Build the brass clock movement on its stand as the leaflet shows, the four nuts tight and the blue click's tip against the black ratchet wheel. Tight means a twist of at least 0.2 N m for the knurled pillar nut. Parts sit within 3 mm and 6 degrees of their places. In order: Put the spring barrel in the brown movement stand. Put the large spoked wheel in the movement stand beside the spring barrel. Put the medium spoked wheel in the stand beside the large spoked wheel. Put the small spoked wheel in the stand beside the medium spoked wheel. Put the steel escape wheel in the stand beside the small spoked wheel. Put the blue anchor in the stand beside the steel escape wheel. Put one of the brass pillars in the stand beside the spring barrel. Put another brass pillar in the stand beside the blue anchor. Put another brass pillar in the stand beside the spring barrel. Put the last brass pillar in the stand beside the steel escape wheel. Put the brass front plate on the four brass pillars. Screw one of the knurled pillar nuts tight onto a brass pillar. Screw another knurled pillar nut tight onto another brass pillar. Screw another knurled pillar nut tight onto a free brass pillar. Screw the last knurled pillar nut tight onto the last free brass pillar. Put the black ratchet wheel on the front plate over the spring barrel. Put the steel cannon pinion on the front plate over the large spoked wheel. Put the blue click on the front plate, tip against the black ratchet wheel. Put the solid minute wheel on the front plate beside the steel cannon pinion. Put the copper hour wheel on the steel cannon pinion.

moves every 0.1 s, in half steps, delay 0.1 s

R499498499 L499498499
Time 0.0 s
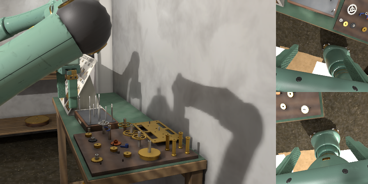C513 R451557446500600500546500411110e475505378 L420550538500600501547500412110e351517545

R499492499 L499492499
R496478498e490478495 L496478498e495476494
R496460498501500499500e483460494 L494460497501500499500e490456490
R494448497e480450494 L494444497e493444487
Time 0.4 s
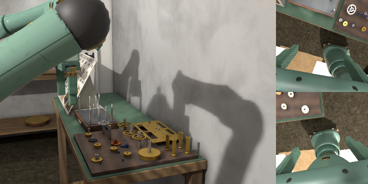C513 R451553446500600500546500411110e475504378 L420547538500600501546500411110e351515544

R497450497e480452494 L497448497e496446487
R500462500e486460497 L501464499e497456491
R501464501e486460497 L503464500e497456491
R501464501e486460497 L501462501e499452490
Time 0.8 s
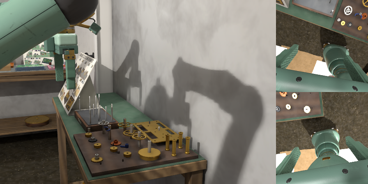C513 R450544446500600500546500411110e471494376 L419537538500600501547501411110e350504541

R501474499e490468498 L500474500500500500500e499460493
R503490500499500501500e497484500 L503492500e499480499
hold
hold
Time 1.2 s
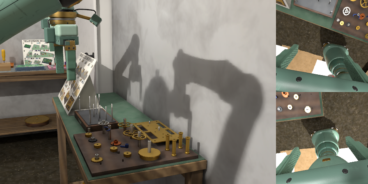C513 R451539446500600499546500411110e469487376 L420533538500600501546501411110e350496540

R499498499
hold
Re496492496
Re480468494
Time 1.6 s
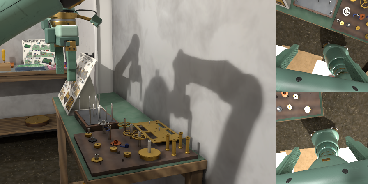C513 R451539446500600499546500411110e469487376 L420533538500600501546501411110e350496540

Re465448495
R497498500e456442494
Re453444497
Re450446500
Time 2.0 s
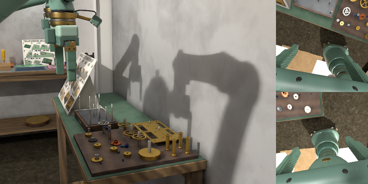C513 R451540446500600499546499411110e463478375 L420533538500600501546501411110e350496540

R504504499504506502500e471468492
R511512498510514505500
R517520498515524510500
R518526499518534516500
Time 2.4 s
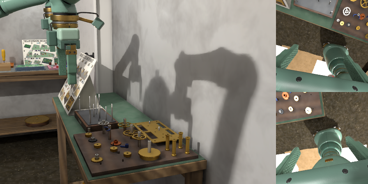C513 R452541446497600504540505408110e457472373 L420533538500600501546501411110e350496540

R514528500519538520500
R508526500521540522500
R503522503520540525500
R498516504519540529500e524532461
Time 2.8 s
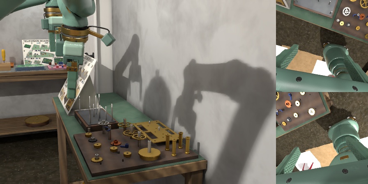C513 R455548446486597521510522403110e465479365 L420533538500600501546501411110e350496540

R494512508517542533500
R493508510517542533500
R491502511517542536500
R490496512516544540500
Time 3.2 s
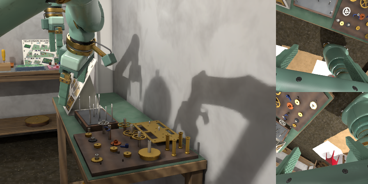C513 R454550449471586542469533411110e471488354 L420533538500600501546501411110e350496540

R490490515514544544500
R491484517516542546500
R494480517514544547500
R497476517513544551500e507530469
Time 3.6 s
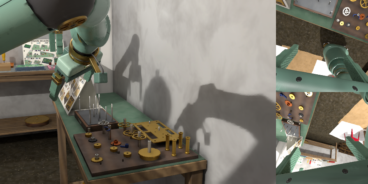C513 R452547452462569561432524431110e474497347 L420533538500600501546501411110e350496540

R499470520511544553500
R505468520511544556500
R511466517512544557500
R518464516511544558500
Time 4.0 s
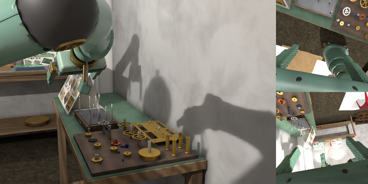C513 R453541457462548579409495459110e475503341 L420533538500600501546501411110e350496540

R524462516508544561500
R529462516509544563500
R536466512509544563500
R542468510508542564500
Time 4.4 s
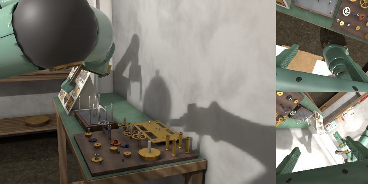C513 R460533460473527592412453488110e475507337 L420533538500600501546501411110e350496540

R548472507508542567500
R552476506508544567500
R557484502508544567500
R558490498506544568500
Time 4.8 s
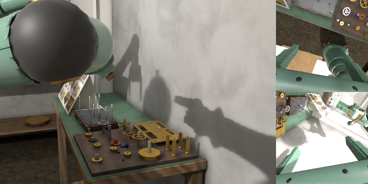C513 R471528461494514599446417509110e475510335 L420532538500600501546501411110e350496540

R560496493506544568500
R560502491506544568500e503522497
R560512488506544568500e504526499
R557522485506544568500e504518502
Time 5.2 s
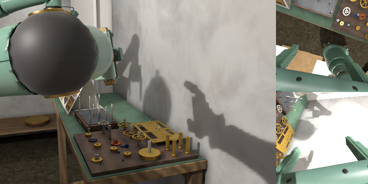C513 R484529460520514597499401514110e476514334 L420532538500600501546501411110e350496540

R552528482505544567500
R546534479502544567500
R539540474499546566500
R532548473499546566500
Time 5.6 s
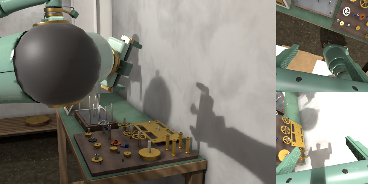C513 R495537455541528587550414504110e476515335 L420532538500600501546501411110e350496540

R519552471498546565500
R511556468495546562500
R498556466492546559500e502480520
R488556464490546559500e502476523
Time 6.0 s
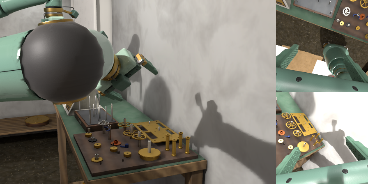C513 R497549448550552569582445482110e477514338 L420532538500600501546501411110e350496540

R476556462487546559500e502474523
R464554462484544556500e501468527
R453548462480542555500
R440542460477540554500
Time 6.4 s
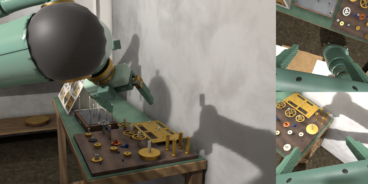C513 R491560440542578546588478457110e477508343 L420532538500600501546501411110e350496540

R431534458473538550500
R425524458470536547500
R416514458467532547500
R409504459466528546500
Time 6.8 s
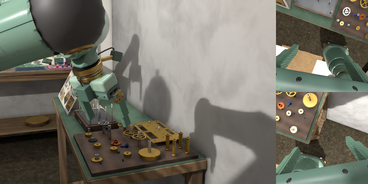C513 R477566432523595523579496439110e476502348 L420533538500600501546501411110e350496540

R420496465469520537500
R440490474475512526500
R464492485484506515500
hold
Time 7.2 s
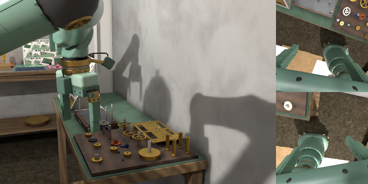C513 R462565424501600501570500428110e474494354 L420533538500600501546501411110e350496540

hold
hold
R524514508501514501460 L511528495500502500500
R552532517501528501460 L524558491500504500500
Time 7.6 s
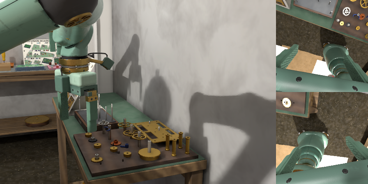C513 R462565425500600500569500428107e474494355 L420533538500600501546501411110e350496540

R574546524500538500460 L539580488499504501500
R583548527501542499460 L543590487500506500500
R571542523501538499460 L543596484499508499500
R556532519501530499488 L542598483499508499500
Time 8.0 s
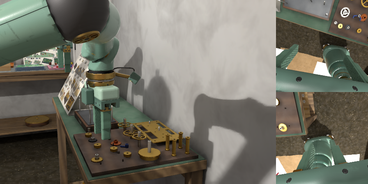C513 R479576430500600500543500410028e477501360 L430554535499600500542501409110e358504543

R532516511501518499500 L544598483499506499500
L543594484500506497500
L537580487500506497500
R499498499 L527560491
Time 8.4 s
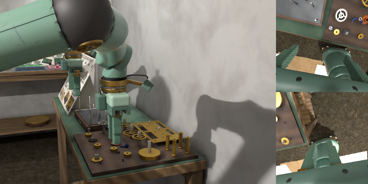C513 R483578431500600500536500407025e478502362 L438574532499600500537500407110e367513543

L516534493
hold
hold
hold
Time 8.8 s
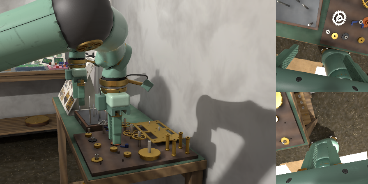C513 R483578431500600500536500407025e478502362 L440578531500600500537500407110e370515543

hold
R500500500 L500500500500502500500
B501501500
B504505500
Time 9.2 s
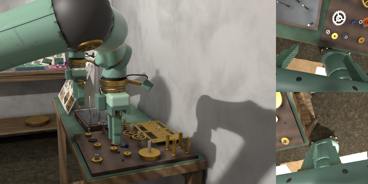C513 R483578432500600501536500407025e478502362 L441578532500600500536500407110e370515543

B507510500
B511515499
L499500501 B515520499
B518524499
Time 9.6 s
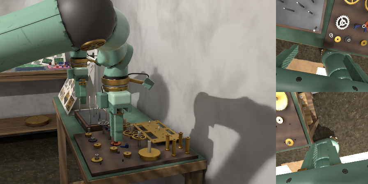C513 R484578437500600501536501407025e478502367 L442578537500600500536500407110e371515547

B519527499
B521529500
B522530500
B522529499
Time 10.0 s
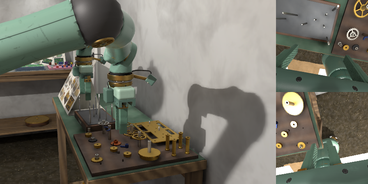C513 R487578452500600501536500407025e480502380 L444578552500600500536500407110e373515561

B520528499
B519526499
B516522499
B513518500
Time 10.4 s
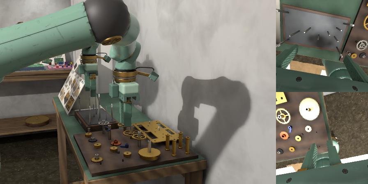C513 R489578466500600500536500407025e483502394 L447578566500600500536500407110e376515576

B510513500
B506508500
hold
hold
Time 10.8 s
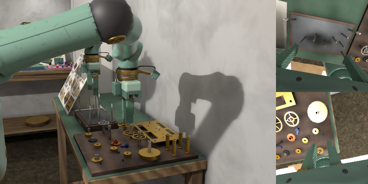C513 R490578472500600500536500407025e484502402 L448578572500600500536500407110e377515583

hold
hold
hold
hold
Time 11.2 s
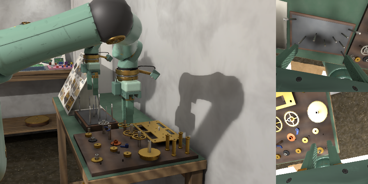C513 R490578471500600500536500407025e484502402 L448578572500600500536500407110e377515583

hold
L489500524
L480504549
L474506566
L474506569
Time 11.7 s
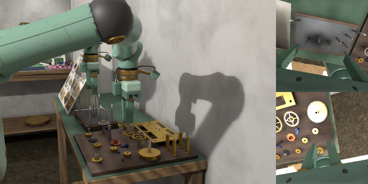C513 R490578471500600501536500407025e484502402 L446579577500600500536500407110e374516584

L477502557503500500500
L482500545
L488500534
L489500527
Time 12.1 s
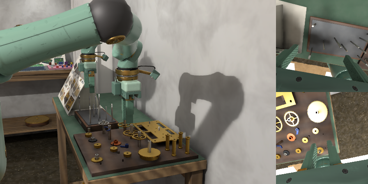C513 R490578471500600501536500407025e484502402 L441580590500600501536501407110e369518585

L491500522
L490500521
L490498521
L491498522
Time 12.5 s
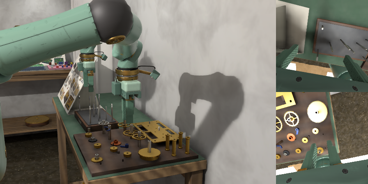C513 R490578471500600501536500407025e484502402 L439580595499600501536501407110e367519586

L491498522
L492500521
L495500513
hold
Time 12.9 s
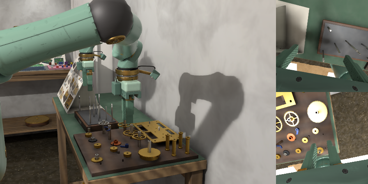C513 R490578471500600501536500407025e484502402 L437580599499600501536501407110e367519586

hold
R518512508
R539528518
R555542525
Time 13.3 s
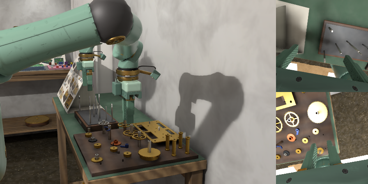C513 R491579472500600501536500407025e484503403 L437580600499600501536501407110e367519586

R563546529
R557542526
R543532520
R524516511 L497498500
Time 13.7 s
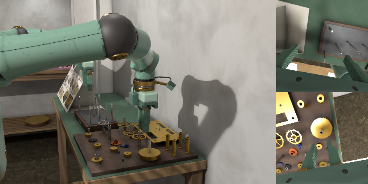C513 R504588477499600500536500407025e486512410 L437580600499600501536501407110e366519586

hold
hold
hold
hold
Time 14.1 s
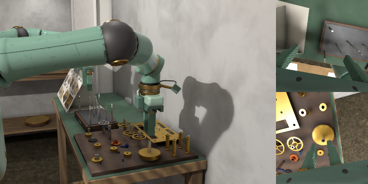C513 R507591479500600500536500407025e486515412 L437580600499600501536501407110e366519586

hold
hold
R499498501
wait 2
R499498499
hold
R500510497
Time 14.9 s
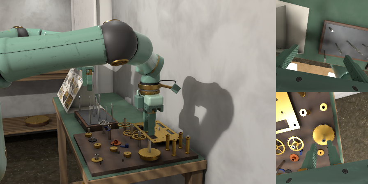C513 R507590479500600500536500407025e486514412 L437580600499600501536501407110e366519586

R503532494499500501500
R503544492497500503500
R500542494
R499528499
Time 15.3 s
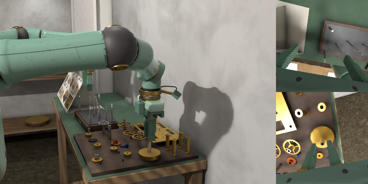C513 R507596478499600499536500407025e486518413 L437580600499600501536501407110e366519586

R499516501
R500506500
R499502499
hold
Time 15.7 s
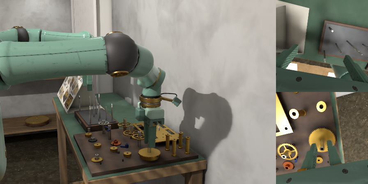C513 R507601478499600499536500407025e487521414 L437580600499600501536501407110e366519586

R499498499500500500475
R500498500
hold
hold
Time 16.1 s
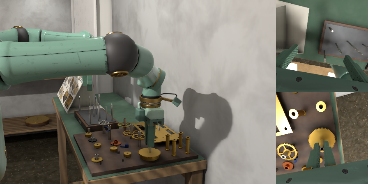C513 R507601478499600499536500407010e487521414 L437580600499600501536501407110e366519586

R499492499 L509498486500500500460
R499482499 L525498462500500500460
R500462500 L540498437500500500460
R500440500 L550496419500500500460
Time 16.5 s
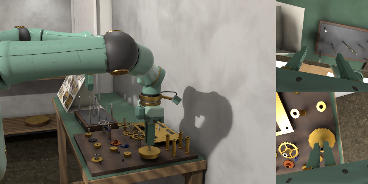C513 R507598478499600499536500407010e487520413 L441580595499600501536501407070e368519586

R493418496 L556496411500500500467e556484483
R480404491 L558496407e560482479
R459406481 L556498408e564484475
R436420467 L556498408
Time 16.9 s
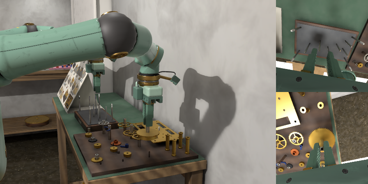C513 R503579476499600500536500407010e485507408 L455579573499600501536501407025e384515581

R429436463 L557496410
R436452467e483450461 L558496407
R454468478e488468478 L558498410
R479486490e495488486 L558498410
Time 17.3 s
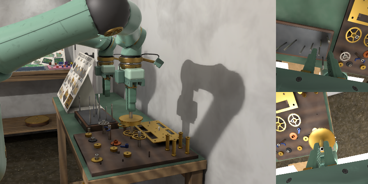C513 R490568469500600499536500407010e482497399 L467579554499600501536501407025e399513572

L557498410
L559498408
L559496408
L557496410
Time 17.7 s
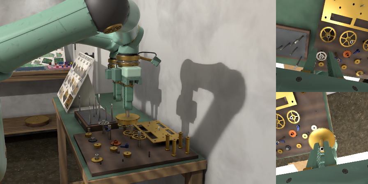C513 R490568469499600499536500407010e482497399 L480579534499600501536501407025e414513559

L553508416
L549528426
L534548449
L515558478
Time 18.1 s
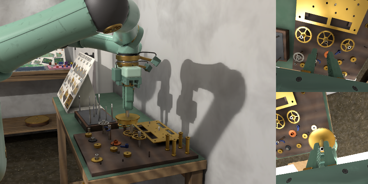C513 R490568469499600499536500407010e482497399 L491584518499600501536501407025e424519544

L503546497
L498522504
hold
hold
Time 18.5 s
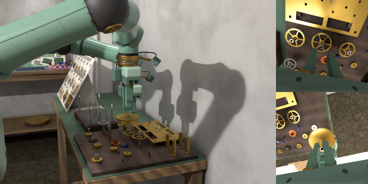C513 R490568469499600499536500407010e482497399 L491591518499600501536501407025e425522543

hold
hold
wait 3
L501520504
L504540507
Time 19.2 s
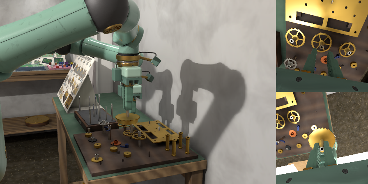C513 R490568469499600499536500407010e482497399 L491591518500600501536501407025e425523543

L503544506
L501534501
L499522499
L499510499
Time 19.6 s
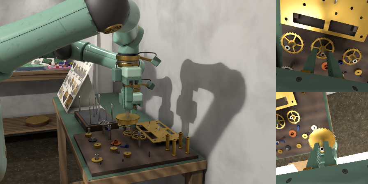C513 R490568469499600499536500407010e482497399 L492600519499600501536501407025e426528543

hold
hold
L499500499499500499475
hold
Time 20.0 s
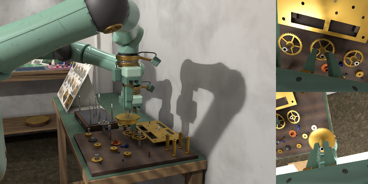C513 R490568469499600499536500407010e482497399 L492600519500600501536501407025e426529543

hold
hold
L499496501
L499486501
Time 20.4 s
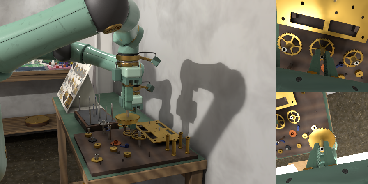C513 R490568469499600499536500407010e482497399 L492601519500600500536500407010e425529543

L499474499e501478499
L499454499
L497436500
L488420508501502501500
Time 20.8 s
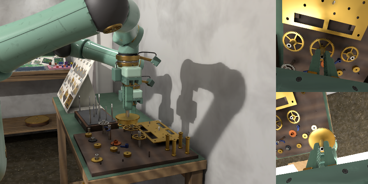C513 R490568469499600499536500407010e482497399 L492593519500600500536500407010e425525543

R497498506 L474414516501504501500
R491496528501504499500 L450432534500508500500
R486496558501510499500 L428458552499512501500
R482496583499514499500 L418472562499514501500
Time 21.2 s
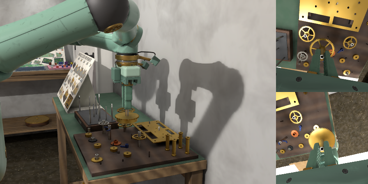C513 R489568475499600500532500405010e482497405 L482578526501600501530500405010e416513555

R481498599499514499500 L415476561500514503500
R479498603501516499500 L415474559500514503500
R478498601503516497500 L415474559500514503500
R478496601503516497500 L415474559500514503500
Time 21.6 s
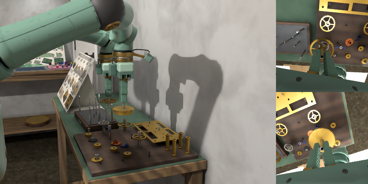C513 R485568494500600499523499403010e479497421 L467573537501600501521500402010e404510567

R478496601501516499500 L418476559500514503500
R481496587501514499500e468528580 L429480551500512503500
R487498565503510497500e476530559 L447484537501508501500e444494525
R495498532 L470492518501504501500e471492511
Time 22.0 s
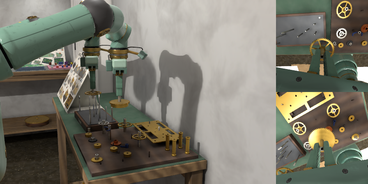C513 R481568515501600499512499401010e470503444 L450568549500600501512501401010e384509579

R498496510 L490496504500502500500
hold
L500498500
R499498499 B500501501
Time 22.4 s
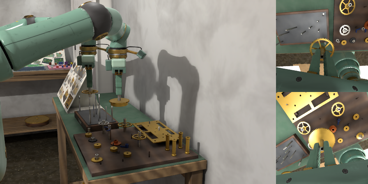C513 R481567517501600500511500401010e470503445 L449568550500600501511501401010e383508579

B502508509
B506521523
B510535538
R495500510497500500500 B512547551
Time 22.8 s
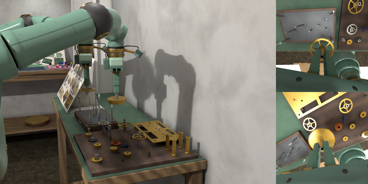C513 R474567532501600501517501402010e468503460 L441567563500600501517501402010e373508589

B512553558
B512555560
B512551556
B511543547
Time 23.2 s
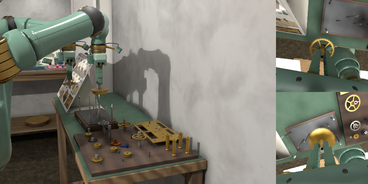C513 R451567573501600500534499406010e457503501 L412568598500600500534500406010e341508611

B508531534
L502496492501500502500 B505517518
L503496492
hold
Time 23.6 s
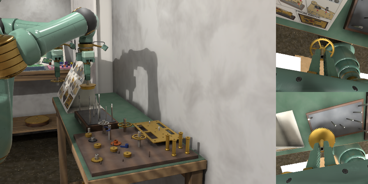C513 R441567587501600500540499408010e451503515 L400568609500600500540500408010e329508618

hold
hold
hold
hold
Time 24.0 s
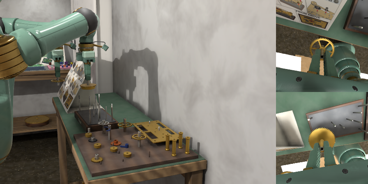C513 R441567587501600500540500408010e451503515 L400568610500600501540501408010e329508618

R505512493
R510526488497500499500
R509532491
R504528496
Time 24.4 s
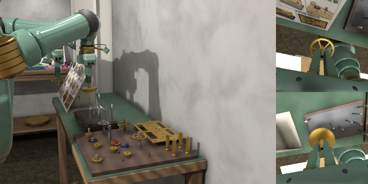C513 R443572585501600499540498408010e453506515 L401568609500600501540501408010e329508618

R501518497
hold
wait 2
R498496501
R496496502
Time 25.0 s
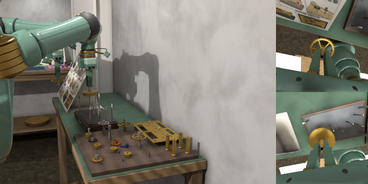C513 R443575585502600499540498408010e454507515 L401568609500600501540501408010e329508618

R496496500500498500500
R497498499
hold
hold
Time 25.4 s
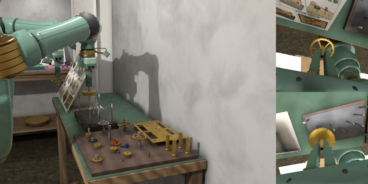C513 R442575585501600499541498409010e453507515 L401568609500600501540501408010e329508618

R499502498
R499508498500502500500
R500510500
R500510500
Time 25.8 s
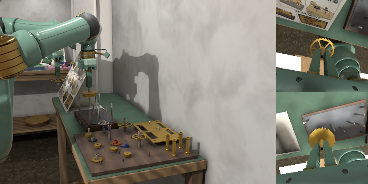C513 R442576585501600499540498408010e453508516 L401568609500600501540501408010e329508618

hold
hold
hold
R499508498
R499520498
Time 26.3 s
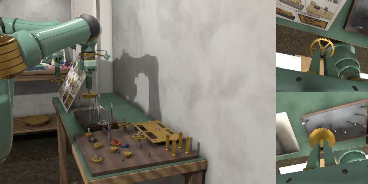C513 R442577585501600499540498408010e453508516 L401568609500600501540501408010e329508618

R500532500
R500538500
R501542497
R501542497
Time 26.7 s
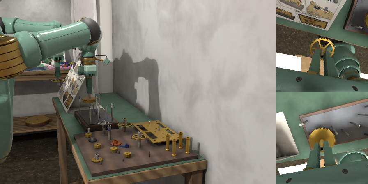C513 R442584585501600499540498408010e454512516 L401568609500600501540501408010e329508618

R502542499
R500538500
R500528500
R501516497
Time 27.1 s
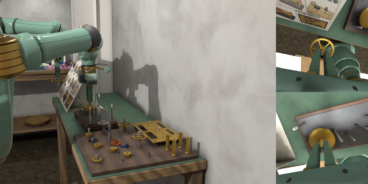C513 R442593585501600499540498408010e454518517 L401568609500600501540501408010e329508618

hold
hold
R500498500
hold
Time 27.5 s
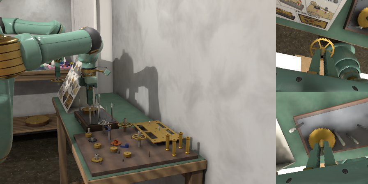C513 R442595585501600499540499408010e454519517 L401568609500600501540501408010e329508618

hold
R502500499502500499514
R502500499502500499510
R499496498500500500500
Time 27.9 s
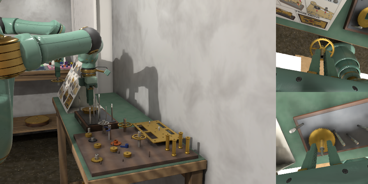C513 R443596585501600499540499408021e454519517 L401568609500600501540501408010e329508618

R497484499
R497470499
R499452498
R501438493e502458490 L503498496
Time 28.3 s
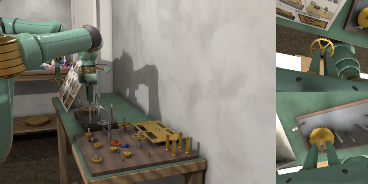C513 R443591585501600499540499408020e454517517 L401568609500600501540501408010e329508618

R514434475e516448474 L523498484
R529444450 L548498467
R544466427 L574498452
R553488413 L586498444
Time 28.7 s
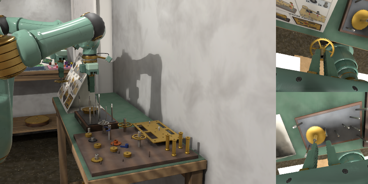C513 R448578576502600499540499408020e462506507 L410568603499600500540501408010e340507616

R558498409 L589498440
R557500407 L589498440
R555500408 L591498441
R557502407 L591500441501502497500
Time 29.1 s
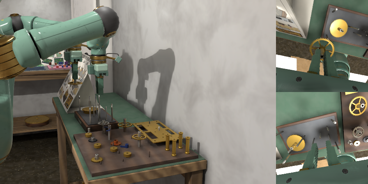C513 R459578559501600500540499408020e471503493 L427568593499600500540501408010e355506610

R557502407 L591500441
R553500409 L586500444
R546500421 L567510456
R535500440 L544520472
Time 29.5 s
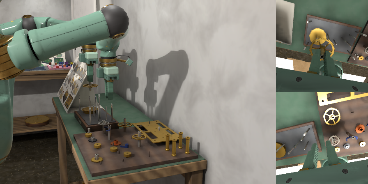C513 R472578538501600500540499408020e480503470 L447569580499600501539501408010e377508595

R518500469 L521516488
R506500490 L505504497
R499500498
hold
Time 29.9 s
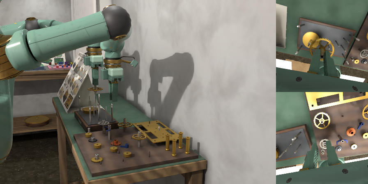C513 R474578534501600499540499408020e481504465 L450571578500600501539501408010e380510593

hold
hold
L499502503500498500500
L499506507
L501506506
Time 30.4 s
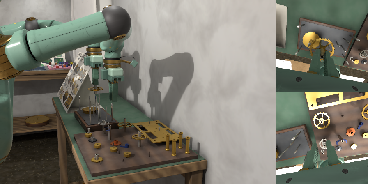C513 R474578534501600499540499408020e481504466 L450572579500600501540501408010e380510593

hold
hold
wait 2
L497498499
L497500499500498500500
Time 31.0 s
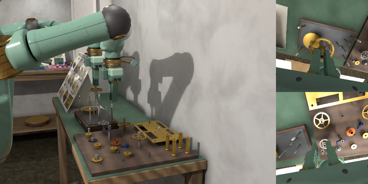C513 R474578534501600499540499408020e481504466 L450572579500600501540501408010e380511593

L497504499
L497508499
L499510498
L500510500
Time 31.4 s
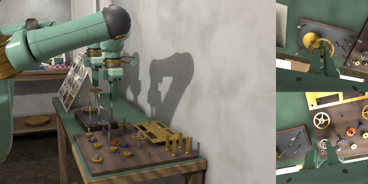C513 R474579534501600499540499408020e481504466 L450573579500600501541501409010e380511594

hold
hold
hold
L497508499
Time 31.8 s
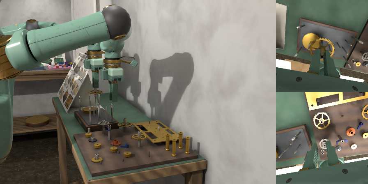C513 R474579534501600499540499408020e481504466 L450575579500600501541501409010e380512594

L497522499
L500536500
L500546500
L499550498
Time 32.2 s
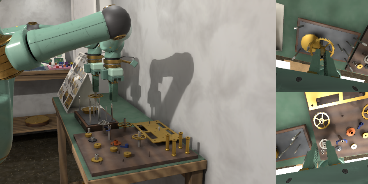C513 R474579534501600499540499408020e481504466 L450582579500600501540501409010e381516594

L497550499
L498548501
L498546501
L500534500
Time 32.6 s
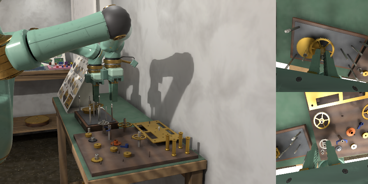C513 R474578534501600499540499408020e481504466 L450592579500600500541501409010e381521594

L500518500
hold
L497500499
hold
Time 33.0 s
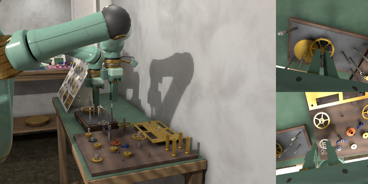C513 R474578534501600499540499408020e481504466 L450595579500600501540501409010e381525594

hold
L500500500500500500515
L500500500500500500510
hold
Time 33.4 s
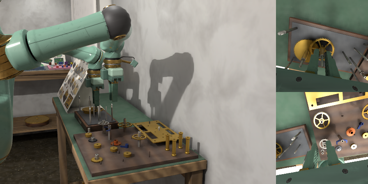C513 R474579534501600499540499408020e481504466 L450595579500600501540501409025e381525594

hold
L497496499
L497484499
L499470498
L500452500
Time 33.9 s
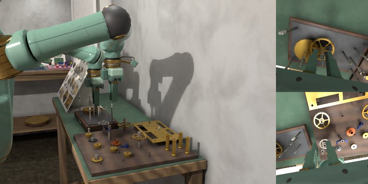C513 R474579534501600499540499408020e481504466 L450593579500600501541501409020e381523595

R496498502500498500505 L498438505500498500505
R485498514500492500500 L496434529500486500500
R469500531502484499500 L493444553498472501500
R454500547502476499500 L493466566498468501500
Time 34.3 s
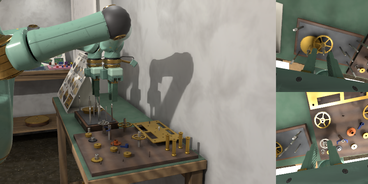C513 R472578536501600499544499410025e481504469 L450581583500600501547501412025e378516596

R448498553500472500500 L493488559500470500500
R454498547500476500500 L495498536500482500500
R464498536500482500500
R479498517500490500500
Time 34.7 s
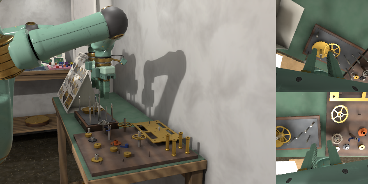C513 R463578546501600499558498418025e478504478 L449578594500600500561500421025e377515598

hold
hold
R500500500503500501500
hold
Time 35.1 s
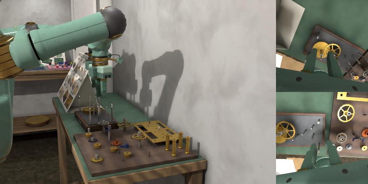C513 R461578548501600499562499421025e478504481 L449578594500600500561500421025e377515598

R499498498500500500500
R499498498
hold
B499496491
B496487474
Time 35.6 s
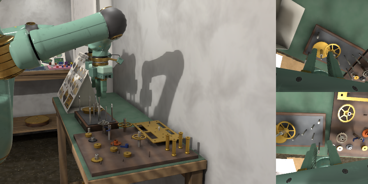C513 R461578548501600500562499421025e478504481 L449578594500600500561500421025e377515598

B492479457
B490473444
L500498496 B489469437
B489469437
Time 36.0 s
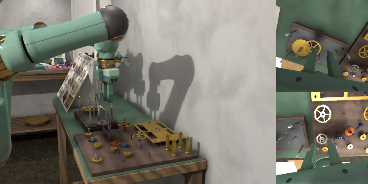C513 R471578527501600499552499415025e480504458 L464578573500600500552500414025e393515586

B490472443
B492478454
B495486471
B498494488
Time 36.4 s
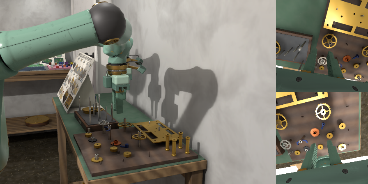C513 R481578494501600500537499407025e479504425 L482578541500600500537501407025e415515566

hold
hold
hold
hold
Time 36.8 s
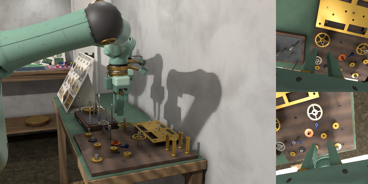C513 R482578491501600499535499406025e478504421 L484578538500600500535500406025e417515563

hold
hold
L500518500
L500536500
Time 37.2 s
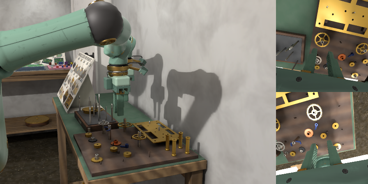C513 R482578491501600499535499406025e478504421 L484579538500600500535500406025e417516563

L500554500500498500500
L501560501
L501556501
L500542500
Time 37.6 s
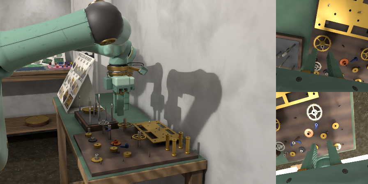C513 R482578491501600499535499406025e478504421 L484589538500600500536500407025e418522563

L500526500
L500518500
L499522501
L497528500
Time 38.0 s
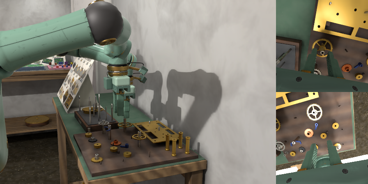C513 R482578491501600499535499406025e478504421 L485597538500600500536500407025e418527562

L499520499
L499510499
hold
hold
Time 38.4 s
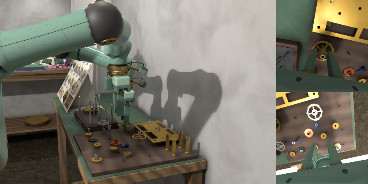C513 R482578491501600499535499406025e478504421 L485600538500600500536500407025e418529562

L500498500500500500475
hold
hold
hold
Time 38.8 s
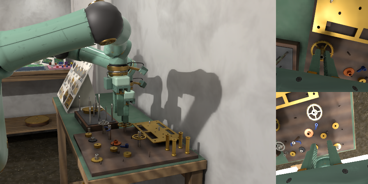C513 R482578491501600499535499406025e478504421 L485601538500600500536500407010e418529562

L499498501
L499488501
L499474501
L499456501
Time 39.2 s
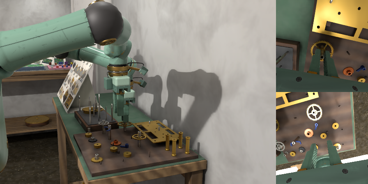C513 R482578491501600499535499406025e478504421 L485599538500600500536500407010e418528562

R501502501 L497442500
R520514509 L493426498
R542530521 L485416493e491444508
R560546531 L464424482e480436519
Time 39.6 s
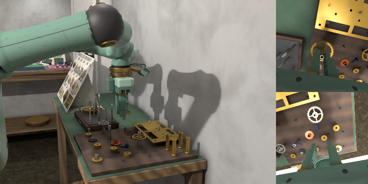C513 R485581492501600499535499406025e478506422 L484586538500600500536500407010e417522564

R567554535500498500500 L441438470e474444528
R555552528 L427448464e470448529
R536544518 L426454463500500503500
R520524509 L437462469
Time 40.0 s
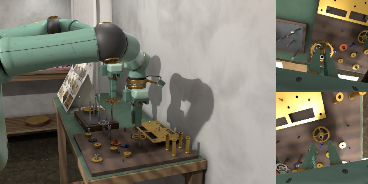C513 R498593499500600499536499407025e480517432 L470572531501600501536500407010e410506570

L452472476
R500500500 L473484487
L490494496
hold
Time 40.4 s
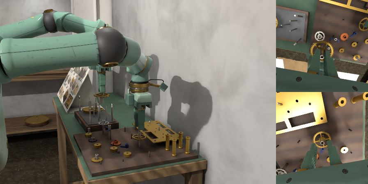C513 R499594499501600499536499407025e480518433 L464568528500600500536500407010e408502572

hold
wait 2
L499500496
R499498499
L499498496
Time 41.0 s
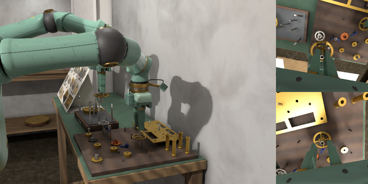C513 R499594499501600499536499407025e480518433 L464568528500600500536500407010e408502571

hold
hold
hold
R500508500 L512500524500508500500
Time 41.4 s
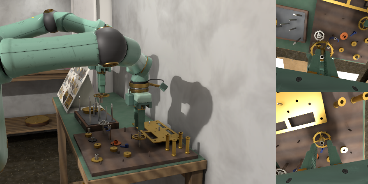C513 R499594499501600499536499407025e480518432 L464568527500600500536500407010e408502571

R500518500 L524498546500516500500
R500526500 L530498554500520500500
R500528500 L526498547501518499500
R499520499 L514500529501512499500
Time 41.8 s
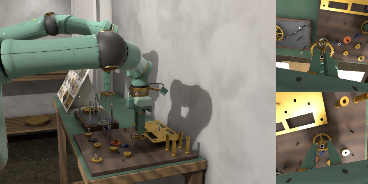C513 R499598499501600499536499407025e480520433 L469568536499600500525500403010e408505573

R499510499 L504498510
hold
hold
R499498499500500500475
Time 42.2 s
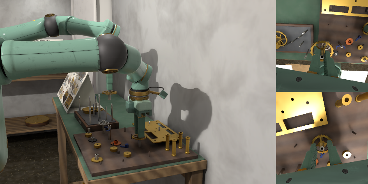C513 R499600499501600499536499407025e480522433 L470568539500600501521501402010e407507574

hold
hold
R500500500
R500498500
R500488500
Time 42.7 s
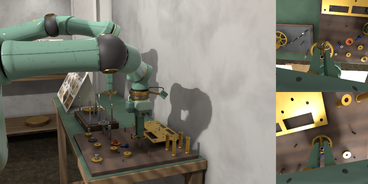C513 R499600499501600499536499407010e480522433 L470568539500600501521501402010e407507574

R499472499
R499450499
R496432498
R486414494500502500500
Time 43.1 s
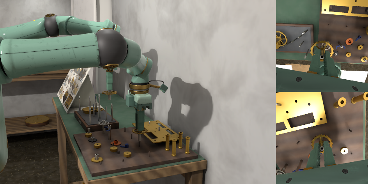C513 R499593499501600499536499407010e480519432 L470568539500600501521501402010e407507574

R473406487499506501500
R450412473499512501500
R433428462497518500500
R434446463499518501500
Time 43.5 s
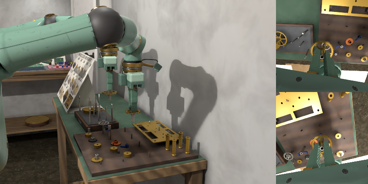C513 R492574495501600499530499405010e478507427 L470568539500600501521501402010e407507574

R447460471499514501500
R471478484 L500500500
R489492494
hold
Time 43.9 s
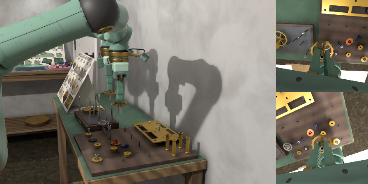C513 R483567490501600499522498402010e476498420 L470568539500600501521501402010e407507574

hold
B500500501
B501504511
B502510528
B503516544
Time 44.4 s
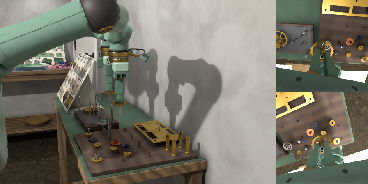C513 R482568491501600499523499403010e476498422 L469568540500600501523501403010e406507575

B503519553
B503519553
B503516543
B502510526
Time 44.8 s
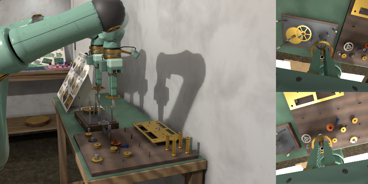C513 R474568517501600498537498407010e478498447 L454568564500600500536500407010e387507588

hold
hold
hold
hold
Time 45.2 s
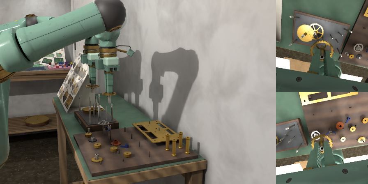C513 R471568525501600499541498409010e478498455 L449568570500600501540501409010e380507592

hold
hold
hold
hold
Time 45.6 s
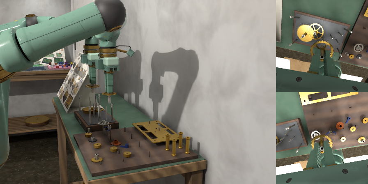C513 R471568525501600499541498409010e478498455 L449568570500600501540501409010e381507592

hold
L499522498
L501544497
L502552499
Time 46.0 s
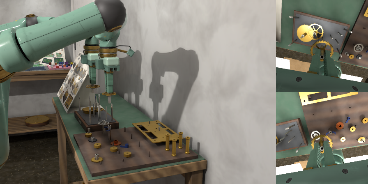C513 R471567525501600499541498409010e478498455 L449570570500600501540501409010e381508592

L500546500
L499528498501502497500
hold
L500498500500500500500
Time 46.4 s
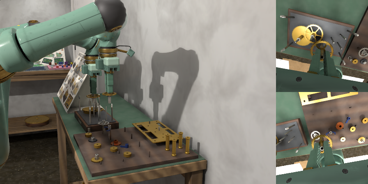C513 R471568525501600499541498409010e478498455 L449579569500600501540501408010e382513593

hold
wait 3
L497498499
hold
L498498501
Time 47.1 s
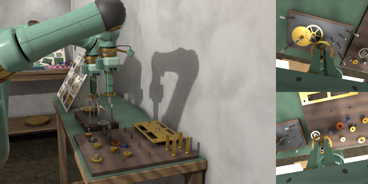C513 R471568525501600499541498409010e478498455 L449579570500600501540501408010e382513593

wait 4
L498500497
L498504497
L499508498
L500510500
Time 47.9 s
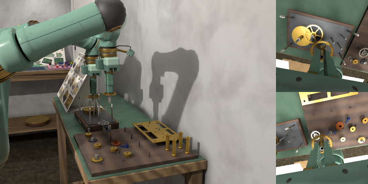C513 R471568525501600499541498409010e478498455 L449580569500600501540501408010e382514593

L500510500
L499506498
hold
hold
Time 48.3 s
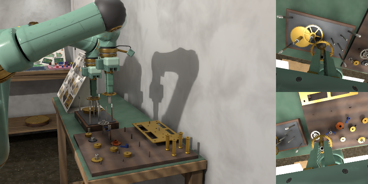C513 R471568525501600499541498409010e478498455 L449582569500600501540501408010e382515593

hold
L500510500
L500522500
L497532499
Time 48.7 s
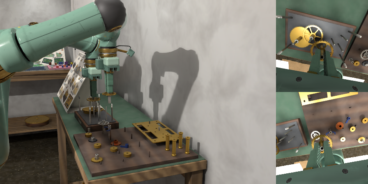C513 R471567525501600499541498409010e478498455 L449583570500600501540501408010e382515593

L497540499
L500542500
L500542500
L500530500
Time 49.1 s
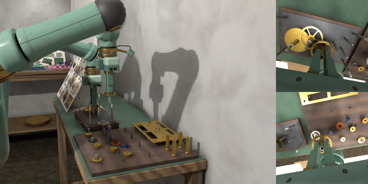C513 R471568525501600499541498409010e478498455 L449592570500600501540501408010e383520593

L499516498
hold
L497500499
hold
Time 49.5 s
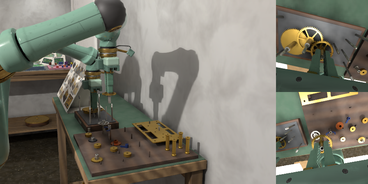C513 R471568525501600499541498409010e478498455 L449595569500600501540501408010e383523593

hold
L500500500500500500515
L500500500500500500510
hold
hold
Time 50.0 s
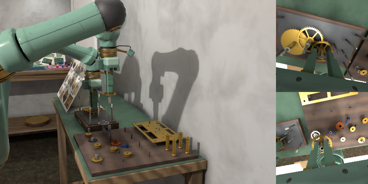C513 R471568525501600499541498409010e478498455 L449596570500600501540500408020e383523593

L499496498
L499486498
L499472498
L498452501
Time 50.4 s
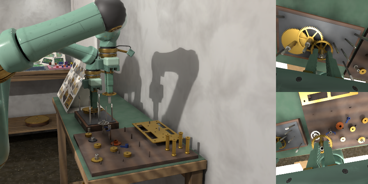C513 R471568525501600499541498409010e478498455 L449593569500600501540501408020e383522593

R498498504 L495440503
R488498526 L478436514
R476500555 L458440527
R467500582 L435464543
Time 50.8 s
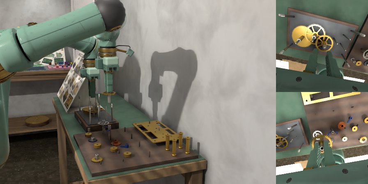C513 R470568528501600498541498409010e478498457 L446581571500600501540501408020e380516594

R462498597 L420488553
R460498601 L415498556
R460502601 L415500553
R463512594 L428500543
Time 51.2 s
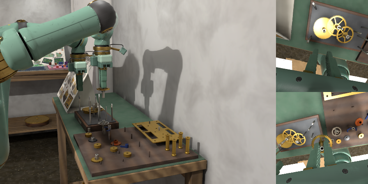C513 R461568551501600498541497409010e467501481 L428578584501600501540500408020e359513605

R469526581 L446500534
R482542549 L470500519
R495552518
R501536502
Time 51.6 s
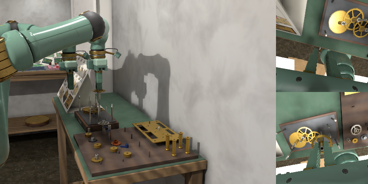C513 R456575563501600498541498409010e461507492 L420578589501600501540500408020e352513608

hold
hold
R499498498
hold
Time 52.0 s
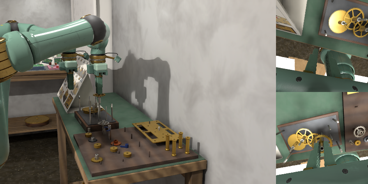C513 R456578563502600499541498409010e461510493 L420578588500600501540500408020e352513608

R501502497501502502500
R499506498
R499510498
R499510498
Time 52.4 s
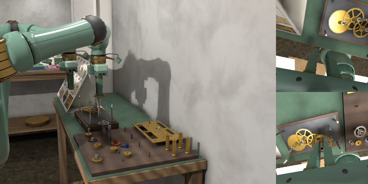C513 R457579563501600499540499408010e462511492 L420578588500600501540501408020e352513608

R499510498
R500510500
hold
hold
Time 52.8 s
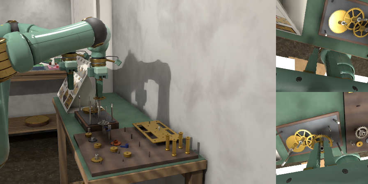C513 R457581563501600499540499408010e462512492 L420578588500600501540501408020e352513608

hold
R499510498
R499522498
R499534498
R499540498
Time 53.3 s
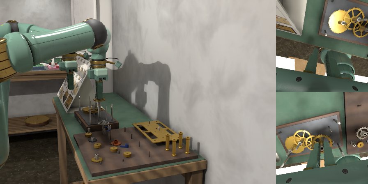C513 R457584563501600499540499408010e462513493 L420578588500600501540501408020e352513608

R499542498
R499542498
R499530498
R499516498
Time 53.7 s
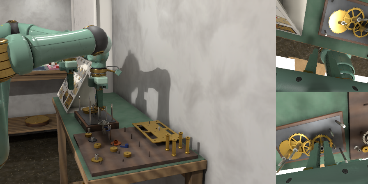C513 R457593563501600499540499408010e462519493 L420578588500600501540501408020e352513608

hold
hold
hold
R499500498500500500515
R499500498500500500510
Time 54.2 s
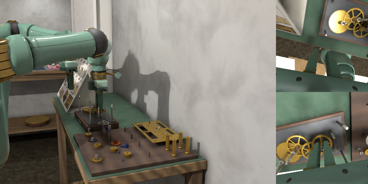C513 R457595563501600499540499409010e462520494 L420578588500600501540501408020e352513608

hold
hold
R499492498
R499478498
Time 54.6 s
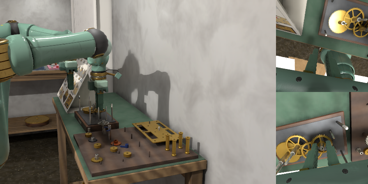C513 R457595563501600499540499409020e462520493 L420578588500600501540501408020e352513608

R500458500
R500438500e497460495
R510432482e509452480 L509500487500500500505
R526440451e531452452 L525500465
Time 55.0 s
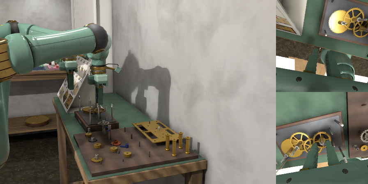C513 R457585562501600500540499409020e463512491 L421578588500600501540501408021e353513608

R544462423e547458428 L544502442
R555482407e553472415 L556502424500502500500
R555494399e553486408 L561504417
R555500399 L563502416
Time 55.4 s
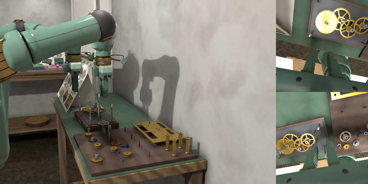C513 R465578549501600500540499409020e471506479 L429579577500600500539501408025e363512604

R556502398 L563502416
R556500398 L563502416500502500500
R555500397 L563504416
R556500398 L563504416501502497500
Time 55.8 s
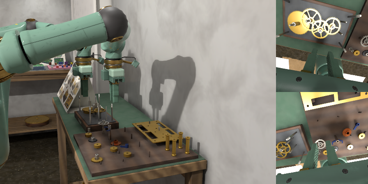C513 R477578527501600500540500408020e480505457 L443580560499600501539501408025e381511593

R556500398 L563504416
R556500398 L564502417499502498500
R552500406 L560514422
R543500421 L550536433499502498500
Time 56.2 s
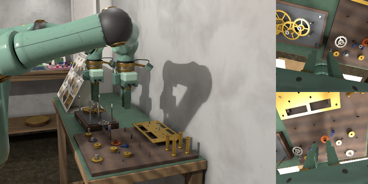C513 R489578506500600500540500409020e483507436 L457581542499600501538501407025e396513577

R526500448 L533552455
R512500478 L516558480
L503546498
hold
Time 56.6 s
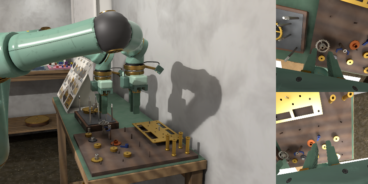C513 R495578495500600500540500409020e482509425 L464592531499600500537500407025e403523566

hold
hold
L498500501
L498500501500502500500
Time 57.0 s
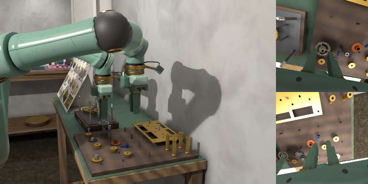C513 R495578495500600499540499408020e482509425 L464593532500600500537500407025e403523567

hold
hold
R498500501
hold
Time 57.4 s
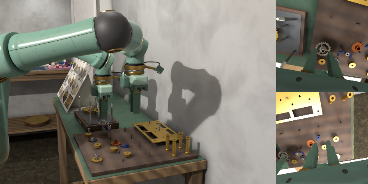C513 R495578495500600499540499408020e482509425 L464593532500600500536500407025e403523567

hold
hold
L501508497
L501518494
L501524497
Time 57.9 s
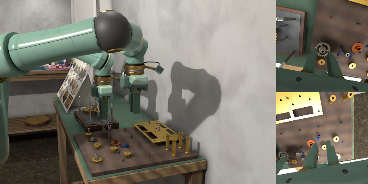C513 R495578495500600499540499408020e483509425 L464595531500600500536500407025e403523567

L500520500
L500514500
L499508498
hold
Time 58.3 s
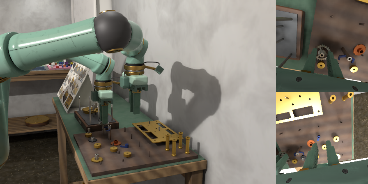C513 R495578495500600499540499408020e483509425 L465599531500600500536500407025e404526566

hold
L498500501500500500475
hold
hold
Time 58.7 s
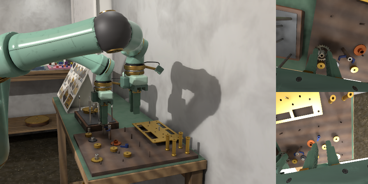C513 R495578495500600499540499408020e483509425 L465599531500600500536500407010e404527566

hold
L500496500
L499488498
L499474498
L497458499
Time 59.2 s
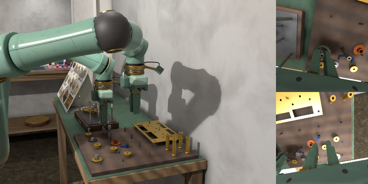C513 R495578495500600499540499408020e483509425 L465597531500600500536500407010e404525566

L498442501
L500422500
R497500502500500500505 L495412503
R479508516 L481418522
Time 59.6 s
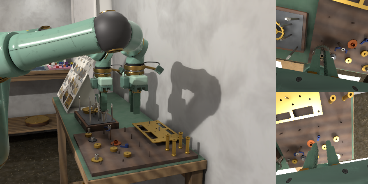C513 R495579495500600499540499408022e483509425 L464581531500600500536500407010e402516567

R459520533499502498500 L466436543
R442530551 L451454561
R431536560500502500500 L443470571e446464565
R428538562501504502500 L440476573e438472567
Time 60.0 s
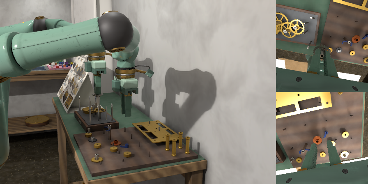C513 R484585505501600498539498408025e484510436 L455571543501600500536500407010e393507579

R430538558 L442478570
R444536547500502500500 L451482561
R461534532500502500500 L463486547
R481520514 L480492524
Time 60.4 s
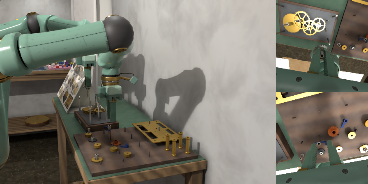C513 R472593515501600498537498407025e483512449 L445567556500600500536500407010e382504590

R495506503 L493498507
hold
hold
hold
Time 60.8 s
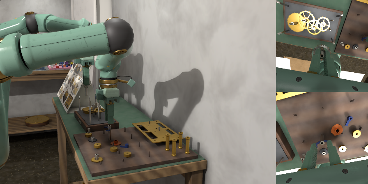C513 R471594515500600498537498407025e483513450 L444566557500600500536500407010e381504590

hold
R499508498
R499516498e501506502
R499520498e500506504
R499520498
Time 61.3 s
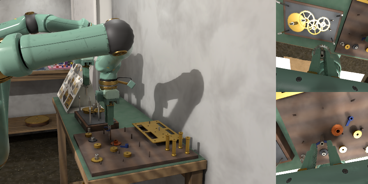C513 R471595515500600498537498407025e484513450 L444566557500600500536500407010e381504590

R499516498
R499508498
R500502500
hold
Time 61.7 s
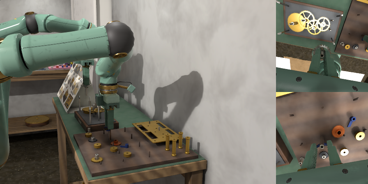C513 R471599515500600498537498407025e484515451 L444566557500600500536500407010e381504590

R500500500502500499475
hold
R499498498500500500500
hold
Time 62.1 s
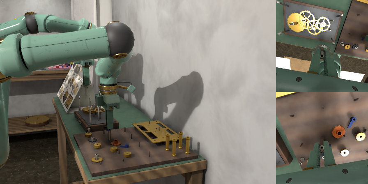C513 R471599515501600499537499407010e484515450 L444566557500600500536500407010e381504590

hold
R499488498
R497474499
R497456499
R498440501
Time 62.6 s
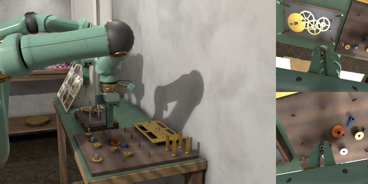C513 R471597515501600499537499407010e484514450 L444567557500600500536500407010e381504590

R500422500
R500408500 L502498499
R501402497 L522498498500498500500
R505408492 L545502496500494500500
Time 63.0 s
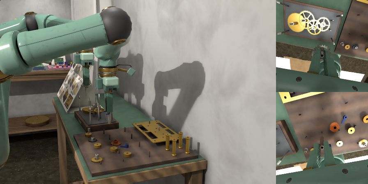C513 R471581515501600499537499407010e482505447 L444566557500600500536500407010e381504590

R515438479 L556520495502494499500
R523468469 L552536496501494497500
R517488478 L531546497
L509544499
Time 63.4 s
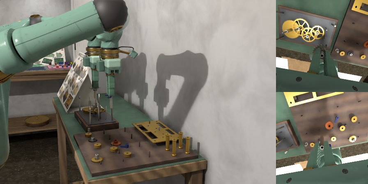C513 R474567511501600499537499407010e480498441 L455571556499600500540500408010e389508584

R500498500 L498528501
L498510501
hold
hold
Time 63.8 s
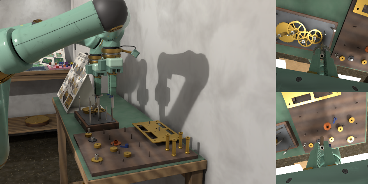C513 R475567511501600499537498407010e480498440 L456577556500600500540500408010e390512584

L501500497
L502504496501500502500
L501510497
L500512500
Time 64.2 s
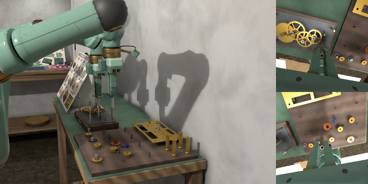C513 R475567511501600499537498407010e480498440 L456577556500600500540500408010e391513584

L498512501
L499510498
L499506498
hold
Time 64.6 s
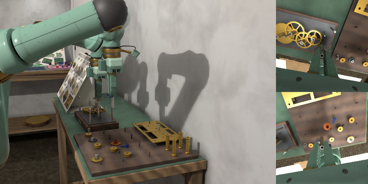C513 R475567511501600499537498407010e480498440 L456580556499600500540501408010e391514584

hold
L500508500
L500520500
L500534500
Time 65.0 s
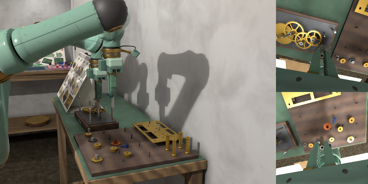C513 R475567511501600499537498407010e480498440 L456583556499600500540501408010e391516584

L500540500
L500544500
L500542500501500497500
L500530500
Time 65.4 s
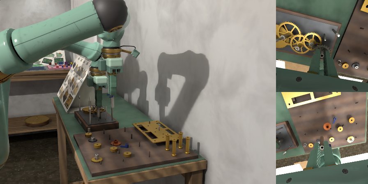C513 R475567511501600499537498407010e480498440 L456591556499600501540501408010e392520584

L500516500
L500506500
hold
hold
L500502500500500500515
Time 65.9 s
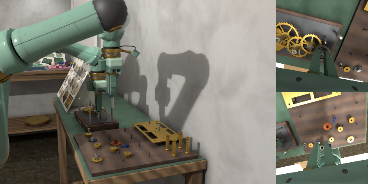C513 R475567510501600499537499407010e480498440 L456594556500600501540501408010e392523584

L500502500500500500510
L499500498
hold
L500492500
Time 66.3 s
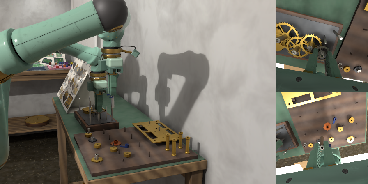C513 R475567511501600499537498407010e480498440 L456594556500600500540500408020e392523584

L500478500
L497458499
L497440499
R494498513 L482436513
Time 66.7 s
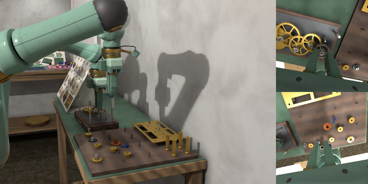C513 R475567511501600499537498407010e480498440 L456588556500600501540500408020e391518584

R490498540500498500500 L457446537
R482500568 L432466557
R476500589500498500500 L418484568
R473498600502498499500 L414496573
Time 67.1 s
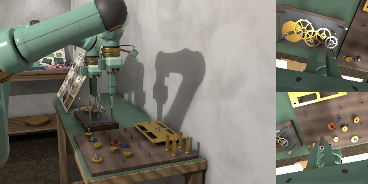C513 R473567521500600498538498407010e478497454 L446578565501600501540500408020e378512595

R474498601502496499500 L414500573
R474500601 L421502566
R474500601502498499500 L434500553
R475508596502498499500 L456500535
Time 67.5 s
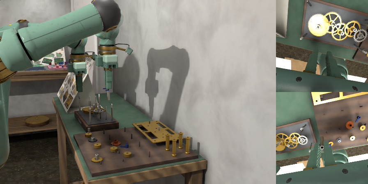C513 R467567543500600498540498408010e471500475 L429578579501600500540500408020e361513605

R478520585 L479500516
R486536561
R495550529
R499544506
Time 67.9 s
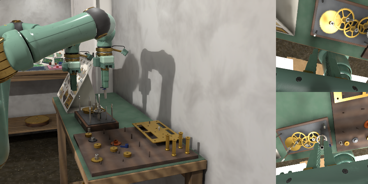C513 R463572558501600498540497409010e464507488 L425578582500600501540500408020e358513606

R499522498503498501500
hold
hold
R503500498500502500500
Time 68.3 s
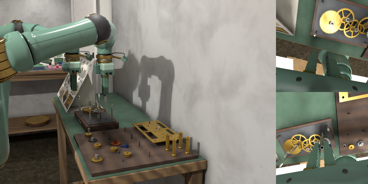C513 R463577559500600499541499409010e465509488 L425578582500600501540501408020e358513606

R505502497
R504502495
hold
R499500498
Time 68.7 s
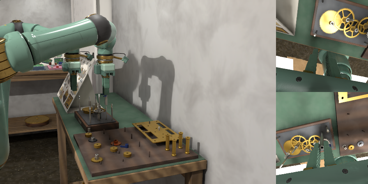C513 R464578558500600499540499409010e466509487 L425578582500600501540501408020e358513606

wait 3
R497500499
R497504499
R498508501
R500510500
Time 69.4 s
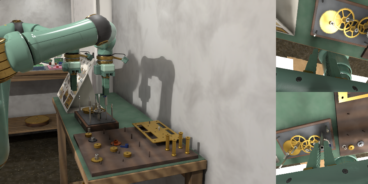C513 R464578558500600499540499409010e466510488 L425578582500600501540501408020e358513606

R499510498
R499506498
R500502500
hold
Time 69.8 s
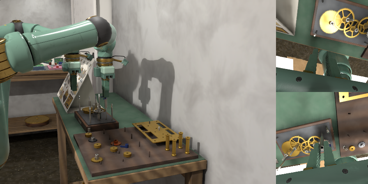C513 R464580558500600499541499409010e466511488 L425578582500600501540501408020e358513606

hold
R499510498
R499522498
R500532500
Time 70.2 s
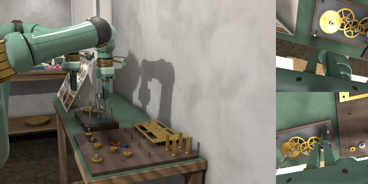C513 R464582558500600499541499409010e466511488 L425578582500600501540501408020e358513606

R500540500
R499544498
R499542498
R499530498
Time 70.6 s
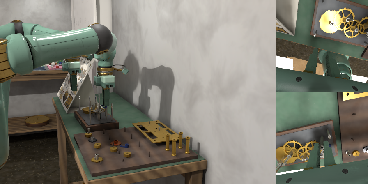C513 R464592558500600499541499409010e467518489 L425578582500600501540501408020e358513606

R499516498
hold
R500500500
hold
hold
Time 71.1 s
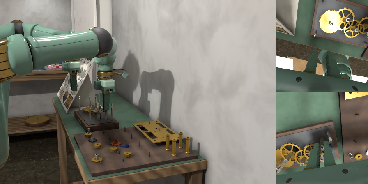C513 R464594558500600499541499409010e467519489 L425578582500600501540501408020e358513606

R499500498500500500514
R499500498500500500510e497492502
Re497492502
R500498500
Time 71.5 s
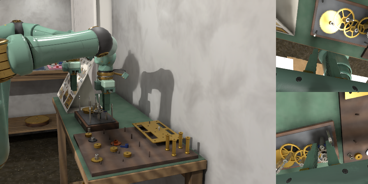C513 R464594558500600499541499409020e466518489 L425578582500600501540501408020e358513606

R500492500 L502500511500490500509
R500478500 L509498532500474500500
R499460498 L514498555500456500500
R497442499 L516498570500442500500
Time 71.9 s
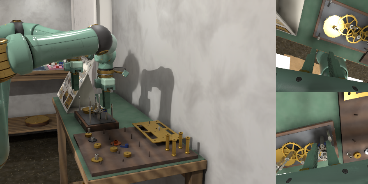C513 R464590558500600499541499409020e466516489 L427578589500600500556500417029e358512606

R485438488500486500500 L517500572500440500500
R461448468500458500500 L516500559502450499500
R446466456502442499500 L509498537502468499500
R443484455501440502500 L502496515
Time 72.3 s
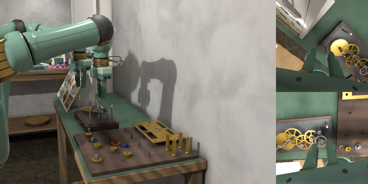C513 R459580554501600499558499418020e468510485 L430579601500600500581500441029e359512605

R458496467499456503500
R480500484498478501500 L500500500501500502500
hold
hold
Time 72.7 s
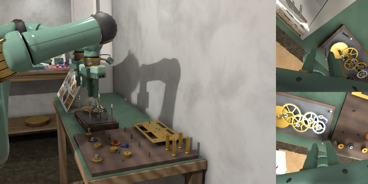C513 R452579549500600500577500436020e471508480 L430578602499600500583501444029e359512605

hold
hold
hold
B500496493
B500489481
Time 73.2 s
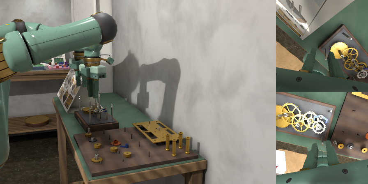C513 R453579548500600499576499435020e471508479 L431578601499600500582501443029e361512605

B499482467
B499475455
B498469444
B497464435
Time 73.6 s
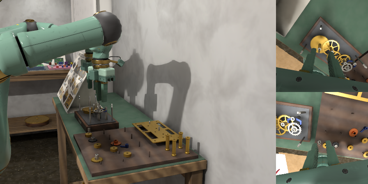C513 R465579530500600499569499428020e475508464 L449578585499600500576501435029e376512598

B497460429
B497458426
B497458424
B497459426
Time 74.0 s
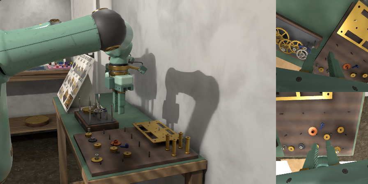C513 R486579484500600499549500413020e479508414 L484578542499600501558501418029e418512570

B497461431
B497465438
B498471448
B499477459
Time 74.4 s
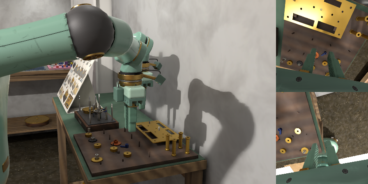C513 R493579447500600500533500405020e474508379 L502578504499600501542502409029e443512543

B500484472
B500492486
hold
hold
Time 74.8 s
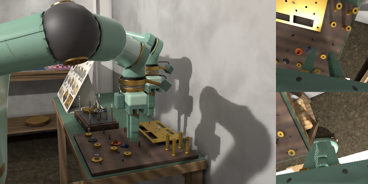C513 R494579436500600500527500404020e472508369 L506578493499600501537501407029e449512535

hold
hold
hold
hold
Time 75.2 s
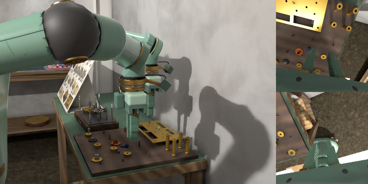C513 R494579436500600499527500404020e472508369 L506578493499600501537501407029e449512535

L519516502
L541534501
L557550499
L565556500
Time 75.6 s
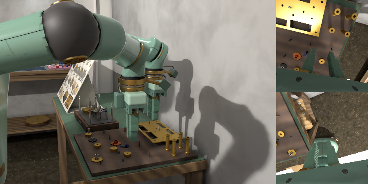C513 R494579436500600499528499404020e472508369 L512583493499600501537501407029e451515532

L558550502
L545536502499502497500
L524518500
L509504500
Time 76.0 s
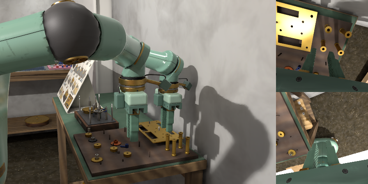C513 R494579436500600499528499404020e472508369 L523593494499600501536501407029e458524522

hold
hold
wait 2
L499498497
hold
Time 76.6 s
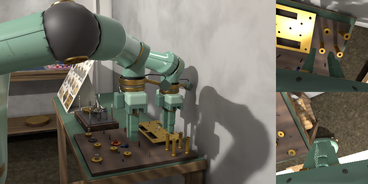C513 R494579436500600499528500404020e472508369 L523593494499600501536501407029e458524522

hold
hold
L498510499
L497520501
L497524501
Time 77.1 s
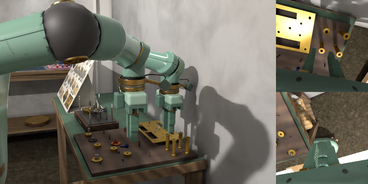C513 R494579436500600499528499404020e472508369 L523594494499600501536501407029e458525521

L499520502
L498514499
L500508500500500500471
hold
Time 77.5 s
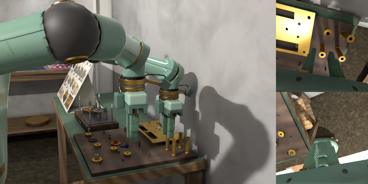C513 R494579436500600499528499404020e472508369 L523599494499600501536501407029e458527521

hold
hold
R500500496500500500509 L498496499
R511498474500504500500 L498488499
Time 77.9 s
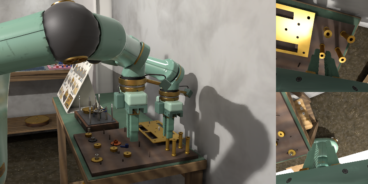C513 R494579436500600499528499404020e472508369 L523599494499600501536501407013e459528521

R524498451500508500500 L498474499
R534498428500512500500 L499450497
R541498413500514500500 L496430498
R543498408498514499500 L483416499500506500500
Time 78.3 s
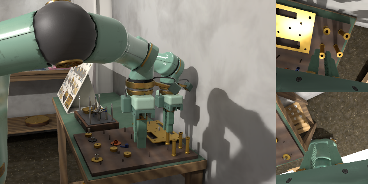C513 R500579425500600499521500402029e471508362 L523592494499600501536501407013e458525522

R542498409498516499500 L464412497500516500500e477442532
R544498410500516500500 L434426497499528502500
R543498408500514500500 L407446494501538503500
R542498409498514499500 L396456493499544502500
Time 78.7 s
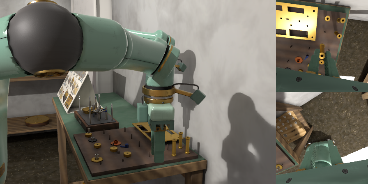C513 R511578402499600500509500400029e468510346 L510574493501600501518501402013e451512533

R544498410498516499500 L396460493498544504500
R544498410498516499500 L411466493498538504500
R543498408498514499500 L433474494501530503500
R543500408498514499500 L462486496501518503500
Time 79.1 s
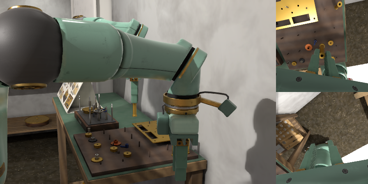C513 R521578383499600499498499400029e466512338 L492567491501600500490500400013e442508543

R543500412498514499500 L485494500
R537498427498512499500
R527498444498510499500
R513498471 L498500499
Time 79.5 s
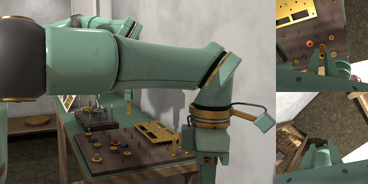C513 R528578367499600498489498401029e465515335 L491566491500600500488500401013e441508543

hold
hold
hold
R498498499
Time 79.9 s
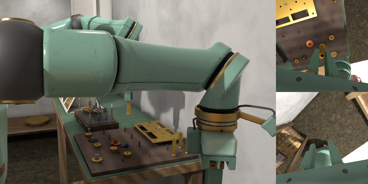C513 R529578366499600498488498401029e465515335 L491566491500600500488500401013e441508543

hold
B500501503
B500507513
B499514528
R498496508500500500500 B498521543
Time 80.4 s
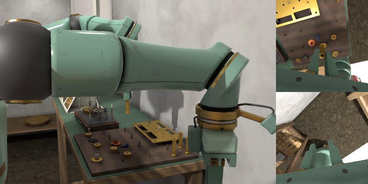C513 R531578374499600498492498400029e468515341 L488566498499600501492501400013e436508549

B497527555
B497532564
B496534570
B496535573
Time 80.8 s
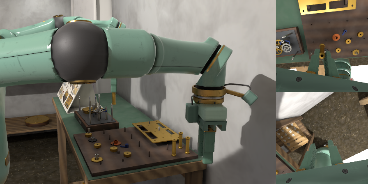C513 R535578412500600498508498400029e477515364 L473566527499600500507500400013e418508566

B496536572
R498498499 B496534568
B497530560
B498524550
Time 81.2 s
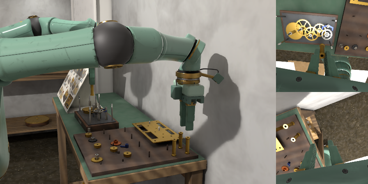C513 R531578466500600498530498405029e485515411 L444566564500600500530500405013e377508591

B499518536
B499511521
hold
hold
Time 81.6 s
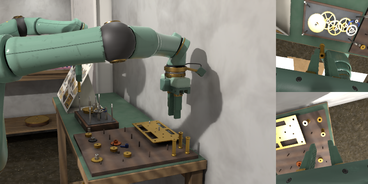C513 R527578483500600498537498407029e485515424 L433566574500600500537500407013e365508596

hold
hold
hold
hold
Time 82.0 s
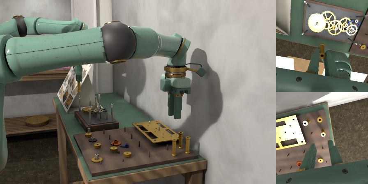C513 R527578482500600498537498407029e485515424 L433566574499600500537500407013e365508596

hold
R500518497 L522498503500510500500
R499538496 L549498511500522500500
R502556493500502497500 L571500516501530502500
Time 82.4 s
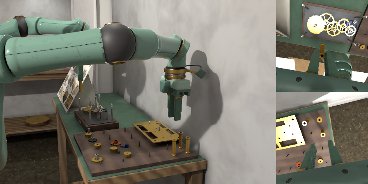C513 R527582482500600498537498407029e485517424 L438566575499600500529500404013e369509595

R502562493 L583500519502536499500
R502554493 L587498518503538498500
R501540494 L586498520503536498500
R500526497 L573498517503532498500
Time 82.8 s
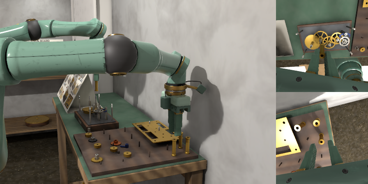C513 R527593481501600498536498407029e486523423 L456566579498600501503501400013e385513587

R499518498 L554500511502524499500
R500516500 L528498506502512499500
R499518498 L508498501
R497514500
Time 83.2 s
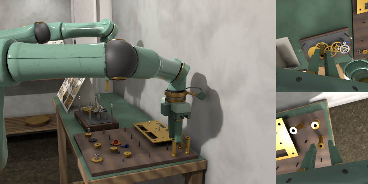C513 R528597480501600498536498407029e486525424 L463566581498600502492502400013e392515583

R497506500502502499471
R500502500 L500498500
R502500499500500500500
hold
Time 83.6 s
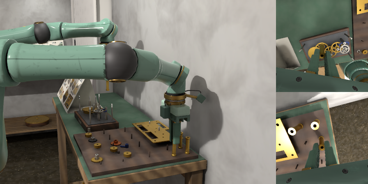C513 R527599481501600499536498407013e486526424 L463566581499600502492502400013e392515583

R499498498
R499488498
R499472498
R499450498
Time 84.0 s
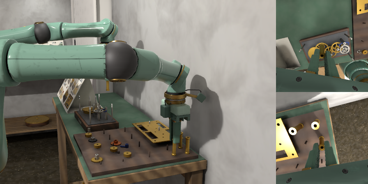C513 R527598481501600499536498407013e486526424 L464566581498600502492502400013e392515583

R497434500
R488422507500492500500
R473420518500480500500e496454501
R450442533498452501500
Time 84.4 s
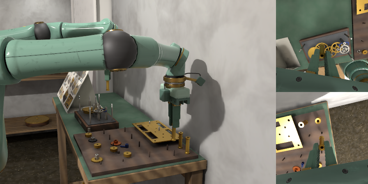C513 R526583481502600499540498408013e486520422 L464566581498600502492502400013e392515583

R431466548498422501500
R418480558500406503500
R412482560500404503500
R411482561500404503500
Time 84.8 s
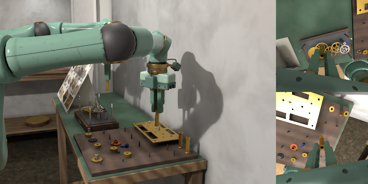C513 R511576492501600499583499444013e485515424 L464566581498600502492502400013e392515582

R411480561500404503500
R411482561500406503500
R412482560500406500500
R412482560500406500500
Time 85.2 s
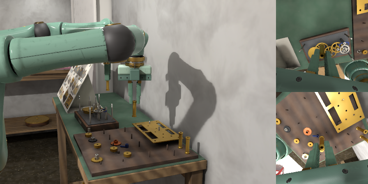C513 R490572507500600499598500521013e484516435 L464566581498600502492502400013e392514582

R412482560498406501500
R412482560498406501500
R416482558498408501500
R427484549500422500500
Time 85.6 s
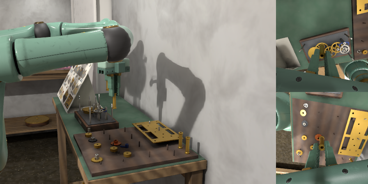C513 R472568520500600498561502580013e480518449 L463566581498600502492502400013e392514582

R442486537501440502500
R469492519501466502500
R489498506
hold
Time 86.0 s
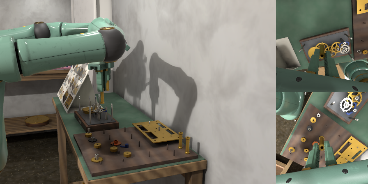C513 R464566525500600498536502593013e478518455 L463566581499600502492502400013e392514582

hold
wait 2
L497498500
L496498501
hold
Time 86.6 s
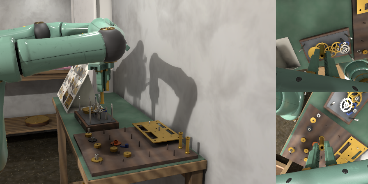C513 R464567525500600498536502593013e478519455 L463566581499600502492502400013e392514583

hold
hold
B501504505
B504513518
B506521531
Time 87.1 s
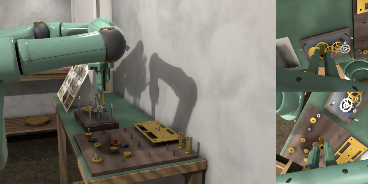C513 R464567526500600499536501593013e478519456 L462566582498600502493502400013e391514584

B506523534
L497500502499502498500 B505517524
hold
hold
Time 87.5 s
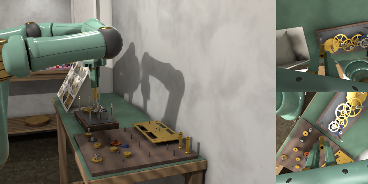C513 R454567545500600498527502596013e475518476 L448567601499600501501501400013e377515595

hold
hold
hold
hold
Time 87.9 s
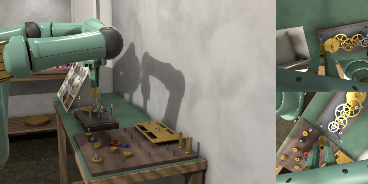C513 R455567544500600498527502596013e475519475 L449566600499600502500502400013e377515595

hold
hold
hold
R521498515
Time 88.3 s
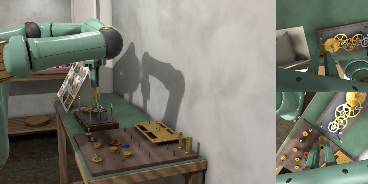C513 R455567544500600498527502596013e475519475 L449566600499600502500502400013e377515595

R548498534
R567500550503500501500
R572504554
R550522537
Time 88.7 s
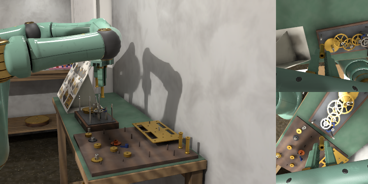C513 R464567550499600498527502596013e473520479 L449566600499600502500502400013e377515595

R522540517
R508530505
R502510499
hold
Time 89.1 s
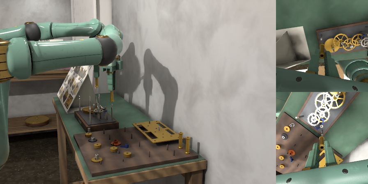C513 R471573555500600499527501596013e470525483 L449566600499600502500502400013e377515595

hold
R497504499502500499500 L505514504
R498506501503500498500 L511530507500498500500
R498504501 L510536505
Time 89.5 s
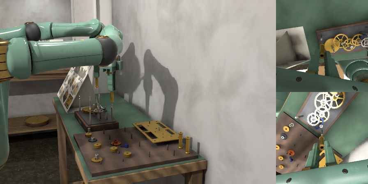C513 R470573555500600500527500596013e471526483 L449569600499600501501501400013e379517594

L505530504
L500518500
hold
hold
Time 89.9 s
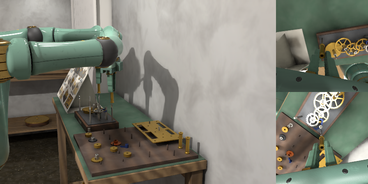C513 R470574555501600501527499596013e471526483 L451574601499600501501501400013e379519594

hold
hold
L498504501
R501500497 L498508501
R501504497 L499510498
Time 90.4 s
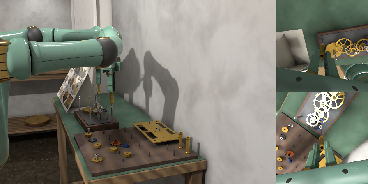C513 R470574555501600501527499596013e471526483 L451575601499600502501502400013e379520594

R499508498 L499508498
R497510499 L499506498
R499510498
R499510498501500502500
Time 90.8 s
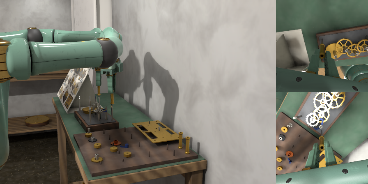C513 R471575555501600501527499596013e471527482 L451577601499600502501502400013e379521594

hold
L500500500498500501500
R498510501
hold
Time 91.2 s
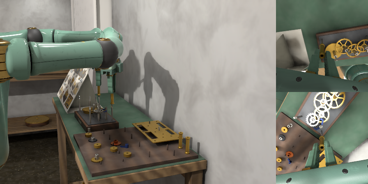C513 R471575555500600501527499596013e471527482 L451577601499600501501501400013e379521594

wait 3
L501498502
hold
hold
L500500500
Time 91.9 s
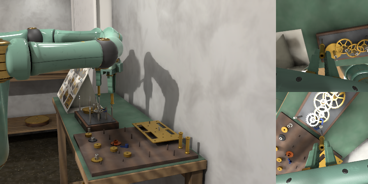C513 R471575555501600501527499596013e471527482 L451577601499600501501501400013e380521594

hold
R498502501 L500500500
R500490500498500501500
R500484500
R499486498
hold
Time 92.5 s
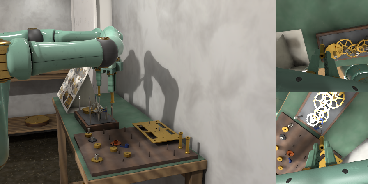C513 R471573555500600500527500596013e471526483 L451577601498600501501501400013e380521594

R499498498
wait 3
R499498498
hold
hold
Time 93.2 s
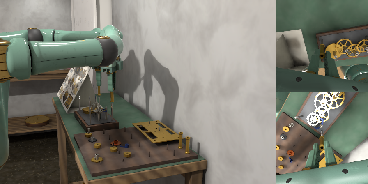C513 R471573555500600500527500596013e471525483 L451577601499600501501501400013e380521594

R499502498
R497506499
R497510499
R500510500
R500510500
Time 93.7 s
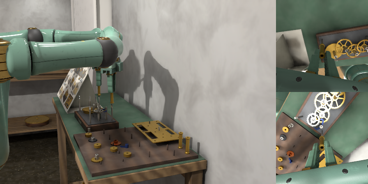C513 R471575555500600500527500596013e471527483 L451577601499600501501501400013e380521594

R499510498
hold
hold
hold
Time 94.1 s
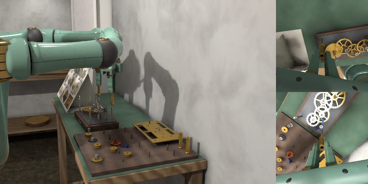C513 R471575555500600501527499596013e471527482 L451577601499600501501501400013e380521594

hold
R499496498
R499484498498500501500
R499482498
hold
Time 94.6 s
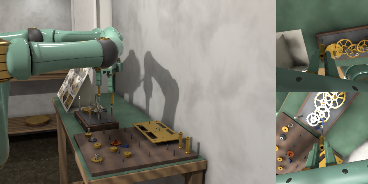C513 R471574555500600500527500596013e471526482 L451577601498600501501501400013e380521594

hold
hold
R500504500
R499506503
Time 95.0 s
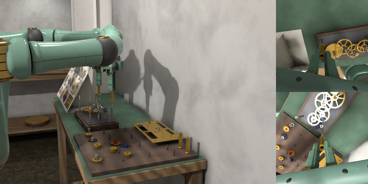C513 R471573555500600500527500596013e471526483 L451577601498600501501501400013e380521594

R499504503
hold
hold
R499504498499500498500
R499508498
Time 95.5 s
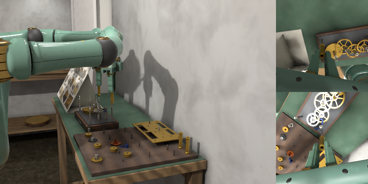C513 R471574555500600500527500596013e470526483 L451577601499600501501501400013e380521594

R497510499
R499508498
R499510498
hold
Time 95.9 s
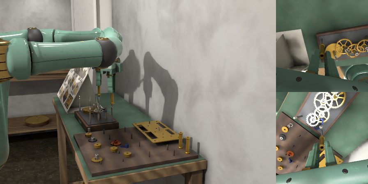C513 R471575555501600500527500596013e470527483 L451577601499600501501501400013e380521594

hold
R499496498498500501500
R500484496
R501482497
hold
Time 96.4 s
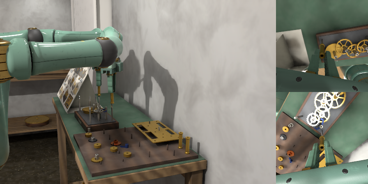C513 R471573555500600499527501596013e471525483 L451577601498600501501501400013e380521594

hold
hold
R498504501501500502500
R498508501
hold
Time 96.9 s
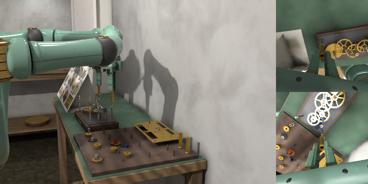C513 R471574555500600499527501596013e470526483 L451577601499600501501501400013e380521594

R497500499
hold
hold
R500502500
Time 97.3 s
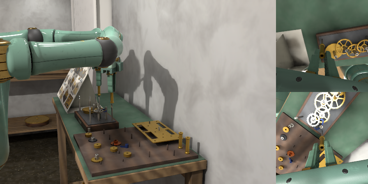C513 R470574555499600499527501596013e470526483 L451577601499600501501501400013e380521594

R500506500499500498500
R499510498
R499510498
hold
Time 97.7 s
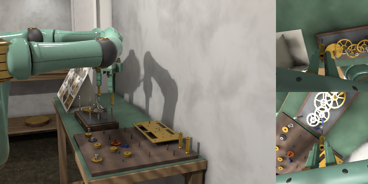C513 R470575555500600499527501596013e470527483 L451577601499600501501501400013e380521594

hold
R499492498
R499480498500500500500
R500478500
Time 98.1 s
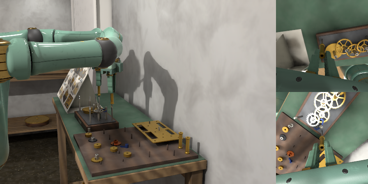C513 R470575555500600499527501596013e470526483 L451577601498600501501501400013e380521594

hold
hold
R499498498
hold
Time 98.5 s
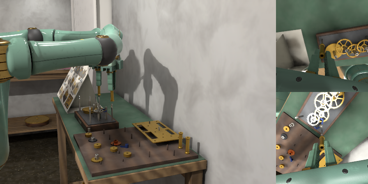C513 R471572555500600499527501596013e470525483 L451577601498600501501501400013e380521594

R499500498
R497506499501500502500
R497512499503500505500
hold
R499502498
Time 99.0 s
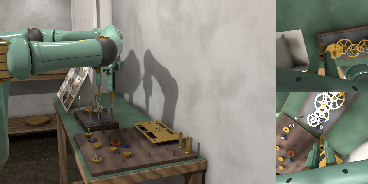C513 R470574555499600500527500596013e471526483 L451577601499600501501501400013e380521594

hold
hold
R500504500
R500508500
R497510499498498501500
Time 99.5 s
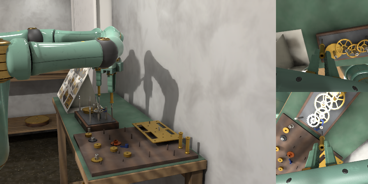C513 R470575555498600501527500596013e471527483 L451577601499600501501501400013e380521594

R497510499
R499506498500500500500
R499502498
hold
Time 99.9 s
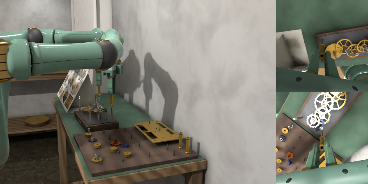C513 R470577555498600500527501596013e471528483 L451577601498600501501501400013e380521594

hold
R500508500 L499510498
R499520498 L499520498
R499532498 L500532500
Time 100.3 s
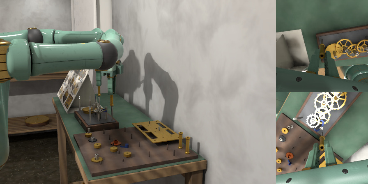C513 R470577555498600500527501596013e471529483 L451578601499600501501501400013e380521594

R499538498 L498538501
R502556499 L500542500
R500558500 L501542502
R499540498 L500538500
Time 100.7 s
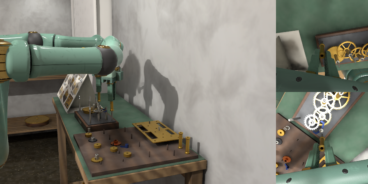C513 R470585555497600500527500596013e471534483 L451586601499600501501501400013e380526594

R499536498 L498536501
R500528500 L500528500
R499516498 L500516500
R499506498 L500506500
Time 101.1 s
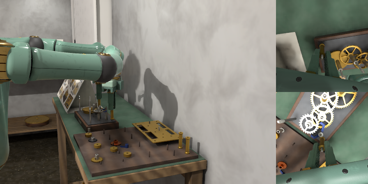C513 R470594555497600500527501596013e470539483 L451594601498600501501501400013e380531594

hold
hold
hold
R500502500
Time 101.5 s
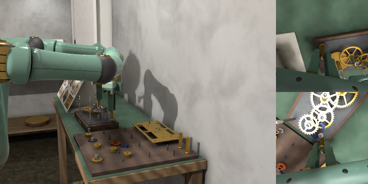C513 R470594555497600500527500596013e470539483 L451594601498600501501501400013e380531594

R500504500500500500515 L498502501500500500514
R500502500500500500510 L498502501500500500510
hold
R499498498
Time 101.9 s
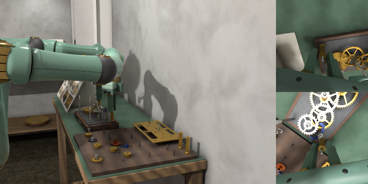C513 R470595555497600500527501596023e470539483 L451594601498600501501501400023e380531594

R499496498 L499496498
R499486498 L499484498
R499470498 L499470498
R499450498 L499452498
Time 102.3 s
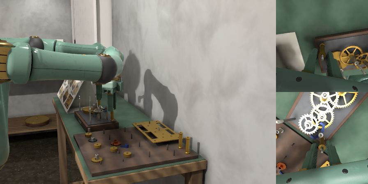C513 R470592555498600500527500596023e470538482 L451591601498600501501501400023e380529594

R496436498500504500500 L496442498501496497505
R491438494500524500500 L486440492501482494500
R483452487499548498500 L471450485501464490500
R478472483497572499500 L460470482502446485500e437464535
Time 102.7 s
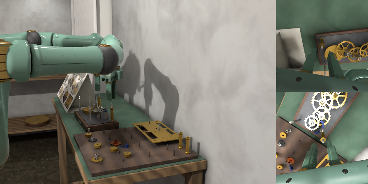C513 R469581554498600501538500592023e471532482 L449581600502600502511502401028e377524596

R478488483498588501500 L453490485505434482500
R478496483498594501500 L453498497508428483500
R475498480498596501500 L455500507510428482500
R474498478498596501500 L459500517513430483500
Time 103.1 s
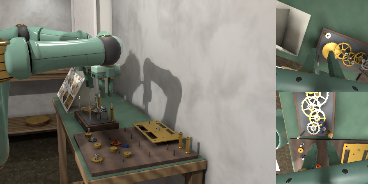C513 R465578551499600501586500551023e474524479 L440578598513599511556502417028e363517603

R473498479498596501500 L462498522513438487500
R475498480498596501500 L476498515507462493500
R474498478498596501500
R474498478498596501500e496456493 L500500500500498500500
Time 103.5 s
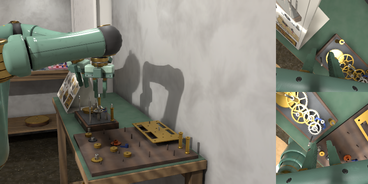C513 R459578546500600501598500481023e475517476 L433578602515596523582501443028e356514605

R475498480498588501500e492456498
R483500487498556501500 L499498498
hold
hold
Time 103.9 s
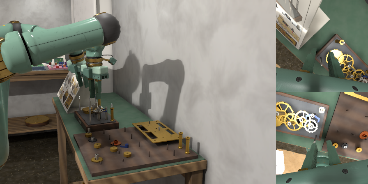C513 R455578543500600500576500435023e473509475 L433578602515596523582501443028e356514605

R500498500
R500498500500500500500 B500500499
B500497493
B500491481
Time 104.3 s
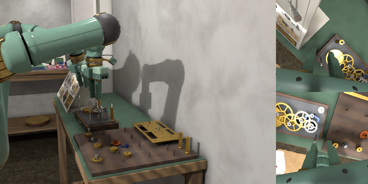C513 R456578542500600499576499435023e474509473 L434578601515596523581501442028e357514605

B500484467
B499478455
B498473444
B498469435
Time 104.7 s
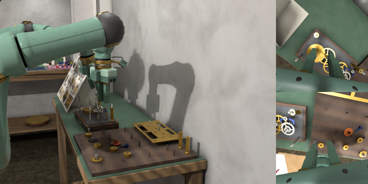C513 R470578521500600499567499425023e478509451 L456578582518596521573501432028e379514596

R497498497 B498467429
B498465425
B498464424
B498465427
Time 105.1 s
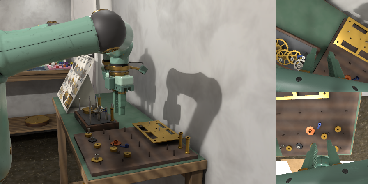C513 R486578482500600499549500413023e479509412 L486578545522596516557501418028e414514575

B498467432
B498471439
B499476449
B500482461
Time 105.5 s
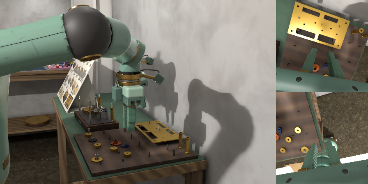C513 R492578447500600500532500405023e473509379 L504578509524596512541501409028e439514551

L498500504500500500500 B500488475
B500494488
hold
hold
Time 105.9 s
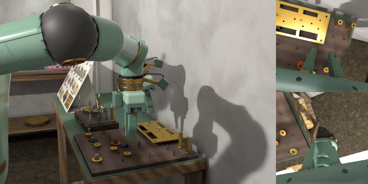C513 R493578438500600500528500404023e470509371 L507578499525596511537502407028e445514545

hold
hold
L521508498
L547520499
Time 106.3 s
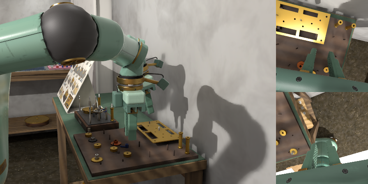C513 R493578438500600500528500404023e471509371 L509579499525596511537501407028e445514544

L568532495
L581536495
L586538494501502498500
L581538495
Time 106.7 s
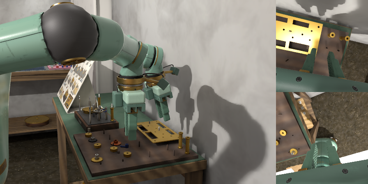C513 R493578438500600499528500404023e471509371 L523585499524596511537502407028e451519536

L563538497499502497500
L540532498
L520518500
hold
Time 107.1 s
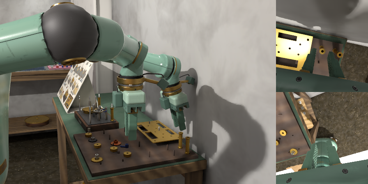C513 R493578439500600499528500404023e471509371 L535593498524596511536502407028e457527525

L500500500
hold
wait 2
L499498497
hold
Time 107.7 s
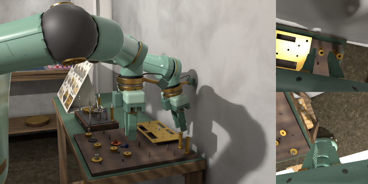C513 R493578438500600500528500404023e471509371 L535593498525596511536501407028e458528524

hold
hold
L499506502
L501516503
L501522503
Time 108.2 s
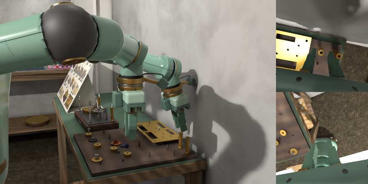C513 R493578438500600500528500404023e471509371 L535595498525596511536501407028e458529524

L500520500
L498514499
L498508499
hold
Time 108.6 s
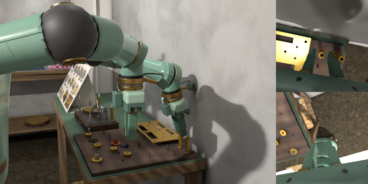C513 R493578438500600500528500404023e471509371 L535599498525596511535501407028e458531524

hold
L498498499500500500472
hold
hold
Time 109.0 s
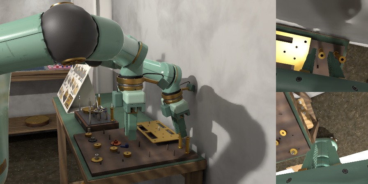C513 R493578438500600500528500404023e471509371 L535599498525596511535501407023e458531523

L499498502
R502498496500500500505 L499496502
R514498478501504498500 L500486500
R531500455502508495500 L500472500
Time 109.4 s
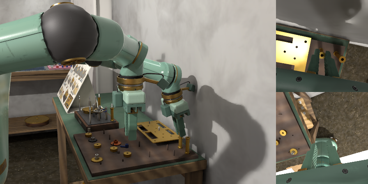C513 R493578438500600499528500404028e471509371 L535599499525596511535501407013e458531524

R545500433501512492500 L498452499
R554498419502514490500 L496434498
R558496414500514489500 L482416496499504502500e489448519
R558498414500514489500 L462414496498510505500e484444530
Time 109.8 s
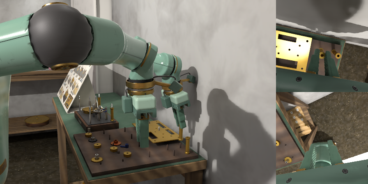C513 R502578425505600501520500402028e469510360 L535589498525596511535501407013e458526525

R559498417500516489500 L430432495497520512500
R560498415500516489500 L403456492494530517500
R558498414500514489500 L389468490495534522500
R558498414500514489500 L386470491497534523500
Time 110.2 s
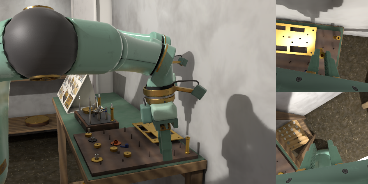C513 R517578405513599501508500400028e466512346 L519574497519598504519501402013e449515538

R558498414499514488500 L386470491498532523500
R561498413499516488500 L390470492499532522500
R560498415499516488500 L405474493500528520500
R556498418499514488500 L426482493500522515500
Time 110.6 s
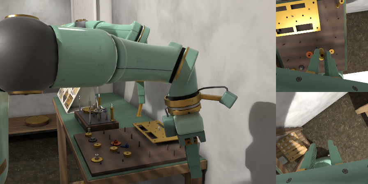C513 R528578388520598499498499400028e464515341 L499568495507600501498501400013e443512545

R547496429499512488500 L458490496500512511500
R535498446500510491500
R519498473
R506498492
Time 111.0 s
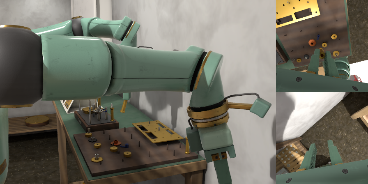C513 R538578373526596497489499401028e463517338 L489566494500600500488500401013e441510548

hold
R500498500
R500498500
hold
B500503507
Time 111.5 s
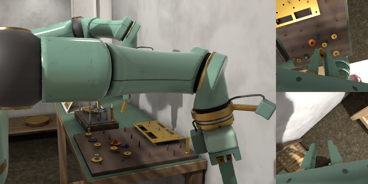C513 R540578372527596496489499401028e463517338 L489566494499600500488500401013e441510548

B499509521
B498516536
B498522550
B497526560
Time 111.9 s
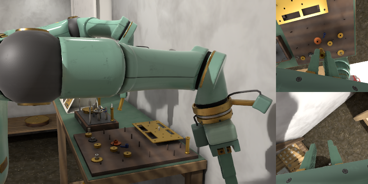C513 R543578390527596499496500400028e470517354 L483566508499600500496500400013e428510560

B496529567
B496531572
B496532573
B496530570
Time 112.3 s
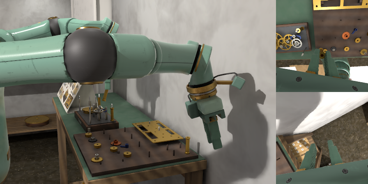C513 R545578432527596503514499401028e479517380 L466566538499600500513500401013e406510578

B497527563
B497523553
B498518541
B499512527
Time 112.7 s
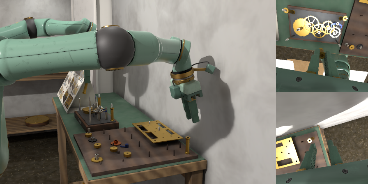C513 R539578481526596508534499406028e485517418 L439566568500600499533500406013e371510595

hold
hold
hold
hold
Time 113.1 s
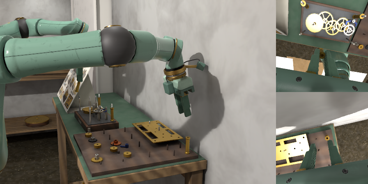C513 R537578488526596509537499407028e485517422 L435566572500600500536500407013e367510597

hold
hold
hold
R502518496 L492498529506498488500
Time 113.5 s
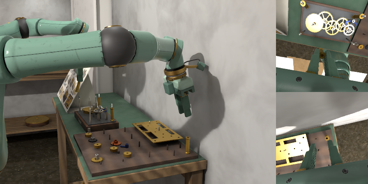C513 R537578488526596509537499407028e485517421 L435566572499600500536500407013e367510597

R505538494 L484500564512496476500
R508554491 L477502581514494469500
R511560489 L479504580514494469500
R510556487 L486524557510496477500
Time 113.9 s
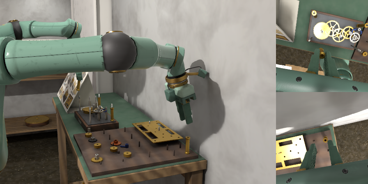C513 R538585487526596509537499407028e486521421 L432566583514599507539501408013e355513600

R508542491 L491544527
R504528495499500498500 L496534508
R499518498
R497514500
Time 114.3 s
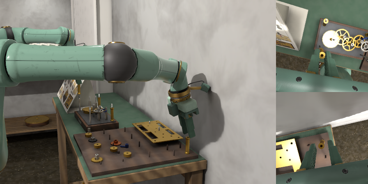C513 R540595485526596509537499407028e486527422 L430573591523597511540501409013e347520602

R499516498
R500514500
R500508500500500500472
hold
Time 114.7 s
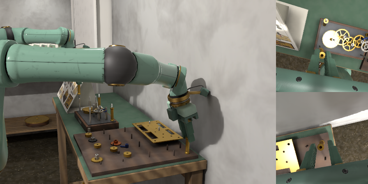C513 R540599485526596509537498407027e486528422 L430573591523597511540501409013e347520602

R499500498
hold
R499498498
R499488498
R499474498
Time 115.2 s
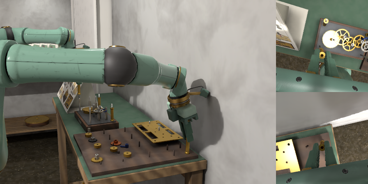C513 R540599485526596509537499407013e486528422 L430573591523597511540501409013e347520602

R499452498
R499432498
R500412500e498454497
R498400501e495448496
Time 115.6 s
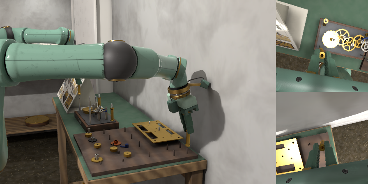C513 R540587485526596509537499407013e485522421 L430573591523597511540501408013e347520602

R488396507e495446504
R475406514
R447440533
R423476550
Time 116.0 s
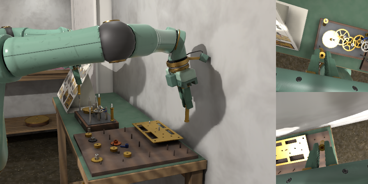C513 R536567488526596509536499407013e484512421 L430573591523597511540501409013e347519602

R410496560500498500500
R408498561501498502500
R409500558
R409500558500498503500
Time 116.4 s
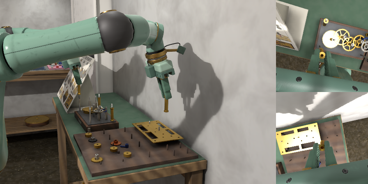C513 R517566500526596509537499407013e483508426 L430573591523597511540501409013e347520602

R407500560
R408500561501498502500
R408498561
R409498558500498500500e481474560
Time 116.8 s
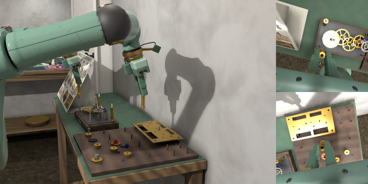C513 R498566513525596509538499408013e481504437 L430573591523597511540501409013e347520602

R409498558500498500500
R409500558
R410500557501498502500
R410498557
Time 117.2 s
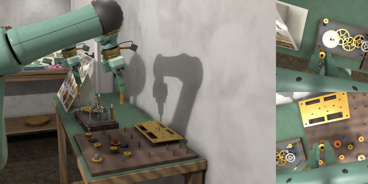C513 R481566524526596509539499408013e476500448 L430573591523597511540501409013e347519602

R409498558500498500500
R409498558
R409500558501498502500
R415506554
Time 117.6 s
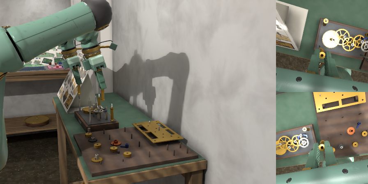C513 R459566538526596509540498408013e464498467 L430573591523597511540501409013e347519602

R444526536503498500500
R474542515502498499500
R494532502
hold
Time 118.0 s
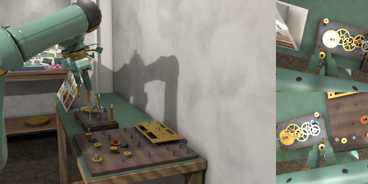C513 R449571545525596510541499409013e460500474 L430573591523597511540501409013e347519602

hold
hold
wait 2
R500498500 L498500501
hold
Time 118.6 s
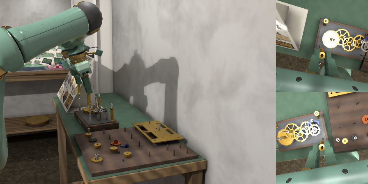C513 R449573545525596511541499409013e460501474 L430573591523597511540501408013e347519602

hold
hold
R500502503497502500500 L498500501502500499500
R499506506496502498500 L500502503500502497500
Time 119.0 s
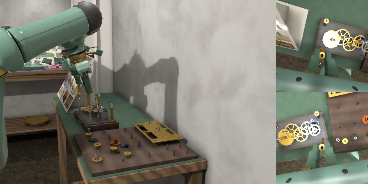C513 R449573545525596510541499409013e460501474 L430573591523597511540501409013e347519602

R499504506 L500502503500502497500
hold
hold
hold
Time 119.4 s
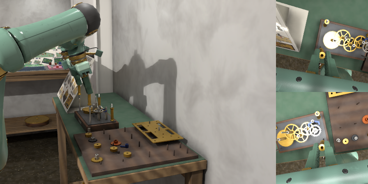C513 R449574546526596508540497408013e459502476 L430574592525596512540501408013e346520602

R500500497 L499500498500498500500
hold
R500502497 L500504497
R499506498 L500508497
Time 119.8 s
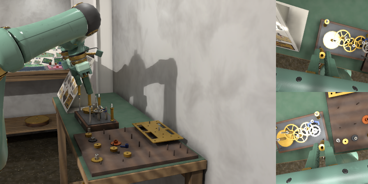C513 R450574546526596509540497408013e459502475 L430574592525596512540501409013e346520602

R499510498 L499510498
R499510498 L499510498
R500506500
hold
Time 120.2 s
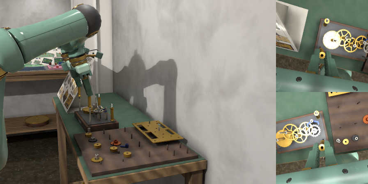C513 R450576546526596509540497408013e459503476 L430576592525596512540501409013e346521602

hold
R499498498500502500500
hold
R499498498500500500500
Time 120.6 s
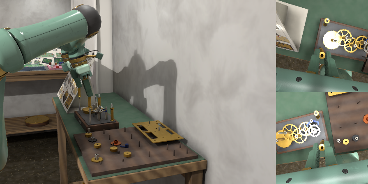C513 R450576546526596508539497408013e459503476 L430576592525596512540501409013e346521602

R499500498 L499500498
R499508498 L499510498
R499520498 L499520498
R499532498 L500530500
R500538497 L500538500
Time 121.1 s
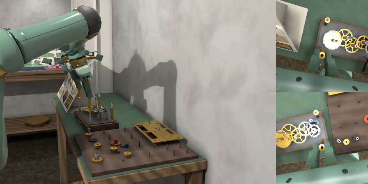C513 R450578546526596508540497408013e460504476 L430578592525596512540501409013e346522602

R502554499 L500552500498500501500
R504556499 L500546500
R502542496 L499538498
R500538497 L499536498
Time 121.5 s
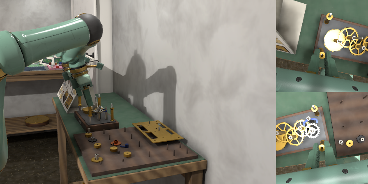C513 R450587546525596508540497408013e460510478 L430587592524596511540501409013e347526602

R500528497 L500528500
R500516497 L500516500
R500506497
hold
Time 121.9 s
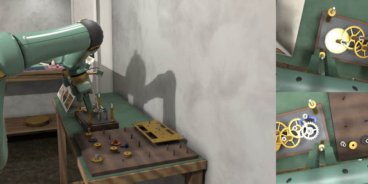C513 R449593546526596509540498408013e460514478 L430593592524596512540501408013e347529602

hold
R500504497
R500506497
hold
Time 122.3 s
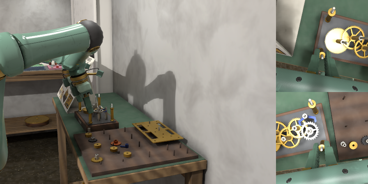C513 R449594546526596509540498408013e460514479 L430593592525596512540501408013e347529602

hold
R500502497499500498514 L499502498500500500514
R500502497499500498510 L499502498500500500510
hold
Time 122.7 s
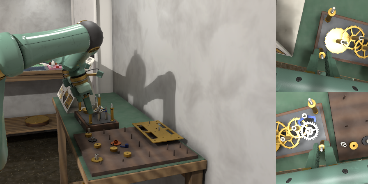C513 R450594546526596509540498408025e460514479 L430594592525596512540501408027e347529602

hold
R500494500 L500494500
R500484500 L500484500
R499470498 L500470500
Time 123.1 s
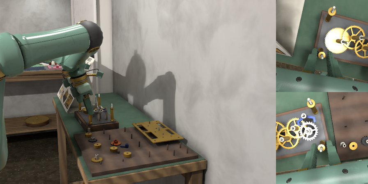C513 R450594546526596508540497408023e460513479 L430593592525596512540501408023e347528602

R499452498 L499452498
R502438496498498501500 L500438497500504500540
R510438480496490508500 L506444498498524507540
R521450461494480515500 L510458497496546511540
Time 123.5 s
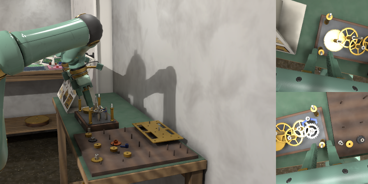C513 R450585546526596508540497409023e460508477 L430584592525596511539501408023e346525602

R531474443490468523500 L515476496497564515540
R536492432487462525500 L512490499498576517540
R534500433486464524500 L512496499501582517540
R528502445486470521500 L510500500504582518532
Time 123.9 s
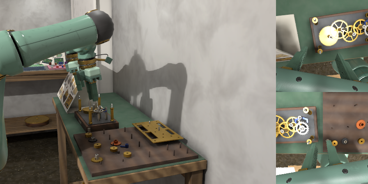C513 R457578533508600505562499421023e473509461 L432578591515599498489500401084e354524602

R517502466490482513500 L512500503508580517500
L517500509509576515500
R499500496 L532500525509558511500
R499500498500500500500 L548500542505536506500
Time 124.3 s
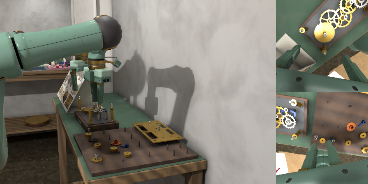C513 R460578527500600500570500428023e475511458 L436578593501600498436500423101e365525599

L551498546504516502500
L546498543
L525498526
hold
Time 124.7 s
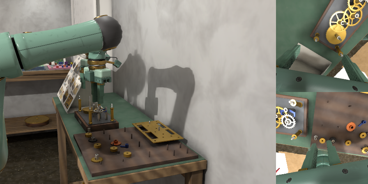C513 R460579527500600500570500429023e475511457 L446579602498600500428499431101e375526595

hold
hold
L500500500
B500495492
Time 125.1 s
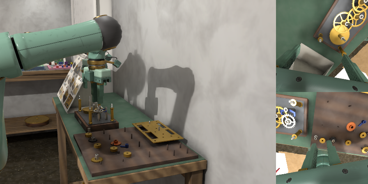C513 R460578527500600500570500429023e475511457 L446579603499600501428500431101e375526595

B500485477
B499475461
B499467447
R500498494 B498461437
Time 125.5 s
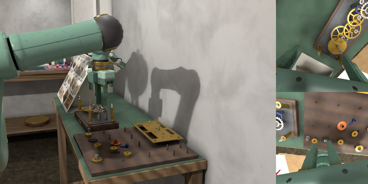C513 R466579516500600499565500424023e478511445 L458579592499600500424500435101e386526589

B498457432
B498457431
B498459433
B498463441
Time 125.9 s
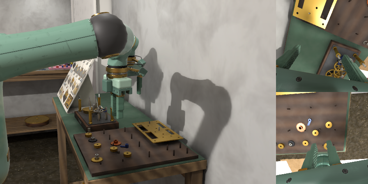C513 R485579472500600500547500412023e480511396 L493579548499600501411500453101e426526558

B499470453
B499479468
B500490484
hold
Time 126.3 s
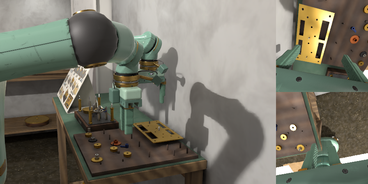C513 R490579446500600500536501407023e477511376 L508579521499600501406500465101e440526543

hold
hold
hold
hold
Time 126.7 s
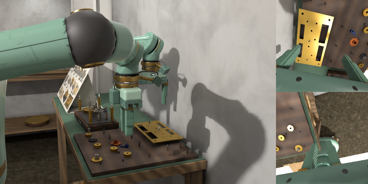C513 R490578446500600500536500407023e477511376 L508579521499600501406500465101e440526543

hold
hold
hold
L505522503
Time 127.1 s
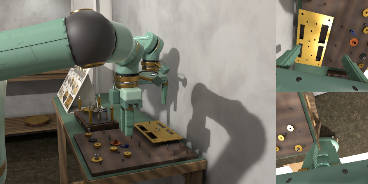C513 R490578447500600500536500407023e477511376 L508579521499600501406500465101e440526543

L514546508
L520568509500498500500
L522576510
L517568507
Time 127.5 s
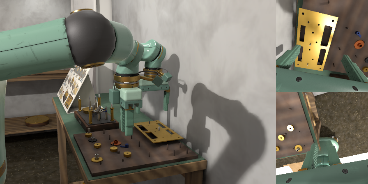C513 R490578447500600500536500407023e477511376 L511588523499600501407499464101e442531541

L511552506
L505528503
hold
hold
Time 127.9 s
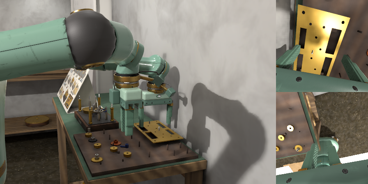C513 R490578447500600500536500407023e477511376 L514599524499600501407499464101e444537537

hold
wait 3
L501498498
hold
hold
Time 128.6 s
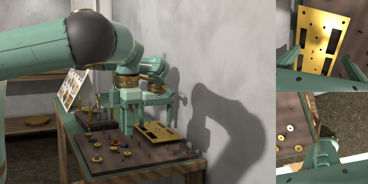C513 R490578446500600500536500407023e477511376 L514599524499600501407500464101e444537537

L498498499
hold
L497512501
L496534503
L497544501501498498500
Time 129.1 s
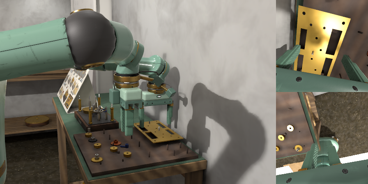C513 R490578446500600500536500407023e477511376 L514601524499600501407500464101e444539537

L497538501
L498522499
L498512499
hold
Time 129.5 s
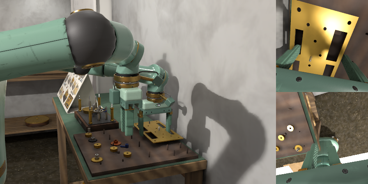C513 R490578446500600500536500407023e477511376 L513608524500600502407500463101e444542536

L500502500
L500500500498500499460
L498498499498500499460
L498498499500500500460
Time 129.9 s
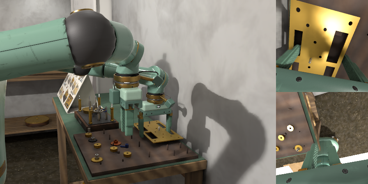C513 R490578446500600500536500407023e477511376 L514609524500600501407501463095e443542536

L498498499500500500490
R498498499 L498496499500500500490
L498486499500500500490
L498472499
L500448500
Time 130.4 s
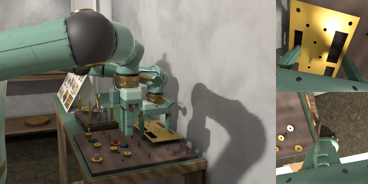C513 R490578447500600500536500407023e477511376 L513608524500600501407500463095e443542537

L494428499
L463424496500504500500e476458539
L433432493502508501500e455460557
L409446491502510501500e440468565
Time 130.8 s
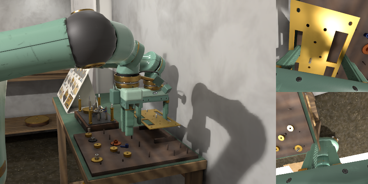C513 R491578446499600500536500407023e477511376 L507593523501600501406501466095e438533545

L398456490499510502500e434474562
L395462488499510502500e431476556
L395462488501510503500
L395462488501512503500
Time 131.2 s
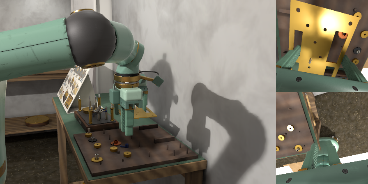C513 R490578447500600500536500407023e477511376 L488586521501600501404501472095e427530555

L397464489500512504500
L412468491499508502500
L433476493499506502500
L462486495
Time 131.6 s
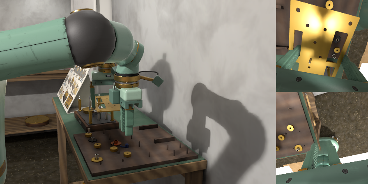C513 R490578447500600500536500407023e477511376 L469579519501600501402501478095e413526562

hold
hold
hold
hold
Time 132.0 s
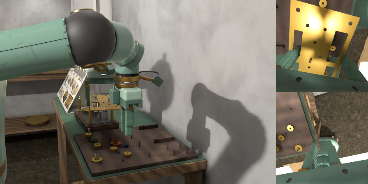C513 R490578447500600500536500407023e477511376 L466578518499600500402499479095e410525564

hold
L498494499503502499500
R496498498
L498496499501500498500
hold
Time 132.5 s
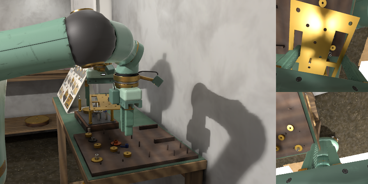C513 R490578446500600500536500407023e477511376 L466578518500600501402500480095e410525564

hold
hold
B498502505
B492509518
B485517535
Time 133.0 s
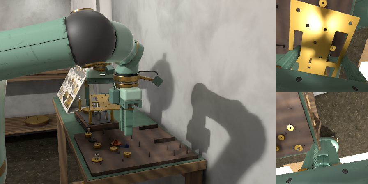C513 R490578447499600500536500407023e477511377 L465578519500600501402500479095e409525564

B480523548
B477526553
B479524549
B485518536
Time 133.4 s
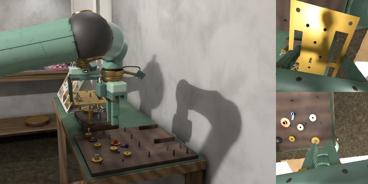C513 R474578473500600500549500413023e472511404 L439578541500600501406500465095e374525578

B492509519
hold
hold
hold
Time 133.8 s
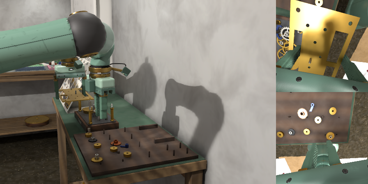C513 R469578481500600500554500416023e470511410 L430578546500600501408500461095e367525580

hold
hold
hold
L492496519
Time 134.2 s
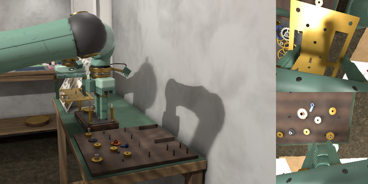C513 R469578481500600500554500416023e470511410 L430578547500600501408500461095e367525580

L481496541
L473496563
L469496574501498498500
L468498578
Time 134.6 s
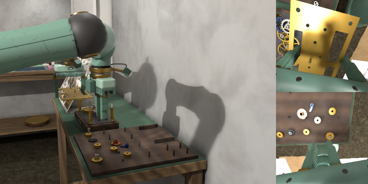C513 R469578481500600500554500416023e470511409 L426578557500600501408500461095e357526581

L468498575
L476508556
L486516532
L494512513
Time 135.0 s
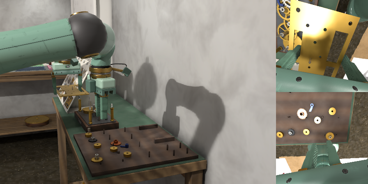C513 R469578481500600500554500416023e470511409 L421579570500600501408500460095e350527581

L497502503501498498500
hold
hold
hold
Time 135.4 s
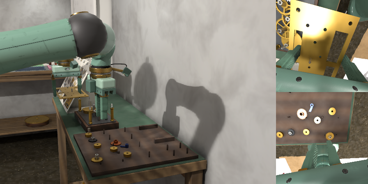C513 R469578481500600500554500416023e470511409 L420581572500600501409501459095e348527581

hold
L521496497
L548496493
L570498491
L583498489
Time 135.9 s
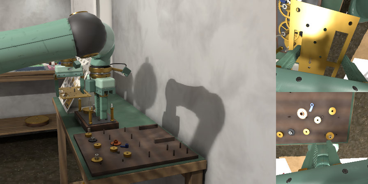C513 R469578481500600500554500416023e470511410 L427582571500600501409500459095e358528581

L588496488
L584498490501500498500
L565504492
L541510492501500498500
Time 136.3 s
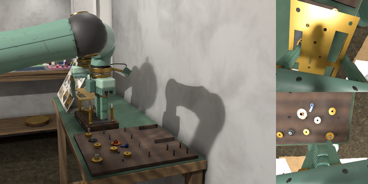C513 R469578481500600500554500416023e470511410 L443582569499600500409500459095e372528579

L519506495
hold
hold
hold
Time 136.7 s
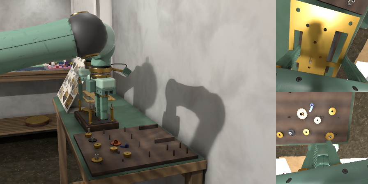C513 R469578481500600500554500416023e470511410 L449585569500600500409500459095e377530577

hold
hold
L497494500
hold
hold
L498496499
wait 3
L500496497
hold
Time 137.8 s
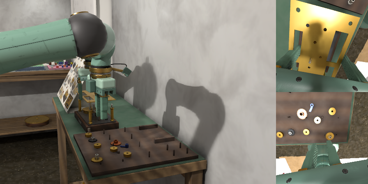C513 R469578481500600500554500416023e470511409 L448585569500600500409500459095e377530577

hold
hold
L498498499503500500500
L498500499e503494500
L500502497e500494500
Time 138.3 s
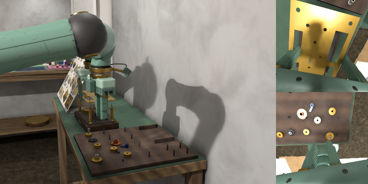C513 R469578481500600500554500416023e470511409 L449585568500600501409500459095e377530577

L498502499
L498504499
L498504499
hold
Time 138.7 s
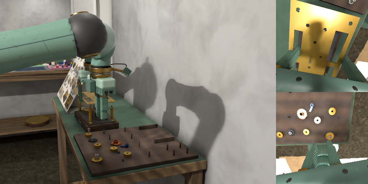C513 R469578481500600500554500416023e470511409 L448587568500600501409500459095e377530577

hold
hold
L500500500
L500504500
L498506499
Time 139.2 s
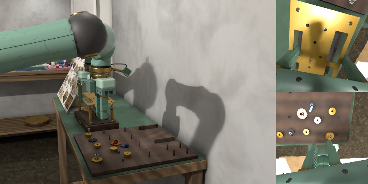C513 R469578481500600500554500416023e470511409 L449588568500600501409500459095e377530577

L497504500
L497502500
L498502499
hold
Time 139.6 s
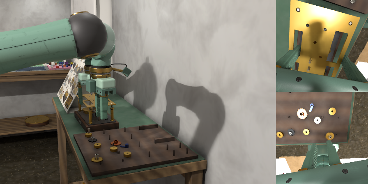C513 R469578481500600500554500416023e470511409 L448589568500600501409500459095e377531577

hold
hold
L498502499
L498508499
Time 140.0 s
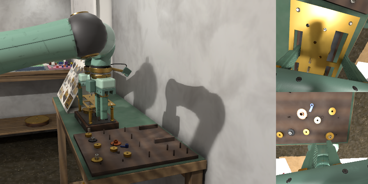C513 R469578481500600500554500416023e470511409 L448590568500600501409500459095e377531577

L498508499
L500506500
L500504500
L498502499
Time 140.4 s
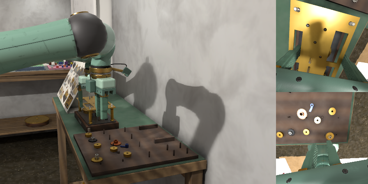C513 R469578481500600500554500416023e470511409 L449593568500600501409500460095e377532577

hold
L497498500
hold
hold
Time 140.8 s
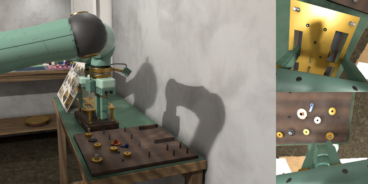C513 R469578481500600500554500416023e470511409 L448593568500600501409500459095e377533577

L498500499500500500514
L498500499500500500505
hold
L500500500
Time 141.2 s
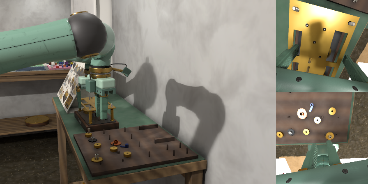C513 R469578481500600500554500416023e470511409 L448593568500600501409500459100e377533577

R501500498500494500516 L500498500
R510510498500462500500 L500486500
R521522497500428500500 L498470499
R528528495501412498500 L498452499
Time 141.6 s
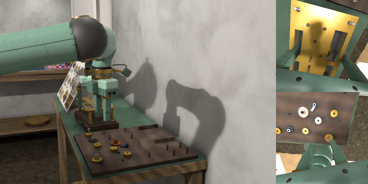C513 R470580481499600500569500427039e471513409 L448592568500600501409500459100e377532577

R528528495501408498500 L500442494500500500460
R528528495500406500500 L500444466500496500460
R528528495500408500500 L500454435500490500460
R529528493501408498500 L502474413500488503472
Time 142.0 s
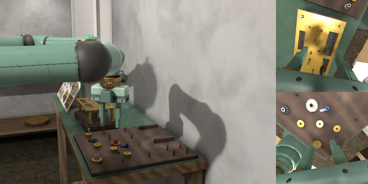C513 R476586480499600499599501487039e472524408 L449580564500600501410501457059e377528577

R528528495501408498500 L503490400500486503500
R528530495501408498500 L502500395499486502500
R527530496501406498500 L501500396498484499500
R525528495500406497500 L501500396500484500500
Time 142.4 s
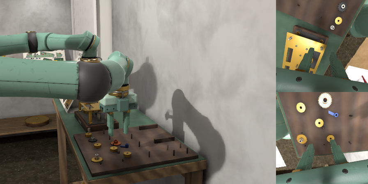C513 R484593479499600499580501560039e472536408 L450578540500600501415501447039e386524574

R525526495500408497500 L503504400499486502500
R522526495501408498500 L503532422499486502500
R518526497500408500500 L501564449497488500500
R511532499500408500500 L499588476498490499500
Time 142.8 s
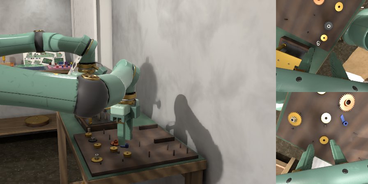C513 R488599478499600499523501597039e470544409 L451585523499600501421500438039e396525569

R507536501500416497500 L498594493498490499500
R503524500501448498500 L498582499498492499500
R501506498501482498500 L500562500500494500500
L499534502
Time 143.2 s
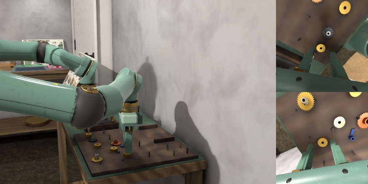C513 R490604478500600499483501599039e469549409 L451601522499600501425500434039e397534568

L499512502
R497498500500500500500
hold
R499500502 L500500500
R497508503 L499508502
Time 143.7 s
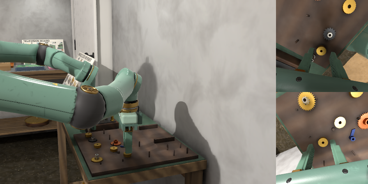C513 R489604478500600499483501599039e469549409 L451604522499600501426500433039e397536567

R496516505 L500516503
R497520503 L500520503
R497520500 L500520500
R498516499 L497516500
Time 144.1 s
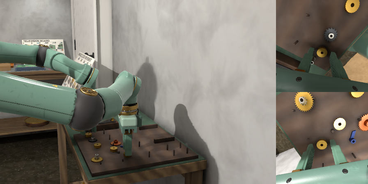C513 R489608479500600499483501599039e468551410 L451608523499600501426500433039e397539567

R500510500500500500461 L497508500500500500461
L500502500
hold
R498500499
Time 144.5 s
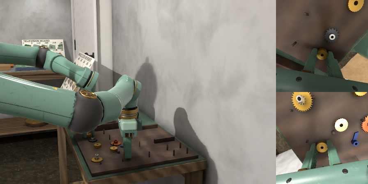C513 R489610479500600499483501599024e467552410 L450610523499600501426500433024e396540567

R498498499 L500498500
R498488499 L500488500
R500474500 L498474499
R500456500 L500454500
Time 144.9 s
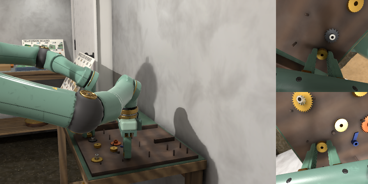C513 R489608479500600499483501599024e468551410 L451608523499600501426500433024e396538567

R500446500500496500500 L503440503500496500500
R503440505500476500500 L511438509500470500500
R504442511500454500500 L520442514500440500500
R506442515500436500500 L529444519500422500500
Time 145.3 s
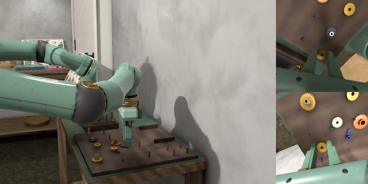C513 R489599479500600499476501597024e469546410 L452598524500600501432500427024e396532568

R507442516500424500500 L532444521500414500500
R509444518500418500500 L532444524500410500500
R510444519500418500500 L533446526500410500500
R509448518500424500500 L533450523500416500500
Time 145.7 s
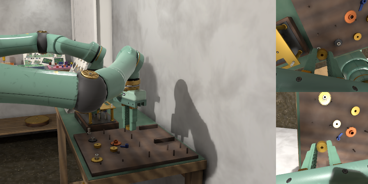C513 R491586483500600499429501571024e469541415 L458586528500600500488500401024e398522567

R507456514500434500500 L527456518501428498500
R505472507500460500500 L515472510503458500500
L505490504500486500500
L500498500500498500500
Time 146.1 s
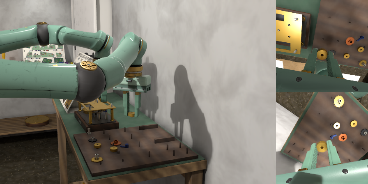C513 R493577486500600499405500531024e468537420 L464577532500600501538501407024e400515565

hold
hold
hold
hold
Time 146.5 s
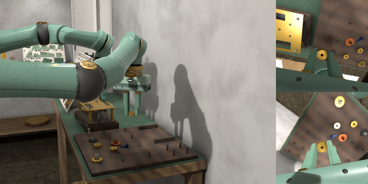C513 R493578486500600499405500532024e468537420 L464577532500600501538501407024e400515565

R497500500
hold
R499498502
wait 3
B501502504
B504509514
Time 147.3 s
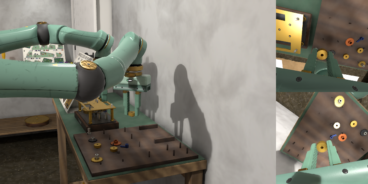C513 R493578486500600499405500532024e467537420 L464577532500600500538501407024e400515565

B508517528
B512525542
B514531552
L497500503 B516534556
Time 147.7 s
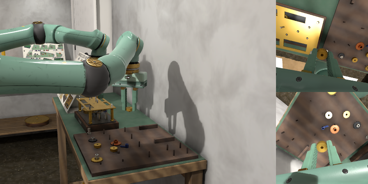C513 R488578509500600499402500522024e469537445 L455577552500600501547501412024e386515580

B516535557
B515533554
B513528545
B510520534
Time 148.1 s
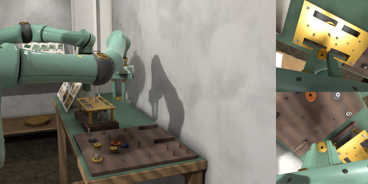C513 R477578542500600498400500508024e468537471 L438578580500600500559500419024e368515595

B505511519
hold
hold
hold
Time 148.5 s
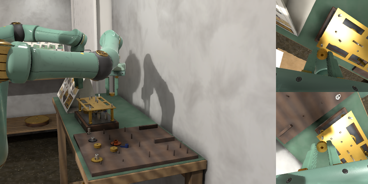C513 R471578555501600499400501501024e466537485 L429577591500600500564500423024e358515602

hold
hold
hold
hold
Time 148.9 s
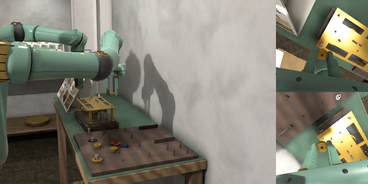C513 R471578555500600499400500501024e466537485 L429577591500600500564501423024e359515602

hold
hold
R497514499 L498514501
R497528499 L498528504
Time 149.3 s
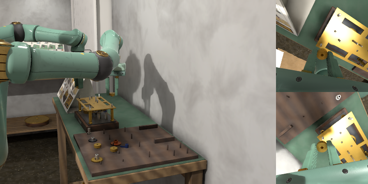C513 R471578555500600499400500501024e467537485 L429578590500600500564501423024e359515602

R496534500 L498534504
R497528502501500497500 L498528504499500498500
R497516499 L498516501
L499504498500500500500
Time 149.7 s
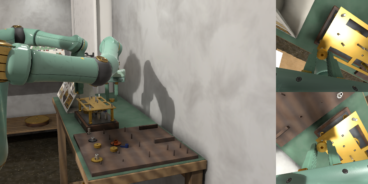C513 R470585555501600499400501501024e466541484 L429584591500600500564500423024e358519602

hold
L499498498
hold
hold
R498498501 L499504498
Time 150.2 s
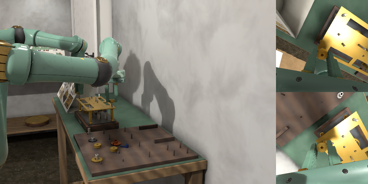C513 R470585555501600499400501501024e466541484 L429585591500600500564500423024e358519602

L500508500
R498502501 L498516501
R500508500 L499520498
R499518498 L499514498
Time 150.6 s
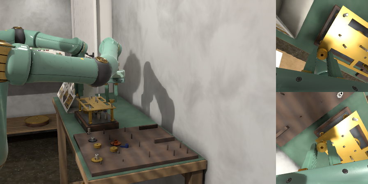C513 R470586555502600499400502501024e465542485 L429588591500600500564500423024e359521602

R499522498
hold
R498504501
hold
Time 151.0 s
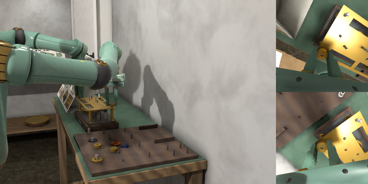C513 R470589555501600499400501501024e465544484 L429589591500600500564500423024e359521602

hold
L498500501500544500509
R498500501501506502509 L498500501500588500500
R498500501501544502500 L498500501499606498500
R498500501502586499500 L500500500499608498500
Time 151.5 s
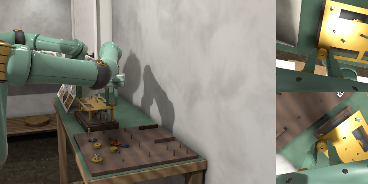C513 R470589555501600499400501507024e465544484 L429589591499600500528500404024e359523603

R499500498502604499500 L500500500499606498500
R497500499500606500500 L500500500500606500500
R497500499500608500500 L500500500502606499507
R497498499500608500500 L500500500501606497500
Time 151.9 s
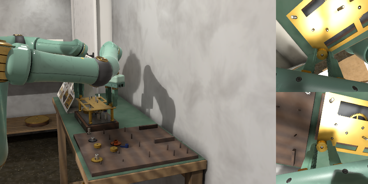C513 R470589555501600499440501580024e466540484 L429589592499600500443500418024e358530603

R497498499500608500500 L500500500499606498500
R496498500500608500500 L500500500499606498500
R496498500502608499500 L500500500499608498500
R497498502503608501500 L500500500499606498500
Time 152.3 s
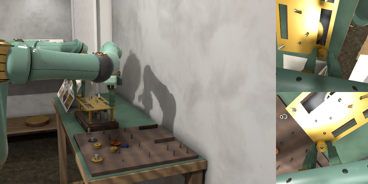C513 R470589555501600499507501600024e467538484 L429589592499600499403499474024e358534602

R497498502501608502500 L500500500501606497500
R497498502501608502500 L500500500501606497500
R497498502502608499500 L500500500499606498500
R497498502502608499500e503474501 L502500499499608498500
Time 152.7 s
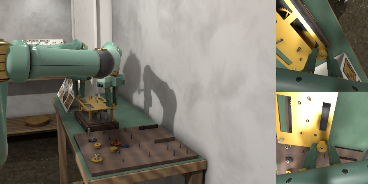C513 R470589555501600499583499556024e468534483 L429589592499600500419499559024e358540601

R498498501500608500500 L502500499501606497500
R498498501501608502500 L502500499501606497500
R498498501503606501500 L501500497499606498500
R498498501502608499500 L501500497499608498500
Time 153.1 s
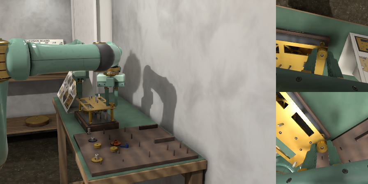C513 R470589555501600499599499489024e468530484 L429589592499600500475499597024e359543601

R498498501500608500500 L501500497498606497500
R497498502502608499500 L501500497498606497500
R497498502502608499500 L501500497499608498500
R497498502503608501500e497474502 L501500497499600498515
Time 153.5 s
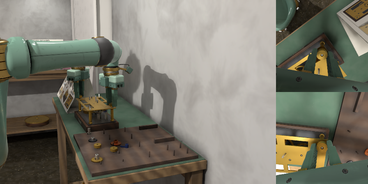C513 R470589555501600499553498415024e468525484 L429589592500600500560500580024e359550599

R497498502503608501500 L501500497499562498507
R497498502502608499500 L499502498500516500500
R497498502500608500500 L498500501500458500500
R497498502503608501500 L498498501500414500500
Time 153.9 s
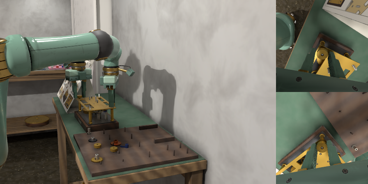C513 R470589555501600498475499403024e467520485 L429589591500600500571500570031e360551598

R497498502503608501500 L498498501499394503500
R497498502502600499515e490474506 L500500500499392503500
R497498502500562500506 L498500501500392500500
R500498500500516500500 L498498501500392500500
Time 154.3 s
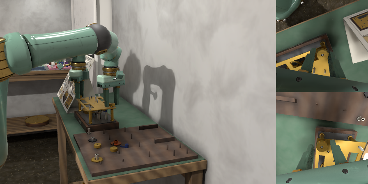C513 R470589556501600499422500437039e465516486 L429589591499600499510501600031e359546600

R501498497500458500500 L500498500501392502500
R501500497500410500500 L500498500501392502500
R500500500500390500500 L497498499501390502500
R500498500500388500500 L497498499500392500500
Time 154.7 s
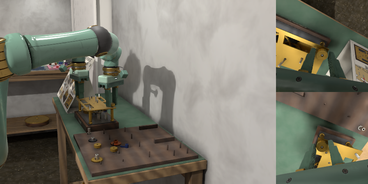C513 R470589556501600499462499407030e467519485 L429589592499600500427500569031e358539601

R499498498500388500500 L499498498500392500500
R499500498500388500500e505518497 L499498498501392502500
R500500500500388500500 L500498500501390502500
R500500500500388500500 L499500498498392501500
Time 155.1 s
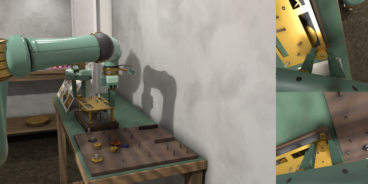C513 R470589556501600499543499410030e468524484 L429589592500600500400500495031e358534602

R500498500500388500500 L497500499498392501500
R499500498499388498500 L497498499501392502500
R499500498499388498500 L499498498501392502500
R499500498498388501500 L499498498501392502500
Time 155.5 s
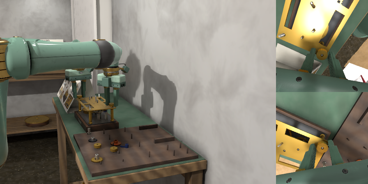C513 R470589556501600500596499472030e468529483 L429589591500600500434500424031e358530603

R499500498498388501500 L500498500501392502500
R498498501500388500500 L500498500500392500500
R500498500499388498500e498512501 L499498498500392500500
R499500498499388498500 L499498498500390500500
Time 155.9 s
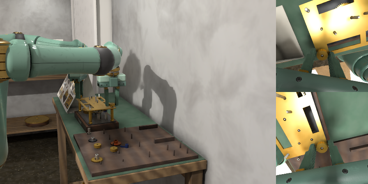C513 R470589556501600499585500552030e468533484 L429589592500600500509500400031e358525603

R499500498500388500500 L499498498500392500500
R499498498500388500500 L500498500498392501500
R499498498500388500500 L499498498499392503500
R498500501500388500500 L499498498501392502500
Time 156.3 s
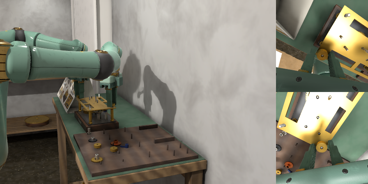C513 R470589555501600499518501598030e467537483 L429589591499600499579500438031e359520602

R500500500500388500500 L500498500501392502500
R499498498500388500500 L500500500500398500492
R499500498500388500500 L500498500500436500500
R500500500500388500500
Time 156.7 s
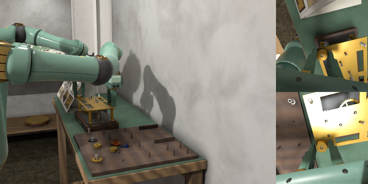C513 R470589556501600499439501580030e466541484 L429589592499600500600501501024e360516601

R500500500500388500500
R499498498500396500493 L499498498500508500500
R499498498500434500500 L499498498500544500500
R499498498500484500500 L499498498499586498500
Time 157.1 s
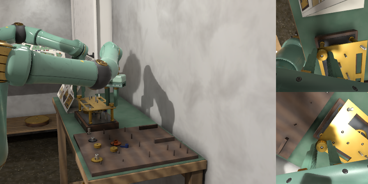C513 R470589556500600499402501522024e465544484 L429589592499600500599501489024e360516601

R499498498500542500497 L499498498499606498500
R499498498502588499500 L499498498501608497500
R499498498501610497500 L499500498499608498500
R497498499500614500500e506476498 L499500498500608500500
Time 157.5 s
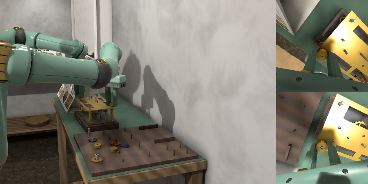C513 R470589556501600500420501560024e466543484 L429589592500600500569500428024e359521602

R497498499500612500500 L497500499500608500500
R497498499500604500500 L499500498499602498500
R497498499500566500500 L497500499499564498500
R498498501500524500500 L497500499500524500500
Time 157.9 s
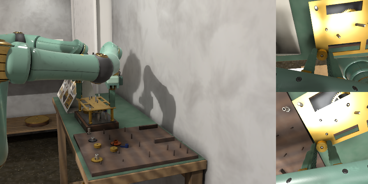C513 R470589555501600499485501599024e467539484 L429589591500600500502500400024e359526603

hold
hold
R498498501500546500500 L497500499500542500500
R498498501502592499500 L497500499499588498500
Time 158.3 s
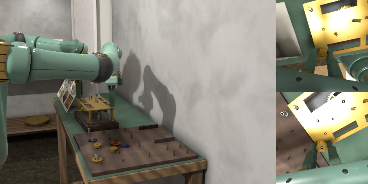C513 R470589555501600499493501600024e467538484 L429589591499600500493500400024e358526603

R498498501502610499500 L497500499499608498500
R497498502502612499500 L499500498500608500500
R497498502502612499500 L500500500500608500500
R497498502503612501500 L500500500499608498500
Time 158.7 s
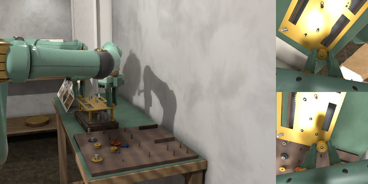C513 R470589555501600499568500573024e468535483 L429589591499600500425499434024e358531603

R498498504503612501500 L500500500499608498500
R498498504500612500500e499474503 L500500500499608498500
R498498504500612500500 L500500500499610498500
R498498504502614499500 L500500500499610498500
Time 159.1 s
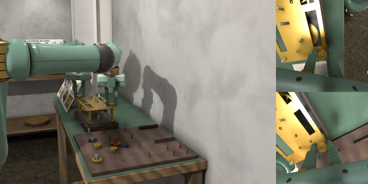C513 R470589555501600498600499499024e468531484 L429589591499600499400499509024e358536602

R499498503502614499500 L500500500501608497500
R499498503503612501500 L500500500501608497500
R499498503502612499500 L500500500499608498500
R499498503502612499500 L500500500499608498500
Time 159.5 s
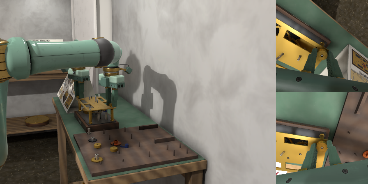C513 R470589555501600498558498418024e468525484 L429589592499600500446500584024e359542601

R499498503502612499500 L500500500499608498500
R499498503502612499500e494472502 L500500500499610498500
R499498503502612499500 L500500500499610498500
R498498504502612499500 L500500500499608498500
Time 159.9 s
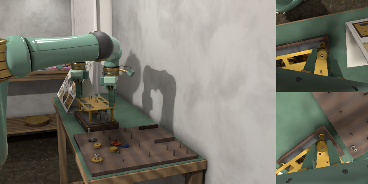C513 R470589555501600498479499402024e467520485 L429589592499600500523500597024e359547599

R498498504502614499500 L502500499499608498500
R497498502502606499506 L502500499499602498506
R498498501502566499500 L499500498499564498500
L499502498499522498500
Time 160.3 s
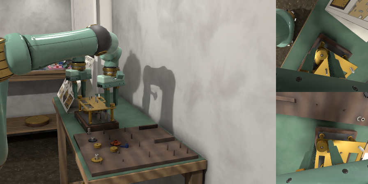C513 R470589555501600499421500439030e466517486 L429589592499600500579501562030e360552598

R500500500
R500500500500492500500 L499498498500492500500
R497500499500454500500 L500498500501454502500
R497498499500412500500e505512497 L500498500501414502500
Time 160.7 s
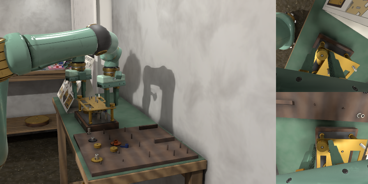C513 R470589556501600499424500435030e466517486 L429589592500600499576501565030e360552598

R501498497500392500500 L499498498501396502500
R500498500500388500500 L499498498500392500500
R500500500500388500500 L498500501500392500500
R500500500500388500500 L498500501500392500500
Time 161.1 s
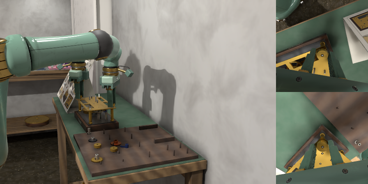C513 R470589556501600499503499400030e467522485 L429589592500600500500500600030e359545600

R501500497500388500500 L499498498501392502500
R501500497499386498500 L499496498501390502500
R499500498499388498500e500516500 L499498498500390500500
R497498499500388500500 L500500500500392500500
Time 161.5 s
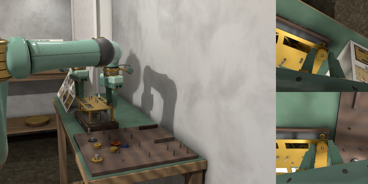C513 R470589555501600499576499435030e468527484 L429589591500600500427500568030e358540602

R497498499498388501500 L498498501499392503500
R502500499497388499500 L499498498499392503500
R500500500500388500500 L499498498500392500500
R497498499500388500500 L499498498500392500500
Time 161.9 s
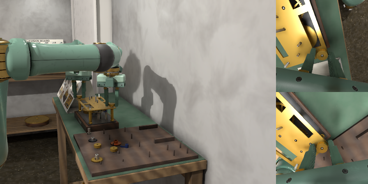C513 R470589556501600499599500513030e468531484 L429589592500600500400500495030e358535602

R499498498500388500500 L499498498501392502500
R499500498500388500500 L500498500501392502500
R500500500500388500500 L500500500501392502500
R500500500500388500500 L497500499498392501500
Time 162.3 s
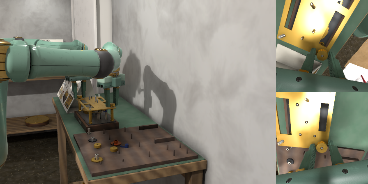C513 R470589556500600499557500582030e467536484 L429589592499600500435500424030e358530603

R499498498500388500500 L497498499500392500500
R499500498499388498500e499510498 L499498498501392502500
R499498498500388500500 L499498498501392502500
R500498500500388500500 L500498500500392500500
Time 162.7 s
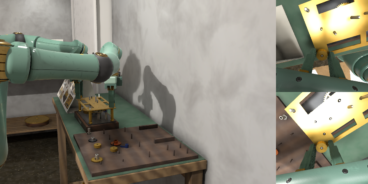C513 R470589555501600499477501597030e467539484 L429589591499600500509500400030e359525603

R500500500500388500500 L500498500500392500500
R499500498500388500500 L499498498498390501500
R499500498500388500500 L499498498500390500500
R499498498500396500493 L500498500501392502500
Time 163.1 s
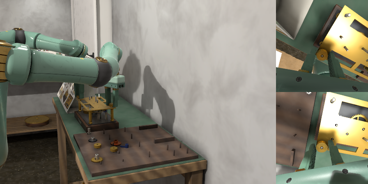C513 R470589555501600499418501557030e466542484 L429589592500600500572500431030e359522602

R499498498500434500500 L499498498501392502500
R500500500 L499498498500400500500
R500500500500496500497 L500498500500438500500
L498500501500476500500
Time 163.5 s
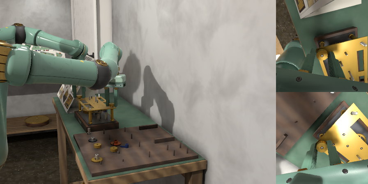C513 R470589555501600499402501520024e465544484 L429589591500600500600500500030e360516601

hold
L499500498500500500493
hold
L500498500500502500500
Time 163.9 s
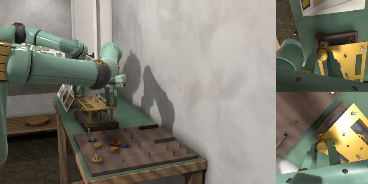C513 R470589555501600499402501520024e465544484 L429589592500600500600500503025e360516601

L500498500500502500497
hold
hold
L499498498500508500500
L499498498500544500500
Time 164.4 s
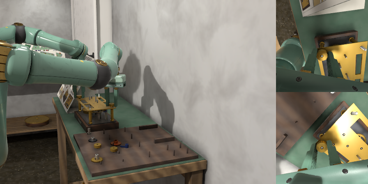C513 R470589555501600499402501520024e465544484 L429589592500600500600500502024e360516601

R500500500500508500500 L499498498499586498500
R500500500502548499500 L499498498499606498500
R500500500502590499500 L499498498500608500500
R500500500502608499500 L499500498500608500500
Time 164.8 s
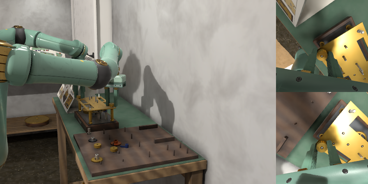C513 R470589555501600499409501542024e466543484 L429589592500600500582500443024e359521602

R500500500500614500500 L499500498499610498500
R498500501500614500500 L499500498499608498500
R498500501500614500500 L499500498500608500500
R498500501502614499500 L499500498500608500500
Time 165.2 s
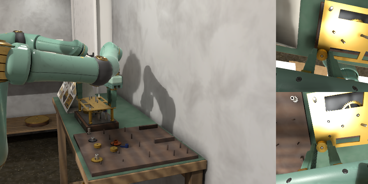C513 R470589555501600499460501592024e466540484 L429589591500600500526500403024e358525603

R498500501502614499500 L499500498499608498500
R498500501500612500500e504476500 L500500500499608498500
R498500501500612500500 L500500500499610498500
R498500501502614499500 L500500500500608500500
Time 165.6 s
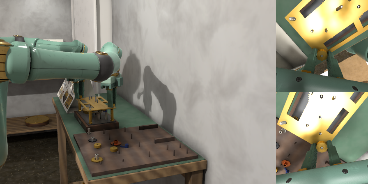C513 R470590555501600499551501586024e468535483 L429589591500600500440500420024e358532603

R498500501502606499500 L498500501500602500500
R498498501500566500500 L500500500500564500500
R498498501500526500500
hold
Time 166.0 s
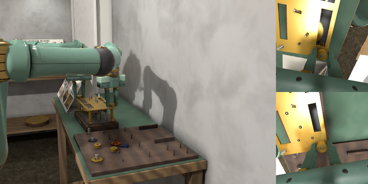C513 R470590555501600499591500542024e468533483 L429589591499600500406499467024e358534602

L500500500500500500500
hold
hold
R499498503502544499500 L500500500499544498500
R499498503502592499500 L500500500499588498500
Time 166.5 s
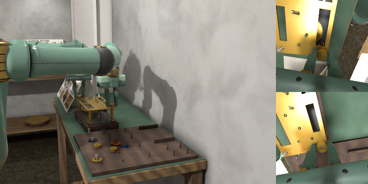C513 R470590555501600499593499537024e468533483 L429589591499600500404499471024e358534602

R499498503502612499500 L500500500499606498500
R499498503503612501500 L500500500499608498500e501516497
R499498503503612501500 L500500500501610497500
R498498501502614499500 L500500500501610497500
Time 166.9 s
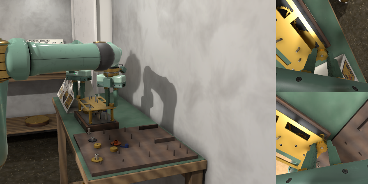C513 R470590555501600499586499450024e468528484 L429589591499600500417499556024e358539602

R498500501502614499500 L500500500499608498500
R498500501502614499500e496472505 L500500500499608498500
R498500501501614502500 L502500499499610498500
R498498501501612502500 L502500499499608498500
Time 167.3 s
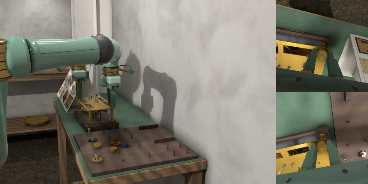C513 R470590555501600499519499402024e468523484 L429589592499600500484500599024e359544600

R498498501502612499500 L502500499499608498500
R497498502502612499500 L502500499498608497500
R497498502502612499500 L500500500498608497500
R497498502502604499506 L500500500499602498506
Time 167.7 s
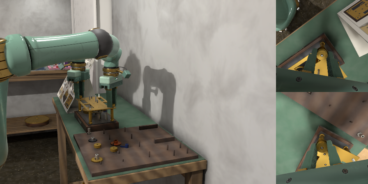C513 R470590555501600499449499414024e467520485 L429590591499600499551501586024e359548599

R498498501502564499500 L500500500502564499500
R500498500500524500500e495488503
L499500498
R500500500500492500500 L499500498500492500500
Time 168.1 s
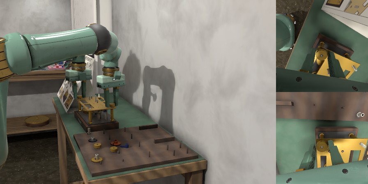C513 R470590556501600499419500441030e465516486 L429590592499600500580500560030e360551598

R499500498500452500500 L497500499498456501500
R499500498500410500500 L499498498498414501500
R499498498500392500500 L500498500500394500500
R500498500500388500500 L500498500501392502500
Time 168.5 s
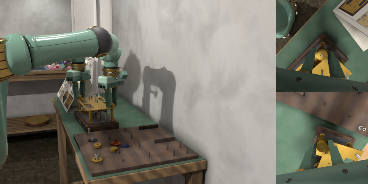C513 R470590556501600499453500412030e466518485 L429590591499600499548501588030e359549599

R500500500498388501500 L497498499501392502500
R499500498498388501500 L499498498501390502500
R499500498500388500500 L499498498500390500500
R500498500500388500500e502516499 L500498500500392500500
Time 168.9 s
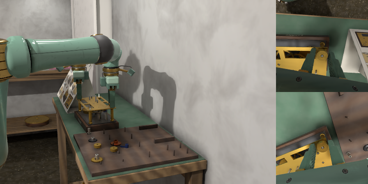C513 R470590556501600499543499410030e468525484 L429590591499600500460500592030e358542601

R500500500500388500500 L500498500501392502500
R499498498500388500500 L500498500501392502500
R499500498500388500500 L499498498500392500500
R499500498499388498500 L499498498500392500500
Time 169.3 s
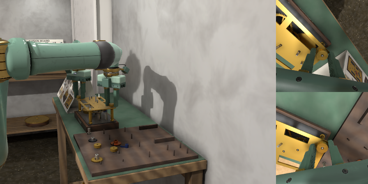C513 R470590556500600500596499472030e468530483 L429590592500600500406500535030e358537602

R499500498499388498500 L497498499501392502500
R500498500500388500500 L498498501499392503500
R500498500498388501500 L499500498498392501500
R499500498499388498500 L499500498500392500500
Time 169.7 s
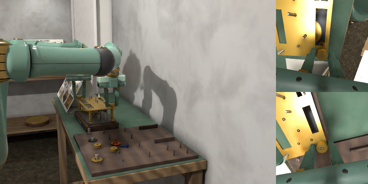C513 R470590556500600499585500552030e468534484 L429590592500600499410499456030e358532603

R497500499500388500500 L500498500501392502500
R499500498500388500500e498512501 L499498498501392502500
R500498500500388500500 L499498498501390502500
R500498500500388500500 L498498501500392500500
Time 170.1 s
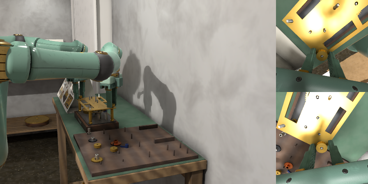C513 R470590555501600499519501598030e467537484 L429590591499600500470500405030e358527603

R497500499500388500500 L500498500500392500500
R499500498500388500500 L499498498498392501500
R499500498500388500500 L499498498499392503500
R500498500500388500500 L499498498501392502500
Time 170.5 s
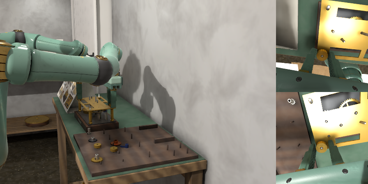C513 R470590555500600499439501580030e466541484 L429590592499600499548500412030e359522602

R500498500500388500500 L500498500501392502500
R499498498500396500492 L500498500500392500500
R499500498500434500500 L500498500500392500500
L499498498501398502500
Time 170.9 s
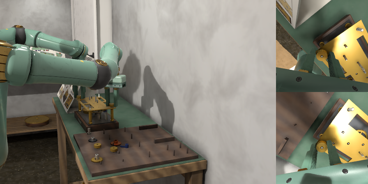C513 R470590556500600499402501522024e465544484 L429590592500600499597500474030e360517602

L497498499501436502500
L499498498500478500500
L499500498
L500500500500500500493
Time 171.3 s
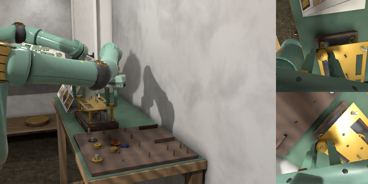C513 R470590556500600499402501521024e465544484 L429590591499600499600501502030e360515601

hold
hold
L499498498500500500497
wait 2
L499498498500508500500
L499498498499546498500
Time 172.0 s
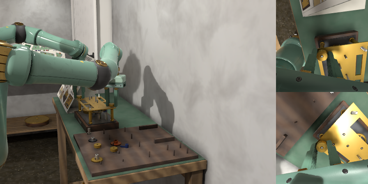C513 R470590556500600499402501521024e465544484 L429590592499600500600501502024e360515601

R500500500502506499500 L499498498499586498500
R500500500502546499500 L499498498499604498500
R499500498500588500500 L499498498499608498500
R499500498500608500500 L499498498499610498500
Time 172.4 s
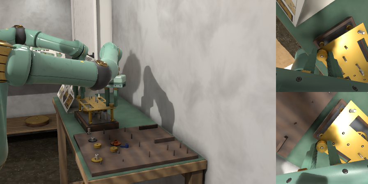C513 R470590556501600499406501534024e465544484 L429590592499600499588500452024e360519602

R499500498500612500500 L499500498499610498500
R497500499502614499500 L499500498501608497500
R497500499500614500500 L497500499501608497500
R498500501500612500500e504476500 L497500499500608500500
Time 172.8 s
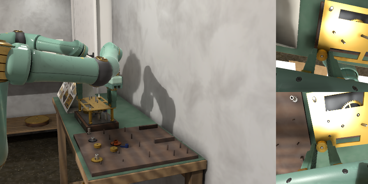C513 R470590555501600499461501592024e467541484 L429590591500600500526500403024e359525603

R498500501500612500500 L497500499500610500500
R498498501500612500500 L497500499499610498500
R498498501500612500500 L497500499499608498500
R498498501502612499500 L498500501500608500500
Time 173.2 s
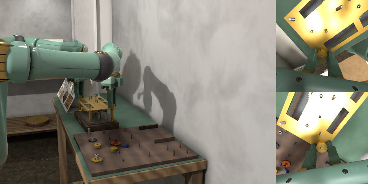C513 R470590555501600499542501591024e467536483 L429590591500600500447500415024e358530603

R498498501502612499500 L498500501500608500500
R497498502502612499500 L498500501499608498500
R498498504500612500500 L498500501499608498500
R498498504500612500500 L500500500501610497500
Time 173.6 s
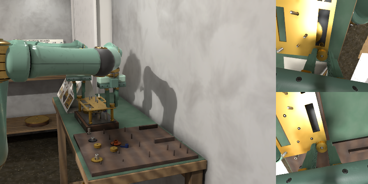C513 R470590555501600499595499530024e468533483 L429590591499600499402499479024e358535602

R499498503502612499500 L500500500501608497500
R499498503502612499500 L500500500501608497500
R498498501502604499500e499474503 L500500500501600497500
R498498501502566499500 L500500500499564498500
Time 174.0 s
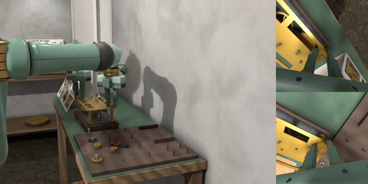C513 R470590555501600499581499441024e468527484 L429590591499600500423500564024e358541601

L500500500500524500500
hold
R498498501500500500500
hold
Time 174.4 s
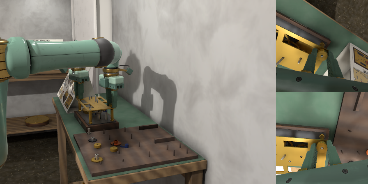C513 R470590555501600499567498426024e468526484 L429590591499600500437500577024e358541601

hold
R498498501500544500500 L500500500499544498500
R498498501502592499500 L500500500499588498500
R498498501502610499500 L502500499499606498500
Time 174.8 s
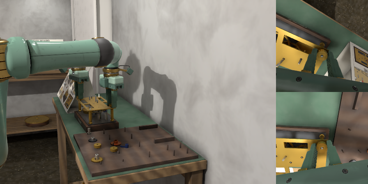C513 R470590555501600499549498413024e468525484 L429590591499600499455500589024e358543601

R498498501503612501500 L502500499501608497500
R497498502503612501500 L502500499501610497500
R497498502500612500500 L502500499499608498500
R497498502500612500500e489472509 L502500499499608498500
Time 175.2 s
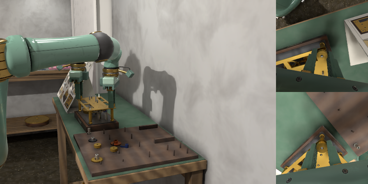C513 R470590555501600499468499405024e467521485 L429590592499600500533500594024e359548599

R498498501502604499506 L502500499499602498506
R498498501502566499500 L502500499499564498500
L501500497499522498500
R500498500500504500500
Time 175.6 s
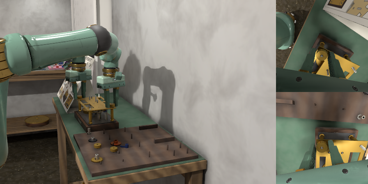C513 R470590556501600499420500440030e466517486 L429590592499600500580501561030e360552598

R500498500500492500500 L499500498500492500500
R499498498500454500500 L500500500500456500500
R499498498500412500500 L500498500501414502500
R501500497500390500500 L499498498501394502500
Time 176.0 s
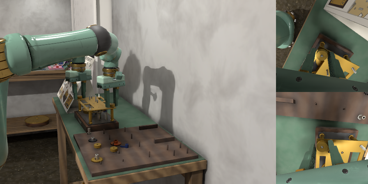C513 R470590556501600499429500430030e466518486 L429590592500600500571500570030e359551598

R499500498500388500500 L499498498500392500500
R500500500500388500500 L497498499500392500500
R500498500498388501500e501518497 L497498499500392500500
R500500500498388501500 L499498498498392501500
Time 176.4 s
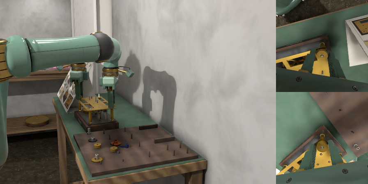C513 R470590556501600500503500400030e468523484 L429590592500600500499500600030e358545600

R499498498500388500500 L500498500498392501500
R499500498500388500500 L500498500501392502500
R499500498500388500500 L499498498501392502500
R499500498499388498500 L499498498501392502500
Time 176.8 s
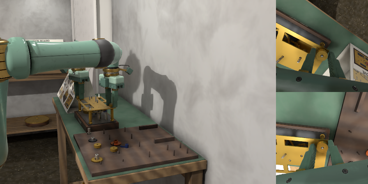C513 R470590555501600499576499435030e468528484 L429590592500600500428500569030e358540602

R500500500499388498500 L500498500501390502500
R500498500500388500500 L500498500500392500500
R499500498498388501500 L499500498500392500500
R499500498500388500500e498512501 L497498499499392503500
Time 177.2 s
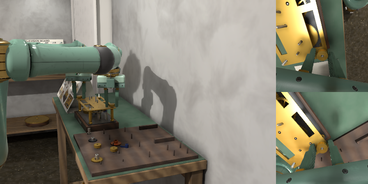C513 R470590556501600499597500523030e468534483 L429590592500600500401500485030e358534602

R497500499500388500500 L498498501499392503500
R500498500500388500500 L499498498500392500500
R500500500499388498500 L499500498500390500500
R499498498500388500500 L500498500501392502500
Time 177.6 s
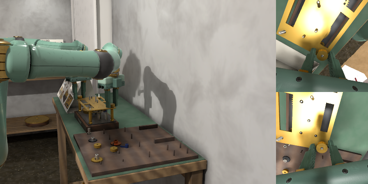C513 R470590556500600499557501582030e467536484 L429590591500600500435499424030e358530603

R499500498500388500500 L500498500501392502500
R500498500500388500500 L499498498501392502500
R499500498500388500500 L499498498500392500500
R499500498500388500500 L499498498500392500500
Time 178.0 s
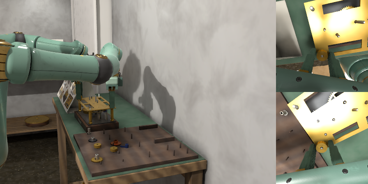C513 R470590556501600499467501594030e466541484 L429590592499600500519500402030e359524602

R499500498500388500500 L499498498500392500500
R500498500500388500500 L500498500500392500500
R500498500500396500493 L500498500498392501500
R499498498500434500500 L499498498499392503500
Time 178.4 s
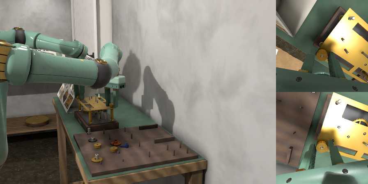C513 R470590556501600499408501539028e465544484 L429590592500600500584500446030e360519602

R499500498500482500497 L497498499501398502493
R499500498502540499500 L498498501502436499500
R499500498502584499500 L500498500500484500500
R499500498500604500500 L500498500500542500497
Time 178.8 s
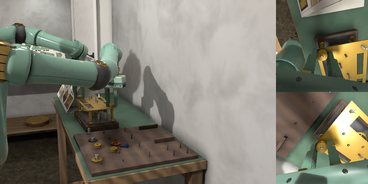C513 R470590556501600500409501540024e465544484 L429590591500600500600500502024e360516601

R499500498500606500500 L499500498499588498500
R497500499500606500500 L499500498499608498496
R497500499500606500500e507478500 L499500498499610498508
R498500501500606500500 L499500498499610498500
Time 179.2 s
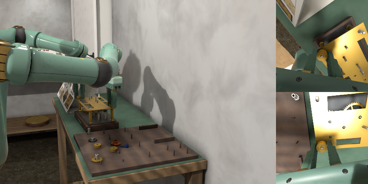C513 R470590555501600499464501593024e467540484 L429590592499600500582500443024e359521602

R498500501500606500500 L499500498499610498500
R498498501502604499500 L499500498499610498500
R498498501502604499500 L499500498499610498500
R498498501502604499500 L499500498499610498500
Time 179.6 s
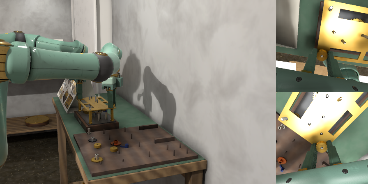C513 R470590555501600499540500592024e468536483 L429590591500600500514500401024e359527603

R498498501500606500500 L499500498499610498500
R498498501502606499500 L497500499499610498500
R497498502502604499500 L498500501499610498500
R499498503503604501500 L498500501500610500500
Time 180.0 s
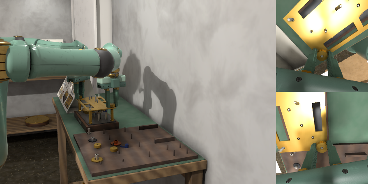C513 R470590555501600499589500545024e468534483 L429590591500600499446499416024e358531603

R499498503503606501500 L498500501502608499500
R498498501502606499500 L500500500501608497500
R498498501500604500500e499474503 L500500500499610498500
R498498501500604500500 L500500500499610498500
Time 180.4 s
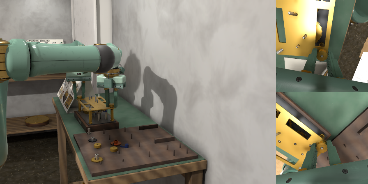C513 R470590555501600499592499460024e468529484 L429590591499600500400499491024e358537602

R499498503502604499500 L500500500499610498500
R499498503502604499500 L500500500501610497500
R499498503502606499500 L500500500501610497500
R498498501502606499500 L500500500499610498500
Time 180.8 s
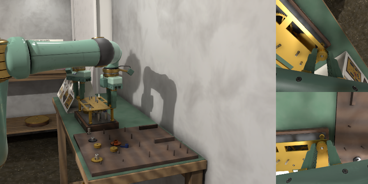C513 R470590555501600499546499411024e468526484 L429590591499600500419499559024e358540601

R498498501502604499500 L500500500499610498500
R498498501502604499500 L502500499499610498500
R498498501503598501500e494474506 L502500499499608498500
R499498503501562502500 L502500499499610498500
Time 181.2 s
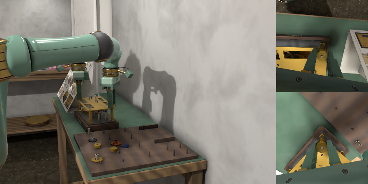C513 R470590555501600499462499408024e467520485 L429590592499600500498500600024e359546600

R501498502500524500500 L499500498499604498500
L499500498499564498500
L500500500497524499500
hold
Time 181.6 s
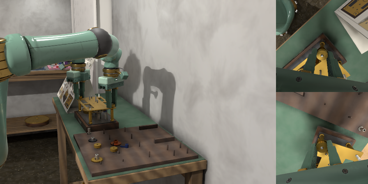C513 R470590555501600499445499417024e466519485 L429590591500600500554500584024e359550599

L500500500500500500500
R498498501502502499500 L500500500500502500500
R498498501502514499500 L500500500500514500500
R498498501500524500500 L498500501502524499500
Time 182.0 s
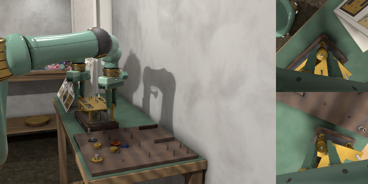C513 R470590555501600499443500418024e466519485 L429590591499600499556501583024e359550598

R500498500500518500500 L498500501502518499500
L498500501500508500500
hold
hold
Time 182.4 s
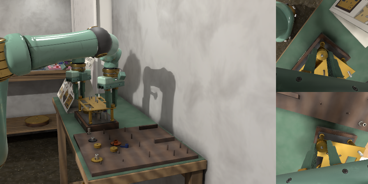C513 R470590555501600499435500424024e466519485 L429590591500600500564500577024e359551598

hold
hold
R500498500500500500490 L498500501500500500490
R500498500500500500490
R500498500500500500490
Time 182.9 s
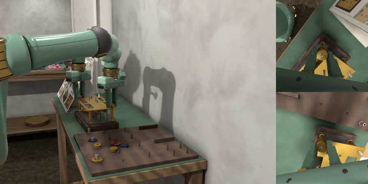C513 R470590555501600499435500424024e466519485 L429590591500600499565501576024e359551598

hold
R500498500500514500500 L500500500500514500500
R500498500500538500500 L500500500500538500500
R497500502500554500500e483466511 L499500498500556500500e511542479
R498498501502544499500e476452515 L500500500500546500500e513556473
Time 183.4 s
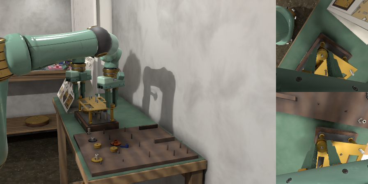C513 R470590555500600499426500433023e466518486 L429590591500600499573501568024e359551598

R500498500501522497500 L500500500499522498500
hold
hold
R500498500500502500500 L500500500502502499500
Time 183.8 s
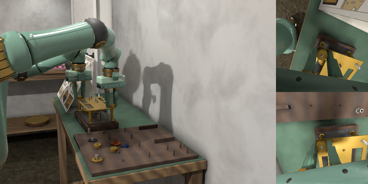C513 R470590555501600499414500449023e463512488 L429590591499600499585501552024e361558595

R500498500500502500515 L500500500502502499515
R500498500500502500511 L500500500500502500510
hold
hold
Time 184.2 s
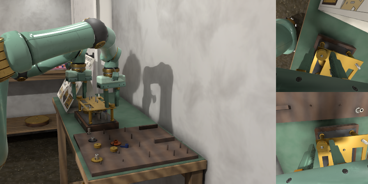C513 R470590556501600499414500450034e463512488 L429590592499600499586501551034e361558594

hold
R499490498
R499478498
R500460493e497468495
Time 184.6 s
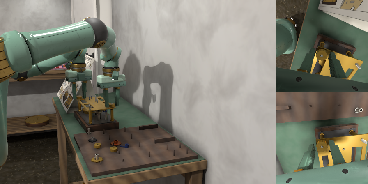C513 R470588556501600499414500450034e463511487 L429590592499600499586501551034e361558594

R502446485500500500505e499454484
R505452478500476500500e508462476
R506474472500440500500
R509492466500416500500
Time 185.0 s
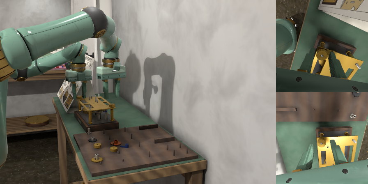C513 R471580552501600499421501439039e463504484 L429590591499600499586501551034e361558594

R512498455501406502500
R514498447501404502500 L499490498
R512498445500406500500 L499476498
R514500447500406500500 L500460493
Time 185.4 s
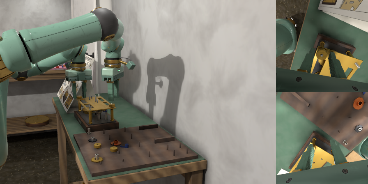C513 R474579541501600501487501401039e474506470 L429588591499600499586501551034e361556595

R514498447500404500500 L504446481500500500505
R514498447500404500500 L511452458500476500500
R512500445500406500500 L518474432500438500500
R512502445500406500500 L523492410500414500500e535468492
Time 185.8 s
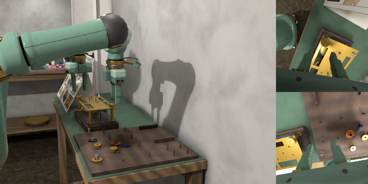C513 R477579530500600501555501416039e481511458 L432580583500600500573500568039e365547597

R514500447500404500500 L529498396501408502500e549470483
R514498447498406501500 L530500391501410502500
R514500447497406499500 L530500391500410500500
R512500448499406498500 L531498391502410499500
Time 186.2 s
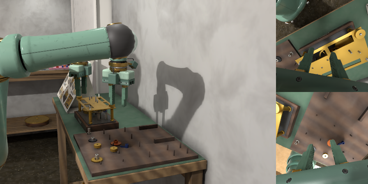C513 R480579520498600501593502464039e484516449 L438580563499600501523500597039e373542594

R511500446500404500500 L529498389500410500500
R512498445500404500500 L531498388500410500500
R514500447499406498500 L532500390500410500500e564466441
R514500447499406498500 L528498402502420499500e555472441
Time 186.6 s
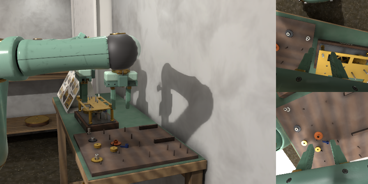C513 R483579508498600500594501534039e486521437 L445580540499600501457499590039e387532585

R514500447499406498500 L523498420500434500500
R512498448499408498500 L515498448499458498500
R511498450499412498500 L505498478499482498500
R508500464498434501500
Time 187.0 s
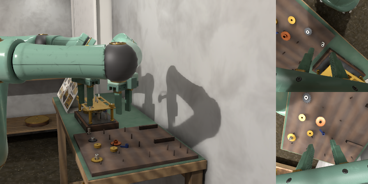C513 R486579497500600499551501586039e486526426 L449580525499600501425499566039e397527574

R504500483498470501500
R501500497 L500500500
hold
hold
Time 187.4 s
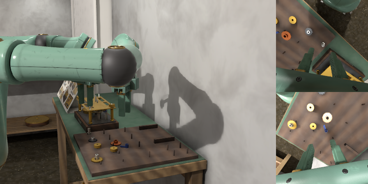C513 R486579494500600498531502595039e486528422 L449580525499600501424499565039e397527574

hold
B500500498
B500497488
B499493470
B498489455
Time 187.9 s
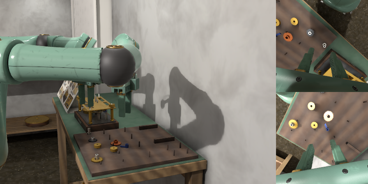C513 R487579490500600498534502594039e485528420 L451580522500600501426499567039e399527573

B498487446
B498488448
B498491459
B499495476
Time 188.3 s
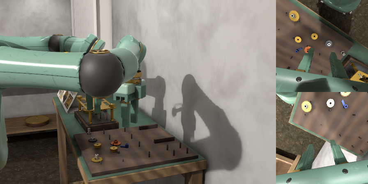C513 R492579463499600499549502587039e478528393 L461580500499600501438499578039e419527558

hold
hold
hold
hold
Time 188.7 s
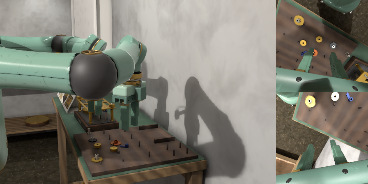C513 R492579461499600498550502587039e477528391 L461580499500600501439499579039e420527557

hold
hold
L500504500
L500526497
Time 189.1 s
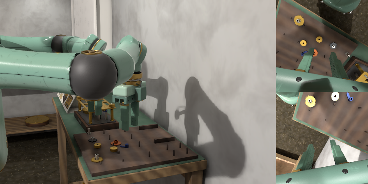C513 R492579461499600498550502587039e477528391 L462580499500600501439499579039e420527557

L500554494
L502580493
L504592493
L504582493
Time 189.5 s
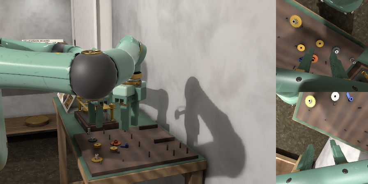C513 R492579461499600498550502587039e477528391 L462595498499600501439499579039e420538555

L502564496
L500534497
hold
hold
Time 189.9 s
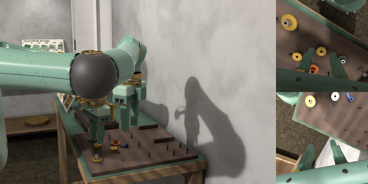C513 R492579461499600498550502587039e477528391 L463604497499600501439499579039e420544554

hold
hold
hold
L500500500
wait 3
L500508500
L503516500
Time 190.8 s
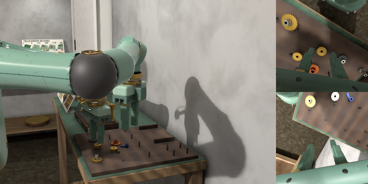C513 R492579461499600498550502587039e477528391 L463605497499600501439499579039e420545554

L501522501
L500522500
L499516499
L499508499
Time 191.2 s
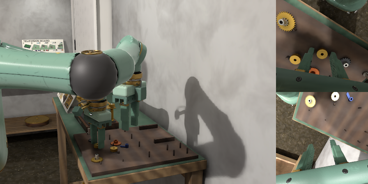C513 R492579461499600498550502587039e477528391 L463609497499600501439499579039e419547553

hold
hold
L499500501500500500461
hold
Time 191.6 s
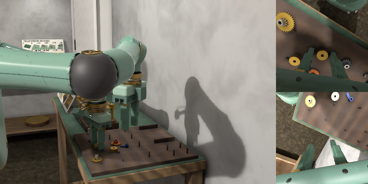C513 R492579461499600498550502587039e477528391 L463610497499600501439499579039e419548553

hold
L499498499
L499496499
L499486499
L500474500
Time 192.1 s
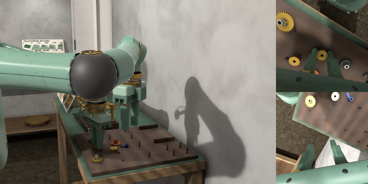C513 R492579461499600498550502587039e477528391 L463610497499600501439499579024e419548553

L499458501
R497500503 L494442508
R490512518 L484434529
R479526536 L473432553
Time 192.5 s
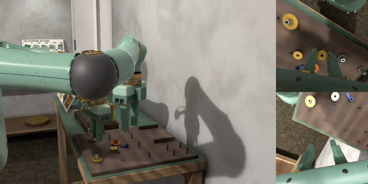C513 R492579461499600498550502587039e477528391 L463601498500600501439499579024e420542555

R471538553 L466438569
R465544564 L463442571
R463548569 L463442571
R465548570 L463444571
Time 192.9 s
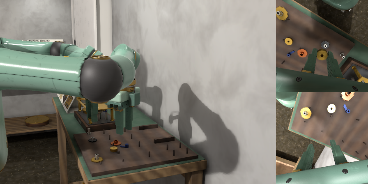C513 R486587471499600498550502587039e479532400 L456588510500600501439500579024e414533568

R465550567 L469454560
R466550563 L478466546
R476550542 L488480525
R487546521 L494492508
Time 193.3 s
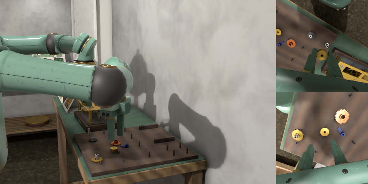C513 R478599487499600498550502587039e480540416 L450578524500600501439499579024e405525580

R496528507
hold
hold
hold
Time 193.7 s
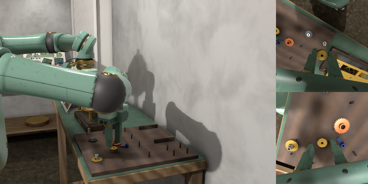C513 R477604489499600498550502587039e480543417 L449577524499600501439499579024e405525580

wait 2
R500498497
hold
R501498499
hold
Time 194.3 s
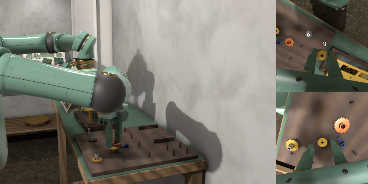C513 R477604488499600498550502587039e480543417 L449577524499600501439499579024e405525580

hold
hold
R497508500
R496518501
R496524501
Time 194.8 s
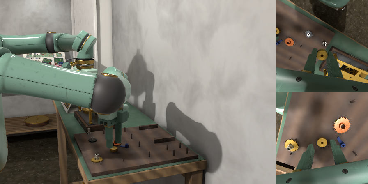C513 R477606488499600498550502587039e479544417 L449577524499600501439499579024e405525580

R497522500
R500514500
R500508500500502500461 L499498499
hold
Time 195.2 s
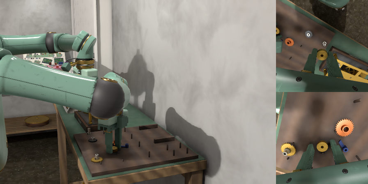C513 R477610489499600498550502586024e479546418 L449577524499600501439499579024e405525580

R497500500500500500500
hold
R499498499 L500498503500502500500
R500488500 L502498526500504500500
R500474500 L506500550500508500500
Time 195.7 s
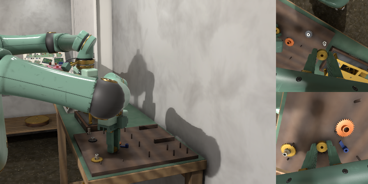C513 R477610488499600498550502586024e479546418 L450577525499600501440499580024e405525580

R497456503 L510500574500512500500
R494442508500496500500 L511498589500514500500
R487436527500472500500 L511498595500514500500
R479438545500444500500 L511498595500514500500
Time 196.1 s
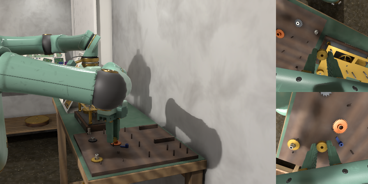C513 R476598491499600499543501590024e480539420 L452577544499600501448499585024e396528588

R470440562500424500500 L511498595501516499500
R466440571501414501500 L512500594500516497500
R463440574501412501500 L512498594500514497500
R464442573501414501500 L512498591500514500500
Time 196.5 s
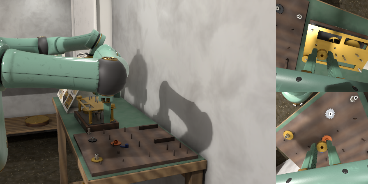C513 R470587504499600498491502600024e480536431 L454577562500600500457499590024e390531592

R470452562500428500500 L510498577500512500500
R478464546500446500500 L507498557501508499500
R485478525501470499500 L504498530
R493492507501490499500 L500498508501502499500
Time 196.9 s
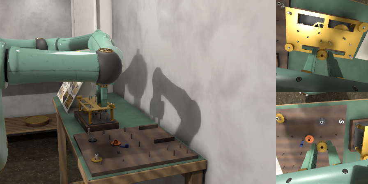C513 R465578516499600498446502584024e476532445 L456577577499600500464499593024e387532593

hold
R501500499
hold
hold
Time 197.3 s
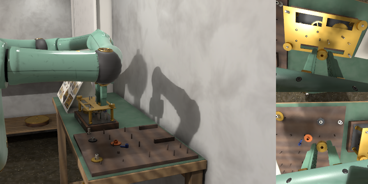C513 R464577516500600498444502583024e476532446 L456577578500600501465499594024e386533594

L500498497
L502498496
hold
hold
hold
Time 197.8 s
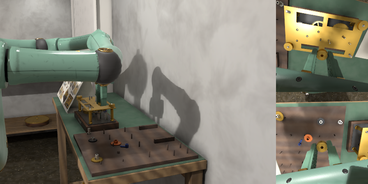C513 R464577516500600498445502583024e476532446 L456577577500600501465499594024e387533593

B501503505
B503511518
B505520531
B505523536
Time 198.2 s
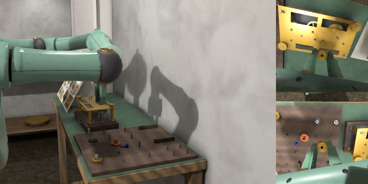C513 R461577525500600499441501580024e475532456 L450577586500600501460499592024e379533599

B504517527
hold
R504498489501500502500
L502498493501500502500
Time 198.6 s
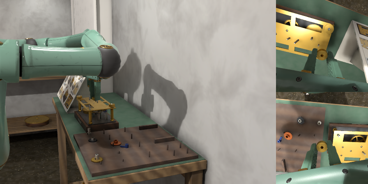C513 R457577535500600498437502577024e474532466 L442577595500600501456499590024e372533604

hold
hold
hold
hold
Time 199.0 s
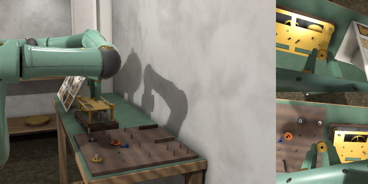C513 R456577535500600498437502577024e474532467 L442578596500600500456499590024e372533605

hold
hold
hold
R487498516 L524498517
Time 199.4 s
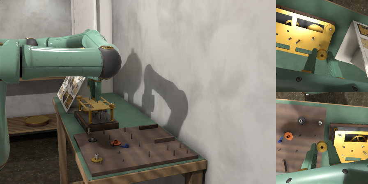C513 R456577535500600498437502577024e474532466 L442578595499600501456499590024e372533604

R476500534 L544504534
R467506549500500497500 L538524529
R464512551 L520542515
R473522534502498499500 L507530505
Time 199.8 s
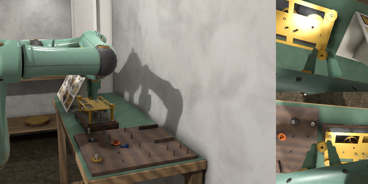C513 R451578543500600497437502577024e471531473 L449581600499600500456499590024e378534601

R490532513
R498524501 L500500497
hold
hold
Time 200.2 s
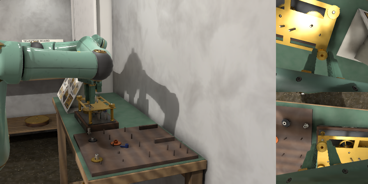C513 R449584546501600498436502577024e467535477 L450584601499600501456499590024e378537601

hold
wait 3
L498498501
hold
hold
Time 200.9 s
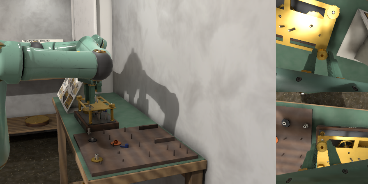C513 R449583546501600498436502577024e467535477 L449584601499600501456499590024e378537601

hold
R499502498 L502504499500498500500
R497506500502500499500 L504506499
R497506500 L504504499
L502500499500500497500
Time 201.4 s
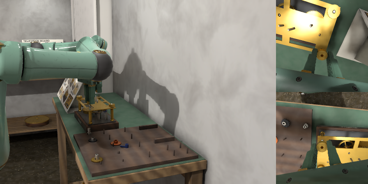C513 R449584546501600498436502577024e467536477 L450585601499600500455499589024e379537600

hold
hold
hold
hold
R499504498 L500502500
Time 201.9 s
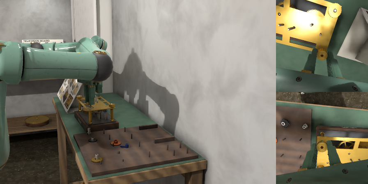C513 R449585546501600499436502577024e467536477 L450585601500600501455500589024e378538601

R500510500 L500508500501500502500
R502518499 L500516500
R499520498 L499520498
R499514498 L499514498
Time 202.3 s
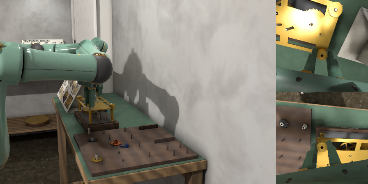C513 R449588546501600499436502577024e467539477 L450588601499600501455499589024e379539600

hold
R502500499499500498500
hold
hold
R502500499499548498509 L500500500500534500509
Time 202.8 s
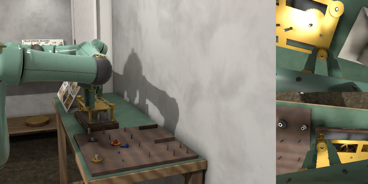C513 R449589546501600499436502577024e467539477 L450589601500600501455499589024e379540600

R502500499499594498500 L500500500500568500500
R502500499500610497500 L500500500500580500500
R502500499500612497500 L500500500500582500500
R500500500500612497500 L500500500500582500507
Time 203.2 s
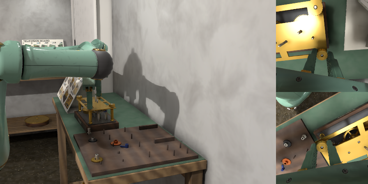C513 R449589546501600498495502600024e468534477 L450589601499600501500499600024e379542599

R500500500500614497507 L500500500500576500514
R500500500502614499500 L500500500500548500506
R500500500502612499500 L499498498500512500500
R500498500502612499500 L499498498500460500500
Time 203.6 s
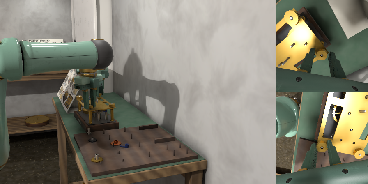C513 R449589546501600498571501570024e468527477 L450589601499600501543499590030e380544599

R500498500500612497500 L498500501500416500500
R500498500500612497500 L498500501500396500500
R500498500502612499500 L500498500500394500500
R500498500502612499500 L500498500500396500500
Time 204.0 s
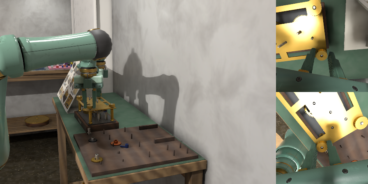C513 R449589546501600498600499495024e467520478 L450589601499600501485499599030e379542599

R499500498500612497500 L499498498500396500500
R499500498500612497500 L499500498500394500500
R497500500502612499500 L499498498500402500492
R497500500502610499500 L500498500500438500500
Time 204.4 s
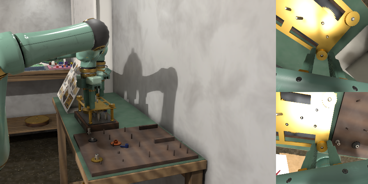C513 R449589546501600498563498422024e465513479 L450589601499600500420499560030e379538600

R497500500500610497500 L498498501500484500500
R497500500500612497500 L498498501500540500500
R497500500502612499500 L500498500500584500500
R497498500502612499500 L500498500502602499500
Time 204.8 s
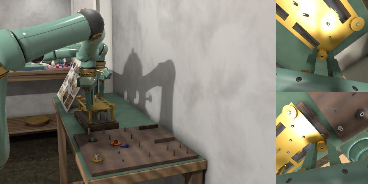C513 R449589546501600498475499403024e460504482 L450589601499600500428499569024e379539600

R498500501502604499514 L500498500502606499500e499510498
R498498501500564500506 L500498500500606500500
R500498500500516500500 L500498500500606500500
R500498497500458500500 L499498498500604500500
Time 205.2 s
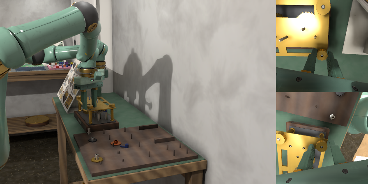C513 R449589546501600498433499426030e457500483 L450589601499600501498499600024e379542599

R499500498500414500500e518520491 L500498500500598500506e500508497
R500498500500394500500 L500498500499562498500e500510497
R499498498498390501500 L498498501499516498500
R500500497498392501500 L499500498500460500500
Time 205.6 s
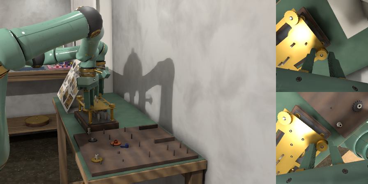C513 R449589546501600498498498400030e461506481 L450589601500600501542500591030e379544599

R502500499498392501500 L499500498501416502500
R500500500498390501500 L499498498500396500500
R499500498498390501500 L497498500500394500500
R499500498500392503500 L499498498500396500500
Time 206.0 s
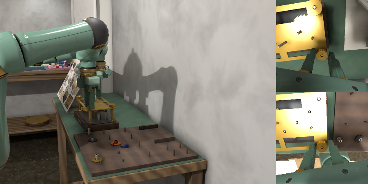C513 R449589546501600498564498423030e464512480 L450589601499600501484499599030e379542600

R499498498500392503500 L499500498500396500500
R500498500500392500500 L500498500500396500500
R500500500500392500500 L500498500500402500493
R499500498498390501500 L499498498500438500500
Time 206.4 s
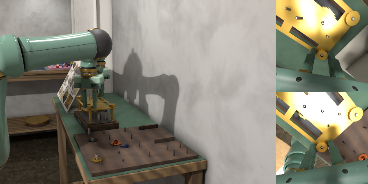C513 R449589546501600498600499503030e467522478 L450589601500600501415499553025e379537601

R499500498498390501500 L499500498500484500500
R500500500500392500500 L499500498500540500497
R499500498500392500500 L499500498500584500500
R500500497498390501500 L499500498500602500500
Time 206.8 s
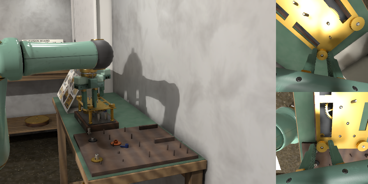C513 R449589546501600498566500575030e468529477 L450589601499600501428499569024e379538600

R499500498498390501500 L499500498500606500500
R500498500498392501500 L499500498500606500500
R500498500500392500500 L499500498500606500500
R499500498501392502500 L497500500500606500500
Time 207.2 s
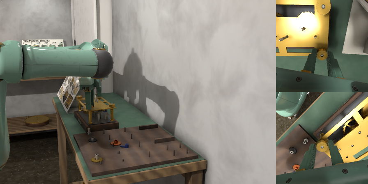C513 R449589546501600498501502600030e468534477 L450589601499600501488499599024e379541600

R499500498498390501500 L497500500500598500506
R499500498498390501500 L497500500500560500500
R497500500498392501500 L498500501500514500500
R499500498500392500500 L500498500500460500500
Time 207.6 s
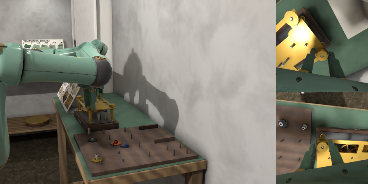C513 R449589546501600498428502569030e467540477 L450589601499600501543499590030e379545599

R500500500501392502500 L500498497500418500500
R499498498500392503500 L499498498500398500500
R499498498498398501493 L500498500500394500500
R497500500500436500500 L498498501500396500500e498476507
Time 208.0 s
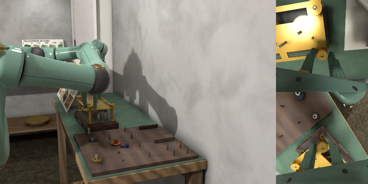C513 R449589546501600498401501487030e464547477 L450589601499600501475499597030e379542599

R500500500500484500500 L499498498500396500500
R500500500500542500497 L499498498500396500500
R500500500500586497500 L500498500500402500492
R500500500500606497500 L500498500500438500500
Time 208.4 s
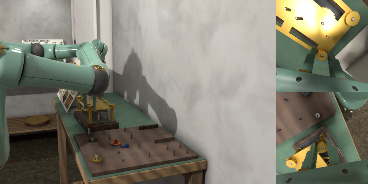C513 R449589546501600498400501499024e464547477 L450589601499600500420499560030e379538600

R500500500500610497500 L500498500500484500500
R502500499500612497496 L500498500500540500500
R502500499500610497508 L500500500500584500500
R502500499500608497500e506476498 L500500500500602500500
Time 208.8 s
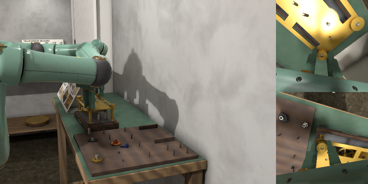C513 R449589546501600498438502579024e467539477 L450589601499600500428499570024e379538600

R502500499500610497500 L500500500500606500500
R502500499500610497500 L500500500500604500500
R502500499500610497500 L500500500499604498500
R502500499500610497500 L500500500499606498500
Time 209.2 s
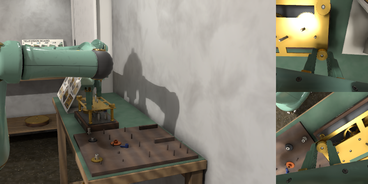C513 R449589546501600499515501599024e468533477 L450589601499600500498500600024e379542599

R502500499500610497500 L500500500500598500506
R502498499499608498500 L500500500500562500500
R500498497499602498500 L499500498
R500498497502564499500
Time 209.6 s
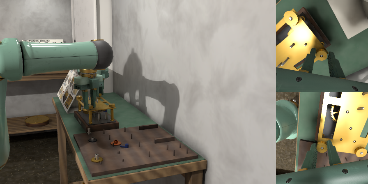C513 R449589546501600498575501566024e468528477 L450589601499600501544500590030e380545598

R500498497502524499500
hold
hold
R500498497499544498500 L499498498502458499500
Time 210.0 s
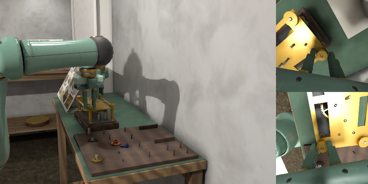C513 R449589546501600499587500549024e468525477 L450589601499600500543500590030e379545598

R500498497499588498500 L499498498502414499500
R500498497499606498500 L499498498500396500500
R500500497502608499500 L500498500500394500500
R499500498502610499500 L500498500500394500500
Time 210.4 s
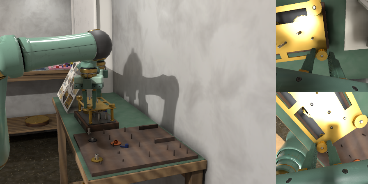C513 R449589546501600498598499480024e467519478 L450589601499600501475499597030e379542600

R499498498500610497500 L500498500500396500500e498476507
R498498497499610498500 L499498498500396500500
R498500497500610500500 L497498500500402500493
R498500497502608499500 L497498500500438500500
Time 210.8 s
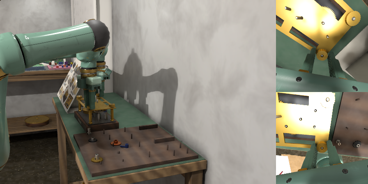C513 R449589546501600498552498415024e464512480 L450589601500600501415499553025e378537601

R496500498500608497500 L500498500500484500500
R497498500499608498500 L500498500500540500497
R497498500500608500500 L500500500500584500500
R497500500502610499500e470464514 L499500498500602500500
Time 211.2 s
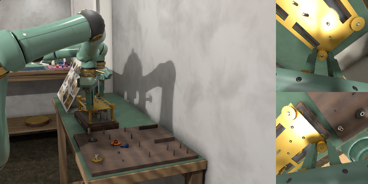C513 R449589546501600498474498403024e460505482 L450589601499600501428499569024e379538600

R497500500500602497515 L499500498500606500500
R497498500500564497506 L499500498500606500500
R499498498502514499500 L499500498500604500500
R499498498500458500500 L499500498500604500500
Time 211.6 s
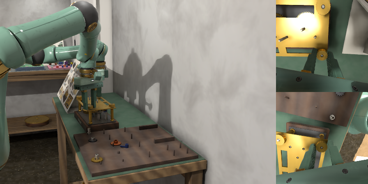C513 R449589546501600498432500427030e456500484 L450589601499600501488499599024e379541600

R499498498498414501500 L500500500500598500506
R500498500498394501500 L500500500500562500500
R502500499498390501500 L499500498500516500500
R500500500498390501500 L499498498500460500500
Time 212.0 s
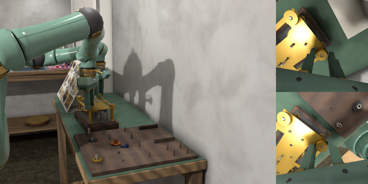C513 R449589546501600498498498400030e462507481 L450590601499600501542499591030e379545599

R500500500500392503500e517532492 L497498500500416500500
R499500498500392503500 L497498500500398500500
R499498498500392500500 L500498500500396500500
R499500498500392500500 L500498500500396500500
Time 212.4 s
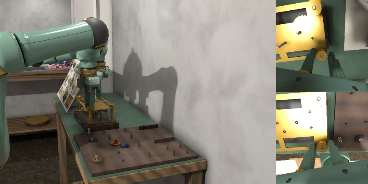C513 R449589546501600498571498430030e465514479 L450590601499600501475499597030e379541599

R500500500498390501500 L500498500500394500500
R500500500498392501500 L499498498500396500500
R499500498498392501500 L499498498500402500492
R499500498498390501500 L499498498500438500500
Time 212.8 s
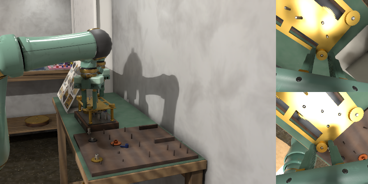C513 R449589546501600498600499503030e467522478 L450589601499600500415499553024e379538600

R499498498498390501500 L500498500500484500500
R500498500500392500500 L500498500500540500500
R500500500501392502500 L500500500502584499500
R500500500498392501500 L500500500502602499500e499512498
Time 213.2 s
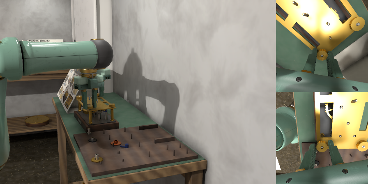C513 R449589546501600498566501575030e468529477 L450589601499600501428499569024e379539600

R499500498498392501500 L499500498500606500500
R499500498498390501500 L499500498500606500500
R500500497500390500500 L499500498500606500500
R499500498500392500500 L500500500500606500500
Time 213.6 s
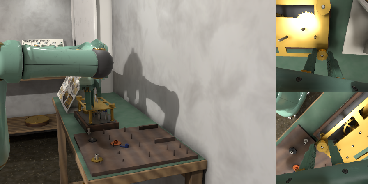C513 R449589546501600498501502600030e468534477 L450589601499600501488499599024e379541600

R500500500498392501500 L500500500500598500506
R498500501500390503500 L500500500500560500500
R498500501500390503500 L500500500499514498500
R499500498500392500500 L499498498500460500500
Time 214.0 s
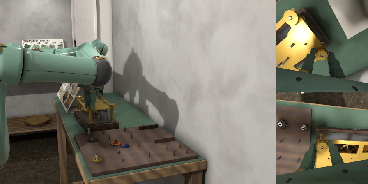C513 R449589546501600498421502562030e466542477 L450590601500600501542499591030e379544599

R499498498500392500500 L497498500500418500500
R499498498498390501500 L497498500500398500500
R499500498498398501493 L499498498500396500500
R499500498500436500500 L499498498500394500500
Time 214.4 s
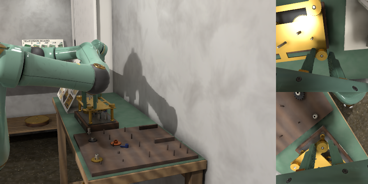C513 R449589546501600498400501496030e465546477 L450590601499600501485499599030e379542599

R500498500500484500500 L500498500500394500500
R500500500500542500497 L500498500500396500500
R500500500502588499500 L500498500500404500493
R500500500502608499500e510476497 L499500498500438500500
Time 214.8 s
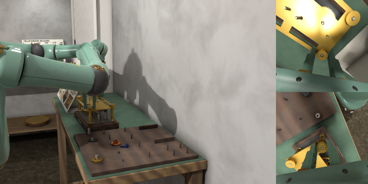C513 R449589546501600498400501509024e465545477 L450589601499600501415499553028e379538600

R502498499500610497500 L499500498500484500500
R502498499500610497500 L500500500500540500497
R502498499500610497500 L500500500500584500500
R502498499500610497500 L500500500500602500500
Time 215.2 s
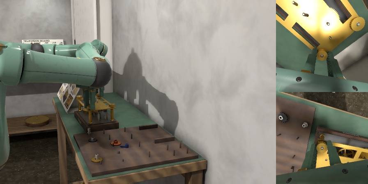C513 R449589546501600498438502579024e467539477 L450589601499600501428499570024e379539600

R502498499500610497500 L500500500500604500500e499512498
R502498499500610497500 L500500500500606500500
R502498499500610497500 L500500500500606500500
R502498499500610497500 L500500500500606500500
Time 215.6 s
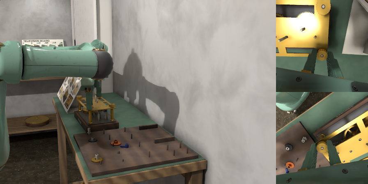C513 R449590546501600498515501599024e468533477 L450590601499600501498499600024e379542599

R502498499500610497500 L500500500500598500506
R500498497502608499500 L500500500499562498500
R500498497502610499500 L500500500499516498500
R500498497499610498500 L499500498500460500500
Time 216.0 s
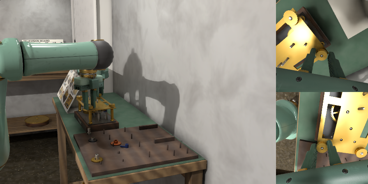C513 R449590546501600499582500557024e468526477 L450590601500600500542500591030e379545599

R500498497499610498500 L499498498501416502500
R500498497502610499500 L499498498500396500500
R500498497502610499500 L499498498500394500500
R499498498499610498500 L499498498500396500500
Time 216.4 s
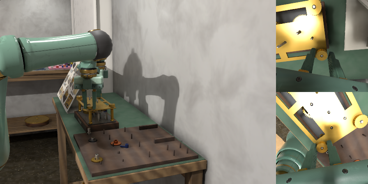C513 R449590546501600499598499479024e467519478 L450590601499600501475499597030e379541600

R499498498499608498500 L500498500500396500500
R499498498500608497500 L499498498500396500500
R499498498502602499500 L499498498500402500500
R499498498502564499500 L499498498500438500500
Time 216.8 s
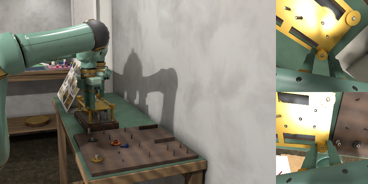C513 R449590546501600498561498421024e465513480 L450590601500600500420499560030e379539600

R499498498500524500500
L500498500500496500500
hold
hold
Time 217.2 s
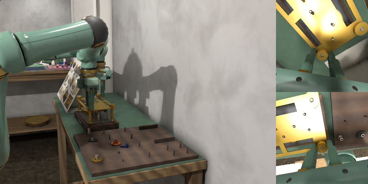C513 R449590546501600498544498410024e464511480 L450590601500600500410500544030e379537601

hold
hold
R497498500
hold
R496498498
L497500500
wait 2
R496498498500544500500 L499498498500500500492
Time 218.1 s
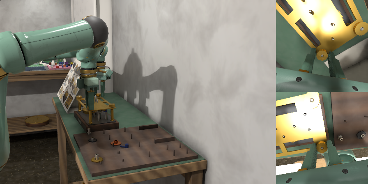C513 R449590546501600498545498411024e464511480 L450590601500600500410499544030e378538601

R494498499500590500500 L499498498500508500500
R494498499500608497500 L499498498500544500500
R496498501500610497500 L499498498500582500500
R497498500502610499500 L497498500502600499500
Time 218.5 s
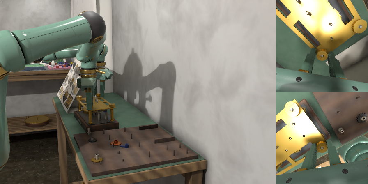C513 R449590546502600498485498401024e460505482 L450590601499600500422499563030e379539600

R497498500502604499506 L499500498502604499500e500510497
R499498498500566500500 L500500500500606500500
R499498498500516500500 L500500500500604500500
R502500499500458500500 L500500500500604500500
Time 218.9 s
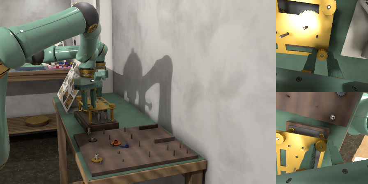C513 R448590546501600498432499427030e457501483 L450590601500600501488499599025e379542599

R500498500500412500500 L500500500500598500506
R500498500498394501500 L500500500500562500500
R502500499498390501500 L499500498500516500500
R500500500500392503500e520532490 L499498498500460500500
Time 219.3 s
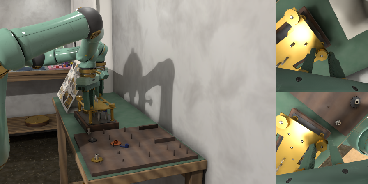C513 R449589546501600498488498401030e462507481 L450590601499600501543499590031e379544599

R499500498500392503500 L499498498500418500500
R499498498500390500500 L498498501500398500500
R499498498500390500500 L498498501500394500500
R499500498498392501500 L499498498500394500500
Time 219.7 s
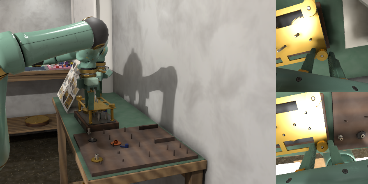C513 R449590546501600498556498417030e465513480 L450590601499600501495499600031e379542599

R499500498498392501500 L499498498500396500500
R500500500498392501500 L499498498500396500500
R500500500498390501500 L499498498500402500492
R500500500500390500500 L499498498500438500500
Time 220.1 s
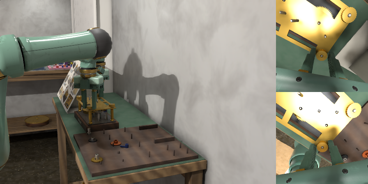C513 R449590546501600498599499483030e467520478 L450590601499600501426499567031e379539600

R499500498500392500500 L500498500500484500500
R499500498498392501500 L500498500500540500500
R499498498498392501500 L500498500500584500500
R500500500498390501500 L500498500500602500500
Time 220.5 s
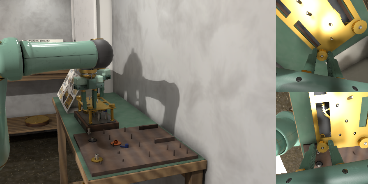C513 R449590546501600498580500560030e468528477 L450590601499600500417499555024e379538600

R499500498498390501500 L500498500500606500500
R499500498500390500500 L500498500500606500500
R500500500501392502500 L500498500500604497500e499512498
R500500500500392503500 L500498500500604497500
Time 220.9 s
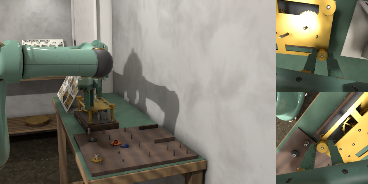C513 R449590546501600498511502599030e468534477 L450590601499600501479499598024e379542599

R499500498498392501500 L500498500500598500506
R499500498500392500500 L500500500500562500500
R499500498500392500500 L500500500500516500500
R499500498498390501500 L499500498500460500500
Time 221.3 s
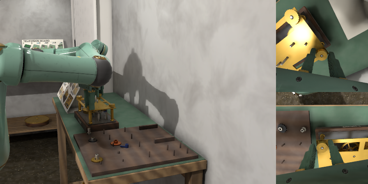C513 R449590546501600498428502570030e466542477 L450590601499600501543499590030e379544599

R500498500498390501500 L499498498500418500500
R500498500498390501500 L499498498500398500500
R499500498500398500493 L499498498500394500500
R499500498501438502500 L497498500500394500500
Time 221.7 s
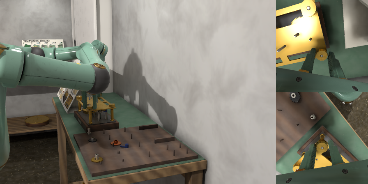C513 R449590546501600498400501496028e464548478 L450590601499600501485499599030e379541600

R499500498500484500497 L499498498500396500500
R499500498500542500500 L499498498500396500500
R499500498500586500500 L500498500500402500493
R499500498502606499500 L500500500500438500500
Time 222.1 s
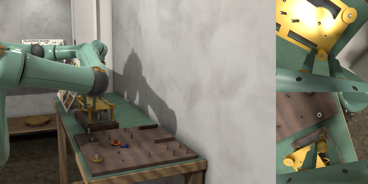C513 R449590546501600498400501499024e465546477 L450590601500600500420499560026e378538601

R499500498500610497500 L500500500500484500497
R500498500500610497500e506474501 L500500500500540500500
R500498500502610499500 L500500500500584500500
R500498500502610499500 L500500500500602500500
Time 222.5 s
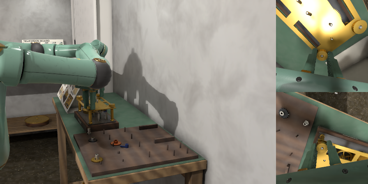C513 R449590546501600498430502572024e467540477 L450590601499600500422499562024e379539600

R500498500500610497500 L500500500500606500500
R500498500499610498500 L500500500500606500500
R500498500499610498500 L500500500502606499500
R500498500500608497500 L500500500500606497500
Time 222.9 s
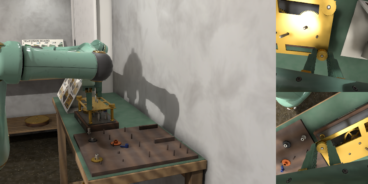C513 R448590546501600498495502600024e467535477 L450590601499600500479499598024e379542599

R500498497500608497500 L500500500499598498506
R500498497502610499500 L500500500500562500500
R499498498502610499500 L500500500500516500500
R499498498500608497500 L499498498500460500500e499486506
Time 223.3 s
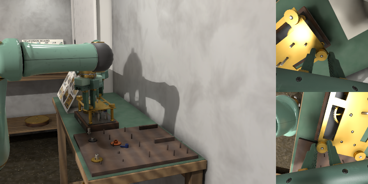C513 R449590546501600498569500572024e468528477 L450590601499600501542500591030e379545598

R499498498499608498500 L499498498500416500500
R498498497500610500500 L499498498500398500500
R498498497502610499500 L499498498500394500500
R498498497500610497500 L499498498500394500500
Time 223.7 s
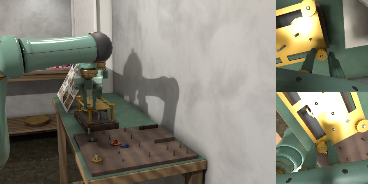C513 R449590546501600498600499500024e467521478 L450590601499600501495499600030e379542599

R496498498499608498500 L499498498500394500500
R496498498500608500500 L499498498500394500500
R496498498502608499500 L499498498500404500492
R496498498500610497500 L497498500500440500500
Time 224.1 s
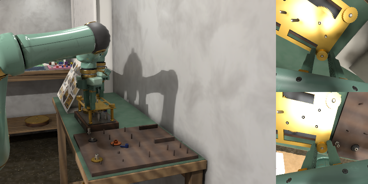C513 R449590546501600498568498427024e465514479 L450590601500600500426499567030e379539600

R496498498500610500500 L499498498500484500500
R494498499500608500500 L499498498500540500500
R494498499502608499500 L499498498500582500500
R494498499502608499500 L499498498500602500500
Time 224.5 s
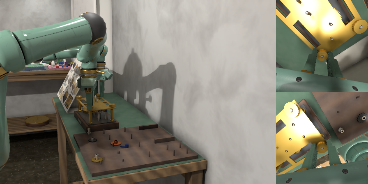C513 R449590546501600498494498400024e462507481 L450590601499600500417499556024e378538601

R494498499502602499506e470462516 L499498498500606500500
R496498501500564500500 L499498498500606500500
R496498501500522500500 L499498498500598500500
L499498498500562500500
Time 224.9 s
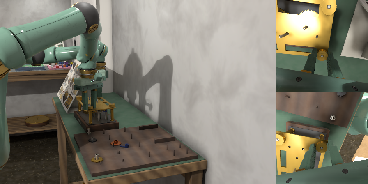C513 R449590546501600498432499426030e457501483 L450590601499600501479499598024e379542599

hold
hold
L498498501499500498500
hold
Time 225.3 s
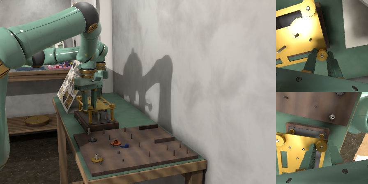C513 R449590546501600498432499427030e457500483 L450590601499600501506499600024e379543599

hold
hold
R499500498500456500500 L499498498500542500500
R499500498500410500500 L499498498500580500506
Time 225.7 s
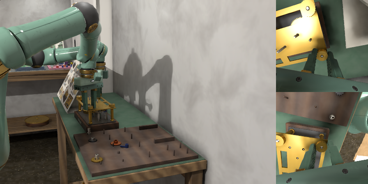C513 R449590546501600498441499419030e458501483 L450590601500600500518500598024e379544599

R499498498498392501500 L500498500500562500500
R499498498498392501500 L499500498500516500500
R500500500498392501500 L499498498500460500500
R500500500500390500500 L499498498501416502500
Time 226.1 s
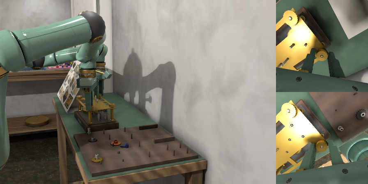C513 R449590546501600498508498400030e462507481 L450590601499600500539500592030e379545598

R500498500500390500500 L498498501501398502500
R499500498498392501500 L498498501500394500500
R499500498498392501500 L499498498502394499500e496476508
R500500500498392501500 L499500498500396500500
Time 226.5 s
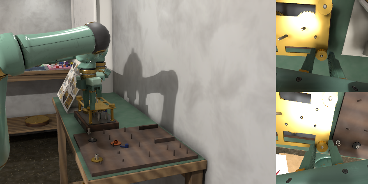C513 R449590546501600498578498437030e465515479 L450590601499600500466499594030e379542599

R500498500498392501500 L499498498500396500500
R499500498498392501500 L500498500500402500493
R499500498498392501500 L500498500500438500500
R499500498500390503500 L500498500500484500500
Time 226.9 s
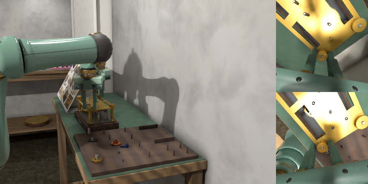C513 R449590546501600498599499513030e467523478 L450590601500600501412499548025e378538601

R500500500500390503500 L500498500500540500497
R500500500500392500500 L500498500500584500500
R500498500500392500500 L500498500500604500500
R499498498498390501500 L500498500500606500500
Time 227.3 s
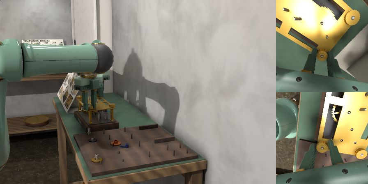C513 R449590546501600498559501581030e468530477 L450590601499600500435499576024e379539600

R499500498498390501500 L500500500500606500500
R499500498500392500500 L500500500499606498500
R499500498501390502500 L500500500499606498500
R500500500498390501500 L500500500500598497506
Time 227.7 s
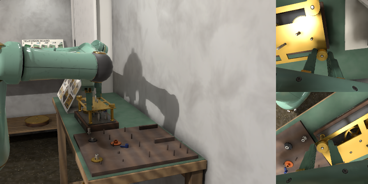C513 R449590546501600498471502596030e467538477 L450590601499600500518500598024e379544599

R500500500498392501500 L500500500502562499500
R498500501498392501500 L497500500500516500500
R499500498501392502500 L499498498500460500500
R499500498501390502500 L499498498500416500500
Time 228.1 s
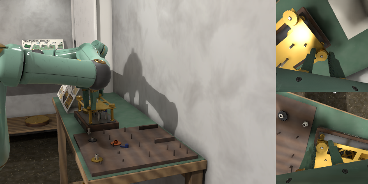C513 R449590546501600498416502554030e466543477 L450590601499600501539500592030e379545599

R499500498498390501500 L499498498500398500500
R499500498498398501493 L500498500500396500500
R499498498500436500500 L500498500500394500500e499476506
R499498498500484500500 L499498498500394500500
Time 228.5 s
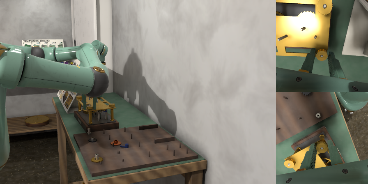C513 R449590546501600498402500481024e464548478 L450590601499600501466499594030e379542600

R499498498502542499497 L499498498500396500500
R499498498502588499500 L499498498500402500493
R499498498502610499500 L497498500500438500500
R500498500499612498500 L499498498500484500500
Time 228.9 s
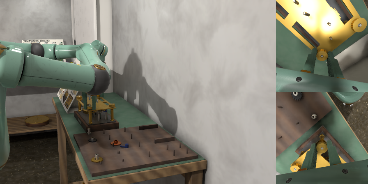C513 R449590546501600499402501519024e465547477 L450590601499600501412499548024e379538600

R500498500499612498500 L499498498500540500497
R500498500500612497500e506474501 L499498498500584500500
R500498500500610497500 L499498498500602500500
R500498500500610497500 L499498498500606500500
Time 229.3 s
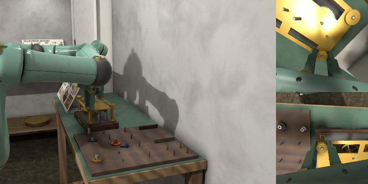C513 R449590546501600498448502585024e467540477 L450590601499600501435499576024e379539600

R499498498500612497500 L499498498500606500500
R499498498500610497500 L499498498500606500500
R499498498500610497500 L500498500500606500500
R499498498500610497500 L500498500500598500506
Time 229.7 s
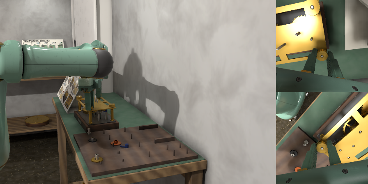C513 R449590546501600498527502596024e468534477 L450590601499600501508499600024e379543599

R499498498502610499500 L498498501500560500500
R499498498502610499500 L499500498500514500500
R499498498500610497500 L499500498500460500500
R499498498500610497500 L499498498500418500500
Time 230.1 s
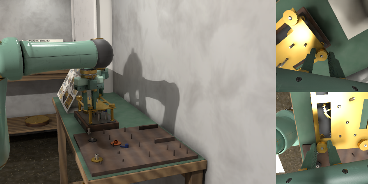C513 R449590546501600498589500546024e468527477 L450590601499600501538499592030e379545598

R499498498502612499500 L497498500500398500500
R498498497502610499500 L499498498500396500500
R498498497500610500500 L499498498500396500500
R496498498500610500500 L500498500500394500500e498476507
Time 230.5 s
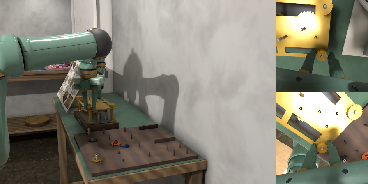C513 R449590546501600499594498466024e467520478 L450590601499600501466499594030e379542599

R496498498500610497500 L499498498502394499500
R496498498500610497500 L499498498502402499493
R496498498500610500500 L497498500500438500500
R496498498500610500500 L498498501500484500500
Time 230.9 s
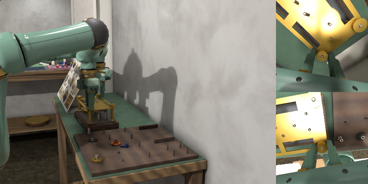C513 R449590546501600498529498404024e464511480 L450590601500600501411499545025e378537601

R496498498502610499500 L499498498500540500497
R496498501502602499500 L499498498500584500500
R497498500502564499500 L499498498500602500500
R499498498500524500500 L499498498500606500500
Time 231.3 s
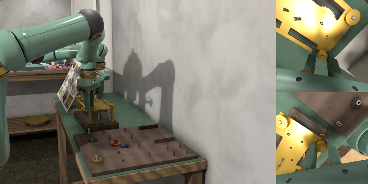C513 R449590546501600499462499408024e460505482 L450590601499600501443499582024e379540600

L499498498500606500500
L499498498500606500500
L499498498500604500500
L498498501500598500506
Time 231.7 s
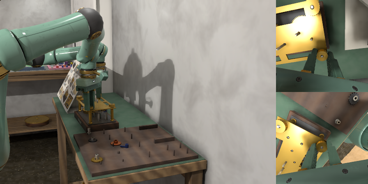C513 R449590546501600498460499408024e460505482 L450590601499600501517499598024e379544599

L498498501500562500500
hold
hold
L500500497500494500500
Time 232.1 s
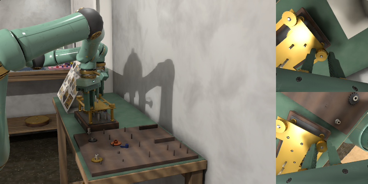C513 R449590546501600498460499408024e460505482 L450590601499600501543499590030e379545599

L500498497500458500500
L499498498500416500500
L497498500500396500500
L497498500500402500500
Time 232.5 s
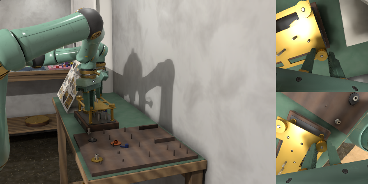C513 R449590546501600498460499408024e460505482 L450590601499600501494499600030e379543599

L499498498500438500500
hold
hold
hold
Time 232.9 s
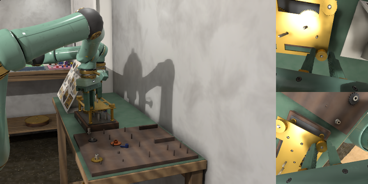C513 R449590546501600498460499408024e460505482 L450590601499600501467499595030e379542600

L499498498500458500500
L499498498500414500500
L499498498500396500500
L499498498500402500500
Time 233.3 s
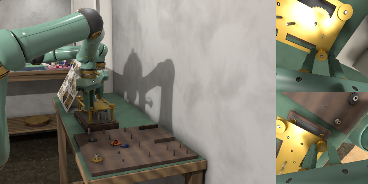C513 R449590546501600498460499408024e460505482 L450590601499600500426499567030e379539600

L500498500500438500500
L500500500500476500500
L499498498
L499498498500500500493
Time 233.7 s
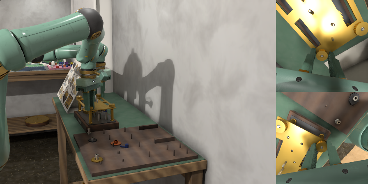C513 R449590546501600498460499408024e460505482 L450590601500600500410499544030e378538601

hold
hold
L499498498502502499497
hold
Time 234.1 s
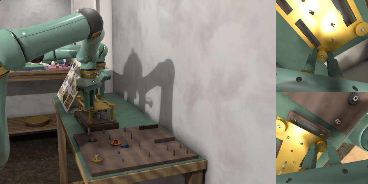C513 R449590546501600498461499408024e460505482 L450590601500600500410499544024e379538601

L499498498500500500500
L499498498500506500496
L499498498500544500508e502498499
L499498498500584500500
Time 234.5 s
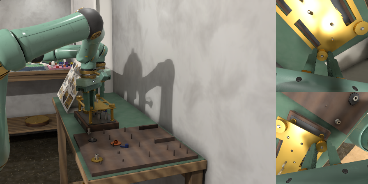C513 R449590546501600498461499408024e460505482 L450590601500600501413499549024e378538601

L499498498500600500500
L499498498500604500500
L499498498500604500500
L499498498500604500500
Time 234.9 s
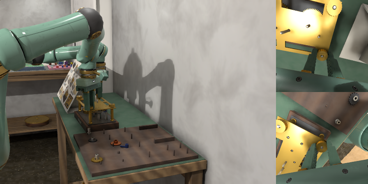C513 R449590546501600498461499408024e460505482 L450590601499600501469499595024e379541600

L497498500500606500500
L497498500500598500515
L498498501500562500507
hold
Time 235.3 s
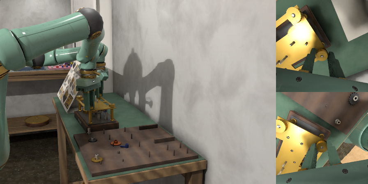C513 R449590546501600498461499408024e460505482 L450590601499600501540500592039e379544599

L499500498
L500500497500492500500
L499500498500456500500
L499498498500418500500
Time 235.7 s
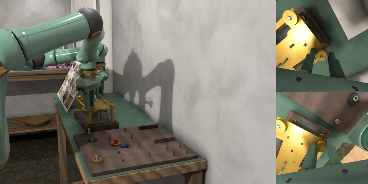C513 R449590546501600498461499408024e460505482 L450591601499600501532500595031e379544599

L499498498500398500500
L499498498500396500500
L499498498500394500500
L499498498500394500500
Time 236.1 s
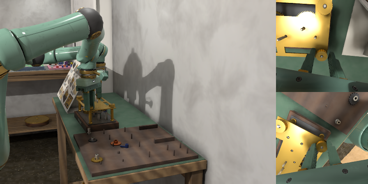C513 R449590546501600498461499408024e460505482 L450591601499600500457499590031e379541600

L500498500501396502500
L500498500501404502500
L499496498502438499500
hold
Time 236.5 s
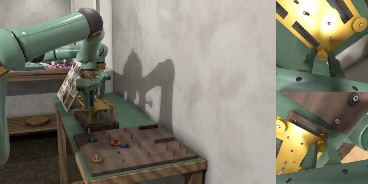C513 R449590546501600498461499408024e460505482 L450591601499600501412499548031e379538600

L499498498
L500500500500500500492
hold
L499498498
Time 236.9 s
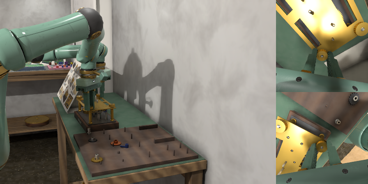C513 R449590546501600498461499408024e460505482 L450591601500600501410499544024e378538600

L499498498500502500497
L499498498500508500500
L499498498500544500500
L499498498500582500500
L499498498500602500500e500510497
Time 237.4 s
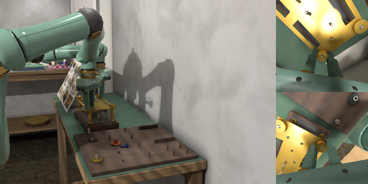C513 R449590546501600498461499408024e460505482 L450591601500600501422499563024e379540600

L499498498500606500500
L499498498500606500500
L499498498500604500500
L497498500500604500500
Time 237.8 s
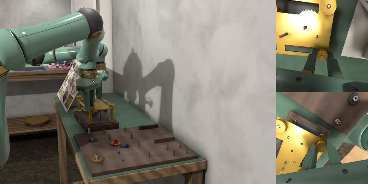C513 R449590546501600498461499408024e460505482 L450591601499600501479499598024e379542600

L497498500500598500506
L498498501500562500500
L499500498500514500500
L500500497500460500500
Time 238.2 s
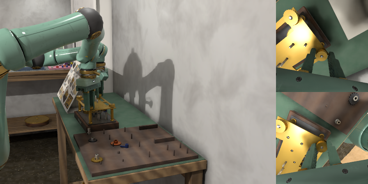C513 R449590546501600498461499408024e460505482 L450590601500600501543499590030e379545599

L499498498500418500500
L499498498500398500500
L499498498500394500500
L500498500500394500500
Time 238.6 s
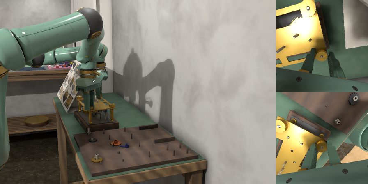C513 R449590546501600498461499408024e460505482 L450591601499600501495499600030e379543599

L500498500500396500500
L499498498500396500500
L499498498500402500500
L499498498500438500500
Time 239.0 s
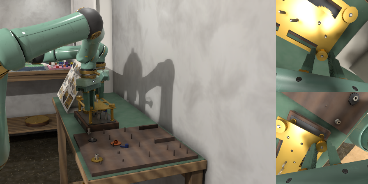C513 R449590546501600498461499408024e460505482 L450591601499600501420499560030e379538600

L499498498500478500500
hold
L499498498500500500493
hold
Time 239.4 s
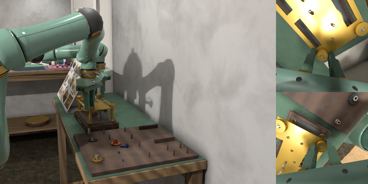C513 R449590546501600498461499408024e460505482 L450591601500600501410499544030e378538600

L499498498500508500497
L499498498500544500500
L499498498500582500500
L499498498500602500500e502510499
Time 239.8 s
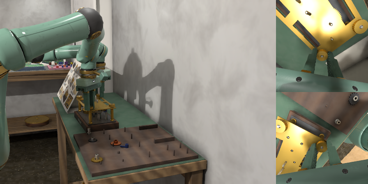C513 R449590546501600498461499408024e460505482 L450591601499600501417499556024e379539600

L499498498500606500500
L499500498500606500500
L499500498500606500500
L499500498500604500500
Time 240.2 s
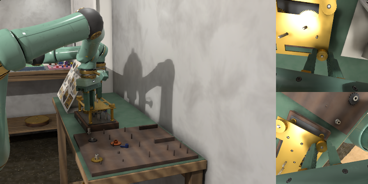C513 R449590546501600498461499408024e460505482 L450591601499600501479499598024e379542600

L498500501499598498506
L498500501499562498500
L499500498500522500500
hold
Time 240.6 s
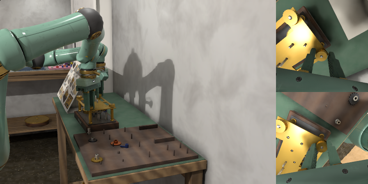C513 R449590546501600498461499408024e460505482 L450591601500600500543500590030e379545599

L500498497500492500500
L499498498500456500500
L499498498500418500500
L498498501500398500500
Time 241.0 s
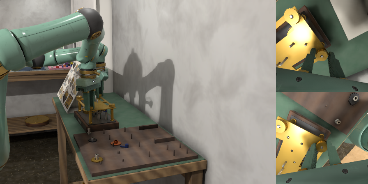C513 R449590546501600498461499408024e460505482 L450591601499600501523500597030e379544599

L498498501500394500500
L499498498500394500500
L500498497500396500500
L499498498500396500500
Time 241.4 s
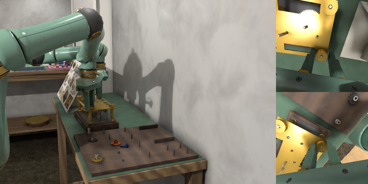C513 R449590546501600498461499408024e460505482 L450591601500600500448499585030e379540600

L499498498501402502500
L499498498500438500500
L500498500500478500500
hold
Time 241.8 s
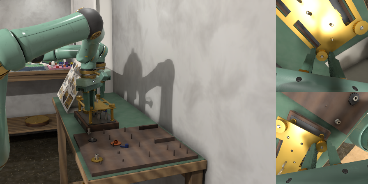C513 R449590546501600498461499408024e460505482 L450591601499600500411499545030e379538601

L499498498500500500492
hold
hold
hold
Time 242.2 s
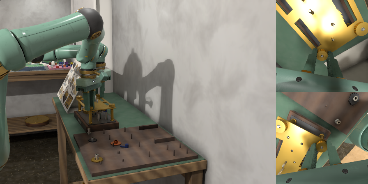C513 R449590546501600498461499408024e460505482 L450591601499600500410499544024e379538601

L499498498500508500500
L499498498500544500500
L499498498500576500500
L499498498500558500500
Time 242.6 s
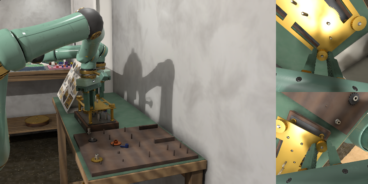C513 R449590546501600498461499408024e460505482 L450591601499600500421499562024e379539600

L499500498500522500500
hold
hold
L499500498500544500500e497500500
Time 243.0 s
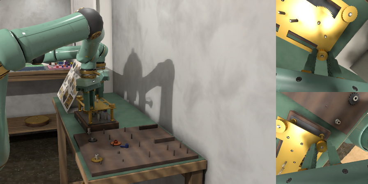C513 R449590546501600498461499408024e460505482 L450591601499600500434499575024e379540600

L499500498500588500500
L499500498500604500500
L497500500500604500500
L497500500499604498500
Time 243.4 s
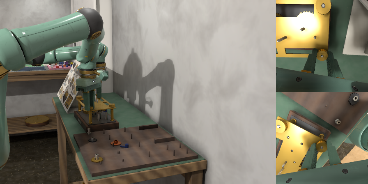C513 R449590546501600498461499408024e460505482 L450591601499600501489499599024e379541599

L497500500499598498506
L498500501500562500500
L500500500500516500500
L500500497500460500500
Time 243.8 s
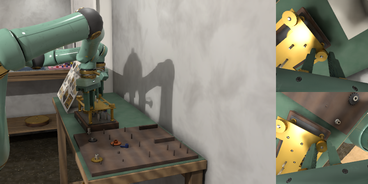C513 R449590546501600498461499408024e460505482 L450591601499600501543500590030e379545599

L499500498500416500500
L497500500500396500500
L497500500500394500500
L499500498500394500500
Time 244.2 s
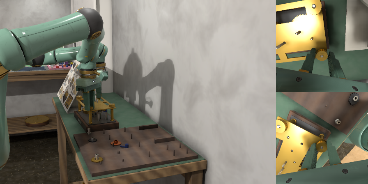C513 R449590546501600498461499408024e460505482 L450591601500600501485499599030e379543599

L499498498501394502500
L500498500501396502500
L500500500500402500493
L500500500500438500500
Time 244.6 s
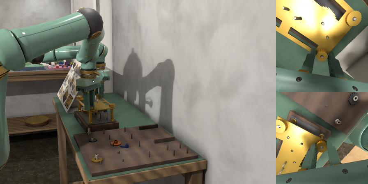C513 R449590546501600498461499408024e460505482 L450591601499600501415499553025e379538600

L500500500500478500500
L500500500500496500497
L500500500500508500500
L500500500500544500500
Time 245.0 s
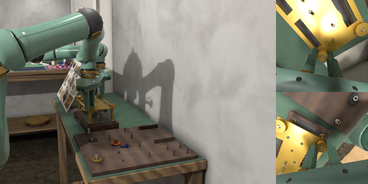C513 R449590546501600498461499408024e460505482 L450591601499600500411499545024e379538600

L500500500502584499500
L500500500502604499500
L500500500500608500500
L500500500500608500500e500512497
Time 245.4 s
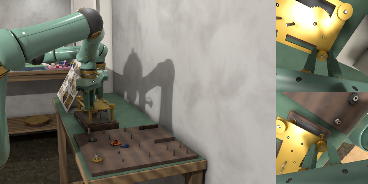C513 R449590546501600498461499408024e460505482 L450591601499600501450499587025e379541600

L499500498499608498500
L499500498499608498500
L500500500500600500506
L498500501500562500500
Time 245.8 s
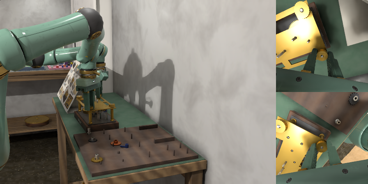C513 R449590546501600498461499408024e460505482 L450591601499600501534500594030e379544599

L500500500500516500500
L499500498500460500500
L499500498500418500500
L497500500500398500500
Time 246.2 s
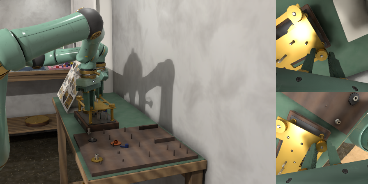C513 R449590546501600498461499408024e460505482 L450591601499600501523500597031e379544599

L497500500500394500500
L499500498500394500500
L499500498500394500500
L500500500501396502500
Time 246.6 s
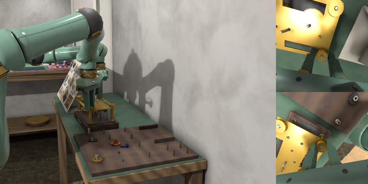C513 R449590546501600498461499408024e460505482 L450591601500600501440499580030e378540600

L500500500501402502500
L500500500500438500500
L500500500500476500493
hold
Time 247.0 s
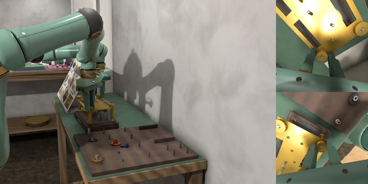C513 R449590546501600498461499408024e460505482 L450591601499600501410499544028e378538601

L500500500500508500497
L500500500500546500500
L500500500500584500500
L500500500500602500496
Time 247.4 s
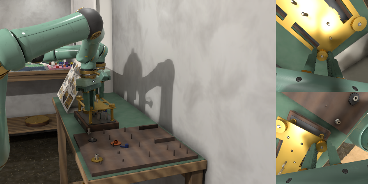C513 R449590546501600498461499408024e460505482 L450591601499600501422499562024e379539600

L499500498500606500508
L499500498500610500500e500512497
L499500498499608498500
L499500498499608498500
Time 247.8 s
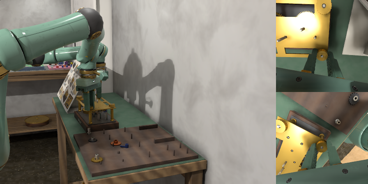C513 R449590546501600498461499408024e460505482 L450591601499600501488499599024e379542600

L500500500500600500514
L500500500500562500506
L499500498500522500500
L497500500
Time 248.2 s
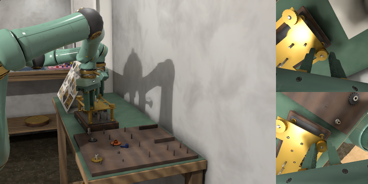C513 R449590546501600498461499408024e460505482 L450591601500600501544500590031e379545599

L499500498500492500500
L499500498500456500500
L497500500500418500500
L497500500500398500500
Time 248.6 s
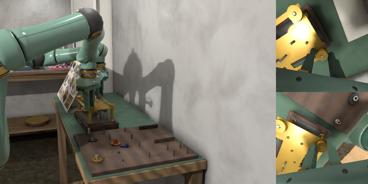C513 R449590546501600498461499408024e460505482 L450591601500600501524499597031e379544599

L497500500500394500500
L500500500500394500500
L502500499500394500500
L502500499500394500500
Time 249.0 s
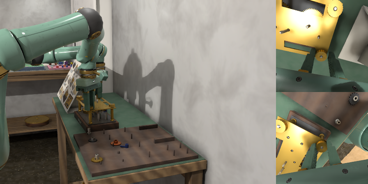C513 R449590546501600498461499408024e460505482 L450591601500600501440499580031e378540600

L500500500500402500500
L499500498498438501500
hold
L500500497500498500500
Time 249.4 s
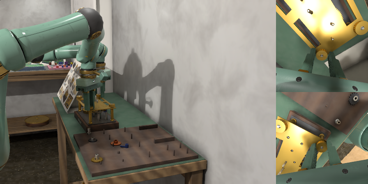C513 R449590546501600498461499408024e460505482 L450591601500600500410499544031e378538601

L500500497500500500492
hold
hold
L499500498500502500497
L499500498500510500500
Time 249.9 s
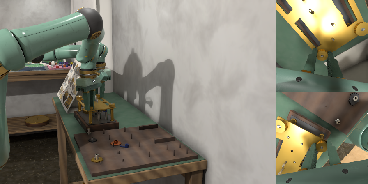C513 R449590546501600498461499408024e460505482 L450591601499600500410499544024e379538601

L499500498500546500500
L499500498500586500496
L499500498500606500508
L499502498500612500500e499514496
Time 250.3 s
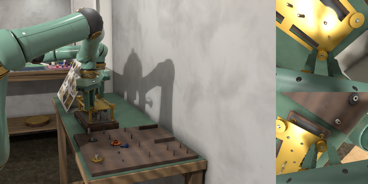C513 R449590546501600498461499408024e460505482 L450591601499600500428499569025e379540600

L499502498500612500500
L497502500500604500500
L497502500500566500500
L497502500500526500500
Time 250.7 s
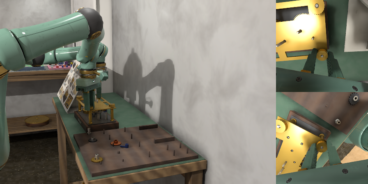C513 R449590546501600498461499408024e460505482 L450591601499600501499499600025e379543599

hold
hold
R499498498499514498500 L498502501500514500500
R499498498499526498500 L498502501500526500500
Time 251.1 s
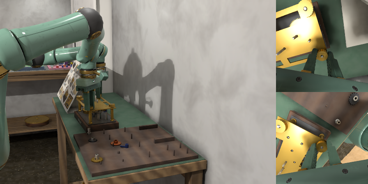C513 R449590546501600498461499408024e460505482 L450591601500600501510499599024e379543599

R499498498500520500500 L500502500500520500500
L500502500
hold
R499498498500502500500
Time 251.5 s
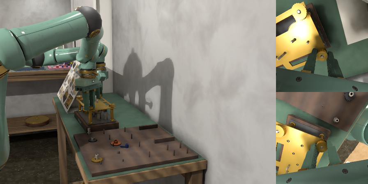C513 R449590546501600498450499414024e459504483 L450591601500600501523499597024e379544599

hold
hold
R499498498500500500506
hold
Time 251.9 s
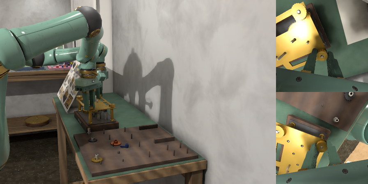C513 R449590546501600498449499414024e459504482 L450591601500600501523499597024e379544599

hold
hold
R502500499500494500500
R502500499500458500500
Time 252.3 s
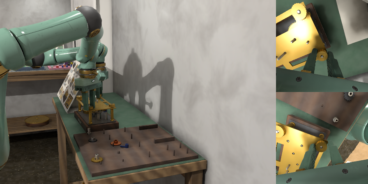C513 R448590546501600498449499414030e459503482 L450591601500600501523499597024e379544599

R500500497498420501500
R499498498498402501500
R500498500498400501500e513526494
R502500499498398501500
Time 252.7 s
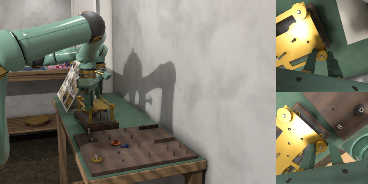C513 R449590545501600498496498400030e462508481 L450591601500600501523499597024e379544599

R502500499498398501500
R502500499498400501500
R500500500501400502500
R500500500501398502500
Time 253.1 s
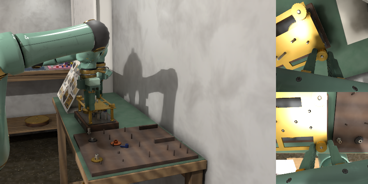C513 R449590545501600498572498431030e466516479 L450591601500600501523499597024e379544599

R502500499498398501500
R500500500498400501500
R500500500498400501500
R500500500500400500500
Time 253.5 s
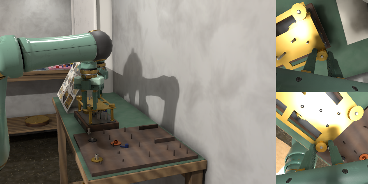C513 R449590545501600498600499500030e468524478 L450591601500600501523499597024e379544599

R500500500500406500500
R500500500500440500500
R500500500500478500500
hold
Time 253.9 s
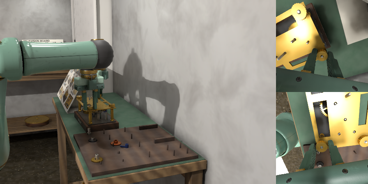C513 R449590546501600498585500552030e468528477 L450591601500600501523499597024e379544599

R499500498500500500493
hold
R500498500
R500498500500502500497
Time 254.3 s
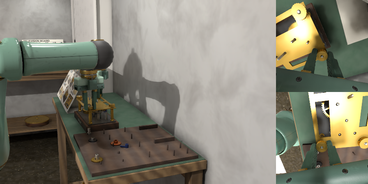C513 R449590545501600498585500552024e468528477 L450591601500600501523499597024e379544599

R500498500500508500500
R500498500500544500496
R500498500500582500508
R500498500500600497500
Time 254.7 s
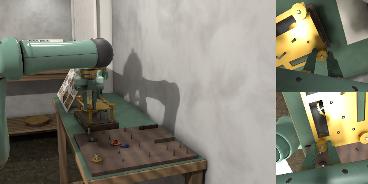C513 R449590545501600498595500533024e468526477 L450591601500600501523499597024e379544599

R501498502500602497500
R501498502502604499500
R501498502502604499500
R503498500500604497500
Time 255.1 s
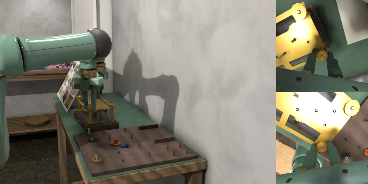C513 R449590546500600498587499450025e466518478 L450591601500600501523499597024e379544599

R502500499500604497500
R502500499502604496500e486460508
R502498499500602497500
R502498499500602497500
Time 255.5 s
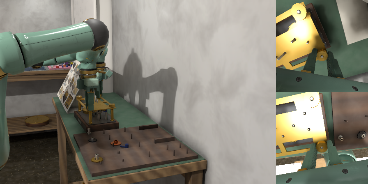C513 R449590546501600499537498407025e465513480 L450591601500600501523499597024e379544599

R502498499499596498500
R500498497499562498500
hold
R500498497500504500500
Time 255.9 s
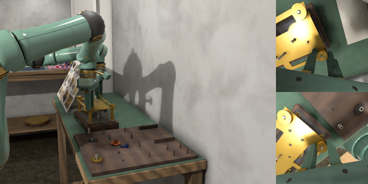C513 R449590546501600498482498402025e462507481 L450591601500600501523499597024e379544599

hold
R500498497500502500500
R500498497500512500500
R500500497500524500500
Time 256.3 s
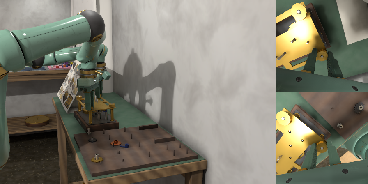C513 R449590546501600499479499402024e461507481 L450591601500600501523499597024e379544599

R500500497499518498500
R499500498
hold
hold
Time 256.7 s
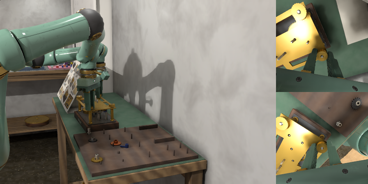C513 R449590546502600498469499405024e461505482 L450591601500600501523499597024e379544599

hold
R499500498500500500490 L500502500500500500490
hold
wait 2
R499500498498506501500 L500502500500506500500
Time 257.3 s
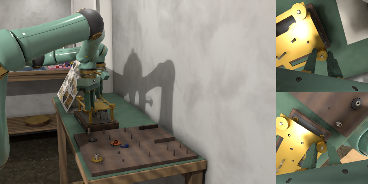C513 R449590546502600498469499405023e461505482 L450591601500600501523499597024e379544599

R499500498500536500500 L500502500500536500500
R499500498500564500500 L500502500500564500500
R499500498500550500500 L500502500500552500500
R499498498500522500500
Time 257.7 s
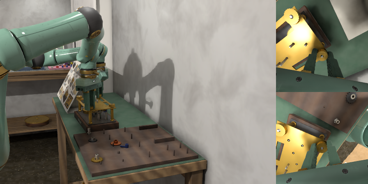C513 R449590546501600498448499415024e459504482 L450591601500600501545499589024e379545599

hold
hold
R499498498500500500515 L498502501500502500514
R499498498500500500510 L498502501500500500510
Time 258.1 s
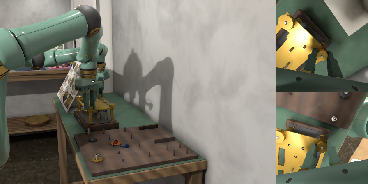C513 R449590546501600498440499420024e459503483 L450591601500600501553500585024e379546598

hold
L500502500500500500500
R501498502 L500498500
R500486500 L500488500
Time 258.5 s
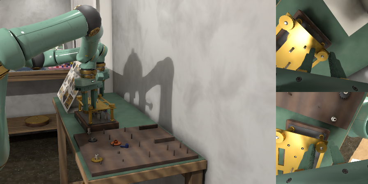C513 R449590545501600498440499420034e459503482 L450591601499600501553500585034e379546598

R500470497 L502472499
R504454492 L500452490
R510448480 L498442478500494500492
R528460452e517460456 L500458462500462500500
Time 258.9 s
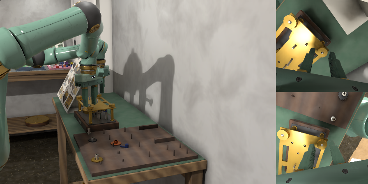C513 R450585545501600498440499420034e459499481 L450585600500600501553500585034e380543599

R546480426e535468432 L502482445498428501500
R556494413e542478421 L503494426498410501500
R556500410e541486417 L504498415498404501500
R556500410 L503498411498400501500
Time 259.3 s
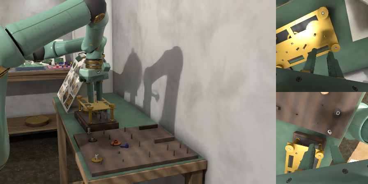C513 R460579529501600499440500420034e467492463 L451580587500600500503500600026e382535599

R556500410 L503498411498402501500
R558500409 L503498411500402503500
R556500410499500498500 L503500411498402501500
R556500410 L502500412500402500500
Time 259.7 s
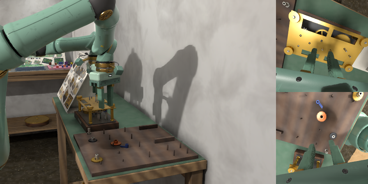C513 R472579510501600499440499420034e474491444 L452580568499600500435500576026e387528596

R555500411 L502498412500402500500
R555500408 L503498411500402500500
R556500410e510530406 L505498412500402500500
R555500411e508544400 L505498412500402500500
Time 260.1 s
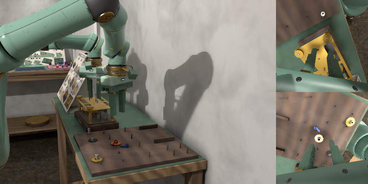C513 R482579493501600499440500420034e476493429 L453580551500600500403500523026e393522591

R554500414e502548409 L503498414498402501500
R546500426e499550424 L502498412498402501500
R535500444e495538442 L502498412500400500500
R519500470 L503500414500400500500
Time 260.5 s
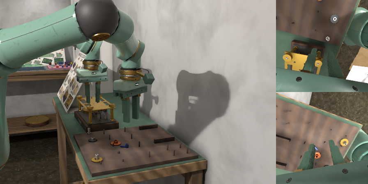C513 R493579475501600499440499420034e476503409 L454580532501600500412500452026e401513580

R505498491 L504504418500404500500
R500498500 L502524435500408500500
L503550455500414500500
L503580478500420500500
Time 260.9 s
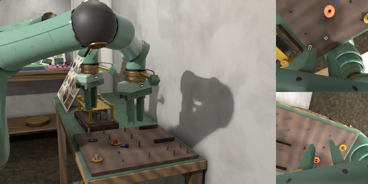C513 R496579471501600498440499420034e476505405 L455582515500600501465501406026e409505565

L501596494500426500500e519532472
L497590500499438498500e515534480
L498568501499452498500e512530486
L498538501499474498500e505514493
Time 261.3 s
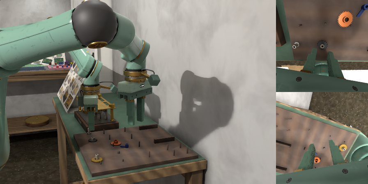C513 R496579472501600498440499420034e476505406 L456602512499600501523501403026e413513558

Le502504499
hold
L497500500500500500500
hold
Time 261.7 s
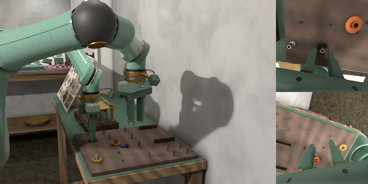C513 R496579472501600498440499420034e476505406 L456605512500600500530500405026e414513557

hold
hold
L504502502
L507508502
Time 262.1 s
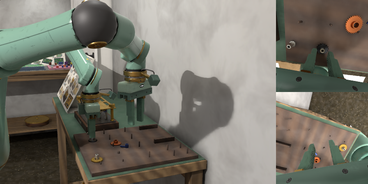C513 R496579472501600498440499420034e476505406 L456606512500600500531500405026e414513557

L506512501
L500514500
L500512500
L500508500500500500474
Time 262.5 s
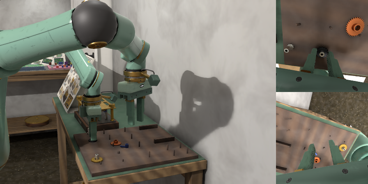C513 R496580472501600498440499420034e476505406 L457608512500600501530501405026e414515557

hold
hold
hold
L497496500
L497486500
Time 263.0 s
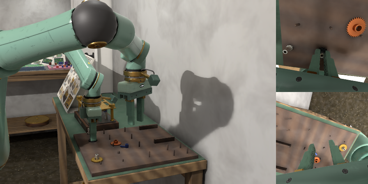C513 R496580472501600498440499420034e476505406 L457609512500600501530501405011e414516557

L498474501
L495456507
R495500504500496500490 L486442518
R479508525500478500500 L470444546
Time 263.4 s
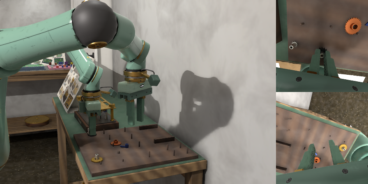C513 R496580472501600498440499420034e476505406 L456602513500600500530500405011e413512558

R459518548500456500500 L453456573
R445526569500438500500 L445462589
R436530581500426500500 L442464591
R432532584500420500500 L442466591
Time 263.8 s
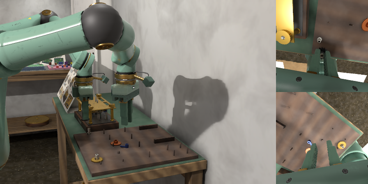C513 R487584483501600498472499404024e478506413 L447592529501600500530500405011e404503572

R430532586503420500500 L442466589
R430534586503422500500 L442466589e421474565
R430534586501422502500 L441466590e415476560
R430532586501420502500 L442466591e409482556
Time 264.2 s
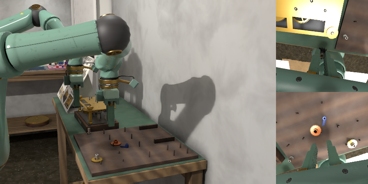C513 R470592503501600499537499407024e482513437 L433584550501600500530500405011e383495591

R429532584501420502500 L444468587
R432532584501420502500 L453472573
R435532582500424500500 L463480557e438508531
R442528571500434500500 L479488532
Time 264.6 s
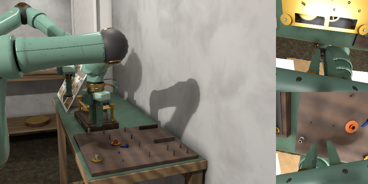C513 R458598519500600499579500438024e480519452 L424579565500600500530500405011e369494598

R454520554503448500500
R477510529503472500500
hold
L500500500
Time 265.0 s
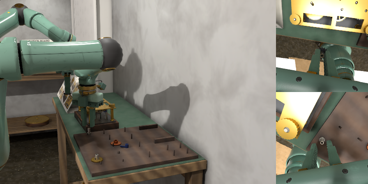C513 R450602529500600499594500465024e475526465 L422578567500600501530501405011e365495601

R500500500500500500500
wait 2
R499498498
hold
R500502500
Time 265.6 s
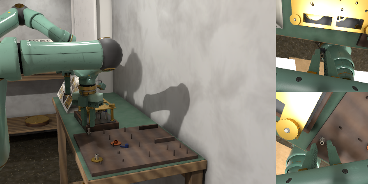C513 R450602529500600499594500465024e475526465 L422578567500600501530501405011e365495601

R501506502
R501512502
R500518500
R500520500
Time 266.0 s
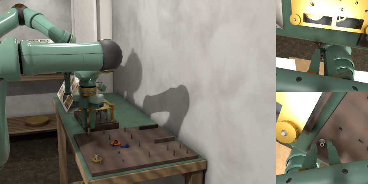C513 R450604529500600499594500465024e475527465 L422578567500600501530501405011e365495601

R500514500
R499506498500500500476
hold
hold
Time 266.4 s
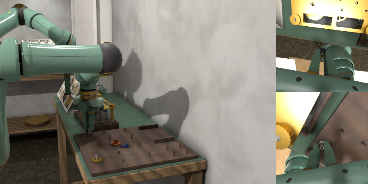C513 R450607529500600499594500465009e475529465 L422578567500600501530501405011e365495601

hold
R500492500
R500482500
R500468497
R503454495
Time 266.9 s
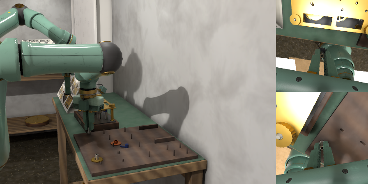C513 R450605529500600499594500465008e475527465 L422578567500600501530501405011e365495601

R517444489500514500500 L513498497
R534442478500540500500 L539498495500496500500
R549442469500558500500 L567498488500494500500
R558440464500566500500 L589498483500492500500
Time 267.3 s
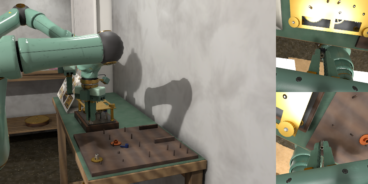C513 R455593526500600500585500448008e478517458 L428578567499600501532501405011e372495598

R560440463498568501500 L599498483502492499500
R560440463498568501500 L600498482502492499500
R555448467500562500500 L590498485500492497500
R545458473500550500500 L574498487500494497500
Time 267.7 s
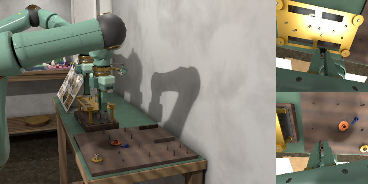C513 R467582519500600500554500416008e479508450 L446578564498600501537502407011e385497590

R528472483500532500500 L548500493
R511486491 L522500495
L504498499
hold
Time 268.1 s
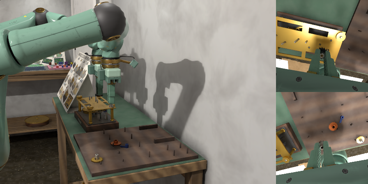C513 R473576515500600500531500405008e478503444 L457578562499600501539501408011e393500585

hold
L499498498500498500500
R498500501
hold
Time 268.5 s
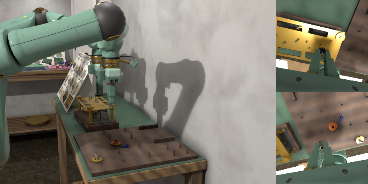C513 R473576515500600500532500405008e478503445 L457578562499600501540501408011e393500585

R500500500
R500500500
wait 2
B501504504
B503516517
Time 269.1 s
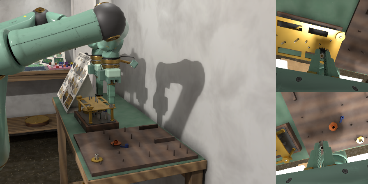C513 R474576515500600500532500405008e478504445 L457578562499600501540501408011e393500585

B506529530
B507535535
L496500508 B505529530
B503515516
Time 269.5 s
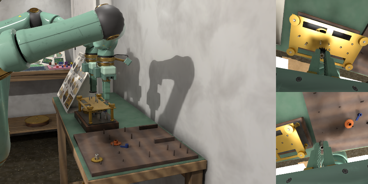C513 R464576538500600500540500408008e475504469 L444578583499600501548501412011e377500601

hold
hold
hold
hold
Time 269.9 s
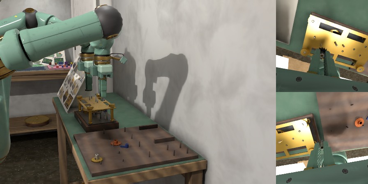C513 R463576540500600501541501409008e475504471 L442578585499600501549502413011e376500601

hold
hold
hold
hold
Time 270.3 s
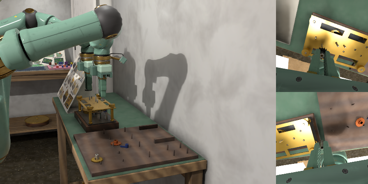C513 R463576540500600500541500409008e475504471 L442578585499600501549501413011e375500602

hold
L502510503
L504522507
L503526505
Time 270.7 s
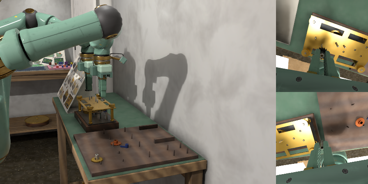C513 R463576540500600500541500409008e475504471 L442580586499600501549501413011e376502602

L501522502
L500512500
hold
hold
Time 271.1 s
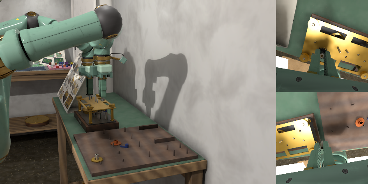C513 R463576540500600500541500409008e475504471 L442584587499600501549501413011e377504602

hold
L497504499499502498500
L497510499
L500512500
L500510500
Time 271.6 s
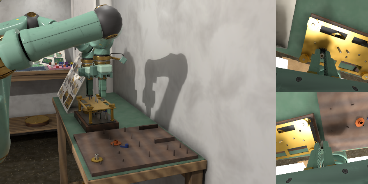C513 R463576540500600500541500409008e475504471 L442585587500600500549501413011e377505603

hold
hold
hold
L500506500
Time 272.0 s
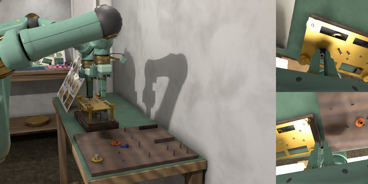C513 R463576540500600500541500409008e475504471 L442586587500600501548501413011e377505603

L500514500
L499514498
L499510498
hold
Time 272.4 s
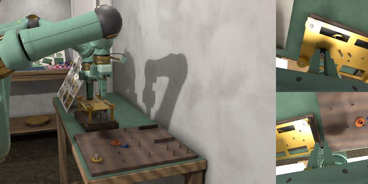C513 R463576540500600500541500409008e475504471 L442589586500600501549501413011e377507603

L498502501
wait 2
L498502501500500500514
L500502500500500500510
hold
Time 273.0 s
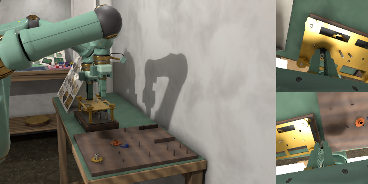C513 R463576540500600500541500409008e475504471 L442589587500600500548500413022e377507603

hold
L497492499
L497478499
L498464501
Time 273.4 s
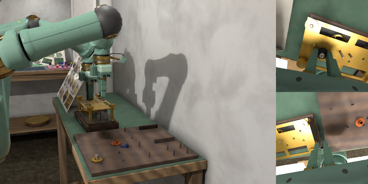C513 R463576540500600500541500409008e475504471 L442589587500600500548501413021e377507603

L495452503
R495498510500502500500 L475456513
R486498535500506500500 L449470532
R478496559500508500500 L430484547
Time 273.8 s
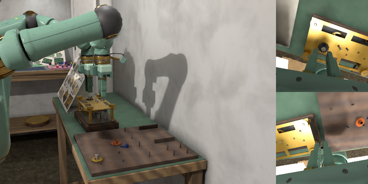C513 R463576541500600500541500409008e475504472 L440580588500600501549501413021e373502604

R471496578500510500500 L422494552e425488538
R469496586502512499500 L422498552e424490534
R469496589502512499500 L422500549
R469494589503514501500 L431500544
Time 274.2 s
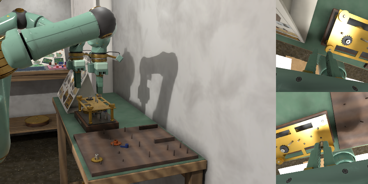C513 R457575559500600500533500405008e466505491 L423578600500600500548500413021e353499614

R469494589503514501500 L444500535
R473502574502510499500 L465500523e460514516
R482518550502508499500 L484500508
R491520527 L496500500
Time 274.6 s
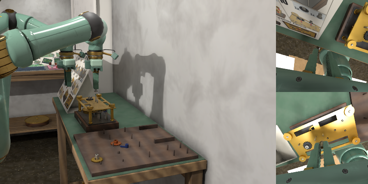C513 R451575575499600500525500403008e457508503 L413578606500600500548500412021e345501617

hold
hold
hold
hold
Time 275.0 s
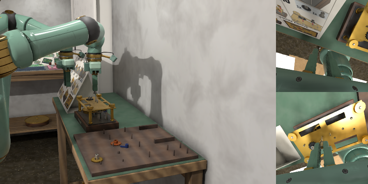C513 R450578578499600501523501403008e454510506 L412579606500600500549501413021e345501617

R503504501
R504506500499502498500
R503504501
hold
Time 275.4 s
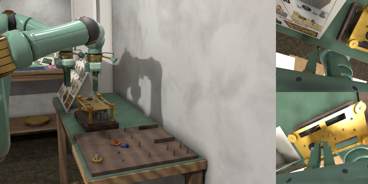C513 R451579578500600500522500402008e454511507 L412579606500600500549501413021e345501617

R499500498
hold
hold
R499498498498500501500
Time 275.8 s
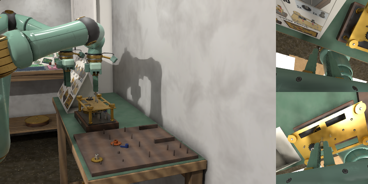C513 R451579578500600500522500403008e454511507 L412579606500600500549501413021e345501617

R498500497
R498506497
R499510498
R500512500
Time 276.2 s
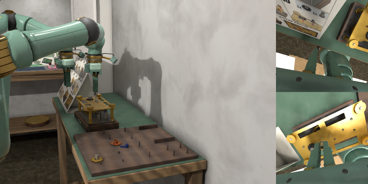C513 R450580578500600499522499403008e454512507 L412579606500600500549501413021e345501617

R500510500
R499506498
hold
hold
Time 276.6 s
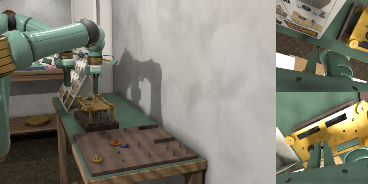C513 R450582578500600499522500403008e454513507 L412579606500600500549501413021e345501617

R499516498
R499530498
R499528498
R499516498
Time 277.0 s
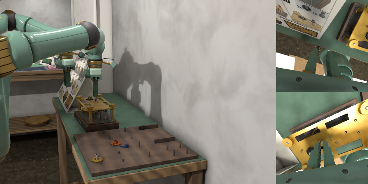C513 R450586578500600499522499403008e454515507 L412579606500600500549501413021e345501617

R499506498
hold
hold
R499502498500500500515
R499502498500500500510
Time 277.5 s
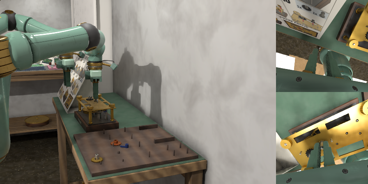C513 R450587578500600499522500403009e454516508 L412579606500600500549501413021e345501617

hold
hold
R500496500 L498498497500506500504
R500484500 L494498483500538500500
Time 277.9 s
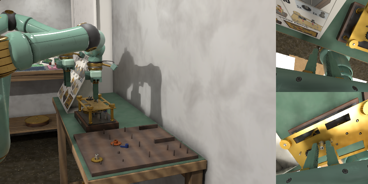C513 R450587578500600499522499403018e454516508 L412579606500600500549501413021e345501617

R499472498 L490498469500572500500
R500464493 L487498461500588500500
R505462485500504500508 L488500458499590498500
R513470473500524500500 L488500458500592500500
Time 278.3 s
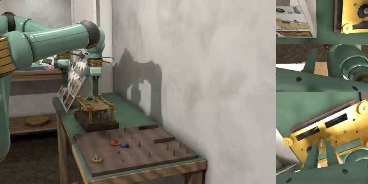C513 R450582578500600499522500403018e455513507 L411578601500600501506501400025e343504618

R519482459502544499500 L488500458498592501500
R522492456501544497500 L488498458498592501500
R517496463500534500500 L487498461500590500500
R509498480498520501500 L487500461500590500500e506508501
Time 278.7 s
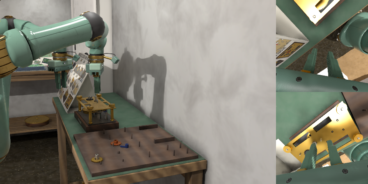C513 R455578569501600500495500400026e461505498 L408578591500600500435500424025e343509619

Re498490497 L488500463500582500500
L492500477500550500500
L496498493500518500500
hold
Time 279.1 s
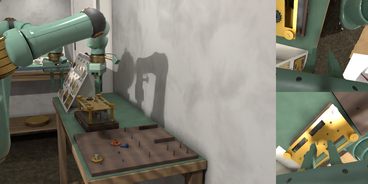C513 R455578568501600500489500401026e460504498 L406578585500600501408500461025e344510620

R499500498
B500500499
L499500498 B499496491
B498490477
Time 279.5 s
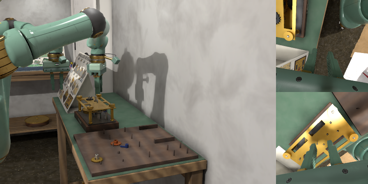C513 R456578566501600499488499401026e461504496 L407578584500600500407500464025e346510619

B497483461
B496477447
B495473437
B495471432
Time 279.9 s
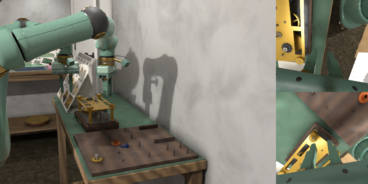C513 R472578541501600499474499404026e465504471 L426578566500600500403500478025e370510610

L499498499500500500500 B494470431
B494472435
B496476444
B497481457
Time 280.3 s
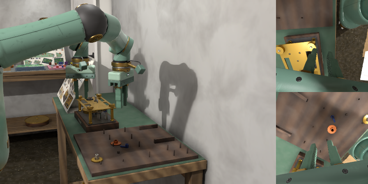C513 R485578506500600500456500410026e466504439 L445578539500600501400500496025e399510593

B498487472
hold
hold
hold
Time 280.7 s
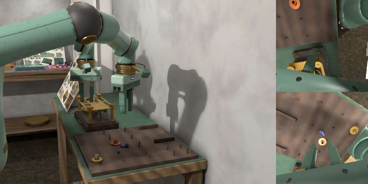C513 R488578496500600500452500412026e465504430 L449578531500600501400500501025e406510587

hold
hold
hold
hold
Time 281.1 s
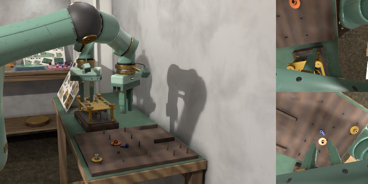C513 R488578496500600499452500412026e465504430 L449578531500600500400500501025e405510587

R499528502
R500562500
R502588501
R500596503
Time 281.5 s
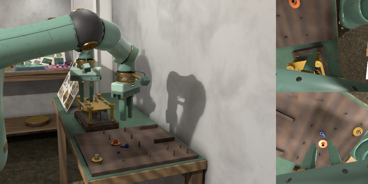C513 R488587497500600499452499412026e466508431 L449578531500600500400500501025e405510587

R498586503
R499568502
R500536500
hold
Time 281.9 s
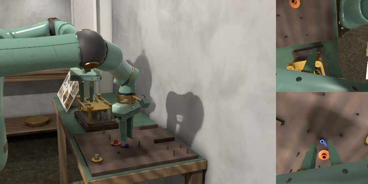C513 R488604497500600499452499412026e467521434 L449578532500600500400500501025e405510587

hold
R498498499
R498500499
R498508499
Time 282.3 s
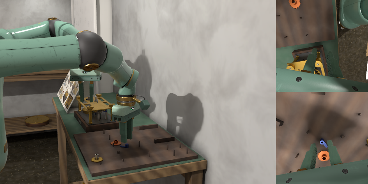C513 R488604497500600499452500412026e467521434 L449578532500600500400500501025e405510587

R500516497
R501518498
R500516500
R497512500
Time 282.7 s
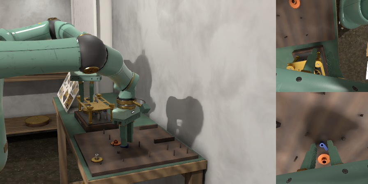C513 R488608497500600499452500412026e467523434 L449578532500600500400500501025e405510587

R498506499
hold
hold
R500500500500500500474
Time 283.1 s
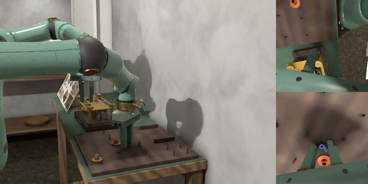C513 R488609497500600499452500412026e467524434 L449578532500600500400500501025e405510587

hold
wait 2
R498498499
R498488499
R500474497
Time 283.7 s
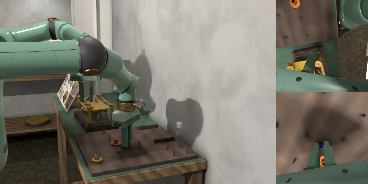C513 R488609497500600499452500412010e467523434 L449578532500600500400500501025e405510587

R500452493
R500438478e503448475 L501500496
R504440445e509444445 L504508476
R507454412 L512518452
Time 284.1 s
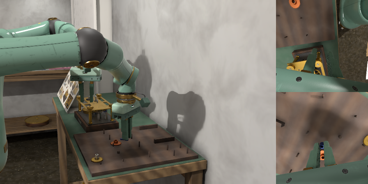C513 R488600495501600500452500412010e468517431 L449578531500600500400500501025e406510587

R508462394 L519526428
R509464389 L522532416
R509464389 L523534411
R509464392 L521534410
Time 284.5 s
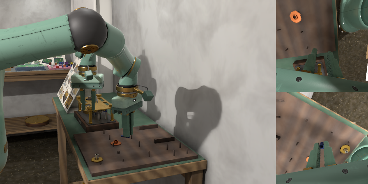C513 R490591475501600500452501412010e470507411 L453584518500600501400500501025e417512578

R509464392 L522534408
R509466392 L524534410
R508466391 L524534410
R508466394 L522534408
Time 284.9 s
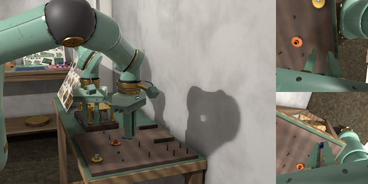C513 R492584452501600500452500412010e466503389 L458592499500600501400500501025e430516562

R508470408 L524534410
R505478430 L523534414
R503488461 L519528428
R500496486 L514520444
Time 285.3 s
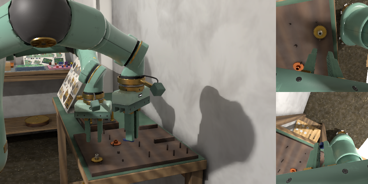C513 R494577433500600500452500412010e459502372 L463599479499600501400499501025e438523543

R498498499498500499500 L507510469
hold
hold
hold
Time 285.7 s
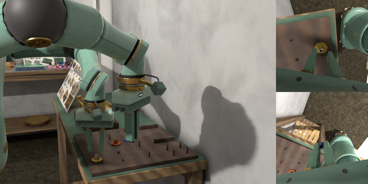C513 R494577431501600499452500412010e459502371 L465602472500600500400500501025e439526535

hold
hold
R500498497
hold
hold
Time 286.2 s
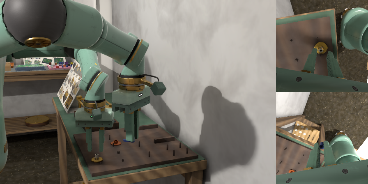C513 R494577431500600499452500412010e459502371 L465602472500600500400500501025e439526536

hold
L503510500
L506518499
L503520500
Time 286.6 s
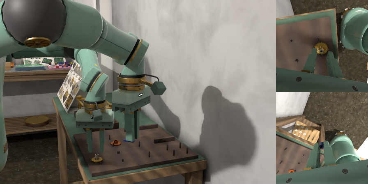C513 R494577431501600499452500412010e459502371 L466604472500600500400500501025e439526536

L502516501
L499512502
L499508502500500500475
hold
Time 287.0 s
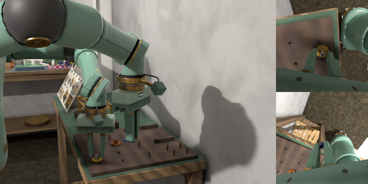C513 R494577431501600499452500412010e459502371 L466607472500600500400500501016e440529535

hold
hold
L500496500
L498488499
L498474499
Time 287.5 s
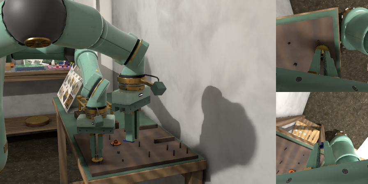C513 R494577431500600499452500412010e459502371 L466607472500600500400500501009e440529535

L498458506
R498500506500496500500 L499446516
R495500531500476500500 L498446545
R492498560500452500500 L495454577
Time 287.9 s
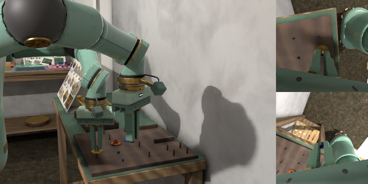C513 R494577431500600499453500412010e459502371 L466599473500600500400500501009e439524537

R489498590500432500500 L494462593502498501500
R486498605500418500500 L494466596
R485498609500414500500 L494468596
R485498609501412498500 L494468596
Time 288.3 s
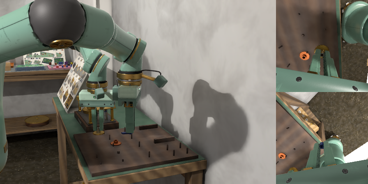C513 R492577448500600499498499400010e465503384 L465590491501600501400501500009e434517554

R486500612501412498500 L493468598
R487500610501414498500 L493470598
R485498609501414498500 L494468596500498500500
R485498609501414498500 L494468596
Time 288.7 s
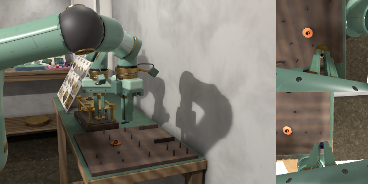C513 R489577472500600499559499419010e470508404 L464584512500600501400500500009e424514570

R487498610501414498500 L494468596
R487500606501416498500 L495470594
R489500590501428498500 L497476578500498503500
R492500568500444497500 L496480558e467486523
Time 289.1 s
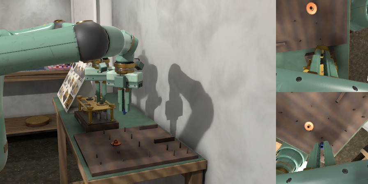C513 R486577498500600500597500477010e468517430 L463576535500600500400500499009e410512584

R496498537501468498500 L497488529e482492512
R499498512501490498500 L499496509e495500504
hold
hold
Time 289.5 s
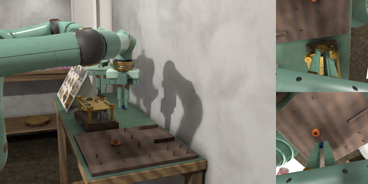C513 R485577505501600500600499497010e467519435 L462575540499600500400499499009e408511586

hold
hold
B500503503
B501511515
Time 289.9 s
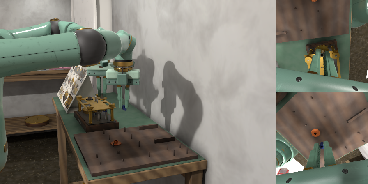C513 R485577505501600500600499497010e467519435 L462575540499600501400499499009e408511586

B503523531
B504534546
L497500508498500499500 B504543558
B503549566
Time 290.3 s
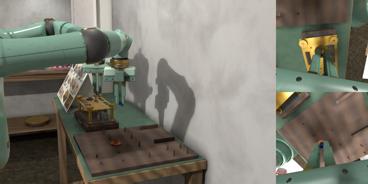C513 R480577524501600500600499505010e467519453 L454575558499600501400499490009e396511599

B503551568
L497498500 B504550567
B504546561
R500498497 B503538551
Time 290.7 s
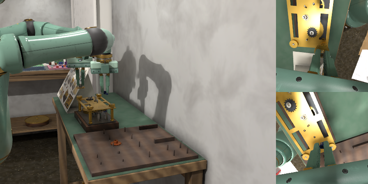C513 R460577568501600500597499525010e461519496 L428575596500600500404500471009e362511624

B502528537
B502516521
hold
hold
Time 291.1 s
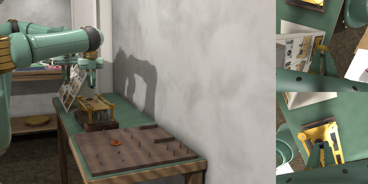C513 R443576592501600500593499536010e454519520 L408575616500600500408500460009e341511636

hold
hold
hold
hold
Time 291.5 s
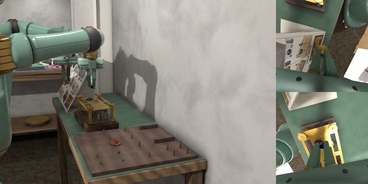C513 R444576592501600500593499536010e454519520 L409575616499600500408500460009e341511636

hold
hold
hold
R497516502
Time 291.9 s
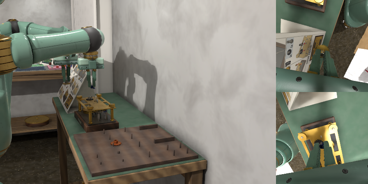C513 R444577591501600500593499536010e454519520 L409575615499600500408500460009e341511636

R496534505502500499500
R496540505
R498532501
R499520498
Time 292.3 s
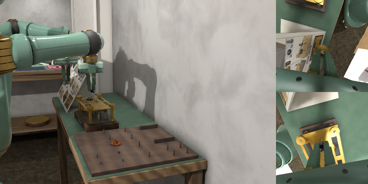C513 R444582592501600500593499536010e454522521 L409575615499600500408500460009e341511636

hold
hold
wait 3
R498498501
hold
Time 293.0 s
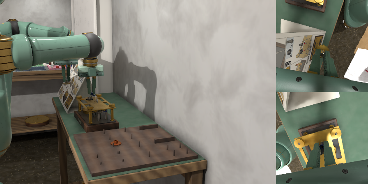C513 R444585592501600501593499536010e454524521 L409575615499600500408500460009e341511636

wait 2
R499498498
R499498498502500499500
R499504498
R499510498
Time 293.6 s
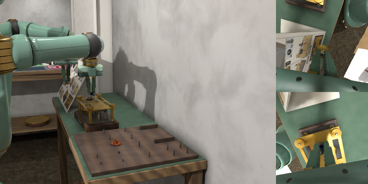C513 R443585592502600501593498536010e454524520 L409575615499600500408500460009e341511636

R499518498
R500520500
R500514500
hold
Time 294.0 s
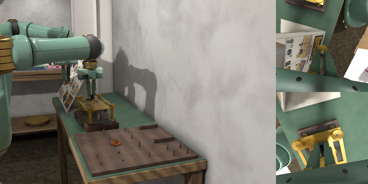C513 R443589592502600501593498536010e454526520 L409575615499600500408500460009e341511636

R499500498
hold
R499500498500502500500
R499500498500510500500
R500500500500520500500
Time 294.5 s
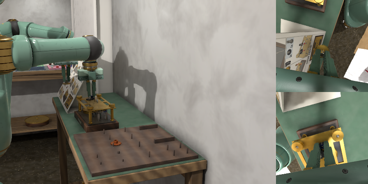C513 R443589592502600501594498535010e454526520 L409575615499600500408500460009e341511636

R500500500500524500500
R500500500500524500500
R499500498500514500500
hold
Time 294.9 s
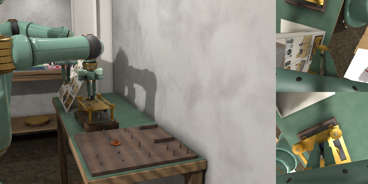C513 R443589592502600501598498519010e454525521 L409575615499600500408500460009e341511636

hold
R500500500500500500514
R500500500500500500511
hold
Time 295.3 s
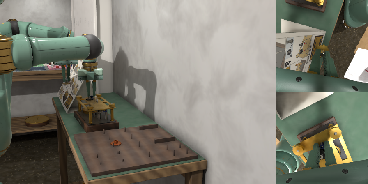C513 R444589592502600501598498518022e454525521 L409575615499600500408500460009e341511636

hold
R499496498
R499484498
R499470498
R503456493
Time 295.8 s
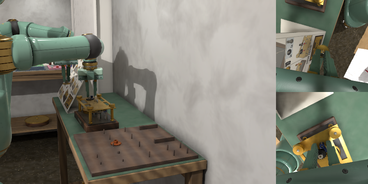C513 R444587592502600501598498518021e454523520 L409575615499600500408500460009e341511636

R510450482 L502498496
R525462453 L518498479
R540480425 L538498462
R549494410 L555498444
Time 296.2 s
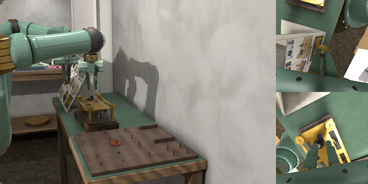C513 R446579588502600501598498518021e458519516 L411575614500600500408500460009e343511635

R549498410 L564498433500498500500
R548500411 L568500431
R548500411 L569500430
R549500410 L569498430500498500500
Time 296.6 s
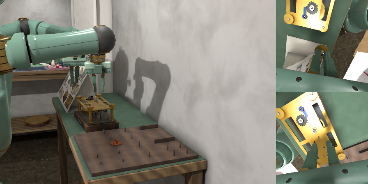C513 R456578569502600502598498518021e469517497 L424574601499600500409499459009e359510629

R551500409 L571498429
R549502410 L571498429499500498500
R546502412 L569498430499500498500
R538500426 L568502431499498498500
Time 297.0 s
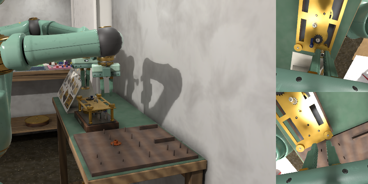C513 R467578550502600502598498518021e475518477 L439574586498600500409498459009e376510617

R529500444 L564508436
R516500469 L543524459
L518538484499500498500
L502530499
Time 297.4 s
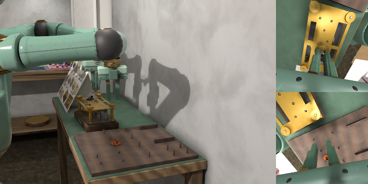C513 R474578538502600502598498518021e476519465 L453578573498600500409498458009e388515603

R498500501
hold
L499498498
hold
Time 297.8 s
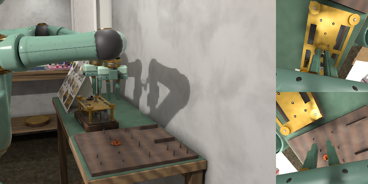C513 R473578538502600501598498518021e475519465 L452581573498600499409498458009e388516603

L501502502
L501506502e502496496
L501510502502498499500e502498496
L500510500502498499500
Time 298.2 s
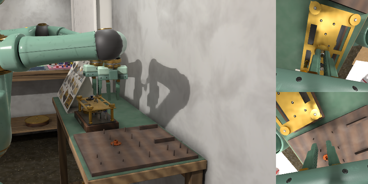C513 R473578538502600501598498518021e475519465 L453582573498600499409498458009e388516603

L499510498
L500510500
hold
hold
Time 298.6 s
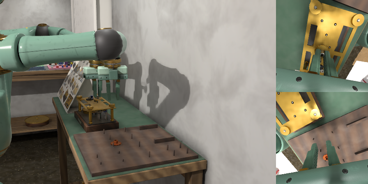C513 R473578538502600501598498518021e475519465 L453584573498600500410499457009e389517602

hold
L499510498
L499518498
L500514500
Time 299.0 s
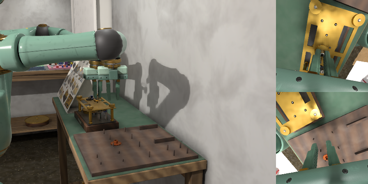C513 R473578538502600501598498518021e475519465 L453586573498600500410499457009e389519602

hold
hold
L499500498500500500514
L499500498500500500510
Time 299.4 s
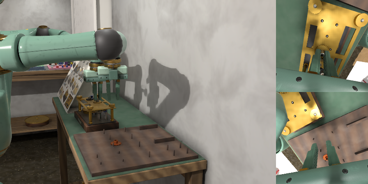C513 R473578538502600501598498518021e475519465 L453587573498600500410498457009e389519602

hold
L498498501
R499498498500506500500 L498496501
R505498492500534500500 L500484500
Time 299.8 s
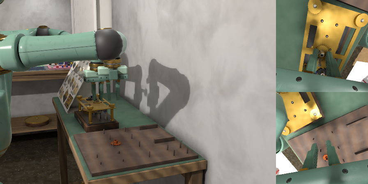C513 R474578538502600501599498517021e475519465 L453587574498600500410498457019e389519603

R509500487498562501500 L499472498500502500510
R511498484499576503500 L497462495500512500500
R511498484499578503500 L495460492500526500500
R511498484501578502500 L495470484501554497500
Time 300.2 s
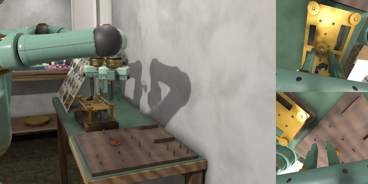C513 R476578535501600500596499473021e475517464 L453581573498600500407499463029e389516603

R509500485501572502500 L494486483500574496500
R505498492501546502500 L494496487499554498500
R501498497 L498498494500520500500
R500498500500502500500
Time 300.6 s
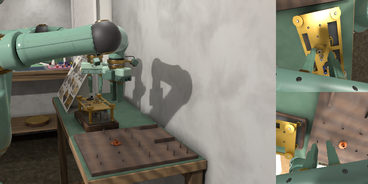C513 R477578533500600500576500435021e475514461 L452578570500600500400500501029e388517604

hold
B500499499
B499494491
B496484477
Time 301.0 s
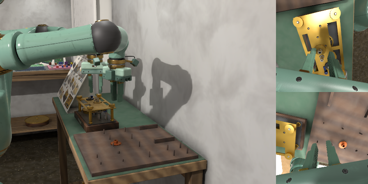C513 R478578533500600500576500435021e475514461 L452578570500600500400500502029e388517603

B494473462
B491464450
R501500494 B490458443
B489457441
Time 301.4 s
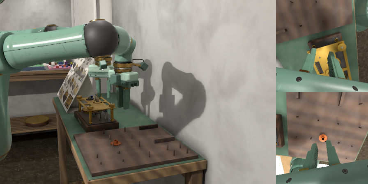C513 R486579504500600500568500426021e474514438 L465578544500600500401500514029e403517588

B490460444
B492466452
B494474465
L497500506 B497485481
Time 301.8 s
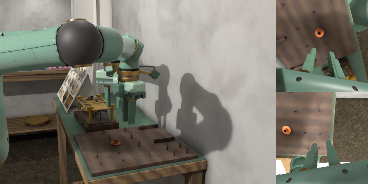C513 R491579464500600501555501416021e468514396 L477578506500600501405500530029e426517557

hold
hold
hold
hold
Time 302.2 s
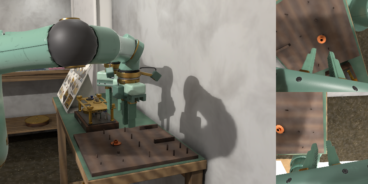C513 R491578462500600500554500416021e467514393 L478578505500600500405500531029e427517555

hold
hold
L499504502
L499528502
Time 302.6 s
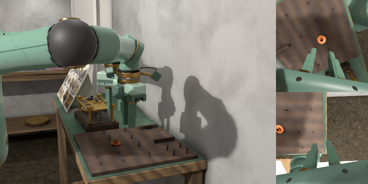C513 R491578462500600500554500416021e467514394 L478578505500600500405500531029e427517555

L499556502
L499582502
L499594502
L499586502
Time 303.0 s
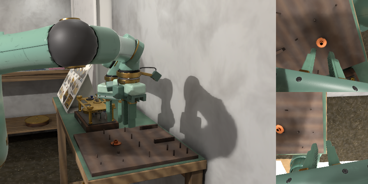C513 R491578462500600500554500416021e467514394 L478595505500600500405500531029e427528555

L499566502
L499536502
hold
hold
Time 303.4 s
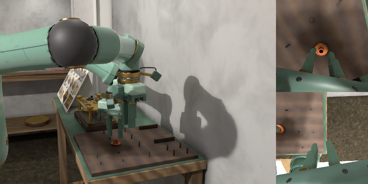C513 R491578462500600500554500416021e467514394 L478604505500600500405500531029e427534554

hold
L500508500
L503516500
L503520500
L500518500
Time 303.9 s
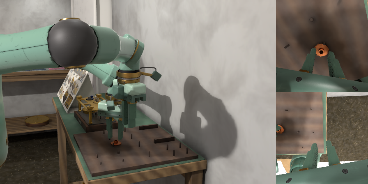C513 R491578462500600500554500416021e467514394 L478606505500600500405500531029e427535554

L498512499
L498508499
hold
L499500502
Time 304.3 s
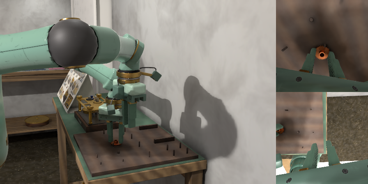C513 R491578462500600500554500416021e467514394 L478609505500600500405500531029e427537553

L499498502500498500471
hold
hold
hold
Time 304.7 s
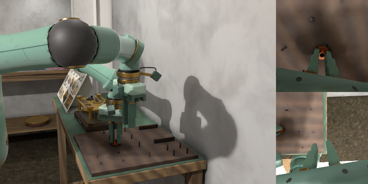C513 R491578462500600500554500416021e467514394 L478609505500600500405500530014e427537553

L500496500
L500486500
L498474499
L497454500
L497434500e502454507
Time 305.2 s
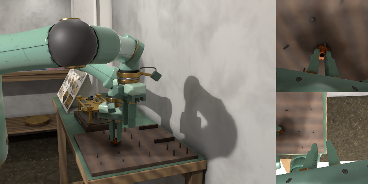C513 R491578462500600500554500416021e467514394 L478605505500600500405500530014e427534554

L500414500e500440506
L499402502
L494400510
L485408524500496500500
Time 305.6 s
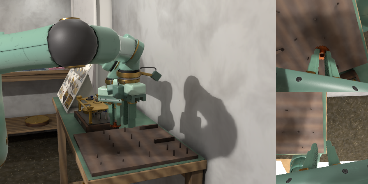C513 R491578462500600500554500416021e467514394 L478589505500600500405500530014e427524556

L470442553500484500500
L457478581500474503500
L449498596500470503500
L450502599500470503500
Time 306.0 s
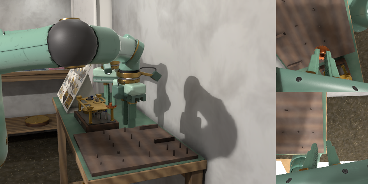C513 R491578462500600500554500416021e467514394 L473576516501600500402501520014e422515567

L449502596500470503500
L449502596502472501500
L448502598502472501500
L448502598500470503500
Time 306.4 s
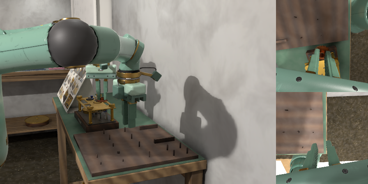C513 R491578462500600500554500416021e467514394 L461577539501600500400501496014e406513589

L449502596500470503500
L449502596500472500500
L449502596500472500500
L451502592502472501500e422496542
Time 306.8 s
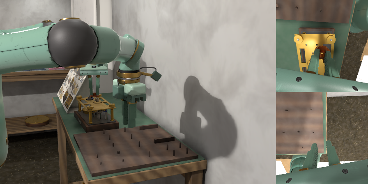C513 R491578462500600500554500416021e467514394 L450577559501600500403501475014e389514602

L459502578502476501500e434498531
L468502559502482501500
L481500534500488503500
hold
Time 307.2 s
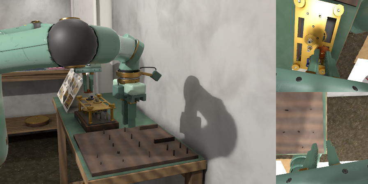C513 R491578462500600500554500416021e467514394 L442577574500600500408500460014e378514607

hold
L500500500
L503500503
L519504511501502498500
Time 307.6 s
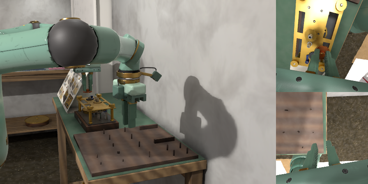C513 R491578462500600500554500416021e467514394 L442577575499600500409499459014e378514607

L537508518
L538514520500500497500
L530520515
L515514507
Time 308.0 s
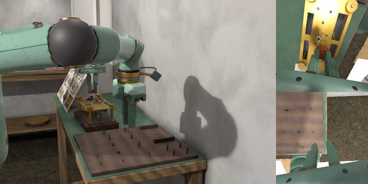C513 R491579462500600500554500416021e467514394 L449580579500600500408500460014e383516605

L504504501501500498500
L500498500
hold
hold
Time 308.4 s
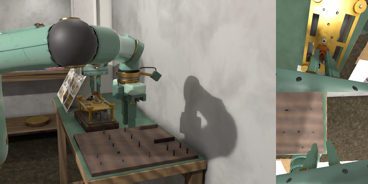C513 R491578462500600500554500416021e467514394 L450581579501600501409501460014e383516605

L498500499
L498502499
L498506499
L497506500
L498504499
L501502498
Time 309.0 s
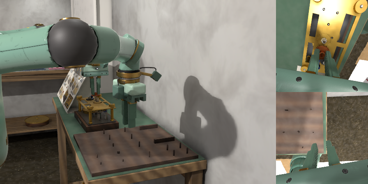C513 R491578462500600500554500416021e467514394 L450582579501600501408501460014e383517605

hold
L502500501
L497500503
hold
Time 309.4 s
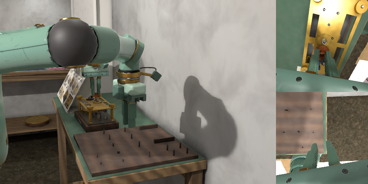C513 R491578462500600500554500416021e467514394 L450583579501600501408501460014e383517605

hold
L496498499
L497500497
hold
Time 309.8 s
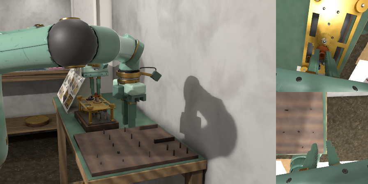C513 R491578462500600500554500416021e467514394 L450583579501600501409501460014e383517606

L500500497
L501500498
L503500500
L502500501
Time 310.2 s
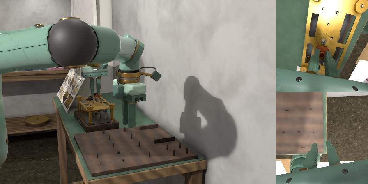C513 R491578462500600500554500416021e467514394 L450583579501600501409501460014e383517605

hold
L497500500
hold
hold
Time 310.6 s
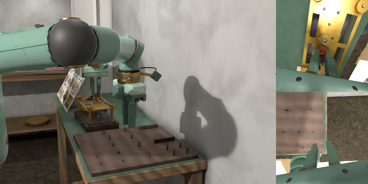C513 R491578462500600500554500416021e467514394 L450583579501600501408501460014e383518605

hold
L498506499
L498514499
L500518500
L499516502
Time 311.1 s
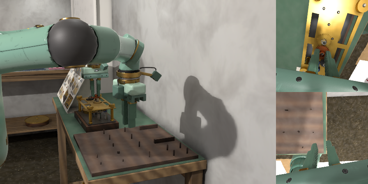C513 R491578462500600500554500416021e467514394 L450585579501600501409501460014e384518605

hold
hold
hold
hold
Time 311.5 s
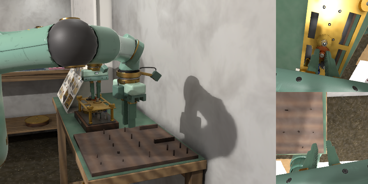C513 R491578462500600500554500416021e467514394 L450587579501600501408501460014e384520605

L498500499500500500514
L498500499500500500510
hold
L500498500
L500496500
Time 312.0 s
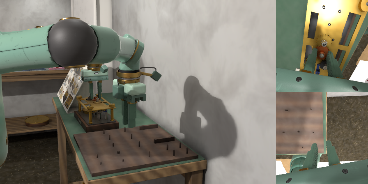C513 R491578462500600500554500416021e467514394 L450587579501600501408501460024e384520605

L500484500
L498472499
L490460497
L478452492500500500540
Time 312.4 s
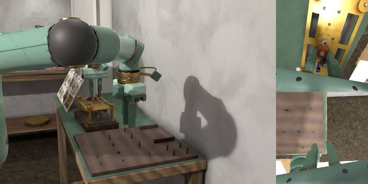C513 R491578462500600500554500416021e467514394 L450583579501600501409501460024e383517606

L456452484500500500540
L434460475500500500527
L421464472
L421466472
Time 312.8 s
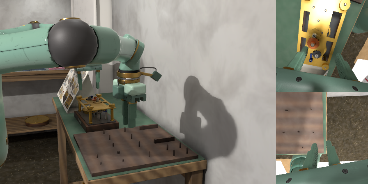C513 R491578462500600500554500416021e467514394 L439574575502600501409502460066e373513608

L434474475500500503500
L452482480
L472490489
hold
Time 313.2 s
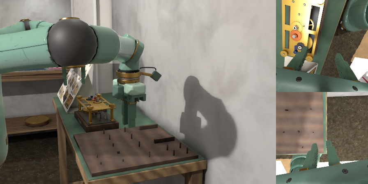C513 R491578462500600500554500416021e467514394 L428569571502600501409502460066e367511610

hold
hold
hold
hold
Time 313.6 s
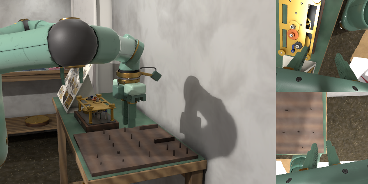C513 R491578462500600500554500416021e467514394 L427569570501600501409501460066e366511610

hold
hold
hold
hold
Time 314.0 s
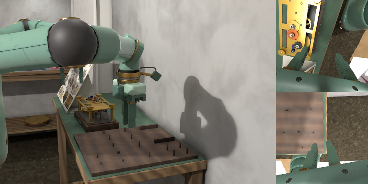C513 R491578462500600500554500416021e467514394 L427569570501600501409501460066e366511610

hold
hold
hold
hold
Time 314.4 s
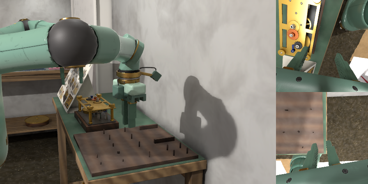C513 R491578462500600500554500416021e467514394 L427569570501600501409501460066e366511610

done
